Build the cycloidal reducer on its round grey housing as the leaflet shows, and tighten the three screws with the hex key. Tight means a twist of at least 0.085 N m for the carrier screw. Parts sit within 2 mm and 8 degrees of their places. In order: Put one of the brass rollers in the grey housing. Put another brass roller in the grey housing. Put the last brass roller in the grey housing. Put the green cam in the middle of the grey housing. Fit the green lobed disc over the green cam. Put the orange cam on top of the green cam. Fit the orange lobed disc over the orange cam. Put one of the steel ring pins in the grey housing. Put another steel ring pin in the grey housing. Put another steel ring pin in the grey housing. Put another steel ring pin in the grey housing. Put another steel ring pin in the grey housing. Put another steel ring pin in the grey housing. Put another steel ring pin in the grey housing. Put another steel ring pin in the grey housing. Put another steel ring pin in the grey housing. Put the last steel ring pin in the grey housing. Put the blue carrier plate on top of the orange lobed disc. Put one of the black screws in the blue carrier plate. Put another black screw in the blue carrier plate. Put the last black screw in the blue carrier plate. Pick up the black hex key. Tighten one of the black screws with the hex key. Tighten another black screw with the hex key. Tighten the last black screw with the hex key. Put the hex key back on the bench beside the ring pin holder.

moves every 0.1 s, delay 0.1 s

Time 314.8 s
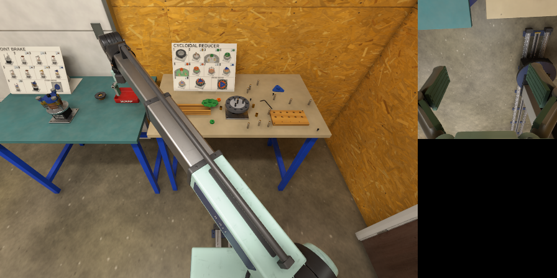C550 R415641431500600500600500499096e430589412

hold
R508501502500507500500
R520504504500519500500
R538507507500535500500
R552510509500548500500
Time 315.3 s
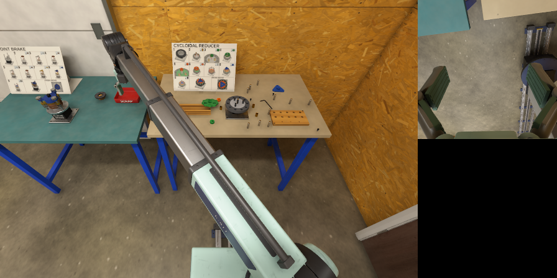C550 R419641432500600500599500486096e432589412

R561511511500557500500
R565512512500561500500
R566512513500562500500
R566512512500562500500
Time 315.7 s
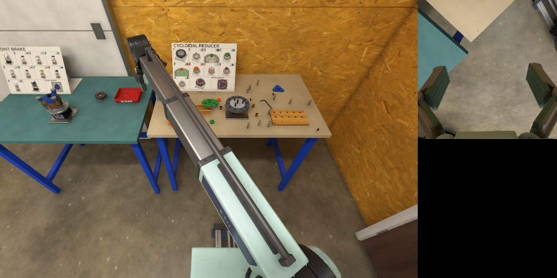C550 R440645436500600500569500428096e450592414

R566512512500562500500
R566512512500562500500
R560511511500556499500
R551509509500548499500
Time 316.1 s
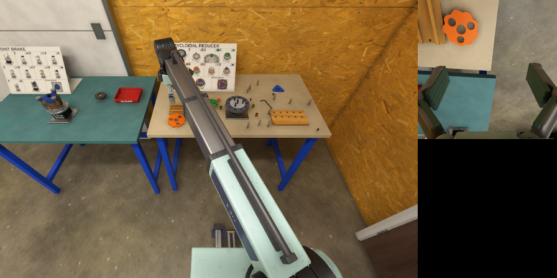C550 R463650440499600500502500400096e471596417

R535506506500533499500
hold
R506501502500506500500
hold
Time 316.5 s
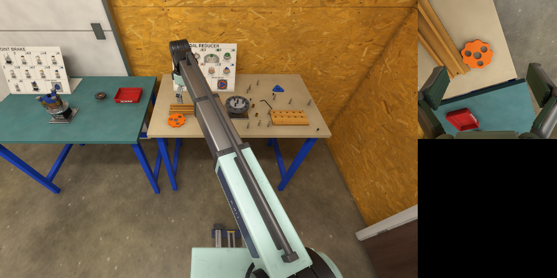C550 R474652442500600500465500406096e483599419

hold
R500500500
B504500498
B515500493
B529500486
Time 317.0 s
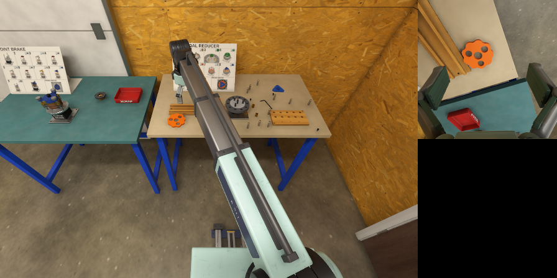C550 R474651442500600500465500406096e483599420

B543501479
B554501474
B561502471
B563504470
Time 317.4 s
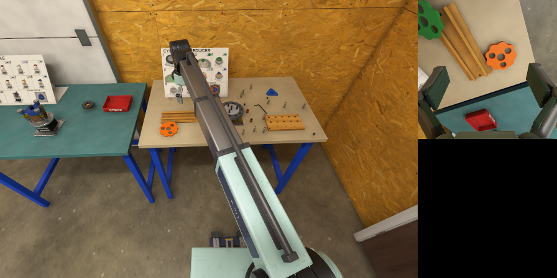C550 R474651442500600500465500406096e483599420

B560505471
B554506474
B544506478
B532504484
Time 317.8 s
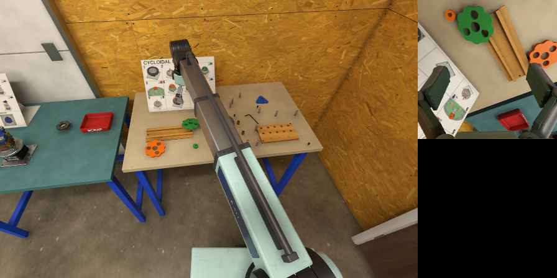C550 R474652442500600500465499406096e483599419

B517502491
hold
hold
hold
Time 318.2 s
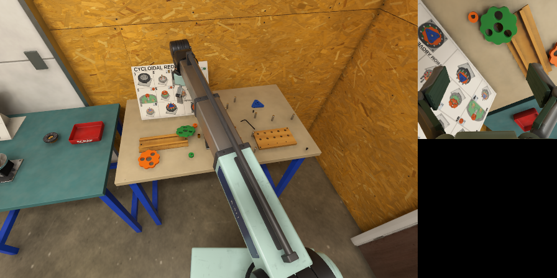C550 R474652442500600499465499406096e483599419

hold
hold
hold
R504511496500500500460
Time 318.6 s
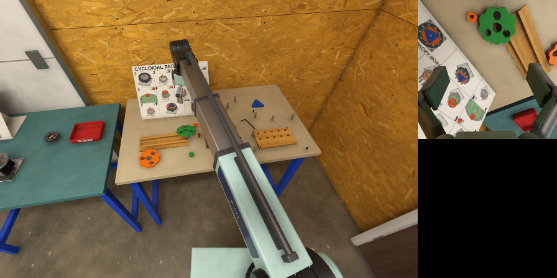C550 R474652442500600500465500406096e483599419

R509524492500500500460
R515540487500500500460
R518550484500500500460
R521556482500500500472
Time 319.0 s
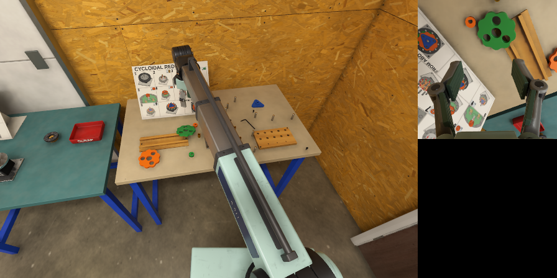C550 R477658440500600500465500406055e485605417

R522559481
R522559481
R521557481
R518549483
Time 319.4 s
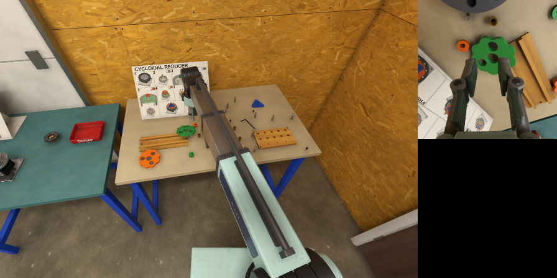C550 R484678434500600500465499406027e492622410

R515539487
R509524492
hold
hold
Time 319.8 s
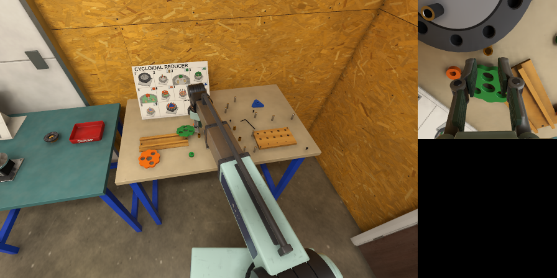C550 R489693429500600500465500406027e497635405

hold
R500512500
R500524501
R500530501
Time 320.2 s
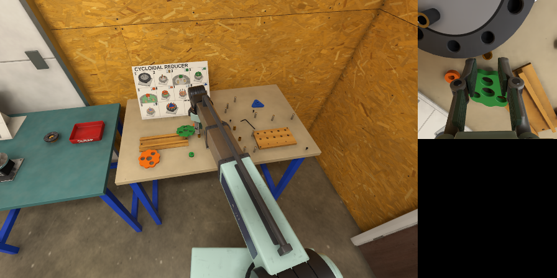C550 R490696428500600500465500406027e497636405

R500526501
R500515500
hold
hold
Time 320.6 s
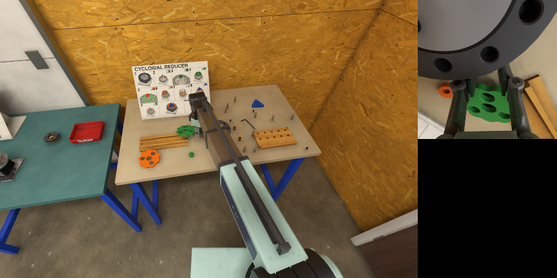C550 R490704429500600500465500406027e497644405

hold
R500500500500501500483
hold
hold
hold
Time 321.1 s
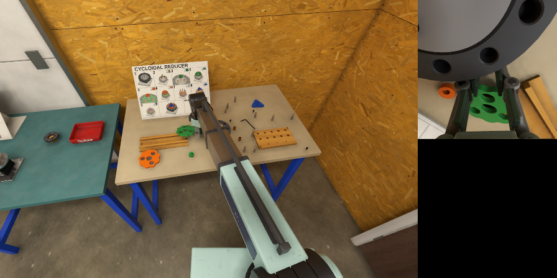C550 R490704429500600500464500407015e497644405

hold
R500500500500500500495
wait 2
R500486500
R500472500
R500458500
R501453500500499500500
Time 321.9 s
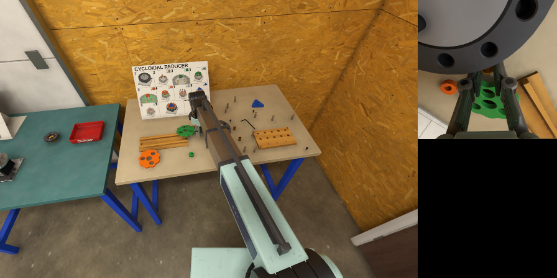C550 R490700429500600500464500407015e497641405

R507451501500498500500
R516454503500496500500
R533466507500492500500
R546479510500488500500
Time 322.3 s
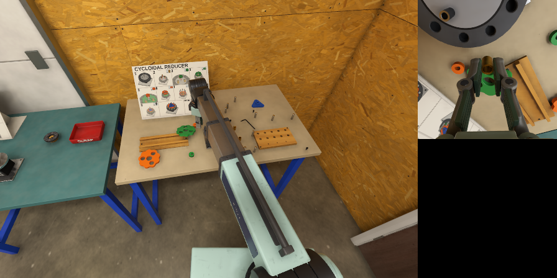C550 R492684429500600500466500406015e499627405

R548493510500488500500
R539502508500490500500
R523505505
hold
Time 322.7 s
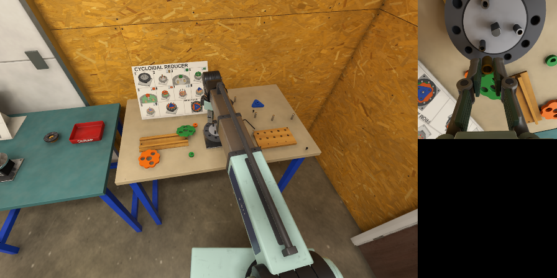C550 R507679432499600500479500402015e512623408

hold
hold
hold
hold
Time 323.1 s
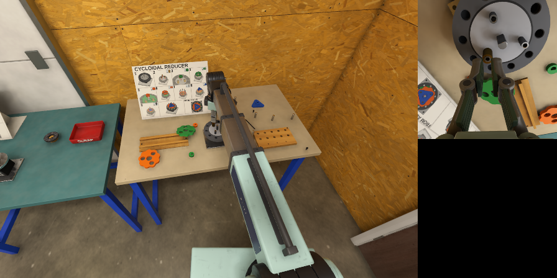C550 R509680433500600500481500402010e514623408

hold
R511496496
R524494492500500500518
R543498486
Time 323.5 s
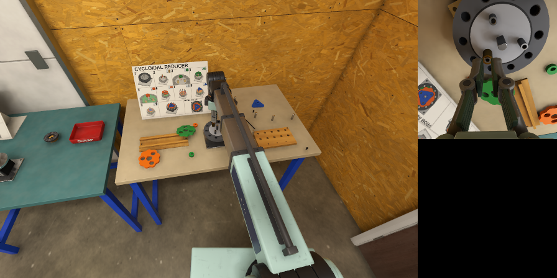C550 R511679432500600500481500402010e515623408

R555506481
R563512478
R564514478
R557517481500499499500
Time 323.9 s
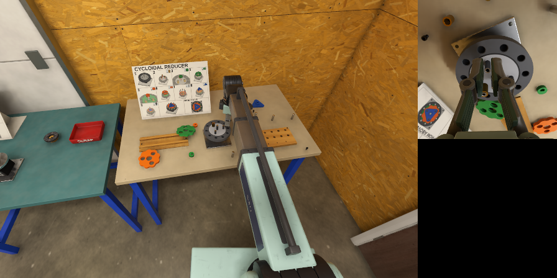C550 R530681426499600500481500402011e530624402

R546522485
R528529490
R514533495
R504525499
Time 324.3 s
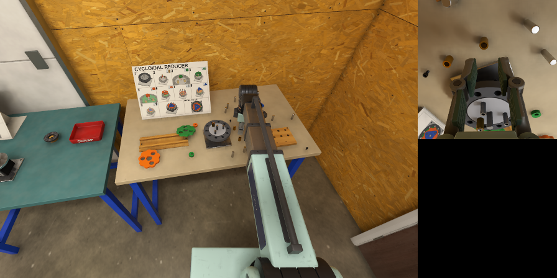C550 R544689421500600500482500402028e544630396

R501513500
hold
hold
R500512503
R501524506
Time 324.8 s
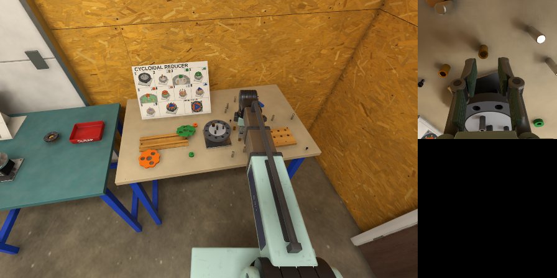C550 R545694421500600500482500402028e545636396

R501530506
R501526503
R501516501
hold
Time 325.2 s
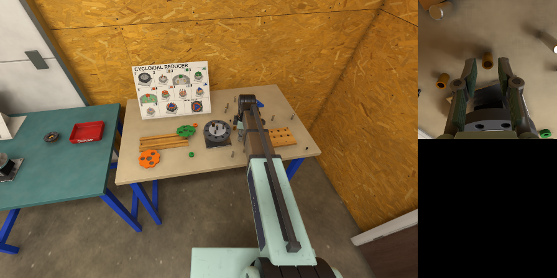C550 R545702422500600500482500402028e545643397

R500501500
hold
R500500500500500500482
R500500500
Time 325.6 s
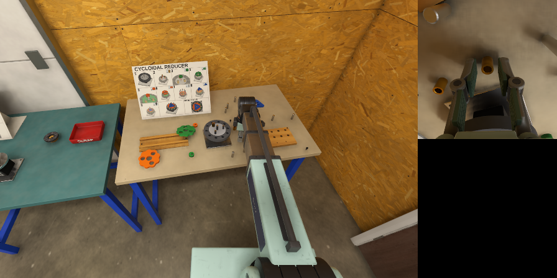C550 R545704422500600500482500402028e545644397

hold
hold
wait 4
R500487500
R499474500
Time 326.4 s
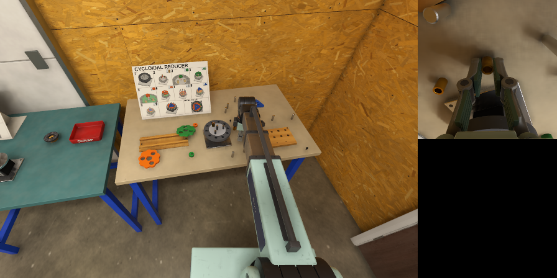C550 R545704422500600500482500402015e545644397

R497462501
R492459502
R479461505
R466464508
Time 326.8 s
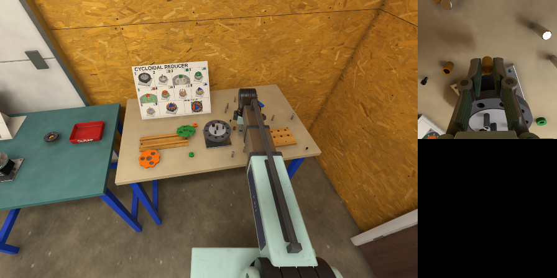C550 R544692423500600500482500402015e544635397

R454469511
R451474512
R457483510
R467492507
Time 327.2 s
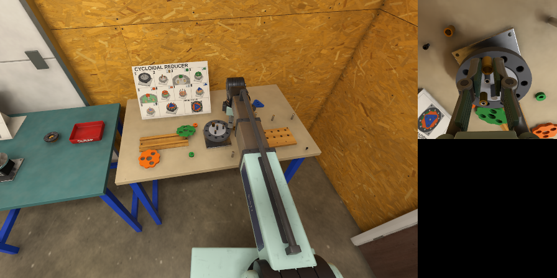C550 R529681426501600500482500402015e533625401

R481498504
hold
hold
hold
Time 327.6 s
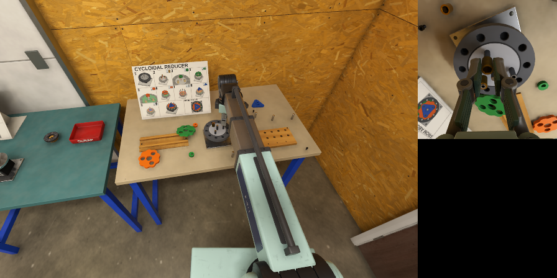C550 R522680428500600500482500402015e525624403

R501501500
R501502500
R500504500
R500505500
hold
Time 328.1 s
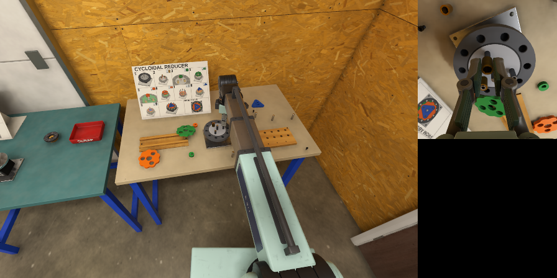C550 R522681428500600500482500402015e525624403

R500502500
hold
hold
R500504500
R500509500
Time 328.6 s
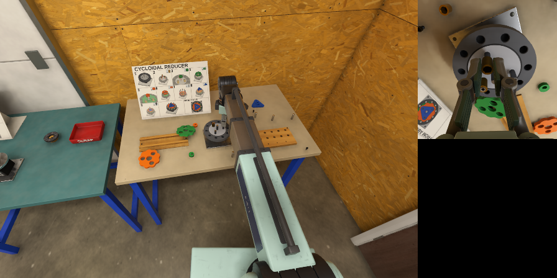C550 R522682428500600500482500402015e525625403

R500512500
R500513500
R500511500
R500508500
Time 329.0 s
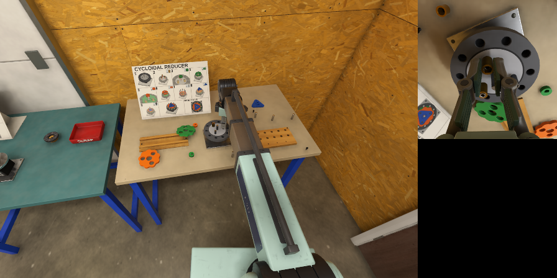C550 R522685428500600500482500402015e525628403

hold
hold
R500501500500500500510
R500501500500500500506
hold
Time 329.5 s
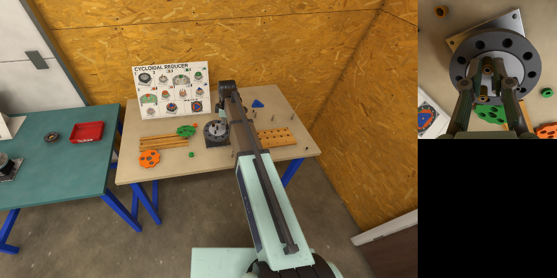C550 R522687428500600500482500402015e525629403

hold
R500498500
R502487502
R506477505
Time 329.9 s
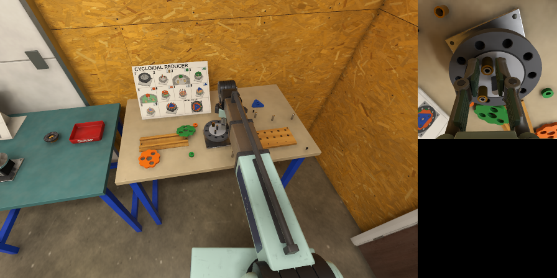C550 R522687428500600500482500402021e525630403

R520484516
R533500527
R543516535
R542522535500500500507
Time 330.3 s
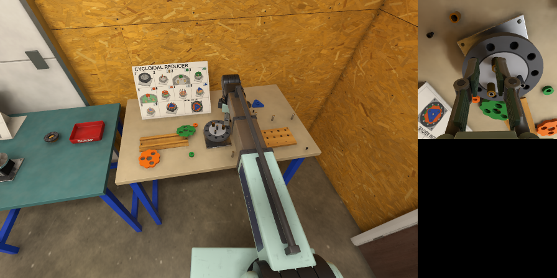C550 R528682432500600500482500402021e530626407

R531528525
R518530514
R507523505
hold
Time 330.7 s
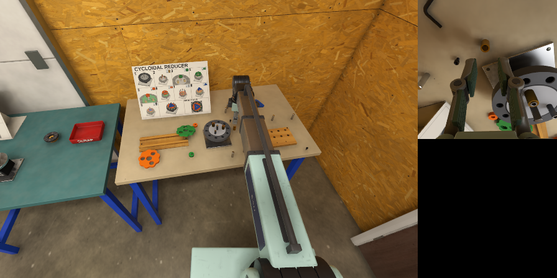C550 R539691442500600500482500402028e540633417

hold
hold
hold
hold
R500512500
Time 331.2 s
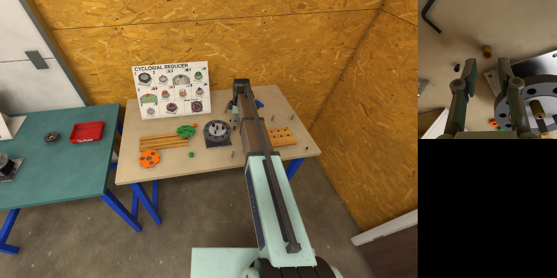C550 R540694442500600500482500402028e541636417

R500524501
R500530501
R499526500
R499515500
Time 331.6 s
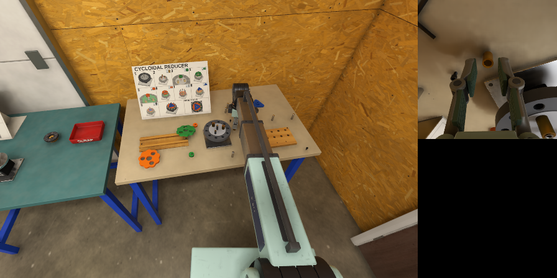C550 R540701442500600500482500402028e541641417

hold
R500502500
hold
R501500500500500500482
hold
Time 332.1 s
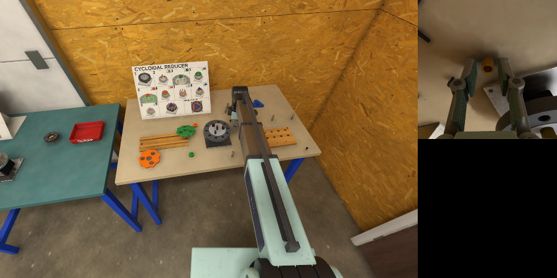C550 R540704442500600500482500402028e540645417

R500500500
hold
hold
hold
hold
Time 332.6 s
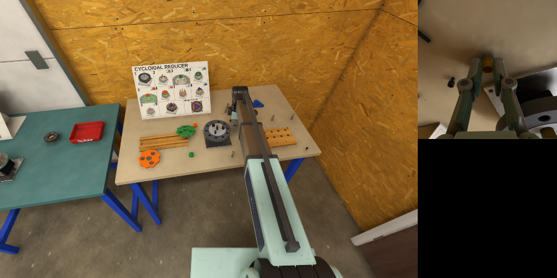C550 R540704442500600500482500402015e540645417

hold
R500485500
R499469500
R496454498
R489451496
R472457491
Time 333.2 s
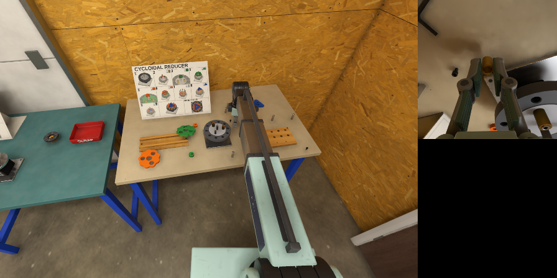C550 R539696442500600500482500402015e540637417

R455465486
R440474482
R436481480
R444489482
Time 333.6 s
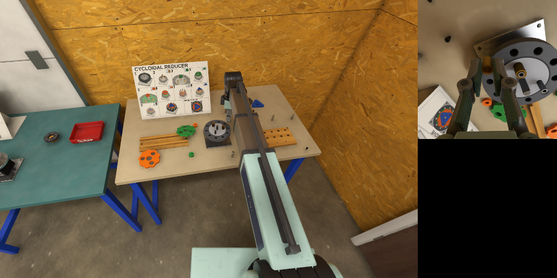C550 R527682438501600500482500402015e529626413

R457496486
R475500492
hold
R497501499
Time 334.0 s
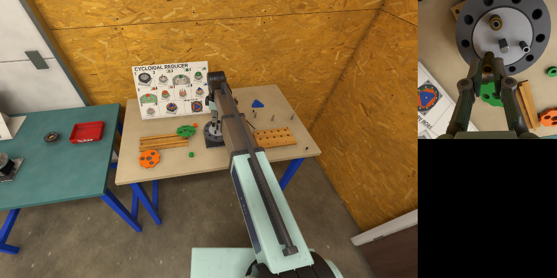C550 R510680433501600500482500402015e515623408

hold
hold
hold
R500502500
R500504500
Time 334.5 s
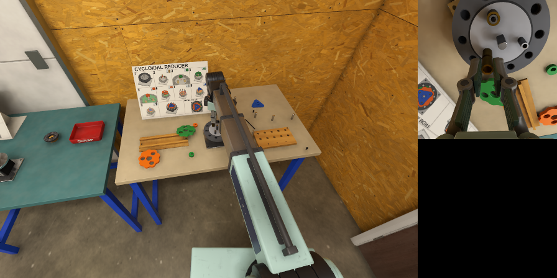C550 R509680433500600500482500402015e514624408

R500505500
R500504500
hold
hold
R499498501
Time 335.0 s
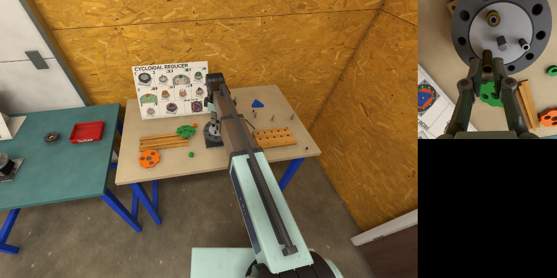C550 R509681433500600500482500402015e514625408

R499496501
R499495501
hold
hold
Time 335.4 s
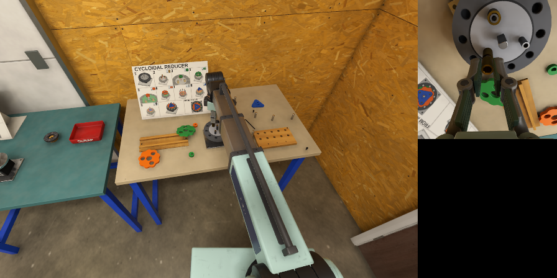C550 R509680433500600500482500402015e514624408

hold
R501501499
R502502499
R502504499
R501505500
R500504500
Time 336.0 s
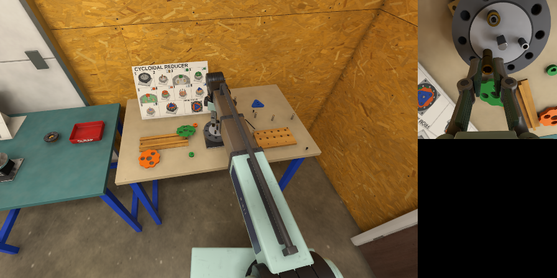C550 R509680433500600500482500402015e514624408

hold
hold
R500499500
R501496499
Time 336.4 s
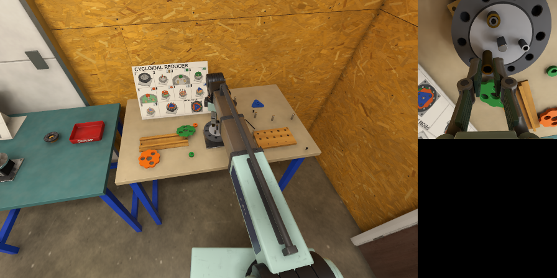C550 R510681433500600500482500402015e514625408

hold
hold
hold
hold
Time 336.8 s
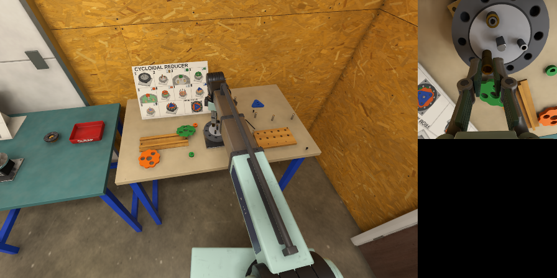C550 R510680432500600500482500402015e515624408

R499500501500500499500
R498501502500500498500
R498504502
R499505501
R500504500500500499500
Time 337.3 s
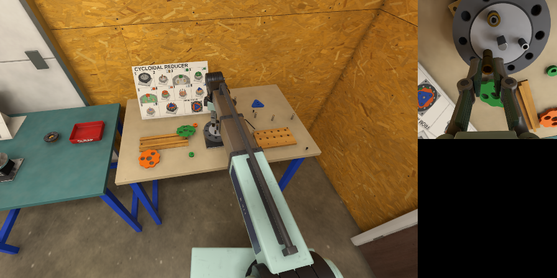C550 R509680433502600500482500402015e513624408

R500502500
hold
hold
R501498501
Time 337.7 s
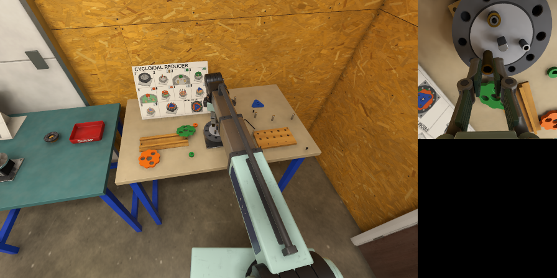C550 R509681433503600500482501402015e513625408

R501496502
R501495502
hold
hold
hold
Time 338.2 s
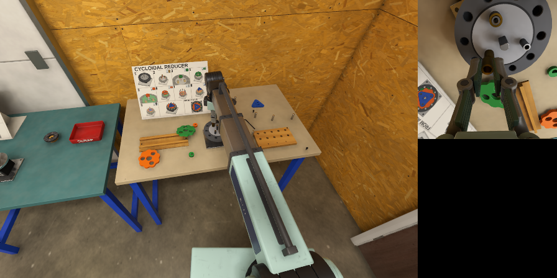C550 R510680433503600500482501402015e513624409

R499501498
R499502497
R499504497
R499505499
R500504500
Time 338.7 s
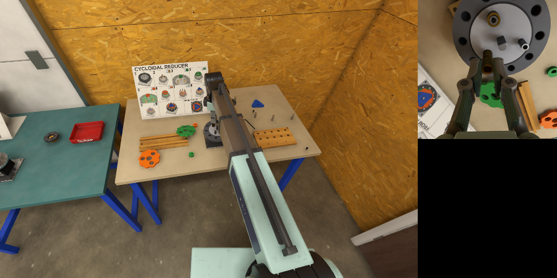C550 R509680432503600500482501402015e513624408

hold
hold
R500498499
R499496498
R499495498
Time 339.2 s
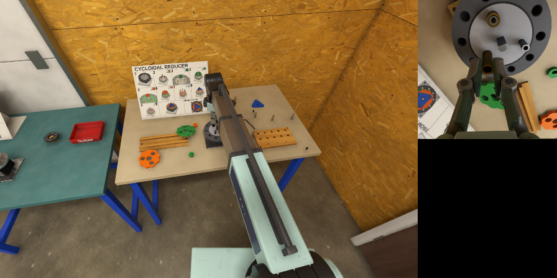C550 R509681433503600500482501402015e513625408

hold
hold
hold
R501501502
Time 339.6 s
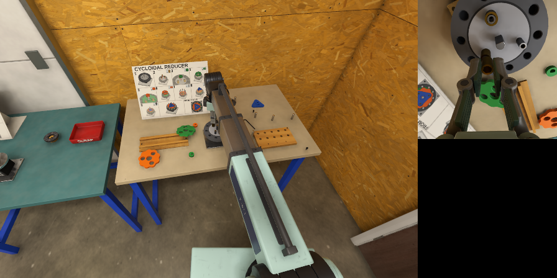C550 R509680432503600500482500402015e513624407

R502502503
R502504503
R501505501
R500504500
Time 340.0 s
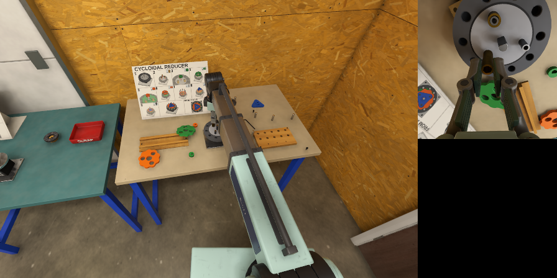C550 R509681433503600500482500402015e513624408

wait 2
R500499501
R501497501
R501496502
hold
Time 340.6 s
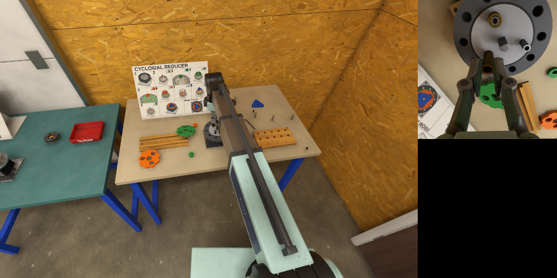C550 R510681433503600500482500402015e513624408

hold
hold
hold
R499500498
R498501497
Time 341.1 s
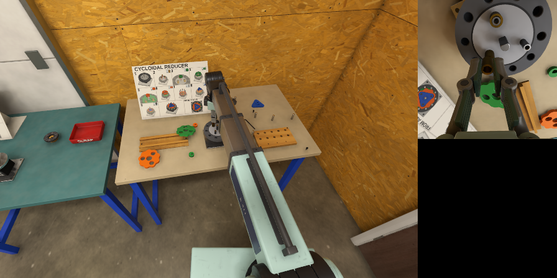C550 R510680433503600500482500402015e513624409

R498503497
R499504499
R500504500
hold
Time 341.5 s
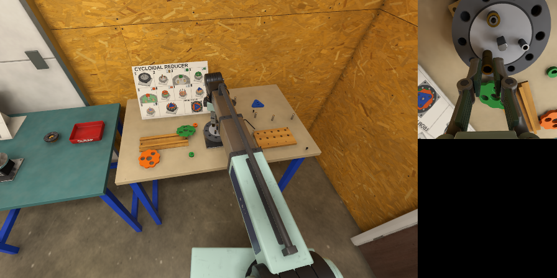C550 R509681433503600500482501402015e513624408

hold
hold
hold
R500502500
hold
R500503500
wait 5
R499503500
hold
R500503501
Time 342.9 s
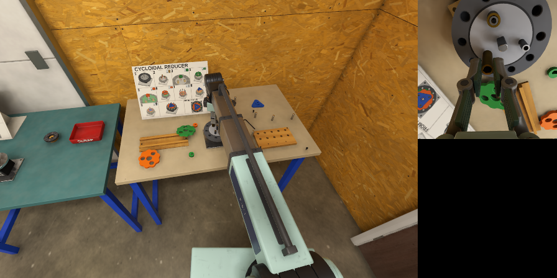C550 R509681433503600500482501402015e513625408

R501503502
R501503501
R501503500
hold
R502504499
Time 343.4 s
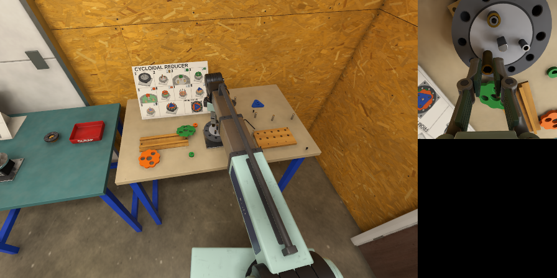C550 R509681433502600500482500402015e513625409

R501503499
hold
R500503498
hold
R499503498
R499503499
R498503499
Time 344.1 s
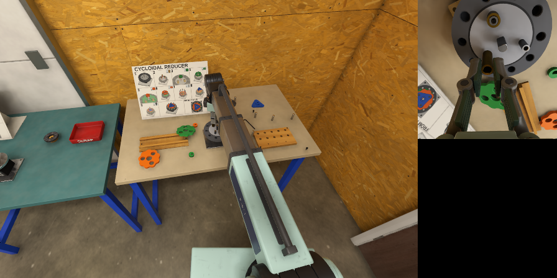C550 R509681433503600501482501402015e513625408

hold
R498503500
R499504501
R499503502
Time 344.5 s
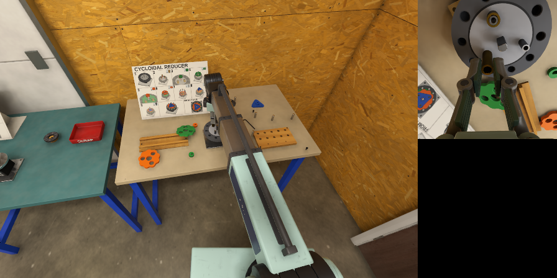C550 R509681433503600500482501402015e512625408

hold
hold
R501503502
hold
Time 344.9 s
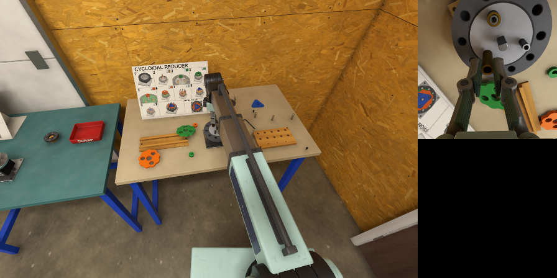C550 R509681433503600500482500402015e512625409

R502504503
R502503502
R503503501
hold
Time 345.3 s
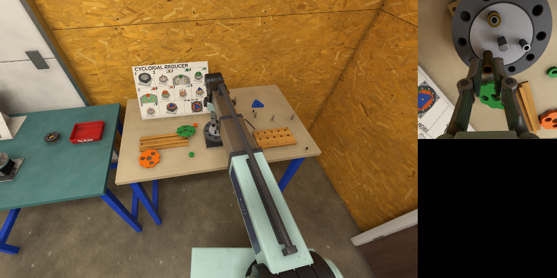C550 R509681433502600500482500402015e513625409

R503503501
R504503500
R504503499
hold
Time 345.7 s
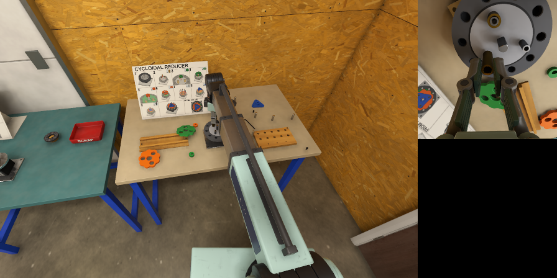C550 R510681433502600500482500402015e514625409

R502503498
R500503498
R500503500
hold
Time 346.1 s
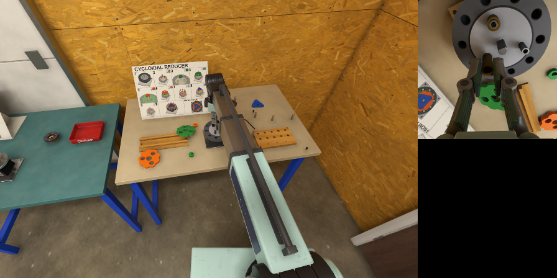C550 R510681432503600500482501402015e514625408

hold
R500504501
hold
R498503500
R497503500
R495503499
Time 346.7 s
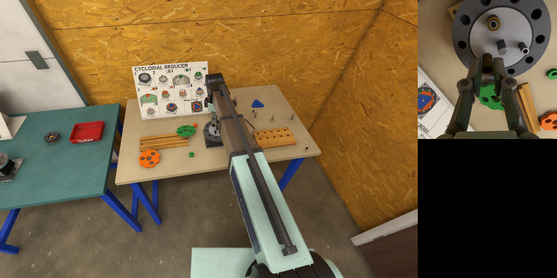C550 R510681433503600500482501402015e514625408

R495504499
R495504500
R498503499
R500503499
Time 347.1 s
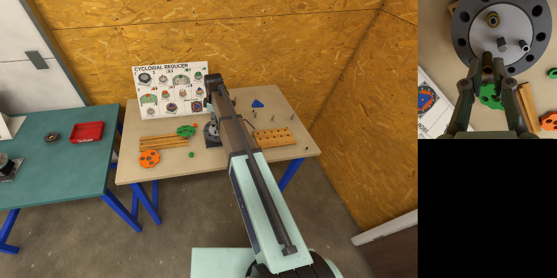C550 R509682432503600501482501402015e512625408

hold
hold
R500503500
R500504500
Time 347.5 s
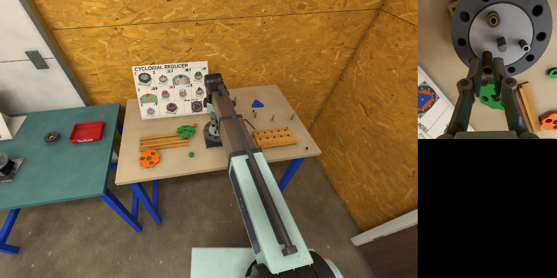C550 R509682433503600501482501402015e513625408

hold
R500505500
hold
R500504499
R498503500
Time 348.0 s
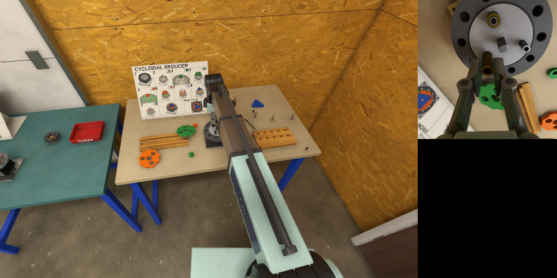C550 R509682433503600500482501402015e513625408

hold
R497503500
hold
R497504502
hold
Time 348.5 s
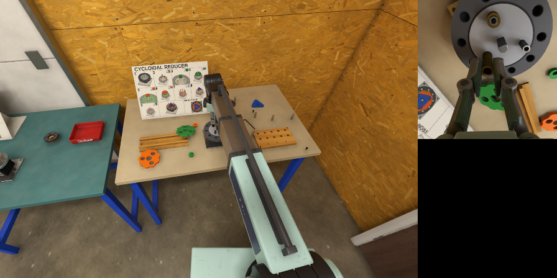C550 R509682433503600500482501402015e512626408

R497503502
R498503503
hold
R499503504
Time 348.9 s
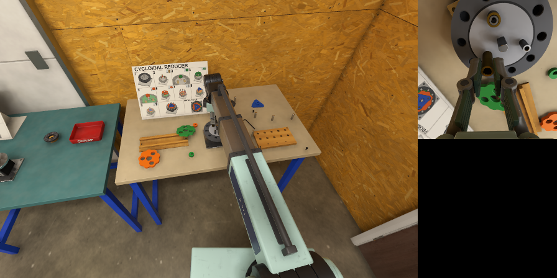C550 R509682433503600500482500402015e512626409

R500504504
hold
R501503504
R502503504
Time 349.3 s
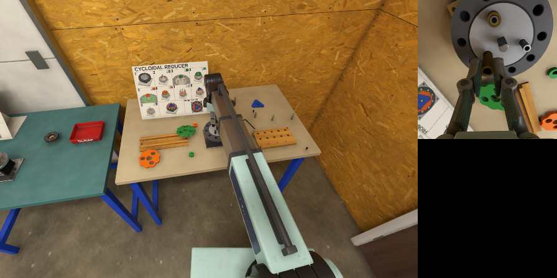C550 R509682433503600499482500402015e513626410

R503503503
hold
R503504503
R504504502
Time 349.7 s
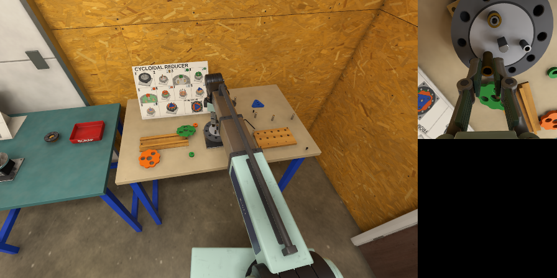C550 R509682433502600499482500402015e513626409

R504503501
R503503502
R501503502
hold
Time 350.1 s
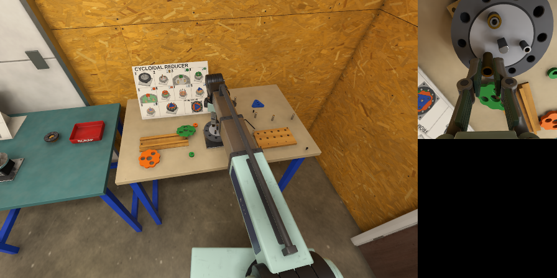C550 R510682433502600500482500402015e514626409

R500504501
hold
R501504501500500500500
R501504501
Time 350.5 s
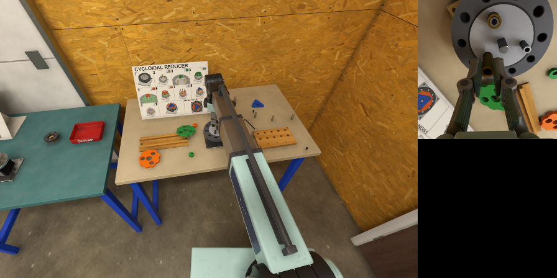C550 R509682433502600500482500402015e513626409

hold
R500504500499500500500
R501504499
hold
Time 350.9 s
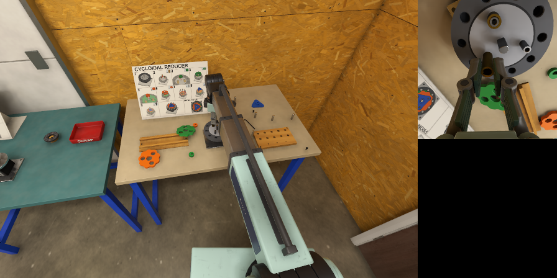C550 R509682433502600499482500402015e513626409

R500503498
hold
R499503498
R499503499
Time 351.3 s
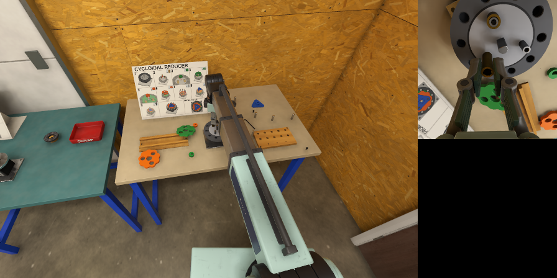C550 R509682433502600499482500402015e513626409

hold
R500504499
R500504499500501500500
R499503499500502500500
R499503499499501500500
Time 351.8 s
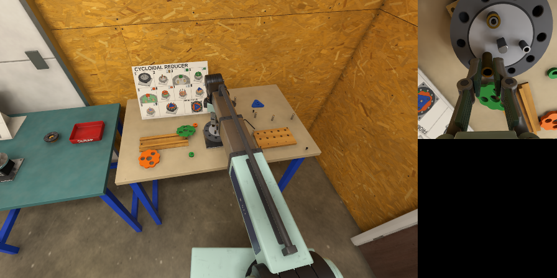C550 R509682433502600499482500402015e513626409

R500503499499498500500
R500504500499496500500
R500503499500498500500
R499503499500501500500
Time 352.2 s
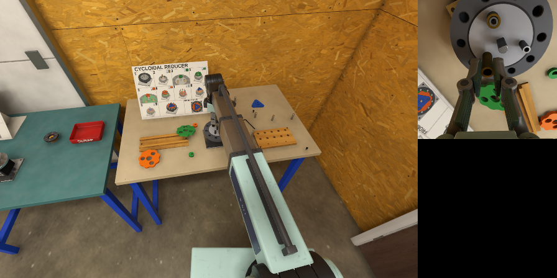C550 R509682433502600499482500402015e513626409

R500503499500503500500
hold
R500504499499499500500
R500504499499497500500
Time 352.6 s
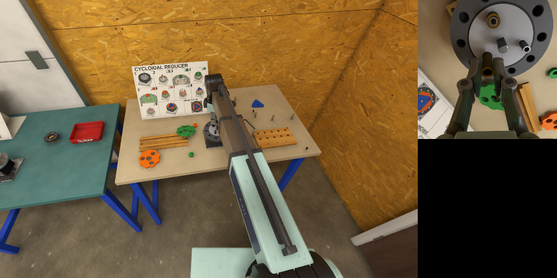C550 R509683433502600500481500402015e513626408

hold
R500503498500500500500
R499503498500503500500
R499503499
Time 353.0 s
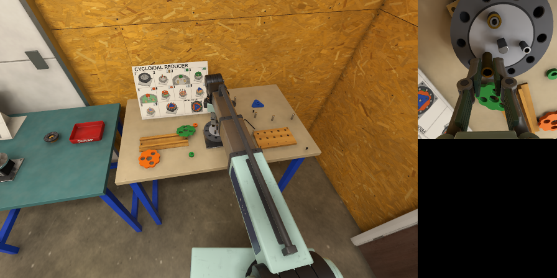C550 R509683433502600499483500401015e513626409

R499503499499500500500
R499503499499497500500
hold
R499504499499500500500
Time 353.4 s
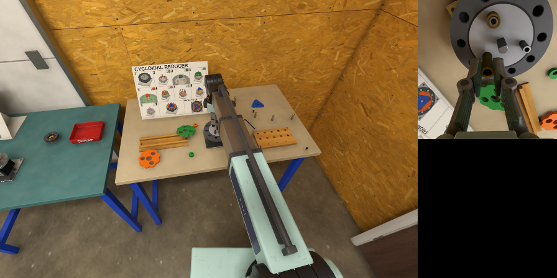C550 R509683433502600500482500402015e513626408

R499504500499503500500
hold
R499503500500501500500
R500503499500498500500
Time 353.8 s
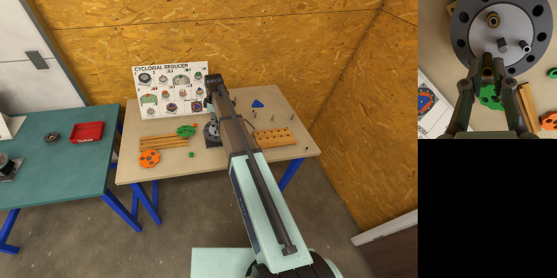C550 R509683433502600499481500402015e513626409

R500503500500497501500
hold
R501504500499501500500
R501503499500503500500
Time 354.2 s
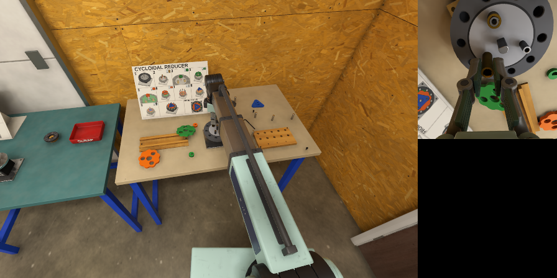C550 R509683433502600499483500401015e513626409

hold
R500504498500499500500
R500503499499497500500
R500503498
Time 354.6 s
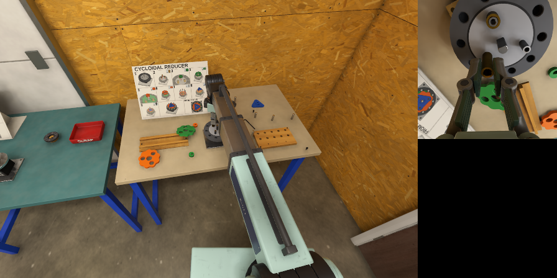C550 R509683433502600500481500402015e513626408

R500503498499501500500
R499504498500503499500
R498503498
R498503499499500500500
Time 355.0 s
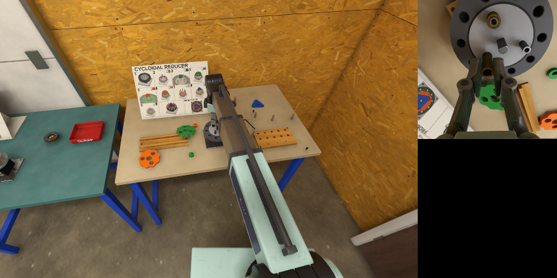C550 R509683433502600500482500402015e513626408

R498504499499497500500
hold
R498503499499499500500
R498503500499503501500
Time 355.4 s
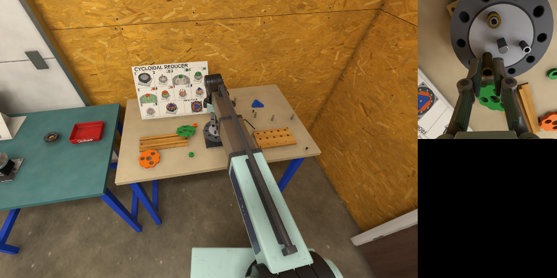C550 R509683433503600500483500401015e513626409

R499503501
R499504501500501501500
R499503500500497500500
R500504500500496500500
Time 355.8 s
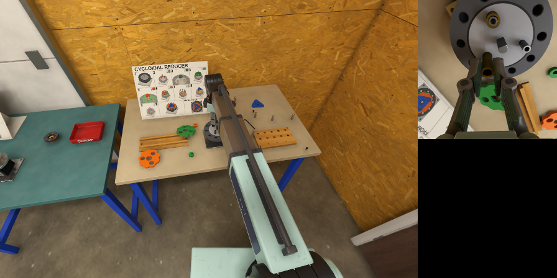C550 R509683433502600499481499402015e513626409

R500503501500499500500
R501503501500502500500
R501504500500504500500
R502504500500502500500
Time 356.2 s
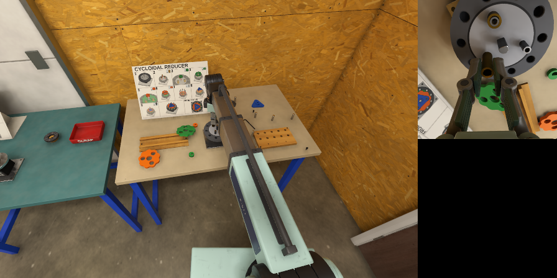C550 R509683433502600499482500402015e513626409

R502503499500498500500
R502503499499496500500
R502503498499498500500
R501504498499501500500
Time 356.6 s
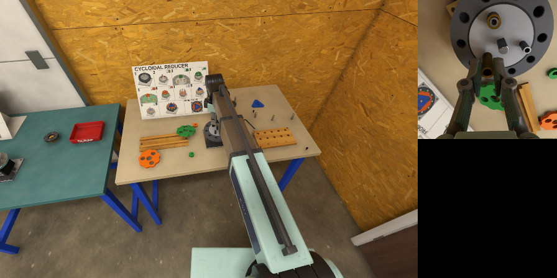C550 R510683433502600499483500402015e514626409

R501503497500504499500
R501503497500503499500
R501503497499499499500
R500504496499496500500
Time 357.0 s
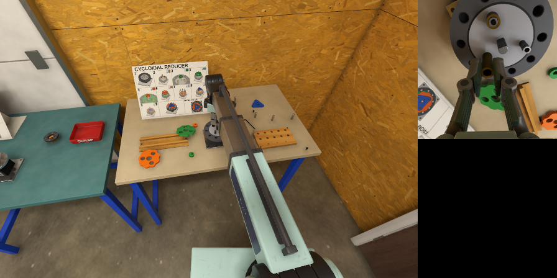C550 R509683432502600500481500402015e513626408

R499503496499497500500
R499503496499501500500
R499503496499503500500
R498503497
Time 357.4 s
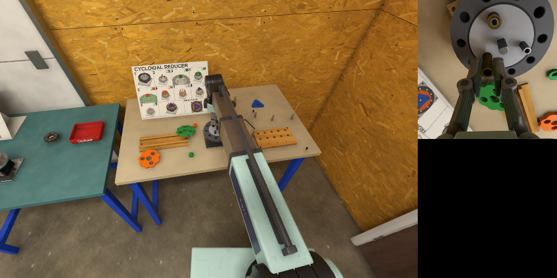C550 R509683432502600500483501401015e513626408

R497504497498500500500
R497503497498497500500
hold
R497504498499499500500
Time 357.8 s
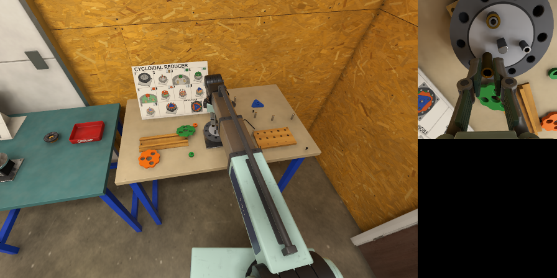C550 R509683432502600500482500402015e513626408

R496504498499503501500
R496503499
R497503499499501501500
R497503499499498501500
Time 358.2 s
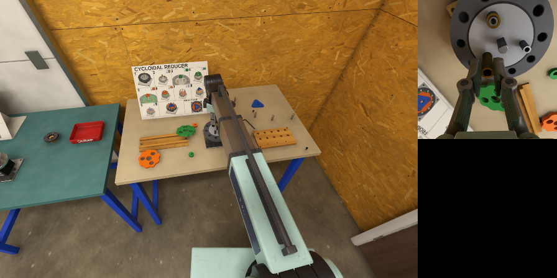C550 R509683433503600500481500402015e512626408

R498503499
R498504499499498501500
hold
hold
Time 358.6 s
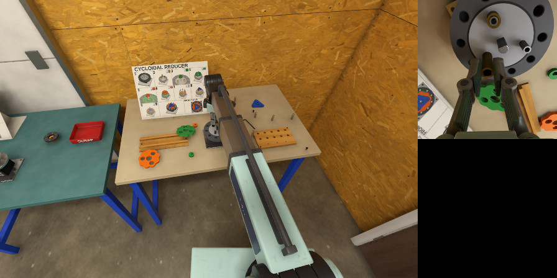C550 R509683433502600499482500402015e513626409

hold
R498503499500501500500
hold
R498501499
R498499500500501500500
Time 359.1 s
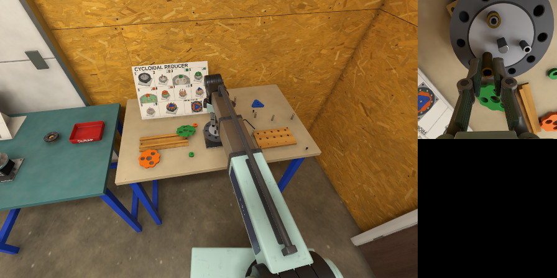C550 R509683433503600500482500402015e513626409

hold
hold
R498499499
hold
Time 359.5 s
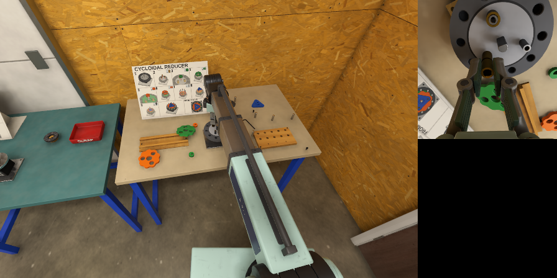C550 R509683433503600500481500402015e512626408

hold
R501504500
R501508500
R501513500
R501517500
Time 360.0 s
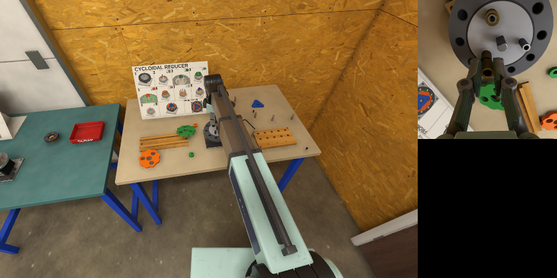C550 R509683433502600500481500402015e512626409

R500516500
R500513501
R500514501
hold
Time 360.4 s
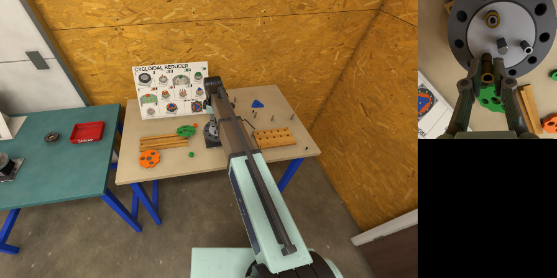C550 R508685433503600501481501402015e512628409

hold
R500511500
R500509500
R500508500
hold
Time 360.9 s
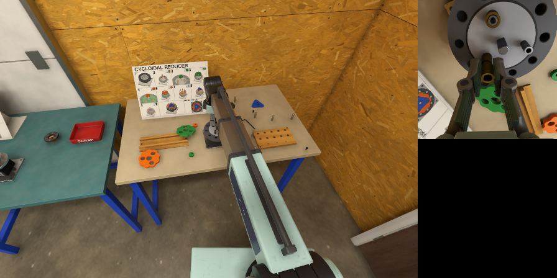C550 R509685433503600501481501402015e512628408

hold
R500503503501497495500
R499500507504494489500
R499502512508491481500
R498505516510489476500
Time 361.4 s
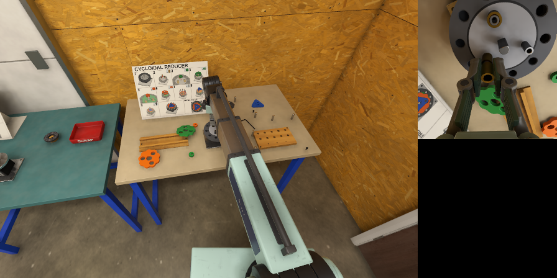C550 R508684433508600502484503401015e510628408

R498509521511487472500
R499514524511487471500
R500518524509487470500
R500521529511487471500
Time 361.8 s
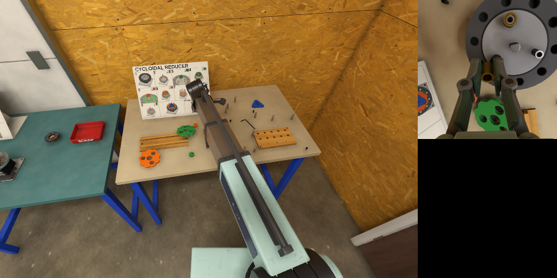C550 R507684437537592513500514401015e494632406

R501524533510486471500
R501504503499501501500 B500500500
hold
hold
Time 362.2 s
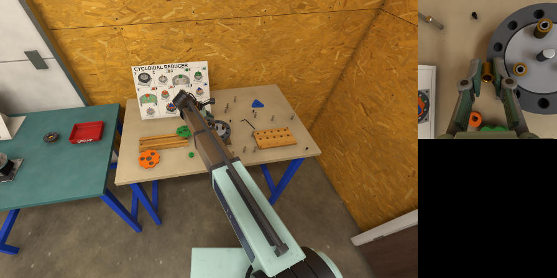C550 R506688442559577525516519403015e483642404

hold
R500500498499500500500
hold
hold
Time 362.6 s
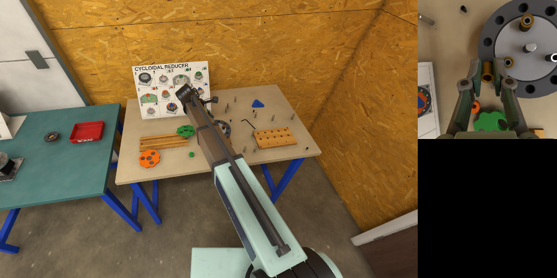C550 R506685439550584519509517402015e487636404

R500489499
R501479498498499501500
R503476492492493507500
R506482484486486513500
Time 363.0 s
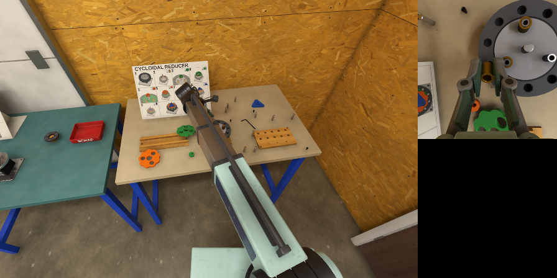C550 R506682438550584519510516402015e487633404

R508490476482479518500
R509495471481475521500
R509499470482473524500
R509500470483473525500
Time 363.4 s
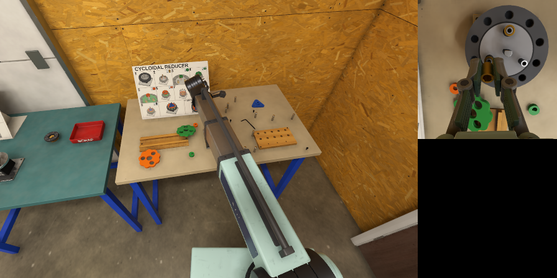C550 R508677431530595511529502404015e499624402

R509503471486474525500
R508507474489476523500
R506515482493483516500
R503520490496491509500
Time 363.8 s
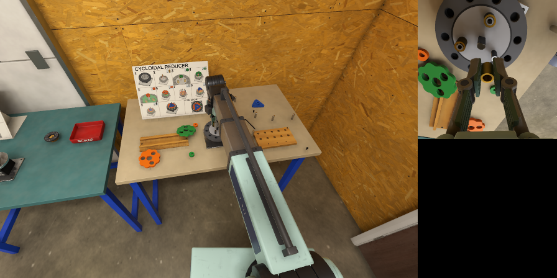C550 R511678421500600498557499418015e516622398

R501517497
hold
R500502500
hold
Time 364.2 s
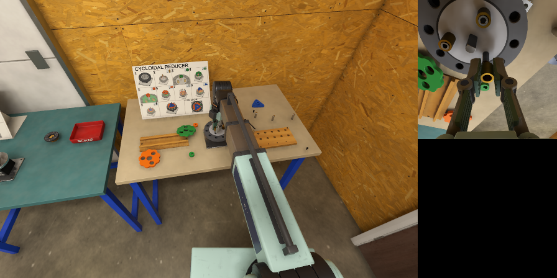C550 R512683419492600494564501423015e521627397

hold
R500501501
R500503503501500500500
R500505503
R500506502
hold
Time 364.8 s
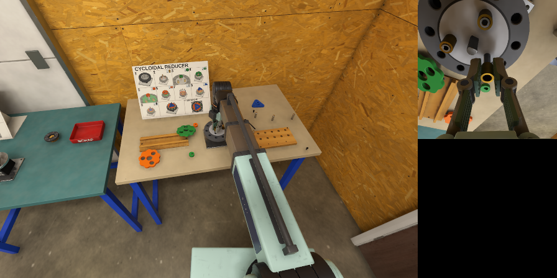C550 R512684419492600495564501423015e521628398

hold
hold
hold
R500505500
R500510500
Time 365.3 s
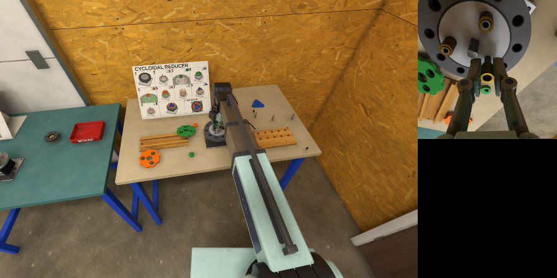C550 R512685420492600495564501423015e521628398

R500512500
R500509500
R500505500
hold
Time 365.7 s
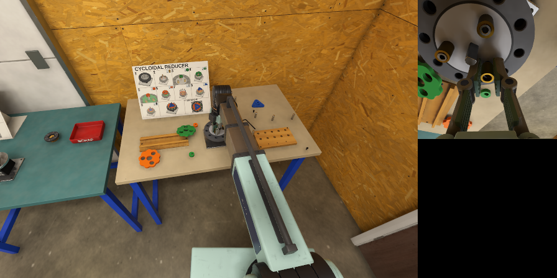C550 R512689420492600495564501423015e521631398

hold
hold
R500500500500500500510
R500500500500500500506
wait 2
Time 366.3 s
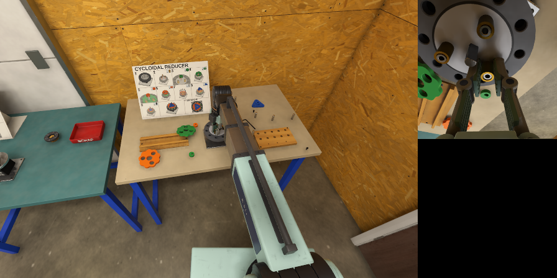C550 R512689420492600495564501423023e521632398

hold
hold
R500498500
R500486499500499500500
R498474498501494500500
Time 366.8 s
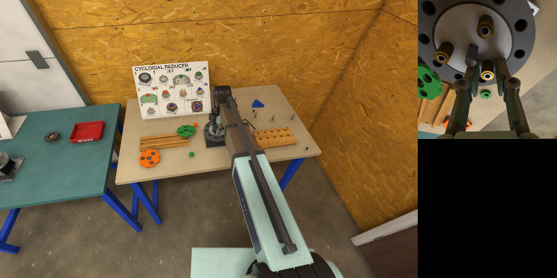C550 R512689420492600495564501423021e521632398

R490474493502478500500
R481484487504461500500
R474498482504448500500
R472505481505443500500
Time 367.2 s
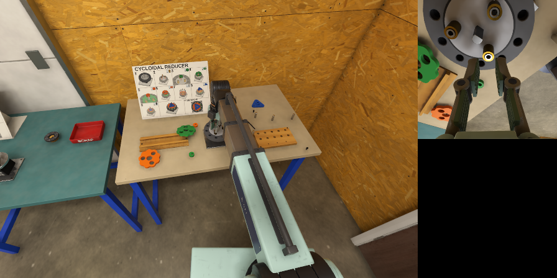C550 R509682418493600496579503438021e518625395

R471509481504441500500
R471510481504441500519
R471510480503441500500
R472510480503441500500
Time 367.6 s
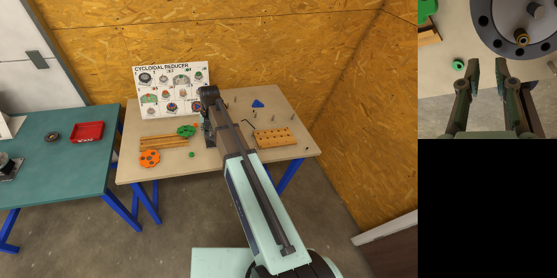C550 R499684411496600498600504503021e508627388

R472510481503441500500
R472510481503441500500
R472510481502441499500
R472511481502442499500
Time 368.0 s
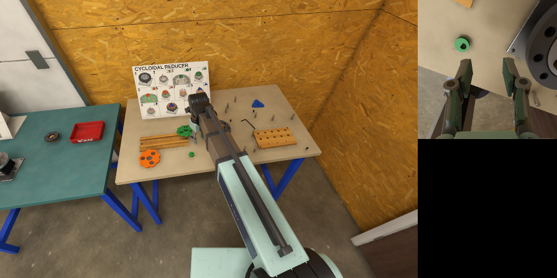C550 R489687404498600499574503567040e499630381

R475515483502449499500
R481518486501459499500
R489514491500474499500
hold
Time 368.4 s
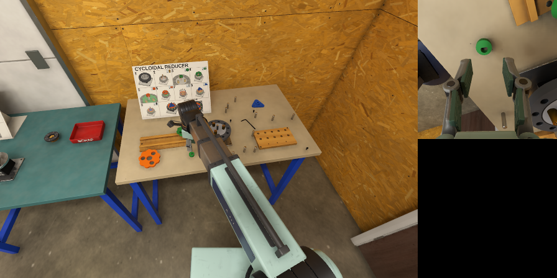C550 R481692398500600500520500598040e491634375

R498502499
hold
hold
R500510501
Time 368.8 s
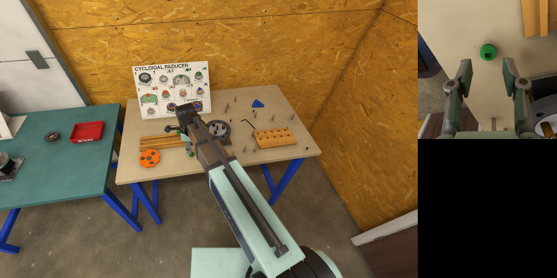C550 R479694397500600500509500600040e490636375

R500519501
R500527501500499500500
R500527500
R500523500
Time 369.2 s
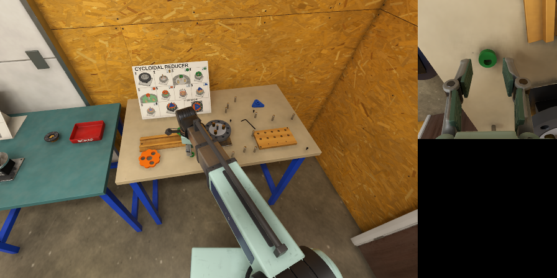C550 R479701397500600500509500600040e490640375

R500518500
R500511500
hold
hold
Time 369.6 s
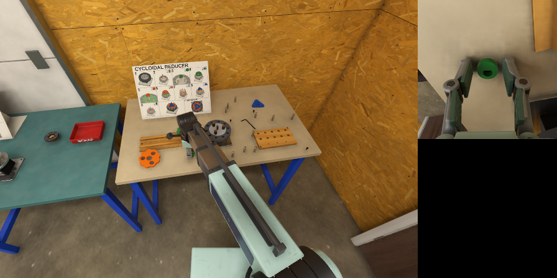C550 R479707397500600500508500600040e490646375

hold
R500500500500500500481
hold
hold
hold
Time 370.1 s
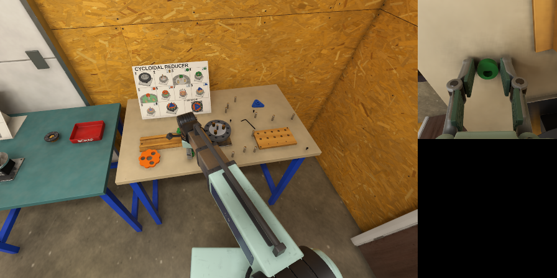C550 R479707397500600500508500600027e490646375

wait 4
R500485500
R500470501500502500500
R505457504500512500500
R511457508500525500500
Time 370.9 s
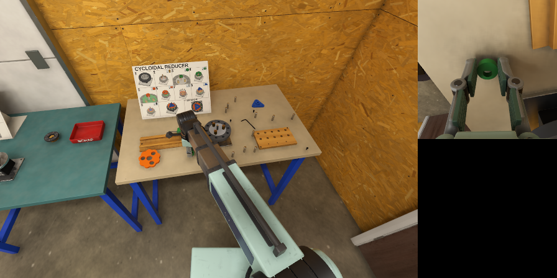C550 R479702397500600500509500600027e490643375

R518465514500540500500
R523475518500551500500
R526483522500558500500
R527487522500561500500
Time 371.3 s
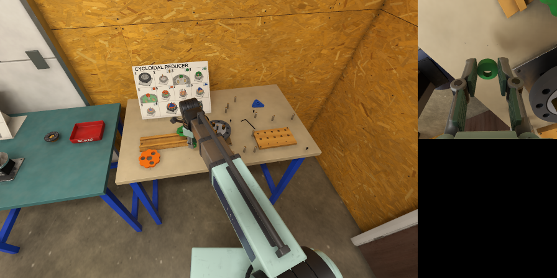C550 R484689401500600500547500588027e494632378

R527488522500561500500
R527488522500561500500
R528489522500561500500
R527489522500562500500
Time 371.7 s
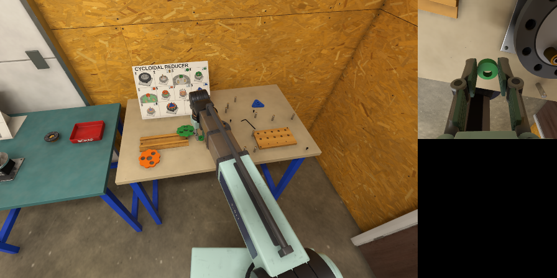C550 R494685409499600500594500534027e502628385

R527489521500562499500
R527488522500561499500
R527488522500561500500
R527489522500561500500
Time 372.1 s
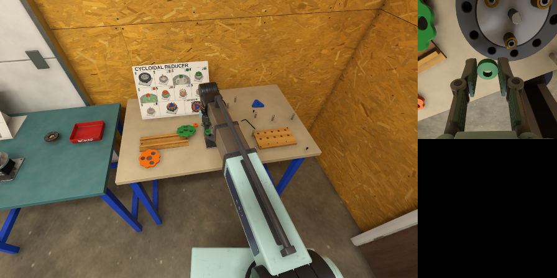C550 R503681417500600500593500462027e509625392

R527489521500561500500
R526491521500559499500
R521501516501547500500
R514511511501532500500
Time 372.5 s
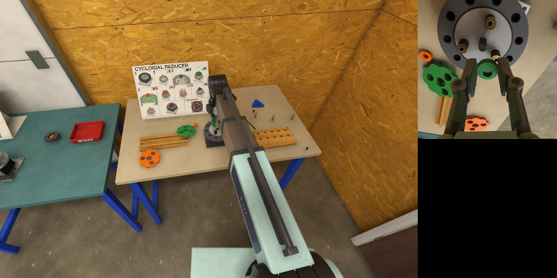C550 R513677424500600500544500410027e517621400

R507513505500517500500
R502508502
hold
hold
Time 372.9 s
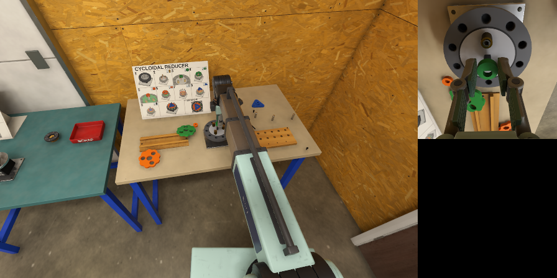C550 R516680427500600500516500401027e520624402

R500500500
hold
R500501500
R501502500
R500504500
R500505500
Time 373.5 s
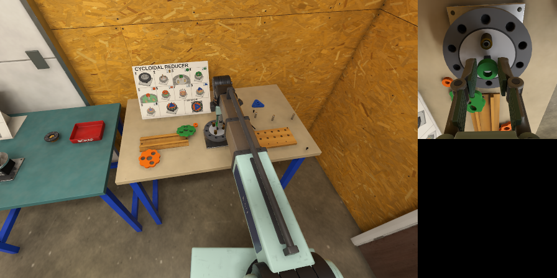C550 R516681427500600500516500401027e520624402

R500504500
hold
hold
hold
hold
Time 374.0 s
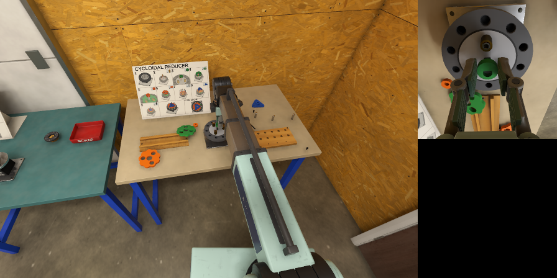C550 R516682427500600500516500401027e520625402

R500503500
R500505500
R500507500
R500507500
R500507500
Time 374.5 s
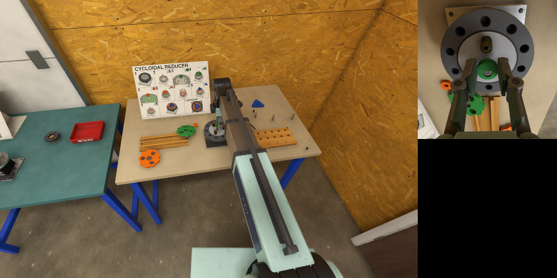C550 R516684427500600500516500401027e520627402

R500507500
R500507500
R500507500
R500507500
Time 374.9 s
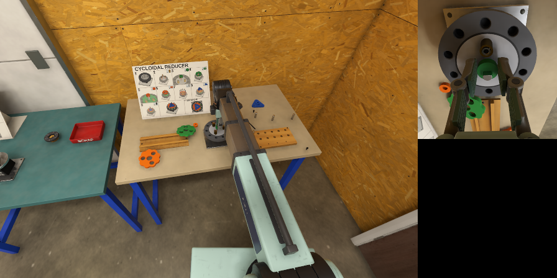C550 R516686427500600500516500401027e520629402

R500507500
R500507500
R500507500
hold
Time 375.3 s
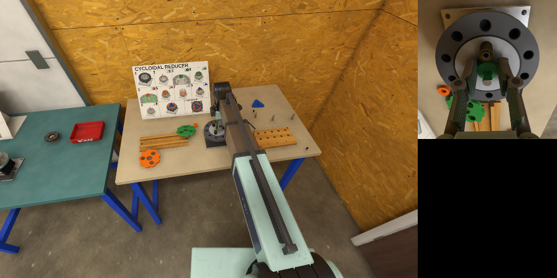C550 R516689427500600500516500401027e520631402

hold
R500500500
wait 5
R500500500500500500510
R500500500500500500506
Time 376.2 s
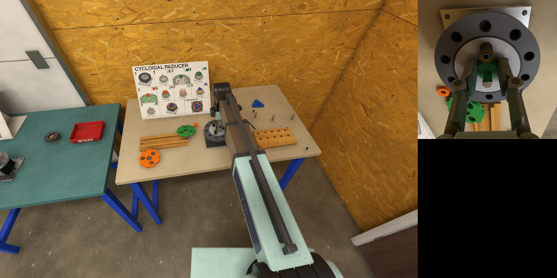C550 R516689427500600500516500401027e520632402

hold
hold
R499495500
R499481500
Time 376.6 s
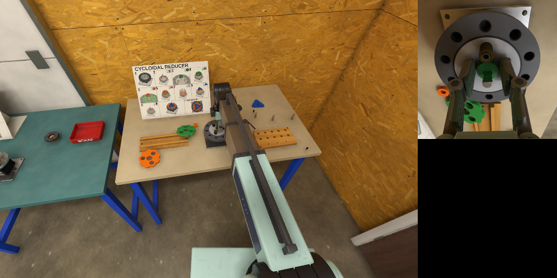C550 R516689427500600500516500401033e520632402

R492471501499500500500
R474476504497498500500
R453491508494496499500
R437507511492494499500
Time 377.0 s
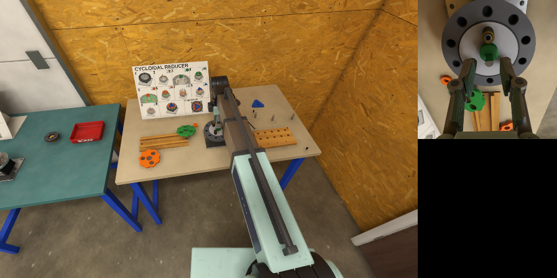C550 R511681428500600498517498401033e518625403

R431515512491494499500
R430519511491493499500
R429520511490493499540
R429520511490494500540
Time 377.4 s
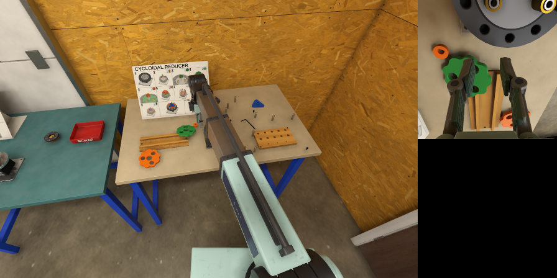C550 R488686432503599488525488404033e497629413

R432519511491494500540
R442516509492495501540
R455513507494496500528
R474507504
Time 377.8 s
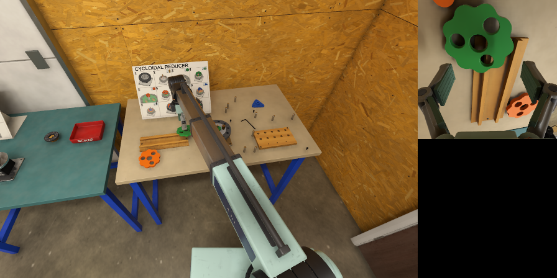C550 R466693435504597477531477408087e475635424

hold
R498500500500500501500
hold
hold
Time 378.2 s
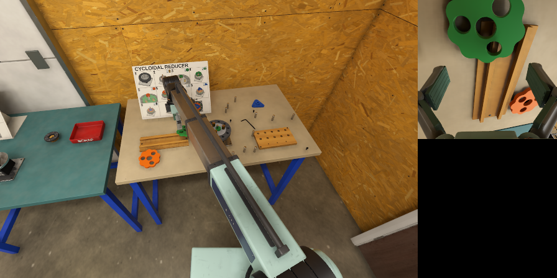C550 R461694436504597476532475409096e469637427

R500509499499500500500
R500518497498500501500
R501525495
R501526494
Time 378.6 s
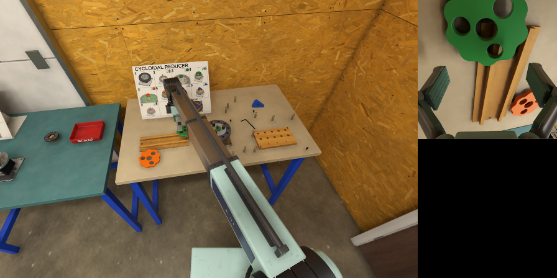C550 R461697435504597474532475409096e469640427

R501522494499500500500
R501517495
R500510497
hold
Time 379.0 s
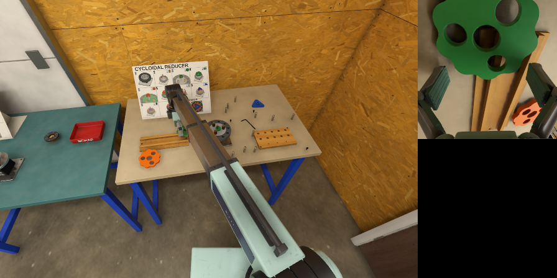C550 R461705433503596473532474409096e470647426

hold
R500500500500500500460
R500500500500500500460
R500500500500500500460
R500500500500500500460
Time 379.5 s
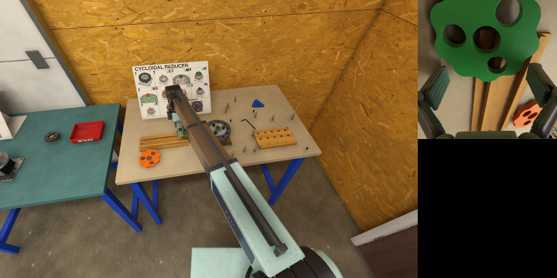C550 R461705433503596473532474409094e470648426

R501500500500500500460
R501500500500500500490
R500500500500500500490
R500500500500500500490
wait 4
R500485500
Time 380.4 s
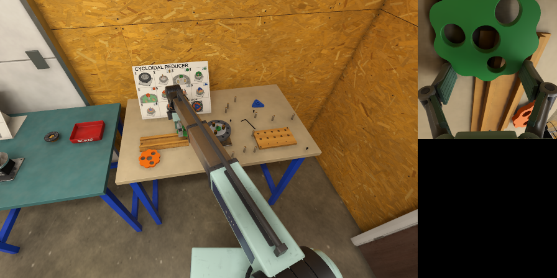C550 R461705433503596473532474409080e470648426

R502469500
R509455497502497501500
R521454493503494502500
R539460488506488504500
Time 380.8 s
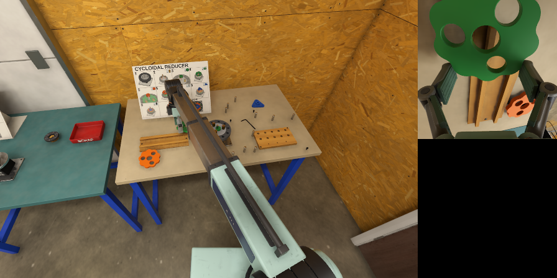C550 R463695433503597474534475409080e470640425

R554469484508483505500
R564475480509480505500
R567477479510479504500
R567477480510478504500
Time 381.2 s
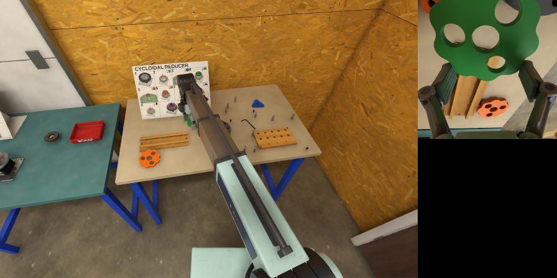C550 R481684427501599484553486416080e486629415

R566479480510479503500
R558485483509481502500
R547495486508485501500
R529510491505490500500
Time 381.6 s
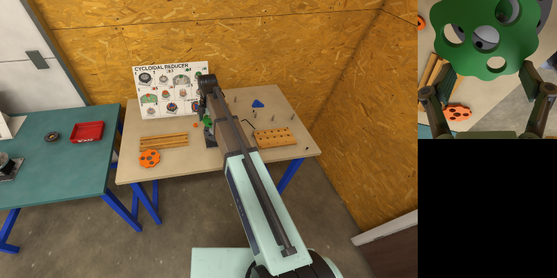C550 R503677421500600496572497431080e507622400

R514520496
R504519499
hold
hold
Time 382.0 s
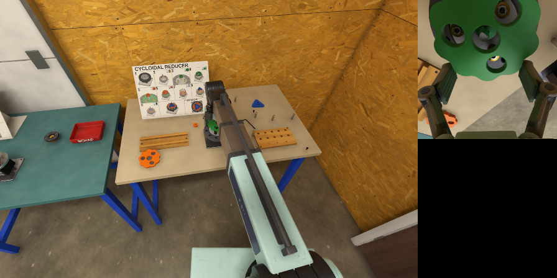C550 R509683419500600499576499435080e514626395

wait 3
R500501500
R500503500
R500505500
R500506500
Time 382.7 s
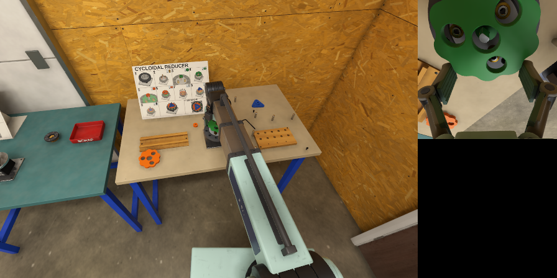C550 R508683419500600499576499435080e514626395

R500507500
R500507500
R500507500
R500507500
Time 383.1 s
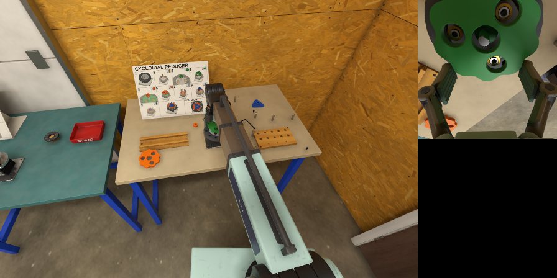C550 R508686419500600499576499435080e514628395

R500507500
R500507500
R500507500
R500507500
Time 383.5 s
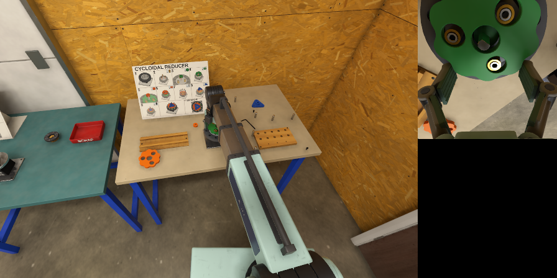C550 R508688419500600499576499435080e514631395

R500507500
R500507500
R500507500
R500505500
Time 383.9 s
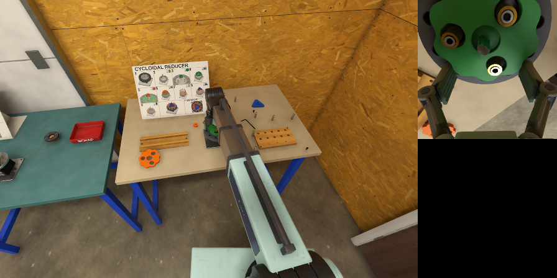C550 R508691419500600499576499435080e514633395

hold
hold
R500501500500500500512
hold
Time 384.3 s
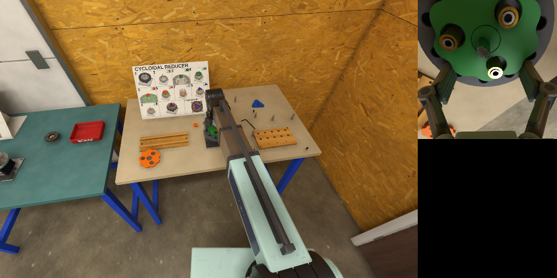C550 R508692419500600499576500435080e514634395

hold
hold
R500494500
R500481500
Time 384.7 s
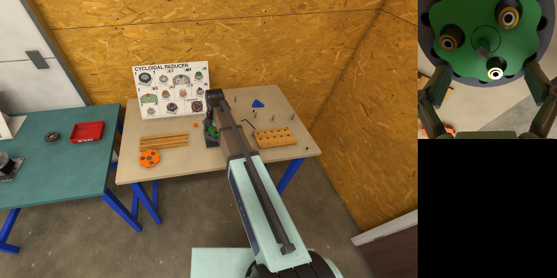C550 R508692419500600499576500435092e514634395

R496469504
R488465513500501500500
R477472526500502500500
R465488540500503500500
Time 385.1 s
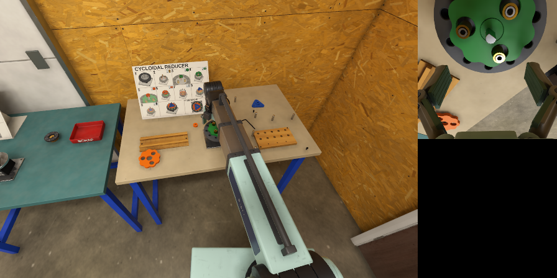C550 R506682421500600499576500435092e513627397

R457501548501503500500
R453509553501504500500
R455512551501504500460
R461516544500503500460
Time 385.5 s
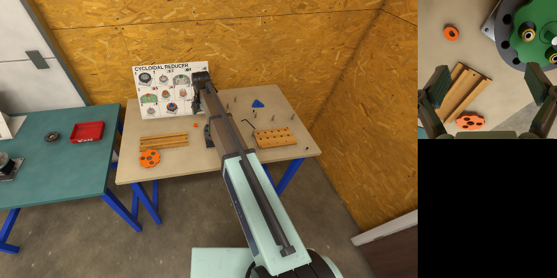C550 R492682438500600500573500432092e501625411

R470523533500502500460
R482531519501501500462
R492531508
R499521502
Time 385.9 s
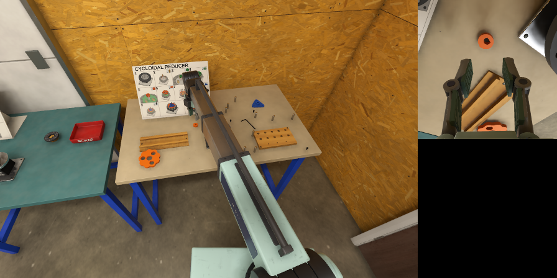C550 R482690448500600500571500430040e490631425

hold
hold
hold
R500509500
R500519500
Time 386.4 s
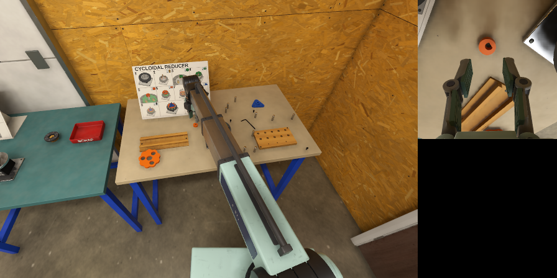C550 R482694449500600501571500430040e490636425

R500527500
R500528500
R500524500
R500518500
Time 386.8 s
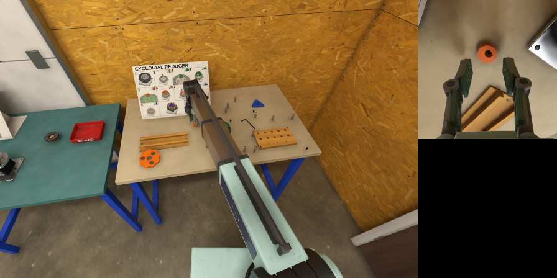C550 R482702449500600500571500430040e490643425

R500511500
hold
hold
R500500500500500500481
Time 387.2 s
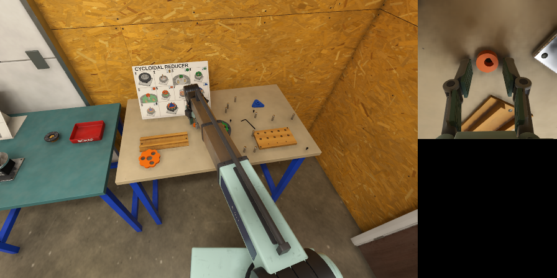C550 R482707449500600501571500430040e490647425

hold
hold
hold
hold
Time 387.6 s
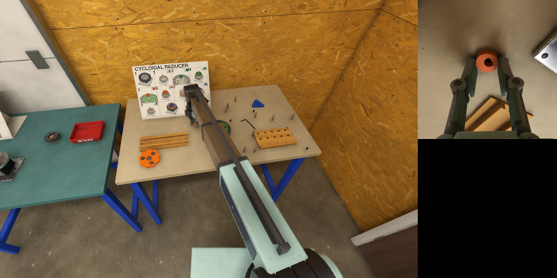C550 R482707449500600501571500430027e490647425

R500500500500500500494
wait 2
R500485500
R500470500
R501455499500499500500
R505452496499498500500
R515454489499494500500
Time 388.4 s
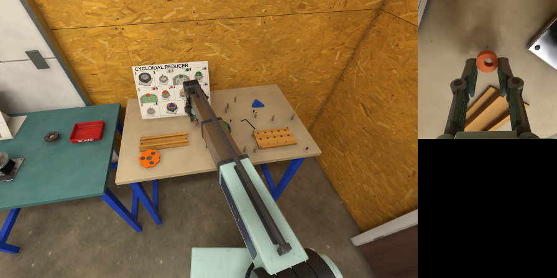C550 R482698449500600501571500430027e490640425

R527460480500490500500
R540470469500485500500
R549479462500482500500
R554486458500480500500
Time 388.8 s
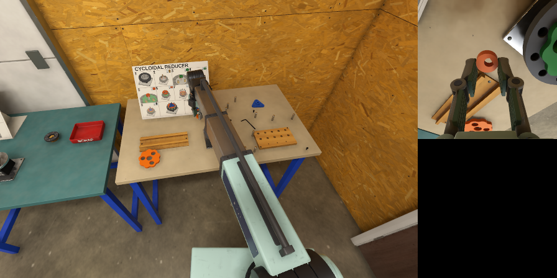C550 R490684443500600500578500438027e497627419

R554489459500480500500
R546494465500483500500
R535500473500487499500
R520503484500492499500
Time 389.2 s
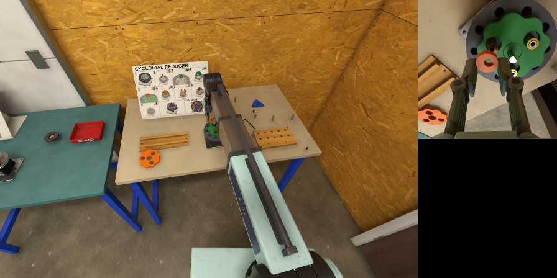C550 R508679429499600501591501458027e514623404

hold
hold
hold
hold
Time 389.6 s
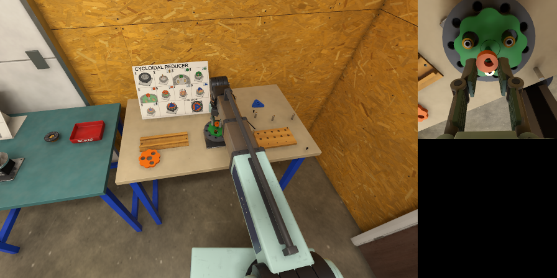C550 R513680425500600501593500464027e518624400

R500501500
R500502500
R500504500500501500500
R500506500
hold
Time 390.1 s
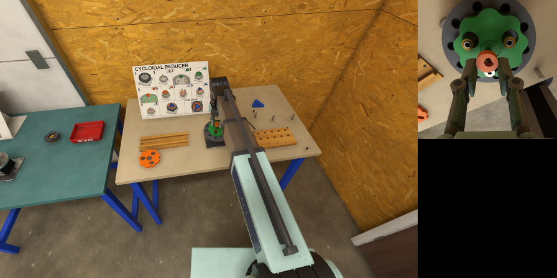C550 R513681425500600501593500464027e518624400

hold
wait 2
R500501501
R500503501
R500506500
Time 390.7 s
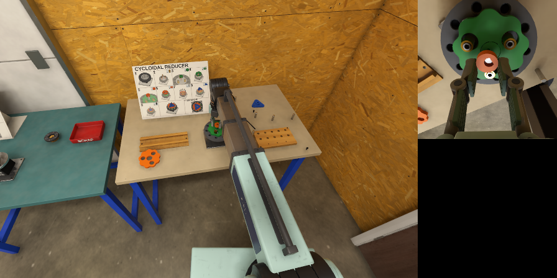C550 R513682425500600501593500463027e518625400

R500507500
R500508500
R500507500
R500507500
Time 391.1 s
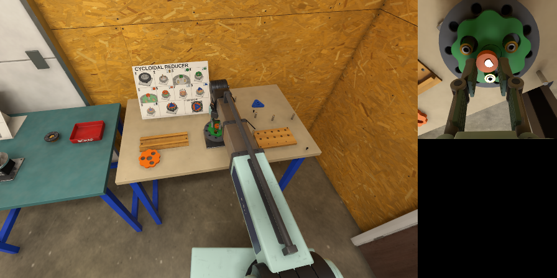C550 R513684425500600501593500463027e518627400

R500507500
R500506500
hold
hold
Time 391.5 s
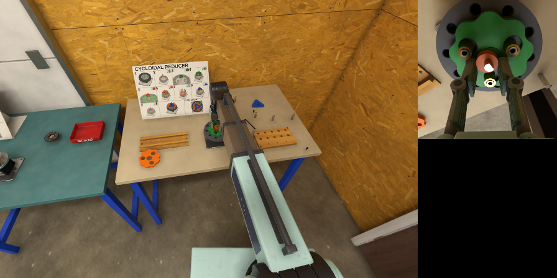C550 R513687425500600501593500463027e518629400

R500501500500500500510
R500501500500500500506
hold
R500500500
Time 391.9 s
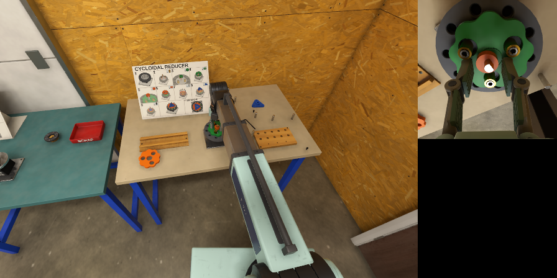C550 R513687425500600501593500463037e518630400

hold
hold
R500498500
R500485500
R497472498500499500500
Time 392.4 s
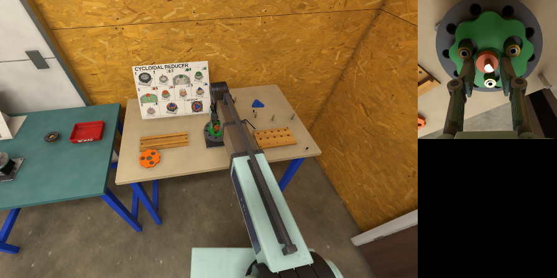C550 R513687425500600501593500463033e518629400

R482471490500494500500
R465482481500488500500
R449498472501483500500
R442509468501480501500
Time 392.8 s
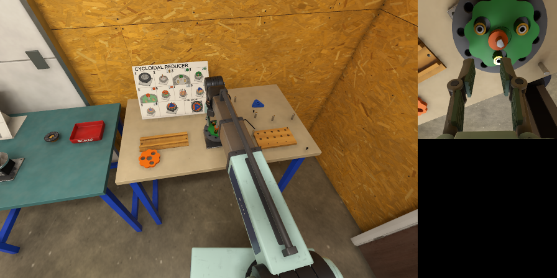C550 R506678421500600501596500471033e513622397

R439515466501479501500
R437517466501479501540
R437517466501479500540
R437517465501478500540
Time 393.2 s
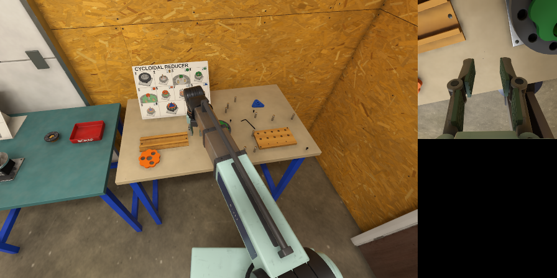C550 R485683410499600502600501496033e496626386

R438518466501478500540
R437518466501478500540
R437517466501479500500
R437517466502479501500
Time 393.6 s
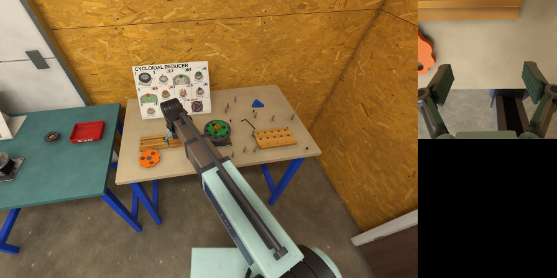C550 R463689398499600504598500522095e478631375

R438517466501479501500
R441516467501480500500
R450514472501483500500
R461511478501487500500
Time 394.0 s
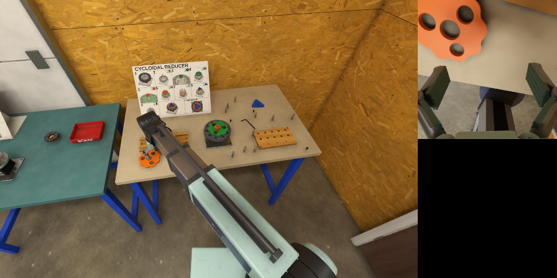C550 R441695386499600505589499546095e460636365

R477506487
R489502494500496501500
hold
hold
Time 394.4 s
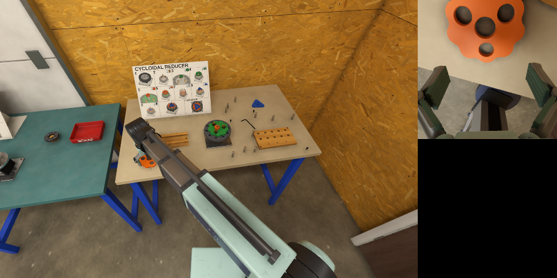C550 R434697382498600506584499554095e451638360

hold
R500509501500500499500
R499519501
R499526501500501498500
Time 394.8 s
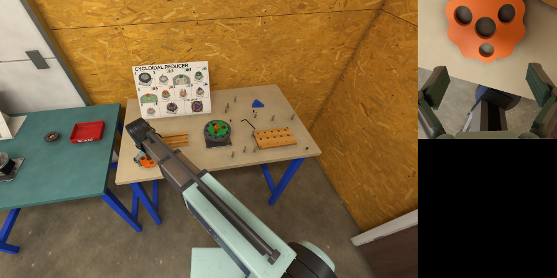C550 R433699382498600506584499554095e451639360

R499527501
R499522501
R499517501
R500510501
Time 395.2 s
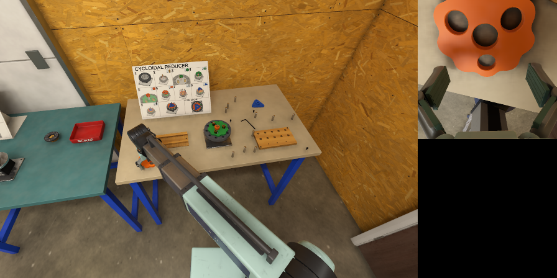C550 R433707382499600506585497553095e450646361

R500505500
hold
hold
R500500500500500500460
R500500500500500500460
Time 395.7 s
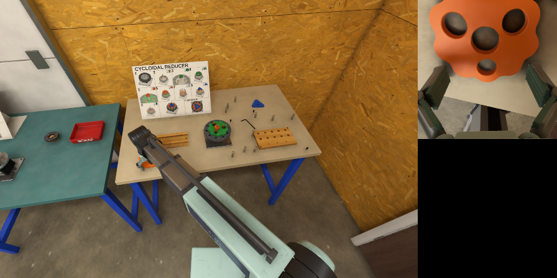C550 R433709382499600506585498553095e450649361

R500500500500500500460
R500500500500500500460
R500500500500500500490
R500500500500500500490
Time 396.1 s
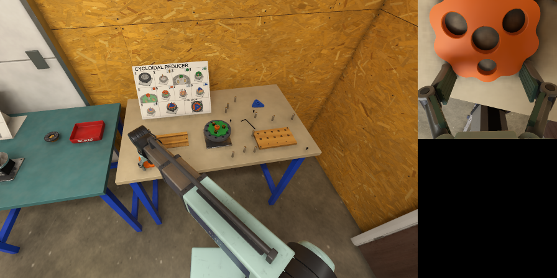C550 R433709382499600506585498553080e450649361

R500500500500500500490
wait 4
R500484500
R502468501
R510455505500503501500
R522455509500507501500
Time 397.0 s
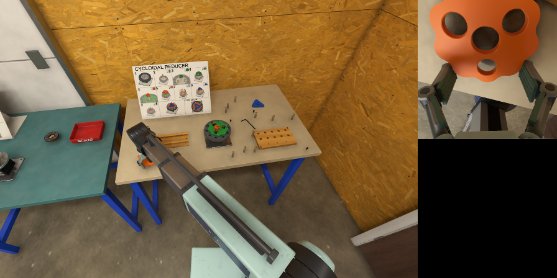C550 R433703382499600506585498553080e450645361

R539464518499514501500
R554474525498519500500
R564483529498522500500
R568486531499523500500
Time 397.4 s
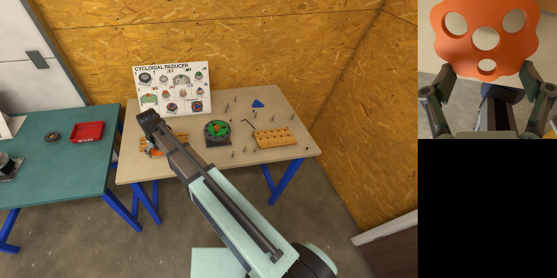C550 R447691389499600504592499538080e460633365

R569487530499523500500
R568486531499523500500
R568486531499523500500
R568486531498523500500
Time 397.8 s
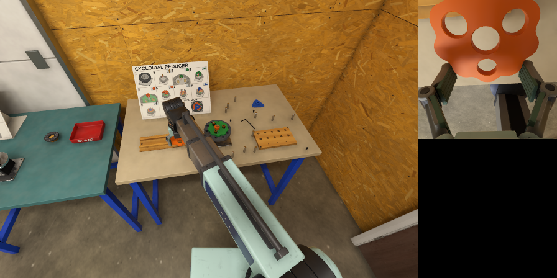C550 R471686399499600503599501511080e480629374

R568486531498524500500
R567487531498524499500
R566487530499523499500
R562489528499521499500
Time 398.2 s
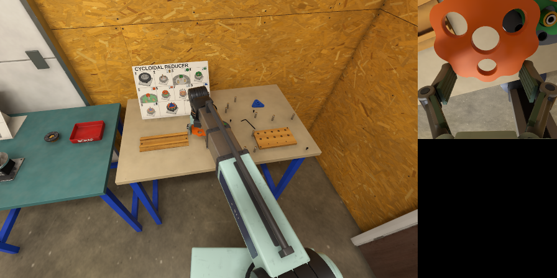C550 R495681410499600500598501482080e500625385

R546500521500516499500
R528512513500510499500
R511514505
R504508502
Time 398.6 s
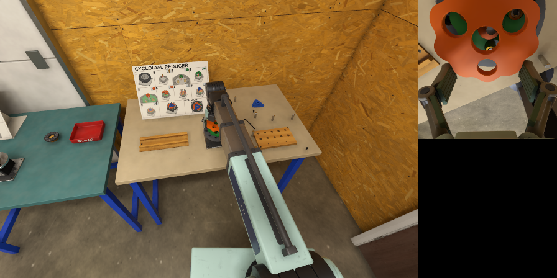C550 R510682417500600500594500465080e515624392

R501502500500500500500
R500500500
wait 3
R500501500
R500503500
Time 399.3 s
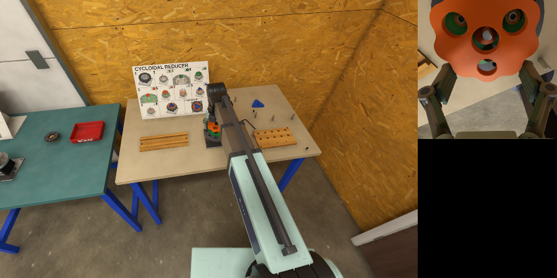C550 R510683417500600499594500465080e515626393

R500505500
R500507500
R500507500
R500507500
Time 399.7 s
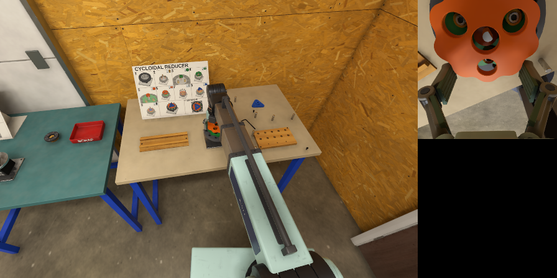C550 R510684417500600499594500465080e515628393

R500507500
R500507500
R500507500
R500506500
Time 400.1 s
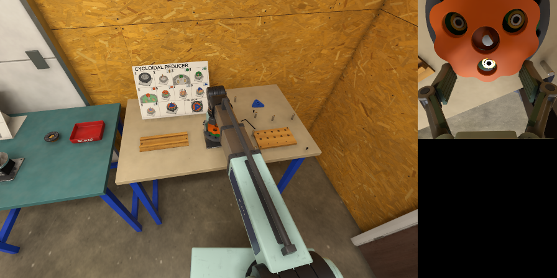C550 R510687417500600499594500465080e515630393

R500506500
R500505500
hold
hold
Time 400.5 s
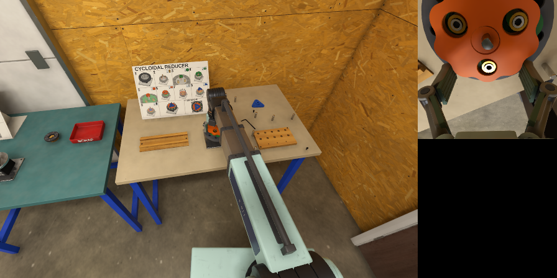C550 R510689417500600499594500465080e515632393

R500501500500500500512
hold
hold
hold
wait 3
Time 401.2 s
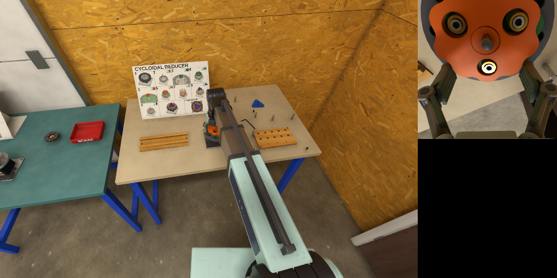C550 R510689417500600499594499465086e515632393

hold
R500499500
R500488499
R502474497
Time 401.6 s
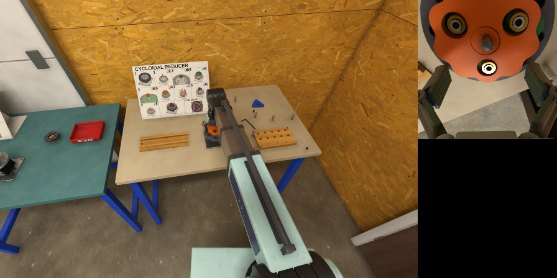C550 R510689417500600500594500465092e515632393

R514472486
R530481472
R543495459
R549503453
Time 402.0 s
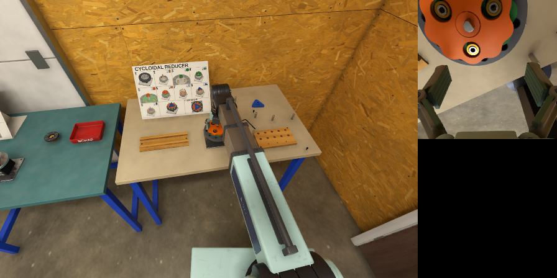C550 R516682411500600500594500465092e519625389

R546511455
R540518462500500500460
R526526475500500500460
R514532487500500500460
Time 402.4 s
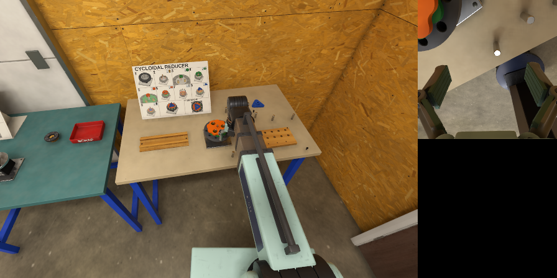C550 R531686397500600500594500465092e533628373

R505527496500500500460
R501516499500500500460
R500504500500500500472
hold
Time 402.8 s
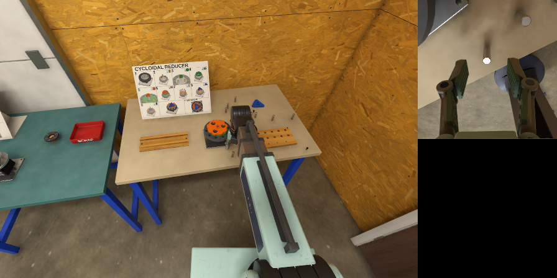C550 R534694394499600500594501465044e536635370

hold
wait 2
R499506500
R499512500
R499515500
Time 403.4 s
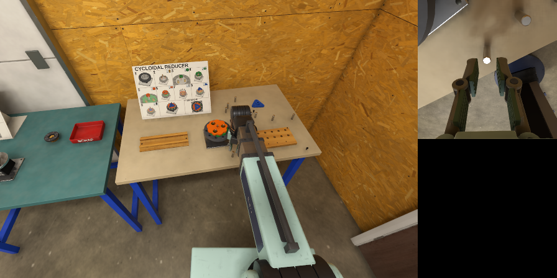C550 R534694394499600500594500465024e536635370

R500512500
R500507500
hold
hold
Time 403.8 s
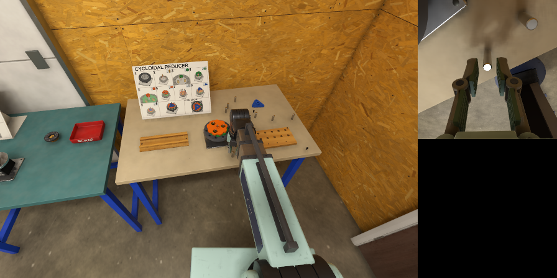C550 R533698394500600500594500465024e536639370

R500500500500500499484
hold
hold
hold
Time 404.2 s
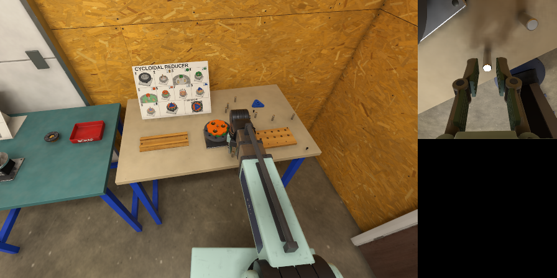C550 R533699394500600500594500465018e535639370

hold
hold
R500500500500500500497
R500500500500500500497
R500500500500500500497
R500500500500500500504
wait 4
R500486500
R499472501
R497459504
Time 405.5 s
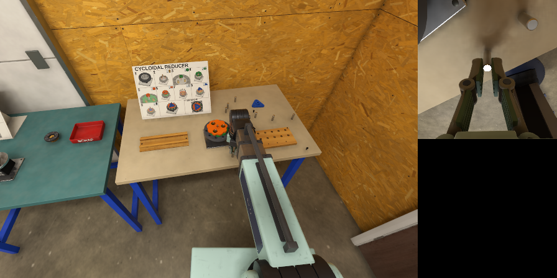C550 R533698394500600500594500465010e535638370

R493456510
R485460524
R477466537
R472473544
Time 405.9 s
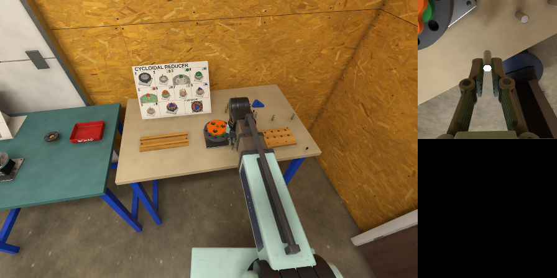C550 R531683398500600500594500465010e533627373

R473481542
R480497530
R489511517
R495514507
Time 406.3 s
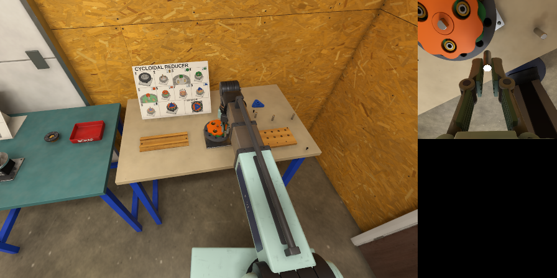C550 R523676412501600499594499465010e526621387

R499508502
hold
hold
hold
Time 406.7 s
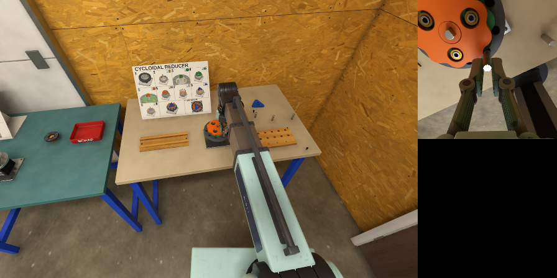C550 R521680413500600500594500465010e525624389

R499501501
hold
R499503501
R500505501
R500507500
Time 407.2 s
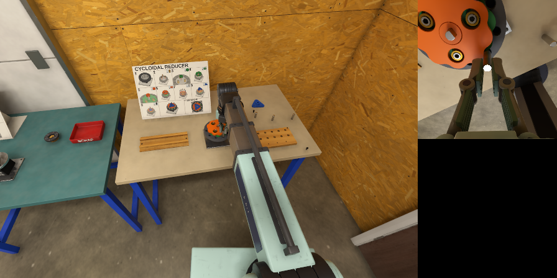C550 R521680414500600500594500465010e525624389

R500507500
R500507500
R500507500
R500507500
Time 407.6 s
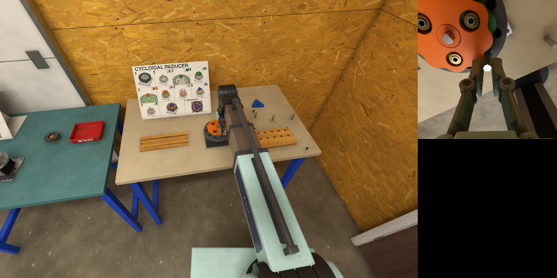C550 R521683414500600500594500465010e525626389

hold
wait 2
R500501500500500500510
R500501500500500500506
hold
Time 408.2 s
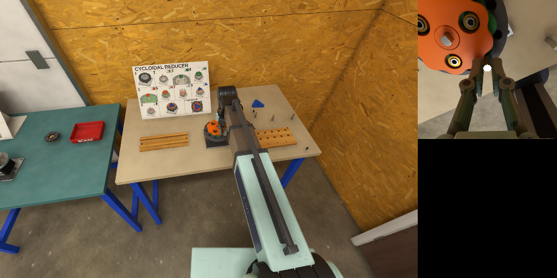C550 R521684414500600500594500465010e525627389

hold
hold
hold
R503495499
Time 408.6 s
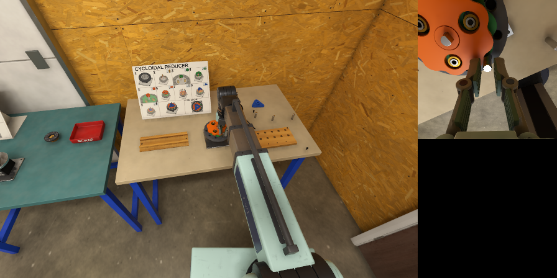C550 R521684414500600500594500465017e525627389

R508486497
R520488492
R535503486
R548520480
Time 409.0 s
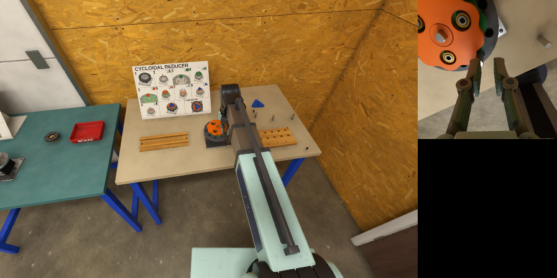C550 R525681412500600500594500465017e527625388

R555529478
R553529479500500500507
R546525482
R533518487
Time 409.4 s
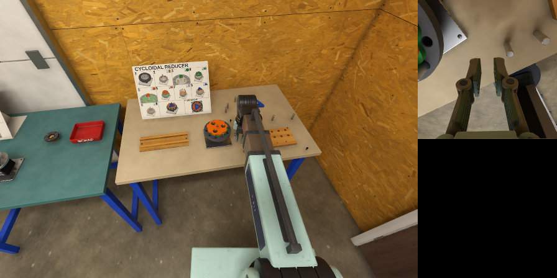C550 R543690405500600500594500465017e542631381

hold
R506503497
hold
hold
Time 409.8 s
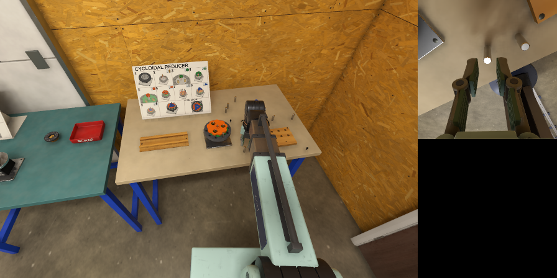C550 R549694402500600500594500465024e549635377

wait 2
R500506500
R499511500
R499514500
R500512500
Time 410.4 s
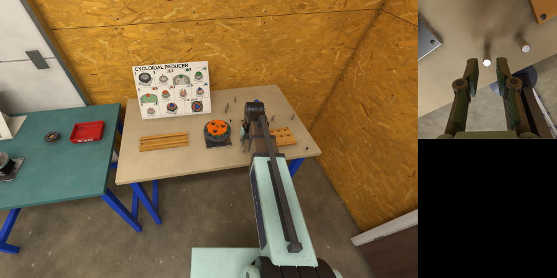C550 R549696402500600500594500465024e548637377

R500508500
hold
hold
hold
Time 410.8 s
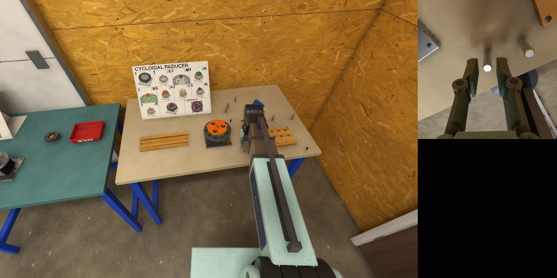C550 R549699402500600500594500465024e548639378

R500500500500500500484
hold
hold
hold
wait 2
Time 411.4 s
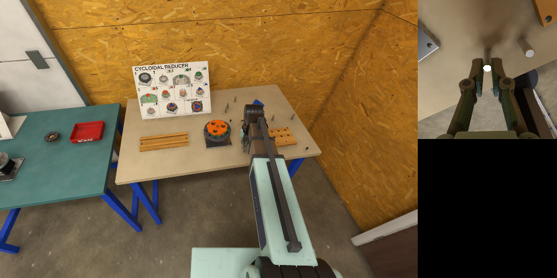C550 R549699402500600500594500465010e548639377

R500500500500500500497
R500500500500500500497
R500500500500500500497
R500500500500500500504
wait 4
R500485500
R499469501
R494456505
R486454512
R472460524500500501500
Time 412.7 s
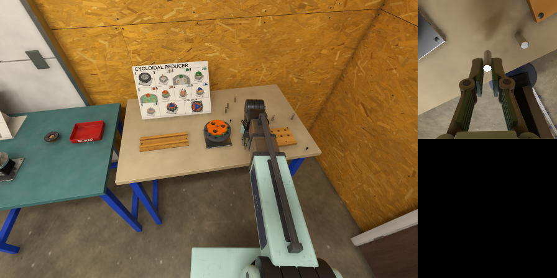C550 R549690403500600500594500465010e548632378

R459468534
R452476539
R454483537
R467497527
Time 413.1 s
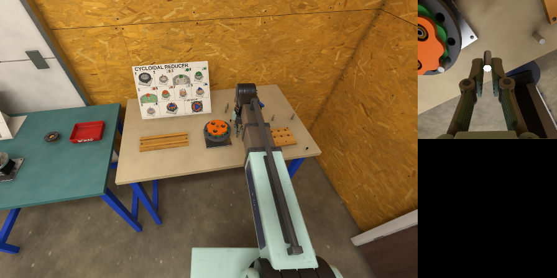C550 R537678413500600500594500465010e538622388

R481511516501500501500
R492514506
hold
hold
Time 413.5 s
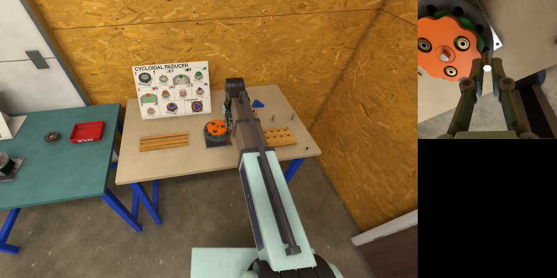C550 R528679420499600500594501465010e531623395

R500501500
hold
hold
hold
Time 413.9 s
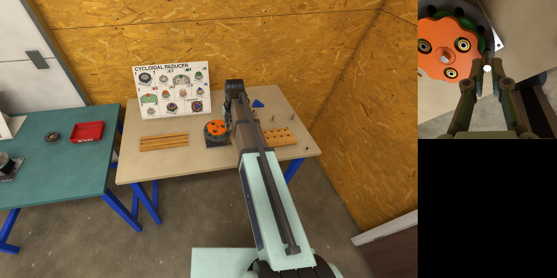C550 R528680420499600501594501465010e531624395

hold
R499500501
R499502501
R499504500
R499506500
R500507500
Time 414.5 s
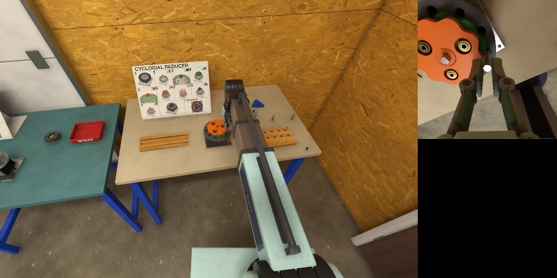C550 R528681420499600501594501465010e531624395

R500507500
R500507500
R500507500
R500506500
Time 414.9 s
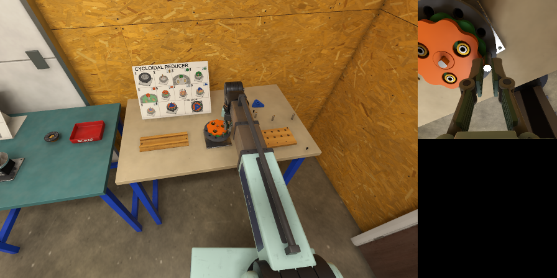C550 R527683420499600501594501465010e531626395

hold
hold
R500501500500500500510
R500501500500500500506
hold
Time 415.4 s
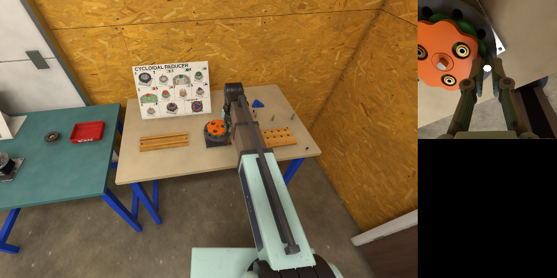C550 R527684420499600501594501465010e531627395

hold
R501499499
R504490498
R510482495
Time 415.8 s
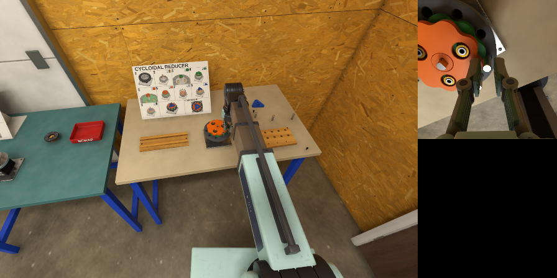C550 R528684420499600501594501465017e531628395

R524489488
R539504480
R550519475
R554523473499500499507
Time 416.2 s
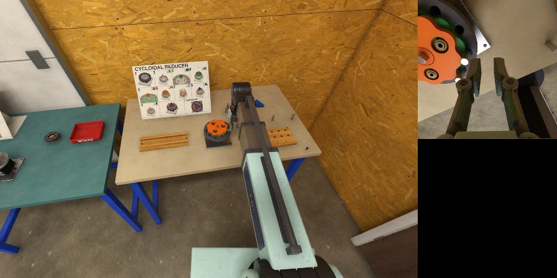C550 R537682415499600501594501465017e537625391

R554524473
R552523474
R546520477
R536516482
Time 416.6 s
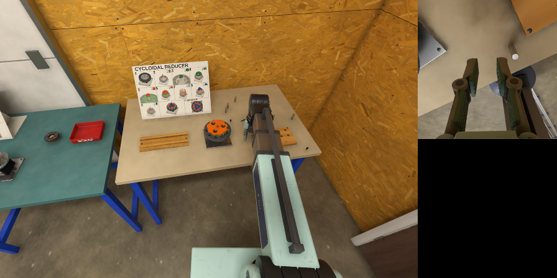C550 R555690406499600500594501465024e552632382

R522510489
hold
hold
hold
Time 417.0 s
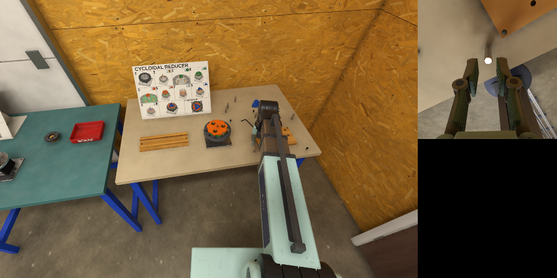C550 R563694402499600500594501465024e560635378

R501509499
R501517499
R501517500
R500509500
hold
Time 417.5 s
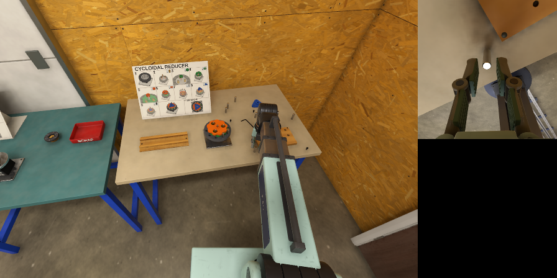C550 R563698402500600500594500465024e560639378

hold
R500500500500500500484
hold
hold
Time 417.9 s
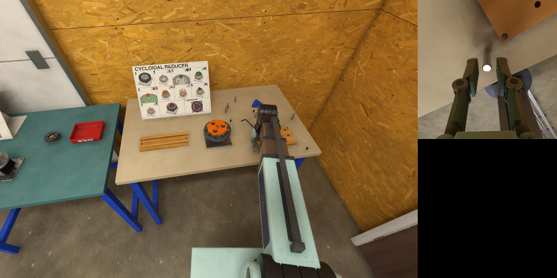C550 R563699402500600500594500465023e560639378

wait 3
R500500500500500500497
R500500500500500500497
R500500500500500500497
R500500500500500500504
hold
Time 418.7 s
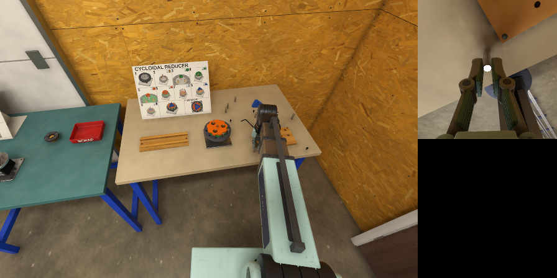C550 R563699402500600500594500465011e560639378

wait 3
R500485500
R499470501
R494458505
R486457512
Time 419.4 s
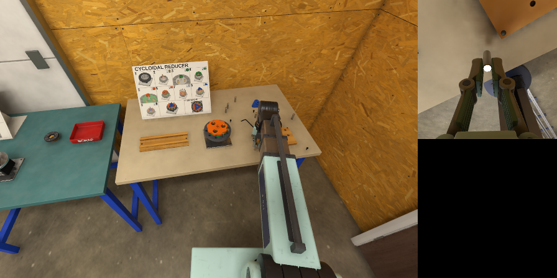C550 R563692402500600500594500465011e560636378

R473465525
R460475537500500499500
R452483545
R449487547
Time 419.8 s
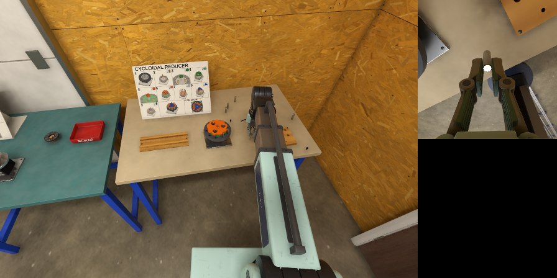C550 R553681411501600500594499465011e553625384

R449488547
R449489547500500500500
R451489545
R456492540
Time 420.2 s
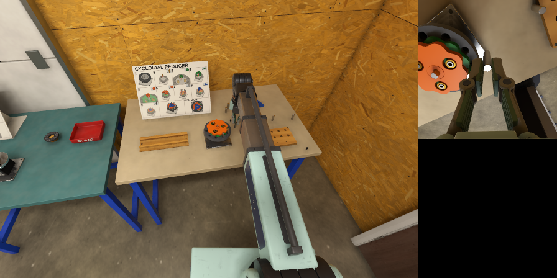C550 R535677428501600500594499465011e538621401

R469504528
R482515516
R494516506
hold
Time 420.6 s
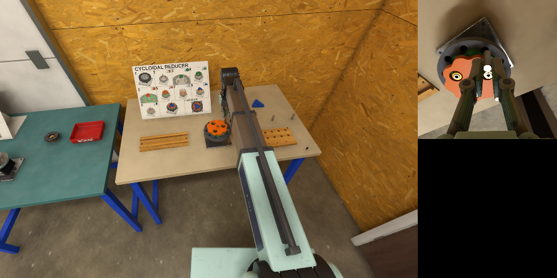C550 R525679437501600500593499465011e527622412

hold
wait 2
R499501499
R498501499
R498503499
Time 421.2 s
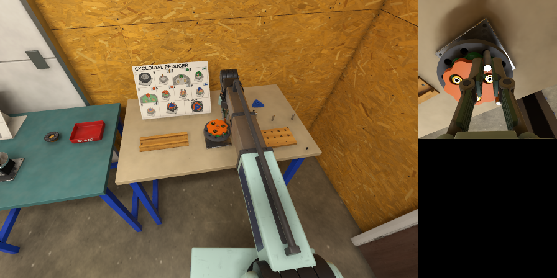C550 R525680437501600500594499465011e527624412

R499505499
R500507499
R500507500
R500507500
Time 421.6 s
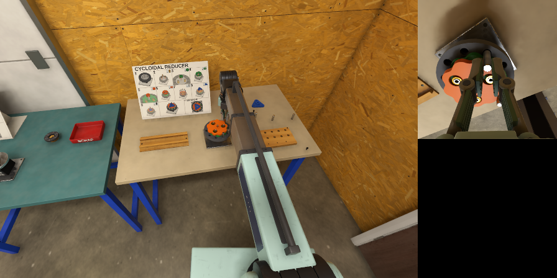C550 R525681437501600500594499465011e527625412

R500507500
R500506500
R500504500
hold
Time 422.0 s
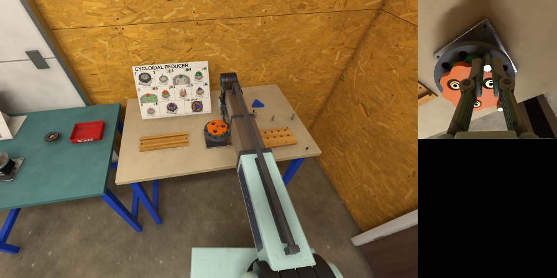C550 R525684437501600500594499465011e527627412

R500501500
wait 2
R500501500499500500510
R500501500499500500506
hold
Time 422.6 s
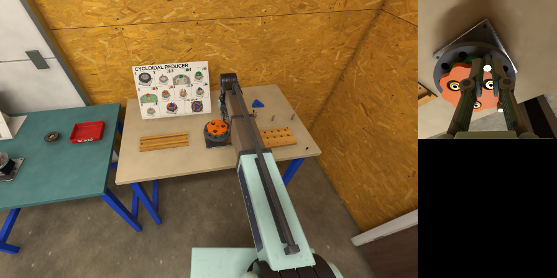C550 R525684437501600499594499465014e527627412

hold
hold
hold
R503494500
R507484499
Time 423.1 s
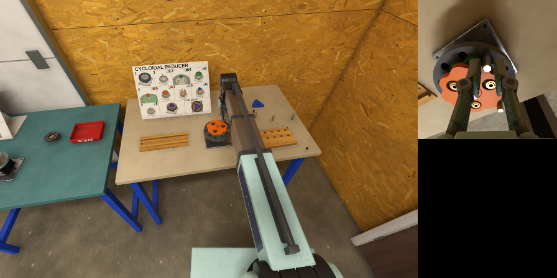C550 R525684437501600499594499465017e527627413

R519485497
R536497493
R551513491501500501500
R559522489
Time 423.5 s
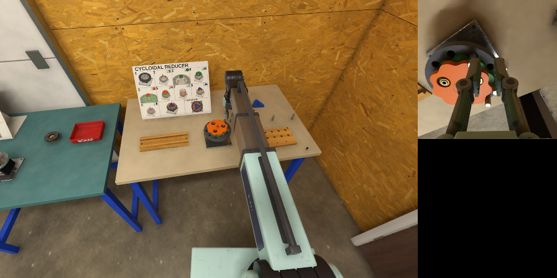C550 R533681436501600499594499465017e532624412

R561524489501500501507
R560524489500500500500
R555522490
R547518491
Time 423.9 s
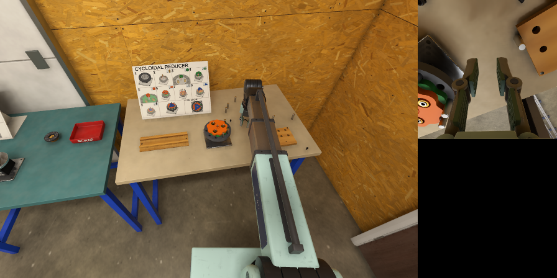C550 R553689432500600500594500465024e550631407

R533513493
R518507496
hold
hold
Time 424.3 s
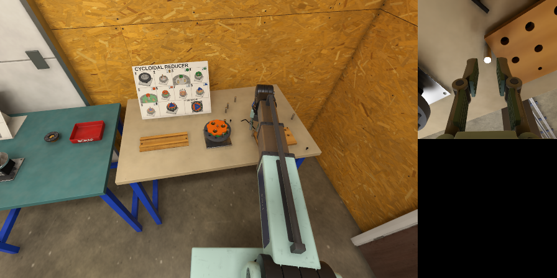C550 R564694429500600500594500465024e561635405

hold
R500509500
R499517500
R499517501
hold
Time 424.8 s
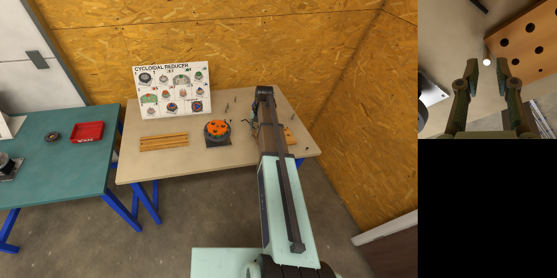C550 R564696429500600500594500465024e561638405

R500502500
hold
R500500500500500500483
R500500500
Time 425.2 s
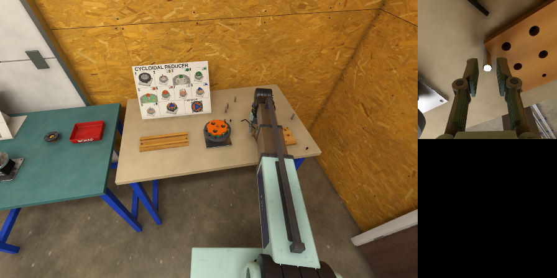C550 R564699430500600500594500465024e561640405

hold
hold
hold
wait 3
R500485500
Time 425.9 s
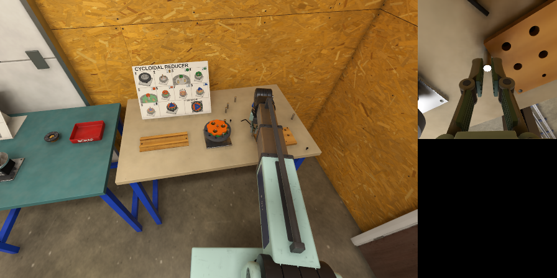C550 R564699430500600500594500465010e561640405

R499470500
R496456501
R490453502
R474457507
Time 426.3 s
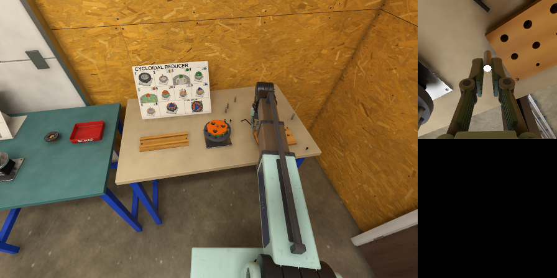C550 R563688430500600500594500465010e561633405

R458464511
R443474514
R436479516500500501500
R433482516
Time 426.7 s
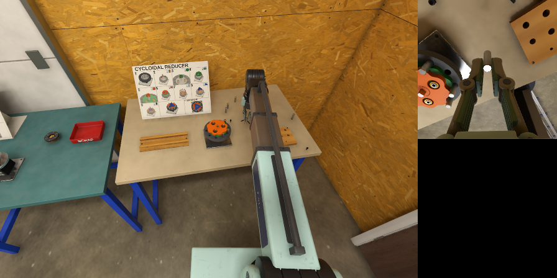C550 R549676433501600500594499465010e550621408

R433483517
R436486516
R442491515
R457503510
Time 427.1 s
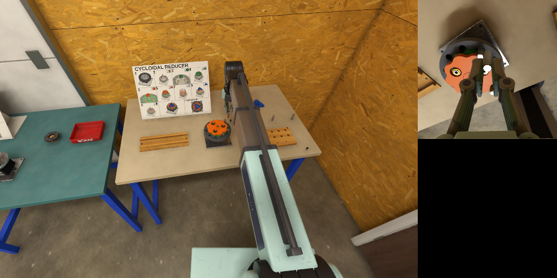C550 R526671439500600500594500465010e531616414

R474515506
R489526503
R496528501
R499521500
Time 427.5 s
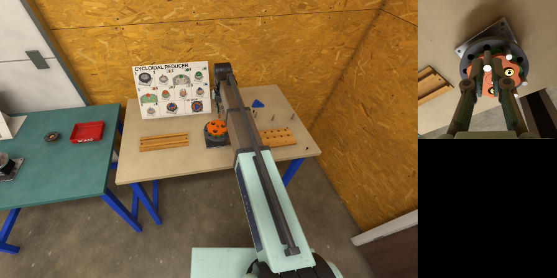C550 R517676442500600500594500465010e521619417

hold
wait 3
R500500499
hold
R499502498500500499500
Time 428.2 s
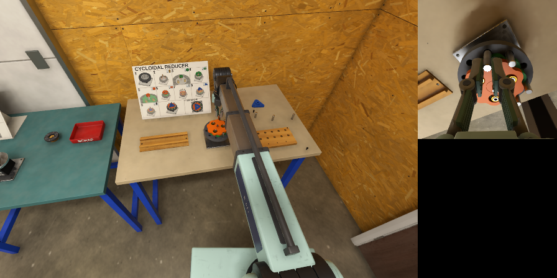C550 R517680441499600500594500465010e521624417

R499504499
R500506499
R500507500
R501507500
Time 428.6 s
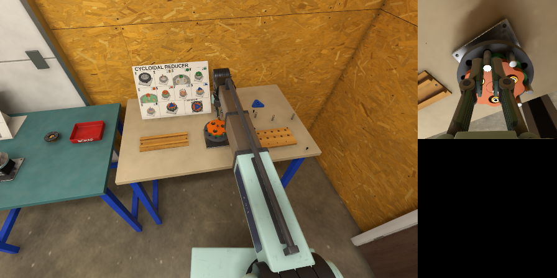C550 R517681441500600500594500465010e520625416

R500507500
R500507500
R500506500
hold
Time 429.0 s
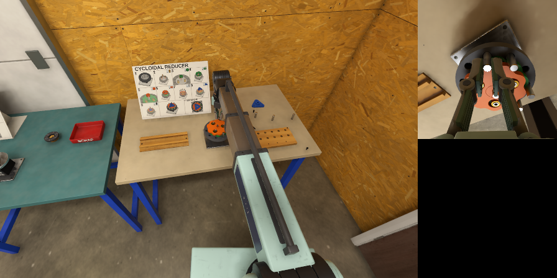C550 R517684441500600500594500465010e520627416

hold
R500501500500500500510
R500501500500500500506
hold
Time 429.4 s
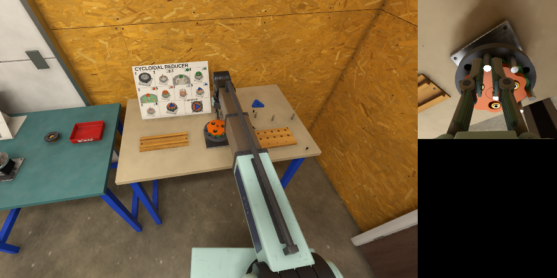C550 R517684441500600500594500465011e520627416

hold
R501500502
R504498512
R509497525
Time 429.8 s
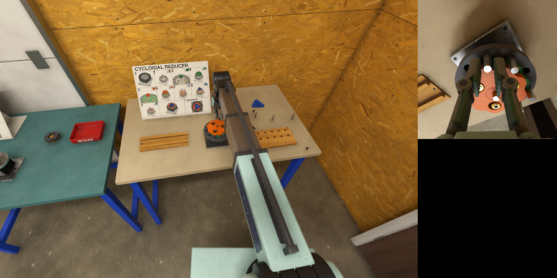C550 R517684441500600500594500465017e520627416

R515503544
R520513557
R523521566
R524523567500500500507
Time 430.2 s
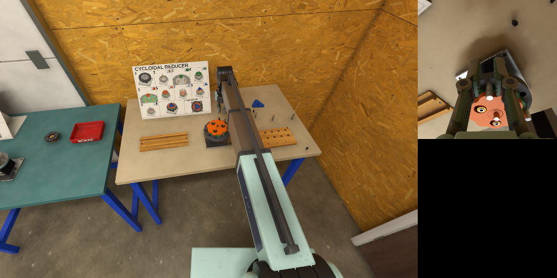C550 R522686456500600500594500465017e524628429

R521520559
R517516548
R510510530
hold
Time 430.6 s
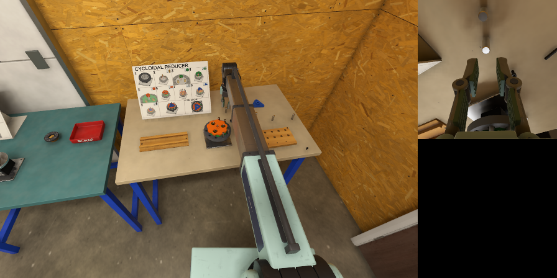C550 R529693476500600499594500465024e530635450

hold
hold
hold
R500500500
hold
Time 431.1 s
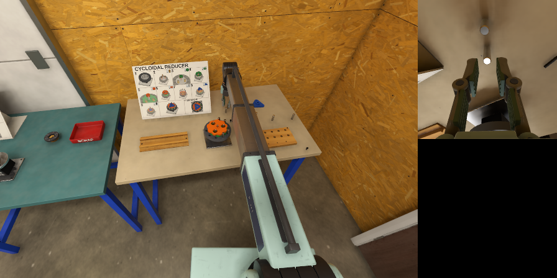C550 R530694478500600500594500465024e531636453

hold
R500506500
R499511499
R499514499
R499512500
R500508500
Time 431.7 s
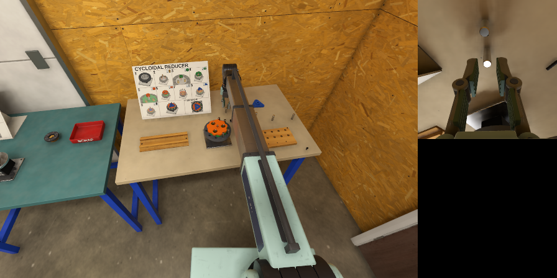C550 R529697478500600500594500465024e531638453

hold
hold
R500500500500500500484
hold
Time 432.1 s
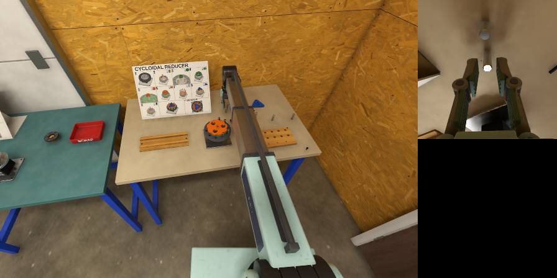C550 R529699478500600500594500465024e531640453

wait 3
R500500500500500500497
R500500500500500500497
R500500500500500500497
R500500500500500500504
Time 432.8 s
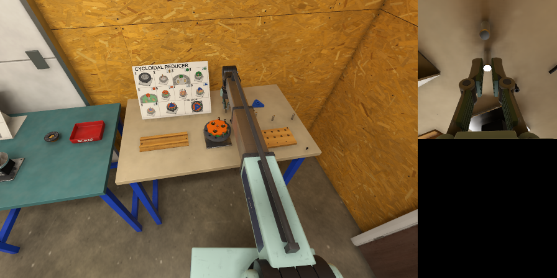C550 R529699478500600500594500465011e531640453

hold
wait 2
R500484500
R499468498
R495455491
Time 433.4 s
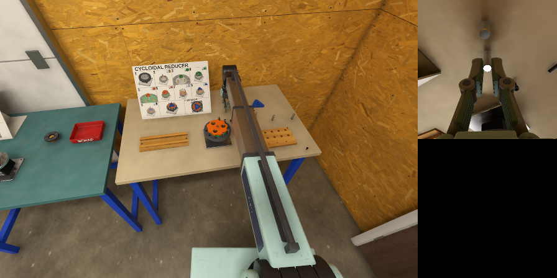C550 R529696478500600500594500465011e531639453

R489454480
R479464463
R470473449
R465482439
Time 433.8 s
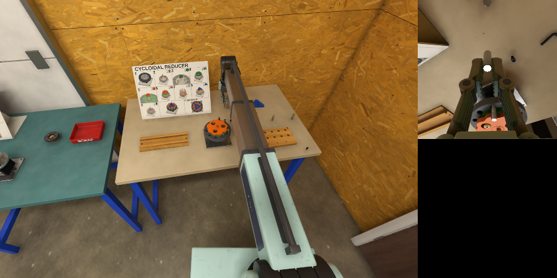C550 R525682470500600500594500465011e528626447

R464484437500500501500
R465486438
R468490444
R477502460
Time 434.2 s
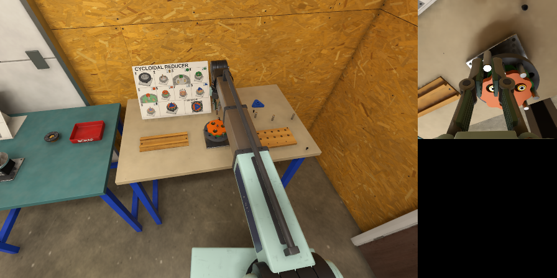C550 R512676448500600500594500465011e518621426

R486514477
R495515491
R498509497
hold
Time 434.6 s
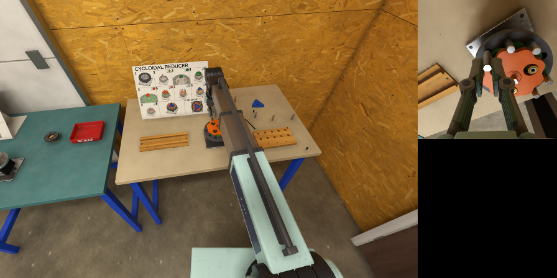C550 R508679440500600500594500465011e513623415

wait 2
R501501500
R501501499
R501503499
R501504499
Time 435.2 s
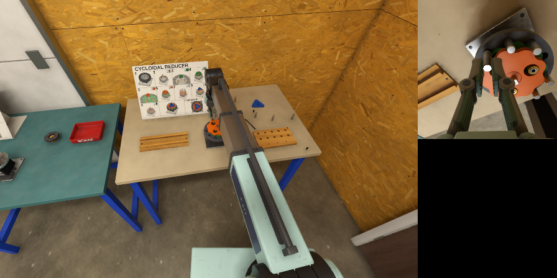C550 R508680440499600500594501465011e513624415

R500506499
R500507500
R500507500
R500507500
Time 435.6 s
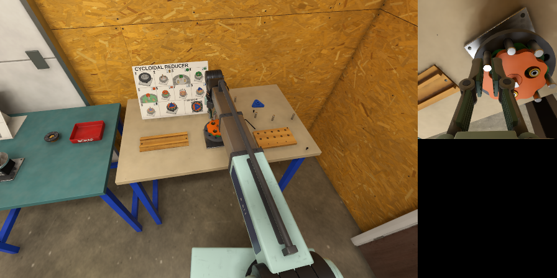C550 R508682440499600500594501465011e513625415

R500507500
R500505500
R500503500
hold
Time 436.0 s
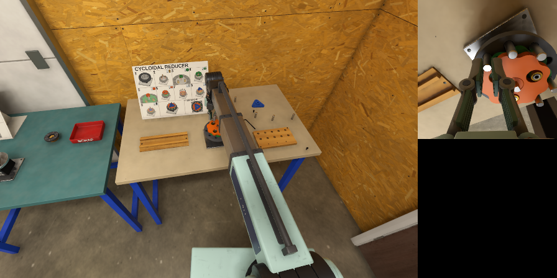C550 R508684440499600500594501465011e513627415

hold
R500501500500500499510
R500501500500500499506
hold
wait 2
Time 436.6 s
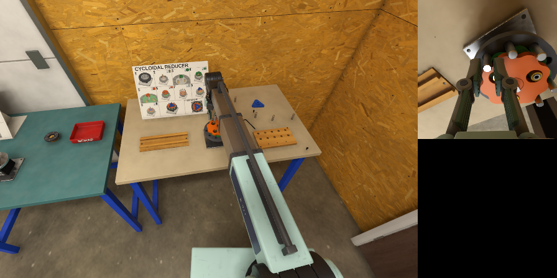C550 R508684440500600500594500465017e513627415

hold
R501495502
R503484507
R510483519
R519494536
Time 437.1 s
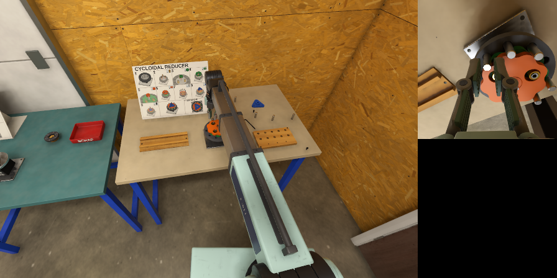C550 R508681441500600500594500465017e513626416

R526509550
R530518558
R530519560500500500507
R531519559
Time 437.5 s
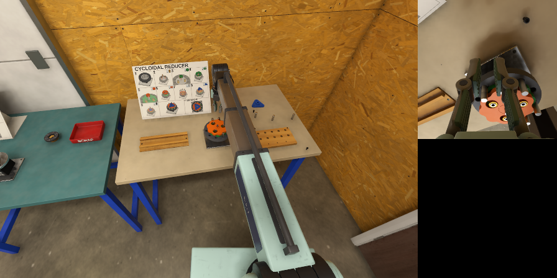C550 R517684457500600500594500465017e519626430

R530519559
R530519558
R527517553
R523515545
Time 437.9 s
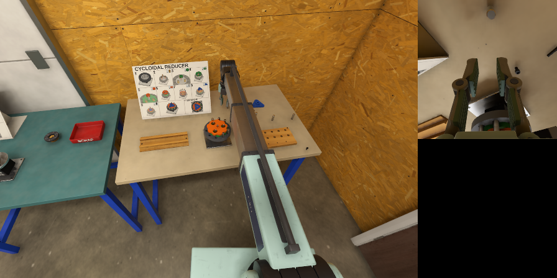C550 R528690478500600500594500465024e528632451

R516510531
R509505516
hold
hold
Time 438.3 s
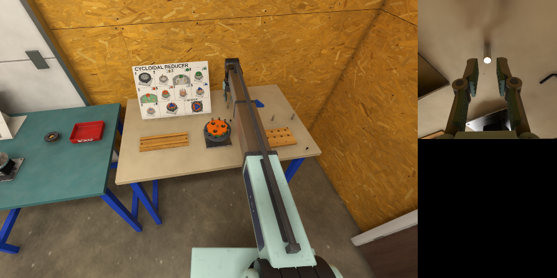C550 R533694488500600500594500465024e534636463

R500500500
hold
R500505500
R500514500
R500517500
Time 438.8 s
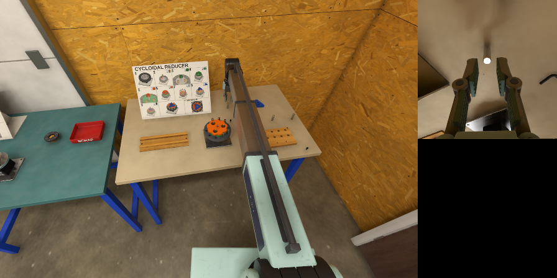C550 R533694488500600500594500465024e534636463

R500513501
hold
hold
hold
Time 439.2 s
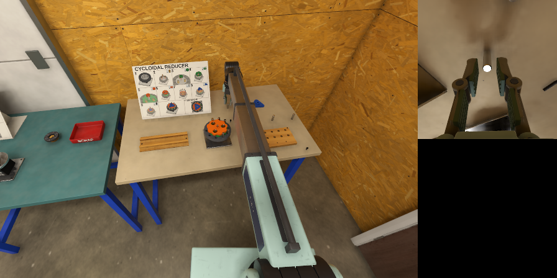C550 R533699488500600500594500465024e534640463

R500500499500500500483
hold
hold
hold
hold
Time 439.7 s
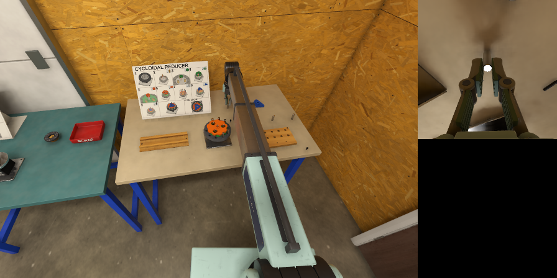C550 R533699488500600500594500465011e534640463

hold
hold
R499500500500500500504
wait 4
R500485501
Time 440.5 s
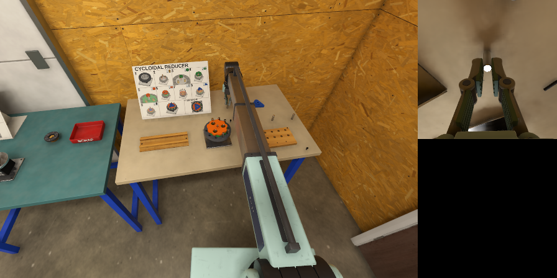C550 R533699488500600500594500465011e534640463

R500469499
R497456493
R491454482
R482462466
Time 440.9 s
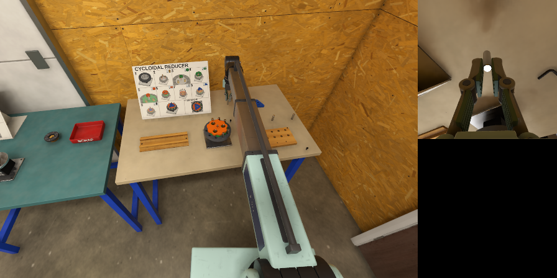C550 R532688487500600500594500465011e534633463

R474470451
R470477441
R468480438
R468481437
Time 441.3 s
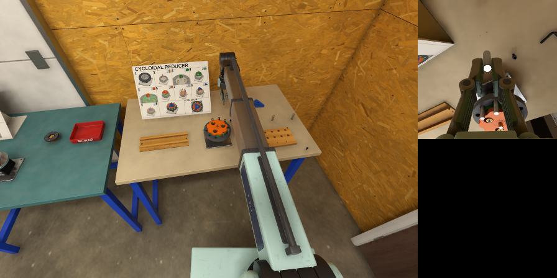C550 R524678470500600501594500465011e527622448

R468482437499500499500
R468482437
R467482437
R468482438
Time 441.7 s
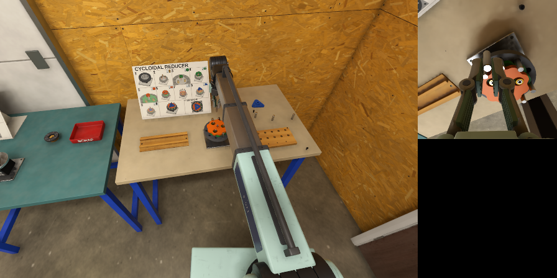C550 R512671449501600500594499465011e517617427

R468484440
R474493449
R480505460
R488518476
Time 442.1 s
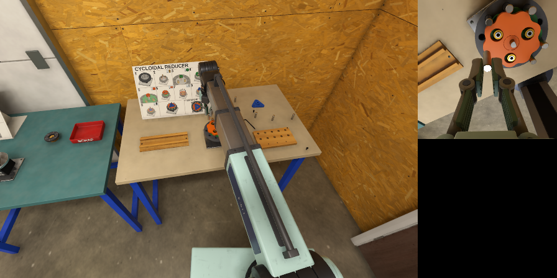C550 R502667429502600500594499465011e508612406

R494526488
R497531496
R499530500
R500521500
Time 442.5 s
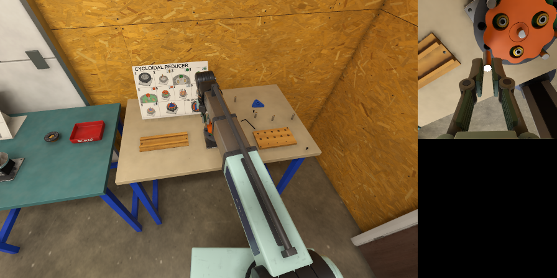C550 R500676424501600500594499465011e505619400

R500510500
hold
hold
hold
hold
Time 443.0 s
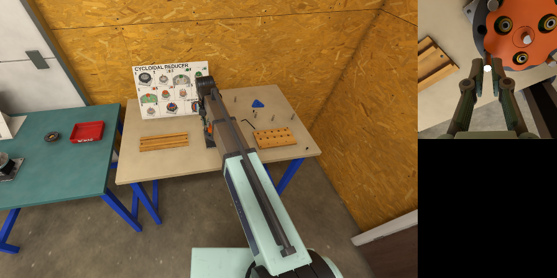C550 R500680424501600500594499465011e505624400

R501500500500500499500
R502501500
R502503500
R501505500
R500507500
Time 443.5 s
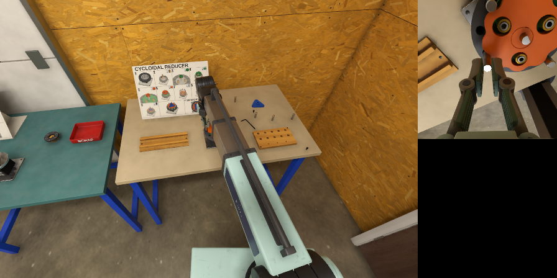C550 R500680424502600500594498465011e505624400

R500507500
R500507500
R500507500
R500507500
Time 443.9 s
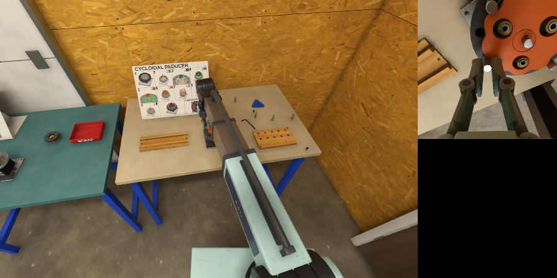C550 R500683424502600500594498465011e505626400

hold
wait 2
R500501500500500500510
R500501500500500500506
hold
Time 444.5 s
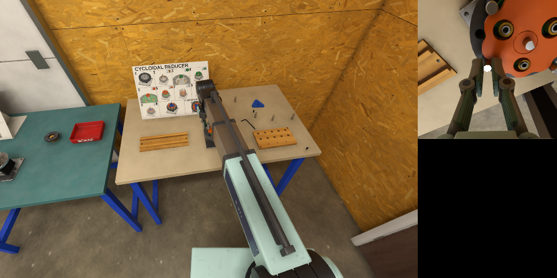C550 R500684424502600500594498465011e505627400

hold
hold
hold
R500492500
R500478500
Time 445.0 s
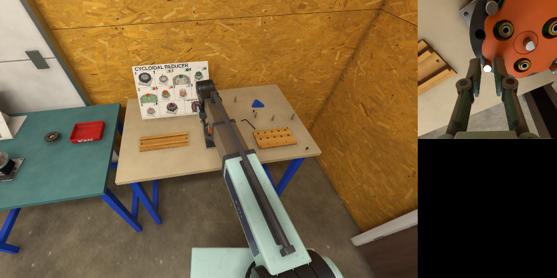C550 R500684424502600500594498465017e505627400

R507469504
R519468511
R534480520
R547495528
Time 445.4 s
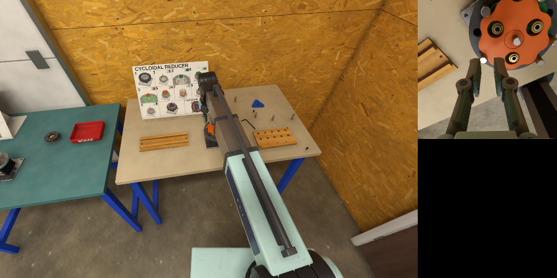C550 R504675426502600500594498465017e507620401

R555508532500500501500
R559515534
R560516534500500501507
R560516535
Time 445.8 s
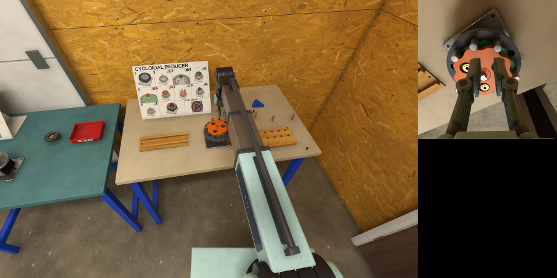C550 R522677437501600500594499465017e523620411

R560516535
R560517535
R560516534
R560516534
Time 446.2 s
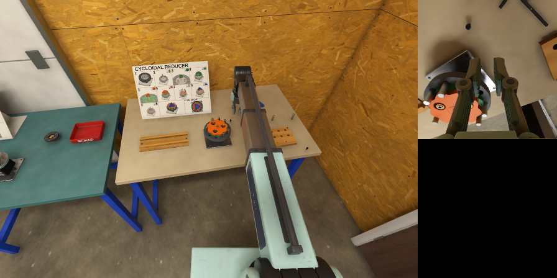C550 R543683449500600499594499465017e541625423

R560516534501500500500
R560516534
R554517531
R544520526
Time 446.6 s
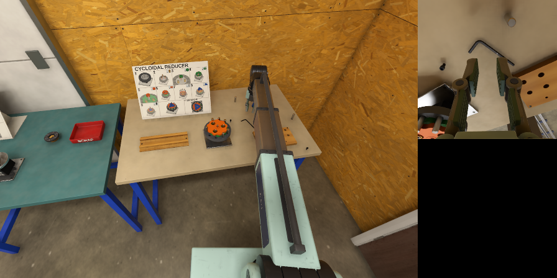C550 R564688461500600500594500465024e559630435

R529518517500500500500
R515512509
hold
hold
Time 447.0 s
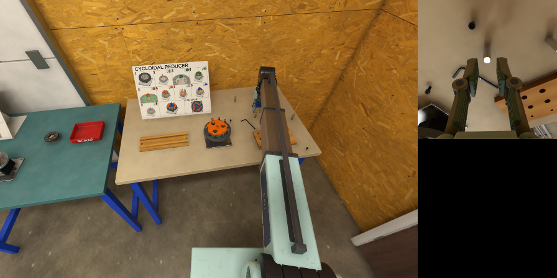C550 R574694467500600500594500465024e570636442

hold
R499506500
R499511500
R499514500
R500512500
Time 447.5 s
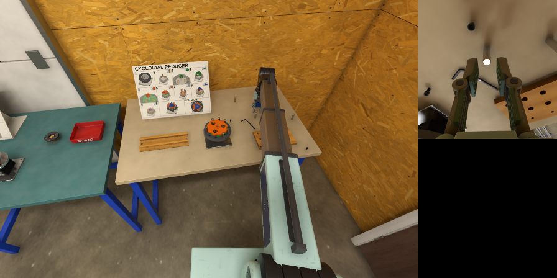C550 R574695467500600500594500465024e570637442

R500508500
hold
hold
R500500500500500500483
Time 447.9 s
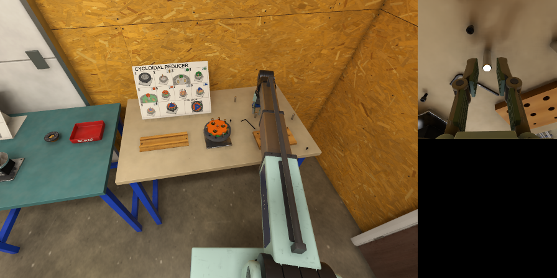C550 R574699467500600500594500465024e570640442

hold
hold
hold
hold
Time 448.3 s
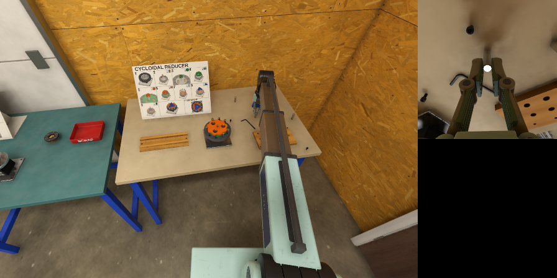C550 R574699467500600500594500465010e570640442

hold
R500484500
R499467499
R495453496
R488451490
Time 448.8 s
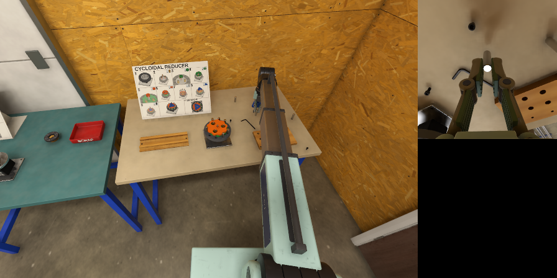C550 R574692467500600500594500465010e570636442

R474460477
R461470464
R450480454500500500504
R445485451
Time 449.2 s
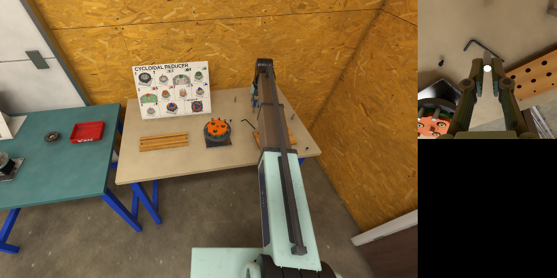C550 R564679458500600500594500465011e564623435

R444489450
R444489450
R444489450
R444489450
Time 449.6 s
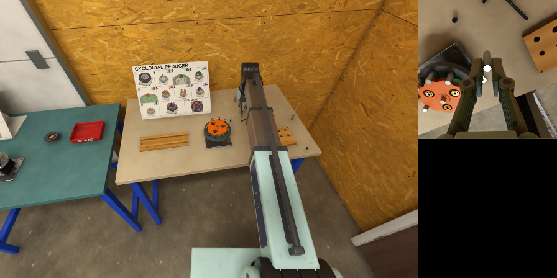C550 R545674441500600500594500465011e547619418

R444489450499500500500
R445490450
R446491451
R450494454500500500500
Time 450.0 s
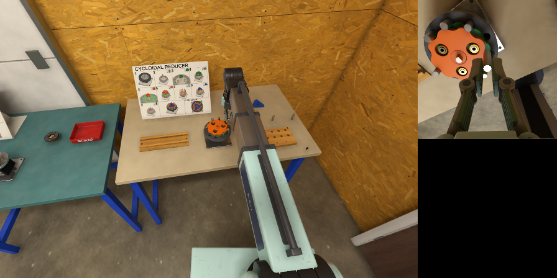C550 R525671424501600500594499465011e530616401

R462505466
R476517478
R489527490
R496529497
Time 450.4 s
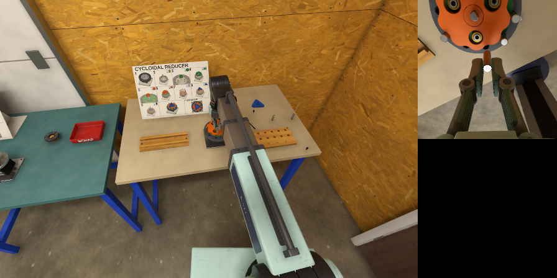C550 R513673412501600500594499465011e518617388

R499521499
R500511500
hold
hold
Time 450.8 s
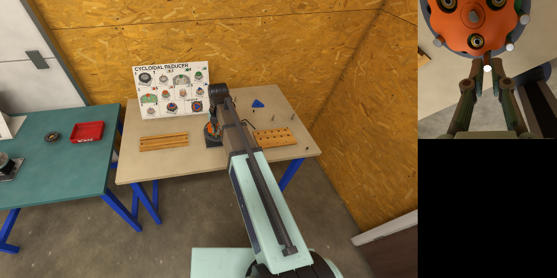C550 R512680412501600500594499465011e517624387

hold
R500500501
R500500502
R501502502
R501504501
R500506500
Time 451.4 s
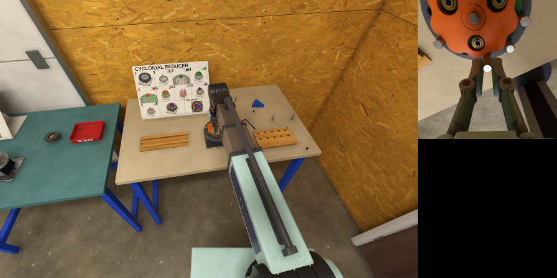C550 R512680412501600500594499465011e517624388

R500507500
R500507500
R500507500
R500507500
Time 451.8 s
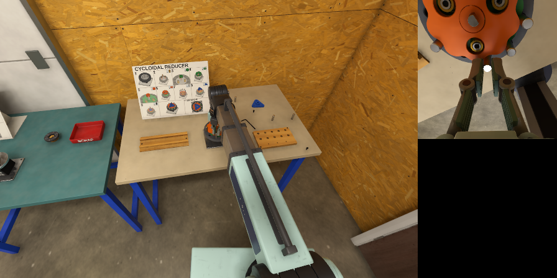C550 R512683412501600500594499465011e517626388

R500506500
hold
hold
R500501500500500500510
R500501500500500500506
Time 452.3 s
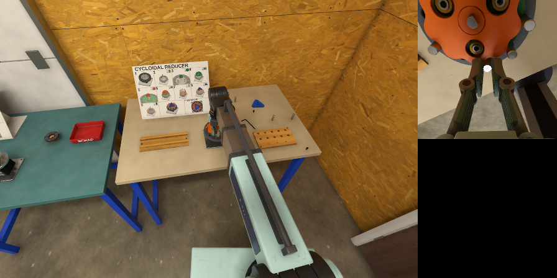C550 R512684412501600500594499465011e517627388

hold
hold
R500498500
R500485500
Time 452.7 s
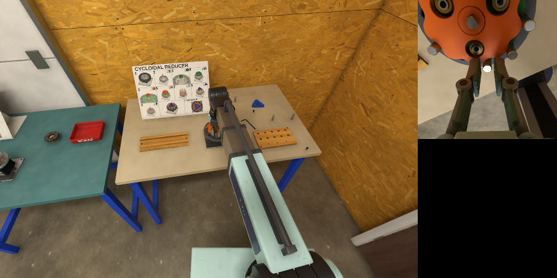C550 R512684412501600500594499465017e517627388

R501472503
R505467514
R510473529
R517489546
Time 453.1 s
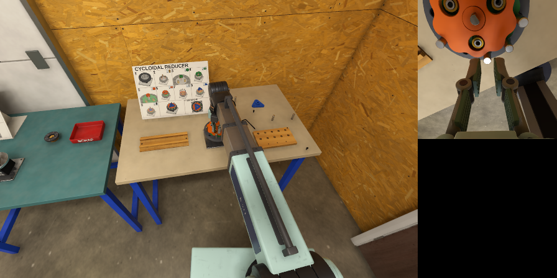C550 R513677414501600500594499465017e517621389

R521503558
R524513564
R524516566500500500507
R524516566
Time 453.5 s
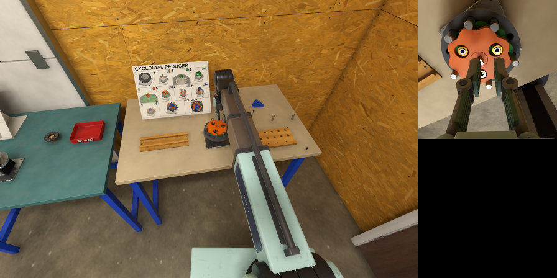C550 R519676431500600500594499465017e523620407

R524516566
R524516566
R524516565
R525516565
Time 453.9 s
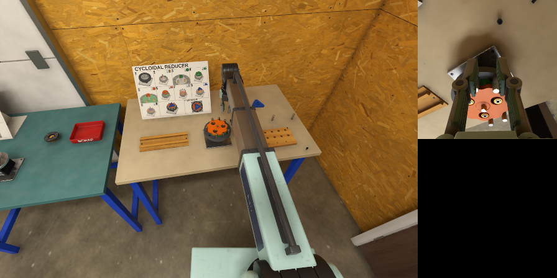C550 R528681454500600500594500465024e530625430

R524516565
R525517566
R524516566
R524516564
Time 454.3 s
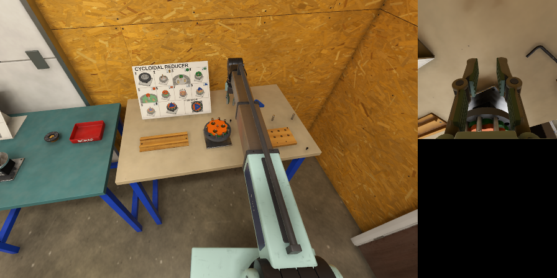C550 R536687477500600500594499465024e537630452

R523515561
R519513552
R514510540
R508506523
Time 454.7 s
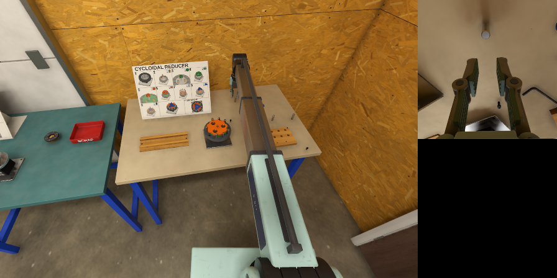C550 R544692498500600500594499465024e544635474

R504502510
hold
hold
hold
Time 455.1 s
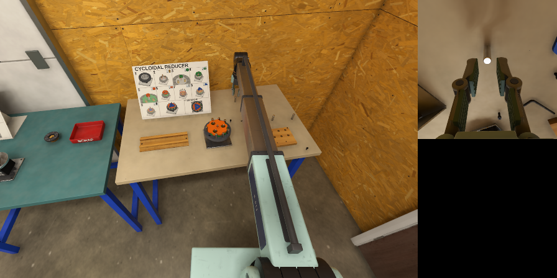C550 R546694504500600500594499465024e546636479

R500509500
R500517500
R500517500
R500509500
hold
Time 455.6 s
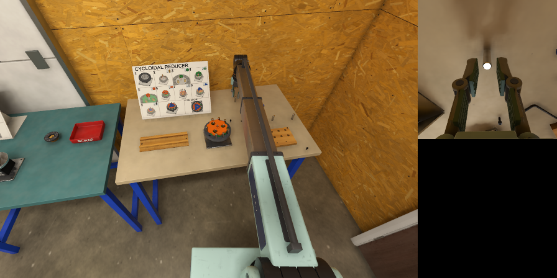C550 R546698504501600500594499465024e546640479

hold
R500501500500500501483
hold
hold
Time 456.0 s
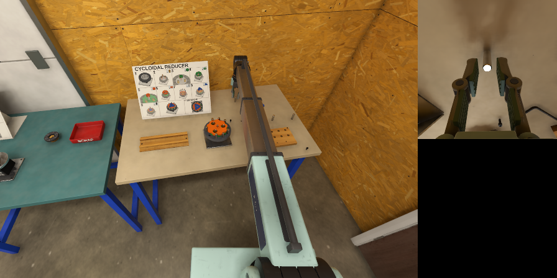C550 R546699504500600500594500465024e546640479

hold
hold
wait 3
R500485500
R499470499500501500500
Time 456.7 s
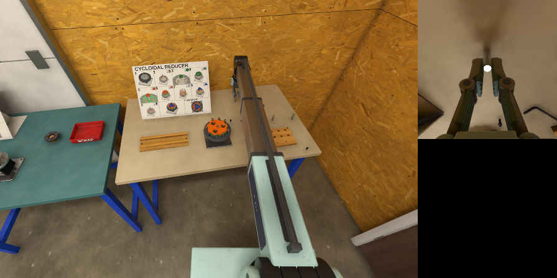C550 R546699504500600500594500465010e546640479

R498457492500502500500
R496456481500504500500
R492467463500507500500
R488478447500510499500
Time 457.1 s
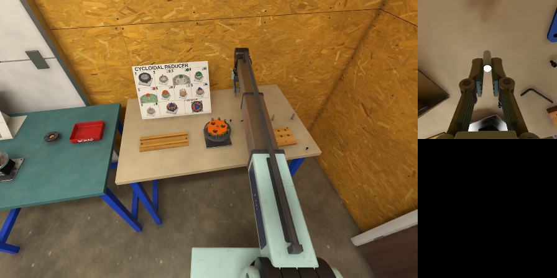C550 R545685500500600500593500462010e546630477

R485488435500513499500
R485491432499514500500
R485491431499514500500
R485491431499514500500
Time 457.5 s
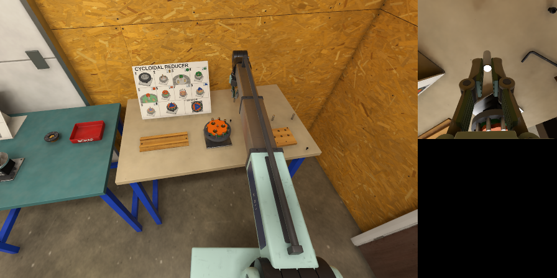C550 R541680479500600500586500449010e541624457

R484492431499513500500
R484492431499513500500
R485492432499513500500
R484492432500514500500
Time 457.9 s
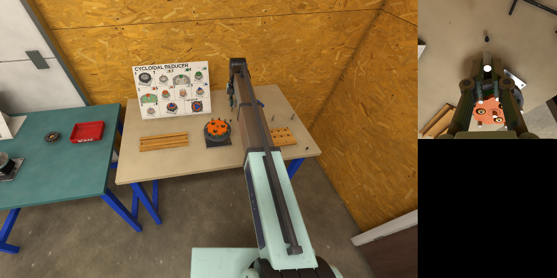C550 R535677455500600499577499436010e537622433

R485493435500513500500
R487496441500512500500
R491506458499508500500
R495516477499505500500
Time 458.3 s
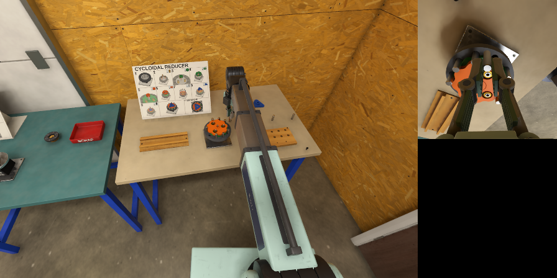C550 R530675433501600500566499425010e532620410

R498517492
hold
hold
hold
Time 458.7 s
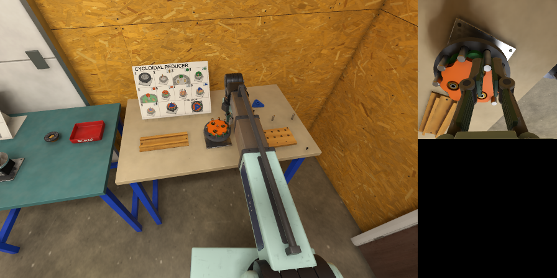C550 R529680429501600499563499423010e531624405

hold
R499500499500500500504
R499501499
R499503499
R499505500
R499507500
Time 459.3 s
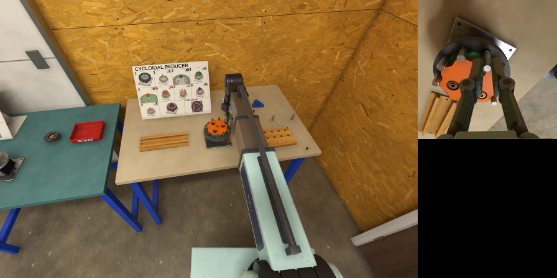C550 R529680429501600499563499423011e531624405

R500507500
R500507500
R500507500
R500506500
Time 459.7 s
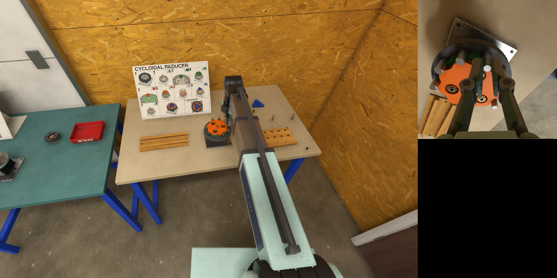C550 R529683429501600499563499423011e531626405

R500505500
hold
hold
R500501500500500500510
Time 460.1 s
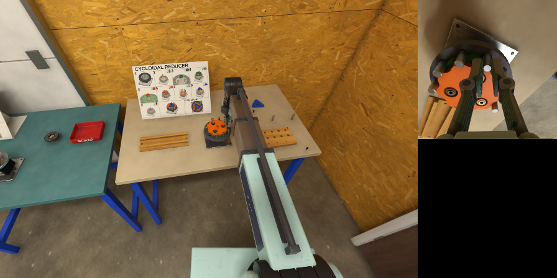C550 R529684429501600499563499423011e531627405

R500501500500500500506
hold
hold
R501499501
R507489503
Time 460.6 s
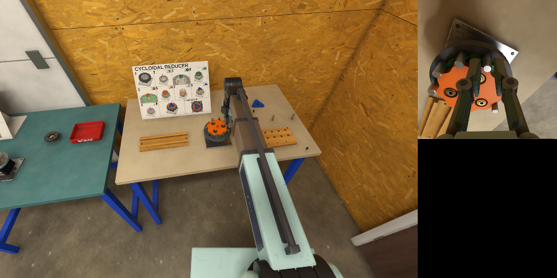C550 R529684429501600499563499423017e531627405

R517481508
R535486516
R552499524
R564512530
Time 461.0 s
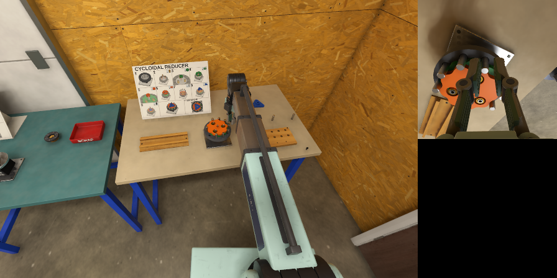C550 R534680431500600499563499423017e535624407

R569516532501500500507
R569516531
R569515531
R569515531
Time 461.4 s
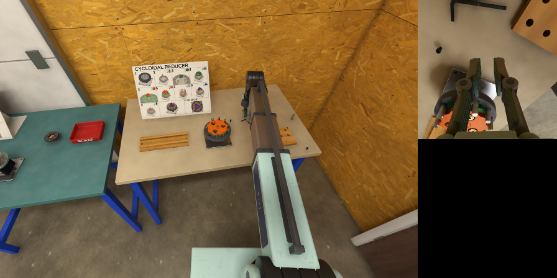C550 R557684442500600499563500423019e555627417

R569515532
R569515531
R566515530
R557513526
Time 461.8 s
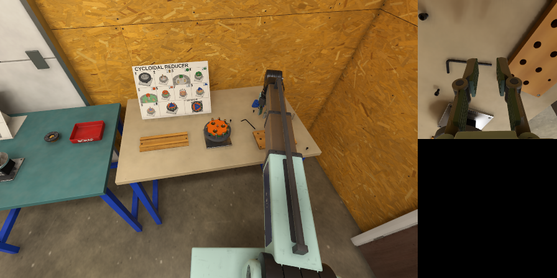C550 R581690453500600500564500423024e576632428

R545511520
R527506512
hold
R503500501
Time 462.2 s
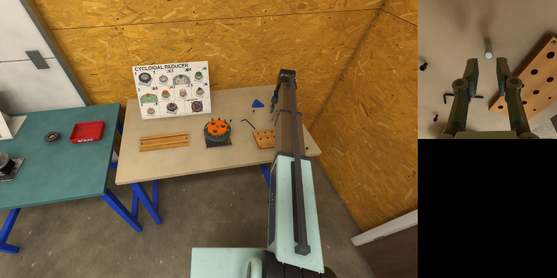C550 R598694460500600500563500423024e591636436

hold
hold
R500506500
R500511500
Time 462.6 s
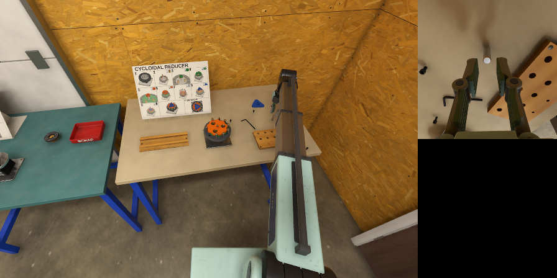C550 R598694461500600500564500423024e592636436

R500514500
R500512501
R500508500
hold
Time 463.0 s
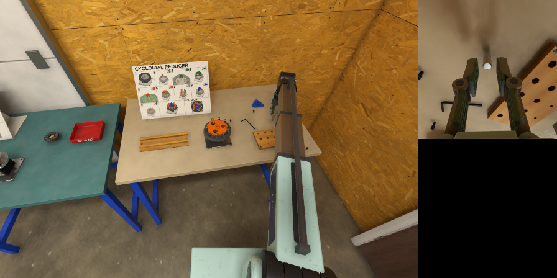C550 R598698461500600500563500423024e592639437

R500501500
R500500500500500500484
hold
hold
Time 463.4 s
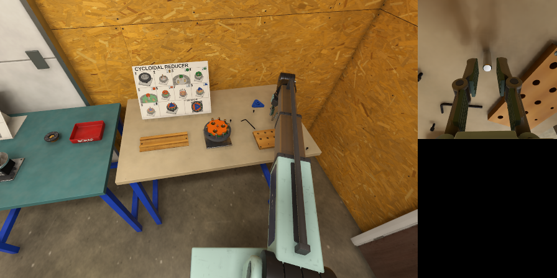C550 R598699461500600500563500423023e592640437

hold
hold
hold
R500500500500500500496
R500500500500500500504
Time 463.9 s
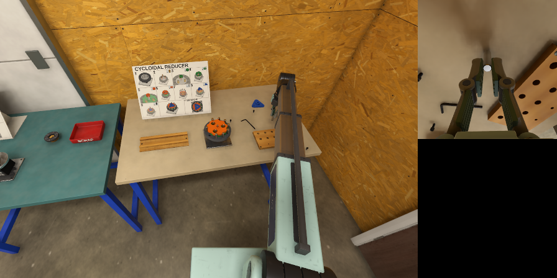C550 R598699461500600500563500423011e592640437

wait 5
R500484500
R499469500
R490456497
R479455494
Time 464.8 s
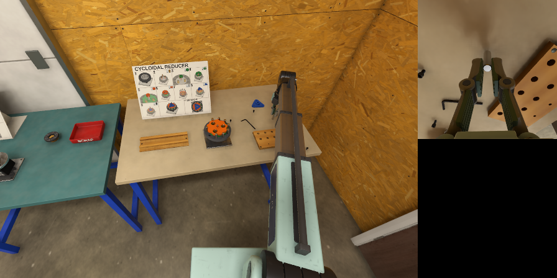C550 R598694461500600500563500423011e592636436

R460464488
R444474484
R433483481
R430485480
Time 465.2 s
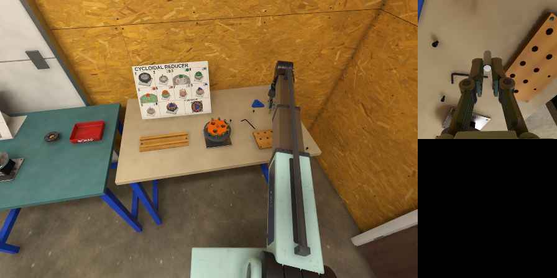C550 R587681457501600500564500423011e581625433

R430486480
R429487480500500501500
R429487480
R429486480
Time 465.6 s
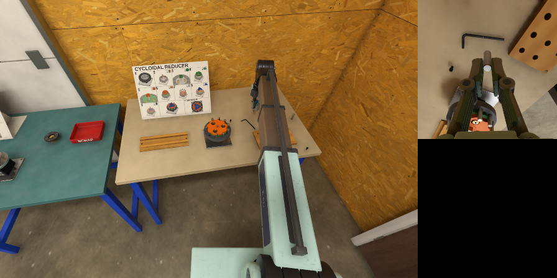C550 R563676451501600500563500423011e560620426

R430486480
R430486480
R430487480
R430487480
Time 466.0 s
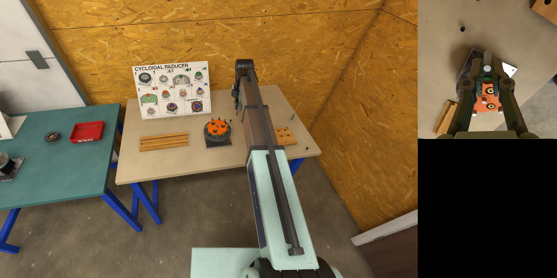C550 R538671444501600500563500423011e539616419

R430487480
R432488481
R442496484
R455507487
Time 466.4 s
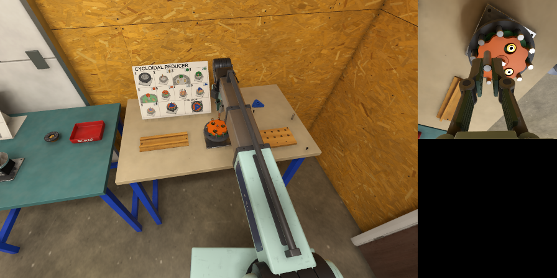C550 R514667437501600500563500423011e518612412

R472519492
R486527496
R495531499
R499531500
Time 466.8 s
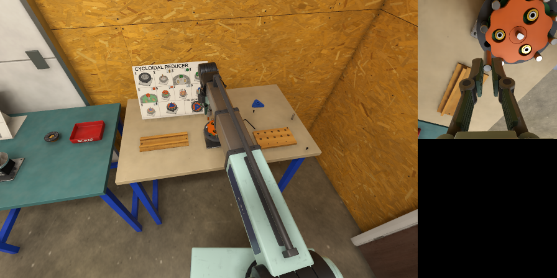C550 R501671433500600500563500423011e507616409

R500522500
hold
hold
hold
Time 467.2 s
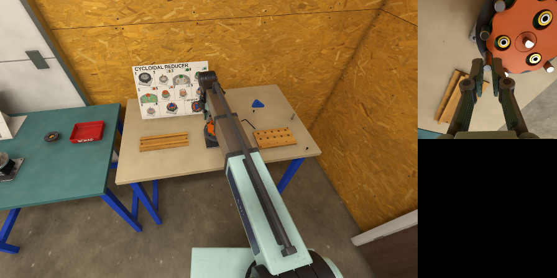C550 R501680433500600500563500423011e507623409

hold
R501500499
R501501499501500500500
R501503499
R501506500
R500507500
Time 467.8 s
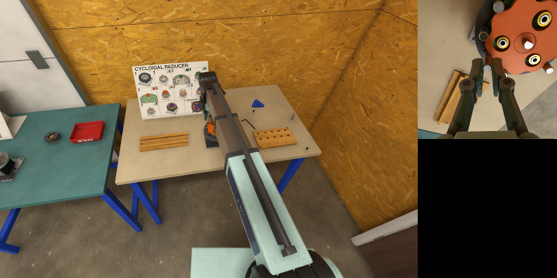C550 R501680433500600501563501423011e507624408

R500507500
R500506500
R500507500
R500507500
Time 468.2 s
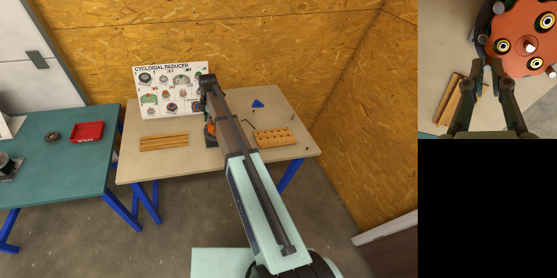C550 R501683433500600501563501423011e507626408

hold
hold
hold
R500501500500500500510
R500501500500500500506
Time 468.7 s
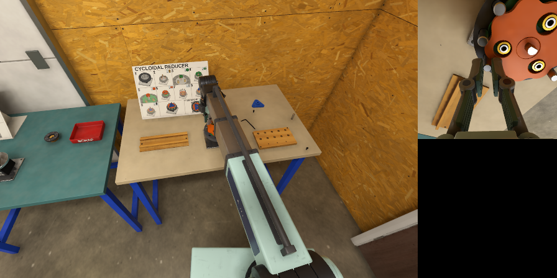C550 R501684433500600501563501423011e507627408

hold
R500501500
R501492500
R502477500
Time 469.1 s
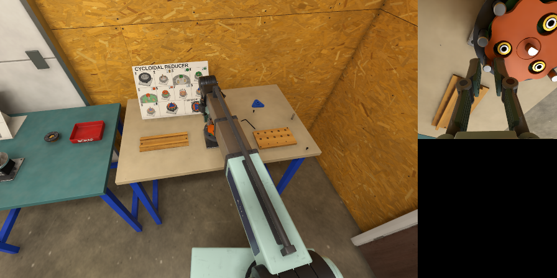C550 R501684433500600501563501423017e507627408

R515471503
R535479508
R555494513
R566504517
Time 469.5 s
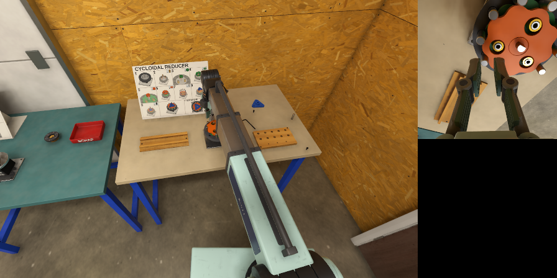C550 R506677434500600501563501423017e511621409

R570508517
R571510517
R571511517500500499507
R571511517
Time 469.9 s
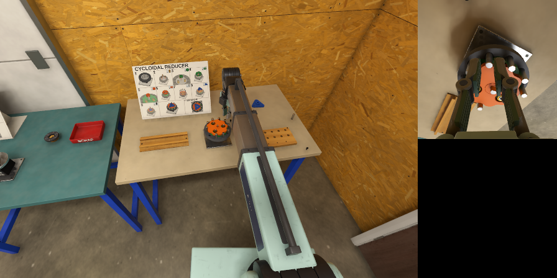C550 R529679440500600501563501423017e532623414

R571511517
R572510517500500500500
R571510517
R571510517
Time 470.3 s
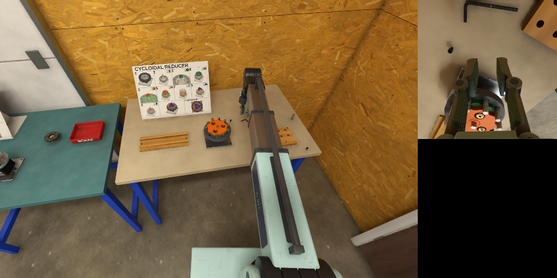C550 R554683446500600501564501423024e553626420

R571511516
R571511516
R571511517
R571510517
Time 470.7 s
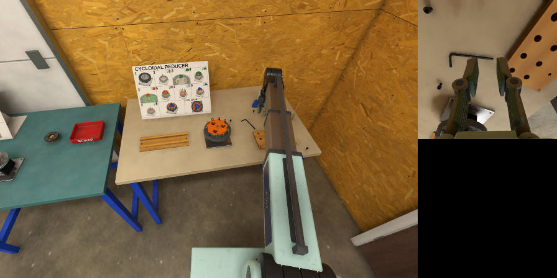C550 R579686451499600501564501423024e575629426

R572510517
R572510517
R570511517
R568511516
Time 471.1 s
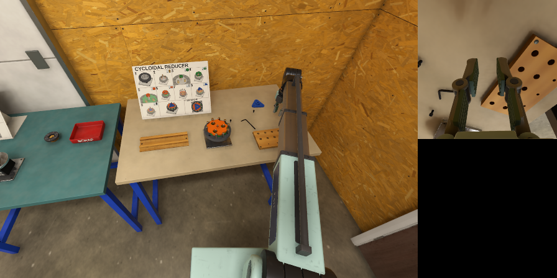C550 R604690457499600501564501423024e597632433

R559509514
R547507511
R531504507
hold
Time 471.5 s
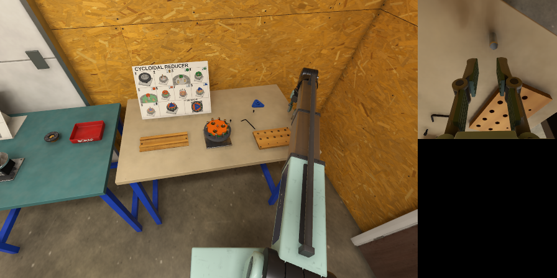C550 R625693462499600501564501423024e616635439

hold
R500500500
hold
R500500500499500500500
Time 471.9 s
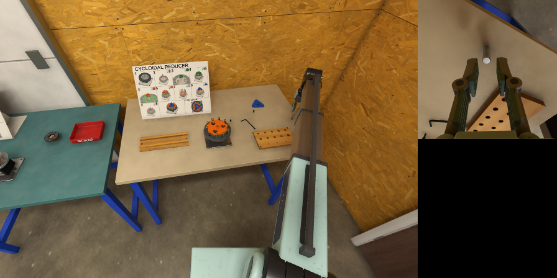C550 R629694463500600501564501423024e620636439

hold
hold
hold
R499506501
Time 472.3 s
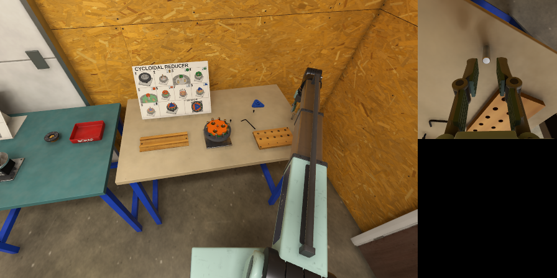C550 R629694463500600500564500423024e620636440

R499511501
R499514501
R500512501
R500508500
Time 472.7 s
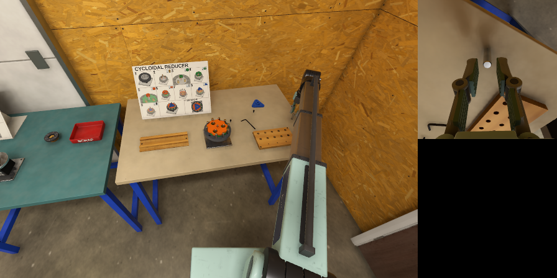C550 R629697463500600500564500423024e619638440

hold
hold
R500500500500500500483
hold
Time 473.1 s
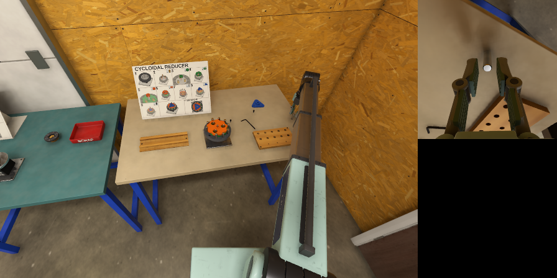C550 R629699463500600500564500423024e619640440

hold
hold
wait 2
R500484500
R499468500500500500504
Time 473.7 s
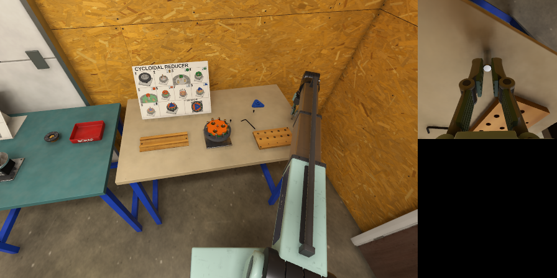C550 R629699463500600500564500423011e619640440

R494454498
R486452494
R469461488
R451472481
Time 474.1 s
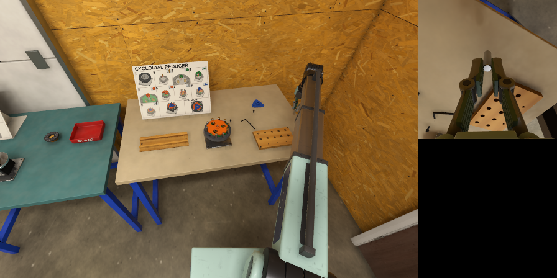C550 R627686463500600500564500423011e618629440

R437484476
R431490474
R431493473
R431493473
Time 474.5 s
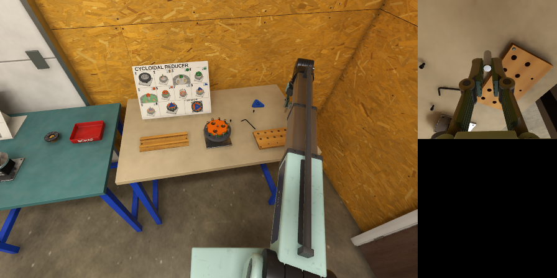C550 R608678456500600500564500423011e600622432

R430493473
R430493473
R430493473
R430493473
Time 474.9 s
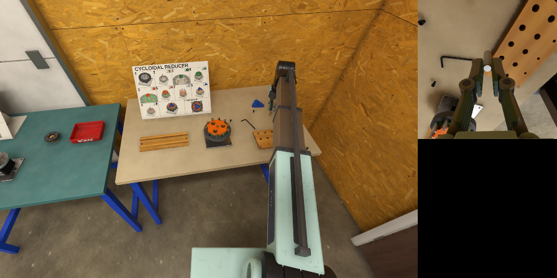C550 R584676446500600500564500423011e579620422

R430493473
R430493473
R430493473
R430494474500500501500
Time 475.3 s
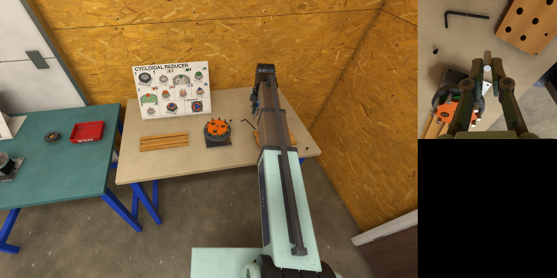C550 R559673437500600500564500423011e557618412

R430494474
R431494474
R431493473
R431493473
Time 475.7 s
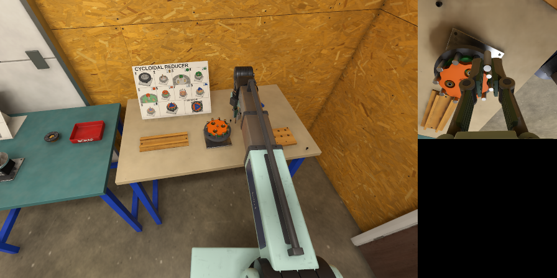C550 R535671428500600500564500423011e536616403

R433494474
R438498476
R454508482
R471519489
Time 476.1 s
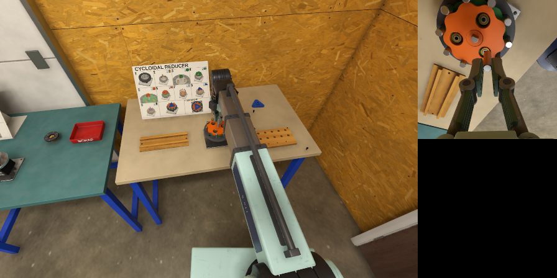C550 R512669419500600500564500423011e517614394

R487528495
R495530498
R499522500
hold
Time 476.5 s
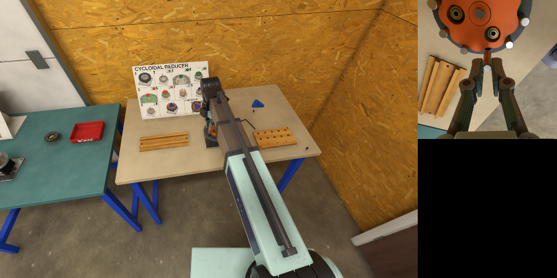C550 R504677416500600500563500423011e510621392

hold
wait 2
R501500500
R501501501501500500500
R501503501
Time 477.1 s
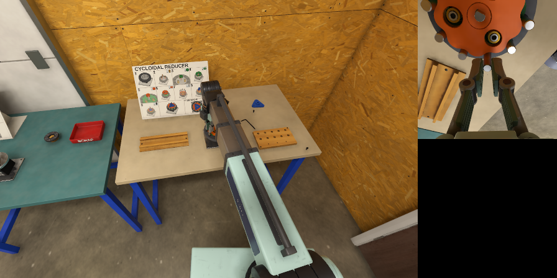C550 R504680416499600500564500423011e510624392

R501505500
R500507500
R500507500
R500507500
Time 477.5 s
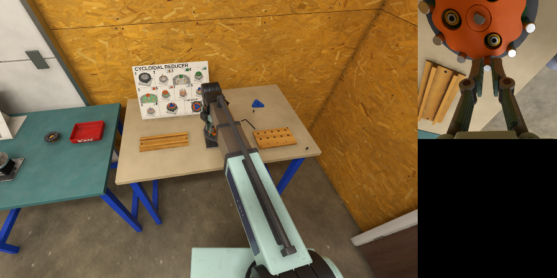C550 R504682416499600501564501423011e511625391

R500507500
R500506500
R500505500
hold
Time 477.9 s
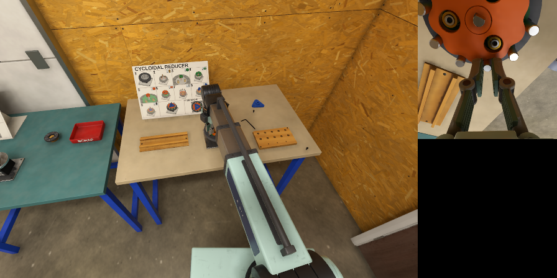C550 R504684416499600501564501423011e511627391

hold
R500501500500500500510
R500501500500500500506
hold
hold
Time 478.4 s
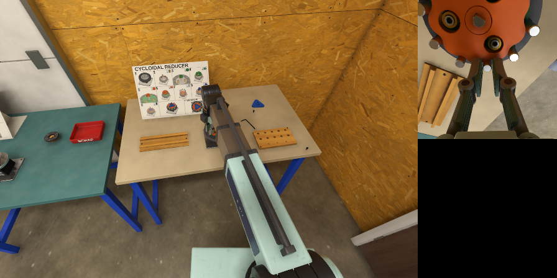C550 R504684416499600501564501423020e511627391

R501492501
R502477502
R511471512500498500500
R526479527500496500500
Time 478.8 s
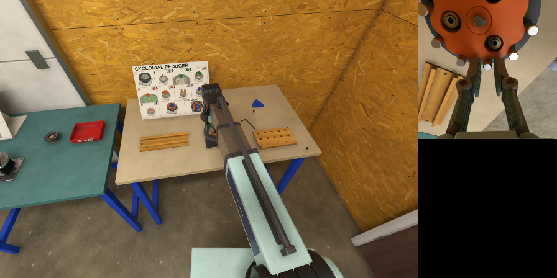C550 R505682417499600501564501423017e511625392

R541494543499494500500
R549505552499493500500
R552509555500492499500
R552511554500492499500
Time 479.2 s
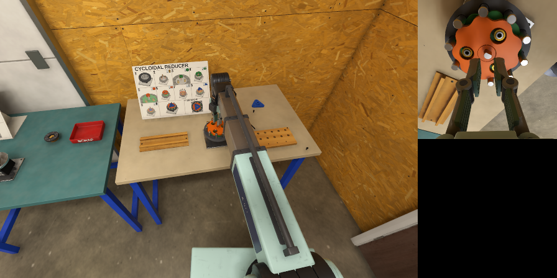C550 R516677429499600500568501427017e521621404

R553511554500491499521
R553511554500492500500
R553511555501492500500
R553511555501492500500
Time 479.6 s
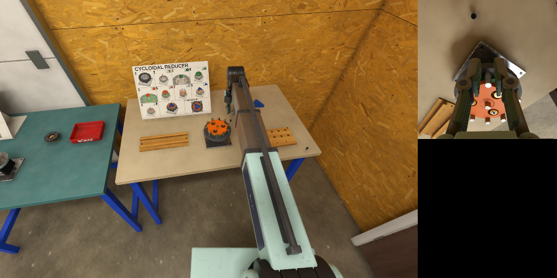C550 R534681447499600500575500434020e536625422

R552511555500492499500
R552511555500492499500
R552511555500492499500
R553511554500492500500
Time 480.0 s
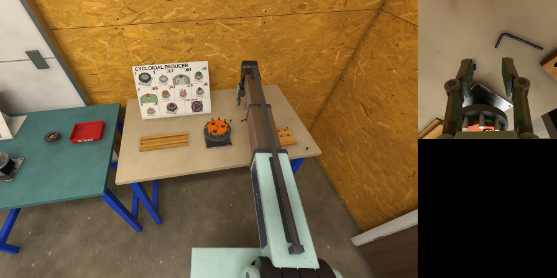C550 R552685467500600500581500442038e552628442

R553511554500492500500
R552510554500492500500
R548512550501492499500
R540516542501494499500
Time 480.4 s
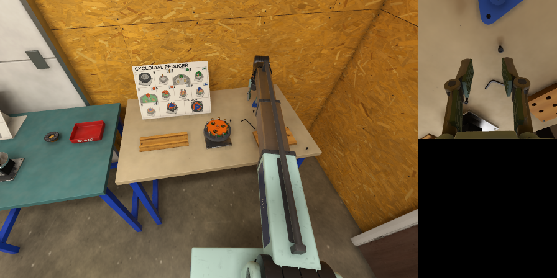C550 R571689485499600500586500450038e568631461

R528517528501496499500
R514511515500498500500
R505505505
hold
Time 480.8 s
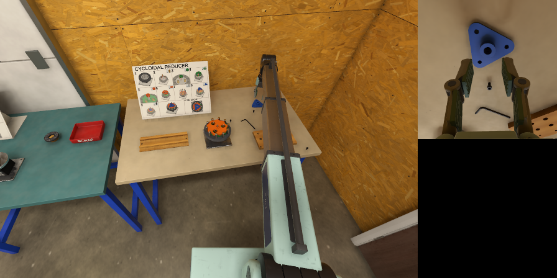C550 R582694497500600500589500455038e578636472

hold
hold
R499513500
R499526500
R499532500
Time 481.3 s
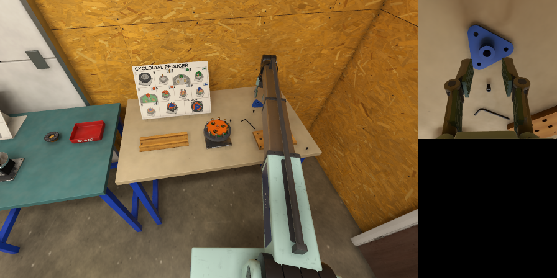C550 R582695497500600500589500455038e579637473

R500528500
R500517500
hold
hold
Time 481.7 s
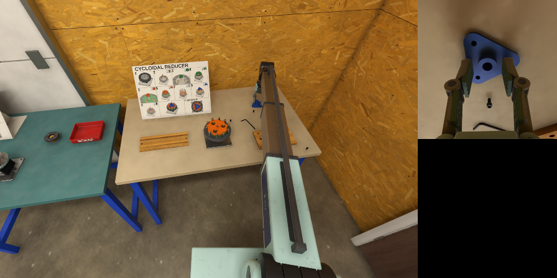C550 R582705497500600500589500455038e578646473

R500500500500499500479
hold
hold
hold
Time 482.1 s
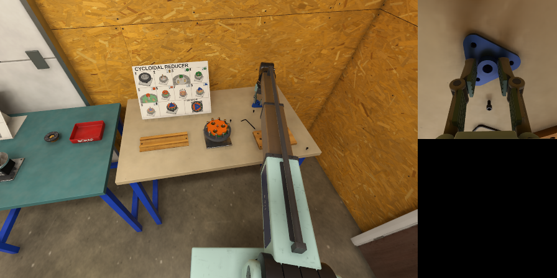C550 R582705497500600500590500456025e578646473

hold
R500500500500501500492
hold
hold
hold
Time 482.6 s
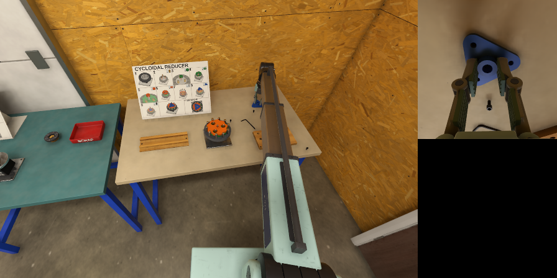C550 R582705497500600500589500455024e578646473

R500484500
R500467499500499500500
R496452495501498500500
R489450488500497500500
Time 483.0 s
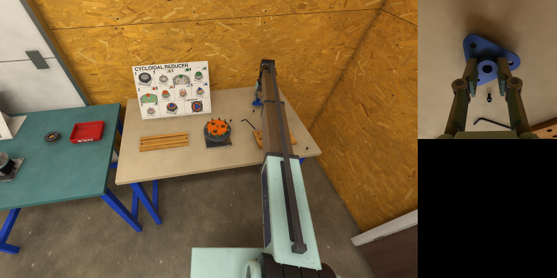C550 R582698497500600500590500456024e578642473

R475460474500494500500
R461471460500490500500
R451482449500487500500
R448487445500486500500
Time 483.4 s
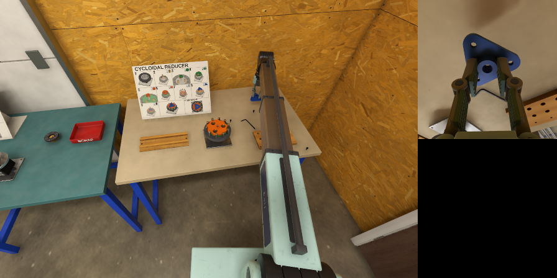C550 R573685488500600500593500463024e572629465

R448490444499486500500
R447490445499486500500
R447490445499486500500
R447490445500486500500
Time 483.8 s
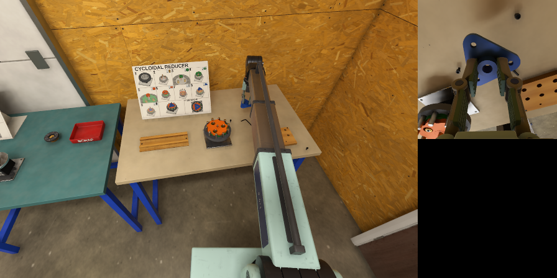C550 R555681468500600500598500480024e555625446

R447490444500486500500
R447490444500486500500
R447490444499486500500
R447490445499486501500
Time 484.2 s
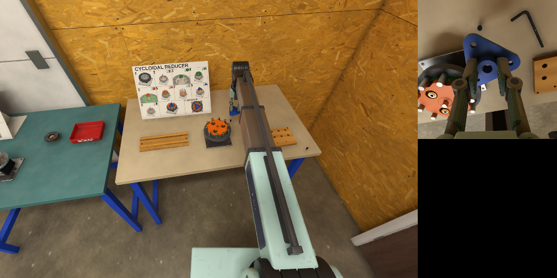C550 R536678449501600500600499496024e539622426

R448490446499486501500
R451492449499487501500
R464503461499490500500
R478513476500494500500
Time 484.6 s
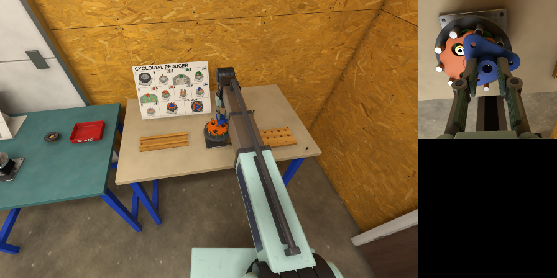C550 R518675431500600500599500513024e524619408

R491515490
hold
hold
hold
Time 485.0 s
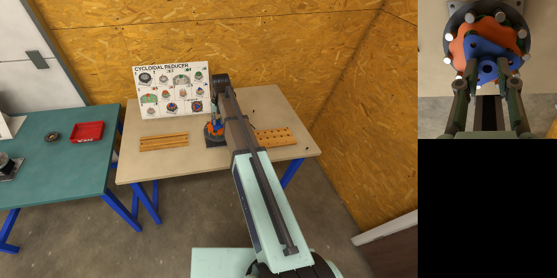C550 R515679427500600500599500516024e519622402

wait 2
R500501500499500501500
R500502500
R500505500
R500506500
R500507500
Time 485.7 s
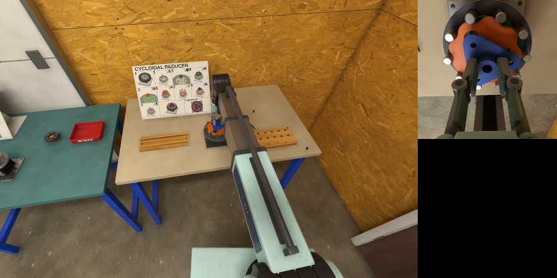C550 R515679427499600499599501516024e519623403

R500507500
R500506500
hold
hold
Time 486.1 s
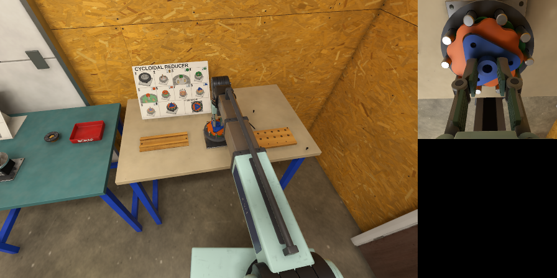C550 R515682427499600499599501516024e519625403

R500501500500500500510
R500501500500500500506
hold
hold
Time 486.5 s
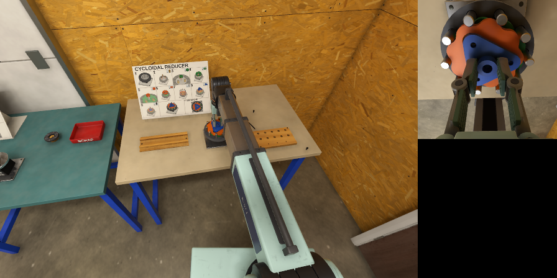C550 R515682427500600499599500516030e519625402

R500498500
R502488503
R506479509
R517482525
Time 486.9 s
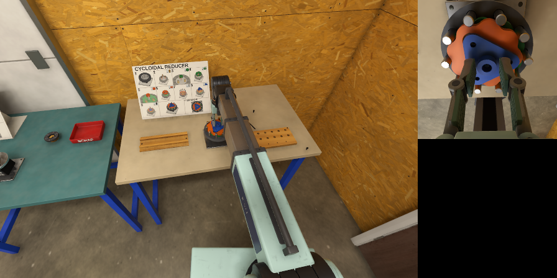C550 R515680427500600499599500516031e519625403

R527494540
R535504551
R536508554501500500491
R536510552
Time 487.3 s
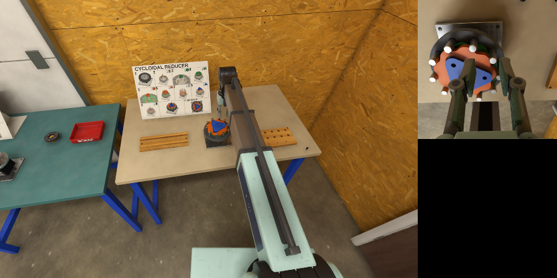C550 R524678440499600499599501516031e526621414

R533514548
R525522536
R515529523
R507534510
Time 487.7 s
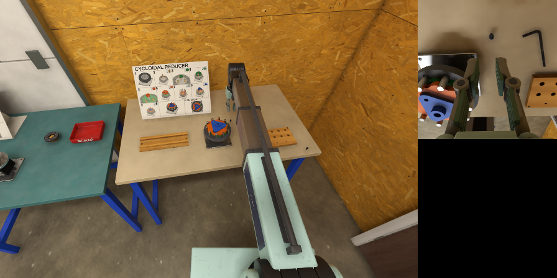C550 R534683456499600500599501516022e535625430

R502534504
R500524500
hold
hold
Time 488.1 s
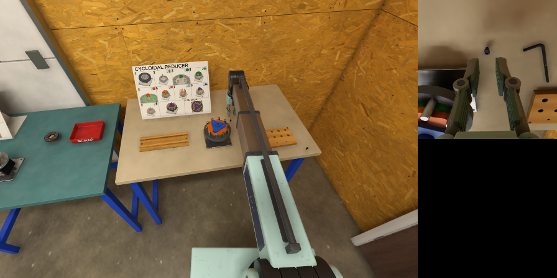C550 R536694457500600500599500516022e537635433

hold
hold
R500513501
R500525500
R500532500
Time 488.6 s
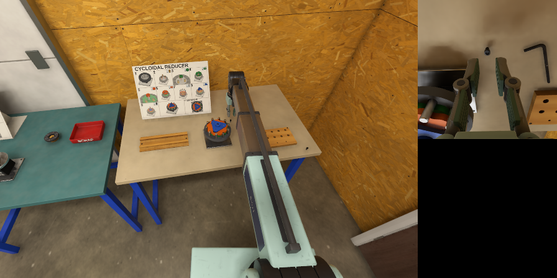C550 R535694457500600500599500516022e537636432

R500527500
R500516500
hold
hold
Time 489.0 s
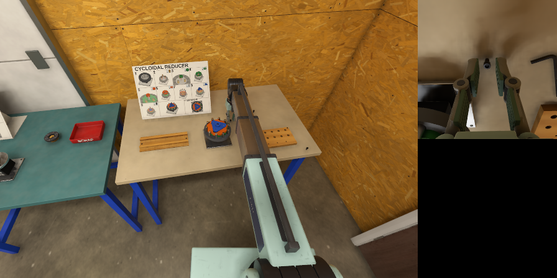C550 R535704457500600500599500516022e537645432

hold
R500501500500500500478
hold
hold
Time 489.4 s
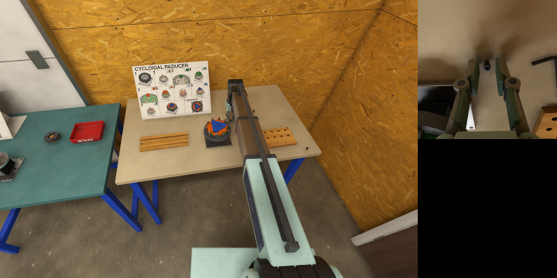C550 R535705457500600500599500516015e537645432

hold
hold
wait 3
R500486500
R499472500
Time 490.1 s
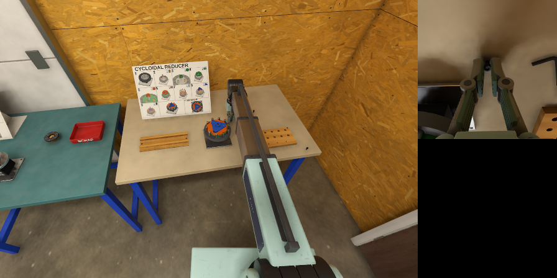C550 R535705457500600500599500516008e537645432

R498458498
R495454495500499500500
R486455486500497500500
R476458477500495500500
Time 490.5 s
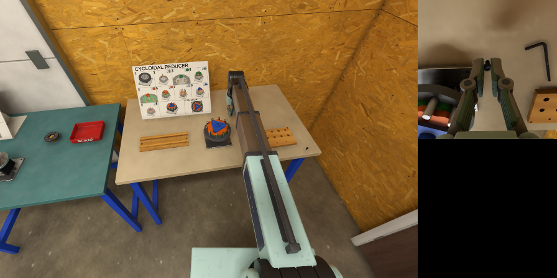C550 R534691456500600500599500517008e536635432

R465465467500493500500
R460469462499492500500
R457473459499492500500
R458475459499492500500
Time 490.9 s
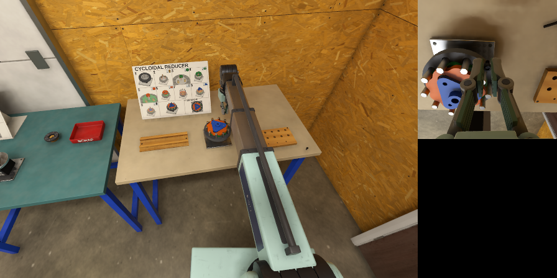C550 R523678445500600500597500525008e527623422

R463485465500493501500
R471496473500494501500
R483511484
R492520493
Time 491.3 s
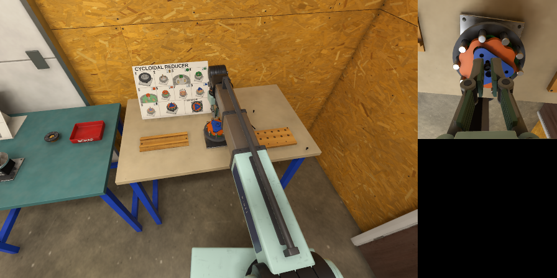C550 R510674434500600500594500533008e516618410

R498517498
R500509500
hold
hold
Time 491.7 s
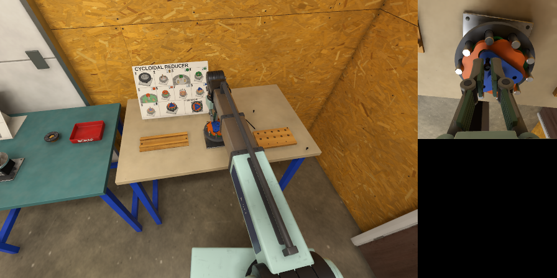C550 R509679433499600500594501533008e515623408

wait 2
R500501500
R500503501
R500505501
R500506500
R500507500
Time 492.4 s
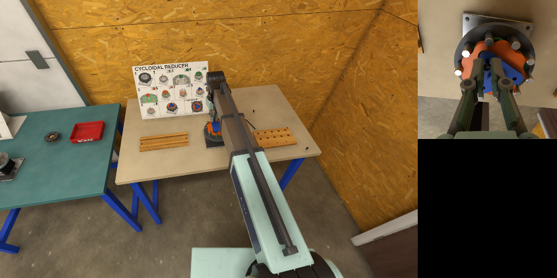C550 R509680433499600500594501533008e515623408

R500507500
R500505500
hold
R500500500
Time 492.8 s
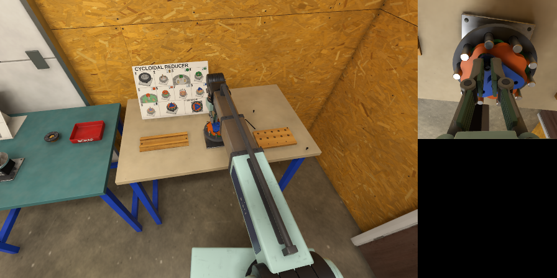C550 R509682433499600500594501533008e515625409

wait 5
R500500500500500500510
R500500500500500500506
hold
hold
hold
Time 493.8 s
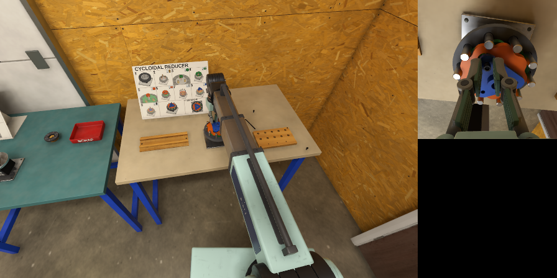C550 R509682433499600500594501533018e515625408

hold
R502495501
R506484504
R516481512
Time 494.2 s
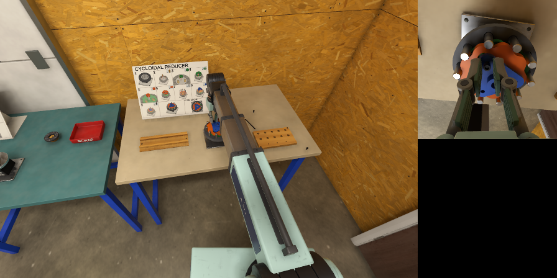C550 R510681433499600500594501533015e515625408

R532491523
R545506533
R552514538
R554516539500500499507
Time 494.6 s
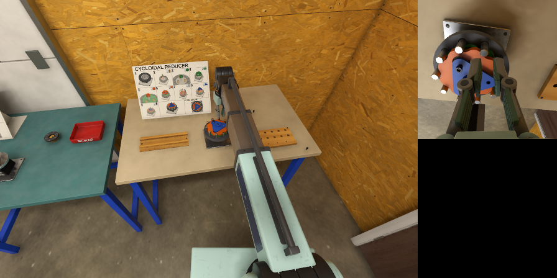C550 R521678441499600500594501533015e522622415

R555516539
R555516539
R555516540
R555516539
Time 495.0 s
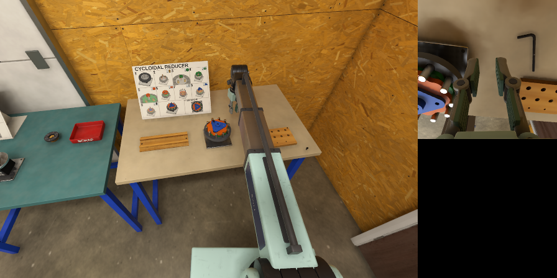C550 R540684455500600500594500533022e538627428

R555516539
R554516539
R553515539
R548514535
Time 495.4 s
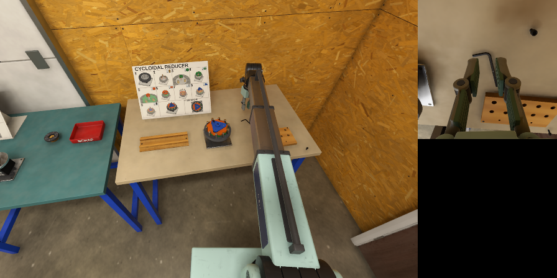C550 R559690468500600500594500533022e555631442

R541512529
R529509520
R515504511
R506501504
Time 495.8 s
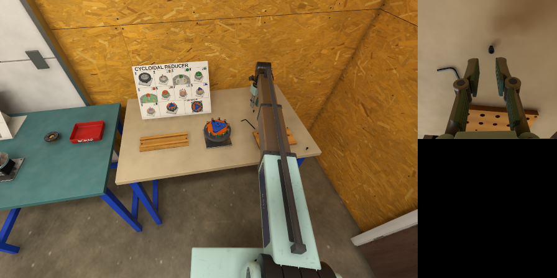C550 R572694478500600500594500533022e568635453

hold
hold
hold
R499513500
R499526500
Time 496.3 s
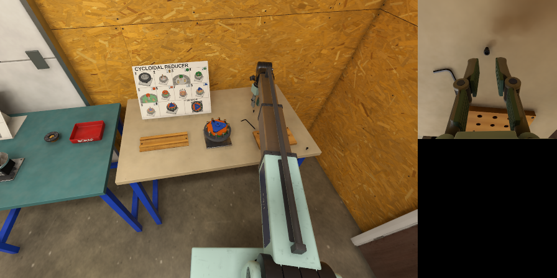C550 R573694478500600500594500533022e570636454

R500532500
R500527500
R500517500
hold
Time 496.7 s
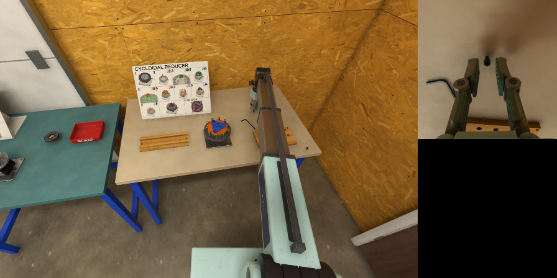C550 R573703478500600500594500533022e570644454

hold
hold
R500500500500500500478
hold
hold
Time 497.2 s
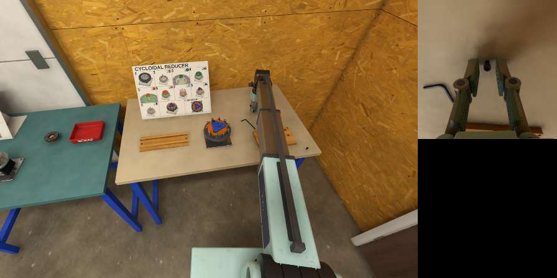C550 R573705478500600500594500533022e570645454

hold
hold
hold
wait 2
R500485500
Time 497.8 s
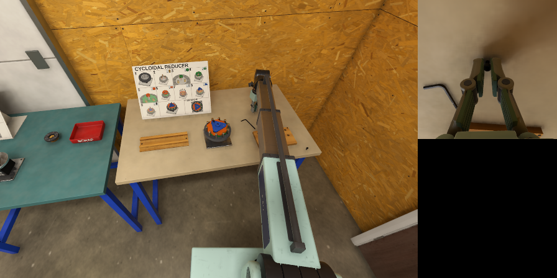C550 R573705478500600500594500533008e570645454

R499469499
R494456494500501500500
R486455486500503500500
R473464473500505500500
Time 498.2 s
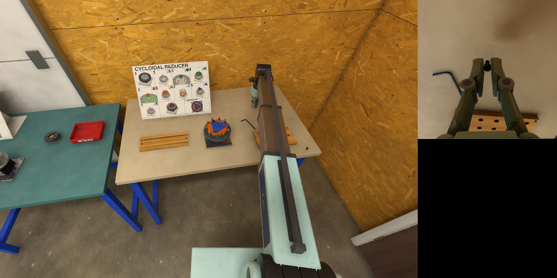C550 R572694477500600500594500533009e569638453

R461473462500507500500
R452480454500507500500
R450483451500508500500
R449484450500508500500
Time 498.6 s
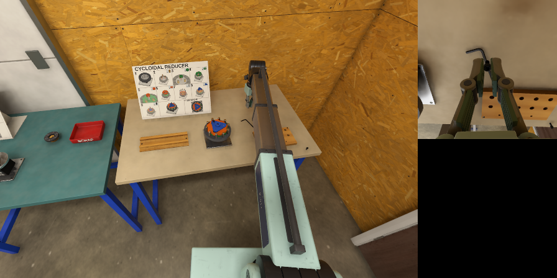C550 R558685465500600500597500525008e559628442

R450485450499508500500
R449485451499508501500
R449485451499508501500
R449485451500509501500
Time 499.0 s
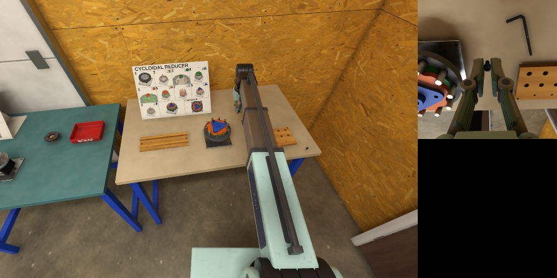C550 R541679447500600500599500516008e543624424

R449485451500508500500
R449485451500508500500
R451486452499508500500
R457492458499507501500
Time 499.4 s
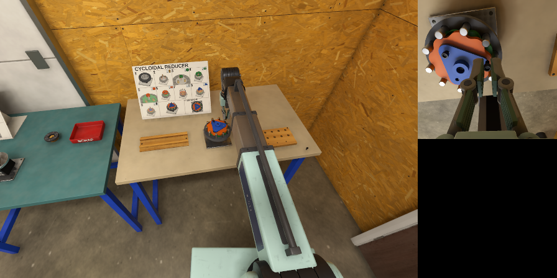C550 R523674430501600500600499506008e528619408

R466501467500506501500
R480514480
R490522490
R498519497
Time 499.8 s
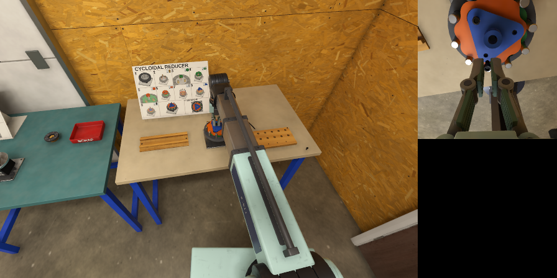C550 R512675420500600500600500499008e517619395

hold
R500502500
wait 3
R500501500
R500503500
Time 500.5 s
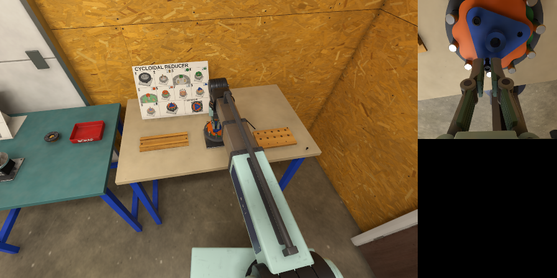C550 R512679419500600500600500499008e517623395

R500505500
R500506500
R500507500
R500507500
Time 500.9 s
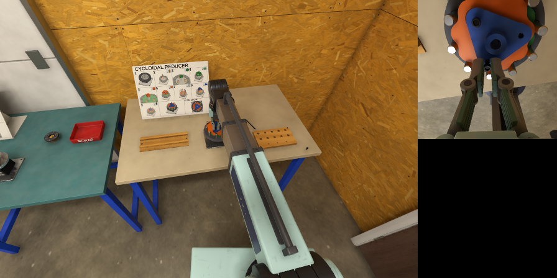C550 R512680419500600500600500499008e517624395

hold
R500502500
R500500500
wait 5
R500500500499500500510
R500500500499500500506
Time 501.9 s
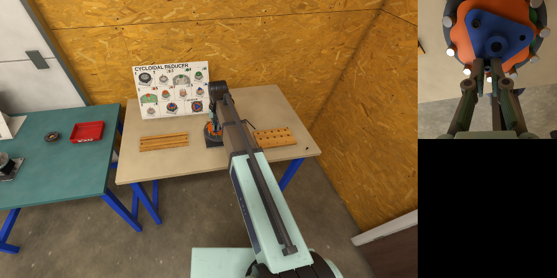C550 R512682419500600500600500499008e517625395

hold
hold
R502496500
R507486499
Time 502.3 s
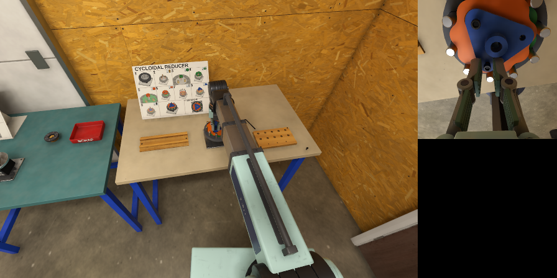C550 R512682419500600499600500499015e517625395

R519480498
R539486495
R558499493
R569508492
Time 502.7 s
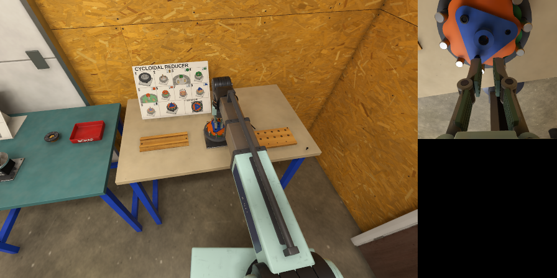C550 R518677419500600499600500499015e522621394

R572511492500500499507
R572511492
R572511492
R573511492
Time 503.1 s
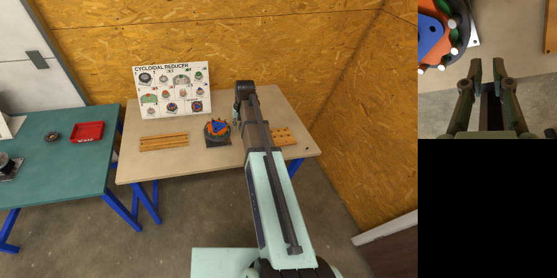C550 R542680416500600499600500499016e542624391

R573511492
R572511492
R572511491
R572511491
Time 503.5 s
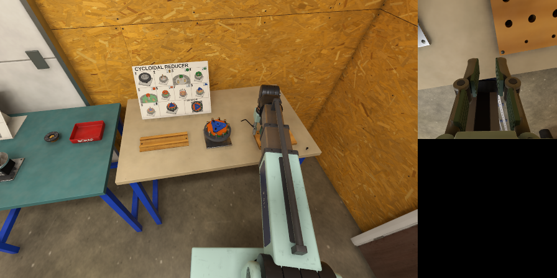C550 R567684413500600499600500499022e563627389

R572511492
R572511492
R572511492
R573511492501501500500
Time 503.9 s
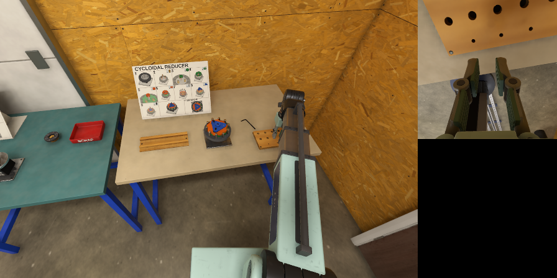C550 R592687410500600499600500499022e585630386

R572511492
R570511492
R564510492500500499500
R552508494
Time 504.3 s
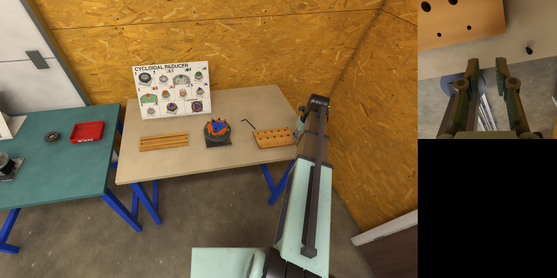C550 R617691407499600500600501498022e607633384

R538506496
R521503498
hold
hold
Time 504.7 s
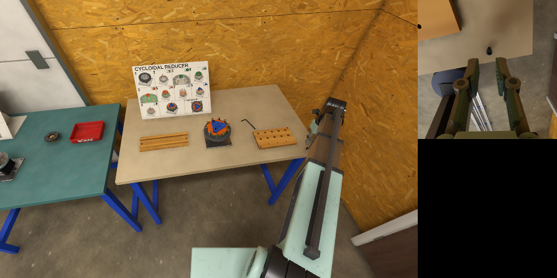C550 R632694405500600500600500499022e619635384

hold
R499513500
R499525501
R499532501
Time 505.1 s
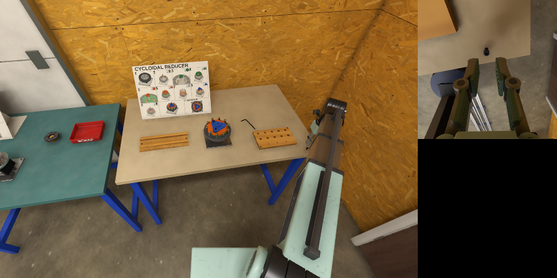C550 R632696405500600500600500499022e620636384

R499527501
R499517500
hold
hold
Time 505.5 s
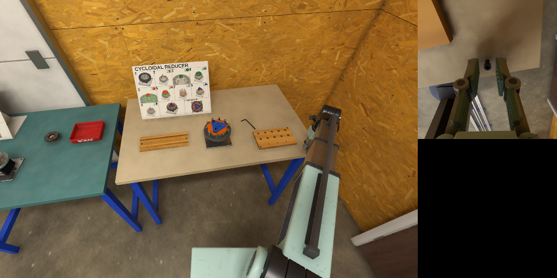C550 R632704405500600500600500499022e619644384

hold
R500500500500500500478
hold
hold
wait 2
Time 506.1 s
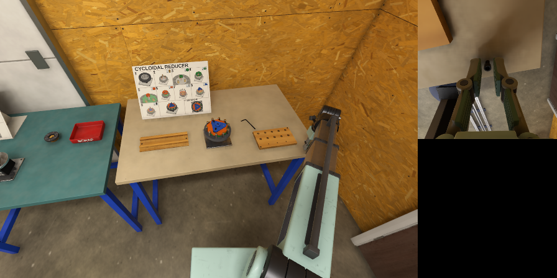C550 R632705405500600500600500499009e619645384

hold
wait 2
R500485500
R499469500
R491457502500502500500
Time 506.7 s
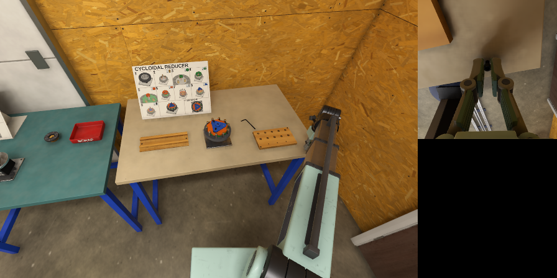C550 R632704405500600500600500499008e619644384

R480457504500506500500
R461467508500511500500
R444479511500515500500
R433488513500518500500
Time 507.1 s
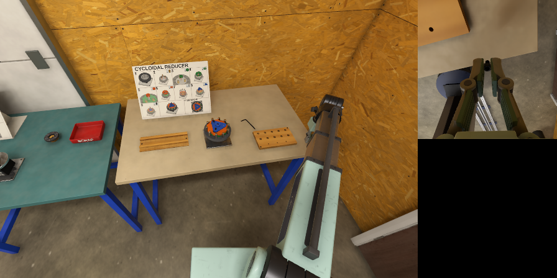C550 R626690407500600500600500493008e614632385

R429492515500519500500
R429492515500519501500
R429492514500519501500
R430492514500520501500
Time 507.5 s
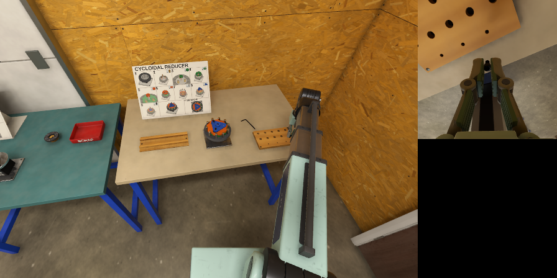C550 R602686412501600500596499471008e593629388

R429492514500520501500
R429493514500520501500
R429493514500519501500
R430492514500519500500
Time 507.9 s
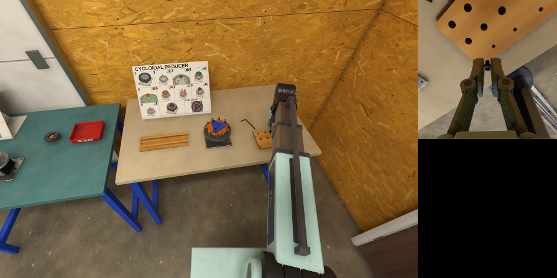C550 R578683417501600500586499449008e572626392

R430492515500519500500
R429492515500519501500
R429492514500520501500
R429492514500520501500
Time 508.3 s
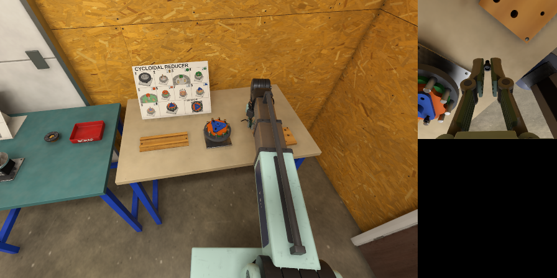C550 R553680422501600500572499431008e552624397

R431493514500519501500
R440498512500516501500
R453502509500513501500
R472503505
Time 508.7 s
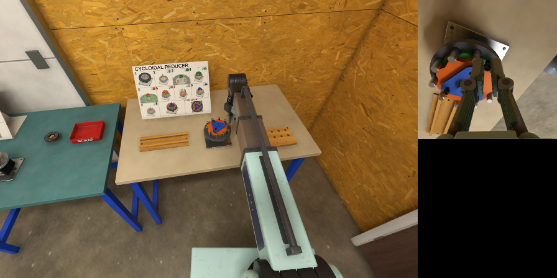C550 R530678427500600500555499416008e532622402

R487502503
R497501501500501500500
hold
hold
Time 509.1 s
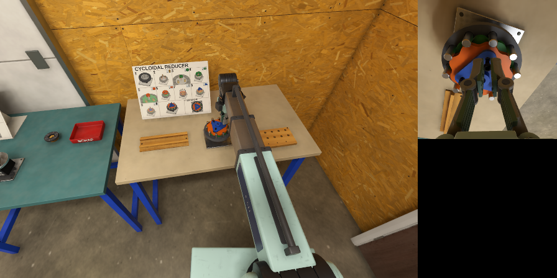C550 R522679428500600500549500413008e526623403

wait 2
R500501500
R500503500
R500506500
R500507500
R500507500
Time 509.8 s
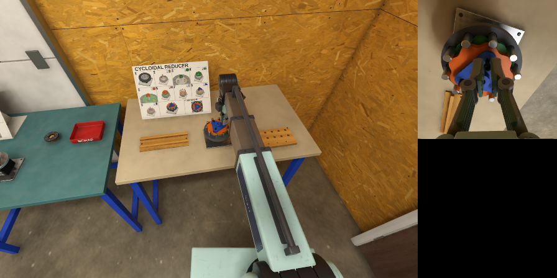C550 R522680428500600499549499413008e525623404

R500506500
hold
R500500500
hold
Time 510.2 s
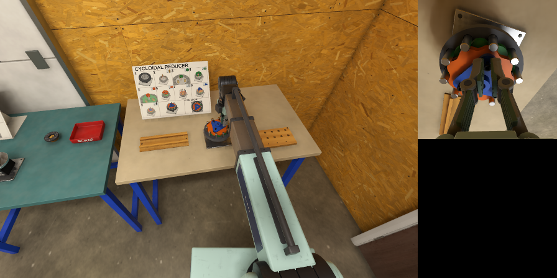C550 R522682428500600500549500413008e525625404

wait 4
R500500500500500500510
R500500500500500500506
hold
hold
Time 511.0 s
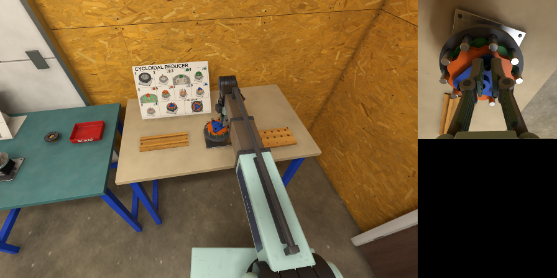C550 R522682428500600500549500413014e525625403

hold
R503492502500503500500
R507482505499508499500
R519485514496521497500
R531500524493536494500
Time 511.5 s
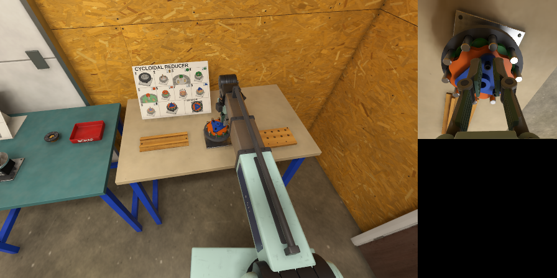C550 R523679429500600499546499411015e526623404

R541515531491547491500
R545521534491551488506
R546521534492552486500
R546520534494551484500
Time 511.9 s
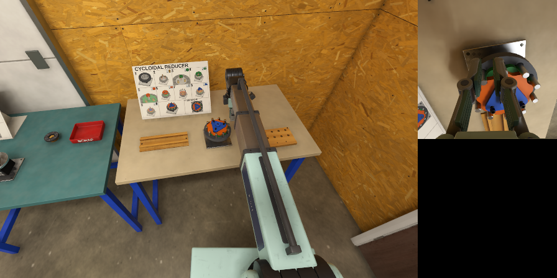C550 R535681438506599488499488401015e534625419

R546521534495551483500
R545521534496550481500
R542521532497547481500
R537521528498541482500
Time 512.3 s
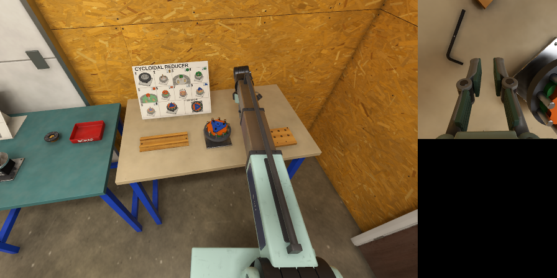C550 R551689449514596475439488421021e544633439

R526516519499528487500
hold
R504503502500505497500
hold
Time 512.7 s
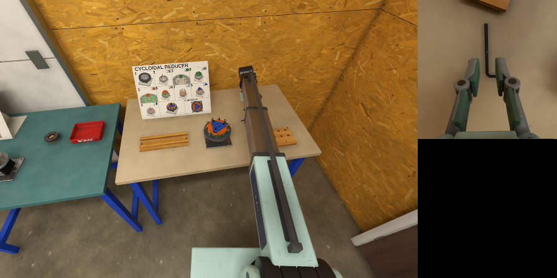C550 R561694457519592466413499450021e550640451

hold
R501512498
R502523496
R504530494
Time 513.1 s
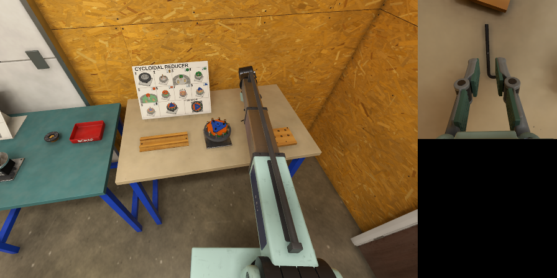C550 R562695457519592466413500451021e550641451

R504527494
R503521495
R501515497
R500508499
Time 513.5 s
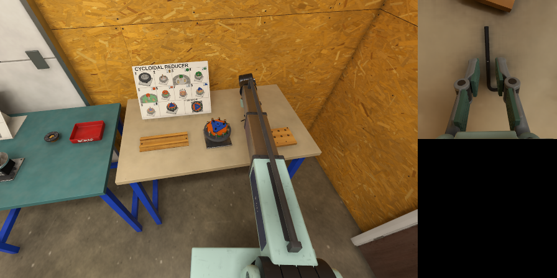C550 R563705455519592466413500451021e551650449

hold
hold
R500502500
R500503500500500500490
R500503500500500500490
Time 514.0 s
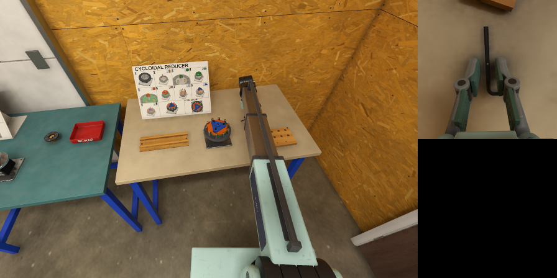C550 R563707455519592466413500451020e551651449

R500503500500500500490
R501503501500500500495
hold
hold
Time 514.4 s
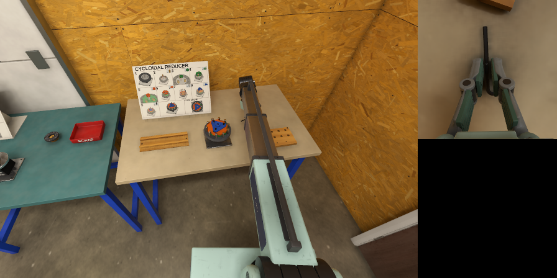C550 R563707455519592466413500451010e551651449

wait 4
R500495500
R500487500
R501472500
R504460499502500501500
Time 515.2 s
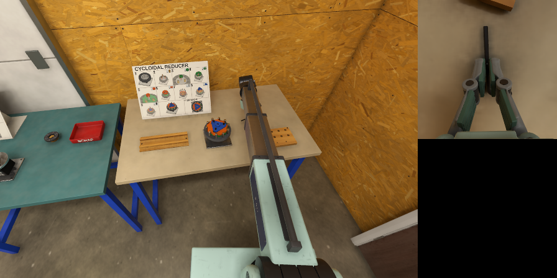C550 R563705455519592466413500451005e551650449

R514459495509499504500
R525466491518498507500
R534478487524497510500
R538487486528497511500
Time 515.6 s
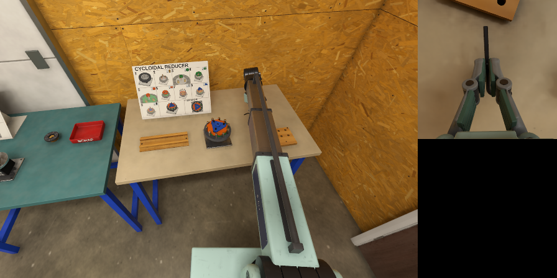C550 R567693453516595475413501450005e556637443

R539492486529497512500
R540494486530497511500
R540494486530497511500
R540494486530497511500
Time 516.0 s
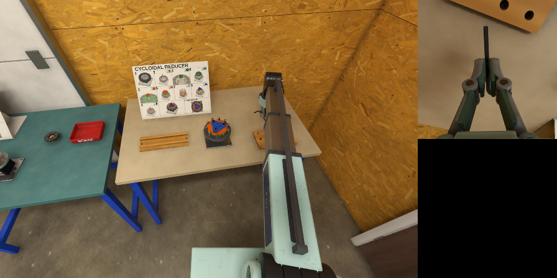C550 R580689449502600508415506448005e574631419

R540493485530497511500
R541493485530497510500
R541493485530497510500
R539495486529498509500
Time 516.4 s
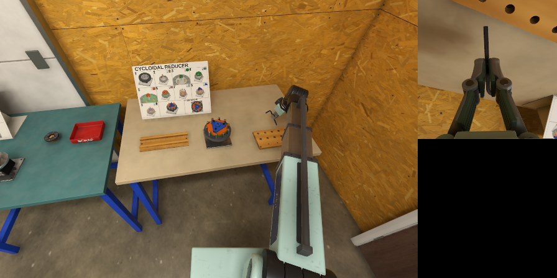C550 R594687444489590542415514449005e592634396

R531507489522498507500
R520518493515499504500
R510519497
R504511499503500501500
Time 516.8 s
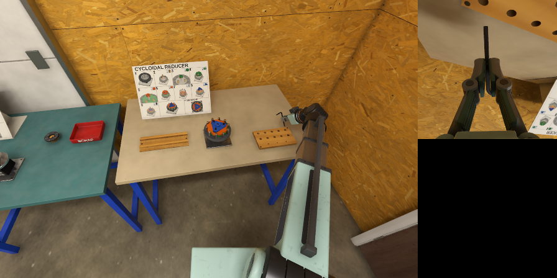C550 R605688440480573565415520451005e606644380

hold
hold
hold
R501506498
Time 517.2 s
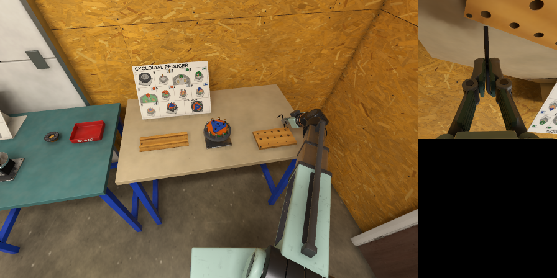C550 R606691439479571567415521452005e607647379

R503512497
R505516495
R506515496
R504511497
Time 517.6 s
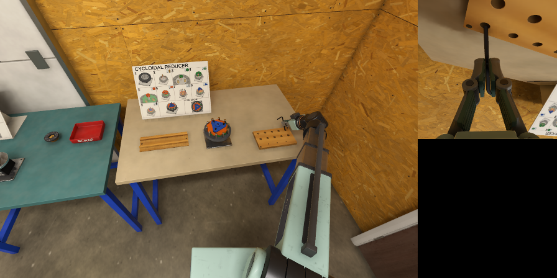C550 R608694438479571567415521452005e608649378

R502506499500500500524
hold
hold
hold
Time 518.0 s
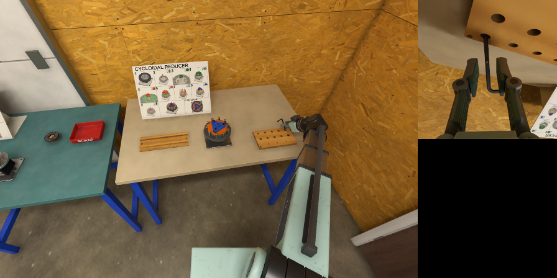C550 R608697438479571567415521452030e609652378

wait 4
R502489492498498497500
R503480485496495492500
R501477487491489483500
R497482496486483475500
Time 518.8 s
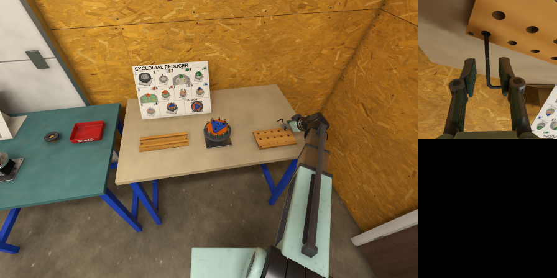C550 R609694436480573566417523450030e609648376

R493487506482478470500
R493489509479475469500
R492490509478473471500
R493491510477472473500
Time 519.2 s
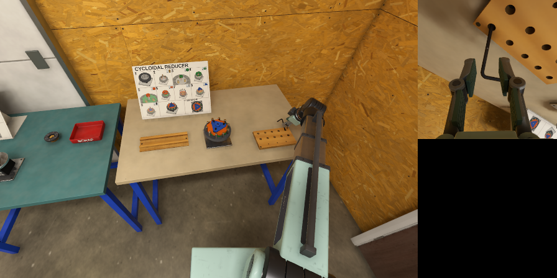C550 R607688435493588547441534427030e601637386

R493493510475472475500
R493495510474472477500
R493496511472471480500
R493497511471471482500
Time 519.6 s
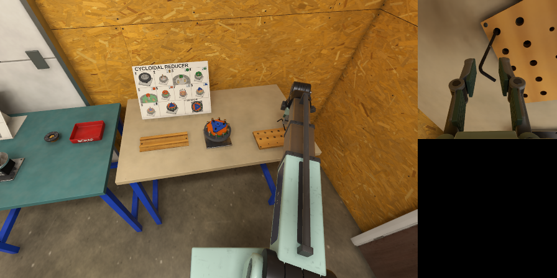C550 R605686439511597520479522405030e591630403

R493498512469471484500
R492499512468471486500
R492500512467472489500
R493499511468474491500
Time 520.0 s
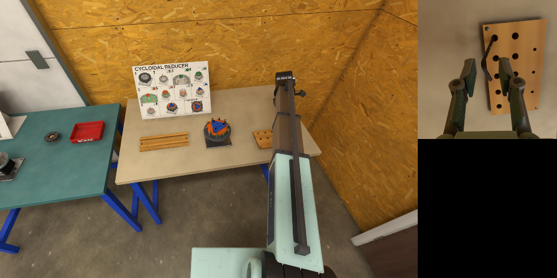C550 R602685443528596492515487402030e581630423

R495499508477483495500
hold
R499500500496498499500
hold
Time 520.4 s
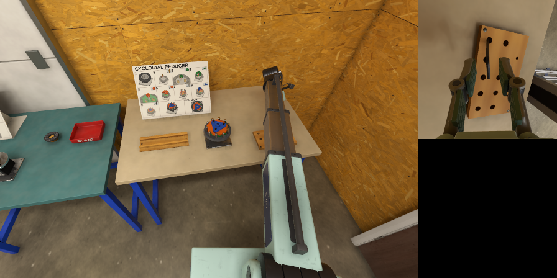C550 R600684446540588473535458416030e574634437

R500501500
R501502500
R505509498
R508517495500500500490
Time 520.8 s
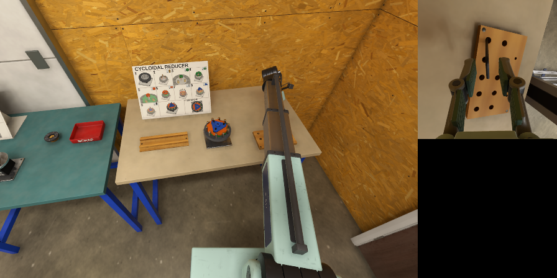C550 R600685446540587472535457417030e574634437

R510522493
R509520493
R506513496
R503507498
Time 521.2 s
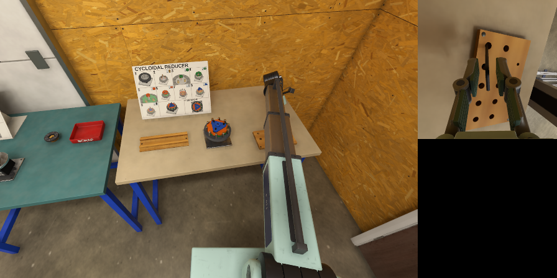C550 R603691444540587472535457417020e576640435

hold
hold
R500500500500500500480
hold
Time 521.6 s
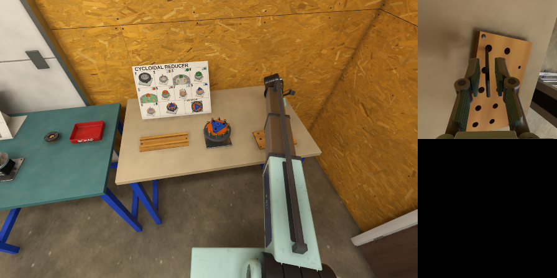C550 R604693443540587472535457417020e577641435

hold
hold
hold
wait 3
R496490503
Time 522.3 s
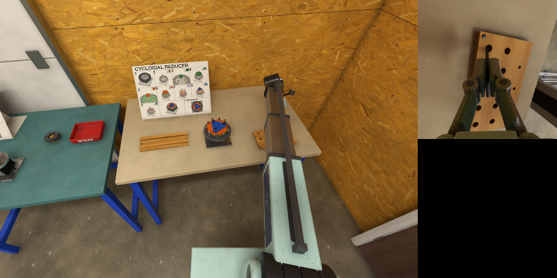C550 R604693443540587472535457417004e577641435

R492478505499499500500
R490464505499497501500
R489458502497492504500
R480462497492477510500
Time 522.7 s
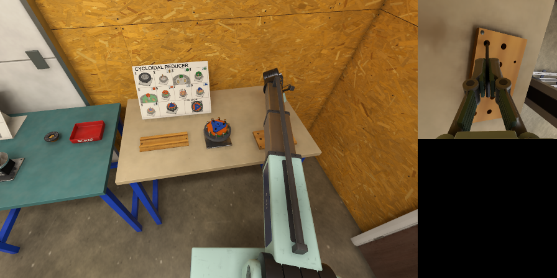C550 R602685444540587472537457418004e575636436

R470471493486461516500
R461480491483449520500
R459485491482444521500
R458487491483443521500
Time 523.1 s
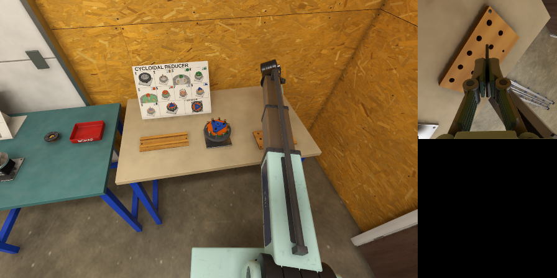C550 R592674442536590476576457451004e569624432

R458488491484442520500
R458489491485441520500
R457488491486441519500
R458488491487440518500
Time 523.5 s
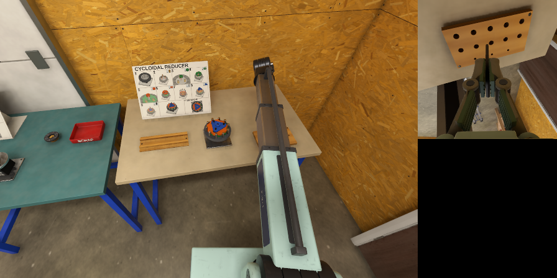C550 R577670439528594481595476521004e560619426

R458488491489440517500
R458489491490439516500
R458488491491439516500
R458488491492439515500
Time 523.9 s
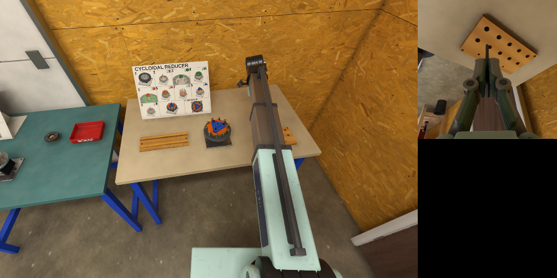C550 R562666436521597486559499581004e550614420

R458488491493439514500
R458488491495438513500
R458488491496438512500
R458488491497437511500
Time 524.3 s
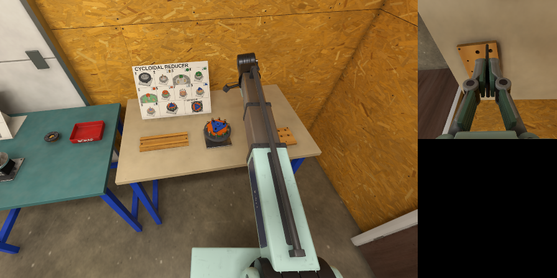C550 R547662433513599491488511599004e542609414

R458488491498437511500
R458488491499437510500
R459489491501438509500
R462494492502444508500
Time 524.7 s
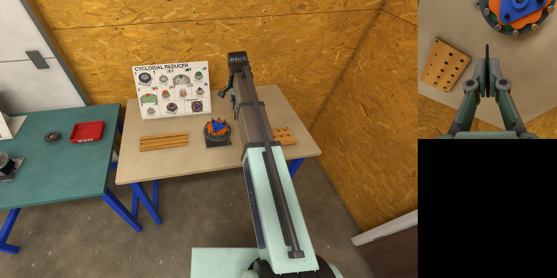C550 R533658430506600496423507563004e533605408

R468500493502452506500
R479502496501469504500
R490502498
hold
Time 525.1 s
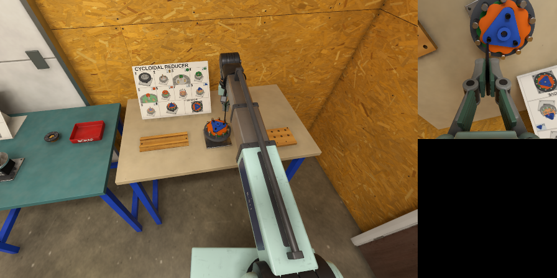C550 R523657428500600500401500516004e526604404

hold
R500500500500500500500
R500498500
R501489500
R505483501500502498500
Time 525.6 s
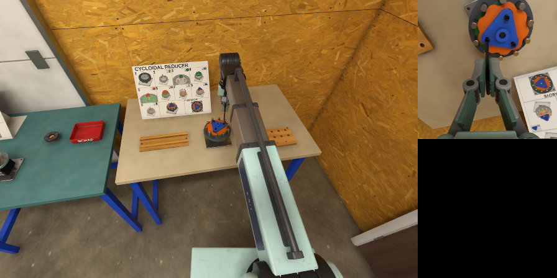C550 R522657428500600500401500515004e525604403

R519494504498511493500
R536514508497521488500
R549532511496529483500
R555539512498532480500
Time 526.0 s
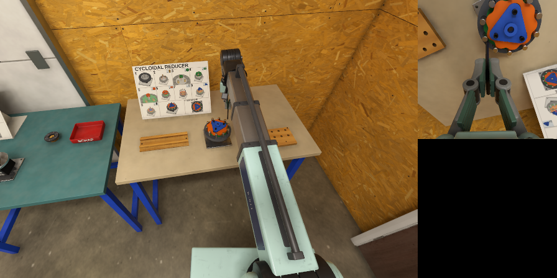C550 R528655429506600498403507525004e527603406

R556540511499532478500
R556540511501532477500
R554539511503530478500
R548538511504527479500
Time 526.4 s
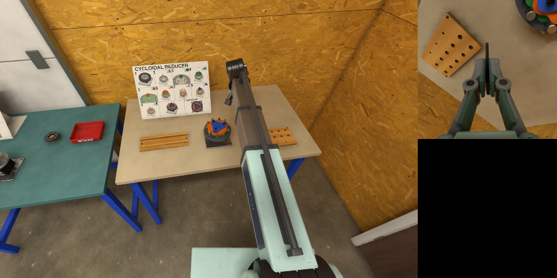C550 R547669433527596489424529558004e533616414

R534538508503518485500
R519536504502510491500
R507525501
R502512500
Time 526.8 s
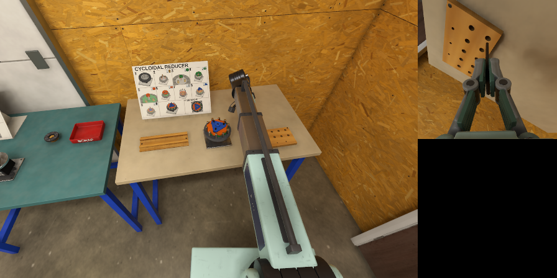C550 R560682436542589483448539576004e537631420

hold
R499500500500500500500
hold
R500501500
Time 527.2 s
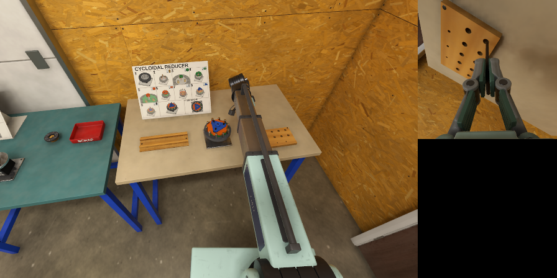C550 R561685436543589483449539577004e537634420

R503506499
R506512498
R507515497
R507515497
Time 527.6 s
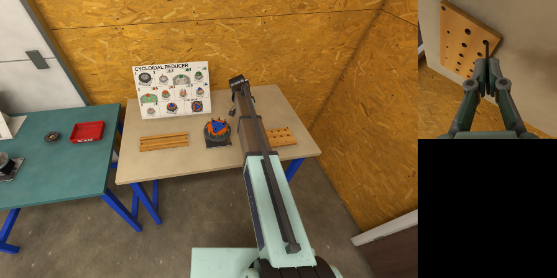C550 R561687436543589483449539577004e538635420

R505510498
R503505499500500500522
hold
hold
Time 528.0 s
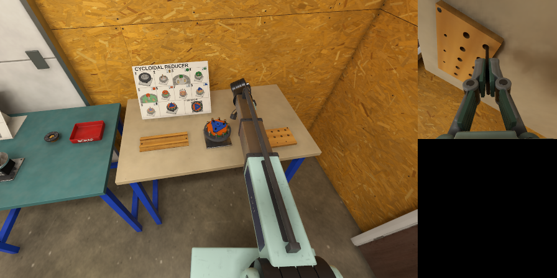C550 R563691435543589483449539577004e540639419

R500500500
hold
hold
hold
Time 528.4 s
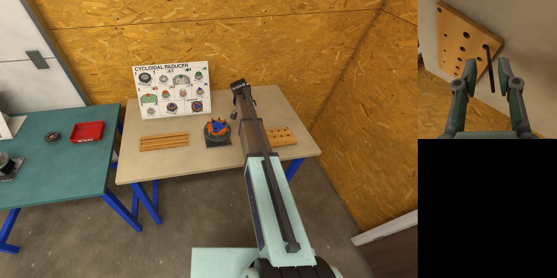C550 R563691435543589483449539577028e540639419

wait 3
R496493501
R493485503
R489482506496497499500
R488484507492495499500
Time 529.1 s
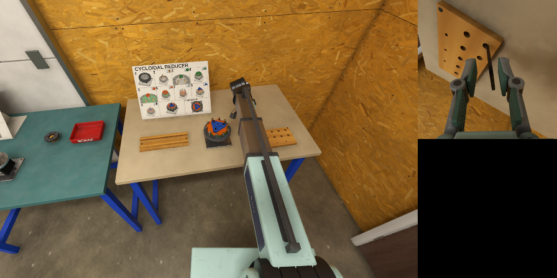C550 R562689435543589483449539577028e539637420

R491490506492495499500
R495495504495497499500
hold
hold
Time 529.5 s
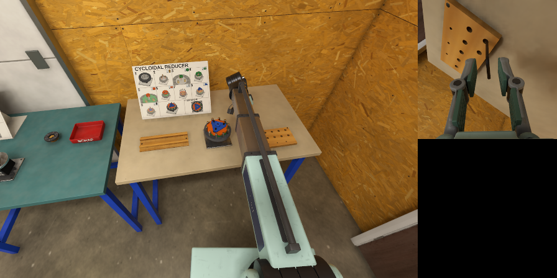C550 R559685437545587479446545571028e535634424

hold
R505509498499498501500
R509517496498496501492
R512522494
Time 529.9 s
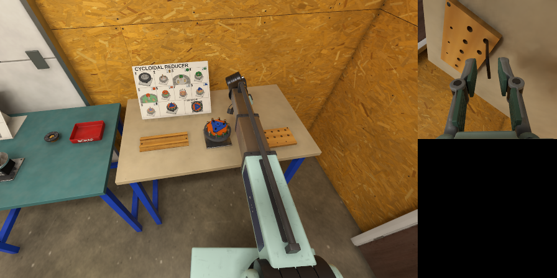C550 R559685437545586478445546570028e535635425

R510520495
R507513496
hold
R501502500
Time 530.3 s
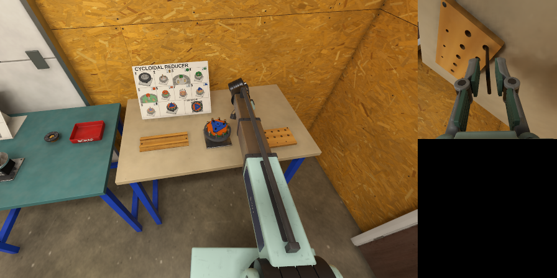C550 R563692435545586478443547567020e538641423

hold
R500500500500500500480
R500500500
hold
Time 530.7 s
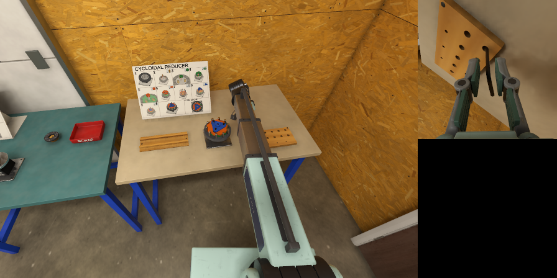C550 R563693435545586478443547567019e538641423

hold
hold
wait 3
R496492502
R492485504
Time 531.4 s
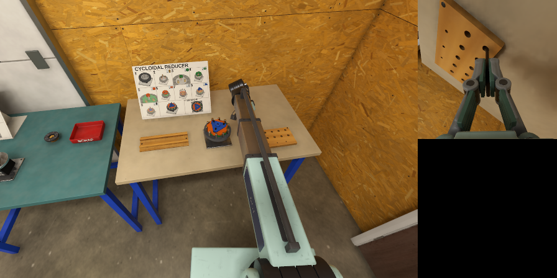C550 R563693435546586478443547567004e538641423

R490478505
R490476504
R490470502500499502500
R487463499499496504500
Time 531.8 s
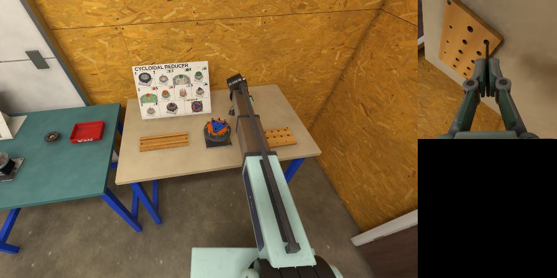C550 R560685437545586479443547567004e536636424

R474459494499488511500
R460461490499481518500
R448463487500475524500
R444464486501472525500
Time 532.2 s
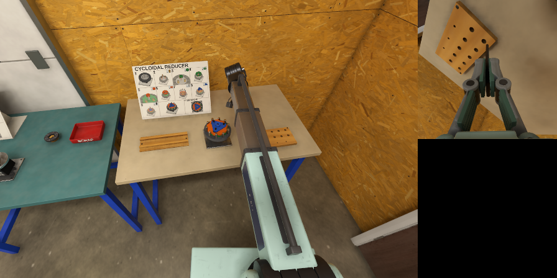C550 R550672435535592484427538557004e533622420

R442465486503471525500
R443467486505471524500
R450475487505475520500
R461485490505480516500
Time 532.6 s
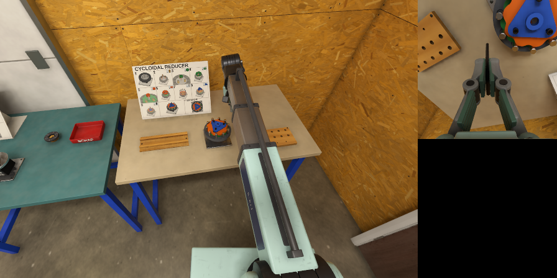C550 R531660430511599496405512529004e528608409

R476494494503488510500
R489498498
hold
hold
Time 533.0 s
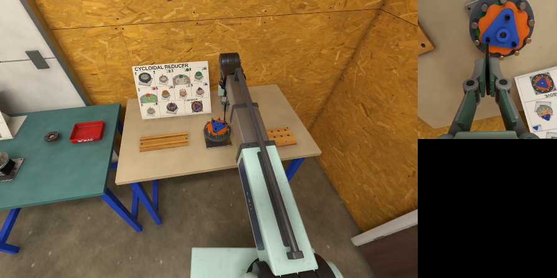C550 R522657428500600500401500515004e525604403

hold
R500505499
R500510499500499500500
R500515499
R500515500
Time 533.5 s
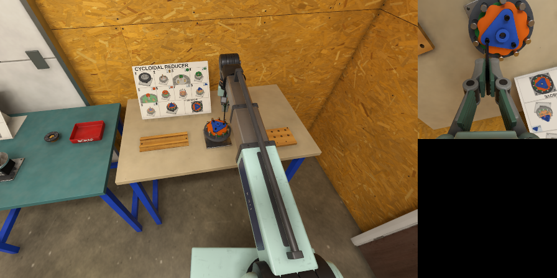C550 R522659428500600500401500515004e526605403

R500512500
R500509500
hold
R500505499
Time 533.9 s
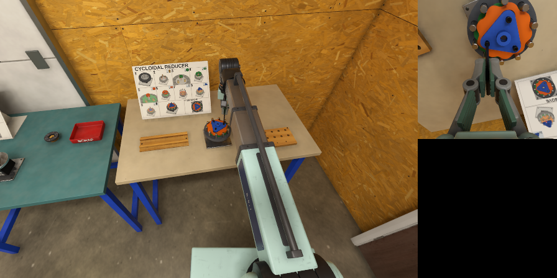C550 R522663428500600500401500514004e525609403

hold
hold
R500502500499525500500
R500501500499550500500
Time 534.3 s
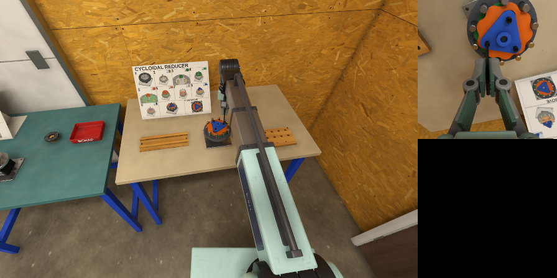C550 R522663428500600501401500515004e525609403

R500501500499568500500
R500501500500573500500
R499501500500574500500
R499501500500574500500
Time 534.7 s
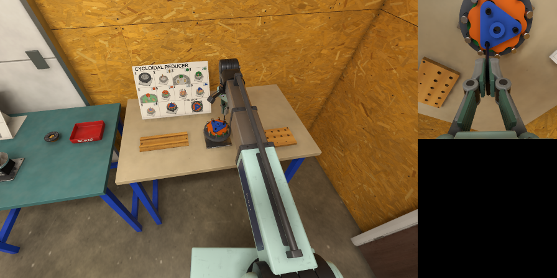C550 R522663428500600500440500580004e525609403

R500501500500574500500
R500501501500574501500
R500501501500574501500
R500501501500574501500
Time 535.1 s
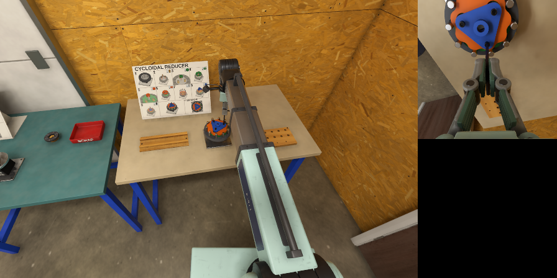C550 R522663428500600500523499597004e525609403

R500501501500574500500
R500501501500574500500
R501501500500574500500
R501501500500574500500
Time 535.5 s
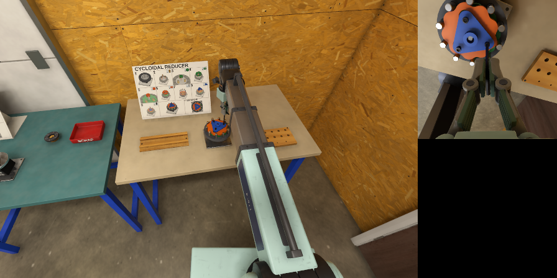C550 R522663428500600500590500544004e525609404

R501501500500574500500
R501501500500574500500
R501501500500574500500
R501501500500574500500
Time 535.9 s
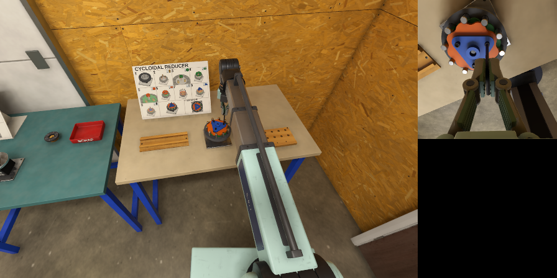C550 R522663428500600500591500458004e526609404

R501501500500574500500
R500501500500574500500
R500501499500574499500
R500502499500574499500
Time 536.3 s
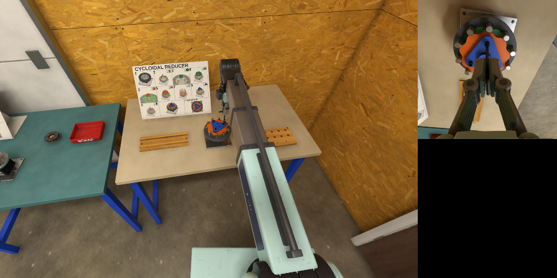C550 R523663428499600500525500403004e526609404

R500502499500573499500
R500502499500573500500
R500502500500574500500
R500501500499570500500
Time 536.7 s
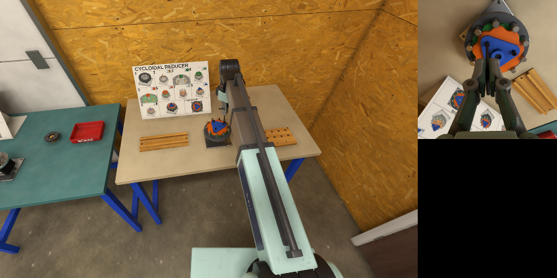C550 R522663428500600501441500419004e526609403

R500499500499550500500
R500497500499522500500
R500497499500485500500
R501497499500457500500
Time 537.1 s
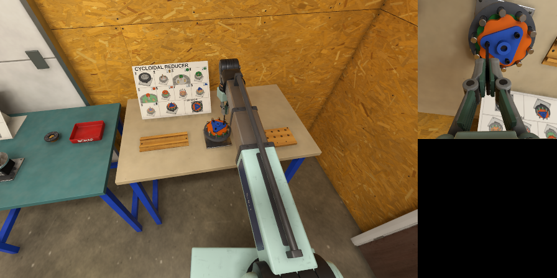C550 R522663428500600500409500459004e526609403

R501499499500439500500
R501500500500433500500
R500500500500431500500
R500500500500431499500
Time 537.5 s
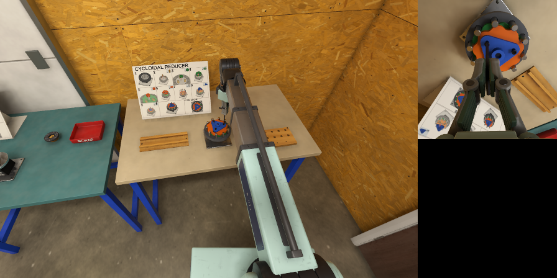C550 R523662428499600500456500410004e526608403

R500500501500431499500
R500501501500431500500
R501501501500431500500
R500500501500431500500
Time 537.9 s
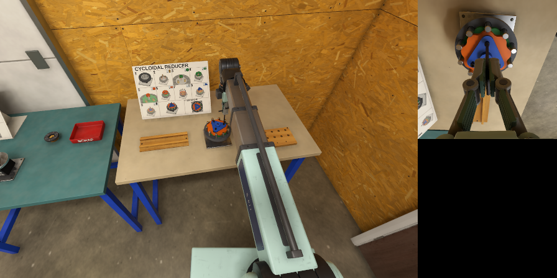C550 R522662428500600500537500407004e526609403

R500500501500431500500
R500500501500431500500
R500500500500431500500
R500500500500431500500
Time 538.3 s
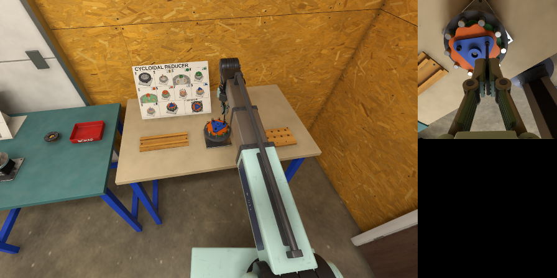C550 R523662428500600500593500464004e526609404

R500500500500431500500
R499500500500431500500
R499500500500431500500
R499500500501431500500
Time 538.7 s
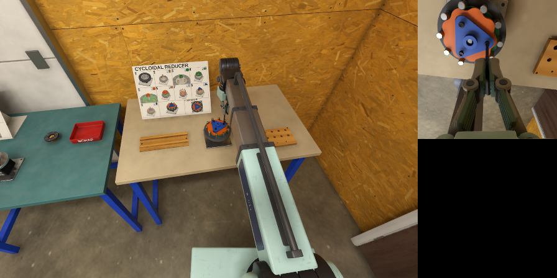C550 R522662428500600499590500544004e526609404

R500500500501431500500
R500500500500431500500
R499500500500431500500
R499500500500431500500
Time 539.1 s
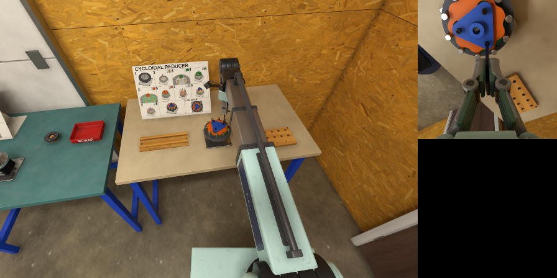C550 R522662428500600500529500596004e526609403

R500500499500431500500
R500500499500431500500
R500501499500431500500
R500501499500435500500
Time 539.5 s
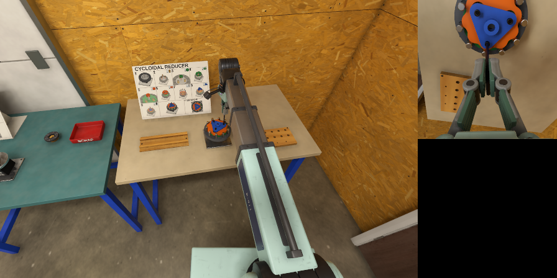C550 R522662428500600500449500586004e525609403

R500503500500454500500
R500505500500476500500
R500506500
hold
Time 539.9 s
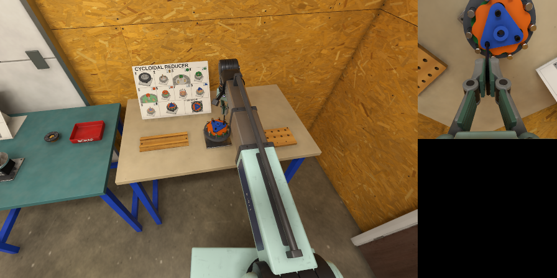C550 R522663428500600500414500550004e525609403

hold
R500502500499523500500
R500501500499546501500
R500500500500564501500
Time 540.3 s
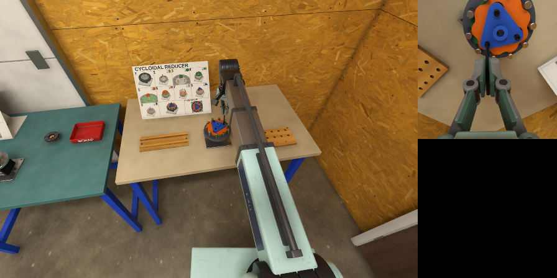C550 R522663428500600500420500560004e525609403

R500501500500569500500
R500501500500570500500
R500501501499569500500
R500501501500569500500
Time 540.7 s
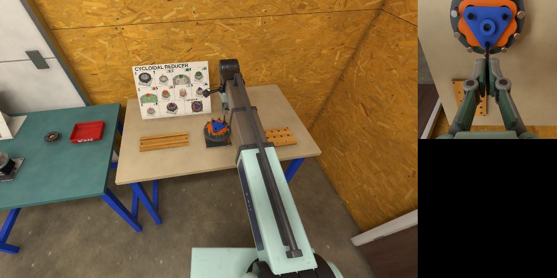C550 R522663428500600500488500599004e525609403

R500501501500569500500
R500501500500569500500
R500501501500569500500
R500501501500569500500
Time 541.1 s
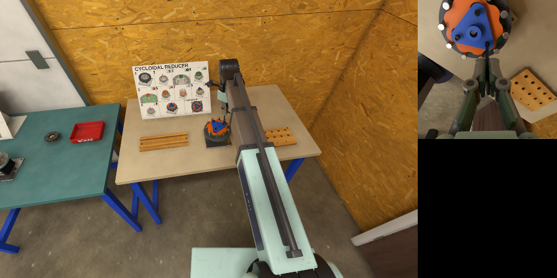C550 R522663428500600500565500576004e525609404

R501501500500569500500
R501501500500569500500
R501501500500569500500
R501501500500569500500
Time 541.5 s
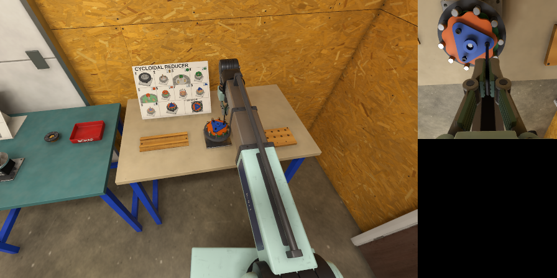C550 R522663428500600500600500504004e526609404

R501501500500569500500
R501501500500569500500
R501501500500569500500
R500501500500569499500
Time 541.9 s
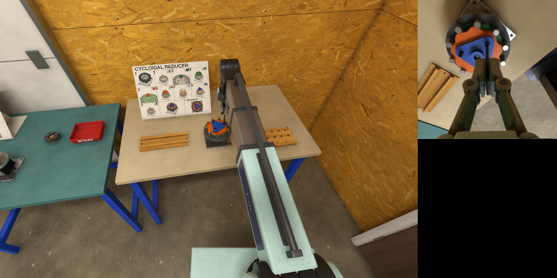C550 R523663428499600500571500429004e526609404

R500501499500569499500
R500501499500570499500
R501501499500570500500
R501501499500569500500
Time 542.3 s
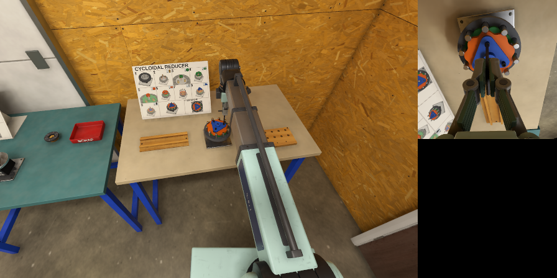C550 R522663428500600500495500400004e526609403

R500502500499569500500
R500502500499569500500
R500501500499565500500
R500499499500546500500
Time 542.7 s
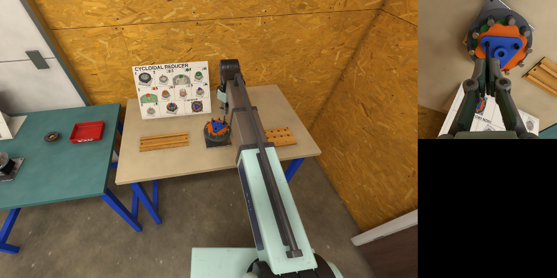C550 R522663428499600500423500436004e526609403

R500497499500520500500
R500497499500485499500
R500497500500457499500
R501499500499439500500
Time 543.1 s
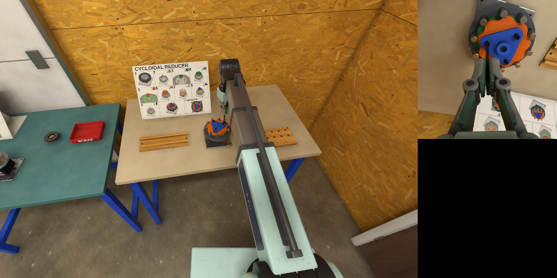C550 R522663428500600501414500449004e526609403

R501500500499433500500
R501500500500431500500
R501500500500431500500
R500500500500431500500
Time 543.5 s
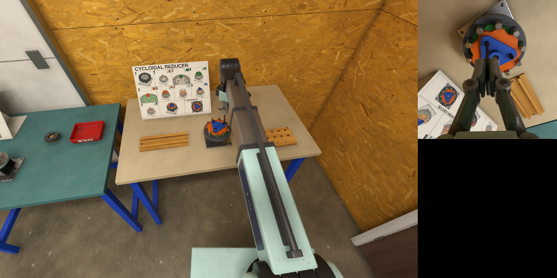C550 R523662428500600500476500403004e526609403

R500500501500431500500
R500500501500431500500
R500500501500431500500
R500500501500431500500
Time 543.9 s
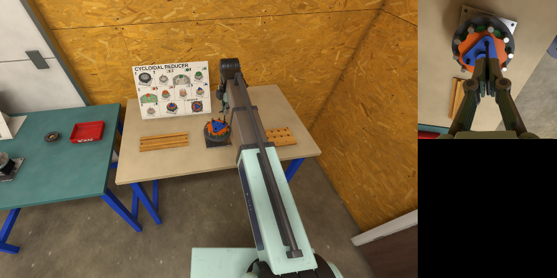C550 R523662428500600500555500416004e526609403

R500501500500431500500
R500500500500431500500
R499500500500431500500
R500500501500431500500
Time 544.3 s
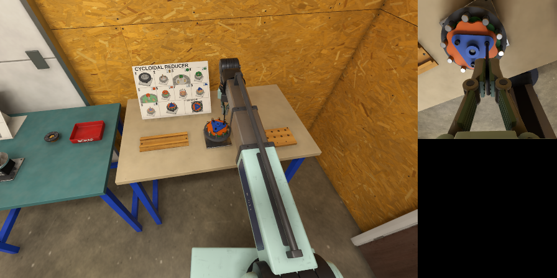C550 R523663428500600500599500483004e526609404

R499500500500431500500
R500500500500431500500
R499500500501431500500
R499500500501431500500
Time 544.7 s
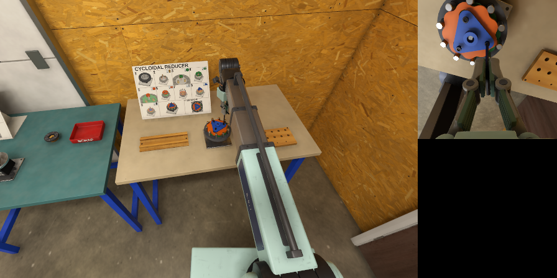C550 R522663428500600499579500561004e526609404

R499500500500431500500
R500500500500431500500
R500500499500431500500
R500500499500431500500
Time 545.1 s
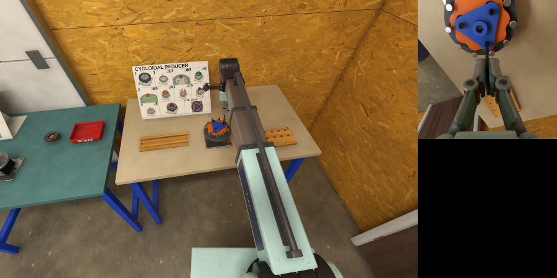C550 R522663428500600500508500600004e525609404

R500500499500431500500
R500500500500431500500
R500501500500435500500
R500503500500454500500
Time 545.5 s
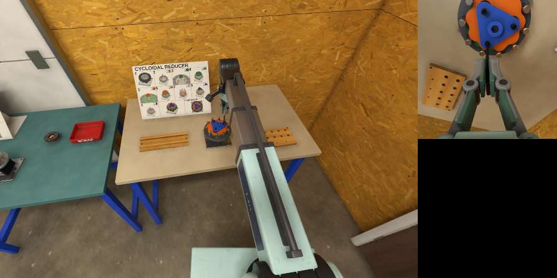C550 R522663428500600500433500574004e525609403

R500505500500476500500
R500505499
hold
hold
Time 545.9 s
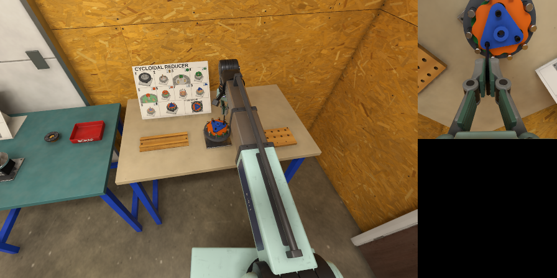C550 R522663428500600501413500550004e525610403

R500503500
hold
R500503500499504500500
R500502500499523500500
R500500500500545500500
R500500500500562500500
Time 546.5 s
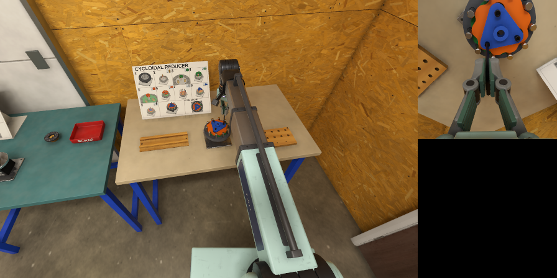C550 R522663428500600500417500555004e525610403

R500500500500568500500
R500500500500569500500
R500501500500569500500
R500501501500569500500
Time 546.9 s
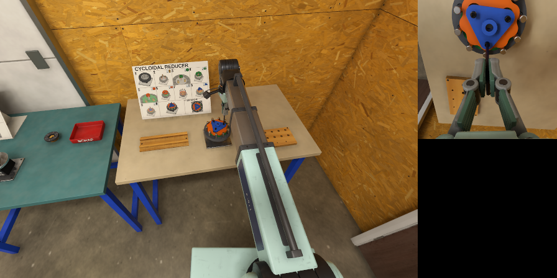C550 R522663428500600500478500598004e525609403

R500501501500569500500
R500501501500569501500
R500501501500569500500
R501501500500569500500
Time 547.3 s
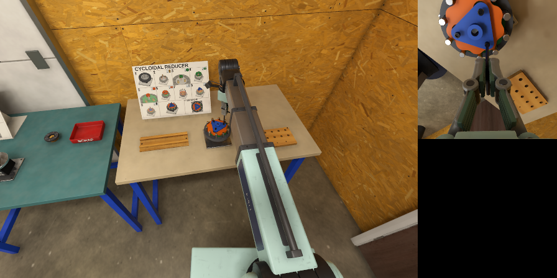C550 R522663428500600500557500582004e525610404

R501501500500569500500
R501501500500569500500
R501501500500569500500
R501501500500569500500
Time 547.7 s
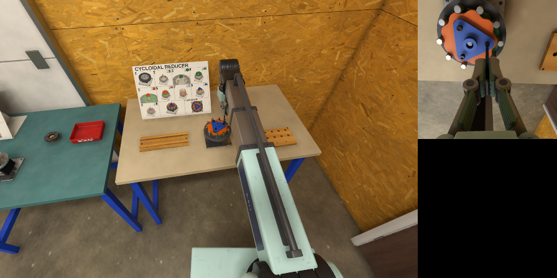C550 R522663428500600500599500514004e526610404

R501501500500569500500
R501501500500569500500
R500501500500569499500
R500501500500569499500
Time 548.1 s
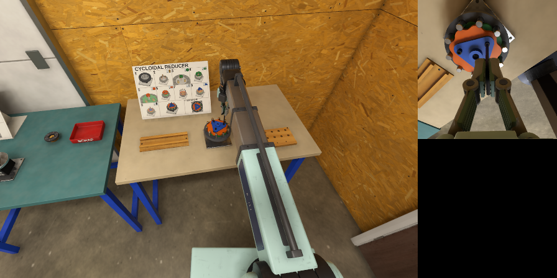C550 R523663428499600500577500437004e526610404

R500501499500569499500
R501501499500569500500
R501501499500569500500
R500501499500569500500
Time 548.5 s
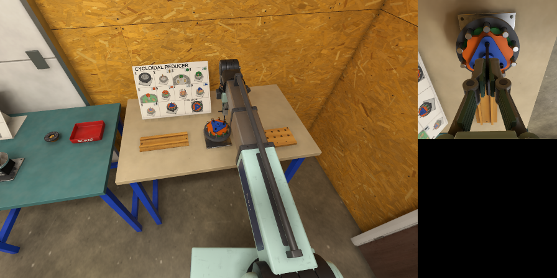C550 R522663428500600500506500400004e526610403

R500501499499569499500
R500502500499569499500
R500501500499565500500
R500499499500546500500
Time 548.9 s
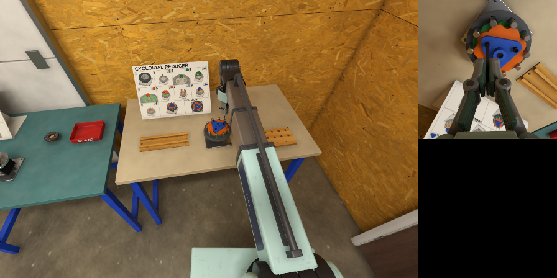C550 R522664428500600500431500428004e526610403

R500497499500521500500
R500497499500485499500
R501497500499457500500
R501498500499439500500
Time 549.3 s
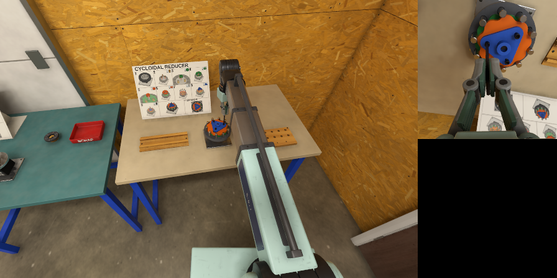C550 R522663428500600501411500455004e526609403

R501500500499433500500
R500500500500431500500
R500500500501431500500
R500500501500431500500
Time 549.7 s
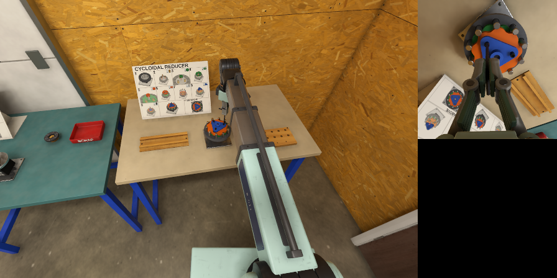C550 R523663428500600500466500406004e526609403

R500500501500431500500
R500500501500431500500
R500501501500431500500
R500500500500431500500
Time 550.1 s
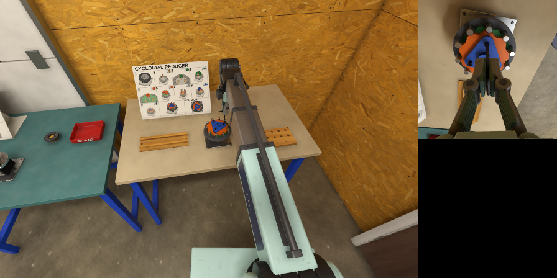C550 R523663428500600500546500411004e526609403

R500500500500431500500
R500500500500431500500
R499500501500431500500
R499500501500431500500
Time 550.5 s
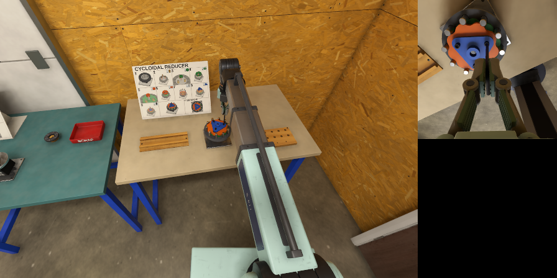C550 R523663428500600500596500474004e526609403

R499500500500431500500
R500500500500431500500
R500500500500431500500
R500500500500431500500
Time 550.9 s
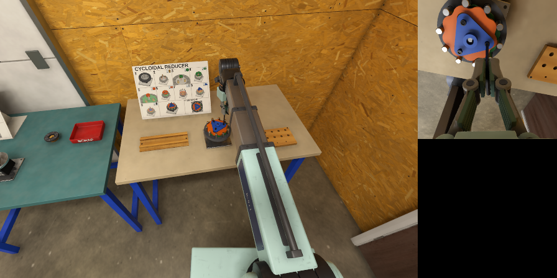C550 R522663428500600500585500553004e525609404

R499500500500431500500
R499500499500431500500
R499500499500431500500
R500500499500431500500
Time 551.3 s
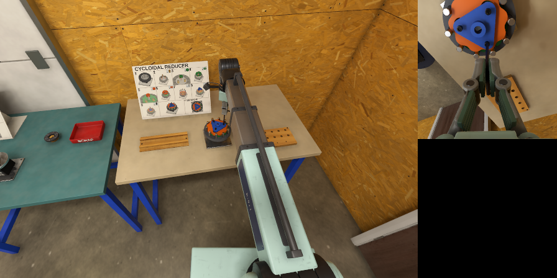C550 R522663428500600500518500598004e525609404

R500500500500431500500
R500500500500431500500
R500501500500435500500
R500503499500454500500
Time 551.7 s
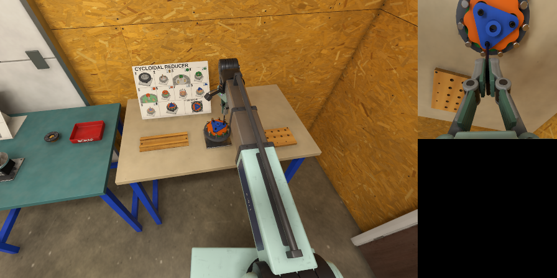C550 R522663428500600500440500580004e525609403

R500505499500476500500
R500505499
hold
R500503500
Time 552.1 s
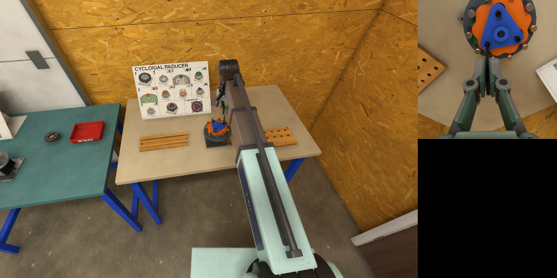C550 R522664428501600501413500550004e525610403

hold
hold
R500501500500523501500
R500500500500546501500
R500500500500564501500
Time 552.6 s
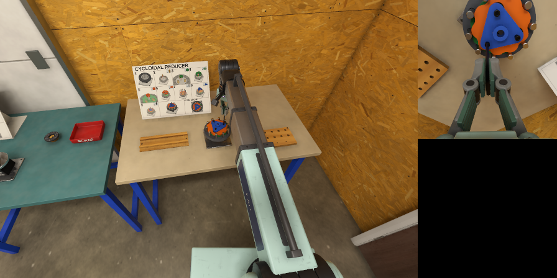C550 R522664428500600501420500560004e525610403

R500500501499569500500
R500500501499569500500
R500500501499569500500
R500500500500569500500
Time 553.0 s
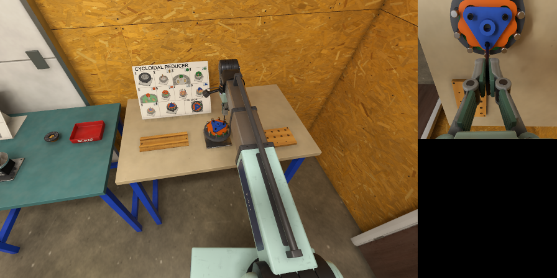C550 R522664428500600500488500599004e525610403

R500500500500569500500
R500500500500569500500
R500500500500569500500
R500500500500569500500
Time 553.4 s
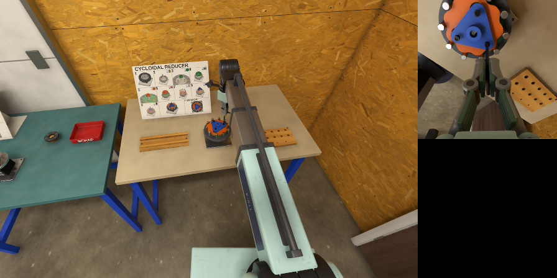C550 R522664428500600500565500576004e525610404

R501500500500569500500
R501500500500569500500
R501500500500569500500
R501500500500569500500
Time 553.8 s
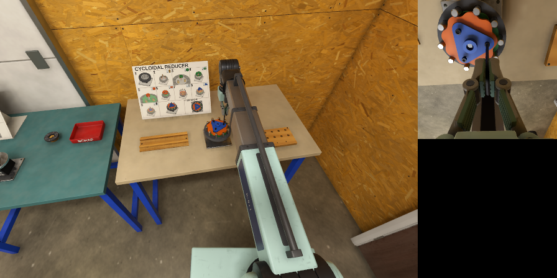C550 R522664428500600500600500504004e526610404

R501501500500569500500
R501501500500569500500
R500501500500569499500
R500501500500569499500
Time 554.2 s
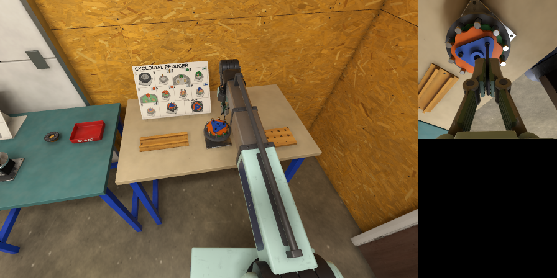C550 R523664428499600500571500429004e526610404

R500501499500569499500
R501501499500569500500
R501501499500569500500
R500501499500569500500
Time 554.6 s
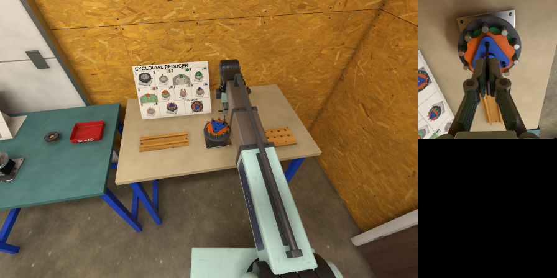C550 R523664428499600500496500400004e526610403

R500501500499569499500
R500501500499569499500
R500501500499565500500
R500499499500546500500
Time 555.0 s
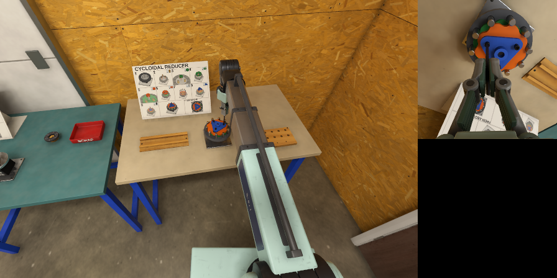C550 R522664428500600500424500435004e526610403

R500497499500520500500
R500497499500485499500
R500497500500457499500
R500498500500439500500
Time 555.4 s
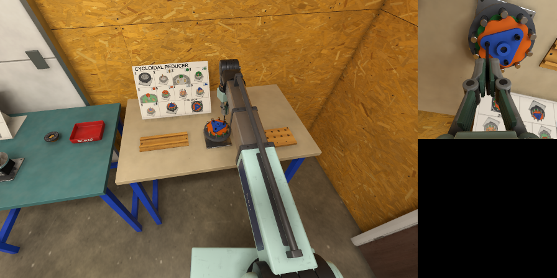C550 R522663428500600501414500449004e526609403

R501500500499433500500
R501500500499432500500
R500500500500431500500
R500500501500431500500
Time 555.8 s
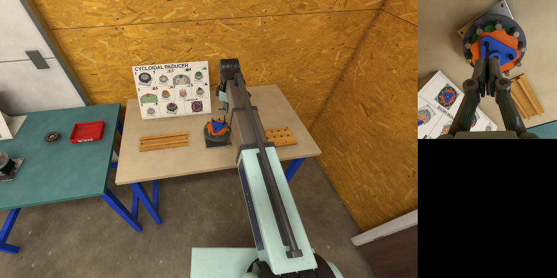C550 R523663428500600500476500403004e526609403

R500500501500431500500
R500500501500431500500
R500500500500431500500
R500500500500431500500
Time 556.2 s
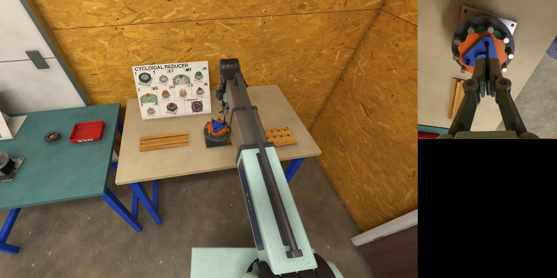C550 R523663428500600500555500416004e526609403

R500500501500431500500
R500500501500431500500
R500500501500431500500
R499500500500431500500
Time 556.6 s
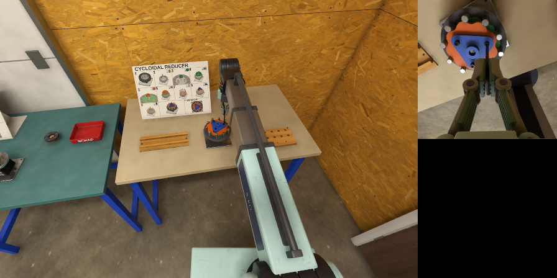C550 R523663428500600500599500484004e526609404

R499500500500431500500
R499500500500431500500
R500500500500431500500
R500500500500431500500
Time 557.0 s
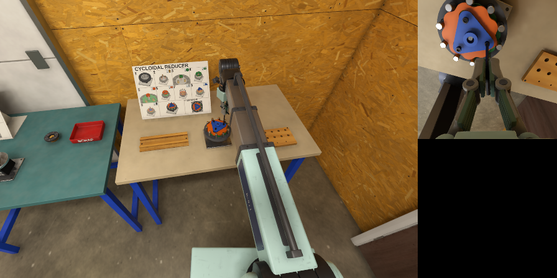C550 R522663428500600500579500562004e525609404

R500500500500431500500
R499500499500431500500
R499500499500431500500
R500500499500431500500
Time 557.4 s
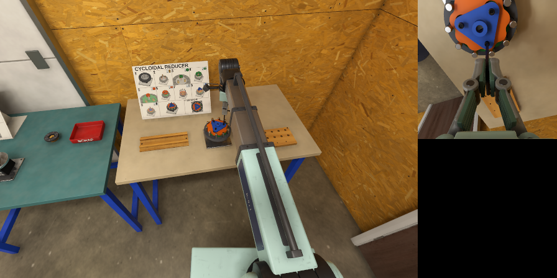C550 R522663428500600500508500600004e525609404

R500500500500431500500
R500500500500431500500
R500501500500435500500
R500503499500454500500
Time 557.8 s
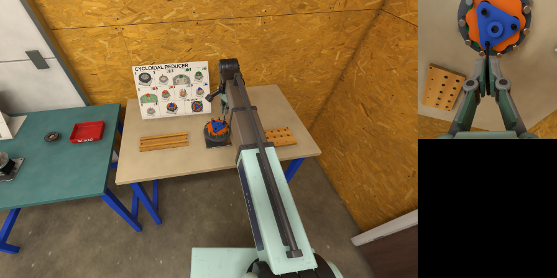C550 R522663428500600500432500574004e525609403

R500505499500476500500
R500505499
hold
hold
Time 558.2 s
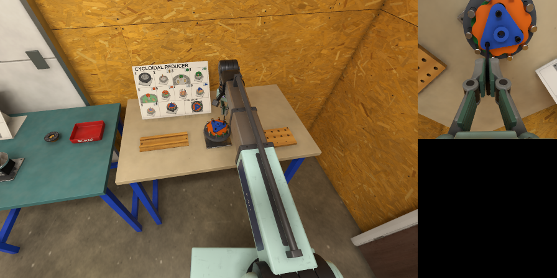C550 R522664428500600501413500550004e525610403

R500498500
R500492500
R500485500
R500480500
R500485500
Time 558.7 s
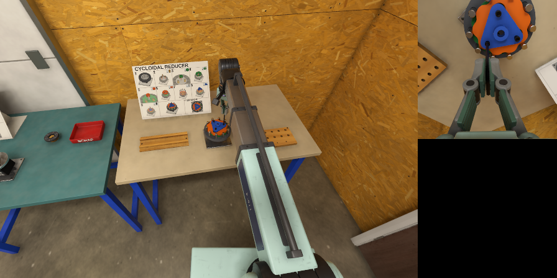C550 R522662428500600500413500550004e525608403

hold
hold
hold
R500505500
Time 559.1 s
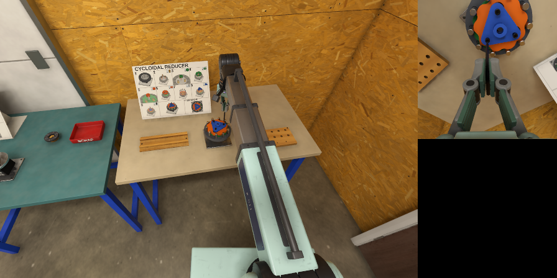C550 R522658428500600500413500550004e525605403

R500510500
R500514500
R500514500
R500512500
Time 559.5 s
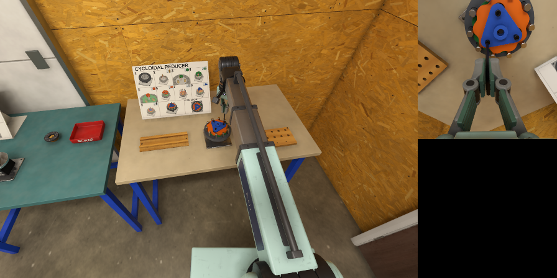C550 R522661428500600500413500550004e525607403

R500509500
R500506500
hold
hold
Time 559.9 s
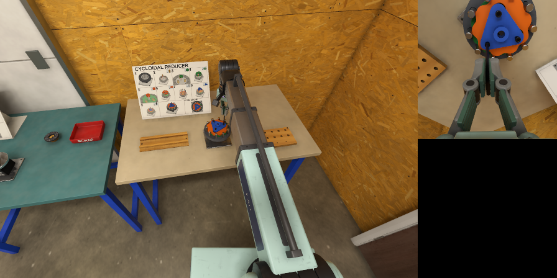C550 R522664428500600500413500550004e525610403

R500500500
R500497500
R500497499
hold
R499502499
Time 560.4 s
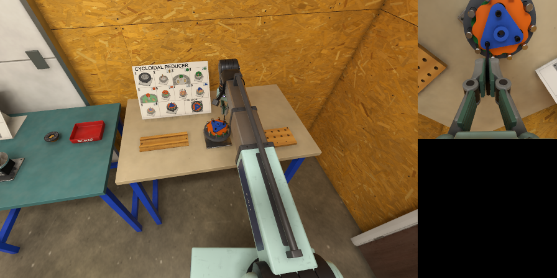C550 R522663428500600500413500550004e525609403

R500505499
hold
R500503499
hold
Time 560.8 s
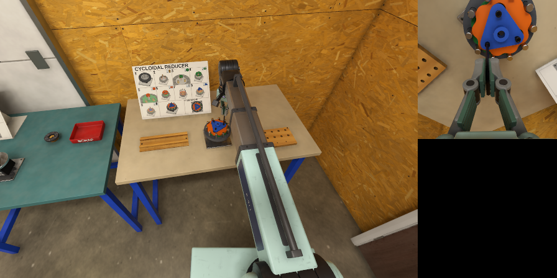C550 R522664428500600501413500550004e525610403

hold
R500499499
R500497499
hold
R501498500
R501501500
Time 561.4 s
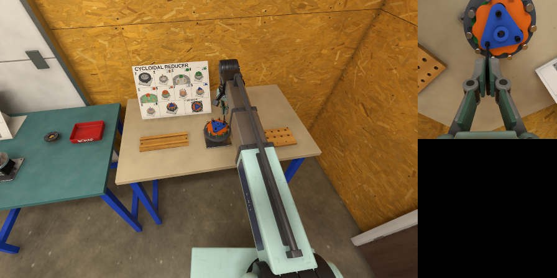C550 R522663428500600501413500550004e525609403

R501504500
hold
hold
R500502500
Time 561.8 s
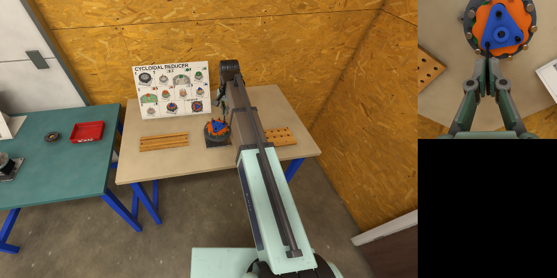C550 R522664428500600501413500550004e526610403

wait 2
R500499500
R500497500
hold
R499498500
R499502500
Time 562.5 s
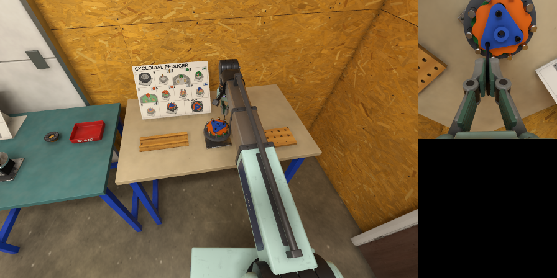C550 R522663428500600500413500550004e525609403

R499504501
hold
R500502500
R500502500
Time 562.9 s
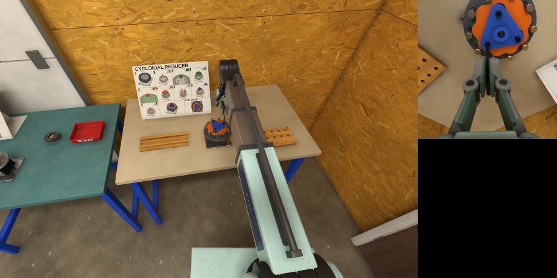C550 R522664428501600500413500550004e525610403

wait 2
R500499500
R500497500
hold
R501498500
R501502500
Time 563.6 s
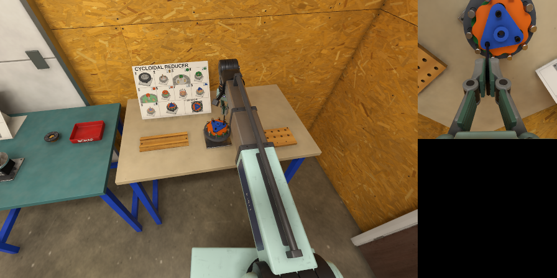C550 R522663428500600500413500550004e525609403

R501504501
R500504500
hold
R500502500
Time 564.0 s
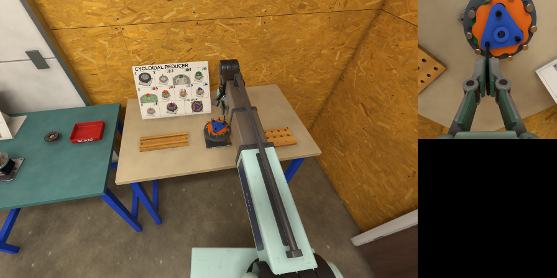C550 R522664428500600500413500550004e526610404

hold
hold
R500499500
R500497500
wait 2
R500502500
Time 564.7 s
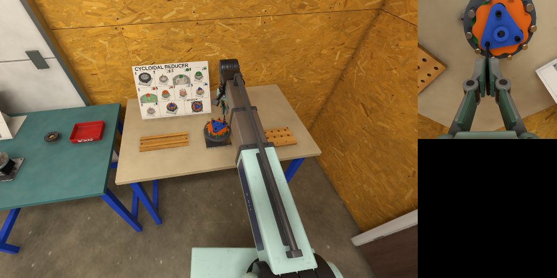C550 R522663428500600500413500550004e525609403

R500505500
hold
hold
R500501500500522500500
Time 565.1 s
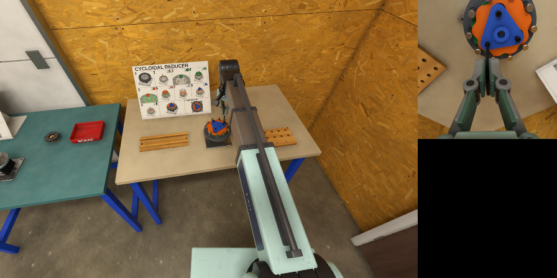C550 R522664428500600500413500550004e525610403

R500499500500545500500
R500499500500563500500
R500500500500568500500
R500500500500569500500
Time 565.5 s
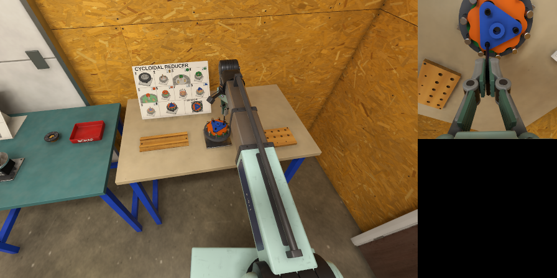C550 R522664428500600500441500580004e525610403

R500500501500569500500
R500500501500569500500
R500500501500569500500
R500500501500569500500
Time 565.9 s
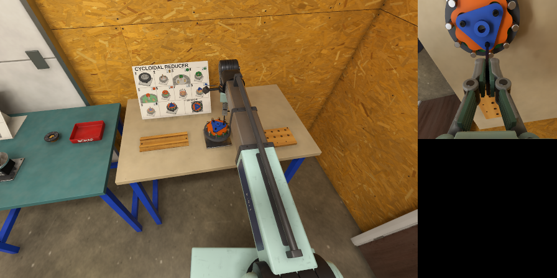C550 R522664428500600500519500598004e525610403

R500500501500569500500
R500500501500569500500
R501500500500569500500
R501500500501569500500
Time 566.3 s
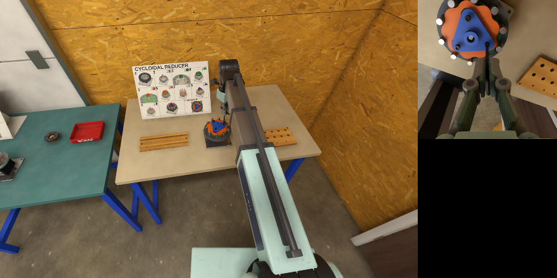C550 R522664428500600500585500553004e525610404

R501500500501569500500
R501500500500569500500
R501500500500569500500
R501500500500569500500
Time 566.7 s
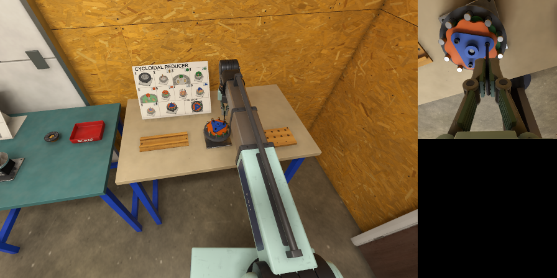C550 R522664428500600500596500473004e526610404

R501500500500569499500
R500500500500569499500
R500500500500569499500
R500500499500569499500
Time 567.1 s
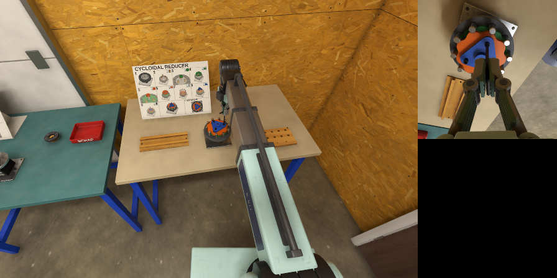C550 R523664428500600499546500411004e526610404

R501500499500569500500
R501500499500569500500
R500501499500569500500
R500501499500569499500
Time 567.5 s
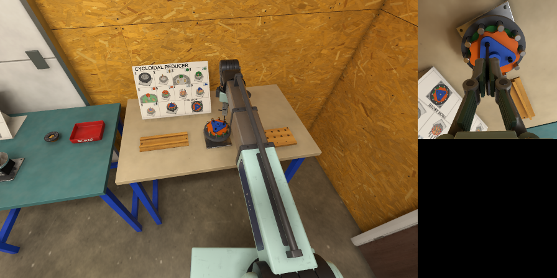C550 R523664428499600500466499406004e526610403

R500500499500566499500
R500498500500546499500
R500496500499521500500
R500496500499485500500
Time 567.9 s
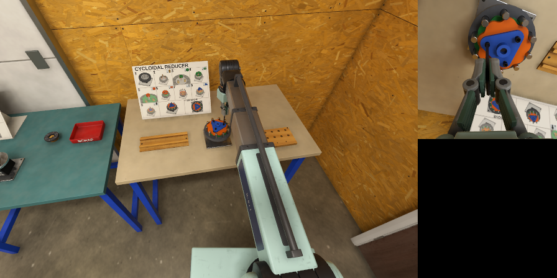C550 R522664428500600500411500455004e526610403

R501497500500457500500
R500499500500439500500
R500500501500433500500
R500500500500431500500
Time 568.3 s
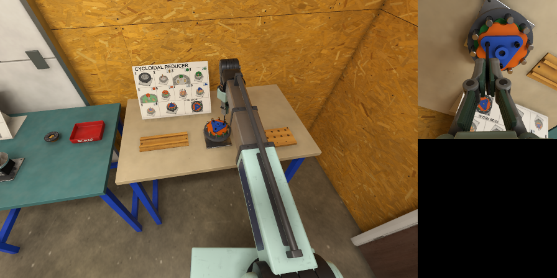C550 R523663428500600500431500427004e526609403

R500500501500431500500
R500500500500431500500
R500500501500431500500
R500500501500431500500
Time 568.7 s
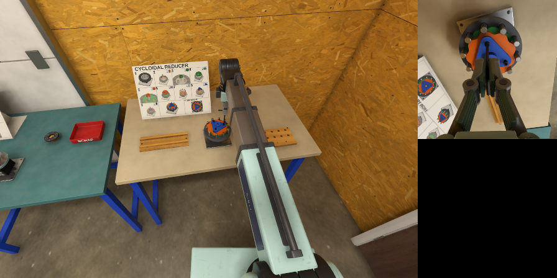C550 R523663428500600500506500400004e526609404

R500500501500431500500
R500500500500431500500
R500500500500431500500
R499500500500431500500
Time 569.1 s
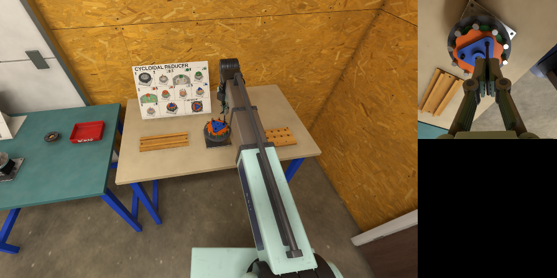C550 R523663428500600500578500437004e526609404

R499500500500431500500
R499500500500431500500
R500500500500431500500
R500500500500431500500
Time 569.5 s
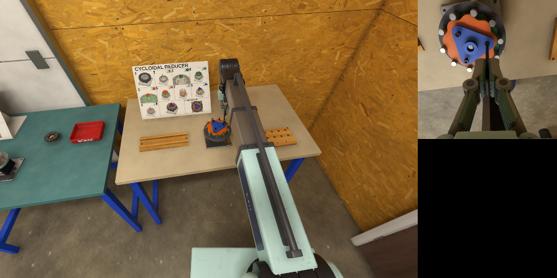C550 R522663428500600500599500515004e525609403

R500500500500431500500
R499500500500431500500
R499500499500431500500
R499500499500431500500
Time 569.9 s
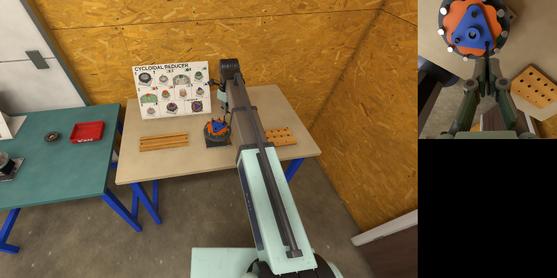C550 R522663428500600500556500583004e526609403

R500500499500431500500
R500500500500431500500
R501500500500431500500
R501500500500431500500
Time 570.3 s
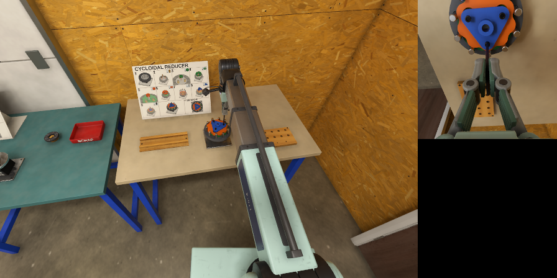C550 R522663428500600500477500597004e525609403

R501501499500435500500
R500503499501454500500
R500505500501476500500
R500505500
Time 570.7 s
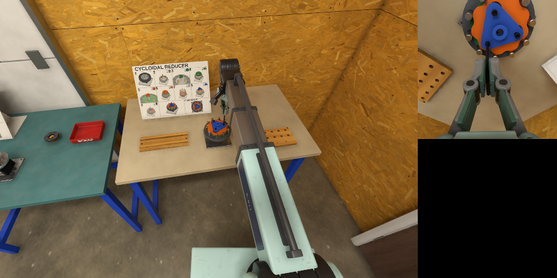C550 R522663428500600500417500556004e526609403

R500503500
hold
hold
R500501500499523500500
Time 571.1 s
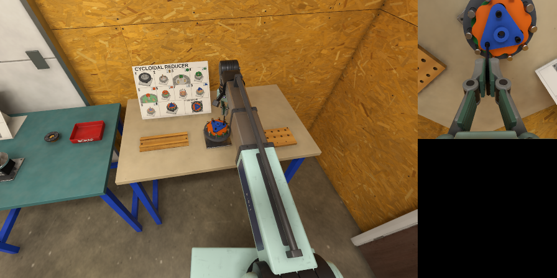C550 R522664428500600501413500550004e526610403

R500499500499546500500
R500499501499564500500
R499499500500569500500
R500500500500569500500
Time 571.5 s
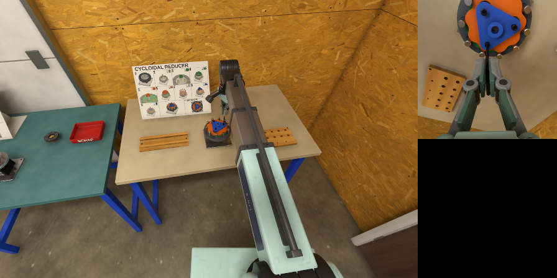C550 R522664428500600500449500586004e526610403

R500500500500569500500
R500500501500569500500
R500500501500569500500
R500500501500569500500
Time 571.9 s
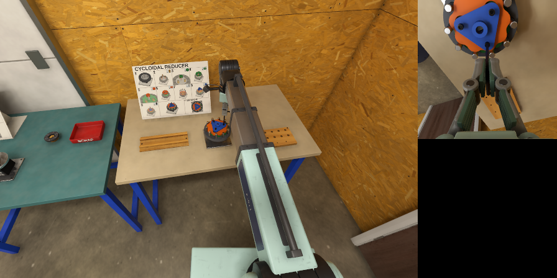C550 R522664428500600500529500596004e525610403

R500500501500569500500
R501500501500569500500
R501500500500569500500
R501500500500569500500
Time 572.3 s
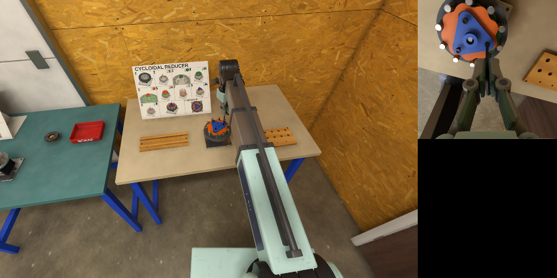C550 R522664428500600500590500543004e525610404

R501500500500569500500
R501500500500569500500
R501500500500569500500
R500500500500569499500
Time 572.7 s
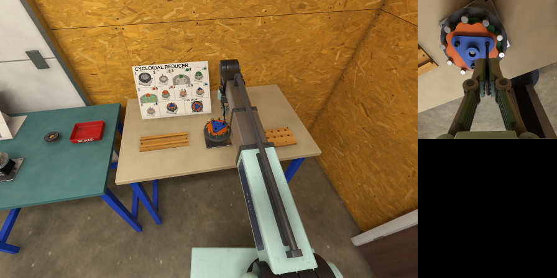C550 R523664428500600500593500463004e526610404

R500500500500569499500
R500500499500569499500
R501500499500569500500
R501500499500569500500
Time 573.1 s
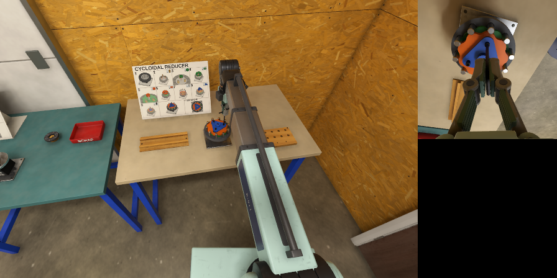C550 R522664428500600500536500407004e526610404

R500500499500569500500
R500500499500569499500
R500501499500569499500
R500501500500569500500
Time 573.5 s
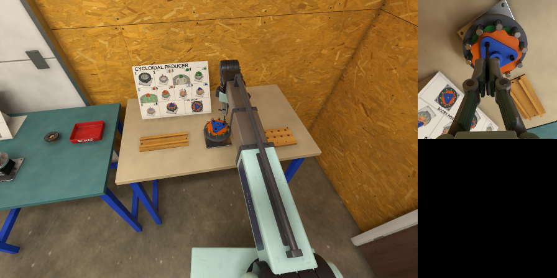C550 R522664428500600500456500410004e526610403

R500500500500565500500
R500498500499546500500
R500496500
R500496500500501500500
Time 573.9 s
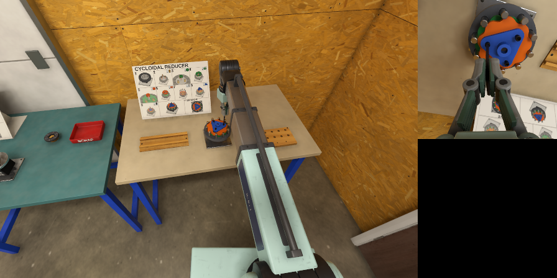C550 R523664428500600500409500458004e526610403

R500500500500497500500
hold
R500500500
hold
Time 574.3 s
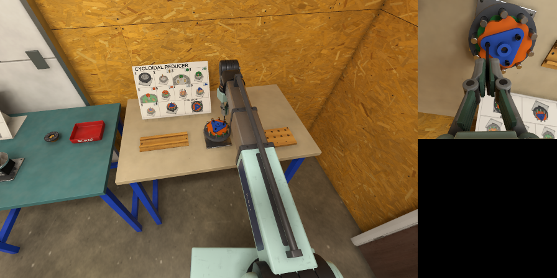C550 R522664428500600500410500457004e526610403

hold
R500498499
R500497499500496500500
R500496499500476500500
R500496499500452500500
R500498500500435500500
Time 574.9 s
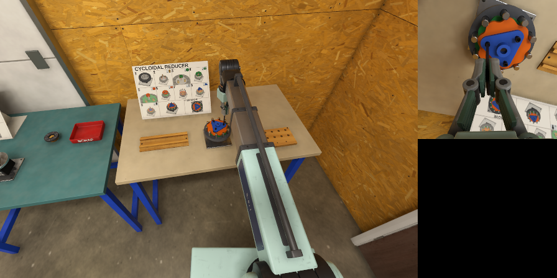C550 R523663428500600500417500444004e526610403

R500500501500429500500
R500501501500427500500
R501500500500427500500
R500500500500426500500
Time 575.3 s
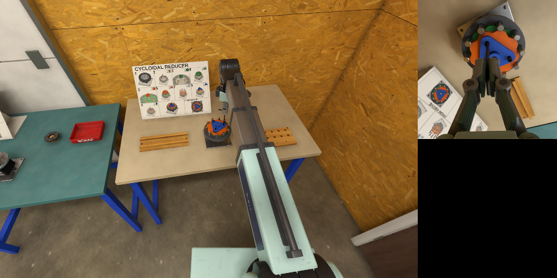C550 R522663428500600500486500401004e526609403

R500500500500426500500
R500500501500426500500
R500500501500427500500
R500500501500427500500
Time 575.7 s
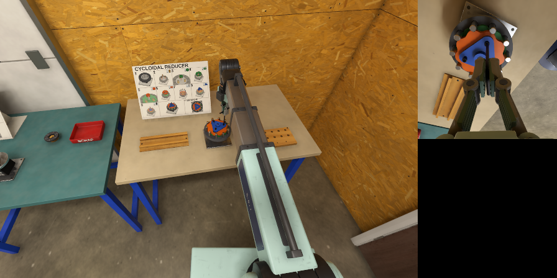C550 R523663428500600500568500427004e526609403

R499500500500427500500
R499500500500426500500
R499500500500426500500
R500500500500426500500
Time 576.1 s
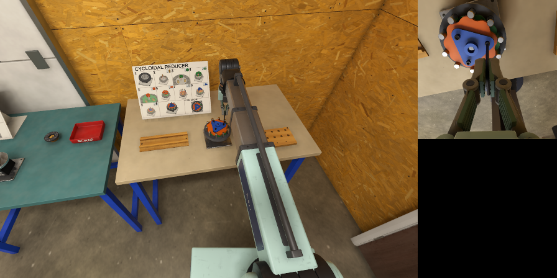C550 R522663428500600500600500505004e526609403

R500500500500427500500
R500500500500427500500
R499500499500426500500
R499500499500426499500
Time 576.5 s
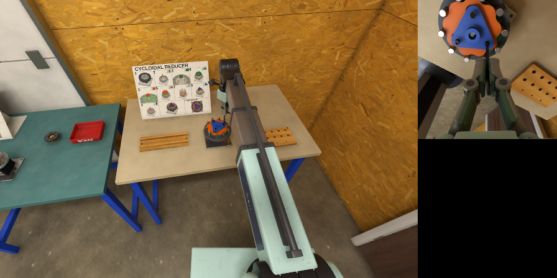C550 R522663428500600500560500580004e526609404

R500500499500426499500
R500500500500427500500
R500500500500427500500
R500500499500426500500
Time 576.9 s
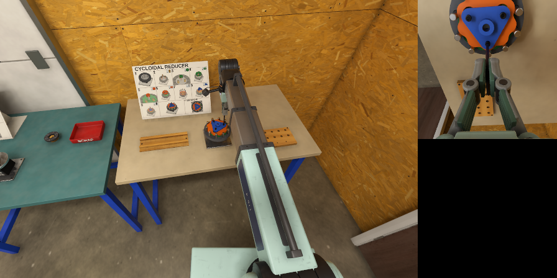C550 R522663428500600500476500597004e525609403

R500501499500430500500
R500503499500451500500
R500505500500474500500
R500505500
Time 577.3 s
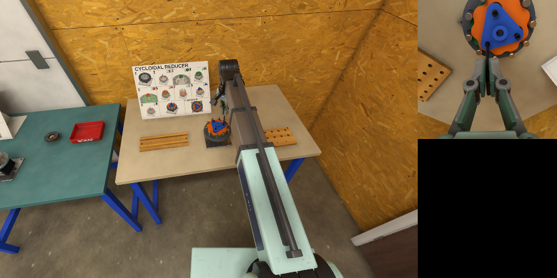C550 R522664428501600500417500556004e525610403

hold
hold
R500501500500523500500
R500499500500544501500
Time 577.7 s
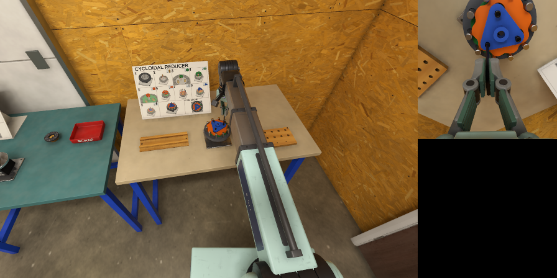C550 R522664428501600501415500553004e525610403

R500499500500561501500
R500500500500498500500
hold
hold
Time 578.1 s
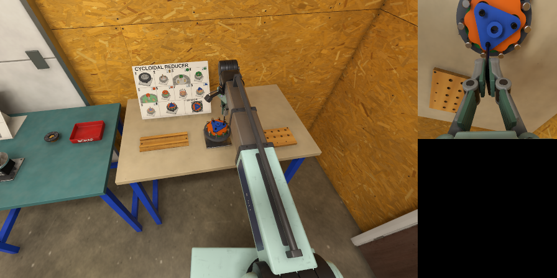C550 R522664428501600500441500580004e525610403

hold
R500500500500498500500
hold
R500498500500498500500
R500496500499495500500
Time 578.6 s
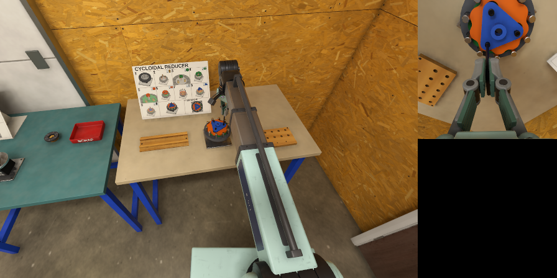C550 R522664428501600501426500568004e525610403

R500496500499493501500
R500497500499492501500
R500500500500494500500
R500504500
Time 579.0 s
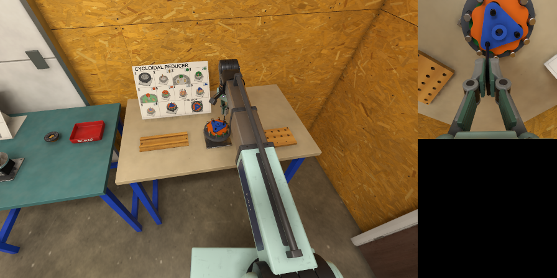C550 R522663428500600500422500562004e525609403

R500506500
hold
hold
R500499500
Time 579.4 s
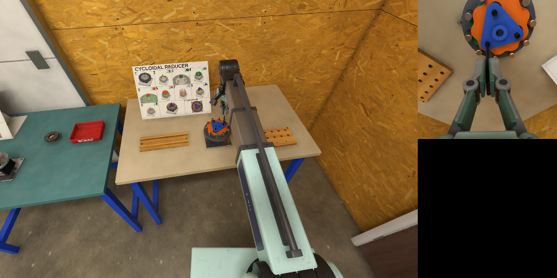C550 R522664428500600500420500560004e525610403

R500493500
R500485500
R500480500
R500484500
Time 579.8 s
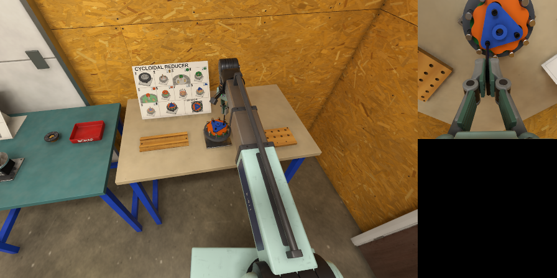C550 R522662428500600500420500560004e525608403

hold
hold
hold
R500506500
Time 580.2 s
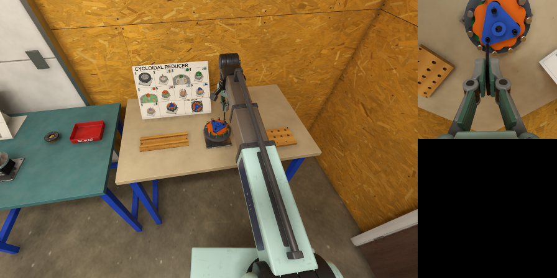C550 R522658428500600500420500560004e525604403

R500512500
R500516500
R500515500
R500513500
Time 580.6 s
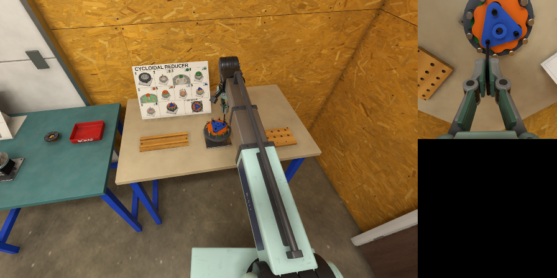C550 R522661428500600500420500560004e525607403

R500510500
R500506500
hold
hold
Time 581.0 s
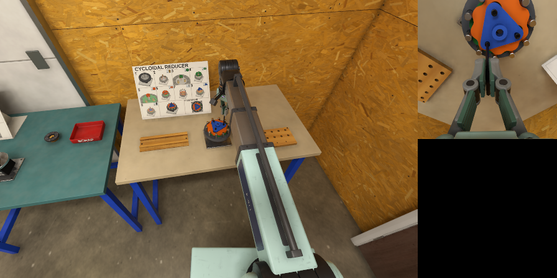C550 R522664428500600501420500560004e525610403

R500502500
R500500499
R500499499
hold
R499502499
R500504499
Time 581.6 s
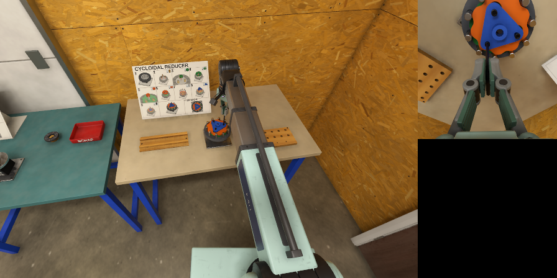C550 R522664428500600500420500560004e525610403

hold
R500504499499499501500
hold
hold
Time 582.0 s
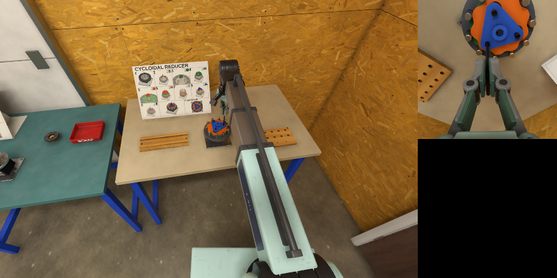C550 R522664428500600501420500560004e525610403

hold
R500502499
R500499499
hold
R501499499499500500500
R501502499
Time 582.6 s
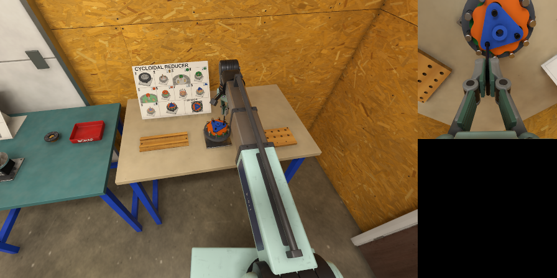C550 R522664427500600501420499560004e526610402

R501504499
hold
hold
R500502500
R500499500
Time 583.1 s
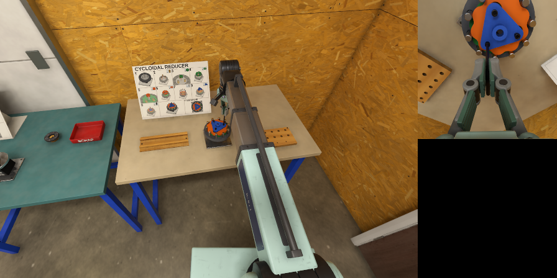C550 R522664428500600501420499560004e526610403

hold
R500499501
R500501501
R500504500
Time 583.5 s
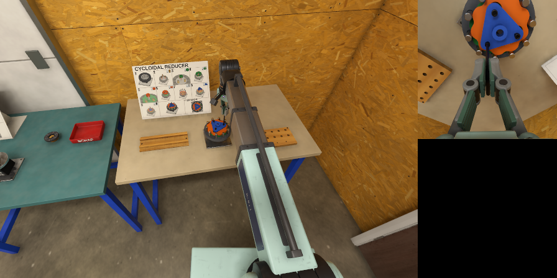C550 R522664428500600500420500560004e526610403

hold
hold
hold
R500502500
R500499500
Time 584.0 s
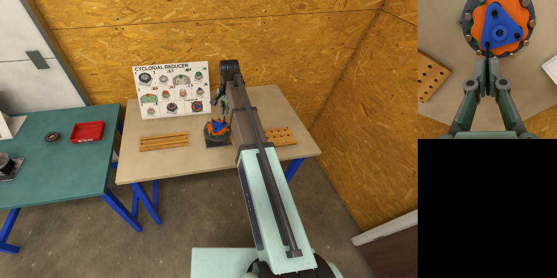C550 R522664428500600500420500560004e526610403

hold
R499499500
R499501500
R499504500
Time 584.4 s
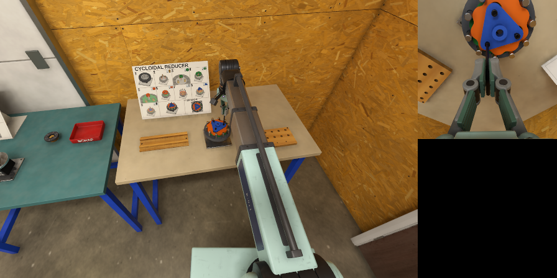C550 R522664428500600500420500560004e526610403

hold
hold
R500502500
R500499500
R501499500
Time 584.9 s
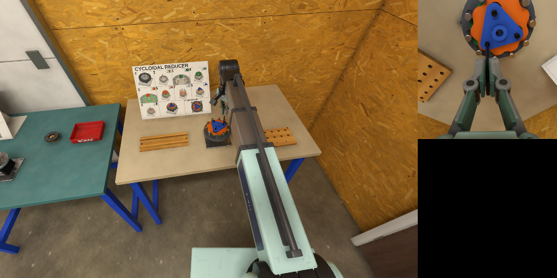C550 R522664428500600500420500560004e525610403

R502499499
R502501499
R502504499
R501504500
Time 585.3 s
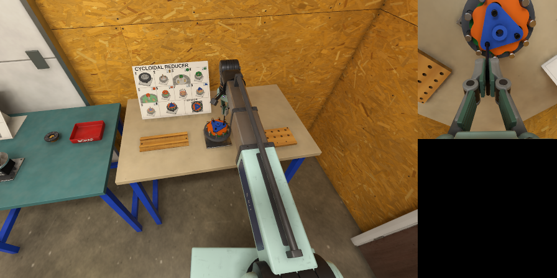C550 R522664428499600500420499560004e526610403

hold
hold
R501502500
R501499500
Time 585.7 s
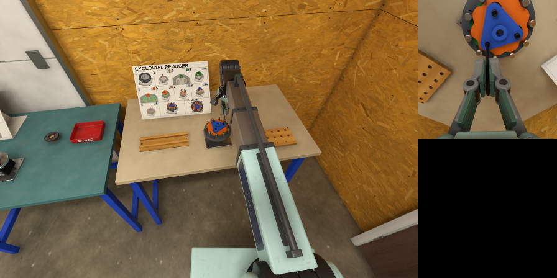C550 R522664428499600500420499560004e526610403

R500499501
R499499501
R499501501
R499504501
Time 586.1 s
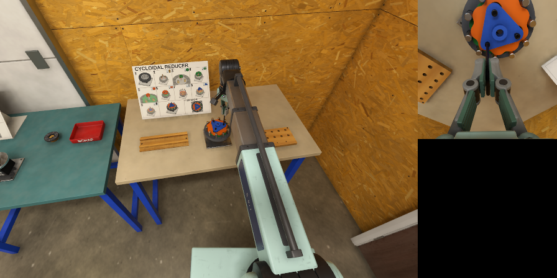C550 R522664428500600500420500560004e526610403

hold
hold
R500501501
R500499500
R500499499
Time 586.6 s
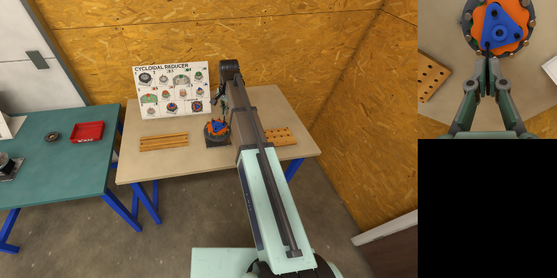C550 R522664428500600500420500560004e525610404

R500499497
R501501497
R500503498
R500504498
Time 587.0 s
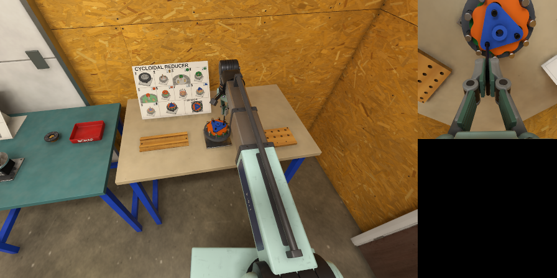C550 R522664428500600501420499560004e526610402

R500504499
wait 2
R500501499
R500499499
R499499500
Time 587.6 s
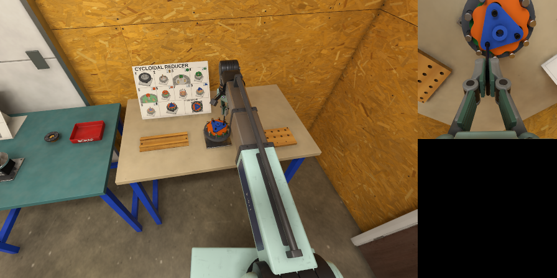C550 R522664428500600501420499560004e526610402

hold
R498501500
R499503500
R499504500
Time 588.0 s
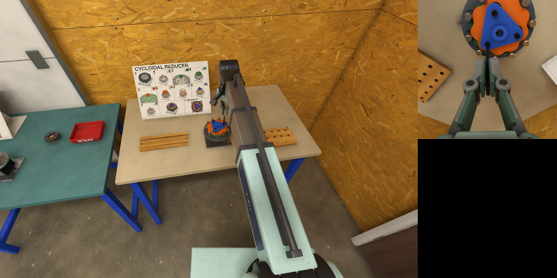C550 R522664428500600500420500560004e525610403

hold
hold
R499501500
R499499500
R500499500
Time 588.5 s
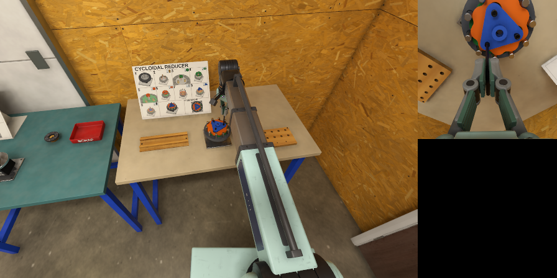C550 R522664428500600500420500560004e525610403

R501499500
R501501500
R501503500
R500504500
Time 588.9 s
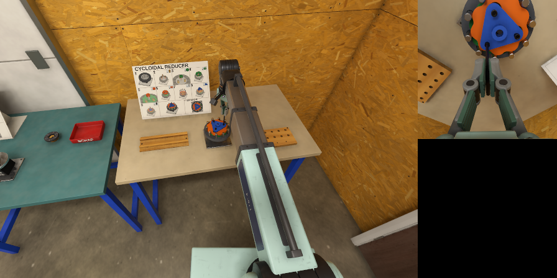C550 R522664428500600500420500560004e525610403

hold
R500504500
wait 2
R500502500499521500500
R500499500499543500500
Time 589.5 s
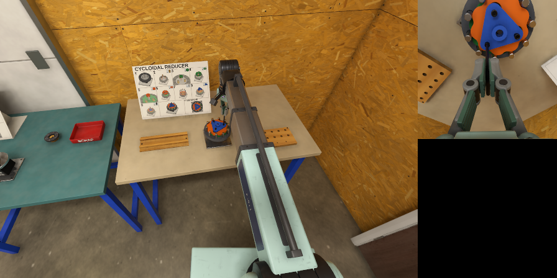C550 R522664428500600500420500560004e525610403

R500499500499560500500
R500498500500565500500
R500500500500498500500
hold
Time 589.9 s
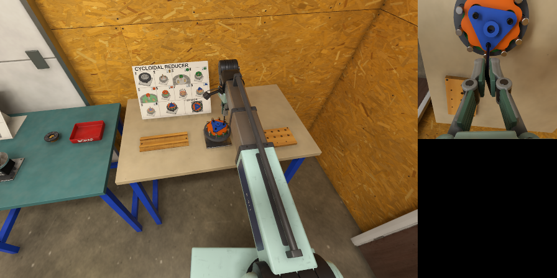C550 R522664428500600499473501596006e525610404

hold
hold
hold
R500498499501497499500
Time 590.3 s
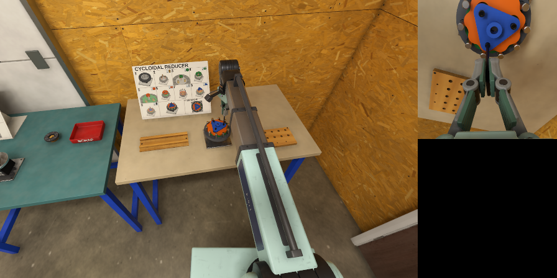C550 R522664428500600499447500585004e526610403

R500496499501494499500
R500496499501492499500
R501498500500493500500
R500503500500495500500
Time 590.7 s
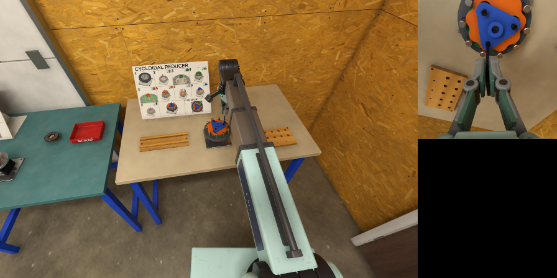C550 R522663427501600501441500581004e525609403

R500505500
R500505500500499500500
hold
hold
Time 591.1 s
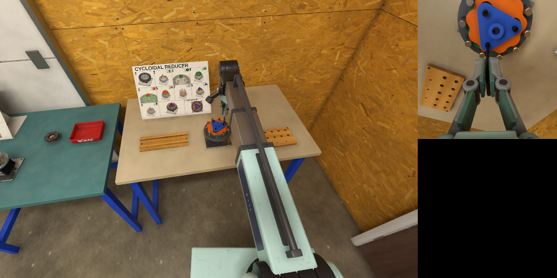C550 R522664428500600501439500579004e525610403

R500500500500522500500
R500499500500544500500
R500499500500560500500
R500499501500563500500
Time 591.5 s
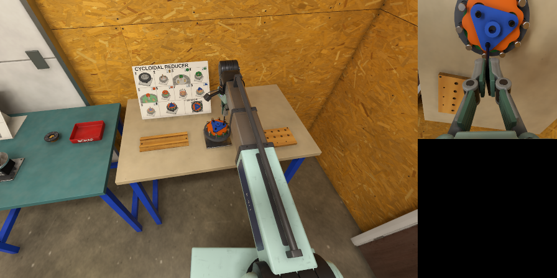C550 R522664427500600500464500593005e525610403

R501500500501482501500
hold
hold
hold
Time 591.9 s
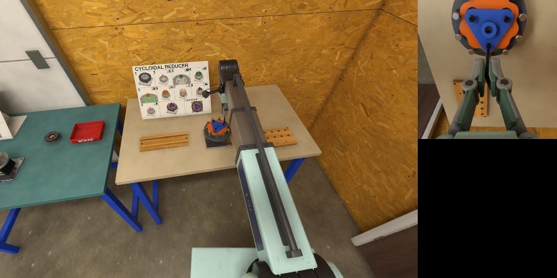C550 R522664427500600499468501595005e525610403

hold
R501498502501496500500
R501496502501494500500
R501496502501492500500
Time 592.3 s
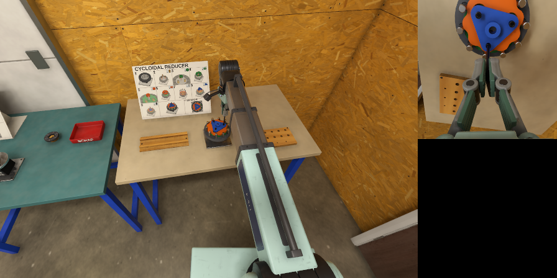C550 R522664427500600500456500590004e525610403

R502497502501493500500
R501499501501495499500
R501501501501497499500
R501502501
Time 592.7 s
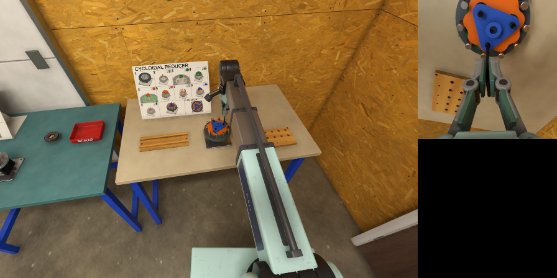C550 R522664428500600500450500586004e526610403

hold
hold
R501500501501522499500
R500499502501544499500
R500499502501561500500
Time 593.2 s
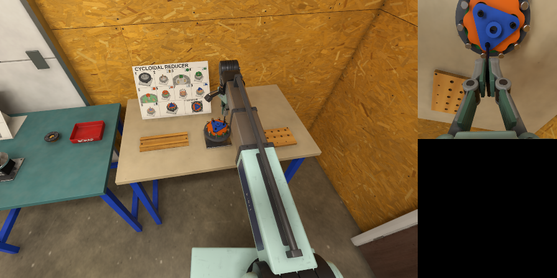C550 R522664428500600500453500588004e526610403

R500500500500494500500
hold
hold
hold
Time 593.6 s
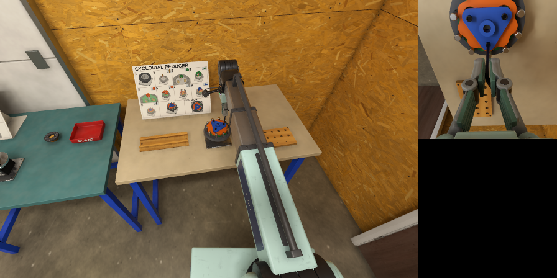C550 R522664428501600499476501597005e525610404

hold
R500498501501497501500
R500496501501494501500
R500496501501493501500
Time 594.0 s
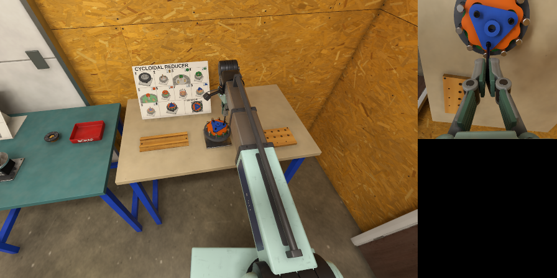C550 R522664428501600500462501592004e525610403

R500496501501493501500
R500499501501495501500
R500501500
R500502500
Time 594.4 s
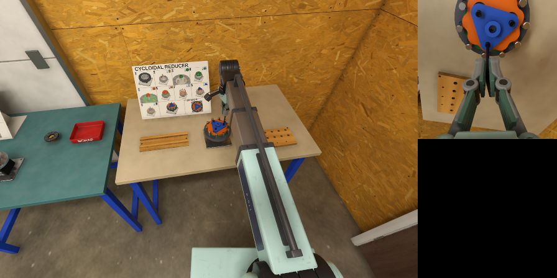C550 R522664428500600500454500589004e526610403

hold
hold
R499500501500522500500
R499499501500544500500
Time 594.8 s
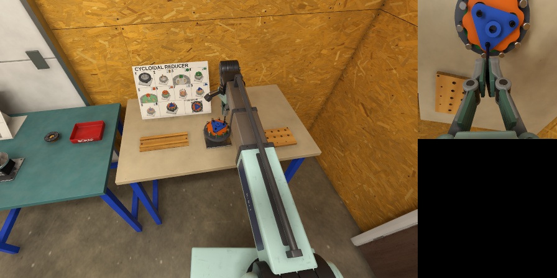C550 R522664428499600501453499588004e526610403

R499499502500561500500
R500499502501563500500
R500499502501552500500
R501499501502538500500
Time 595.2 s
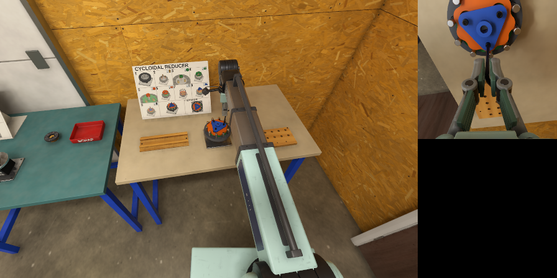C550 R522664428500600499509501600006e525610404

R500499500501527500500
R500500500500523500500
R500500500500522500500
R500500500500524500500
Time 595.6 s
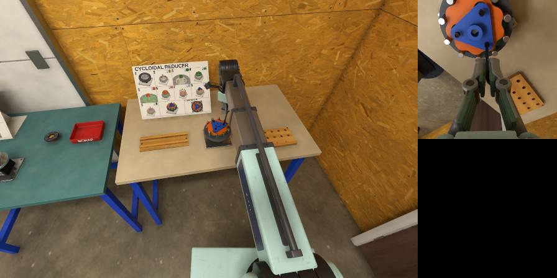C550 R522664428501600501548499588004e525610403

R500500500500536500500
R501500500500550500500
R501500500500561500500
R501500501500565500500
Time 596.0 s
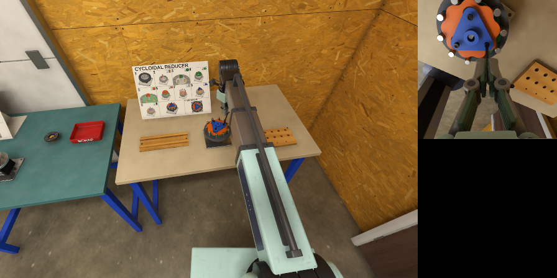C550 R522664428501600501578499562000e525610403

R501500501500565500500
R501500500500555500500
R500500500500534500500
R500500500500515500500
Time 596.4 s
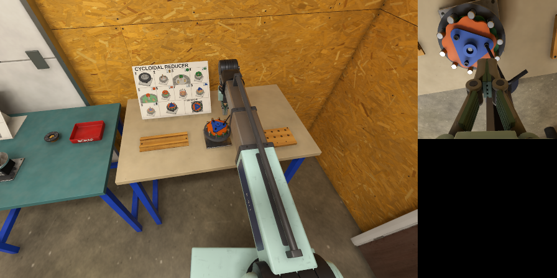C550 R523664428501600500600499492000e525610404

hold
hold
hold
R500486500500499500500
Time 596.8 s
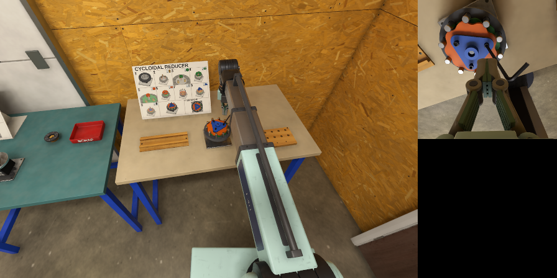C550 R523664428501600500598499479000e525610404

R501474499501495501500
R503471497503477502500
R506478494505457504530
R508488493507443504500
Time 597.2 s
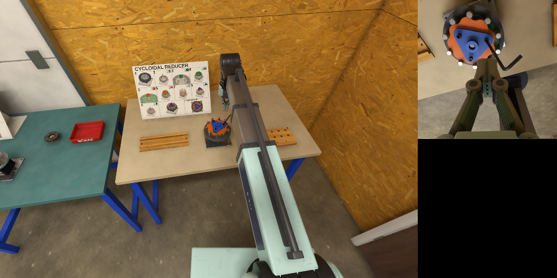C550 R523656428500600502600501493000e526604403

R509493492508438504500
R508496492510436503500
R508497492512436502500
R509497493514436501500
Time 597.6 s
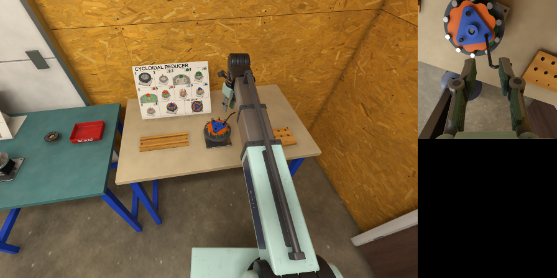C550 R526654425491599508578502562030e532602397

R509497492515437499500
R509498493516437498500
R508498492517438497500
R508499493519438496500
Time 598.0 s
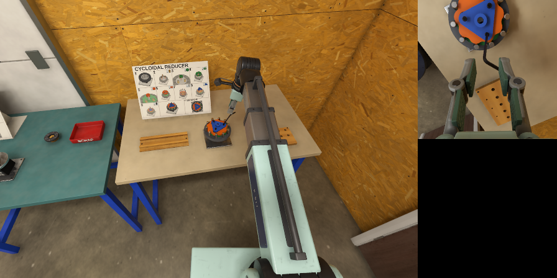C550 R529653423482597516514487598030e539602390

R507501493520441495500
R504509496517452495500
R499517500513466496500
R498516502507481498500
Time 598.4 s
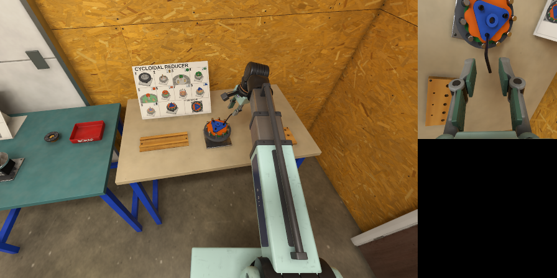C550 R531654421474594522452468581030e545604384

hold
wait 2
R500500500500500500500
R499502500
R497510502
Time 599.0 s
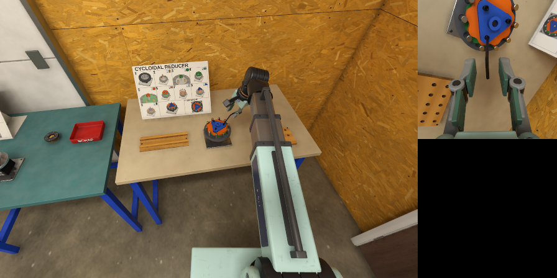C550 R531657421473593523442465574030e546608383

R495518504501500501490
R494523506
R495521505
R496514503
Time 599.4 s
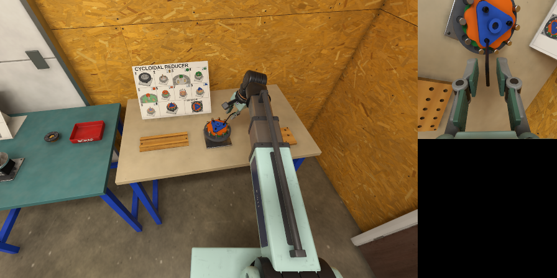C550 R529662422472593524443464573020e545612384

R498507502
hold
hold
R500500500500500500480
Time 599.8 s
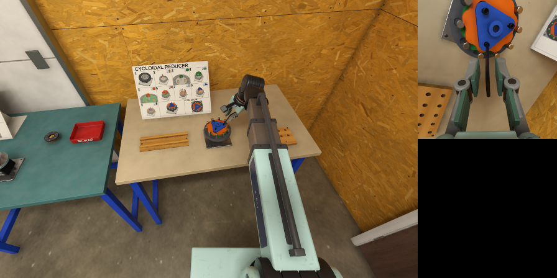C550 R528666423472593524443464573020e544615385

hold
hold
hold
hold
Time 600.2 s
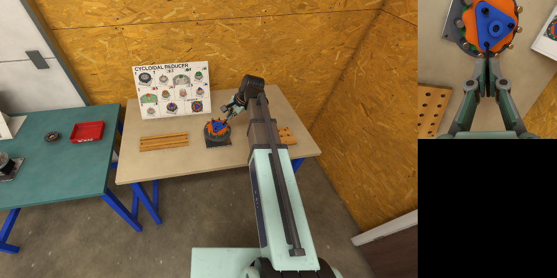C550 R528666423472593524443464573004e544615384

hold
R498495502497500496500
R495490504494499492500
R490482506490497487500
R485477505489491485500
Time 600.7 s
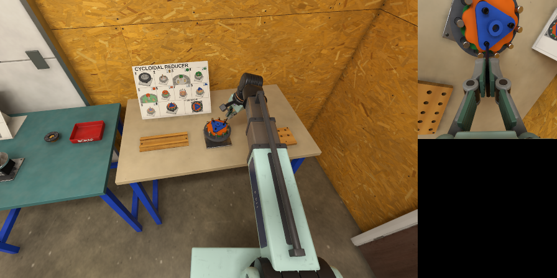C550 R528665424475595521441468574004e542614387

R478480499492474483500
R470487491495455483500
R465494484495443485500
R466497483495442488500
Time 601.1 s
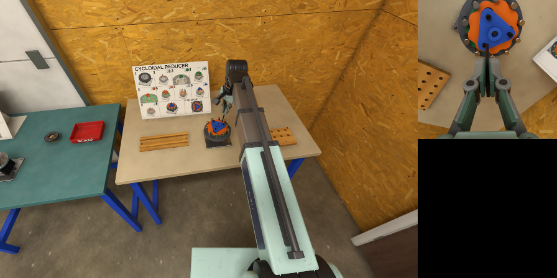C550 R521658424491599508419488558004e529605395

R477498488495459493500
R488499494497478497500
hold
R499500500500499500500
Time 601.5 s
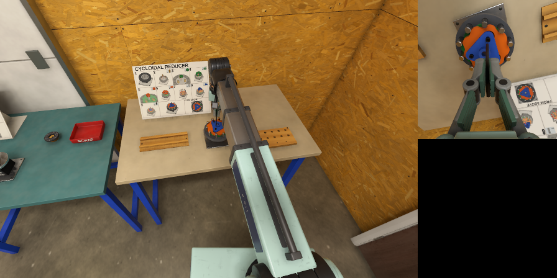C550 R512657419500600500400500509004e517604395

hold
R500501501
R500505501
R500510501
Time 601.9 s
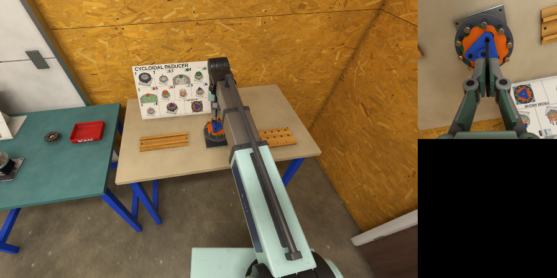C550 R512657419500600500400500508004e516604395

R500513500
R500514500
R500512500
R500510500
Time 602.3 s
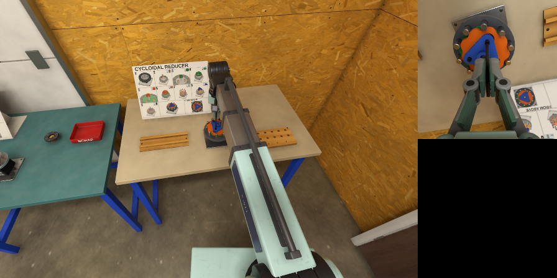C550 R512662419500600500400500508004e516608395

hold
hold
hold
R500501500500524500500
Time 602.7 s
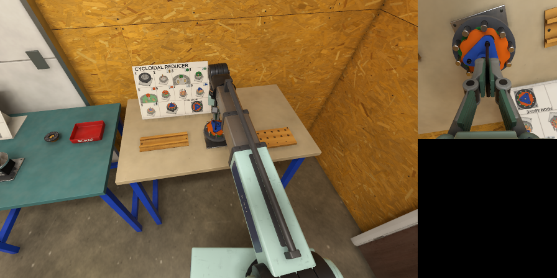C550 R512663419500600500400500508004e516609395

R501500500500549500500
R501500500500568500500
R501500500500573500500
R500500500500574500500
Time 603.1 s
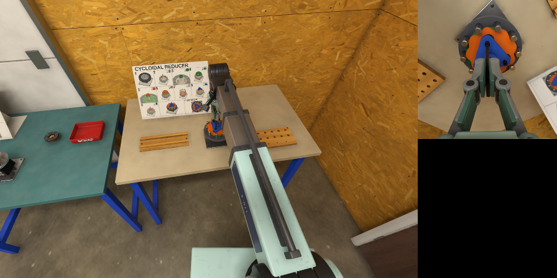C550 R512663419500600500419500559004e517609395

R500500499500574500500
R500501499500574500500
R500501499500573500500
R500501500500573500500
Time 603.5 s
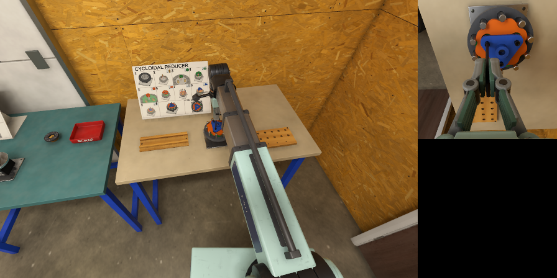C550 R512663419500600500495500600004e517609395

R500500500499574500500
R500500500499574500500
R500500500499574500500
R500500499500574500500
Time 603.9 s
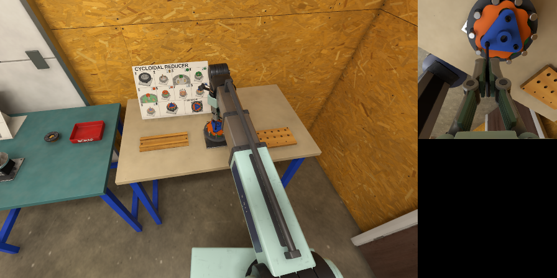C550 R512663419500600500574500568004e517609395

R499500499500574500500
R499500500500574500500
R499500500499574500500
R500500500499574500500
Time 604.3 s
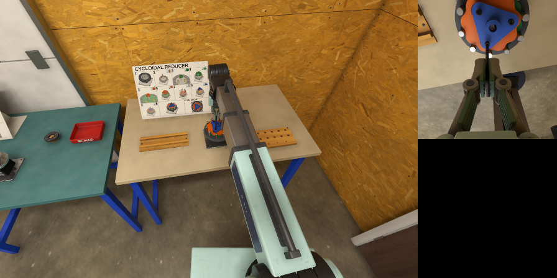C550 R512663419500600500599500486004e517609394

R500500500500574500500
R500500500500574500500
R500501500500574500500
R500501500500573500500
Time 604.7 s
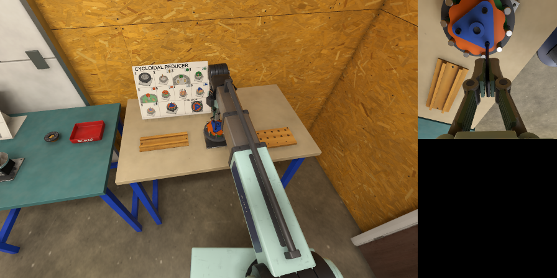C550 R512663419500600500552500415004e516609395

R500501500500573500500
R500501500500574500500
R500501501500574500500
R500501501500574500500
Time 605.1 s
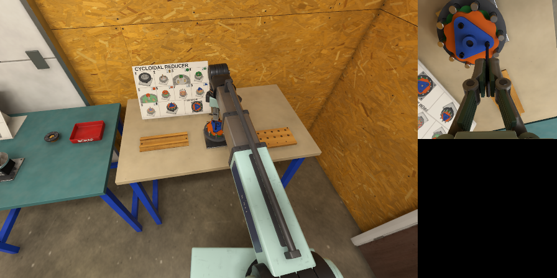C550 R512663419500600500467500406004e517610395

R500501501500570500500
R500499500500549500500
R500497500500522500500
R500496500500485500500
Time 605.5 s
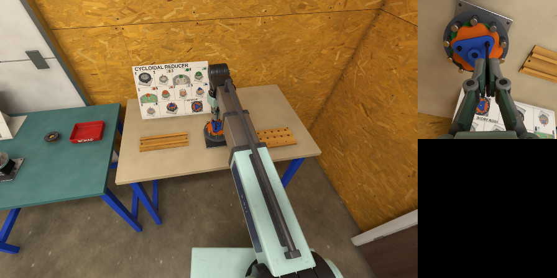C550 R512663419500600500412500452004e517610395

R500496500500457500500
R500498500500439500500
R500500500500433500500
R500500499500432500500
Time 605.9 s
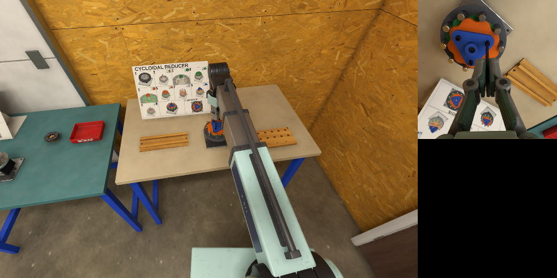C550 R512662419500600500445500416004e517609395

R500500499500432500500
R500500500500431500500
R500500500500431500500
R500500500500431500500
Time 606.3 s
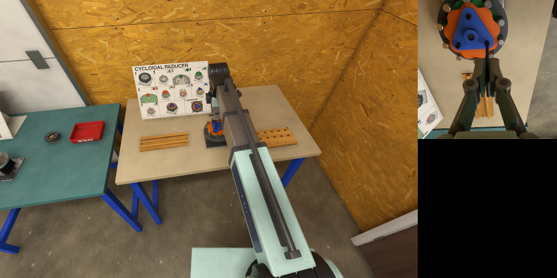C550 R512662419500600500524500403004e516609395

R500500499500431500500
R500500500500431500500
R500500500500431500500
R500500500500431500500
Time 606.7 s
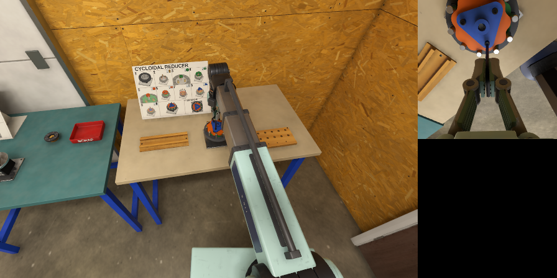C550 R512662419500600500587500451004e516609395

R500500500500431500500
R501500500500431500500
R501500500500431500500
R501500500500431500500
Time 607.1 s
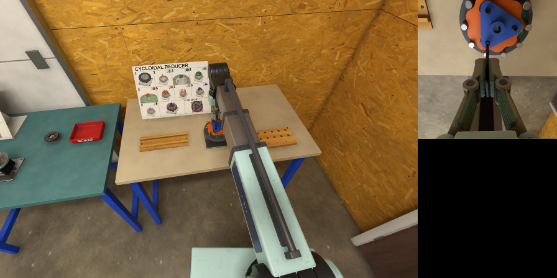C550 R512662419500600500595500531004e517609395

R500500500500431500500
R500500500500431500500
R500500501500431500500
R500500501500431500500
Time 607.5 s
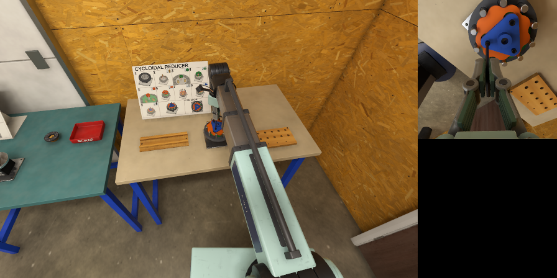C550 R512662419500600500541500591004e517609395

R500500501500431500500
R500500500500431500500
R500500500501431500500
R500500500501431500500
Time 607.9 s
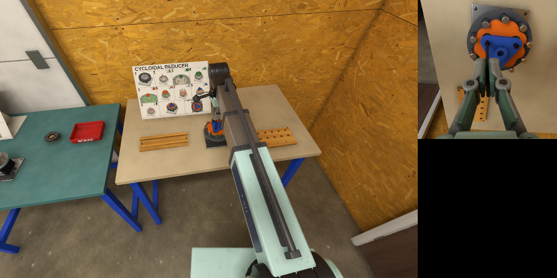C550 R512662419500600500461500592004e517609395

R500501500501435500500
R500503500500454500500
R500505500500476500500
hold
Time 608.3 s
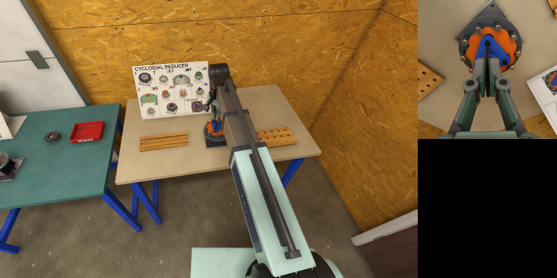C550 R512663419500600500412500547004e517609395

R500503500
hold
hold
R500500500500523500500
R500500500500546500500
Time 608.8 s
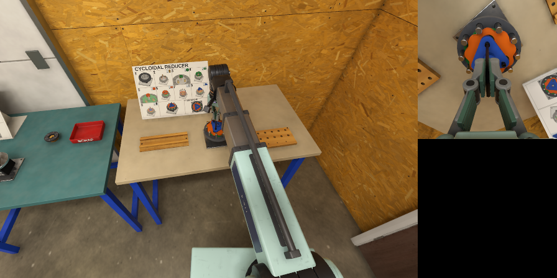C550 R512664419500600500410500544004e517610395

R500501500500563500500
R500501500500567500500
R500501500500568500500
R500501500500569500500
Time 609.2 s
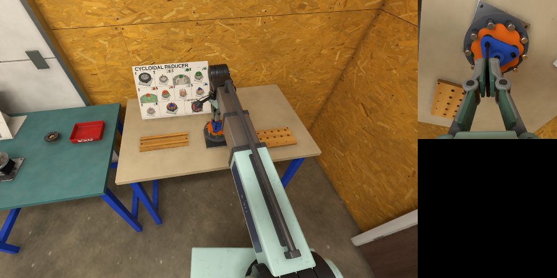C550 R512664419500600500452500588004e517610395

R500501500500569500500
R500501500500569500500
R500501500500569500500
R500501500500569500500
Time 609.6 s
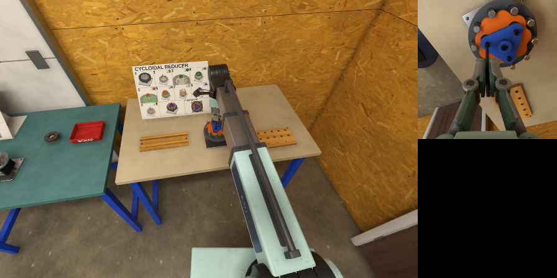C550 R512664419500600500532500595004e517610395

R500501500500569500500
R500500500500569500500
R500500500500569500500
R500501500500569500500
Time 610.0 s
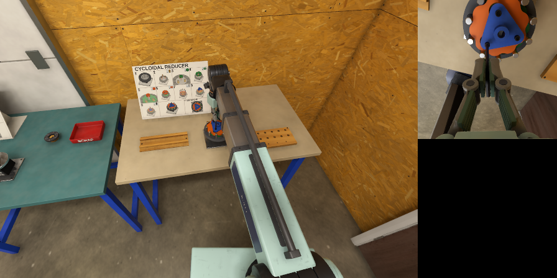C550 R512664419500600500591500541004e516610395

R500501500500569500500
R500501500500569500500
R500501500500569500500
R500500500500569500500
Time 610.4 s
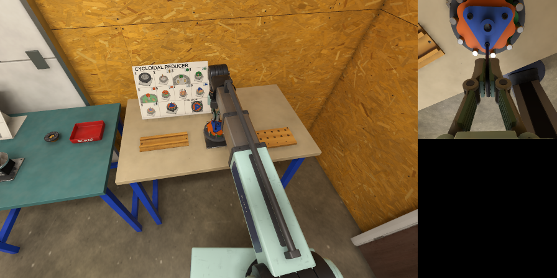C550 R512664419500600500592500460004e516610395

R500501500500569500500
R500501500500569500500
R500501500500569500500
R500501500500569500500
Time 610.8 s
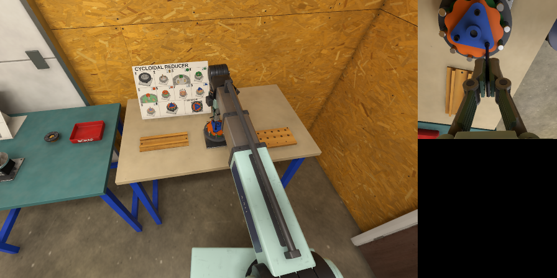C550 R512664419500600500533500406004e517610395

R500501501500569500500
R500500501500569500500
R500500501500570500500
R500500500500566500500
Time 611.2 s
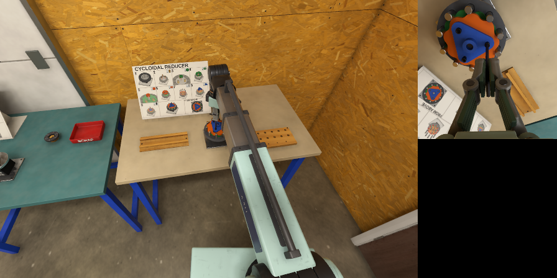C550 R512664419500600500453500412004e517610395

R500497500500546500500
R500495500500520500500
R500494500500485500500
R500496500500457500500
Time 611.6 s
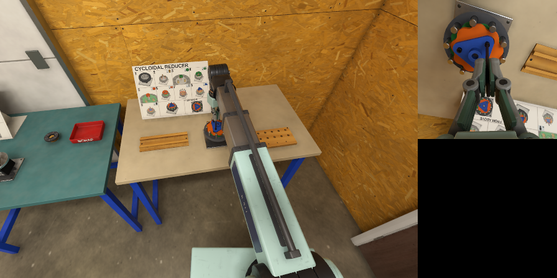C550 R512663419500600500412500453004e517610395

R500499500500439500500
R500500500500432500500
R500500499500431500500
R500500499500431500500
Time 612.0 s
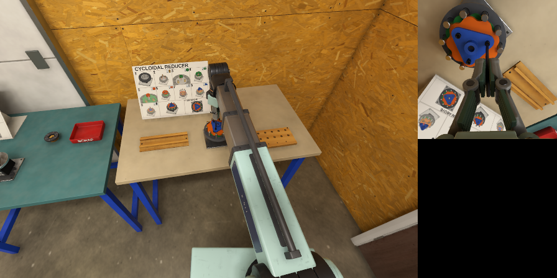C550 R512663419500600500453500411004e517609395

R500500500500431500500
R500500500500431500500
R500500500500431500500
R500500500500431500500
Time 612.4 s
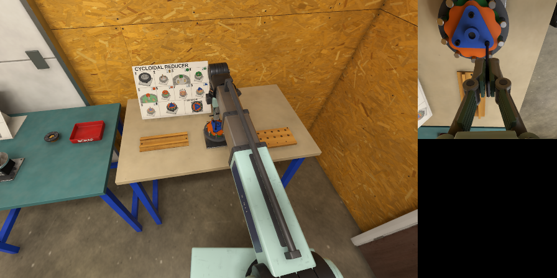C550 R512663419500600500534500406004e517609395

R500500500500431500500
R500500500500431500500
R500500500500431500500
R500500500500431500500
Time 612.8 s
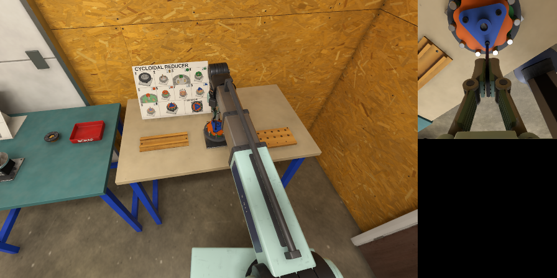C550 R512663419500600500592500461004e517609395

R501500500500431500500
R501500500500431500500
R501500500500431500500
R500500500500431500500
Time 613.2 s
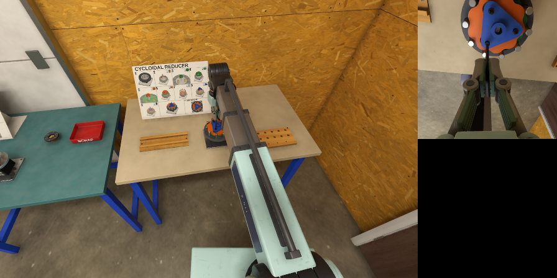C550 R512663419500600500591500541004e517609395

R500500500500431500500
R500500500500431500500
R500500500500431500500
R500500501500431500500
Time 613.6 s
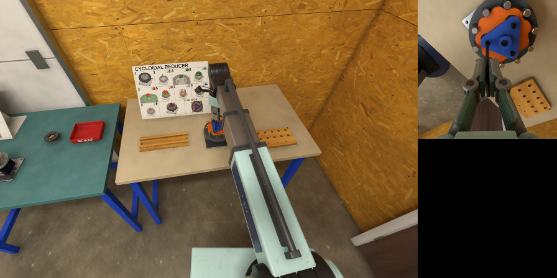C550 R512663419500600500531500595004e517609395

R500500501500431500500
R500500501501431500500
R500500500501431500500
R500501500500435500500
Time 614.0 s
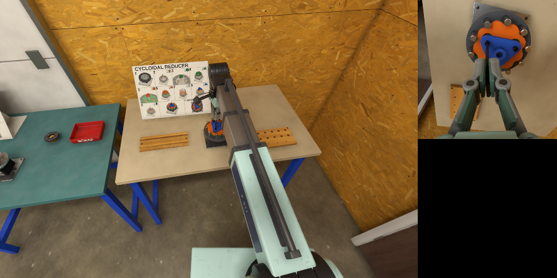C550 R512663419500600500452500587004e517609395

R500503500500454500500
R500506500500476500500
hold
R500503500
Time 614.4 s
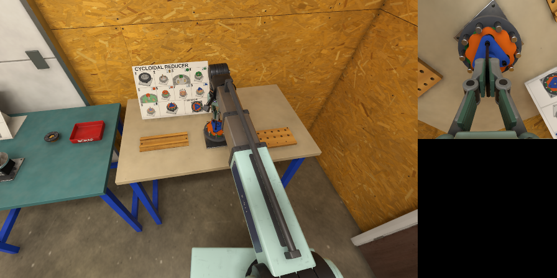C550 R512663419500600500411500545004e517610395

hold
hold
R500500500500523500500
R500500500500546500500
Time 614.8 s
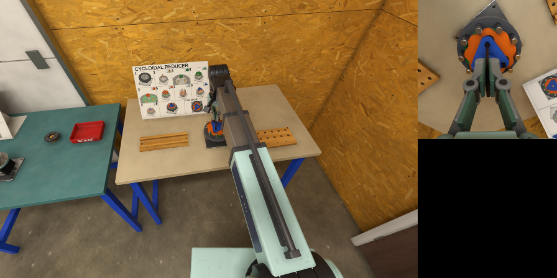C550 R512664419500600500410500544004e517610395

R500500500500563500500
R500501500500568500500
R500501500500569500500
R500501500500569500500
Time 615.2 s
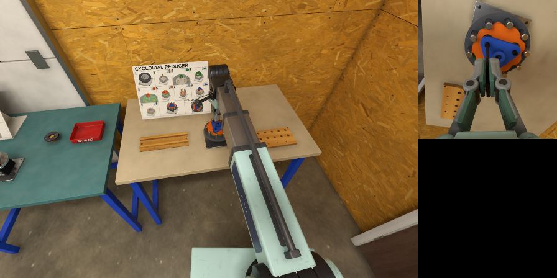C550 R512664419500600500462500592004e517610395

R500501500500569500500
R500500499500569500500
R500500499500569500500
R500501499500569500500
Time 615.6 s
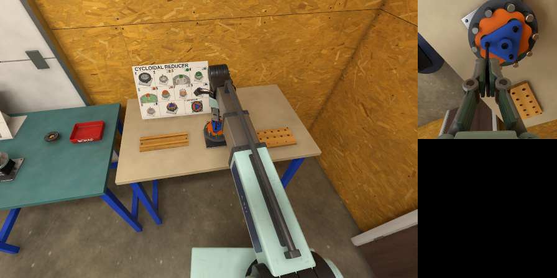C550 R512664419500600500542500591004e517610395

R500501500500569500500
R500501500499569500500
R500501500499569500500
R500500500500569500500
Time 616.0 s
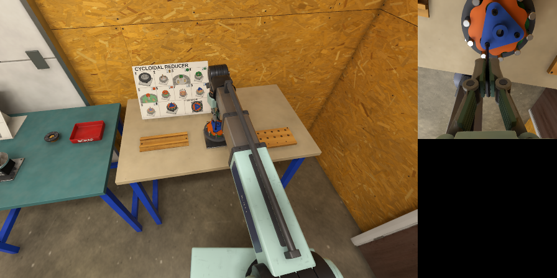C550 R512664419500600500595500531004e517610395

R500500500500569500500
R500501500500569500500
R500501500500569500500
R500501500500569500500
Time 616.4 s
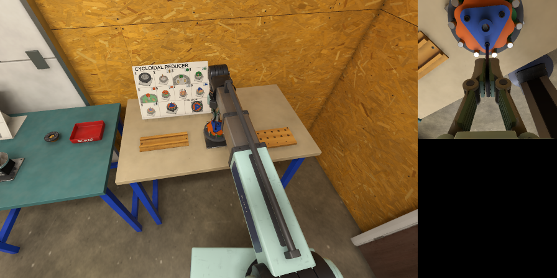C550 R512664419500600500587500451004e517610395

R499501500500569500500
R500500500500569500500
R500501500500569500500
R500501501500569500500
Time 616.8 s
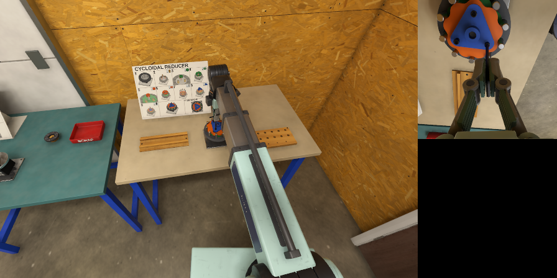C550 R511664419500600500523500403004e516610395

R500501501500569500500
R500501501500569500500
R500501500500569500500
R500500500500565500500
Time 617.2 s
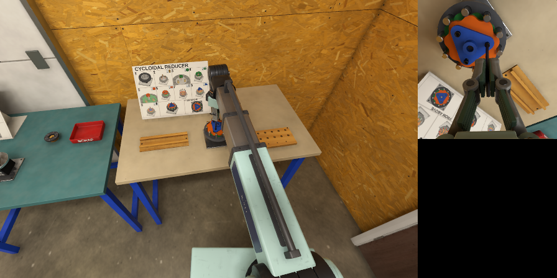C550 R511664419500600500444500417004e516610395

R500497500500546500500
R500495500500520500500
R500494500500485500500
R500496500500457500500
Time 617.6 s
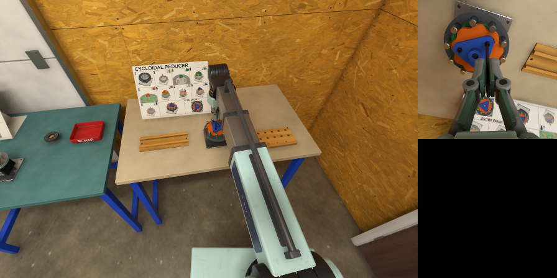C550 R512663419500600500412500452004e517610395

R500499500500439500500
R500500500500433500500
R500500500500431500500
R500500500500431500500
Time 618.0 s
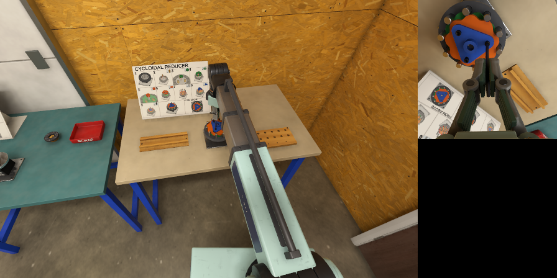C550 R512663419500600500463500407004e516609395

R500500500500431500500
R500500499500431500500
R500500499500431500500
R500500499500431500500
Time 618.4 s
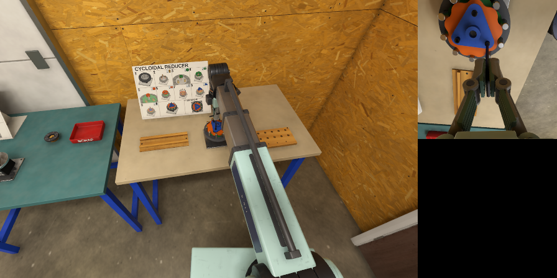C550 R512663419500600500543500410004e517609395

R500500500500431500500
R500500500500431500500
R500500500500431500500
R501500500500431500500
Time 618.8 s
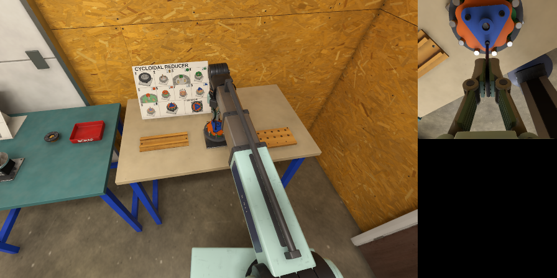C550 R512663419500600500596500471004e517609395

R501500500500431500500
R501500500500431500500
R500500500500431500500
R500500500500431500500
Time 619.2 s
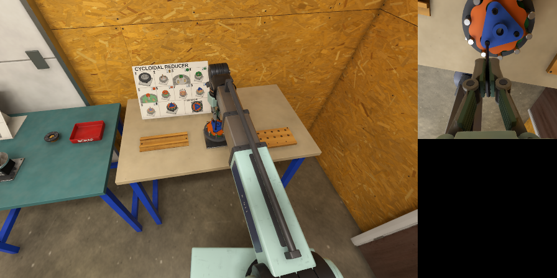C550 R512663419500600500586500550004e517609395

R500500501500431500500
R500500501500431500500
R500500501500431500500
R500500500501431500500
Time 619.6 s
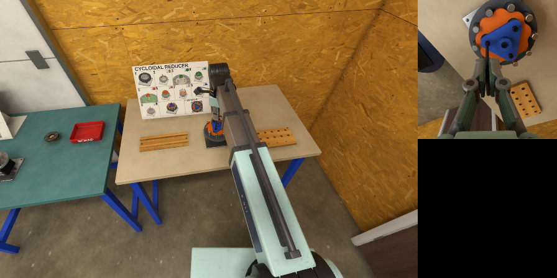C550 R512663419500600500522500598004e517609395

R500500500501431500500
R500500500501431500500
R500500500500431500500
R500501500500435500500
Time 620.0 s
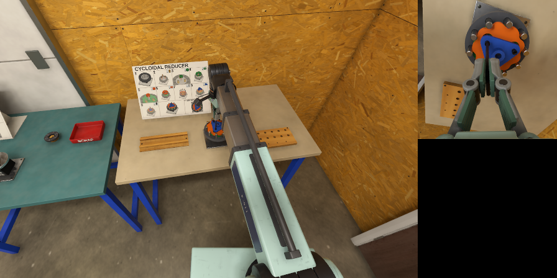C550 R512663419500600500443500582004e517609395

R500503500500454500500
R500505500500476500500
R500505500
hold
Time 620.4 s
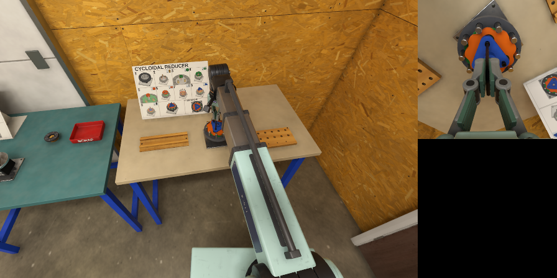C550 R512664419500600500410500544004e517610395

hold
R500501500499523500500
R500500500500546500500
R500500500500564500500
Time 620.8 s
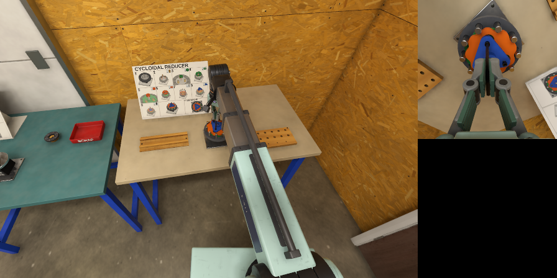C550 R512664419500600500416500554004e517610395

R500500499500569500500
R500500499500569500500
R500500499500569500500
R500500500499569500500
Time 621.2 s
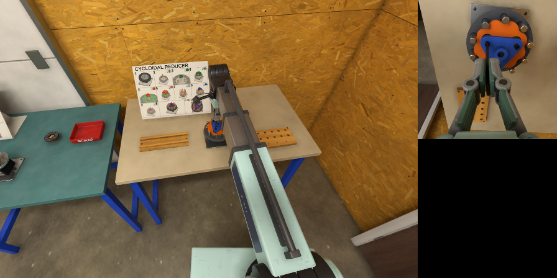C550 R512664419500600501481500598004e517610395

R500500500499569500500
R500500500499569500500
R500500499500569500500
R500500499500569500500
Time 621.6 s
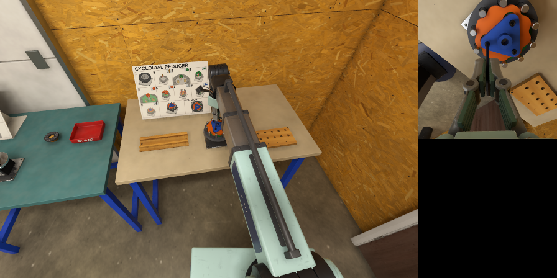C550 R512664419500600500560500580004e517610395

R499500500500569500500
R499500500500569500500
R499500500500569500500
R500500500500569500500
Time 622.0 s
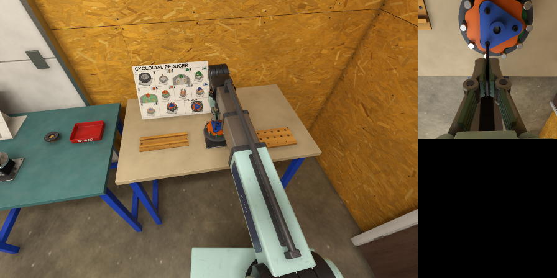C550 R512664419500600500599500511004e516610395

R500501500500569500500
R500501500500569500500
R500501500500569500500
R500501500500569500500
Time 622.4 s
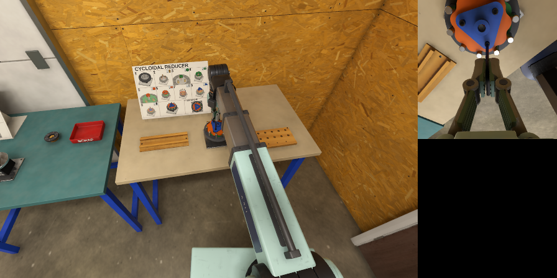C550 R512664419500600500575500434004e517610395

R500501501500569500500
R500501501500569500500
R500501501500569500500
R500501500500569500500
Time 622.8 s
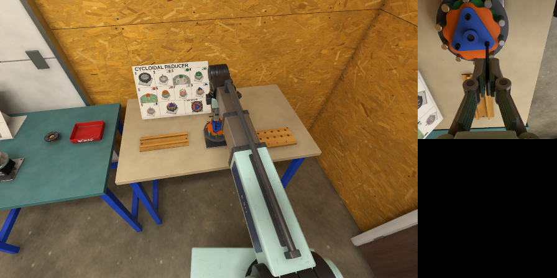C550 R511664419500600500503500400004e517610395

R500501500500569500500
R500501500500569500500
R500501500500565500500
R500499500499546500500
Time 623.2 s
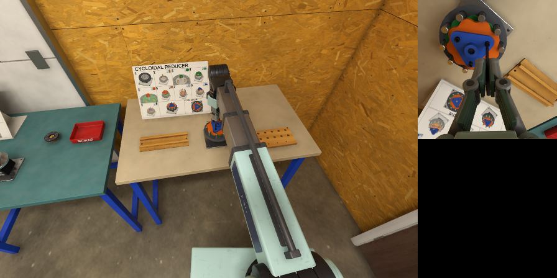C550 R511664419499600500428500430004e517610395

R500497500499520500500
R500496500500485500500
R500496499500457500500
R500498499500439500500
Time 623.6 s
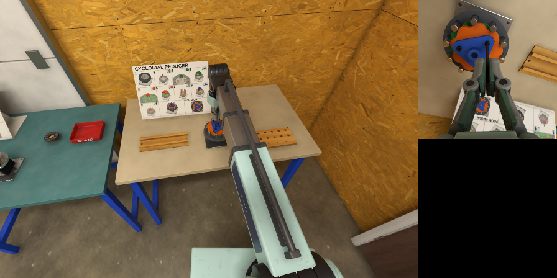C550 R512663419500600500418500443004e517610395

R500500500500433500500
R500500500500431500500
R500500500500431500500
R500500500500431500500
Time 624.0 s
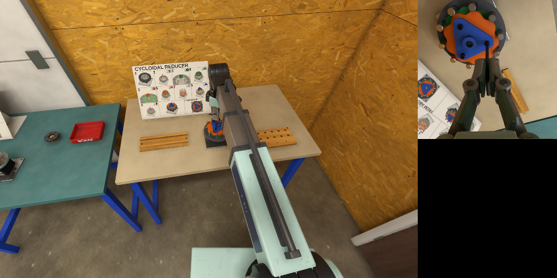C550 R512663419500600500483500401004e517609395

R500500500500431500500
R500500500500431500500
R500500500500431500500
R500500500500431500500
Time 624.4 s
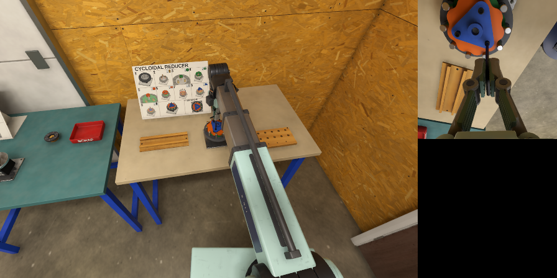C550 R512663419500600500561500421004e517609395

R500500499500431500500
R500500499500431500500
R501500500500431500500
R501500500500431500500
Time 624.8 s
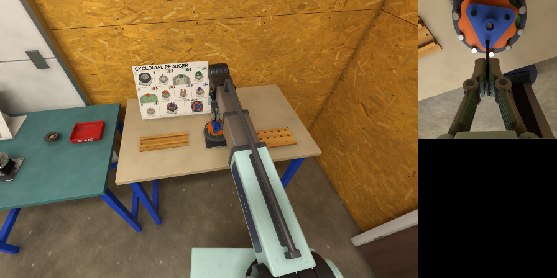C550 R512663419500600500600500491004e516609395

R501500501500431500500
R500500500500431500500
R500500500500431500500
R500500500500431500500
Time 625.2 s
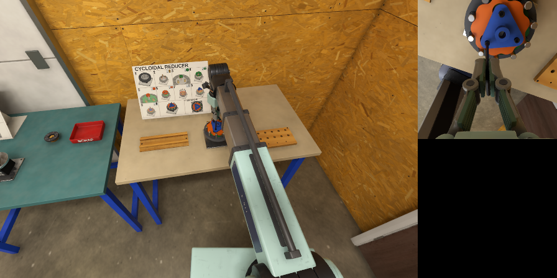C550 R512663419500600500574500567004e517609395

R500500501500431500500
R500500501500431500500
R500500501500431500500
R500500500500431500500
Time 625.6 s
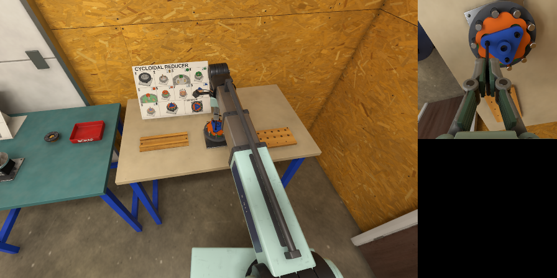C550 R512663419500600500501500600004e517609395

R500500500500431500500
R500500500500431500500
R500501500500435500500
R500503500500454500500
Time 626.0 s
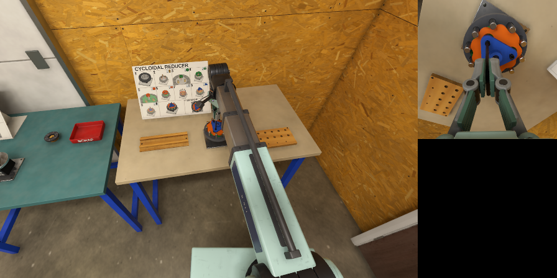C550 R512663419500600500427500569004e517609395

R500505500
R500505500
R500503500500499500500
hold
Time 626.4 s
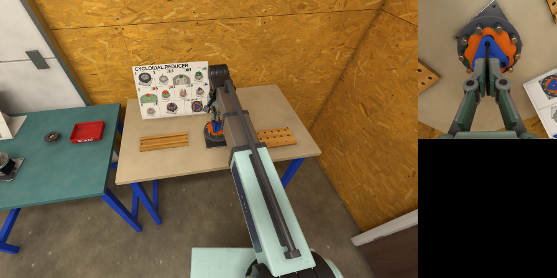C550 R512664419500600500410500544004e517610395

hold
R500501500500523500500
R500501500500546500500
R500500500500564500500
R500500500500569500500
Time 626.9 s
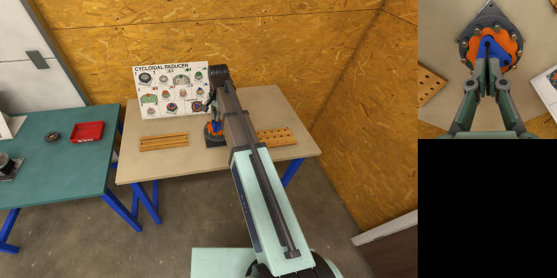C550 R512664419500600500421500562004e517610395

R500500499500569500500
R500501499500569500500
R500501499500569501500
R500501500500569501500
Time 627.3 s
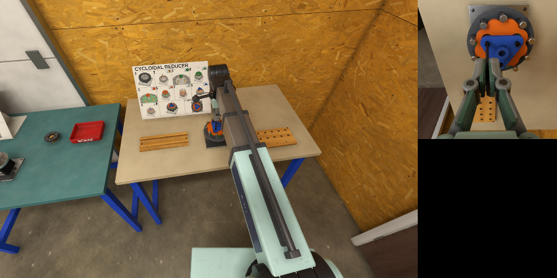C550 R512664419501600500492500600004e516610395

R500501500500569501500
R500500500499569500500
R499500500499569500500
R499500500500569500500
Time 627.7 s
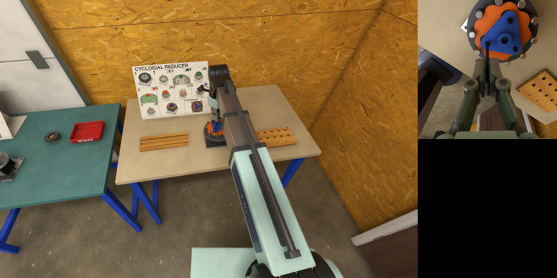C550 R512664419500600500568500574004e517610395

R499501500500569500500
R500501500500569500500
R500500500500568501500
R500500500500569500500
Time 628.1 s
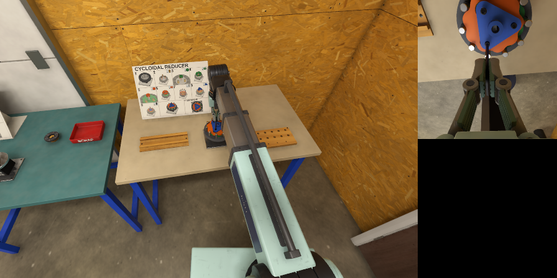C550 R512664419500600500600500500004e516610395

R500500500500569500500
R500501500500569500500
R500501500500569500500
R500501500500569500500
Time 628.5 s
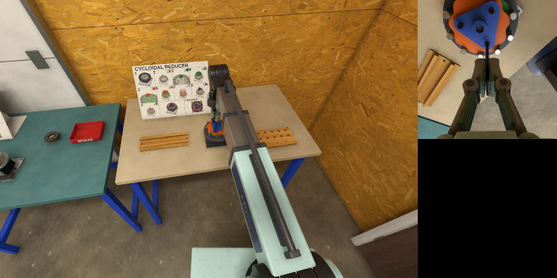C550 R512664419500600500568500427004e517610395

R500501501500569500500
R500500501500569500500
R500500501500569500500
R500501501500569500500
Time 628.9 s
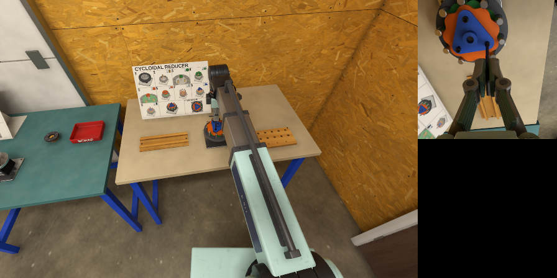C550 R511664419499600500492500400004e517610395

R500501500500569500500
R500500500500565500500
R500497500500546500500
R500495500500520500500
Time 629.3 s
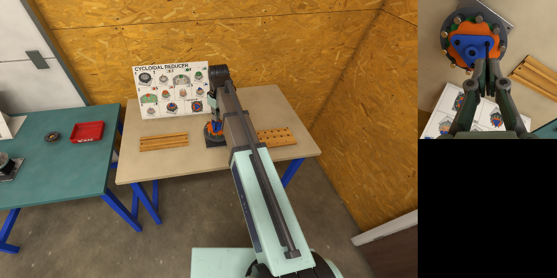C550 R511664419500600500422500437004e517610395

R500494500500485500500
R500496500500457500500
R500499500500439500500
R500500500500433500500
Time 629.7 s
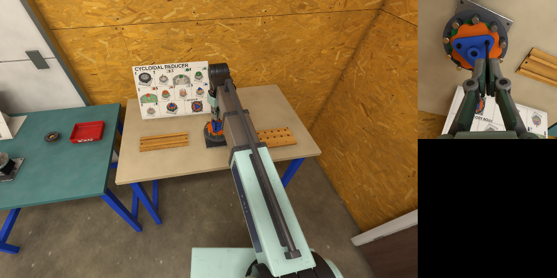C550 R512663419500600500423500436004e517609395

R500500499500432500500
R500500499500431500500
R500500499500431500500
R500500500500431500500
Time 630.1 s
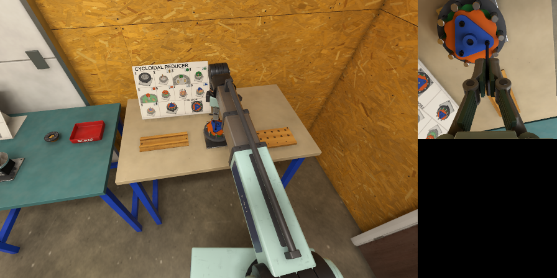C550 R512663419500600500493500400004e517609395

R500500500500431500500
R500500500500431500500
R500500500500431500500
R500500500500431500500
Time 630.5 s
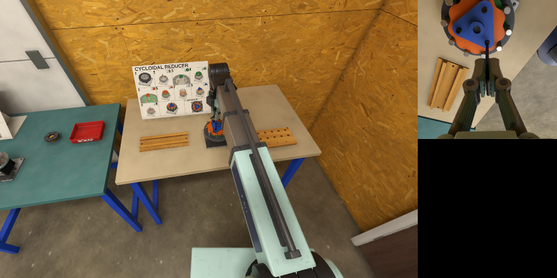C550 R512663419500600500569500427004e517609395

R500500500500431500500
R501500500500431500500
R501500500500431500500
R501500500500431500500
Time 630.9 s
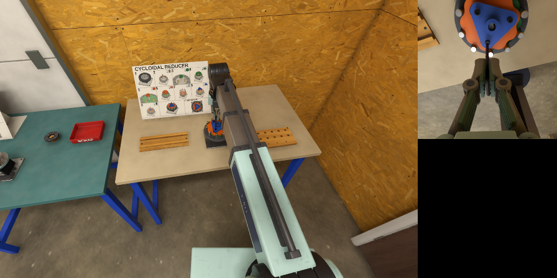C550 R512663419500600499600500501004e517609395

R500500500500431500500
R500500500501431500500
R500500500501431500500
R500500500500431500500
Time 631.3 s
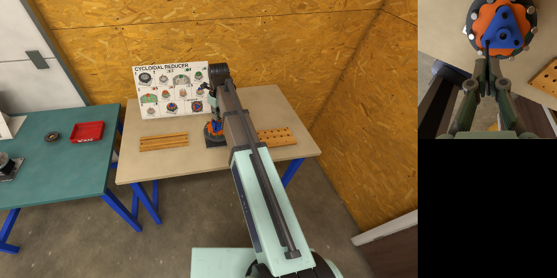C550 R512663419500600500567500574004e517609395

R500500501500431500500
R500500501500431500500
R500500501500431500500
R500500500500431500500
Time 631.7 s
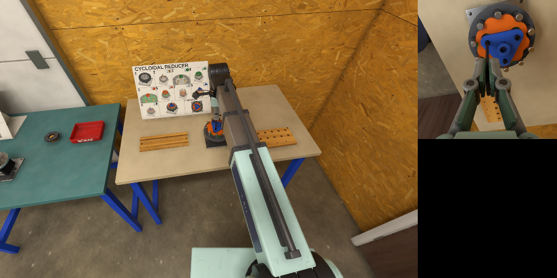C550 R512663419500600500491500600004e517609395

R500500500500431500500
R500501500500435500500
R500503500500454500500
R500505500500476500500
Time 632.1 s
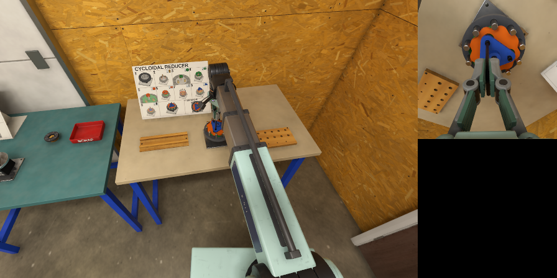C550 R512663419500600500421500562004e517609395

R500505500
hold
hold
hold
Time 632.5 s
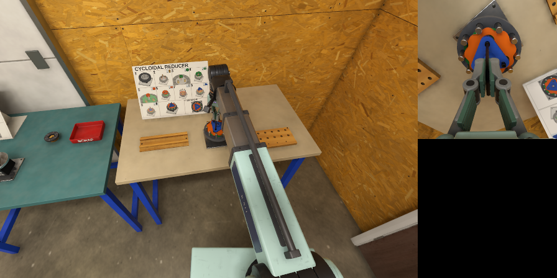C550 R512664419500600500410500544004e517610395

R500500500500524500500
R500500500500548500500
R500501499500566500500
R500501499500571500500
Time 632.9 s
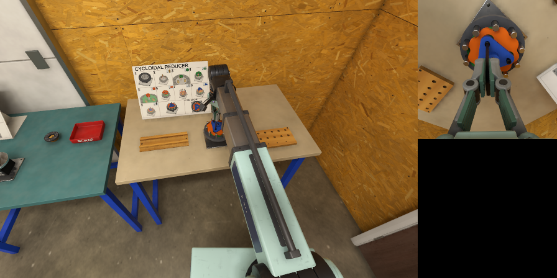C550 R512664419500600500429500571004e517610395

R500501499500572500500
R500500500499572500500
R500500500499572500500
R500500500499573500500
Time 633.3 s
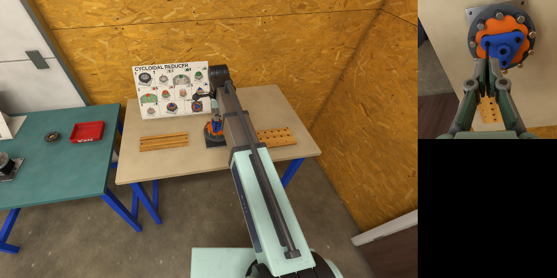C550 R512664419500600500507500600004e517610394

R500501499500573500500
R500501499500572500500
R500500500500572500500
R499500500500572500500
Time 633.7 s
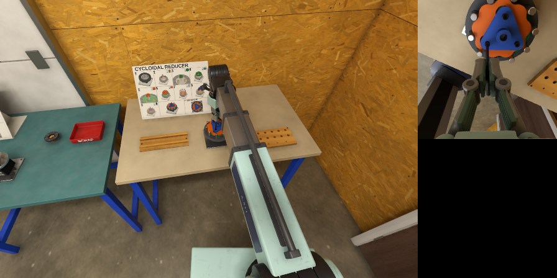C550 R512664419500600500581500559004e517610395

R499500500500573500500
R499500500500573500500
R500500500500572500500
R500501500500572500500
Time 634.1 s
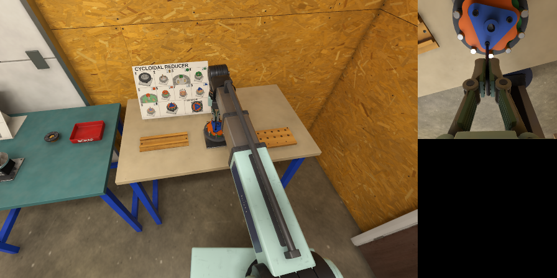C550 R512664419500600500597500476004e516610395

R500501500500572500500
R500501500500573500500
R500501501500573500500
R500500501500572500500
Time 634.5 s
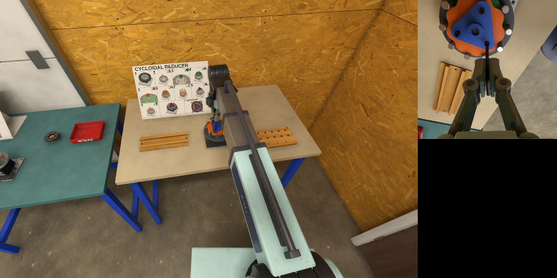C550 R511664419500600500545500411004e517610395

R500500501500572500500
R500500500500572500500
R500501500500573500500
R500500500500569500500
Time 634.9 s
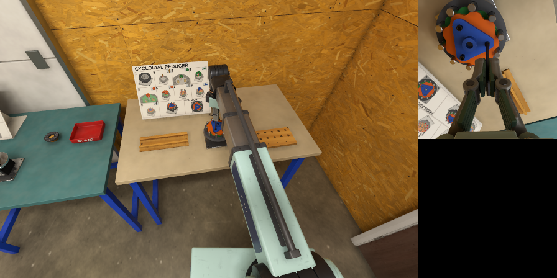C550 R511664419500600500462500408004e517610395

R500497500500549500500
R500495500500521500500
R500494500500485500500
R500496500500457500500
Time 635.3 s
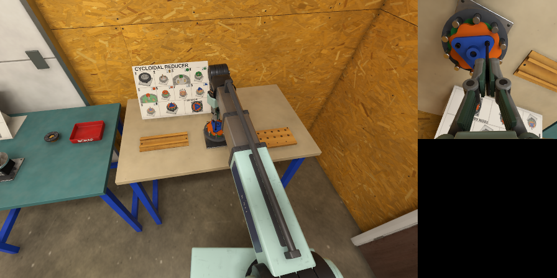C550 R511663419500600500421500438004e517610395

R500499500500440500500
R500500500500434500500
R500500499500432500500
R500501499500432500500
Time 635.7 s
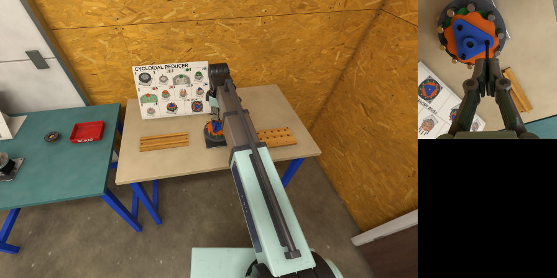C550 R511663419500600500478500402004e517609395

R500500499500432500500
R500500500500432500500
R500500500500431500500
R500500500500431500500
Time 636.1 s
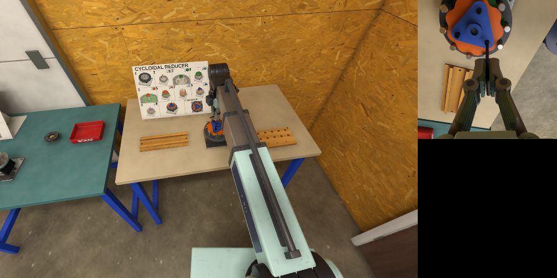C550 R511663419500600500556500417004e517609395

R500500500500432500500
R501500500500432500500
R501500500500432500500
R501500500500431500500
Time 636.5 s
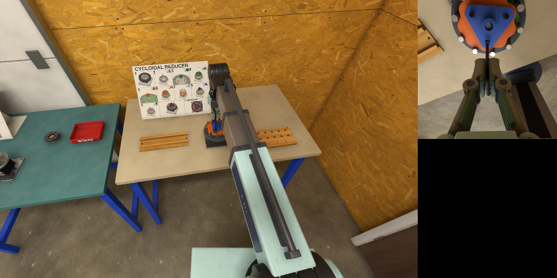C550 R512663419500600500599500485004e517609395

R500500500500432500500
R500501500500435500500
R500503500500454500500
R500505500
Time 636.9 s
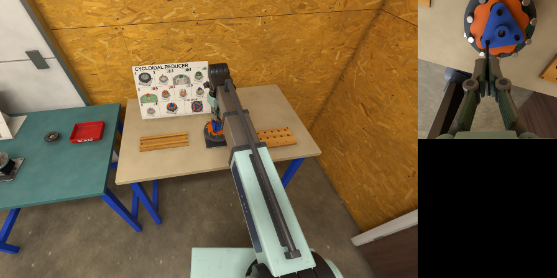C550 R512663419500600499580500560004e517609395

R500505500
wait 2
R500500500500500500500
hold
R500500500500501500500
R500500500500510500500
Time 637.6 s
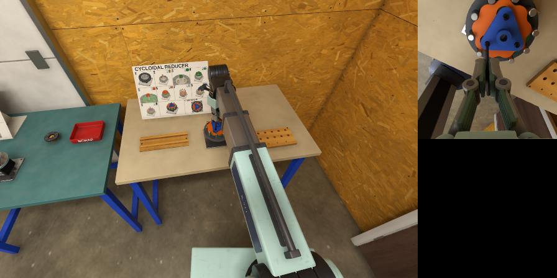C550 R512664419500600500572500569004e517610395

R500500500500521500500
R500500500500529500500
R500500500500531500500
R500500500500531500500
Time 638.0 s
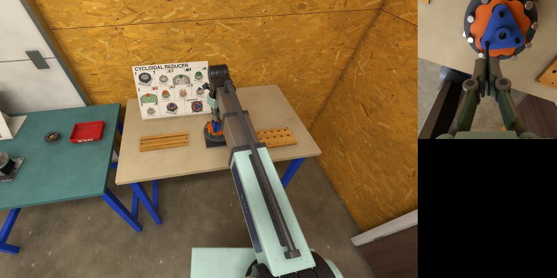C550 R512664419500600500584500554004e517610395

R500500500500531500500
R500500500500532500500
R500500500500532500500
R500500500500532500500
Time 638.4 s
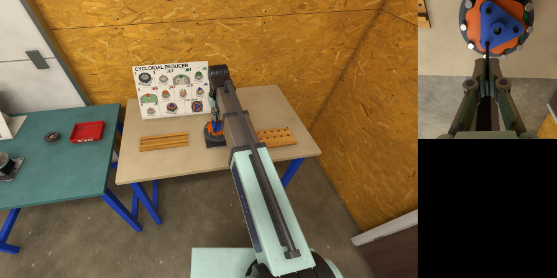C550 R512664419500600500598500519004e517610395

R500500500500532500500
R500500500500532500500
R500500500500532500500
R500500500500531500500
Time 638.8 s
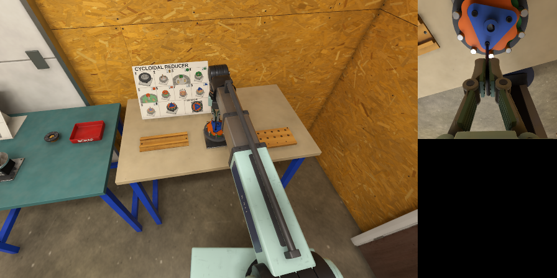C550 R512664419500600500598500481004e517610395

R500500500500531500500
R500500500500532500500
R500500500500532499500
R500500500500532499500
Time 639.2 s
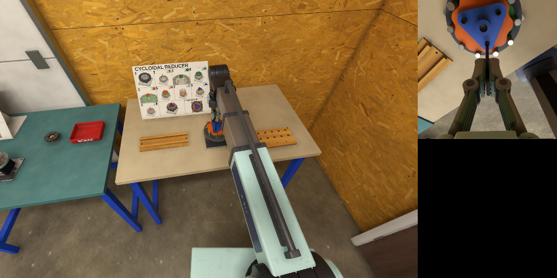C550 R512664419500600500584500446004e517610395

R500500500500531499500
R500500500500496500500
hold
hold
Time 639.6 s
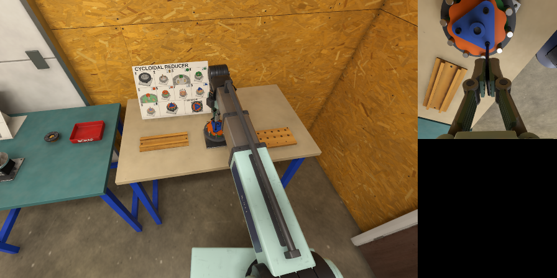C550 R512664419500600500565500424004e517610395

hold
hold
R500495500500496500500
R500489500500489500500
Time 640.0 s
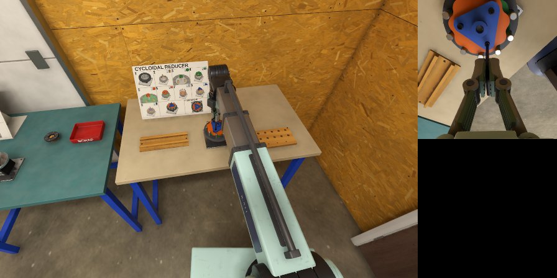C550 R512664419500600500575500434004e517610395

R500482501500471500500
R500479503500452500500
R499483505500438500500
R499489507500433500500
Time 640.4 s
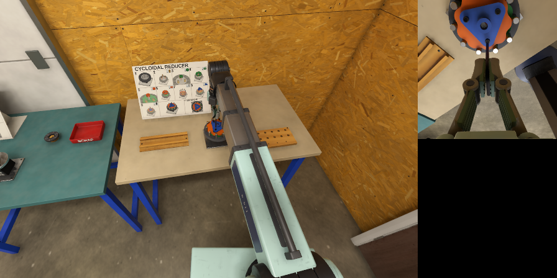C550 R512659419500600500591500458004e517606395

R498496508500431500500
R498499510500431500500
R498500510500431500500
R499500510500431500500
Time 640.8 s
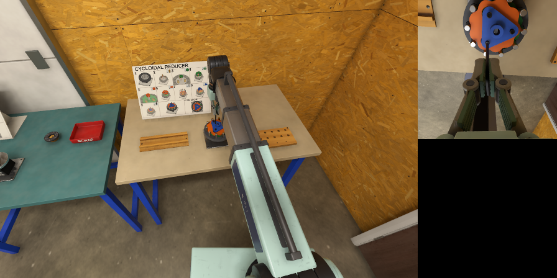C550 R511657422500600500593500537004e516604398

R499500510500431500500
R499500510501431500500
R498500510501431500500
R498500509500431500500
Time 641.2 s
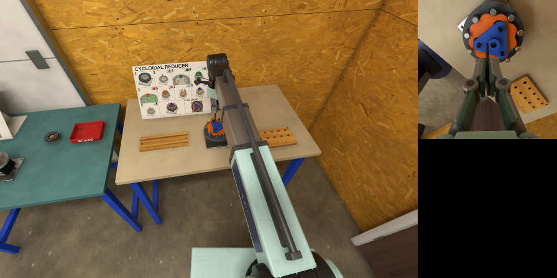C550 R511657426500600500536500593004e515604401

R498500509500430500500
R499500509500430500500
R499500510500431500500
R499500510500431500500
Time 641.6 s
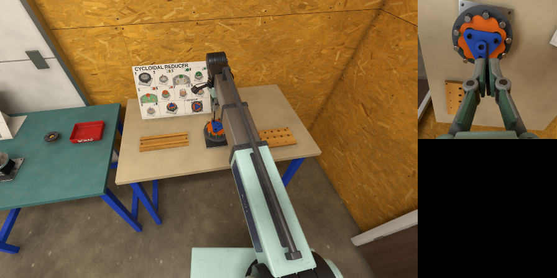C550 R510657429500600500455500590004e515604404

R498500510500431500500
R498500509500434500500
R499500506500454500500
R500500503500476500500
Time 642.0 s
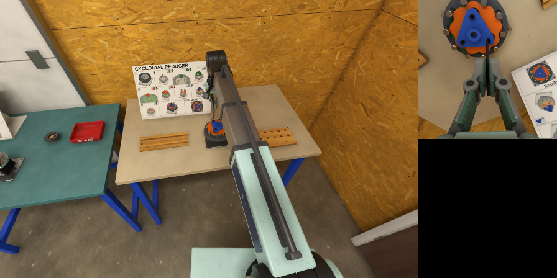C550 R509657432500600500404500529004e514604408

R500500501
hold
hold
R500505500
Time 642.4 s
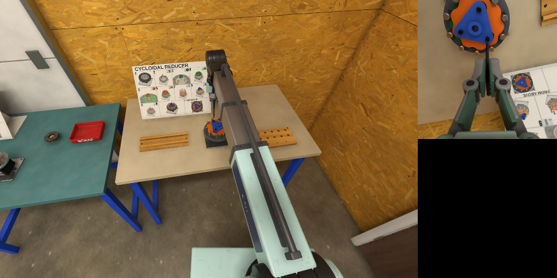C550 R509657433500600500400500508004e514604409

R500509501
R500513501
R500514500
R500512500
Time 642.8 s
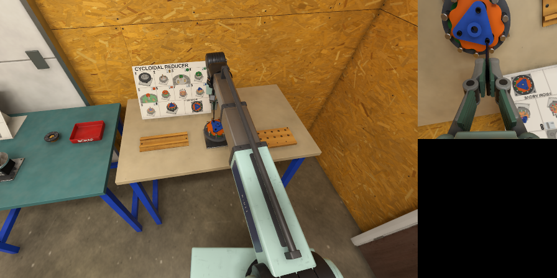C550 R509660433500600500400500508004e514606409

R500510500
R500506500
hold
hold
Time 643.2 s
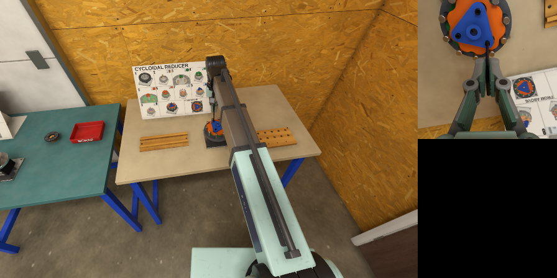C550 R509663433500600500400500508004e514609409

R500501500500524500500
R501498500500548500500
R501498500500567500500
R501498500500572500500
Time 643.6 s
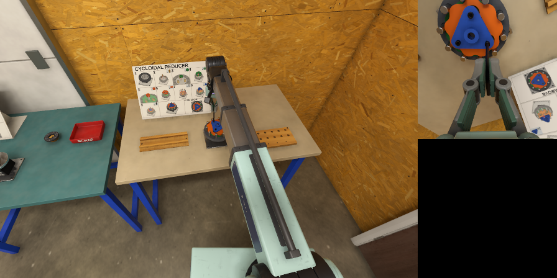C550 R510663433500600500408500540004e514609409

R500498499501574500500
R500498499501574500500
R500499499500574500500
R500499499500574500500
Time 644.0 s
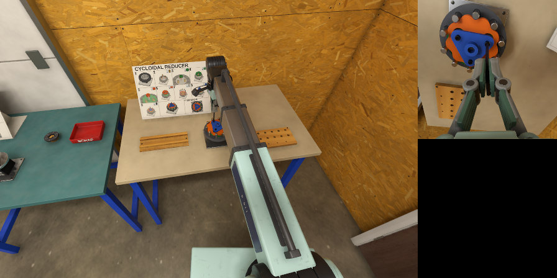C550 R510663433500600500473500596004e514609408

R500499499500574500500
R500499499500574500500
R500499500500574500500
R500499500500574500500
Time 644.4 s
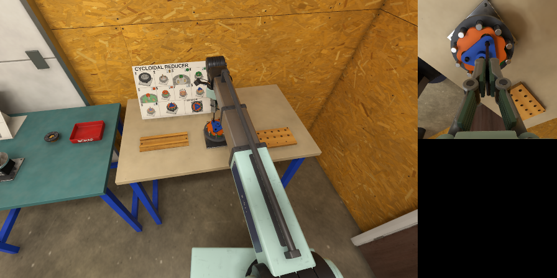C550 R510663432500600500557500582004e514609408

R499500500500574500500
R499500500500574500500
R499500500500574500500
R499500500500574500500
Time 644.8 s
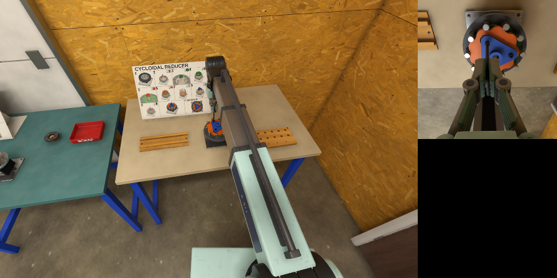C550 R509663433500600500600500508004e514609408

R499500500500573500500
R500500500500573501500
R500500500500574501500
R500500500500574501500
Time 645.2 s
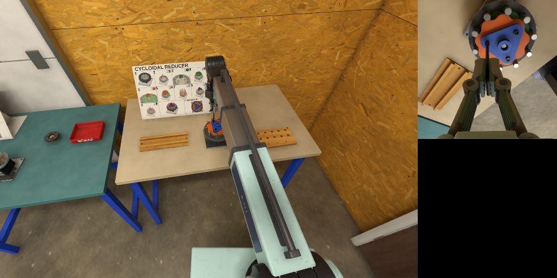C550 R509663433500600500570500428004e514609408

R499500501500574500500
R499500501500574500500
R500501501500574500500
R500501501500574501500
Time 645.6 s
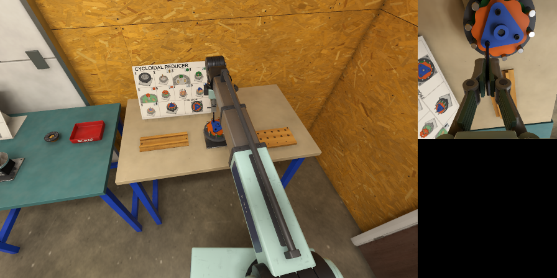C550 R509663433500600500489500401004e514609409

R500501501500574501500
R500500501500570500500
R500498500500549500500
R500496500500522500500
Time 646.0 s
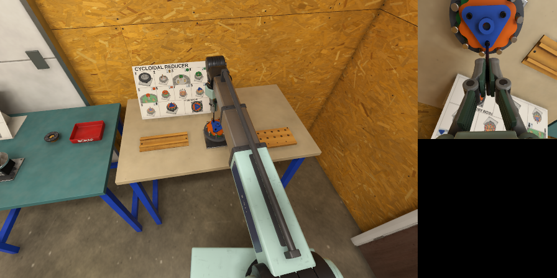C550 R509663433500600500417500444004e514609409

R500496500501485501500
R500496500500457500500
R500499500500439500500
R500500499500433500500
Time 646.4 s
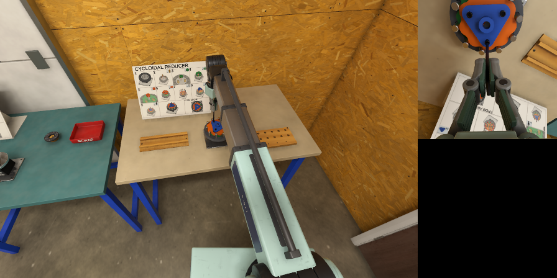C550 R509662433500600500429500429004e514608409

R499500499500431500500
R500500499500431500500
R500500500500431500500
R500500499500431500500
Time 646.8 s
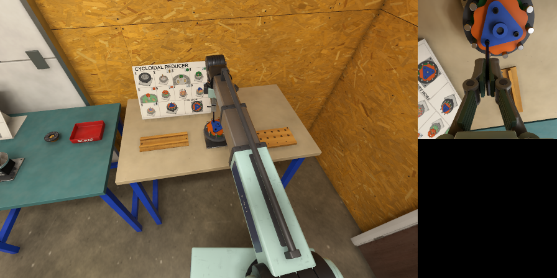C550 R509662433500600500504500400004e514608409

R500500499500431500500
R500500499500431500500
R501500500500431500500
R501500500500431500500
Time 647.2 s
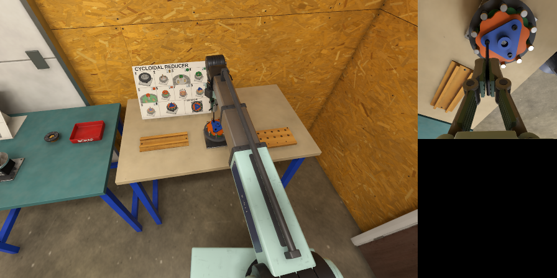C550 R509662433500600500576500435004e514608408

R501500500500431500500
R500500500500431500500
R500500500500431500500
R501500500500431500500
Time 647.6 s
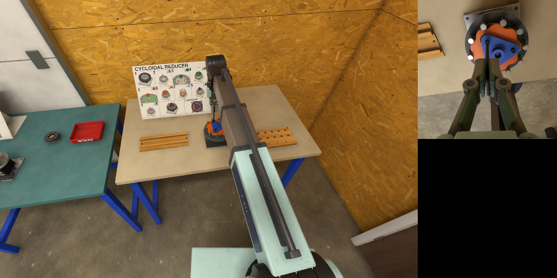C550 R509662433500600500599500512004e514608408

R501500500500431500500
R501500500500431500500
R500500501500431500500
R500500501500431500500
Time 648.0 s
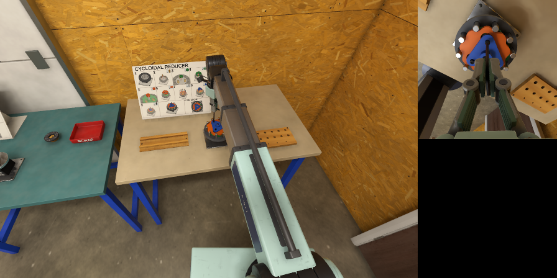C550 R510662433500600500559500581004e514608408

R500500501500431500500
R500500500500431500500
R500500500500431500500
R500500501500431500500
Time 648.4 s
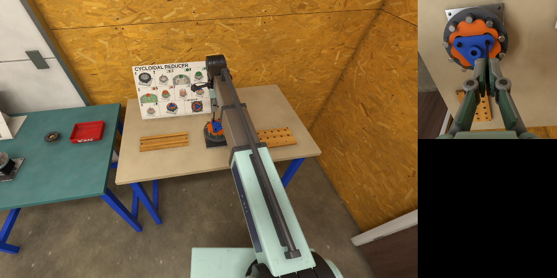C550 R510662433500600500480500598004e514608409

R500500501500431500500
R500501501500435500500
R500503500500454500500
R500505500
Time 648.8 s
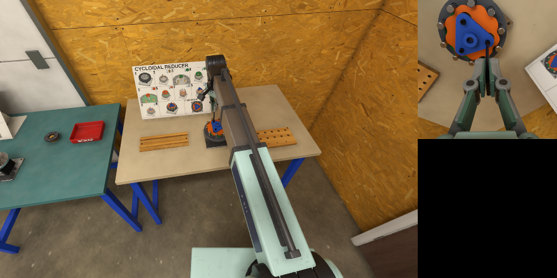C550 R510662433500600500416500554004e514608409

R500505500
R500503500
R500501500500500500500
hold
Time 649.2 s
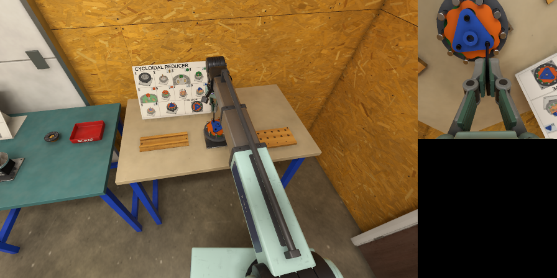C550 R509663433500600500410500544004e514609409

hold
R500500500500523500500
R501500500500545500500
R501500500500563500500
R501500499500567500500
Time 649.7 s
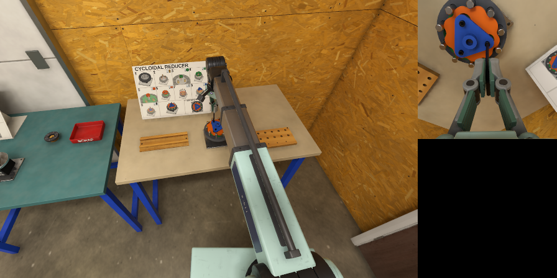C550 R510663433500600500428500569004e514609409

R500500499500569500500
R500500499500569499500
R500500499500569499500
R500500499500569500500
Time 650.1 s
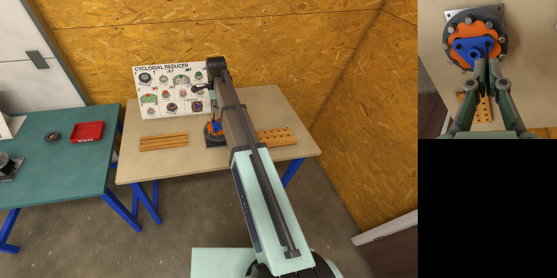C550 R510663433500600500502500600004e515609408

R500500499500569500500
R500500500500569500500
R500500500499569500500
R499500500499569500500
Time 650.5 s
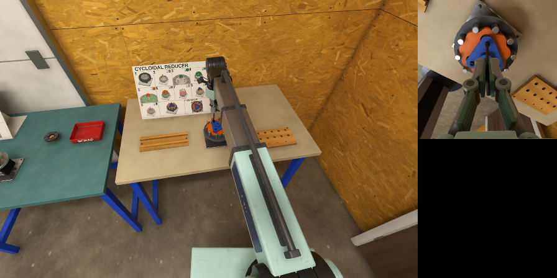C550 R510663433500600500575500567004e514609408

R499500500500569500500
R499500500500569500500
R499500500500569500500
R500500500500569500500
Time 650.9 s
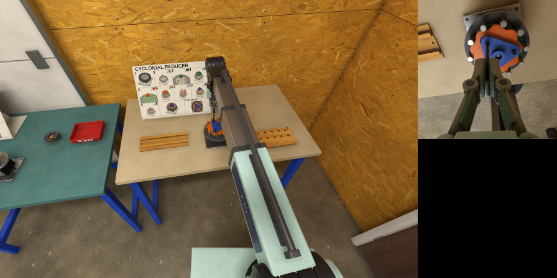C550 R509663433500600500600500490004e514609408

R499500500500569500500
R499500500500569500500
R500500500500569500500
R500500501500569500500
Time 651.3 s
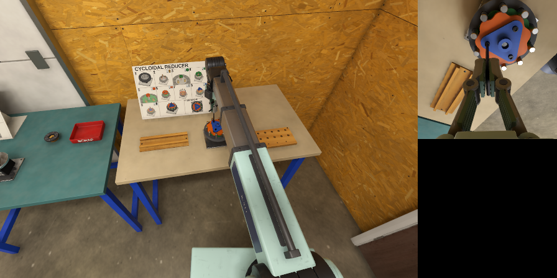C550 R509664433500600500560500420004e514609408

R500500501500569500500
R500500501500569500500
R500500500500569500500
R500500500500569500500
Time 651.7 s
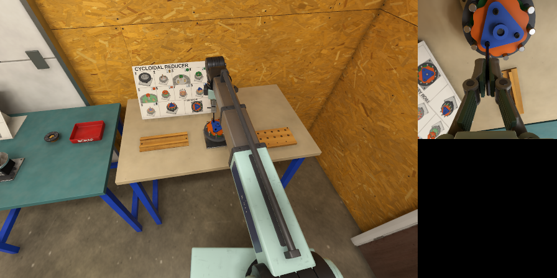C550 R509664433500600500482500402004e514609409

R500500500500569500500
R500500500500565500500
R500497500500546500500
R500495500500520500500
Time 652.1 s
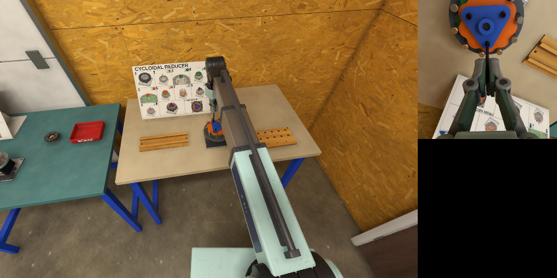C550 R509664433500600500417500444004e514609409

R500494500500485500500
R500496500500457500500
R500499500500439500500
R500500500500433500500
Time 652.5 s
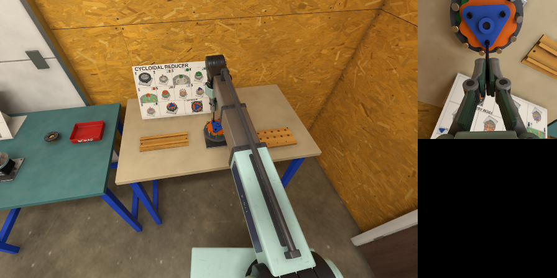C550 R509662433500600500429500429004e514608409

R500500499500432500500
R500500499500431500500
R500500499500431500500
R500500499500431500500
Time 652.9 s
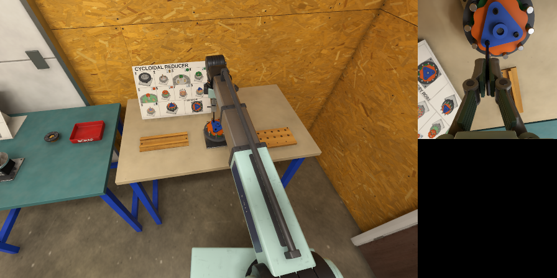C550 R509662433500600500503500400004e514608408

R500500500500431500500
R500500500500431500500
R500500500500431500500
R500500499500431500500
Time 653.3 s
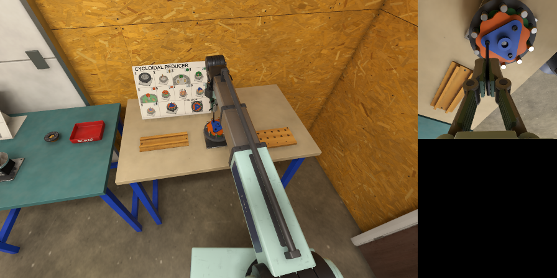C550 R509662433500600500576500435004e514608408

R501500499500431500500
R501500500500431500500
R501500500500431500500
R501500500500431500500
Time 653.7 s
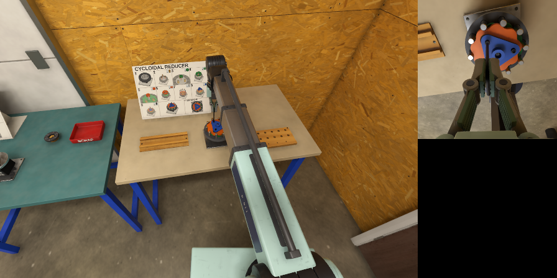C550 R509662432500600500599500511004e514608408

R501500500500431499500
R501500501500431499500
R500500501500431500500
R500500501500431500500
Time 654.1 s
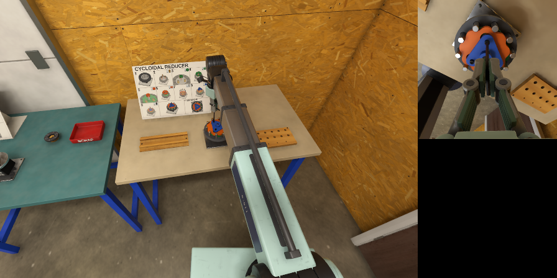C550 R510662433500600500559500581004e514608408

R500500500500431500500
R500500501500431500500
R500500501500431500500
R500500501500431500500
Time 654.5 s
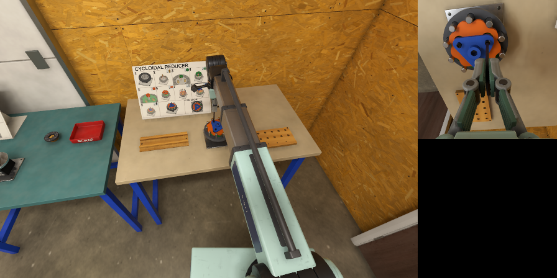C550 R510662433500600500480500598004e514608408

R500500500500431500500
R499501500500435500500
R499503500500454500500
R500505500500476500500
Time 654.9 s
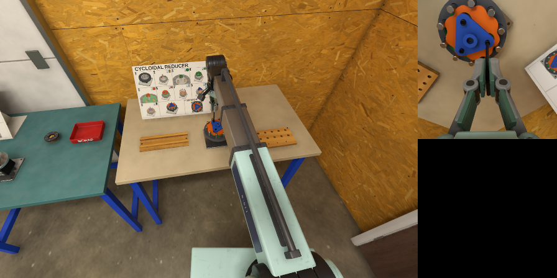C550 R510662433500600500416500554004e514608409

R500505500
hold
hold
hold
R500500500500523500500
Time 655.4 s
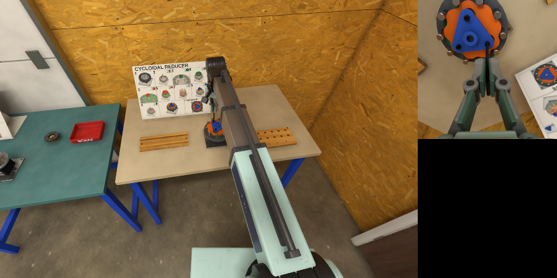C550 R509664433500600500410500543004e514610409

R501500500500546500500
R501500500500563500500
R501500500500567500500
R500500499500568500500
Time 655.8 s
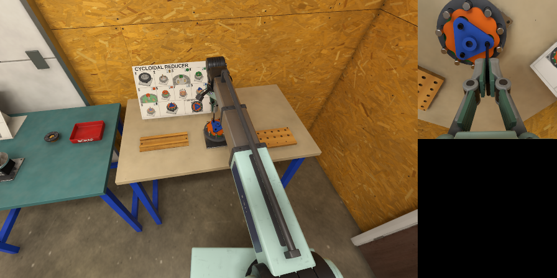C550 R510664433500600500435500576004e515610409

R500500499500569500500
R500500499500569499500
R500500499500569500500
R500500499500569500500
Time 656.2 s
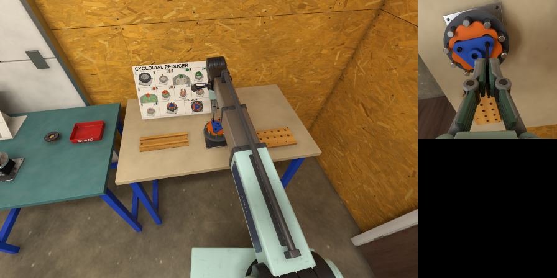C550 R510664433500600500512500599004e514610408

R500500499500569500500
R499500500499569500500
R499500500499569500500
R499500500499569500500
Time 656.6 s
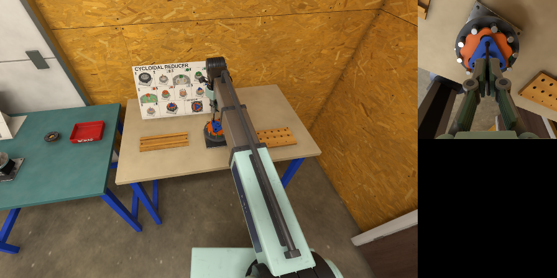C550 R510664433500600500581500559004e514610408

R499500500500569500500
R499500500500569500500
R499500500500569500500
R500500500500569500500
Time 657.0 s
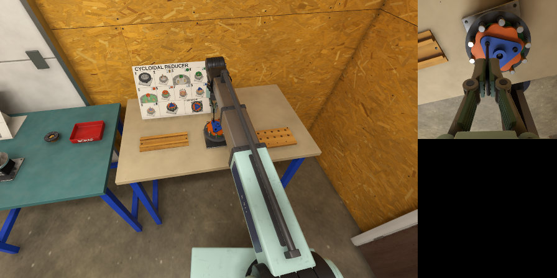C550 R509664433500600500598500480004e514610408

R500500500500569500500
R500500500500569501500
R500500500500569500500
R500500501500569500500
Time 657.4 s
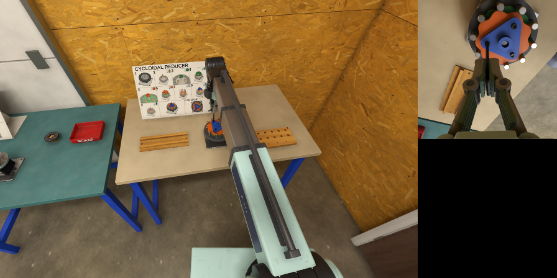C550 R509664433500600500552500415004e514610408

R500500501500569500500
R500500501500569500500
R500500501500569500500
R500500501500569500500
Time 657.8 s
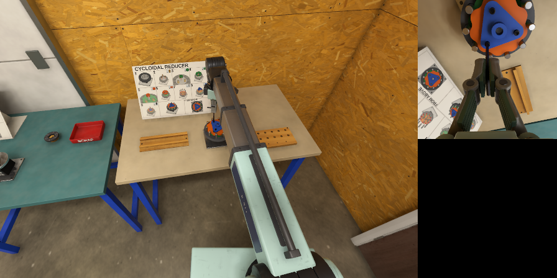C550 R509664433500600500473500404004e514610409

R500500500500566500500
R500497500501546500500
R500495500501520500500
R500494500500485500500
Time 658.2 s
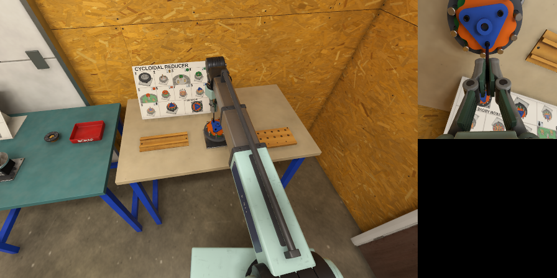C550 R509664433500600500414500449004e514610409

R500496500500457500500
R500499500500439500500
R499500499500433500500
R499500499500432500500
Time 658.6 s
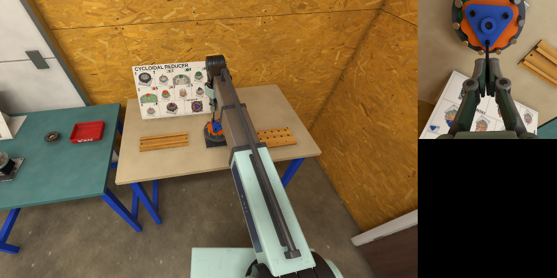C550 R509662433500600500437500422004e514608409

R500500499500431500500
R500500499500431500500
R500500499500431500500
R500500500500431500500
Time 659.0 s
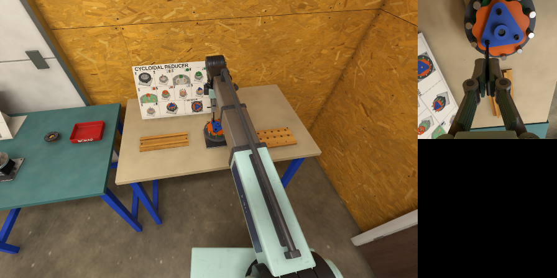C550 R509662433500600500514500401004e514608408

R500500500500431500500
R501500500500431500500
R501500499500431500500
R501500499500431500500
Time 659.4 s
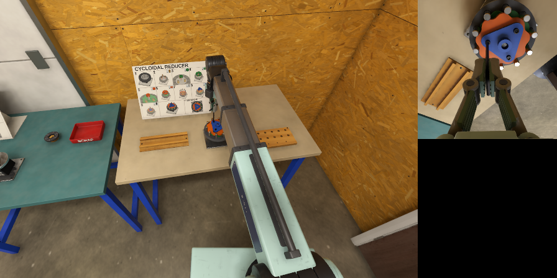C550 R509662433500600500582500443004e514608408

R501500500500431500500
R501500500500431499500
R501500501500431499500
R500500500500431500500
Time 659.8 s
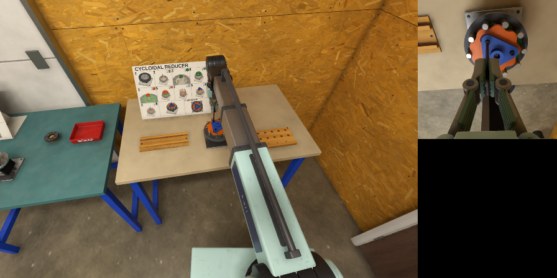C550 R509662432500600500598500522004e514608408

R500500500500431500500
R500501500500431500500
R501500501500431500500
R500500501500431500500
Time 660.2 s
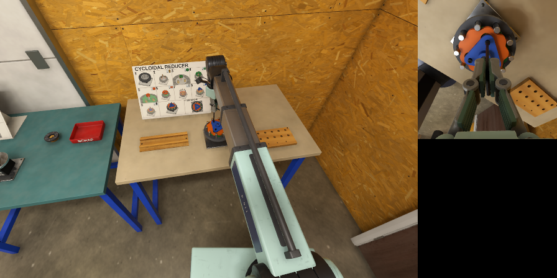C550 R510662433500600500550500586004e514608408

R500500501500431500500
R500500501500431500500
R500500501500431500500
R500500501500431500500
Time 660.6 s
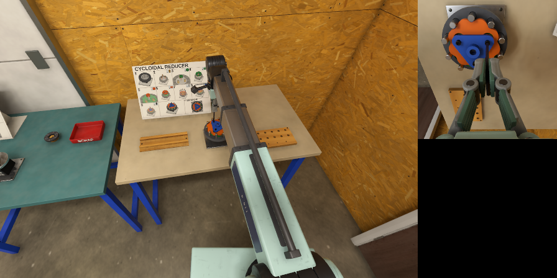C550 R510662433500600500471500596004e514608409

R500500500500435500500
R500503500500454500500
R500505500500476500500
R500505500
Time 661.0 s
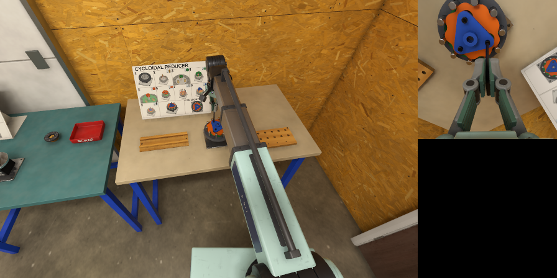C550 R510663433500600500413500549004e514609409

hold
R500501500
hold
hold
R500500500500523500500
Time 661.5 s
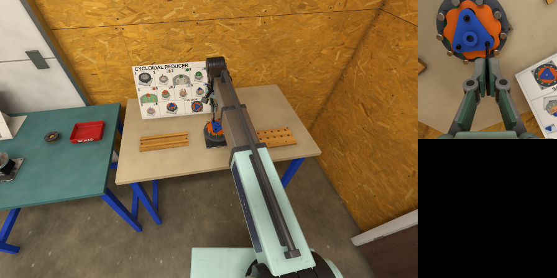C550 R510664433500600500410500544004e514610409

R501500500500546500500
R501500500500563500500
R501500499500567500500
R500500499500568500500
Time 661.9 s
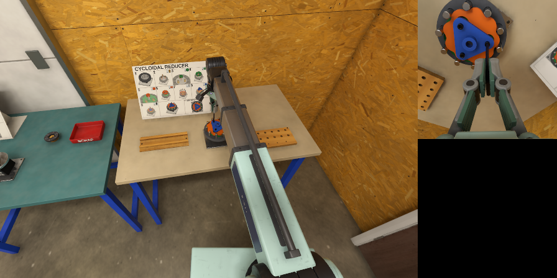C550 R510664433500600500435500576004e515610409

R500500499500569500500
R500500499500569500500
R500500499500569500500
R500500500499569500500
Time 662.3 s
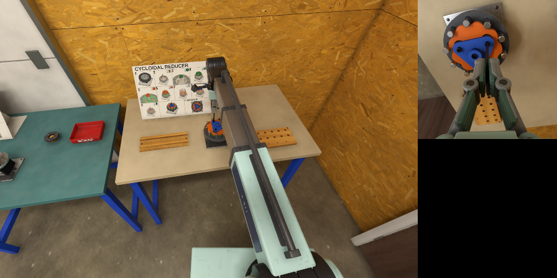C550 R510664433500600500512500599004e515610408

R500500500499569500500
R499500500499569500500
R499500499500569499500
R499500499500569500500
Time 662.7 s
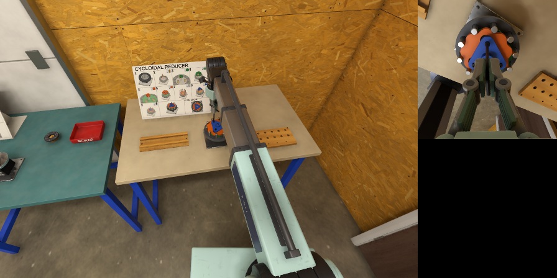C550 R510664433500600500581500559004e514610408

R499500500500569500500
R500500500500569500500
R499500500499569500500
R499500500500569500500
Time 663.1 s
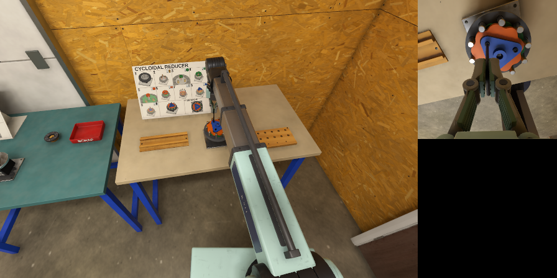C550 R509664433500600500598500480004e514610408

R500500500500569500500
R500500500500569500500
R500500501500569500500
R500500501500569500500
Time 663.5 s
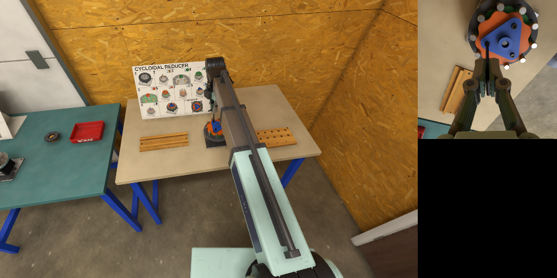C550 R509664433500600500552500415004e514610408

R500500501500569500500
R500500501500569500500
R500500500500569500500
R500500500500569500500
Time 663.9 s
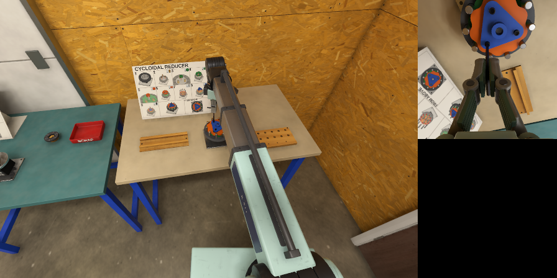C550 R509664433500600500472500404004e514610409

R500500500501565500500
R500497500500546500500
R500495500500521500500
R500494500500485500500
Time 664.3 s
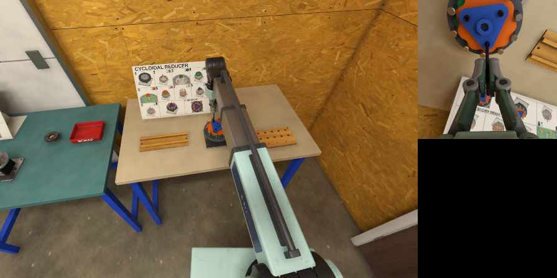C550 R509664433500600500414500449004e514610408

R500496500500457500500
R500499500500439500500
R500500500500433500500
R499500499500432500500
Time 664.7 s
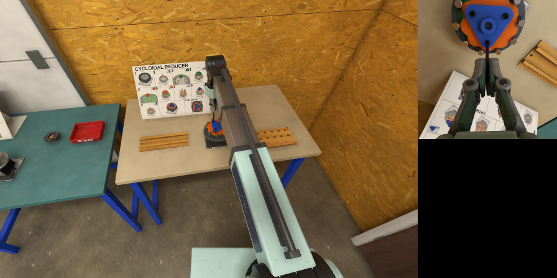C550 R509662433500600500437500423004e514608409

R500500499500431500500
R500500499500431500500
R500500499500431500500
R500500499500431500500
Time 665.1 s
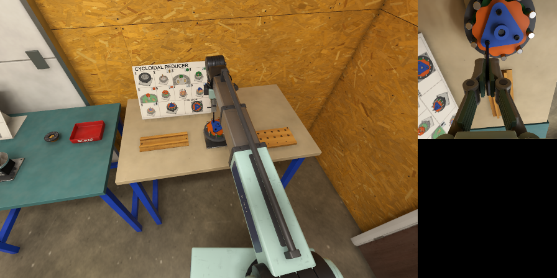C550 R509662433500600500514500401004e514608408

R500500500500431500500
R501500500500431500500
R501500500500431500500
R501500499500431500500
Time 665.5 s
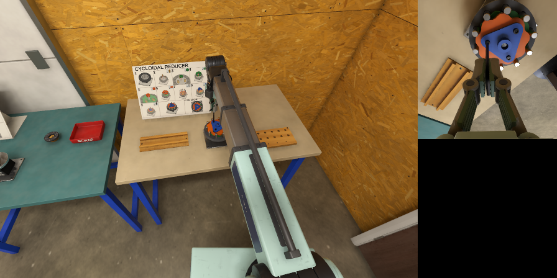C550 R509662433500600500582500443004e514608408

R500500500500431500500
R501500500500431500500
R501500500500431500500
R501500500500431500500
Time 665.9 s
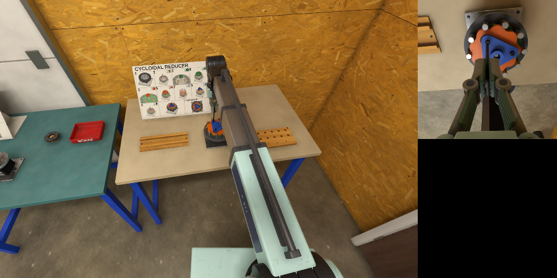C550 R509662433500600500598500522004e514609408

R500500500500431500500
R500500501500431500500
R500501501500431500500
R500500501501431500500
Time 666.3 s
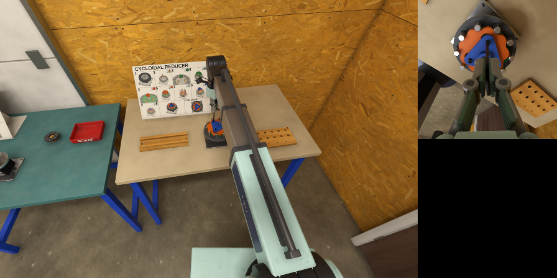C550 R510662433500600500550500586004e514609408

R500500501501431500500
R500500501501431500500
R500500501500431500500
R500500500500431500500
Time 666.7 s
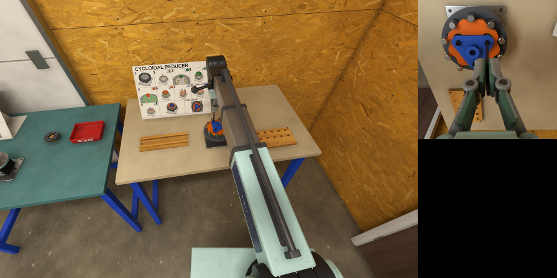C550 R510663433500600500471500596004e514609408

R500500500500435500500
R500503500500454500500
R500505500500476500500
R500505500
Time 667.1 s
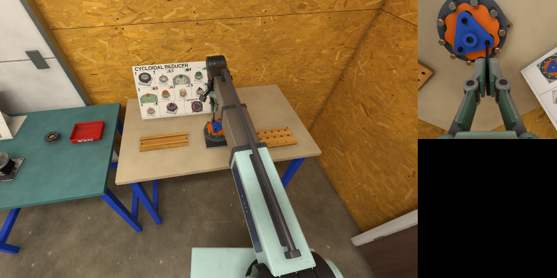C550 R510663433500600500413500550004e515609409

hold
hold
hold
R500500500500523500500
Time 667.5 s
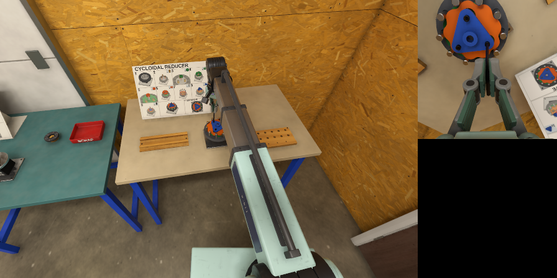C550 R510664433500600500410500544004e515610409

R500500500500546500500
R500500500500563500500
R500500500500567500500
R500500499500568500500
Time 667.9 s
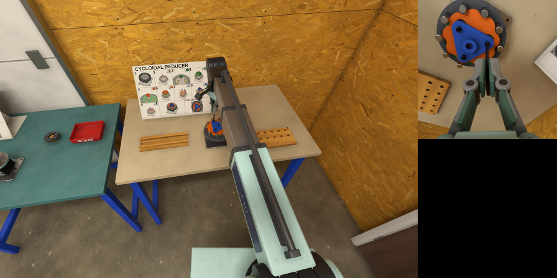C550 R510664433500600500444500583004e515610409

R500500499500569500500
R500500499500569500500
R500500499500569500500
R500500499499569500500
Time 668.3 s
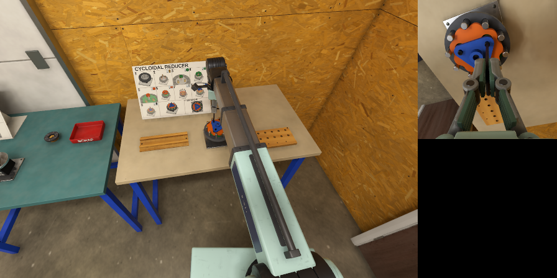C550 R510664433500600500522500598004e514610408

R500500500499569500500
R500500500499569500500
R499500500500569500500
R499500499500569500500
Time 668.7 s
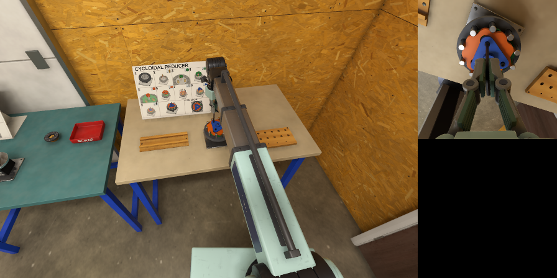C550 R510664433500600500587500550004e514610408

R499500500500569500500
R499500500500569500500
R499500500500569500500
R499500500500569500500
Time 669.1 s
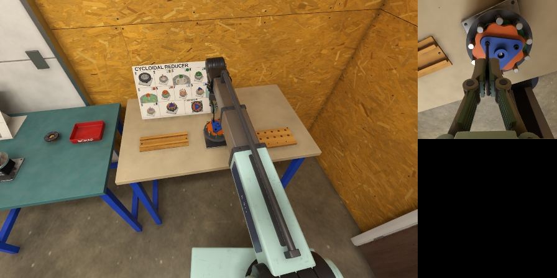C550 R509664433500600500595500470004e514610408

R500500500500569500500
R500500501500569501500
R500500501500569501500
R500500501500569500500
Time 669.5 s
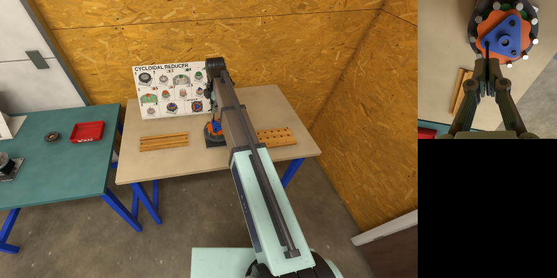C550 R509664433500600500543500410004e514610408

R500500501500569500500
R500500501500569500500
R500500500500569500500
R500500500500569500500
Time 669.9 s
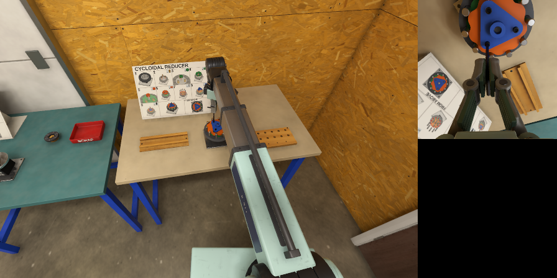C550 R509664433500600500463500407004e514610409

R500500500500565500500
R500497500500546500500
R500495500500521500500
R500494500500485500500
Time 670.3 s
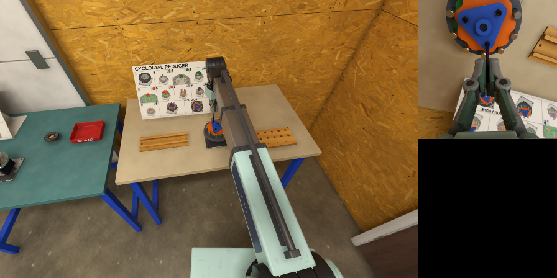C550 R509664433500600500412500452004e514610409

R500496500500457500500
R500499500500439500500
R500500500500433500500
R499500499500431500500
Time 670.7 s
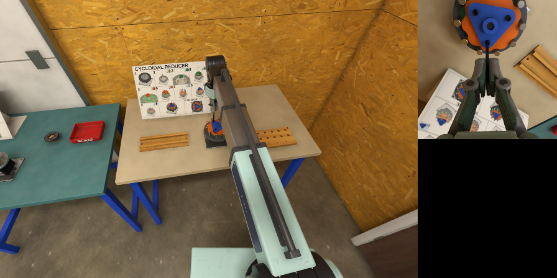C550 R509663433500600500445500417004e514609409

R499500499500431500500
R500500499500431500500
R500500499500431500500
R501500499500431500500
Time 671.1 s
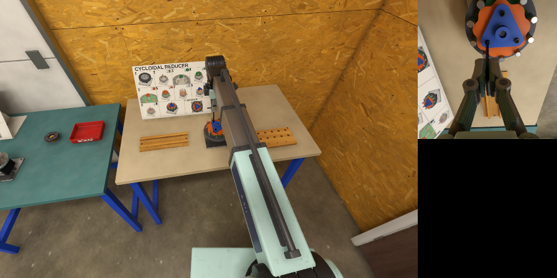C550 R509663433500600500524500403004e514609409

R500500499500431500500
R500500500500431500500
R501500500500431500500
R501500500500431500500
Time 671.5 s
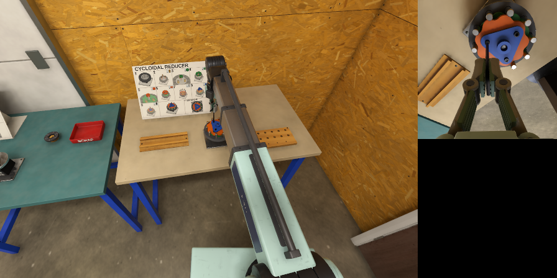C550 R509663433500600500588500452004e514609408

R501500500500431500500
R501500500500431500500
R500500500500431500500
R501500500500431500500
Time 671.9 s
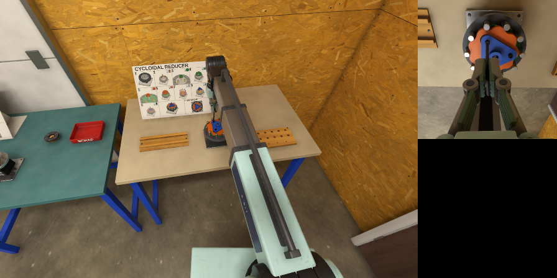C550 R509663433500600500595500532004e514609408

R500500500500431500500
R501500501500431500500
R500500501500431500500
R500500501500431500500
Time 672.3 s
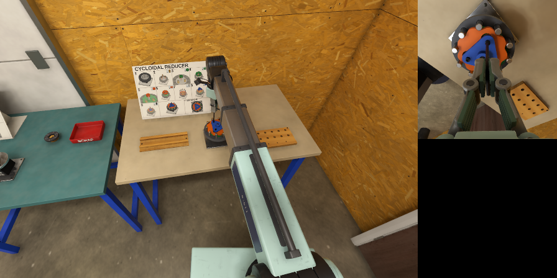C550 R510663433500600500541500591004e514609408

R500500501500431500500
R500500501501431500500
R500500501501431500500
R500500500500431500500
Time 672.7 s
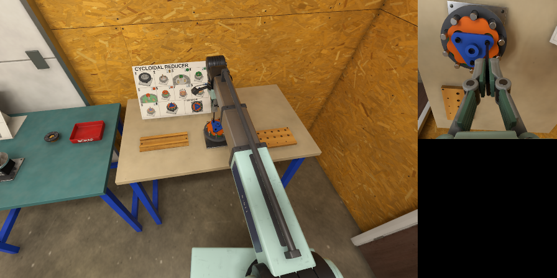C550 R510663433500600500461500592004e514609409

R500501500500435500500
R500503500500454500500
R500505500
R500505500
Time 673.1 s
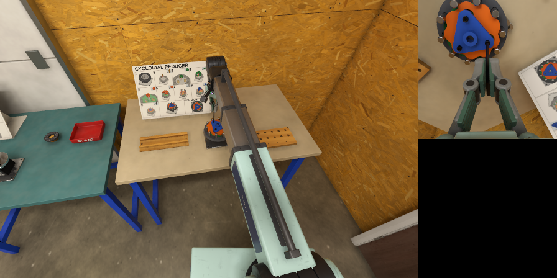C550 R510663433500600500411500546004e514609409

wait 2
R500500500500500500500
hold
R500500500500504500500
R500500500500524500500
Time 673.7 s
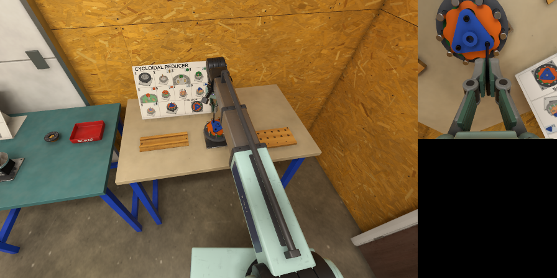C550 R510664433500600500410500544004e515610409

R500500500500548500500
R500500500500565500500
R500500499500572500500
R500500499500573500500
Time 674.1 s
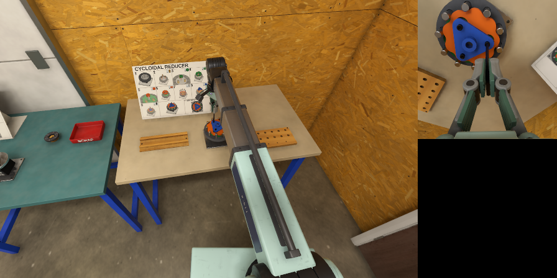C550 R510664433500600500438500578004e515610409

R500500499500574500500
R500500499500574500500
R500500499499574500500
R500500500499573500500
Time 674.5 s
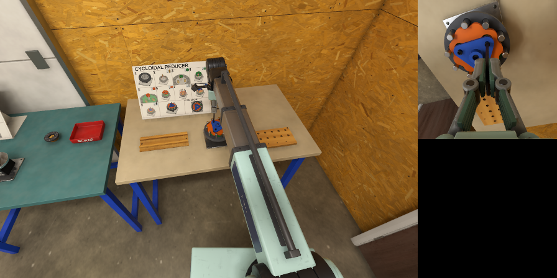C550 R510664433500600501521499598004e514610408

R500500500499573500500
R499500499500574500500
R499500499500574500500
R499500500500574500500
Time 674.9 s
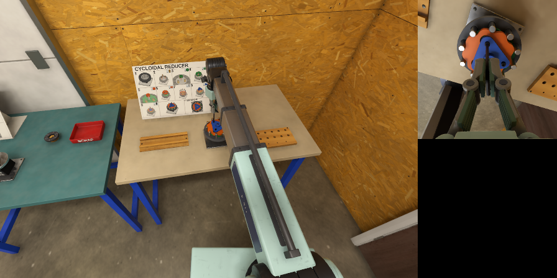C550 R510664433500600500588500547004e514610408

R499500500499574500500
R499500500499574500500
R499500500500574500500
R500500500500574500500
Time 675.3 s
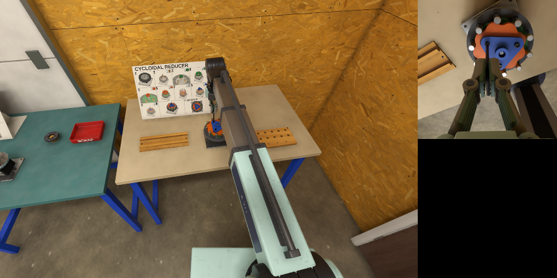C550 R509664433500600500592500461004e514610408

R500500500500574500500
R500500501500574501500
R500500501500574500500
R500500501500574500500
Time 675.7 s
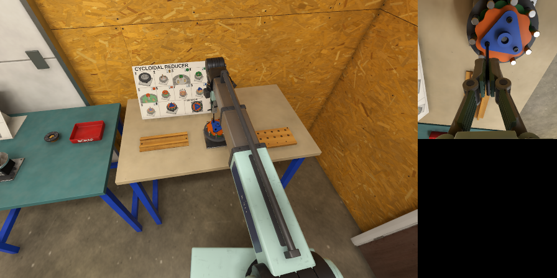C550 R509664433500600500528500404004e514610409

R500500501500570500500
R500497500500550500500
R500495500500522500500
R500494500500485500500
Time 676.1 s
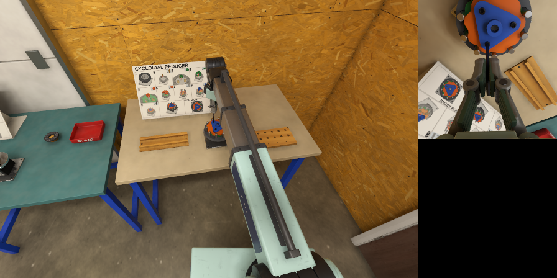C550 R509664433500600500450500414004e514610409

R500496499501457500500
R500499499500440500500
R500500499500434500500
R500500500500432500500
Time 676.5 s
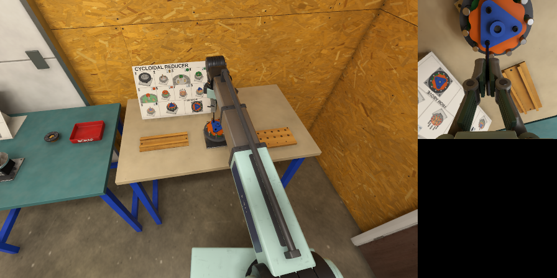C550 R509663433500600500482500402004e514609408

R500500500500432500500
R500500499500432500500
R500500499500432500500
R500500499500432500500
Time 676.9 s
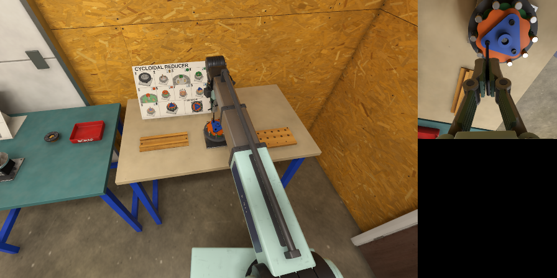C550 R509663433500600500559500419004e514609408

R501500500500432500500
R501500500500431500500
R501500500500431500500
R501500500500431500500
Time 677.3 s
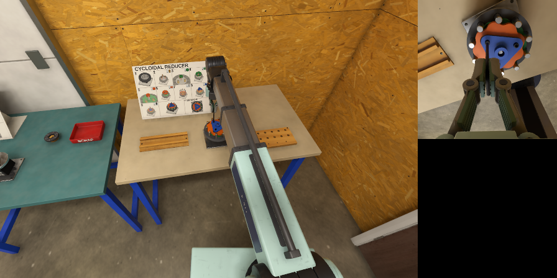C550 R509663432500600500599500488004e514609408

R501500500500432500500
R501500500500432500500
R500501501500436500500
R500503501500454500500
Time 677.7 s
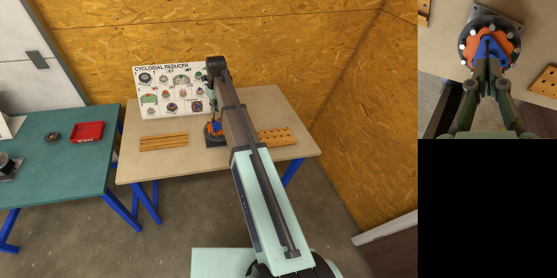C550 R510663432500600500577500564004e514609408

R500505500
R500505500
hold
hold
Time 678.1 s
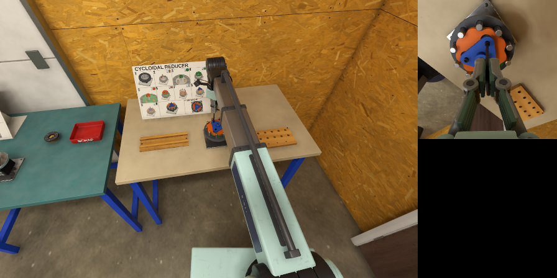C550 R510664433500600500545500589004e515610408

R500500500500500500500
hold
R500500500500501500500
R500500500500510500500
R500500500500520500500
R500500500500528500500
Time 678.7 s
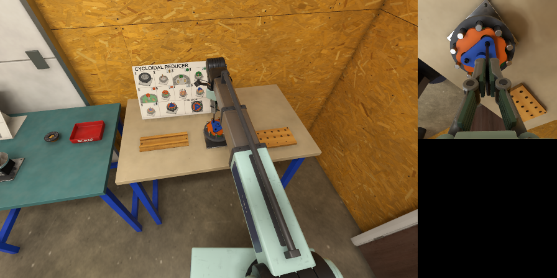C550 R510664433500600500551500586004e514610408

R500500499500531500500
R500500499500532500500
R500500500500532500500
R500500500500531500500
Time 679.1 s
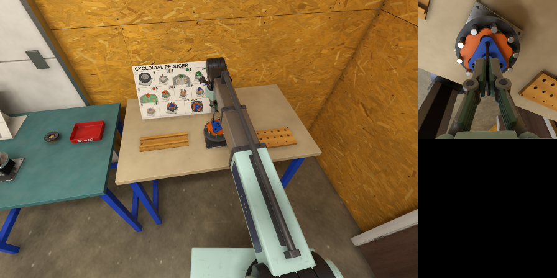C550 R510664432500600500578500563004e514610408

R500500500500530500500
R500500500500525500500
R500500500500491500500
hold
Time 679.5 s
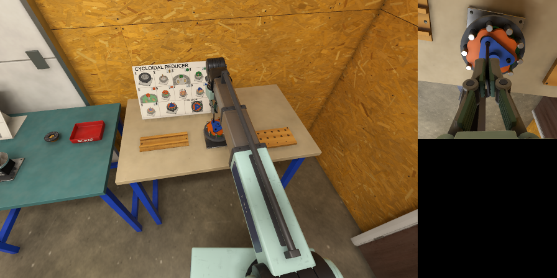C550 R509664433500600500594500535004e514610408

hold
hold
hold
R500494500500499500500
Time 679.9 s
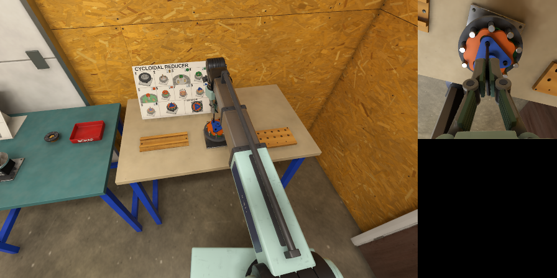C550 R509664433500600500586500550004e514610408

R502489500
R512486501499502497500
R526489502497506494500
R544498504496511489500
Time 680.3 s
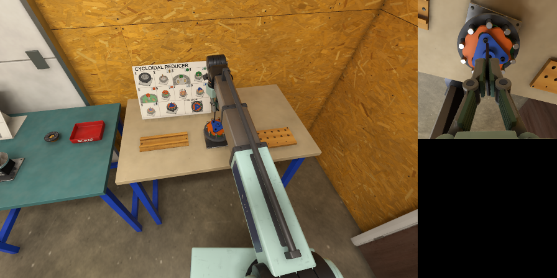C550 R512661433501600499587499550004e515608408

R558506504494514485500
R566512505494515483500
R569514505494515482500
R569514505496515481500
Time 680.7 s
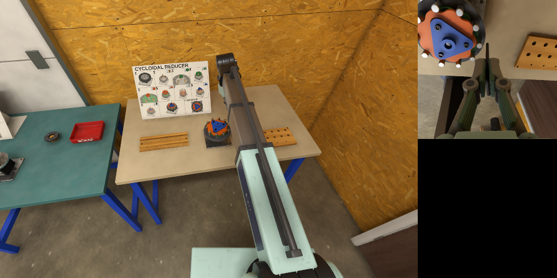C550 R531663434517598491592487536004e523609413

R569515505497514481500
R562519504497513482500
R552524503498510485500
R535531502499507489500
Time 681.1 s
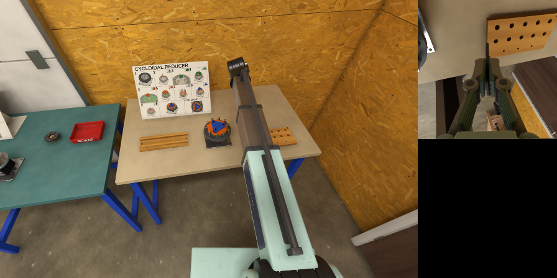C550 R554669436535592483593469521004e534616420

R519536501
R508538501500502497500
R502536501
R501525500
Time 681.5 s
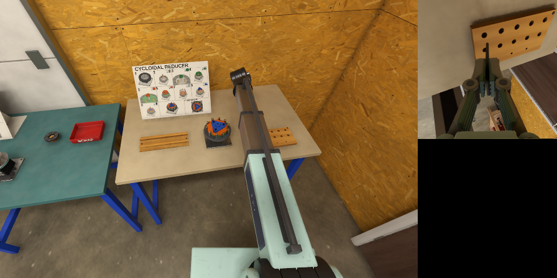C550 R561681436541589480591462517004e538628422

hold
hold
hold
hold
R502507499
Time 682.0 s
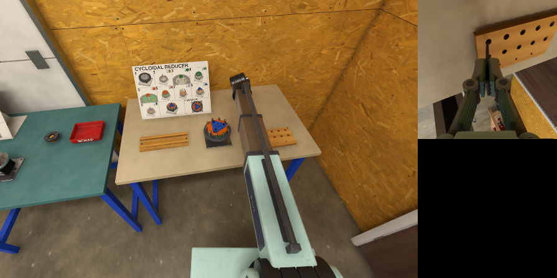C550 R561686436541589480591462517004e539634422

R505513498
R507517497
R507515497
R505511498
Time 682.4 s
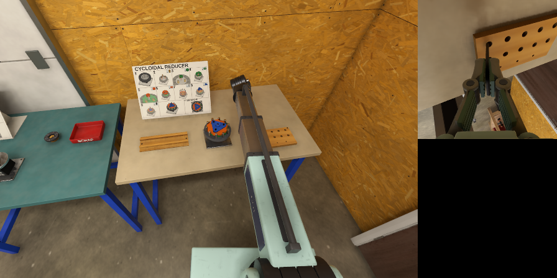C550 R562689435542589480591461517004e540637422

R502505499500500500522
hold
R500500500
hold
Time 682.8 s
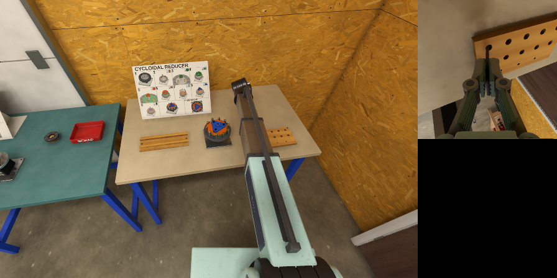C550 R564691435542589480591461517005e541639421

hold
hold
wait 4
R495488502501501501500
R490477504504505503500
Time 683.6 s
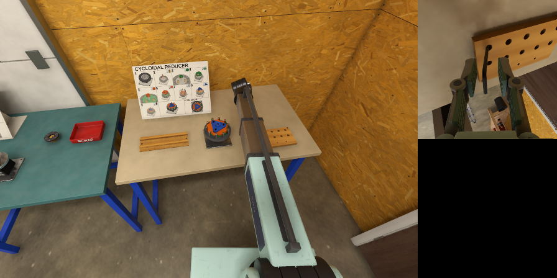C550 R564691435541589480591461517028e541639421

R492476504510514508500
R498485501516524513496
R505495498519532517500
R507499496518535519500
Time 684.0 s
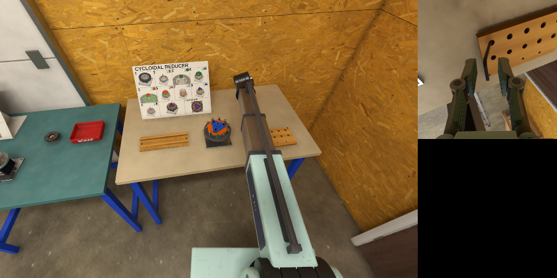C550 R562685436532593484595468501027e544631420

R508500496516536521500
R509501497514536522500
R509502497511536523500
R508502497509536524500
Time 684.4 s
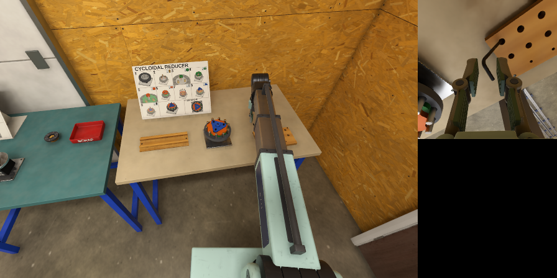C550 R564685435504600496590494456024e559628412

R508503497506536525500
R508503496504535526500
R508504496501534527500
R507504497499533528500
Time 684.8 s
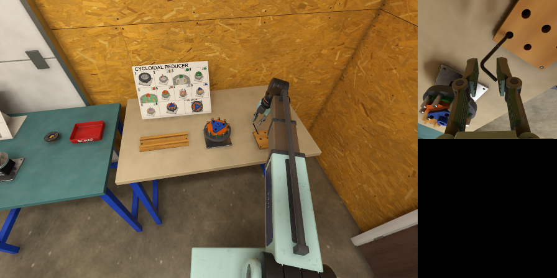C550 R567686434476597509560522423024e575630404

R507505497496532529500
R507505497494531530500
R508505497492530531500
R507506497490528532500
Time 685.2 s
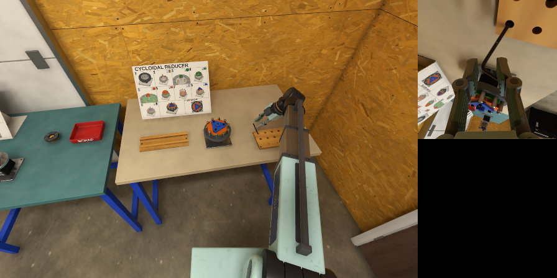C550 R569687432451585521516532407024e590637397

R507506497488526533500
R506507497486524533500
R501509500487520530500
R494511502489514524500
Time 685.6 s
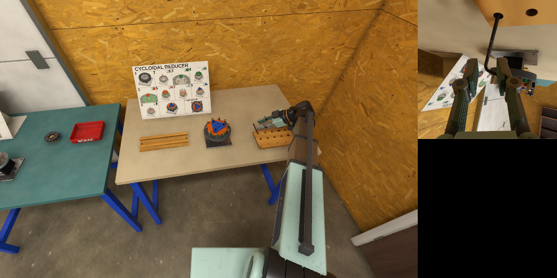C550 R572689431430564530475517405024e602649391

R493509503493508515500
hold
hold
hold
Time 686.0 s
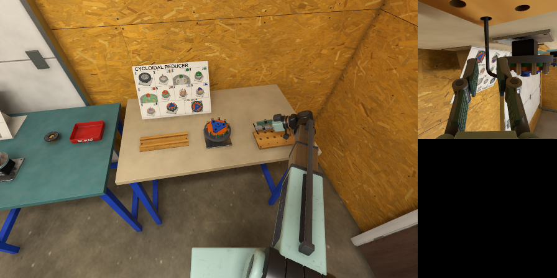C550 R570692432421551534460500408024e605658390

R497502501500500500492
R494504502
R491506503
R491506503501499500500
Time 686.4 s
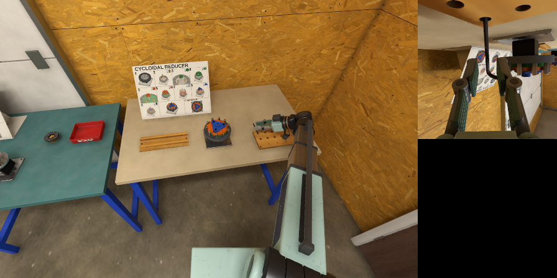C550 R569693433421551534460500408024e604659391

R494505502
hold
hold
hold
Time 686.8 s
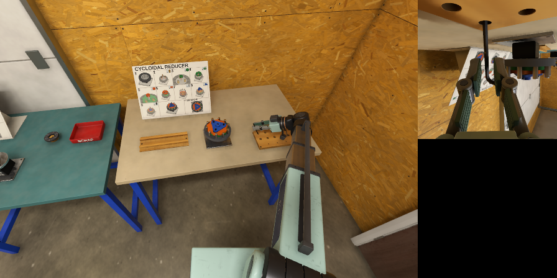C550 R567695433421550534461501408016e602660391

R500500500500500500484
hold
hold
hold
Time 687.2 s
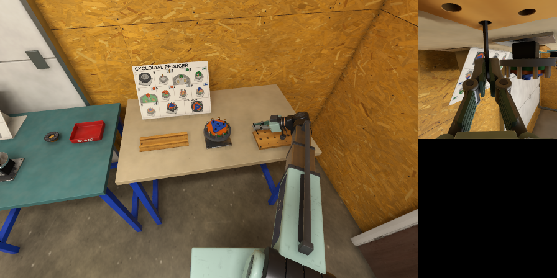C550 R567695433421550534461501408004e602660391

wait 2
R496492502
R492484504
R490475504
R492472504499501499500
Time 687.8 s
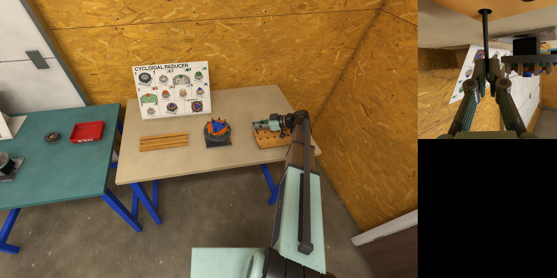C550 R565691434421550534461501408004e601659392

R495472508494503495500
R496477512487505490500
R497489518482508485500
R497503521478511481500
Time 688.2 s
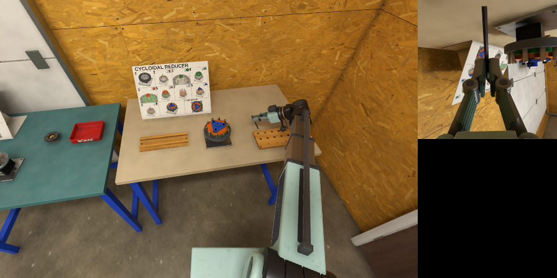C550 R563682437426559532457495410004e598648394

R498512523478513479500
R498515523478514478500
R498514523479515477500
R498514522480516476500
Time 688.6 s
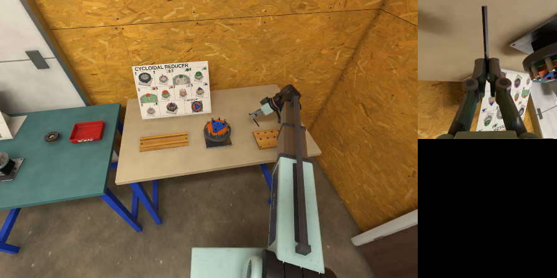C550 R563686445447582522442485420004e587638406

R497514522481517475500
R497515522483518475500
R498517523485518475500
R498522522487517476500
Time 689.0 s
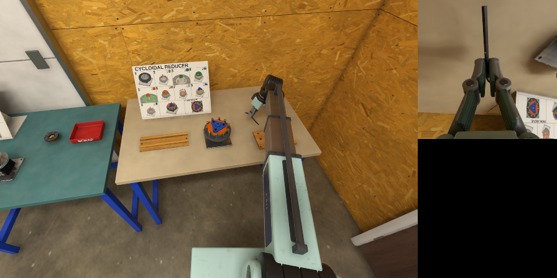C550 R562691452477597510423488437004e573635420

R499529516490513481500
R499535510494508488500
R500534503497504494500
R500527501
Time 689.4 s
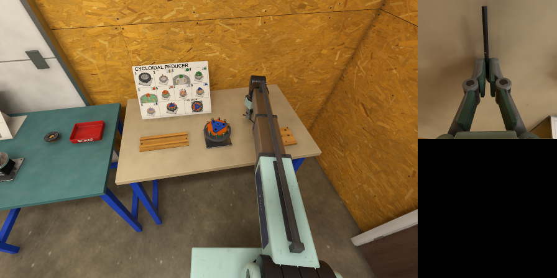C550 R561702458499600500413499450004e560641432

R500516500
hold
hold
hold
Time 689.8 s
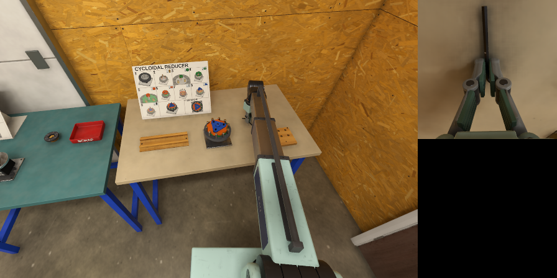C550 R561707458500600500413500451004e559647433

R500500500500500500510
hold
hold
hold
R500497500
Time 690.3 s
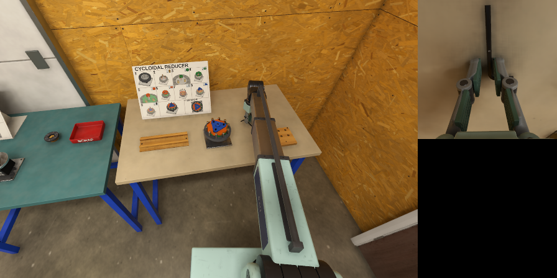C550 R561707458500600500413500451016e559647433

R500484500
R500468499
R499454493
R498448484
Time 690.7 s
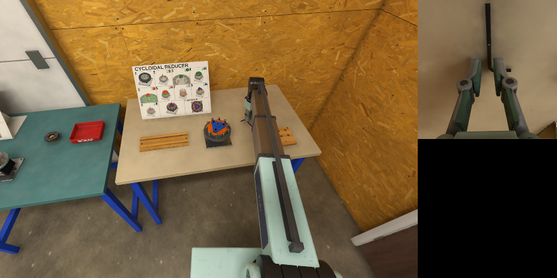C550 R561700458500600500413500451016e559643433

R497447469
R497449457500500500540
R497455453500500500540
R497463458500500500540
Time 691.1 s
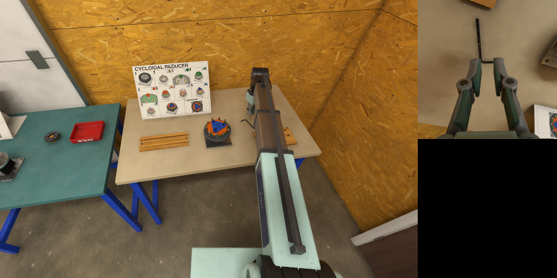C550 R560682447500600500413500451017e558627424

R498477473500500500536
R499490487
hold
hold
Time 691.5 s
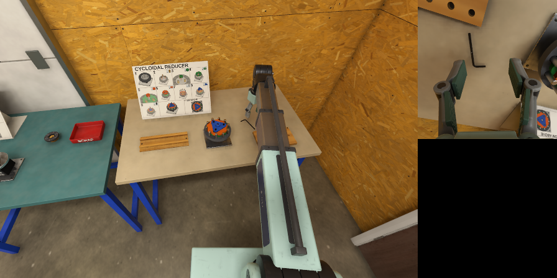C550 R560675438500600501413500451056e558619413

hold
hold
hold
hold
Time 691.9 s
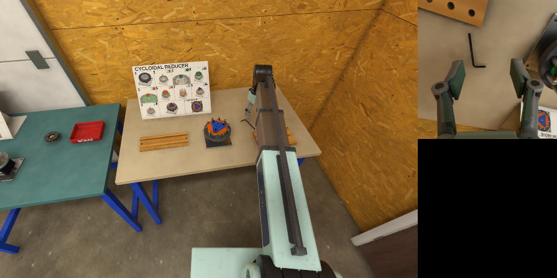C550 R560675438500600500413500451059e558619413

hold
hold
hold
hold
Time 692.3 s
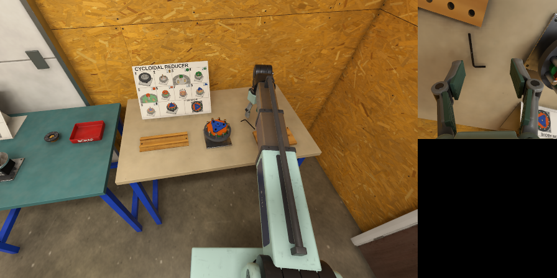C550 R560675438500600500413500451059e558619413

done
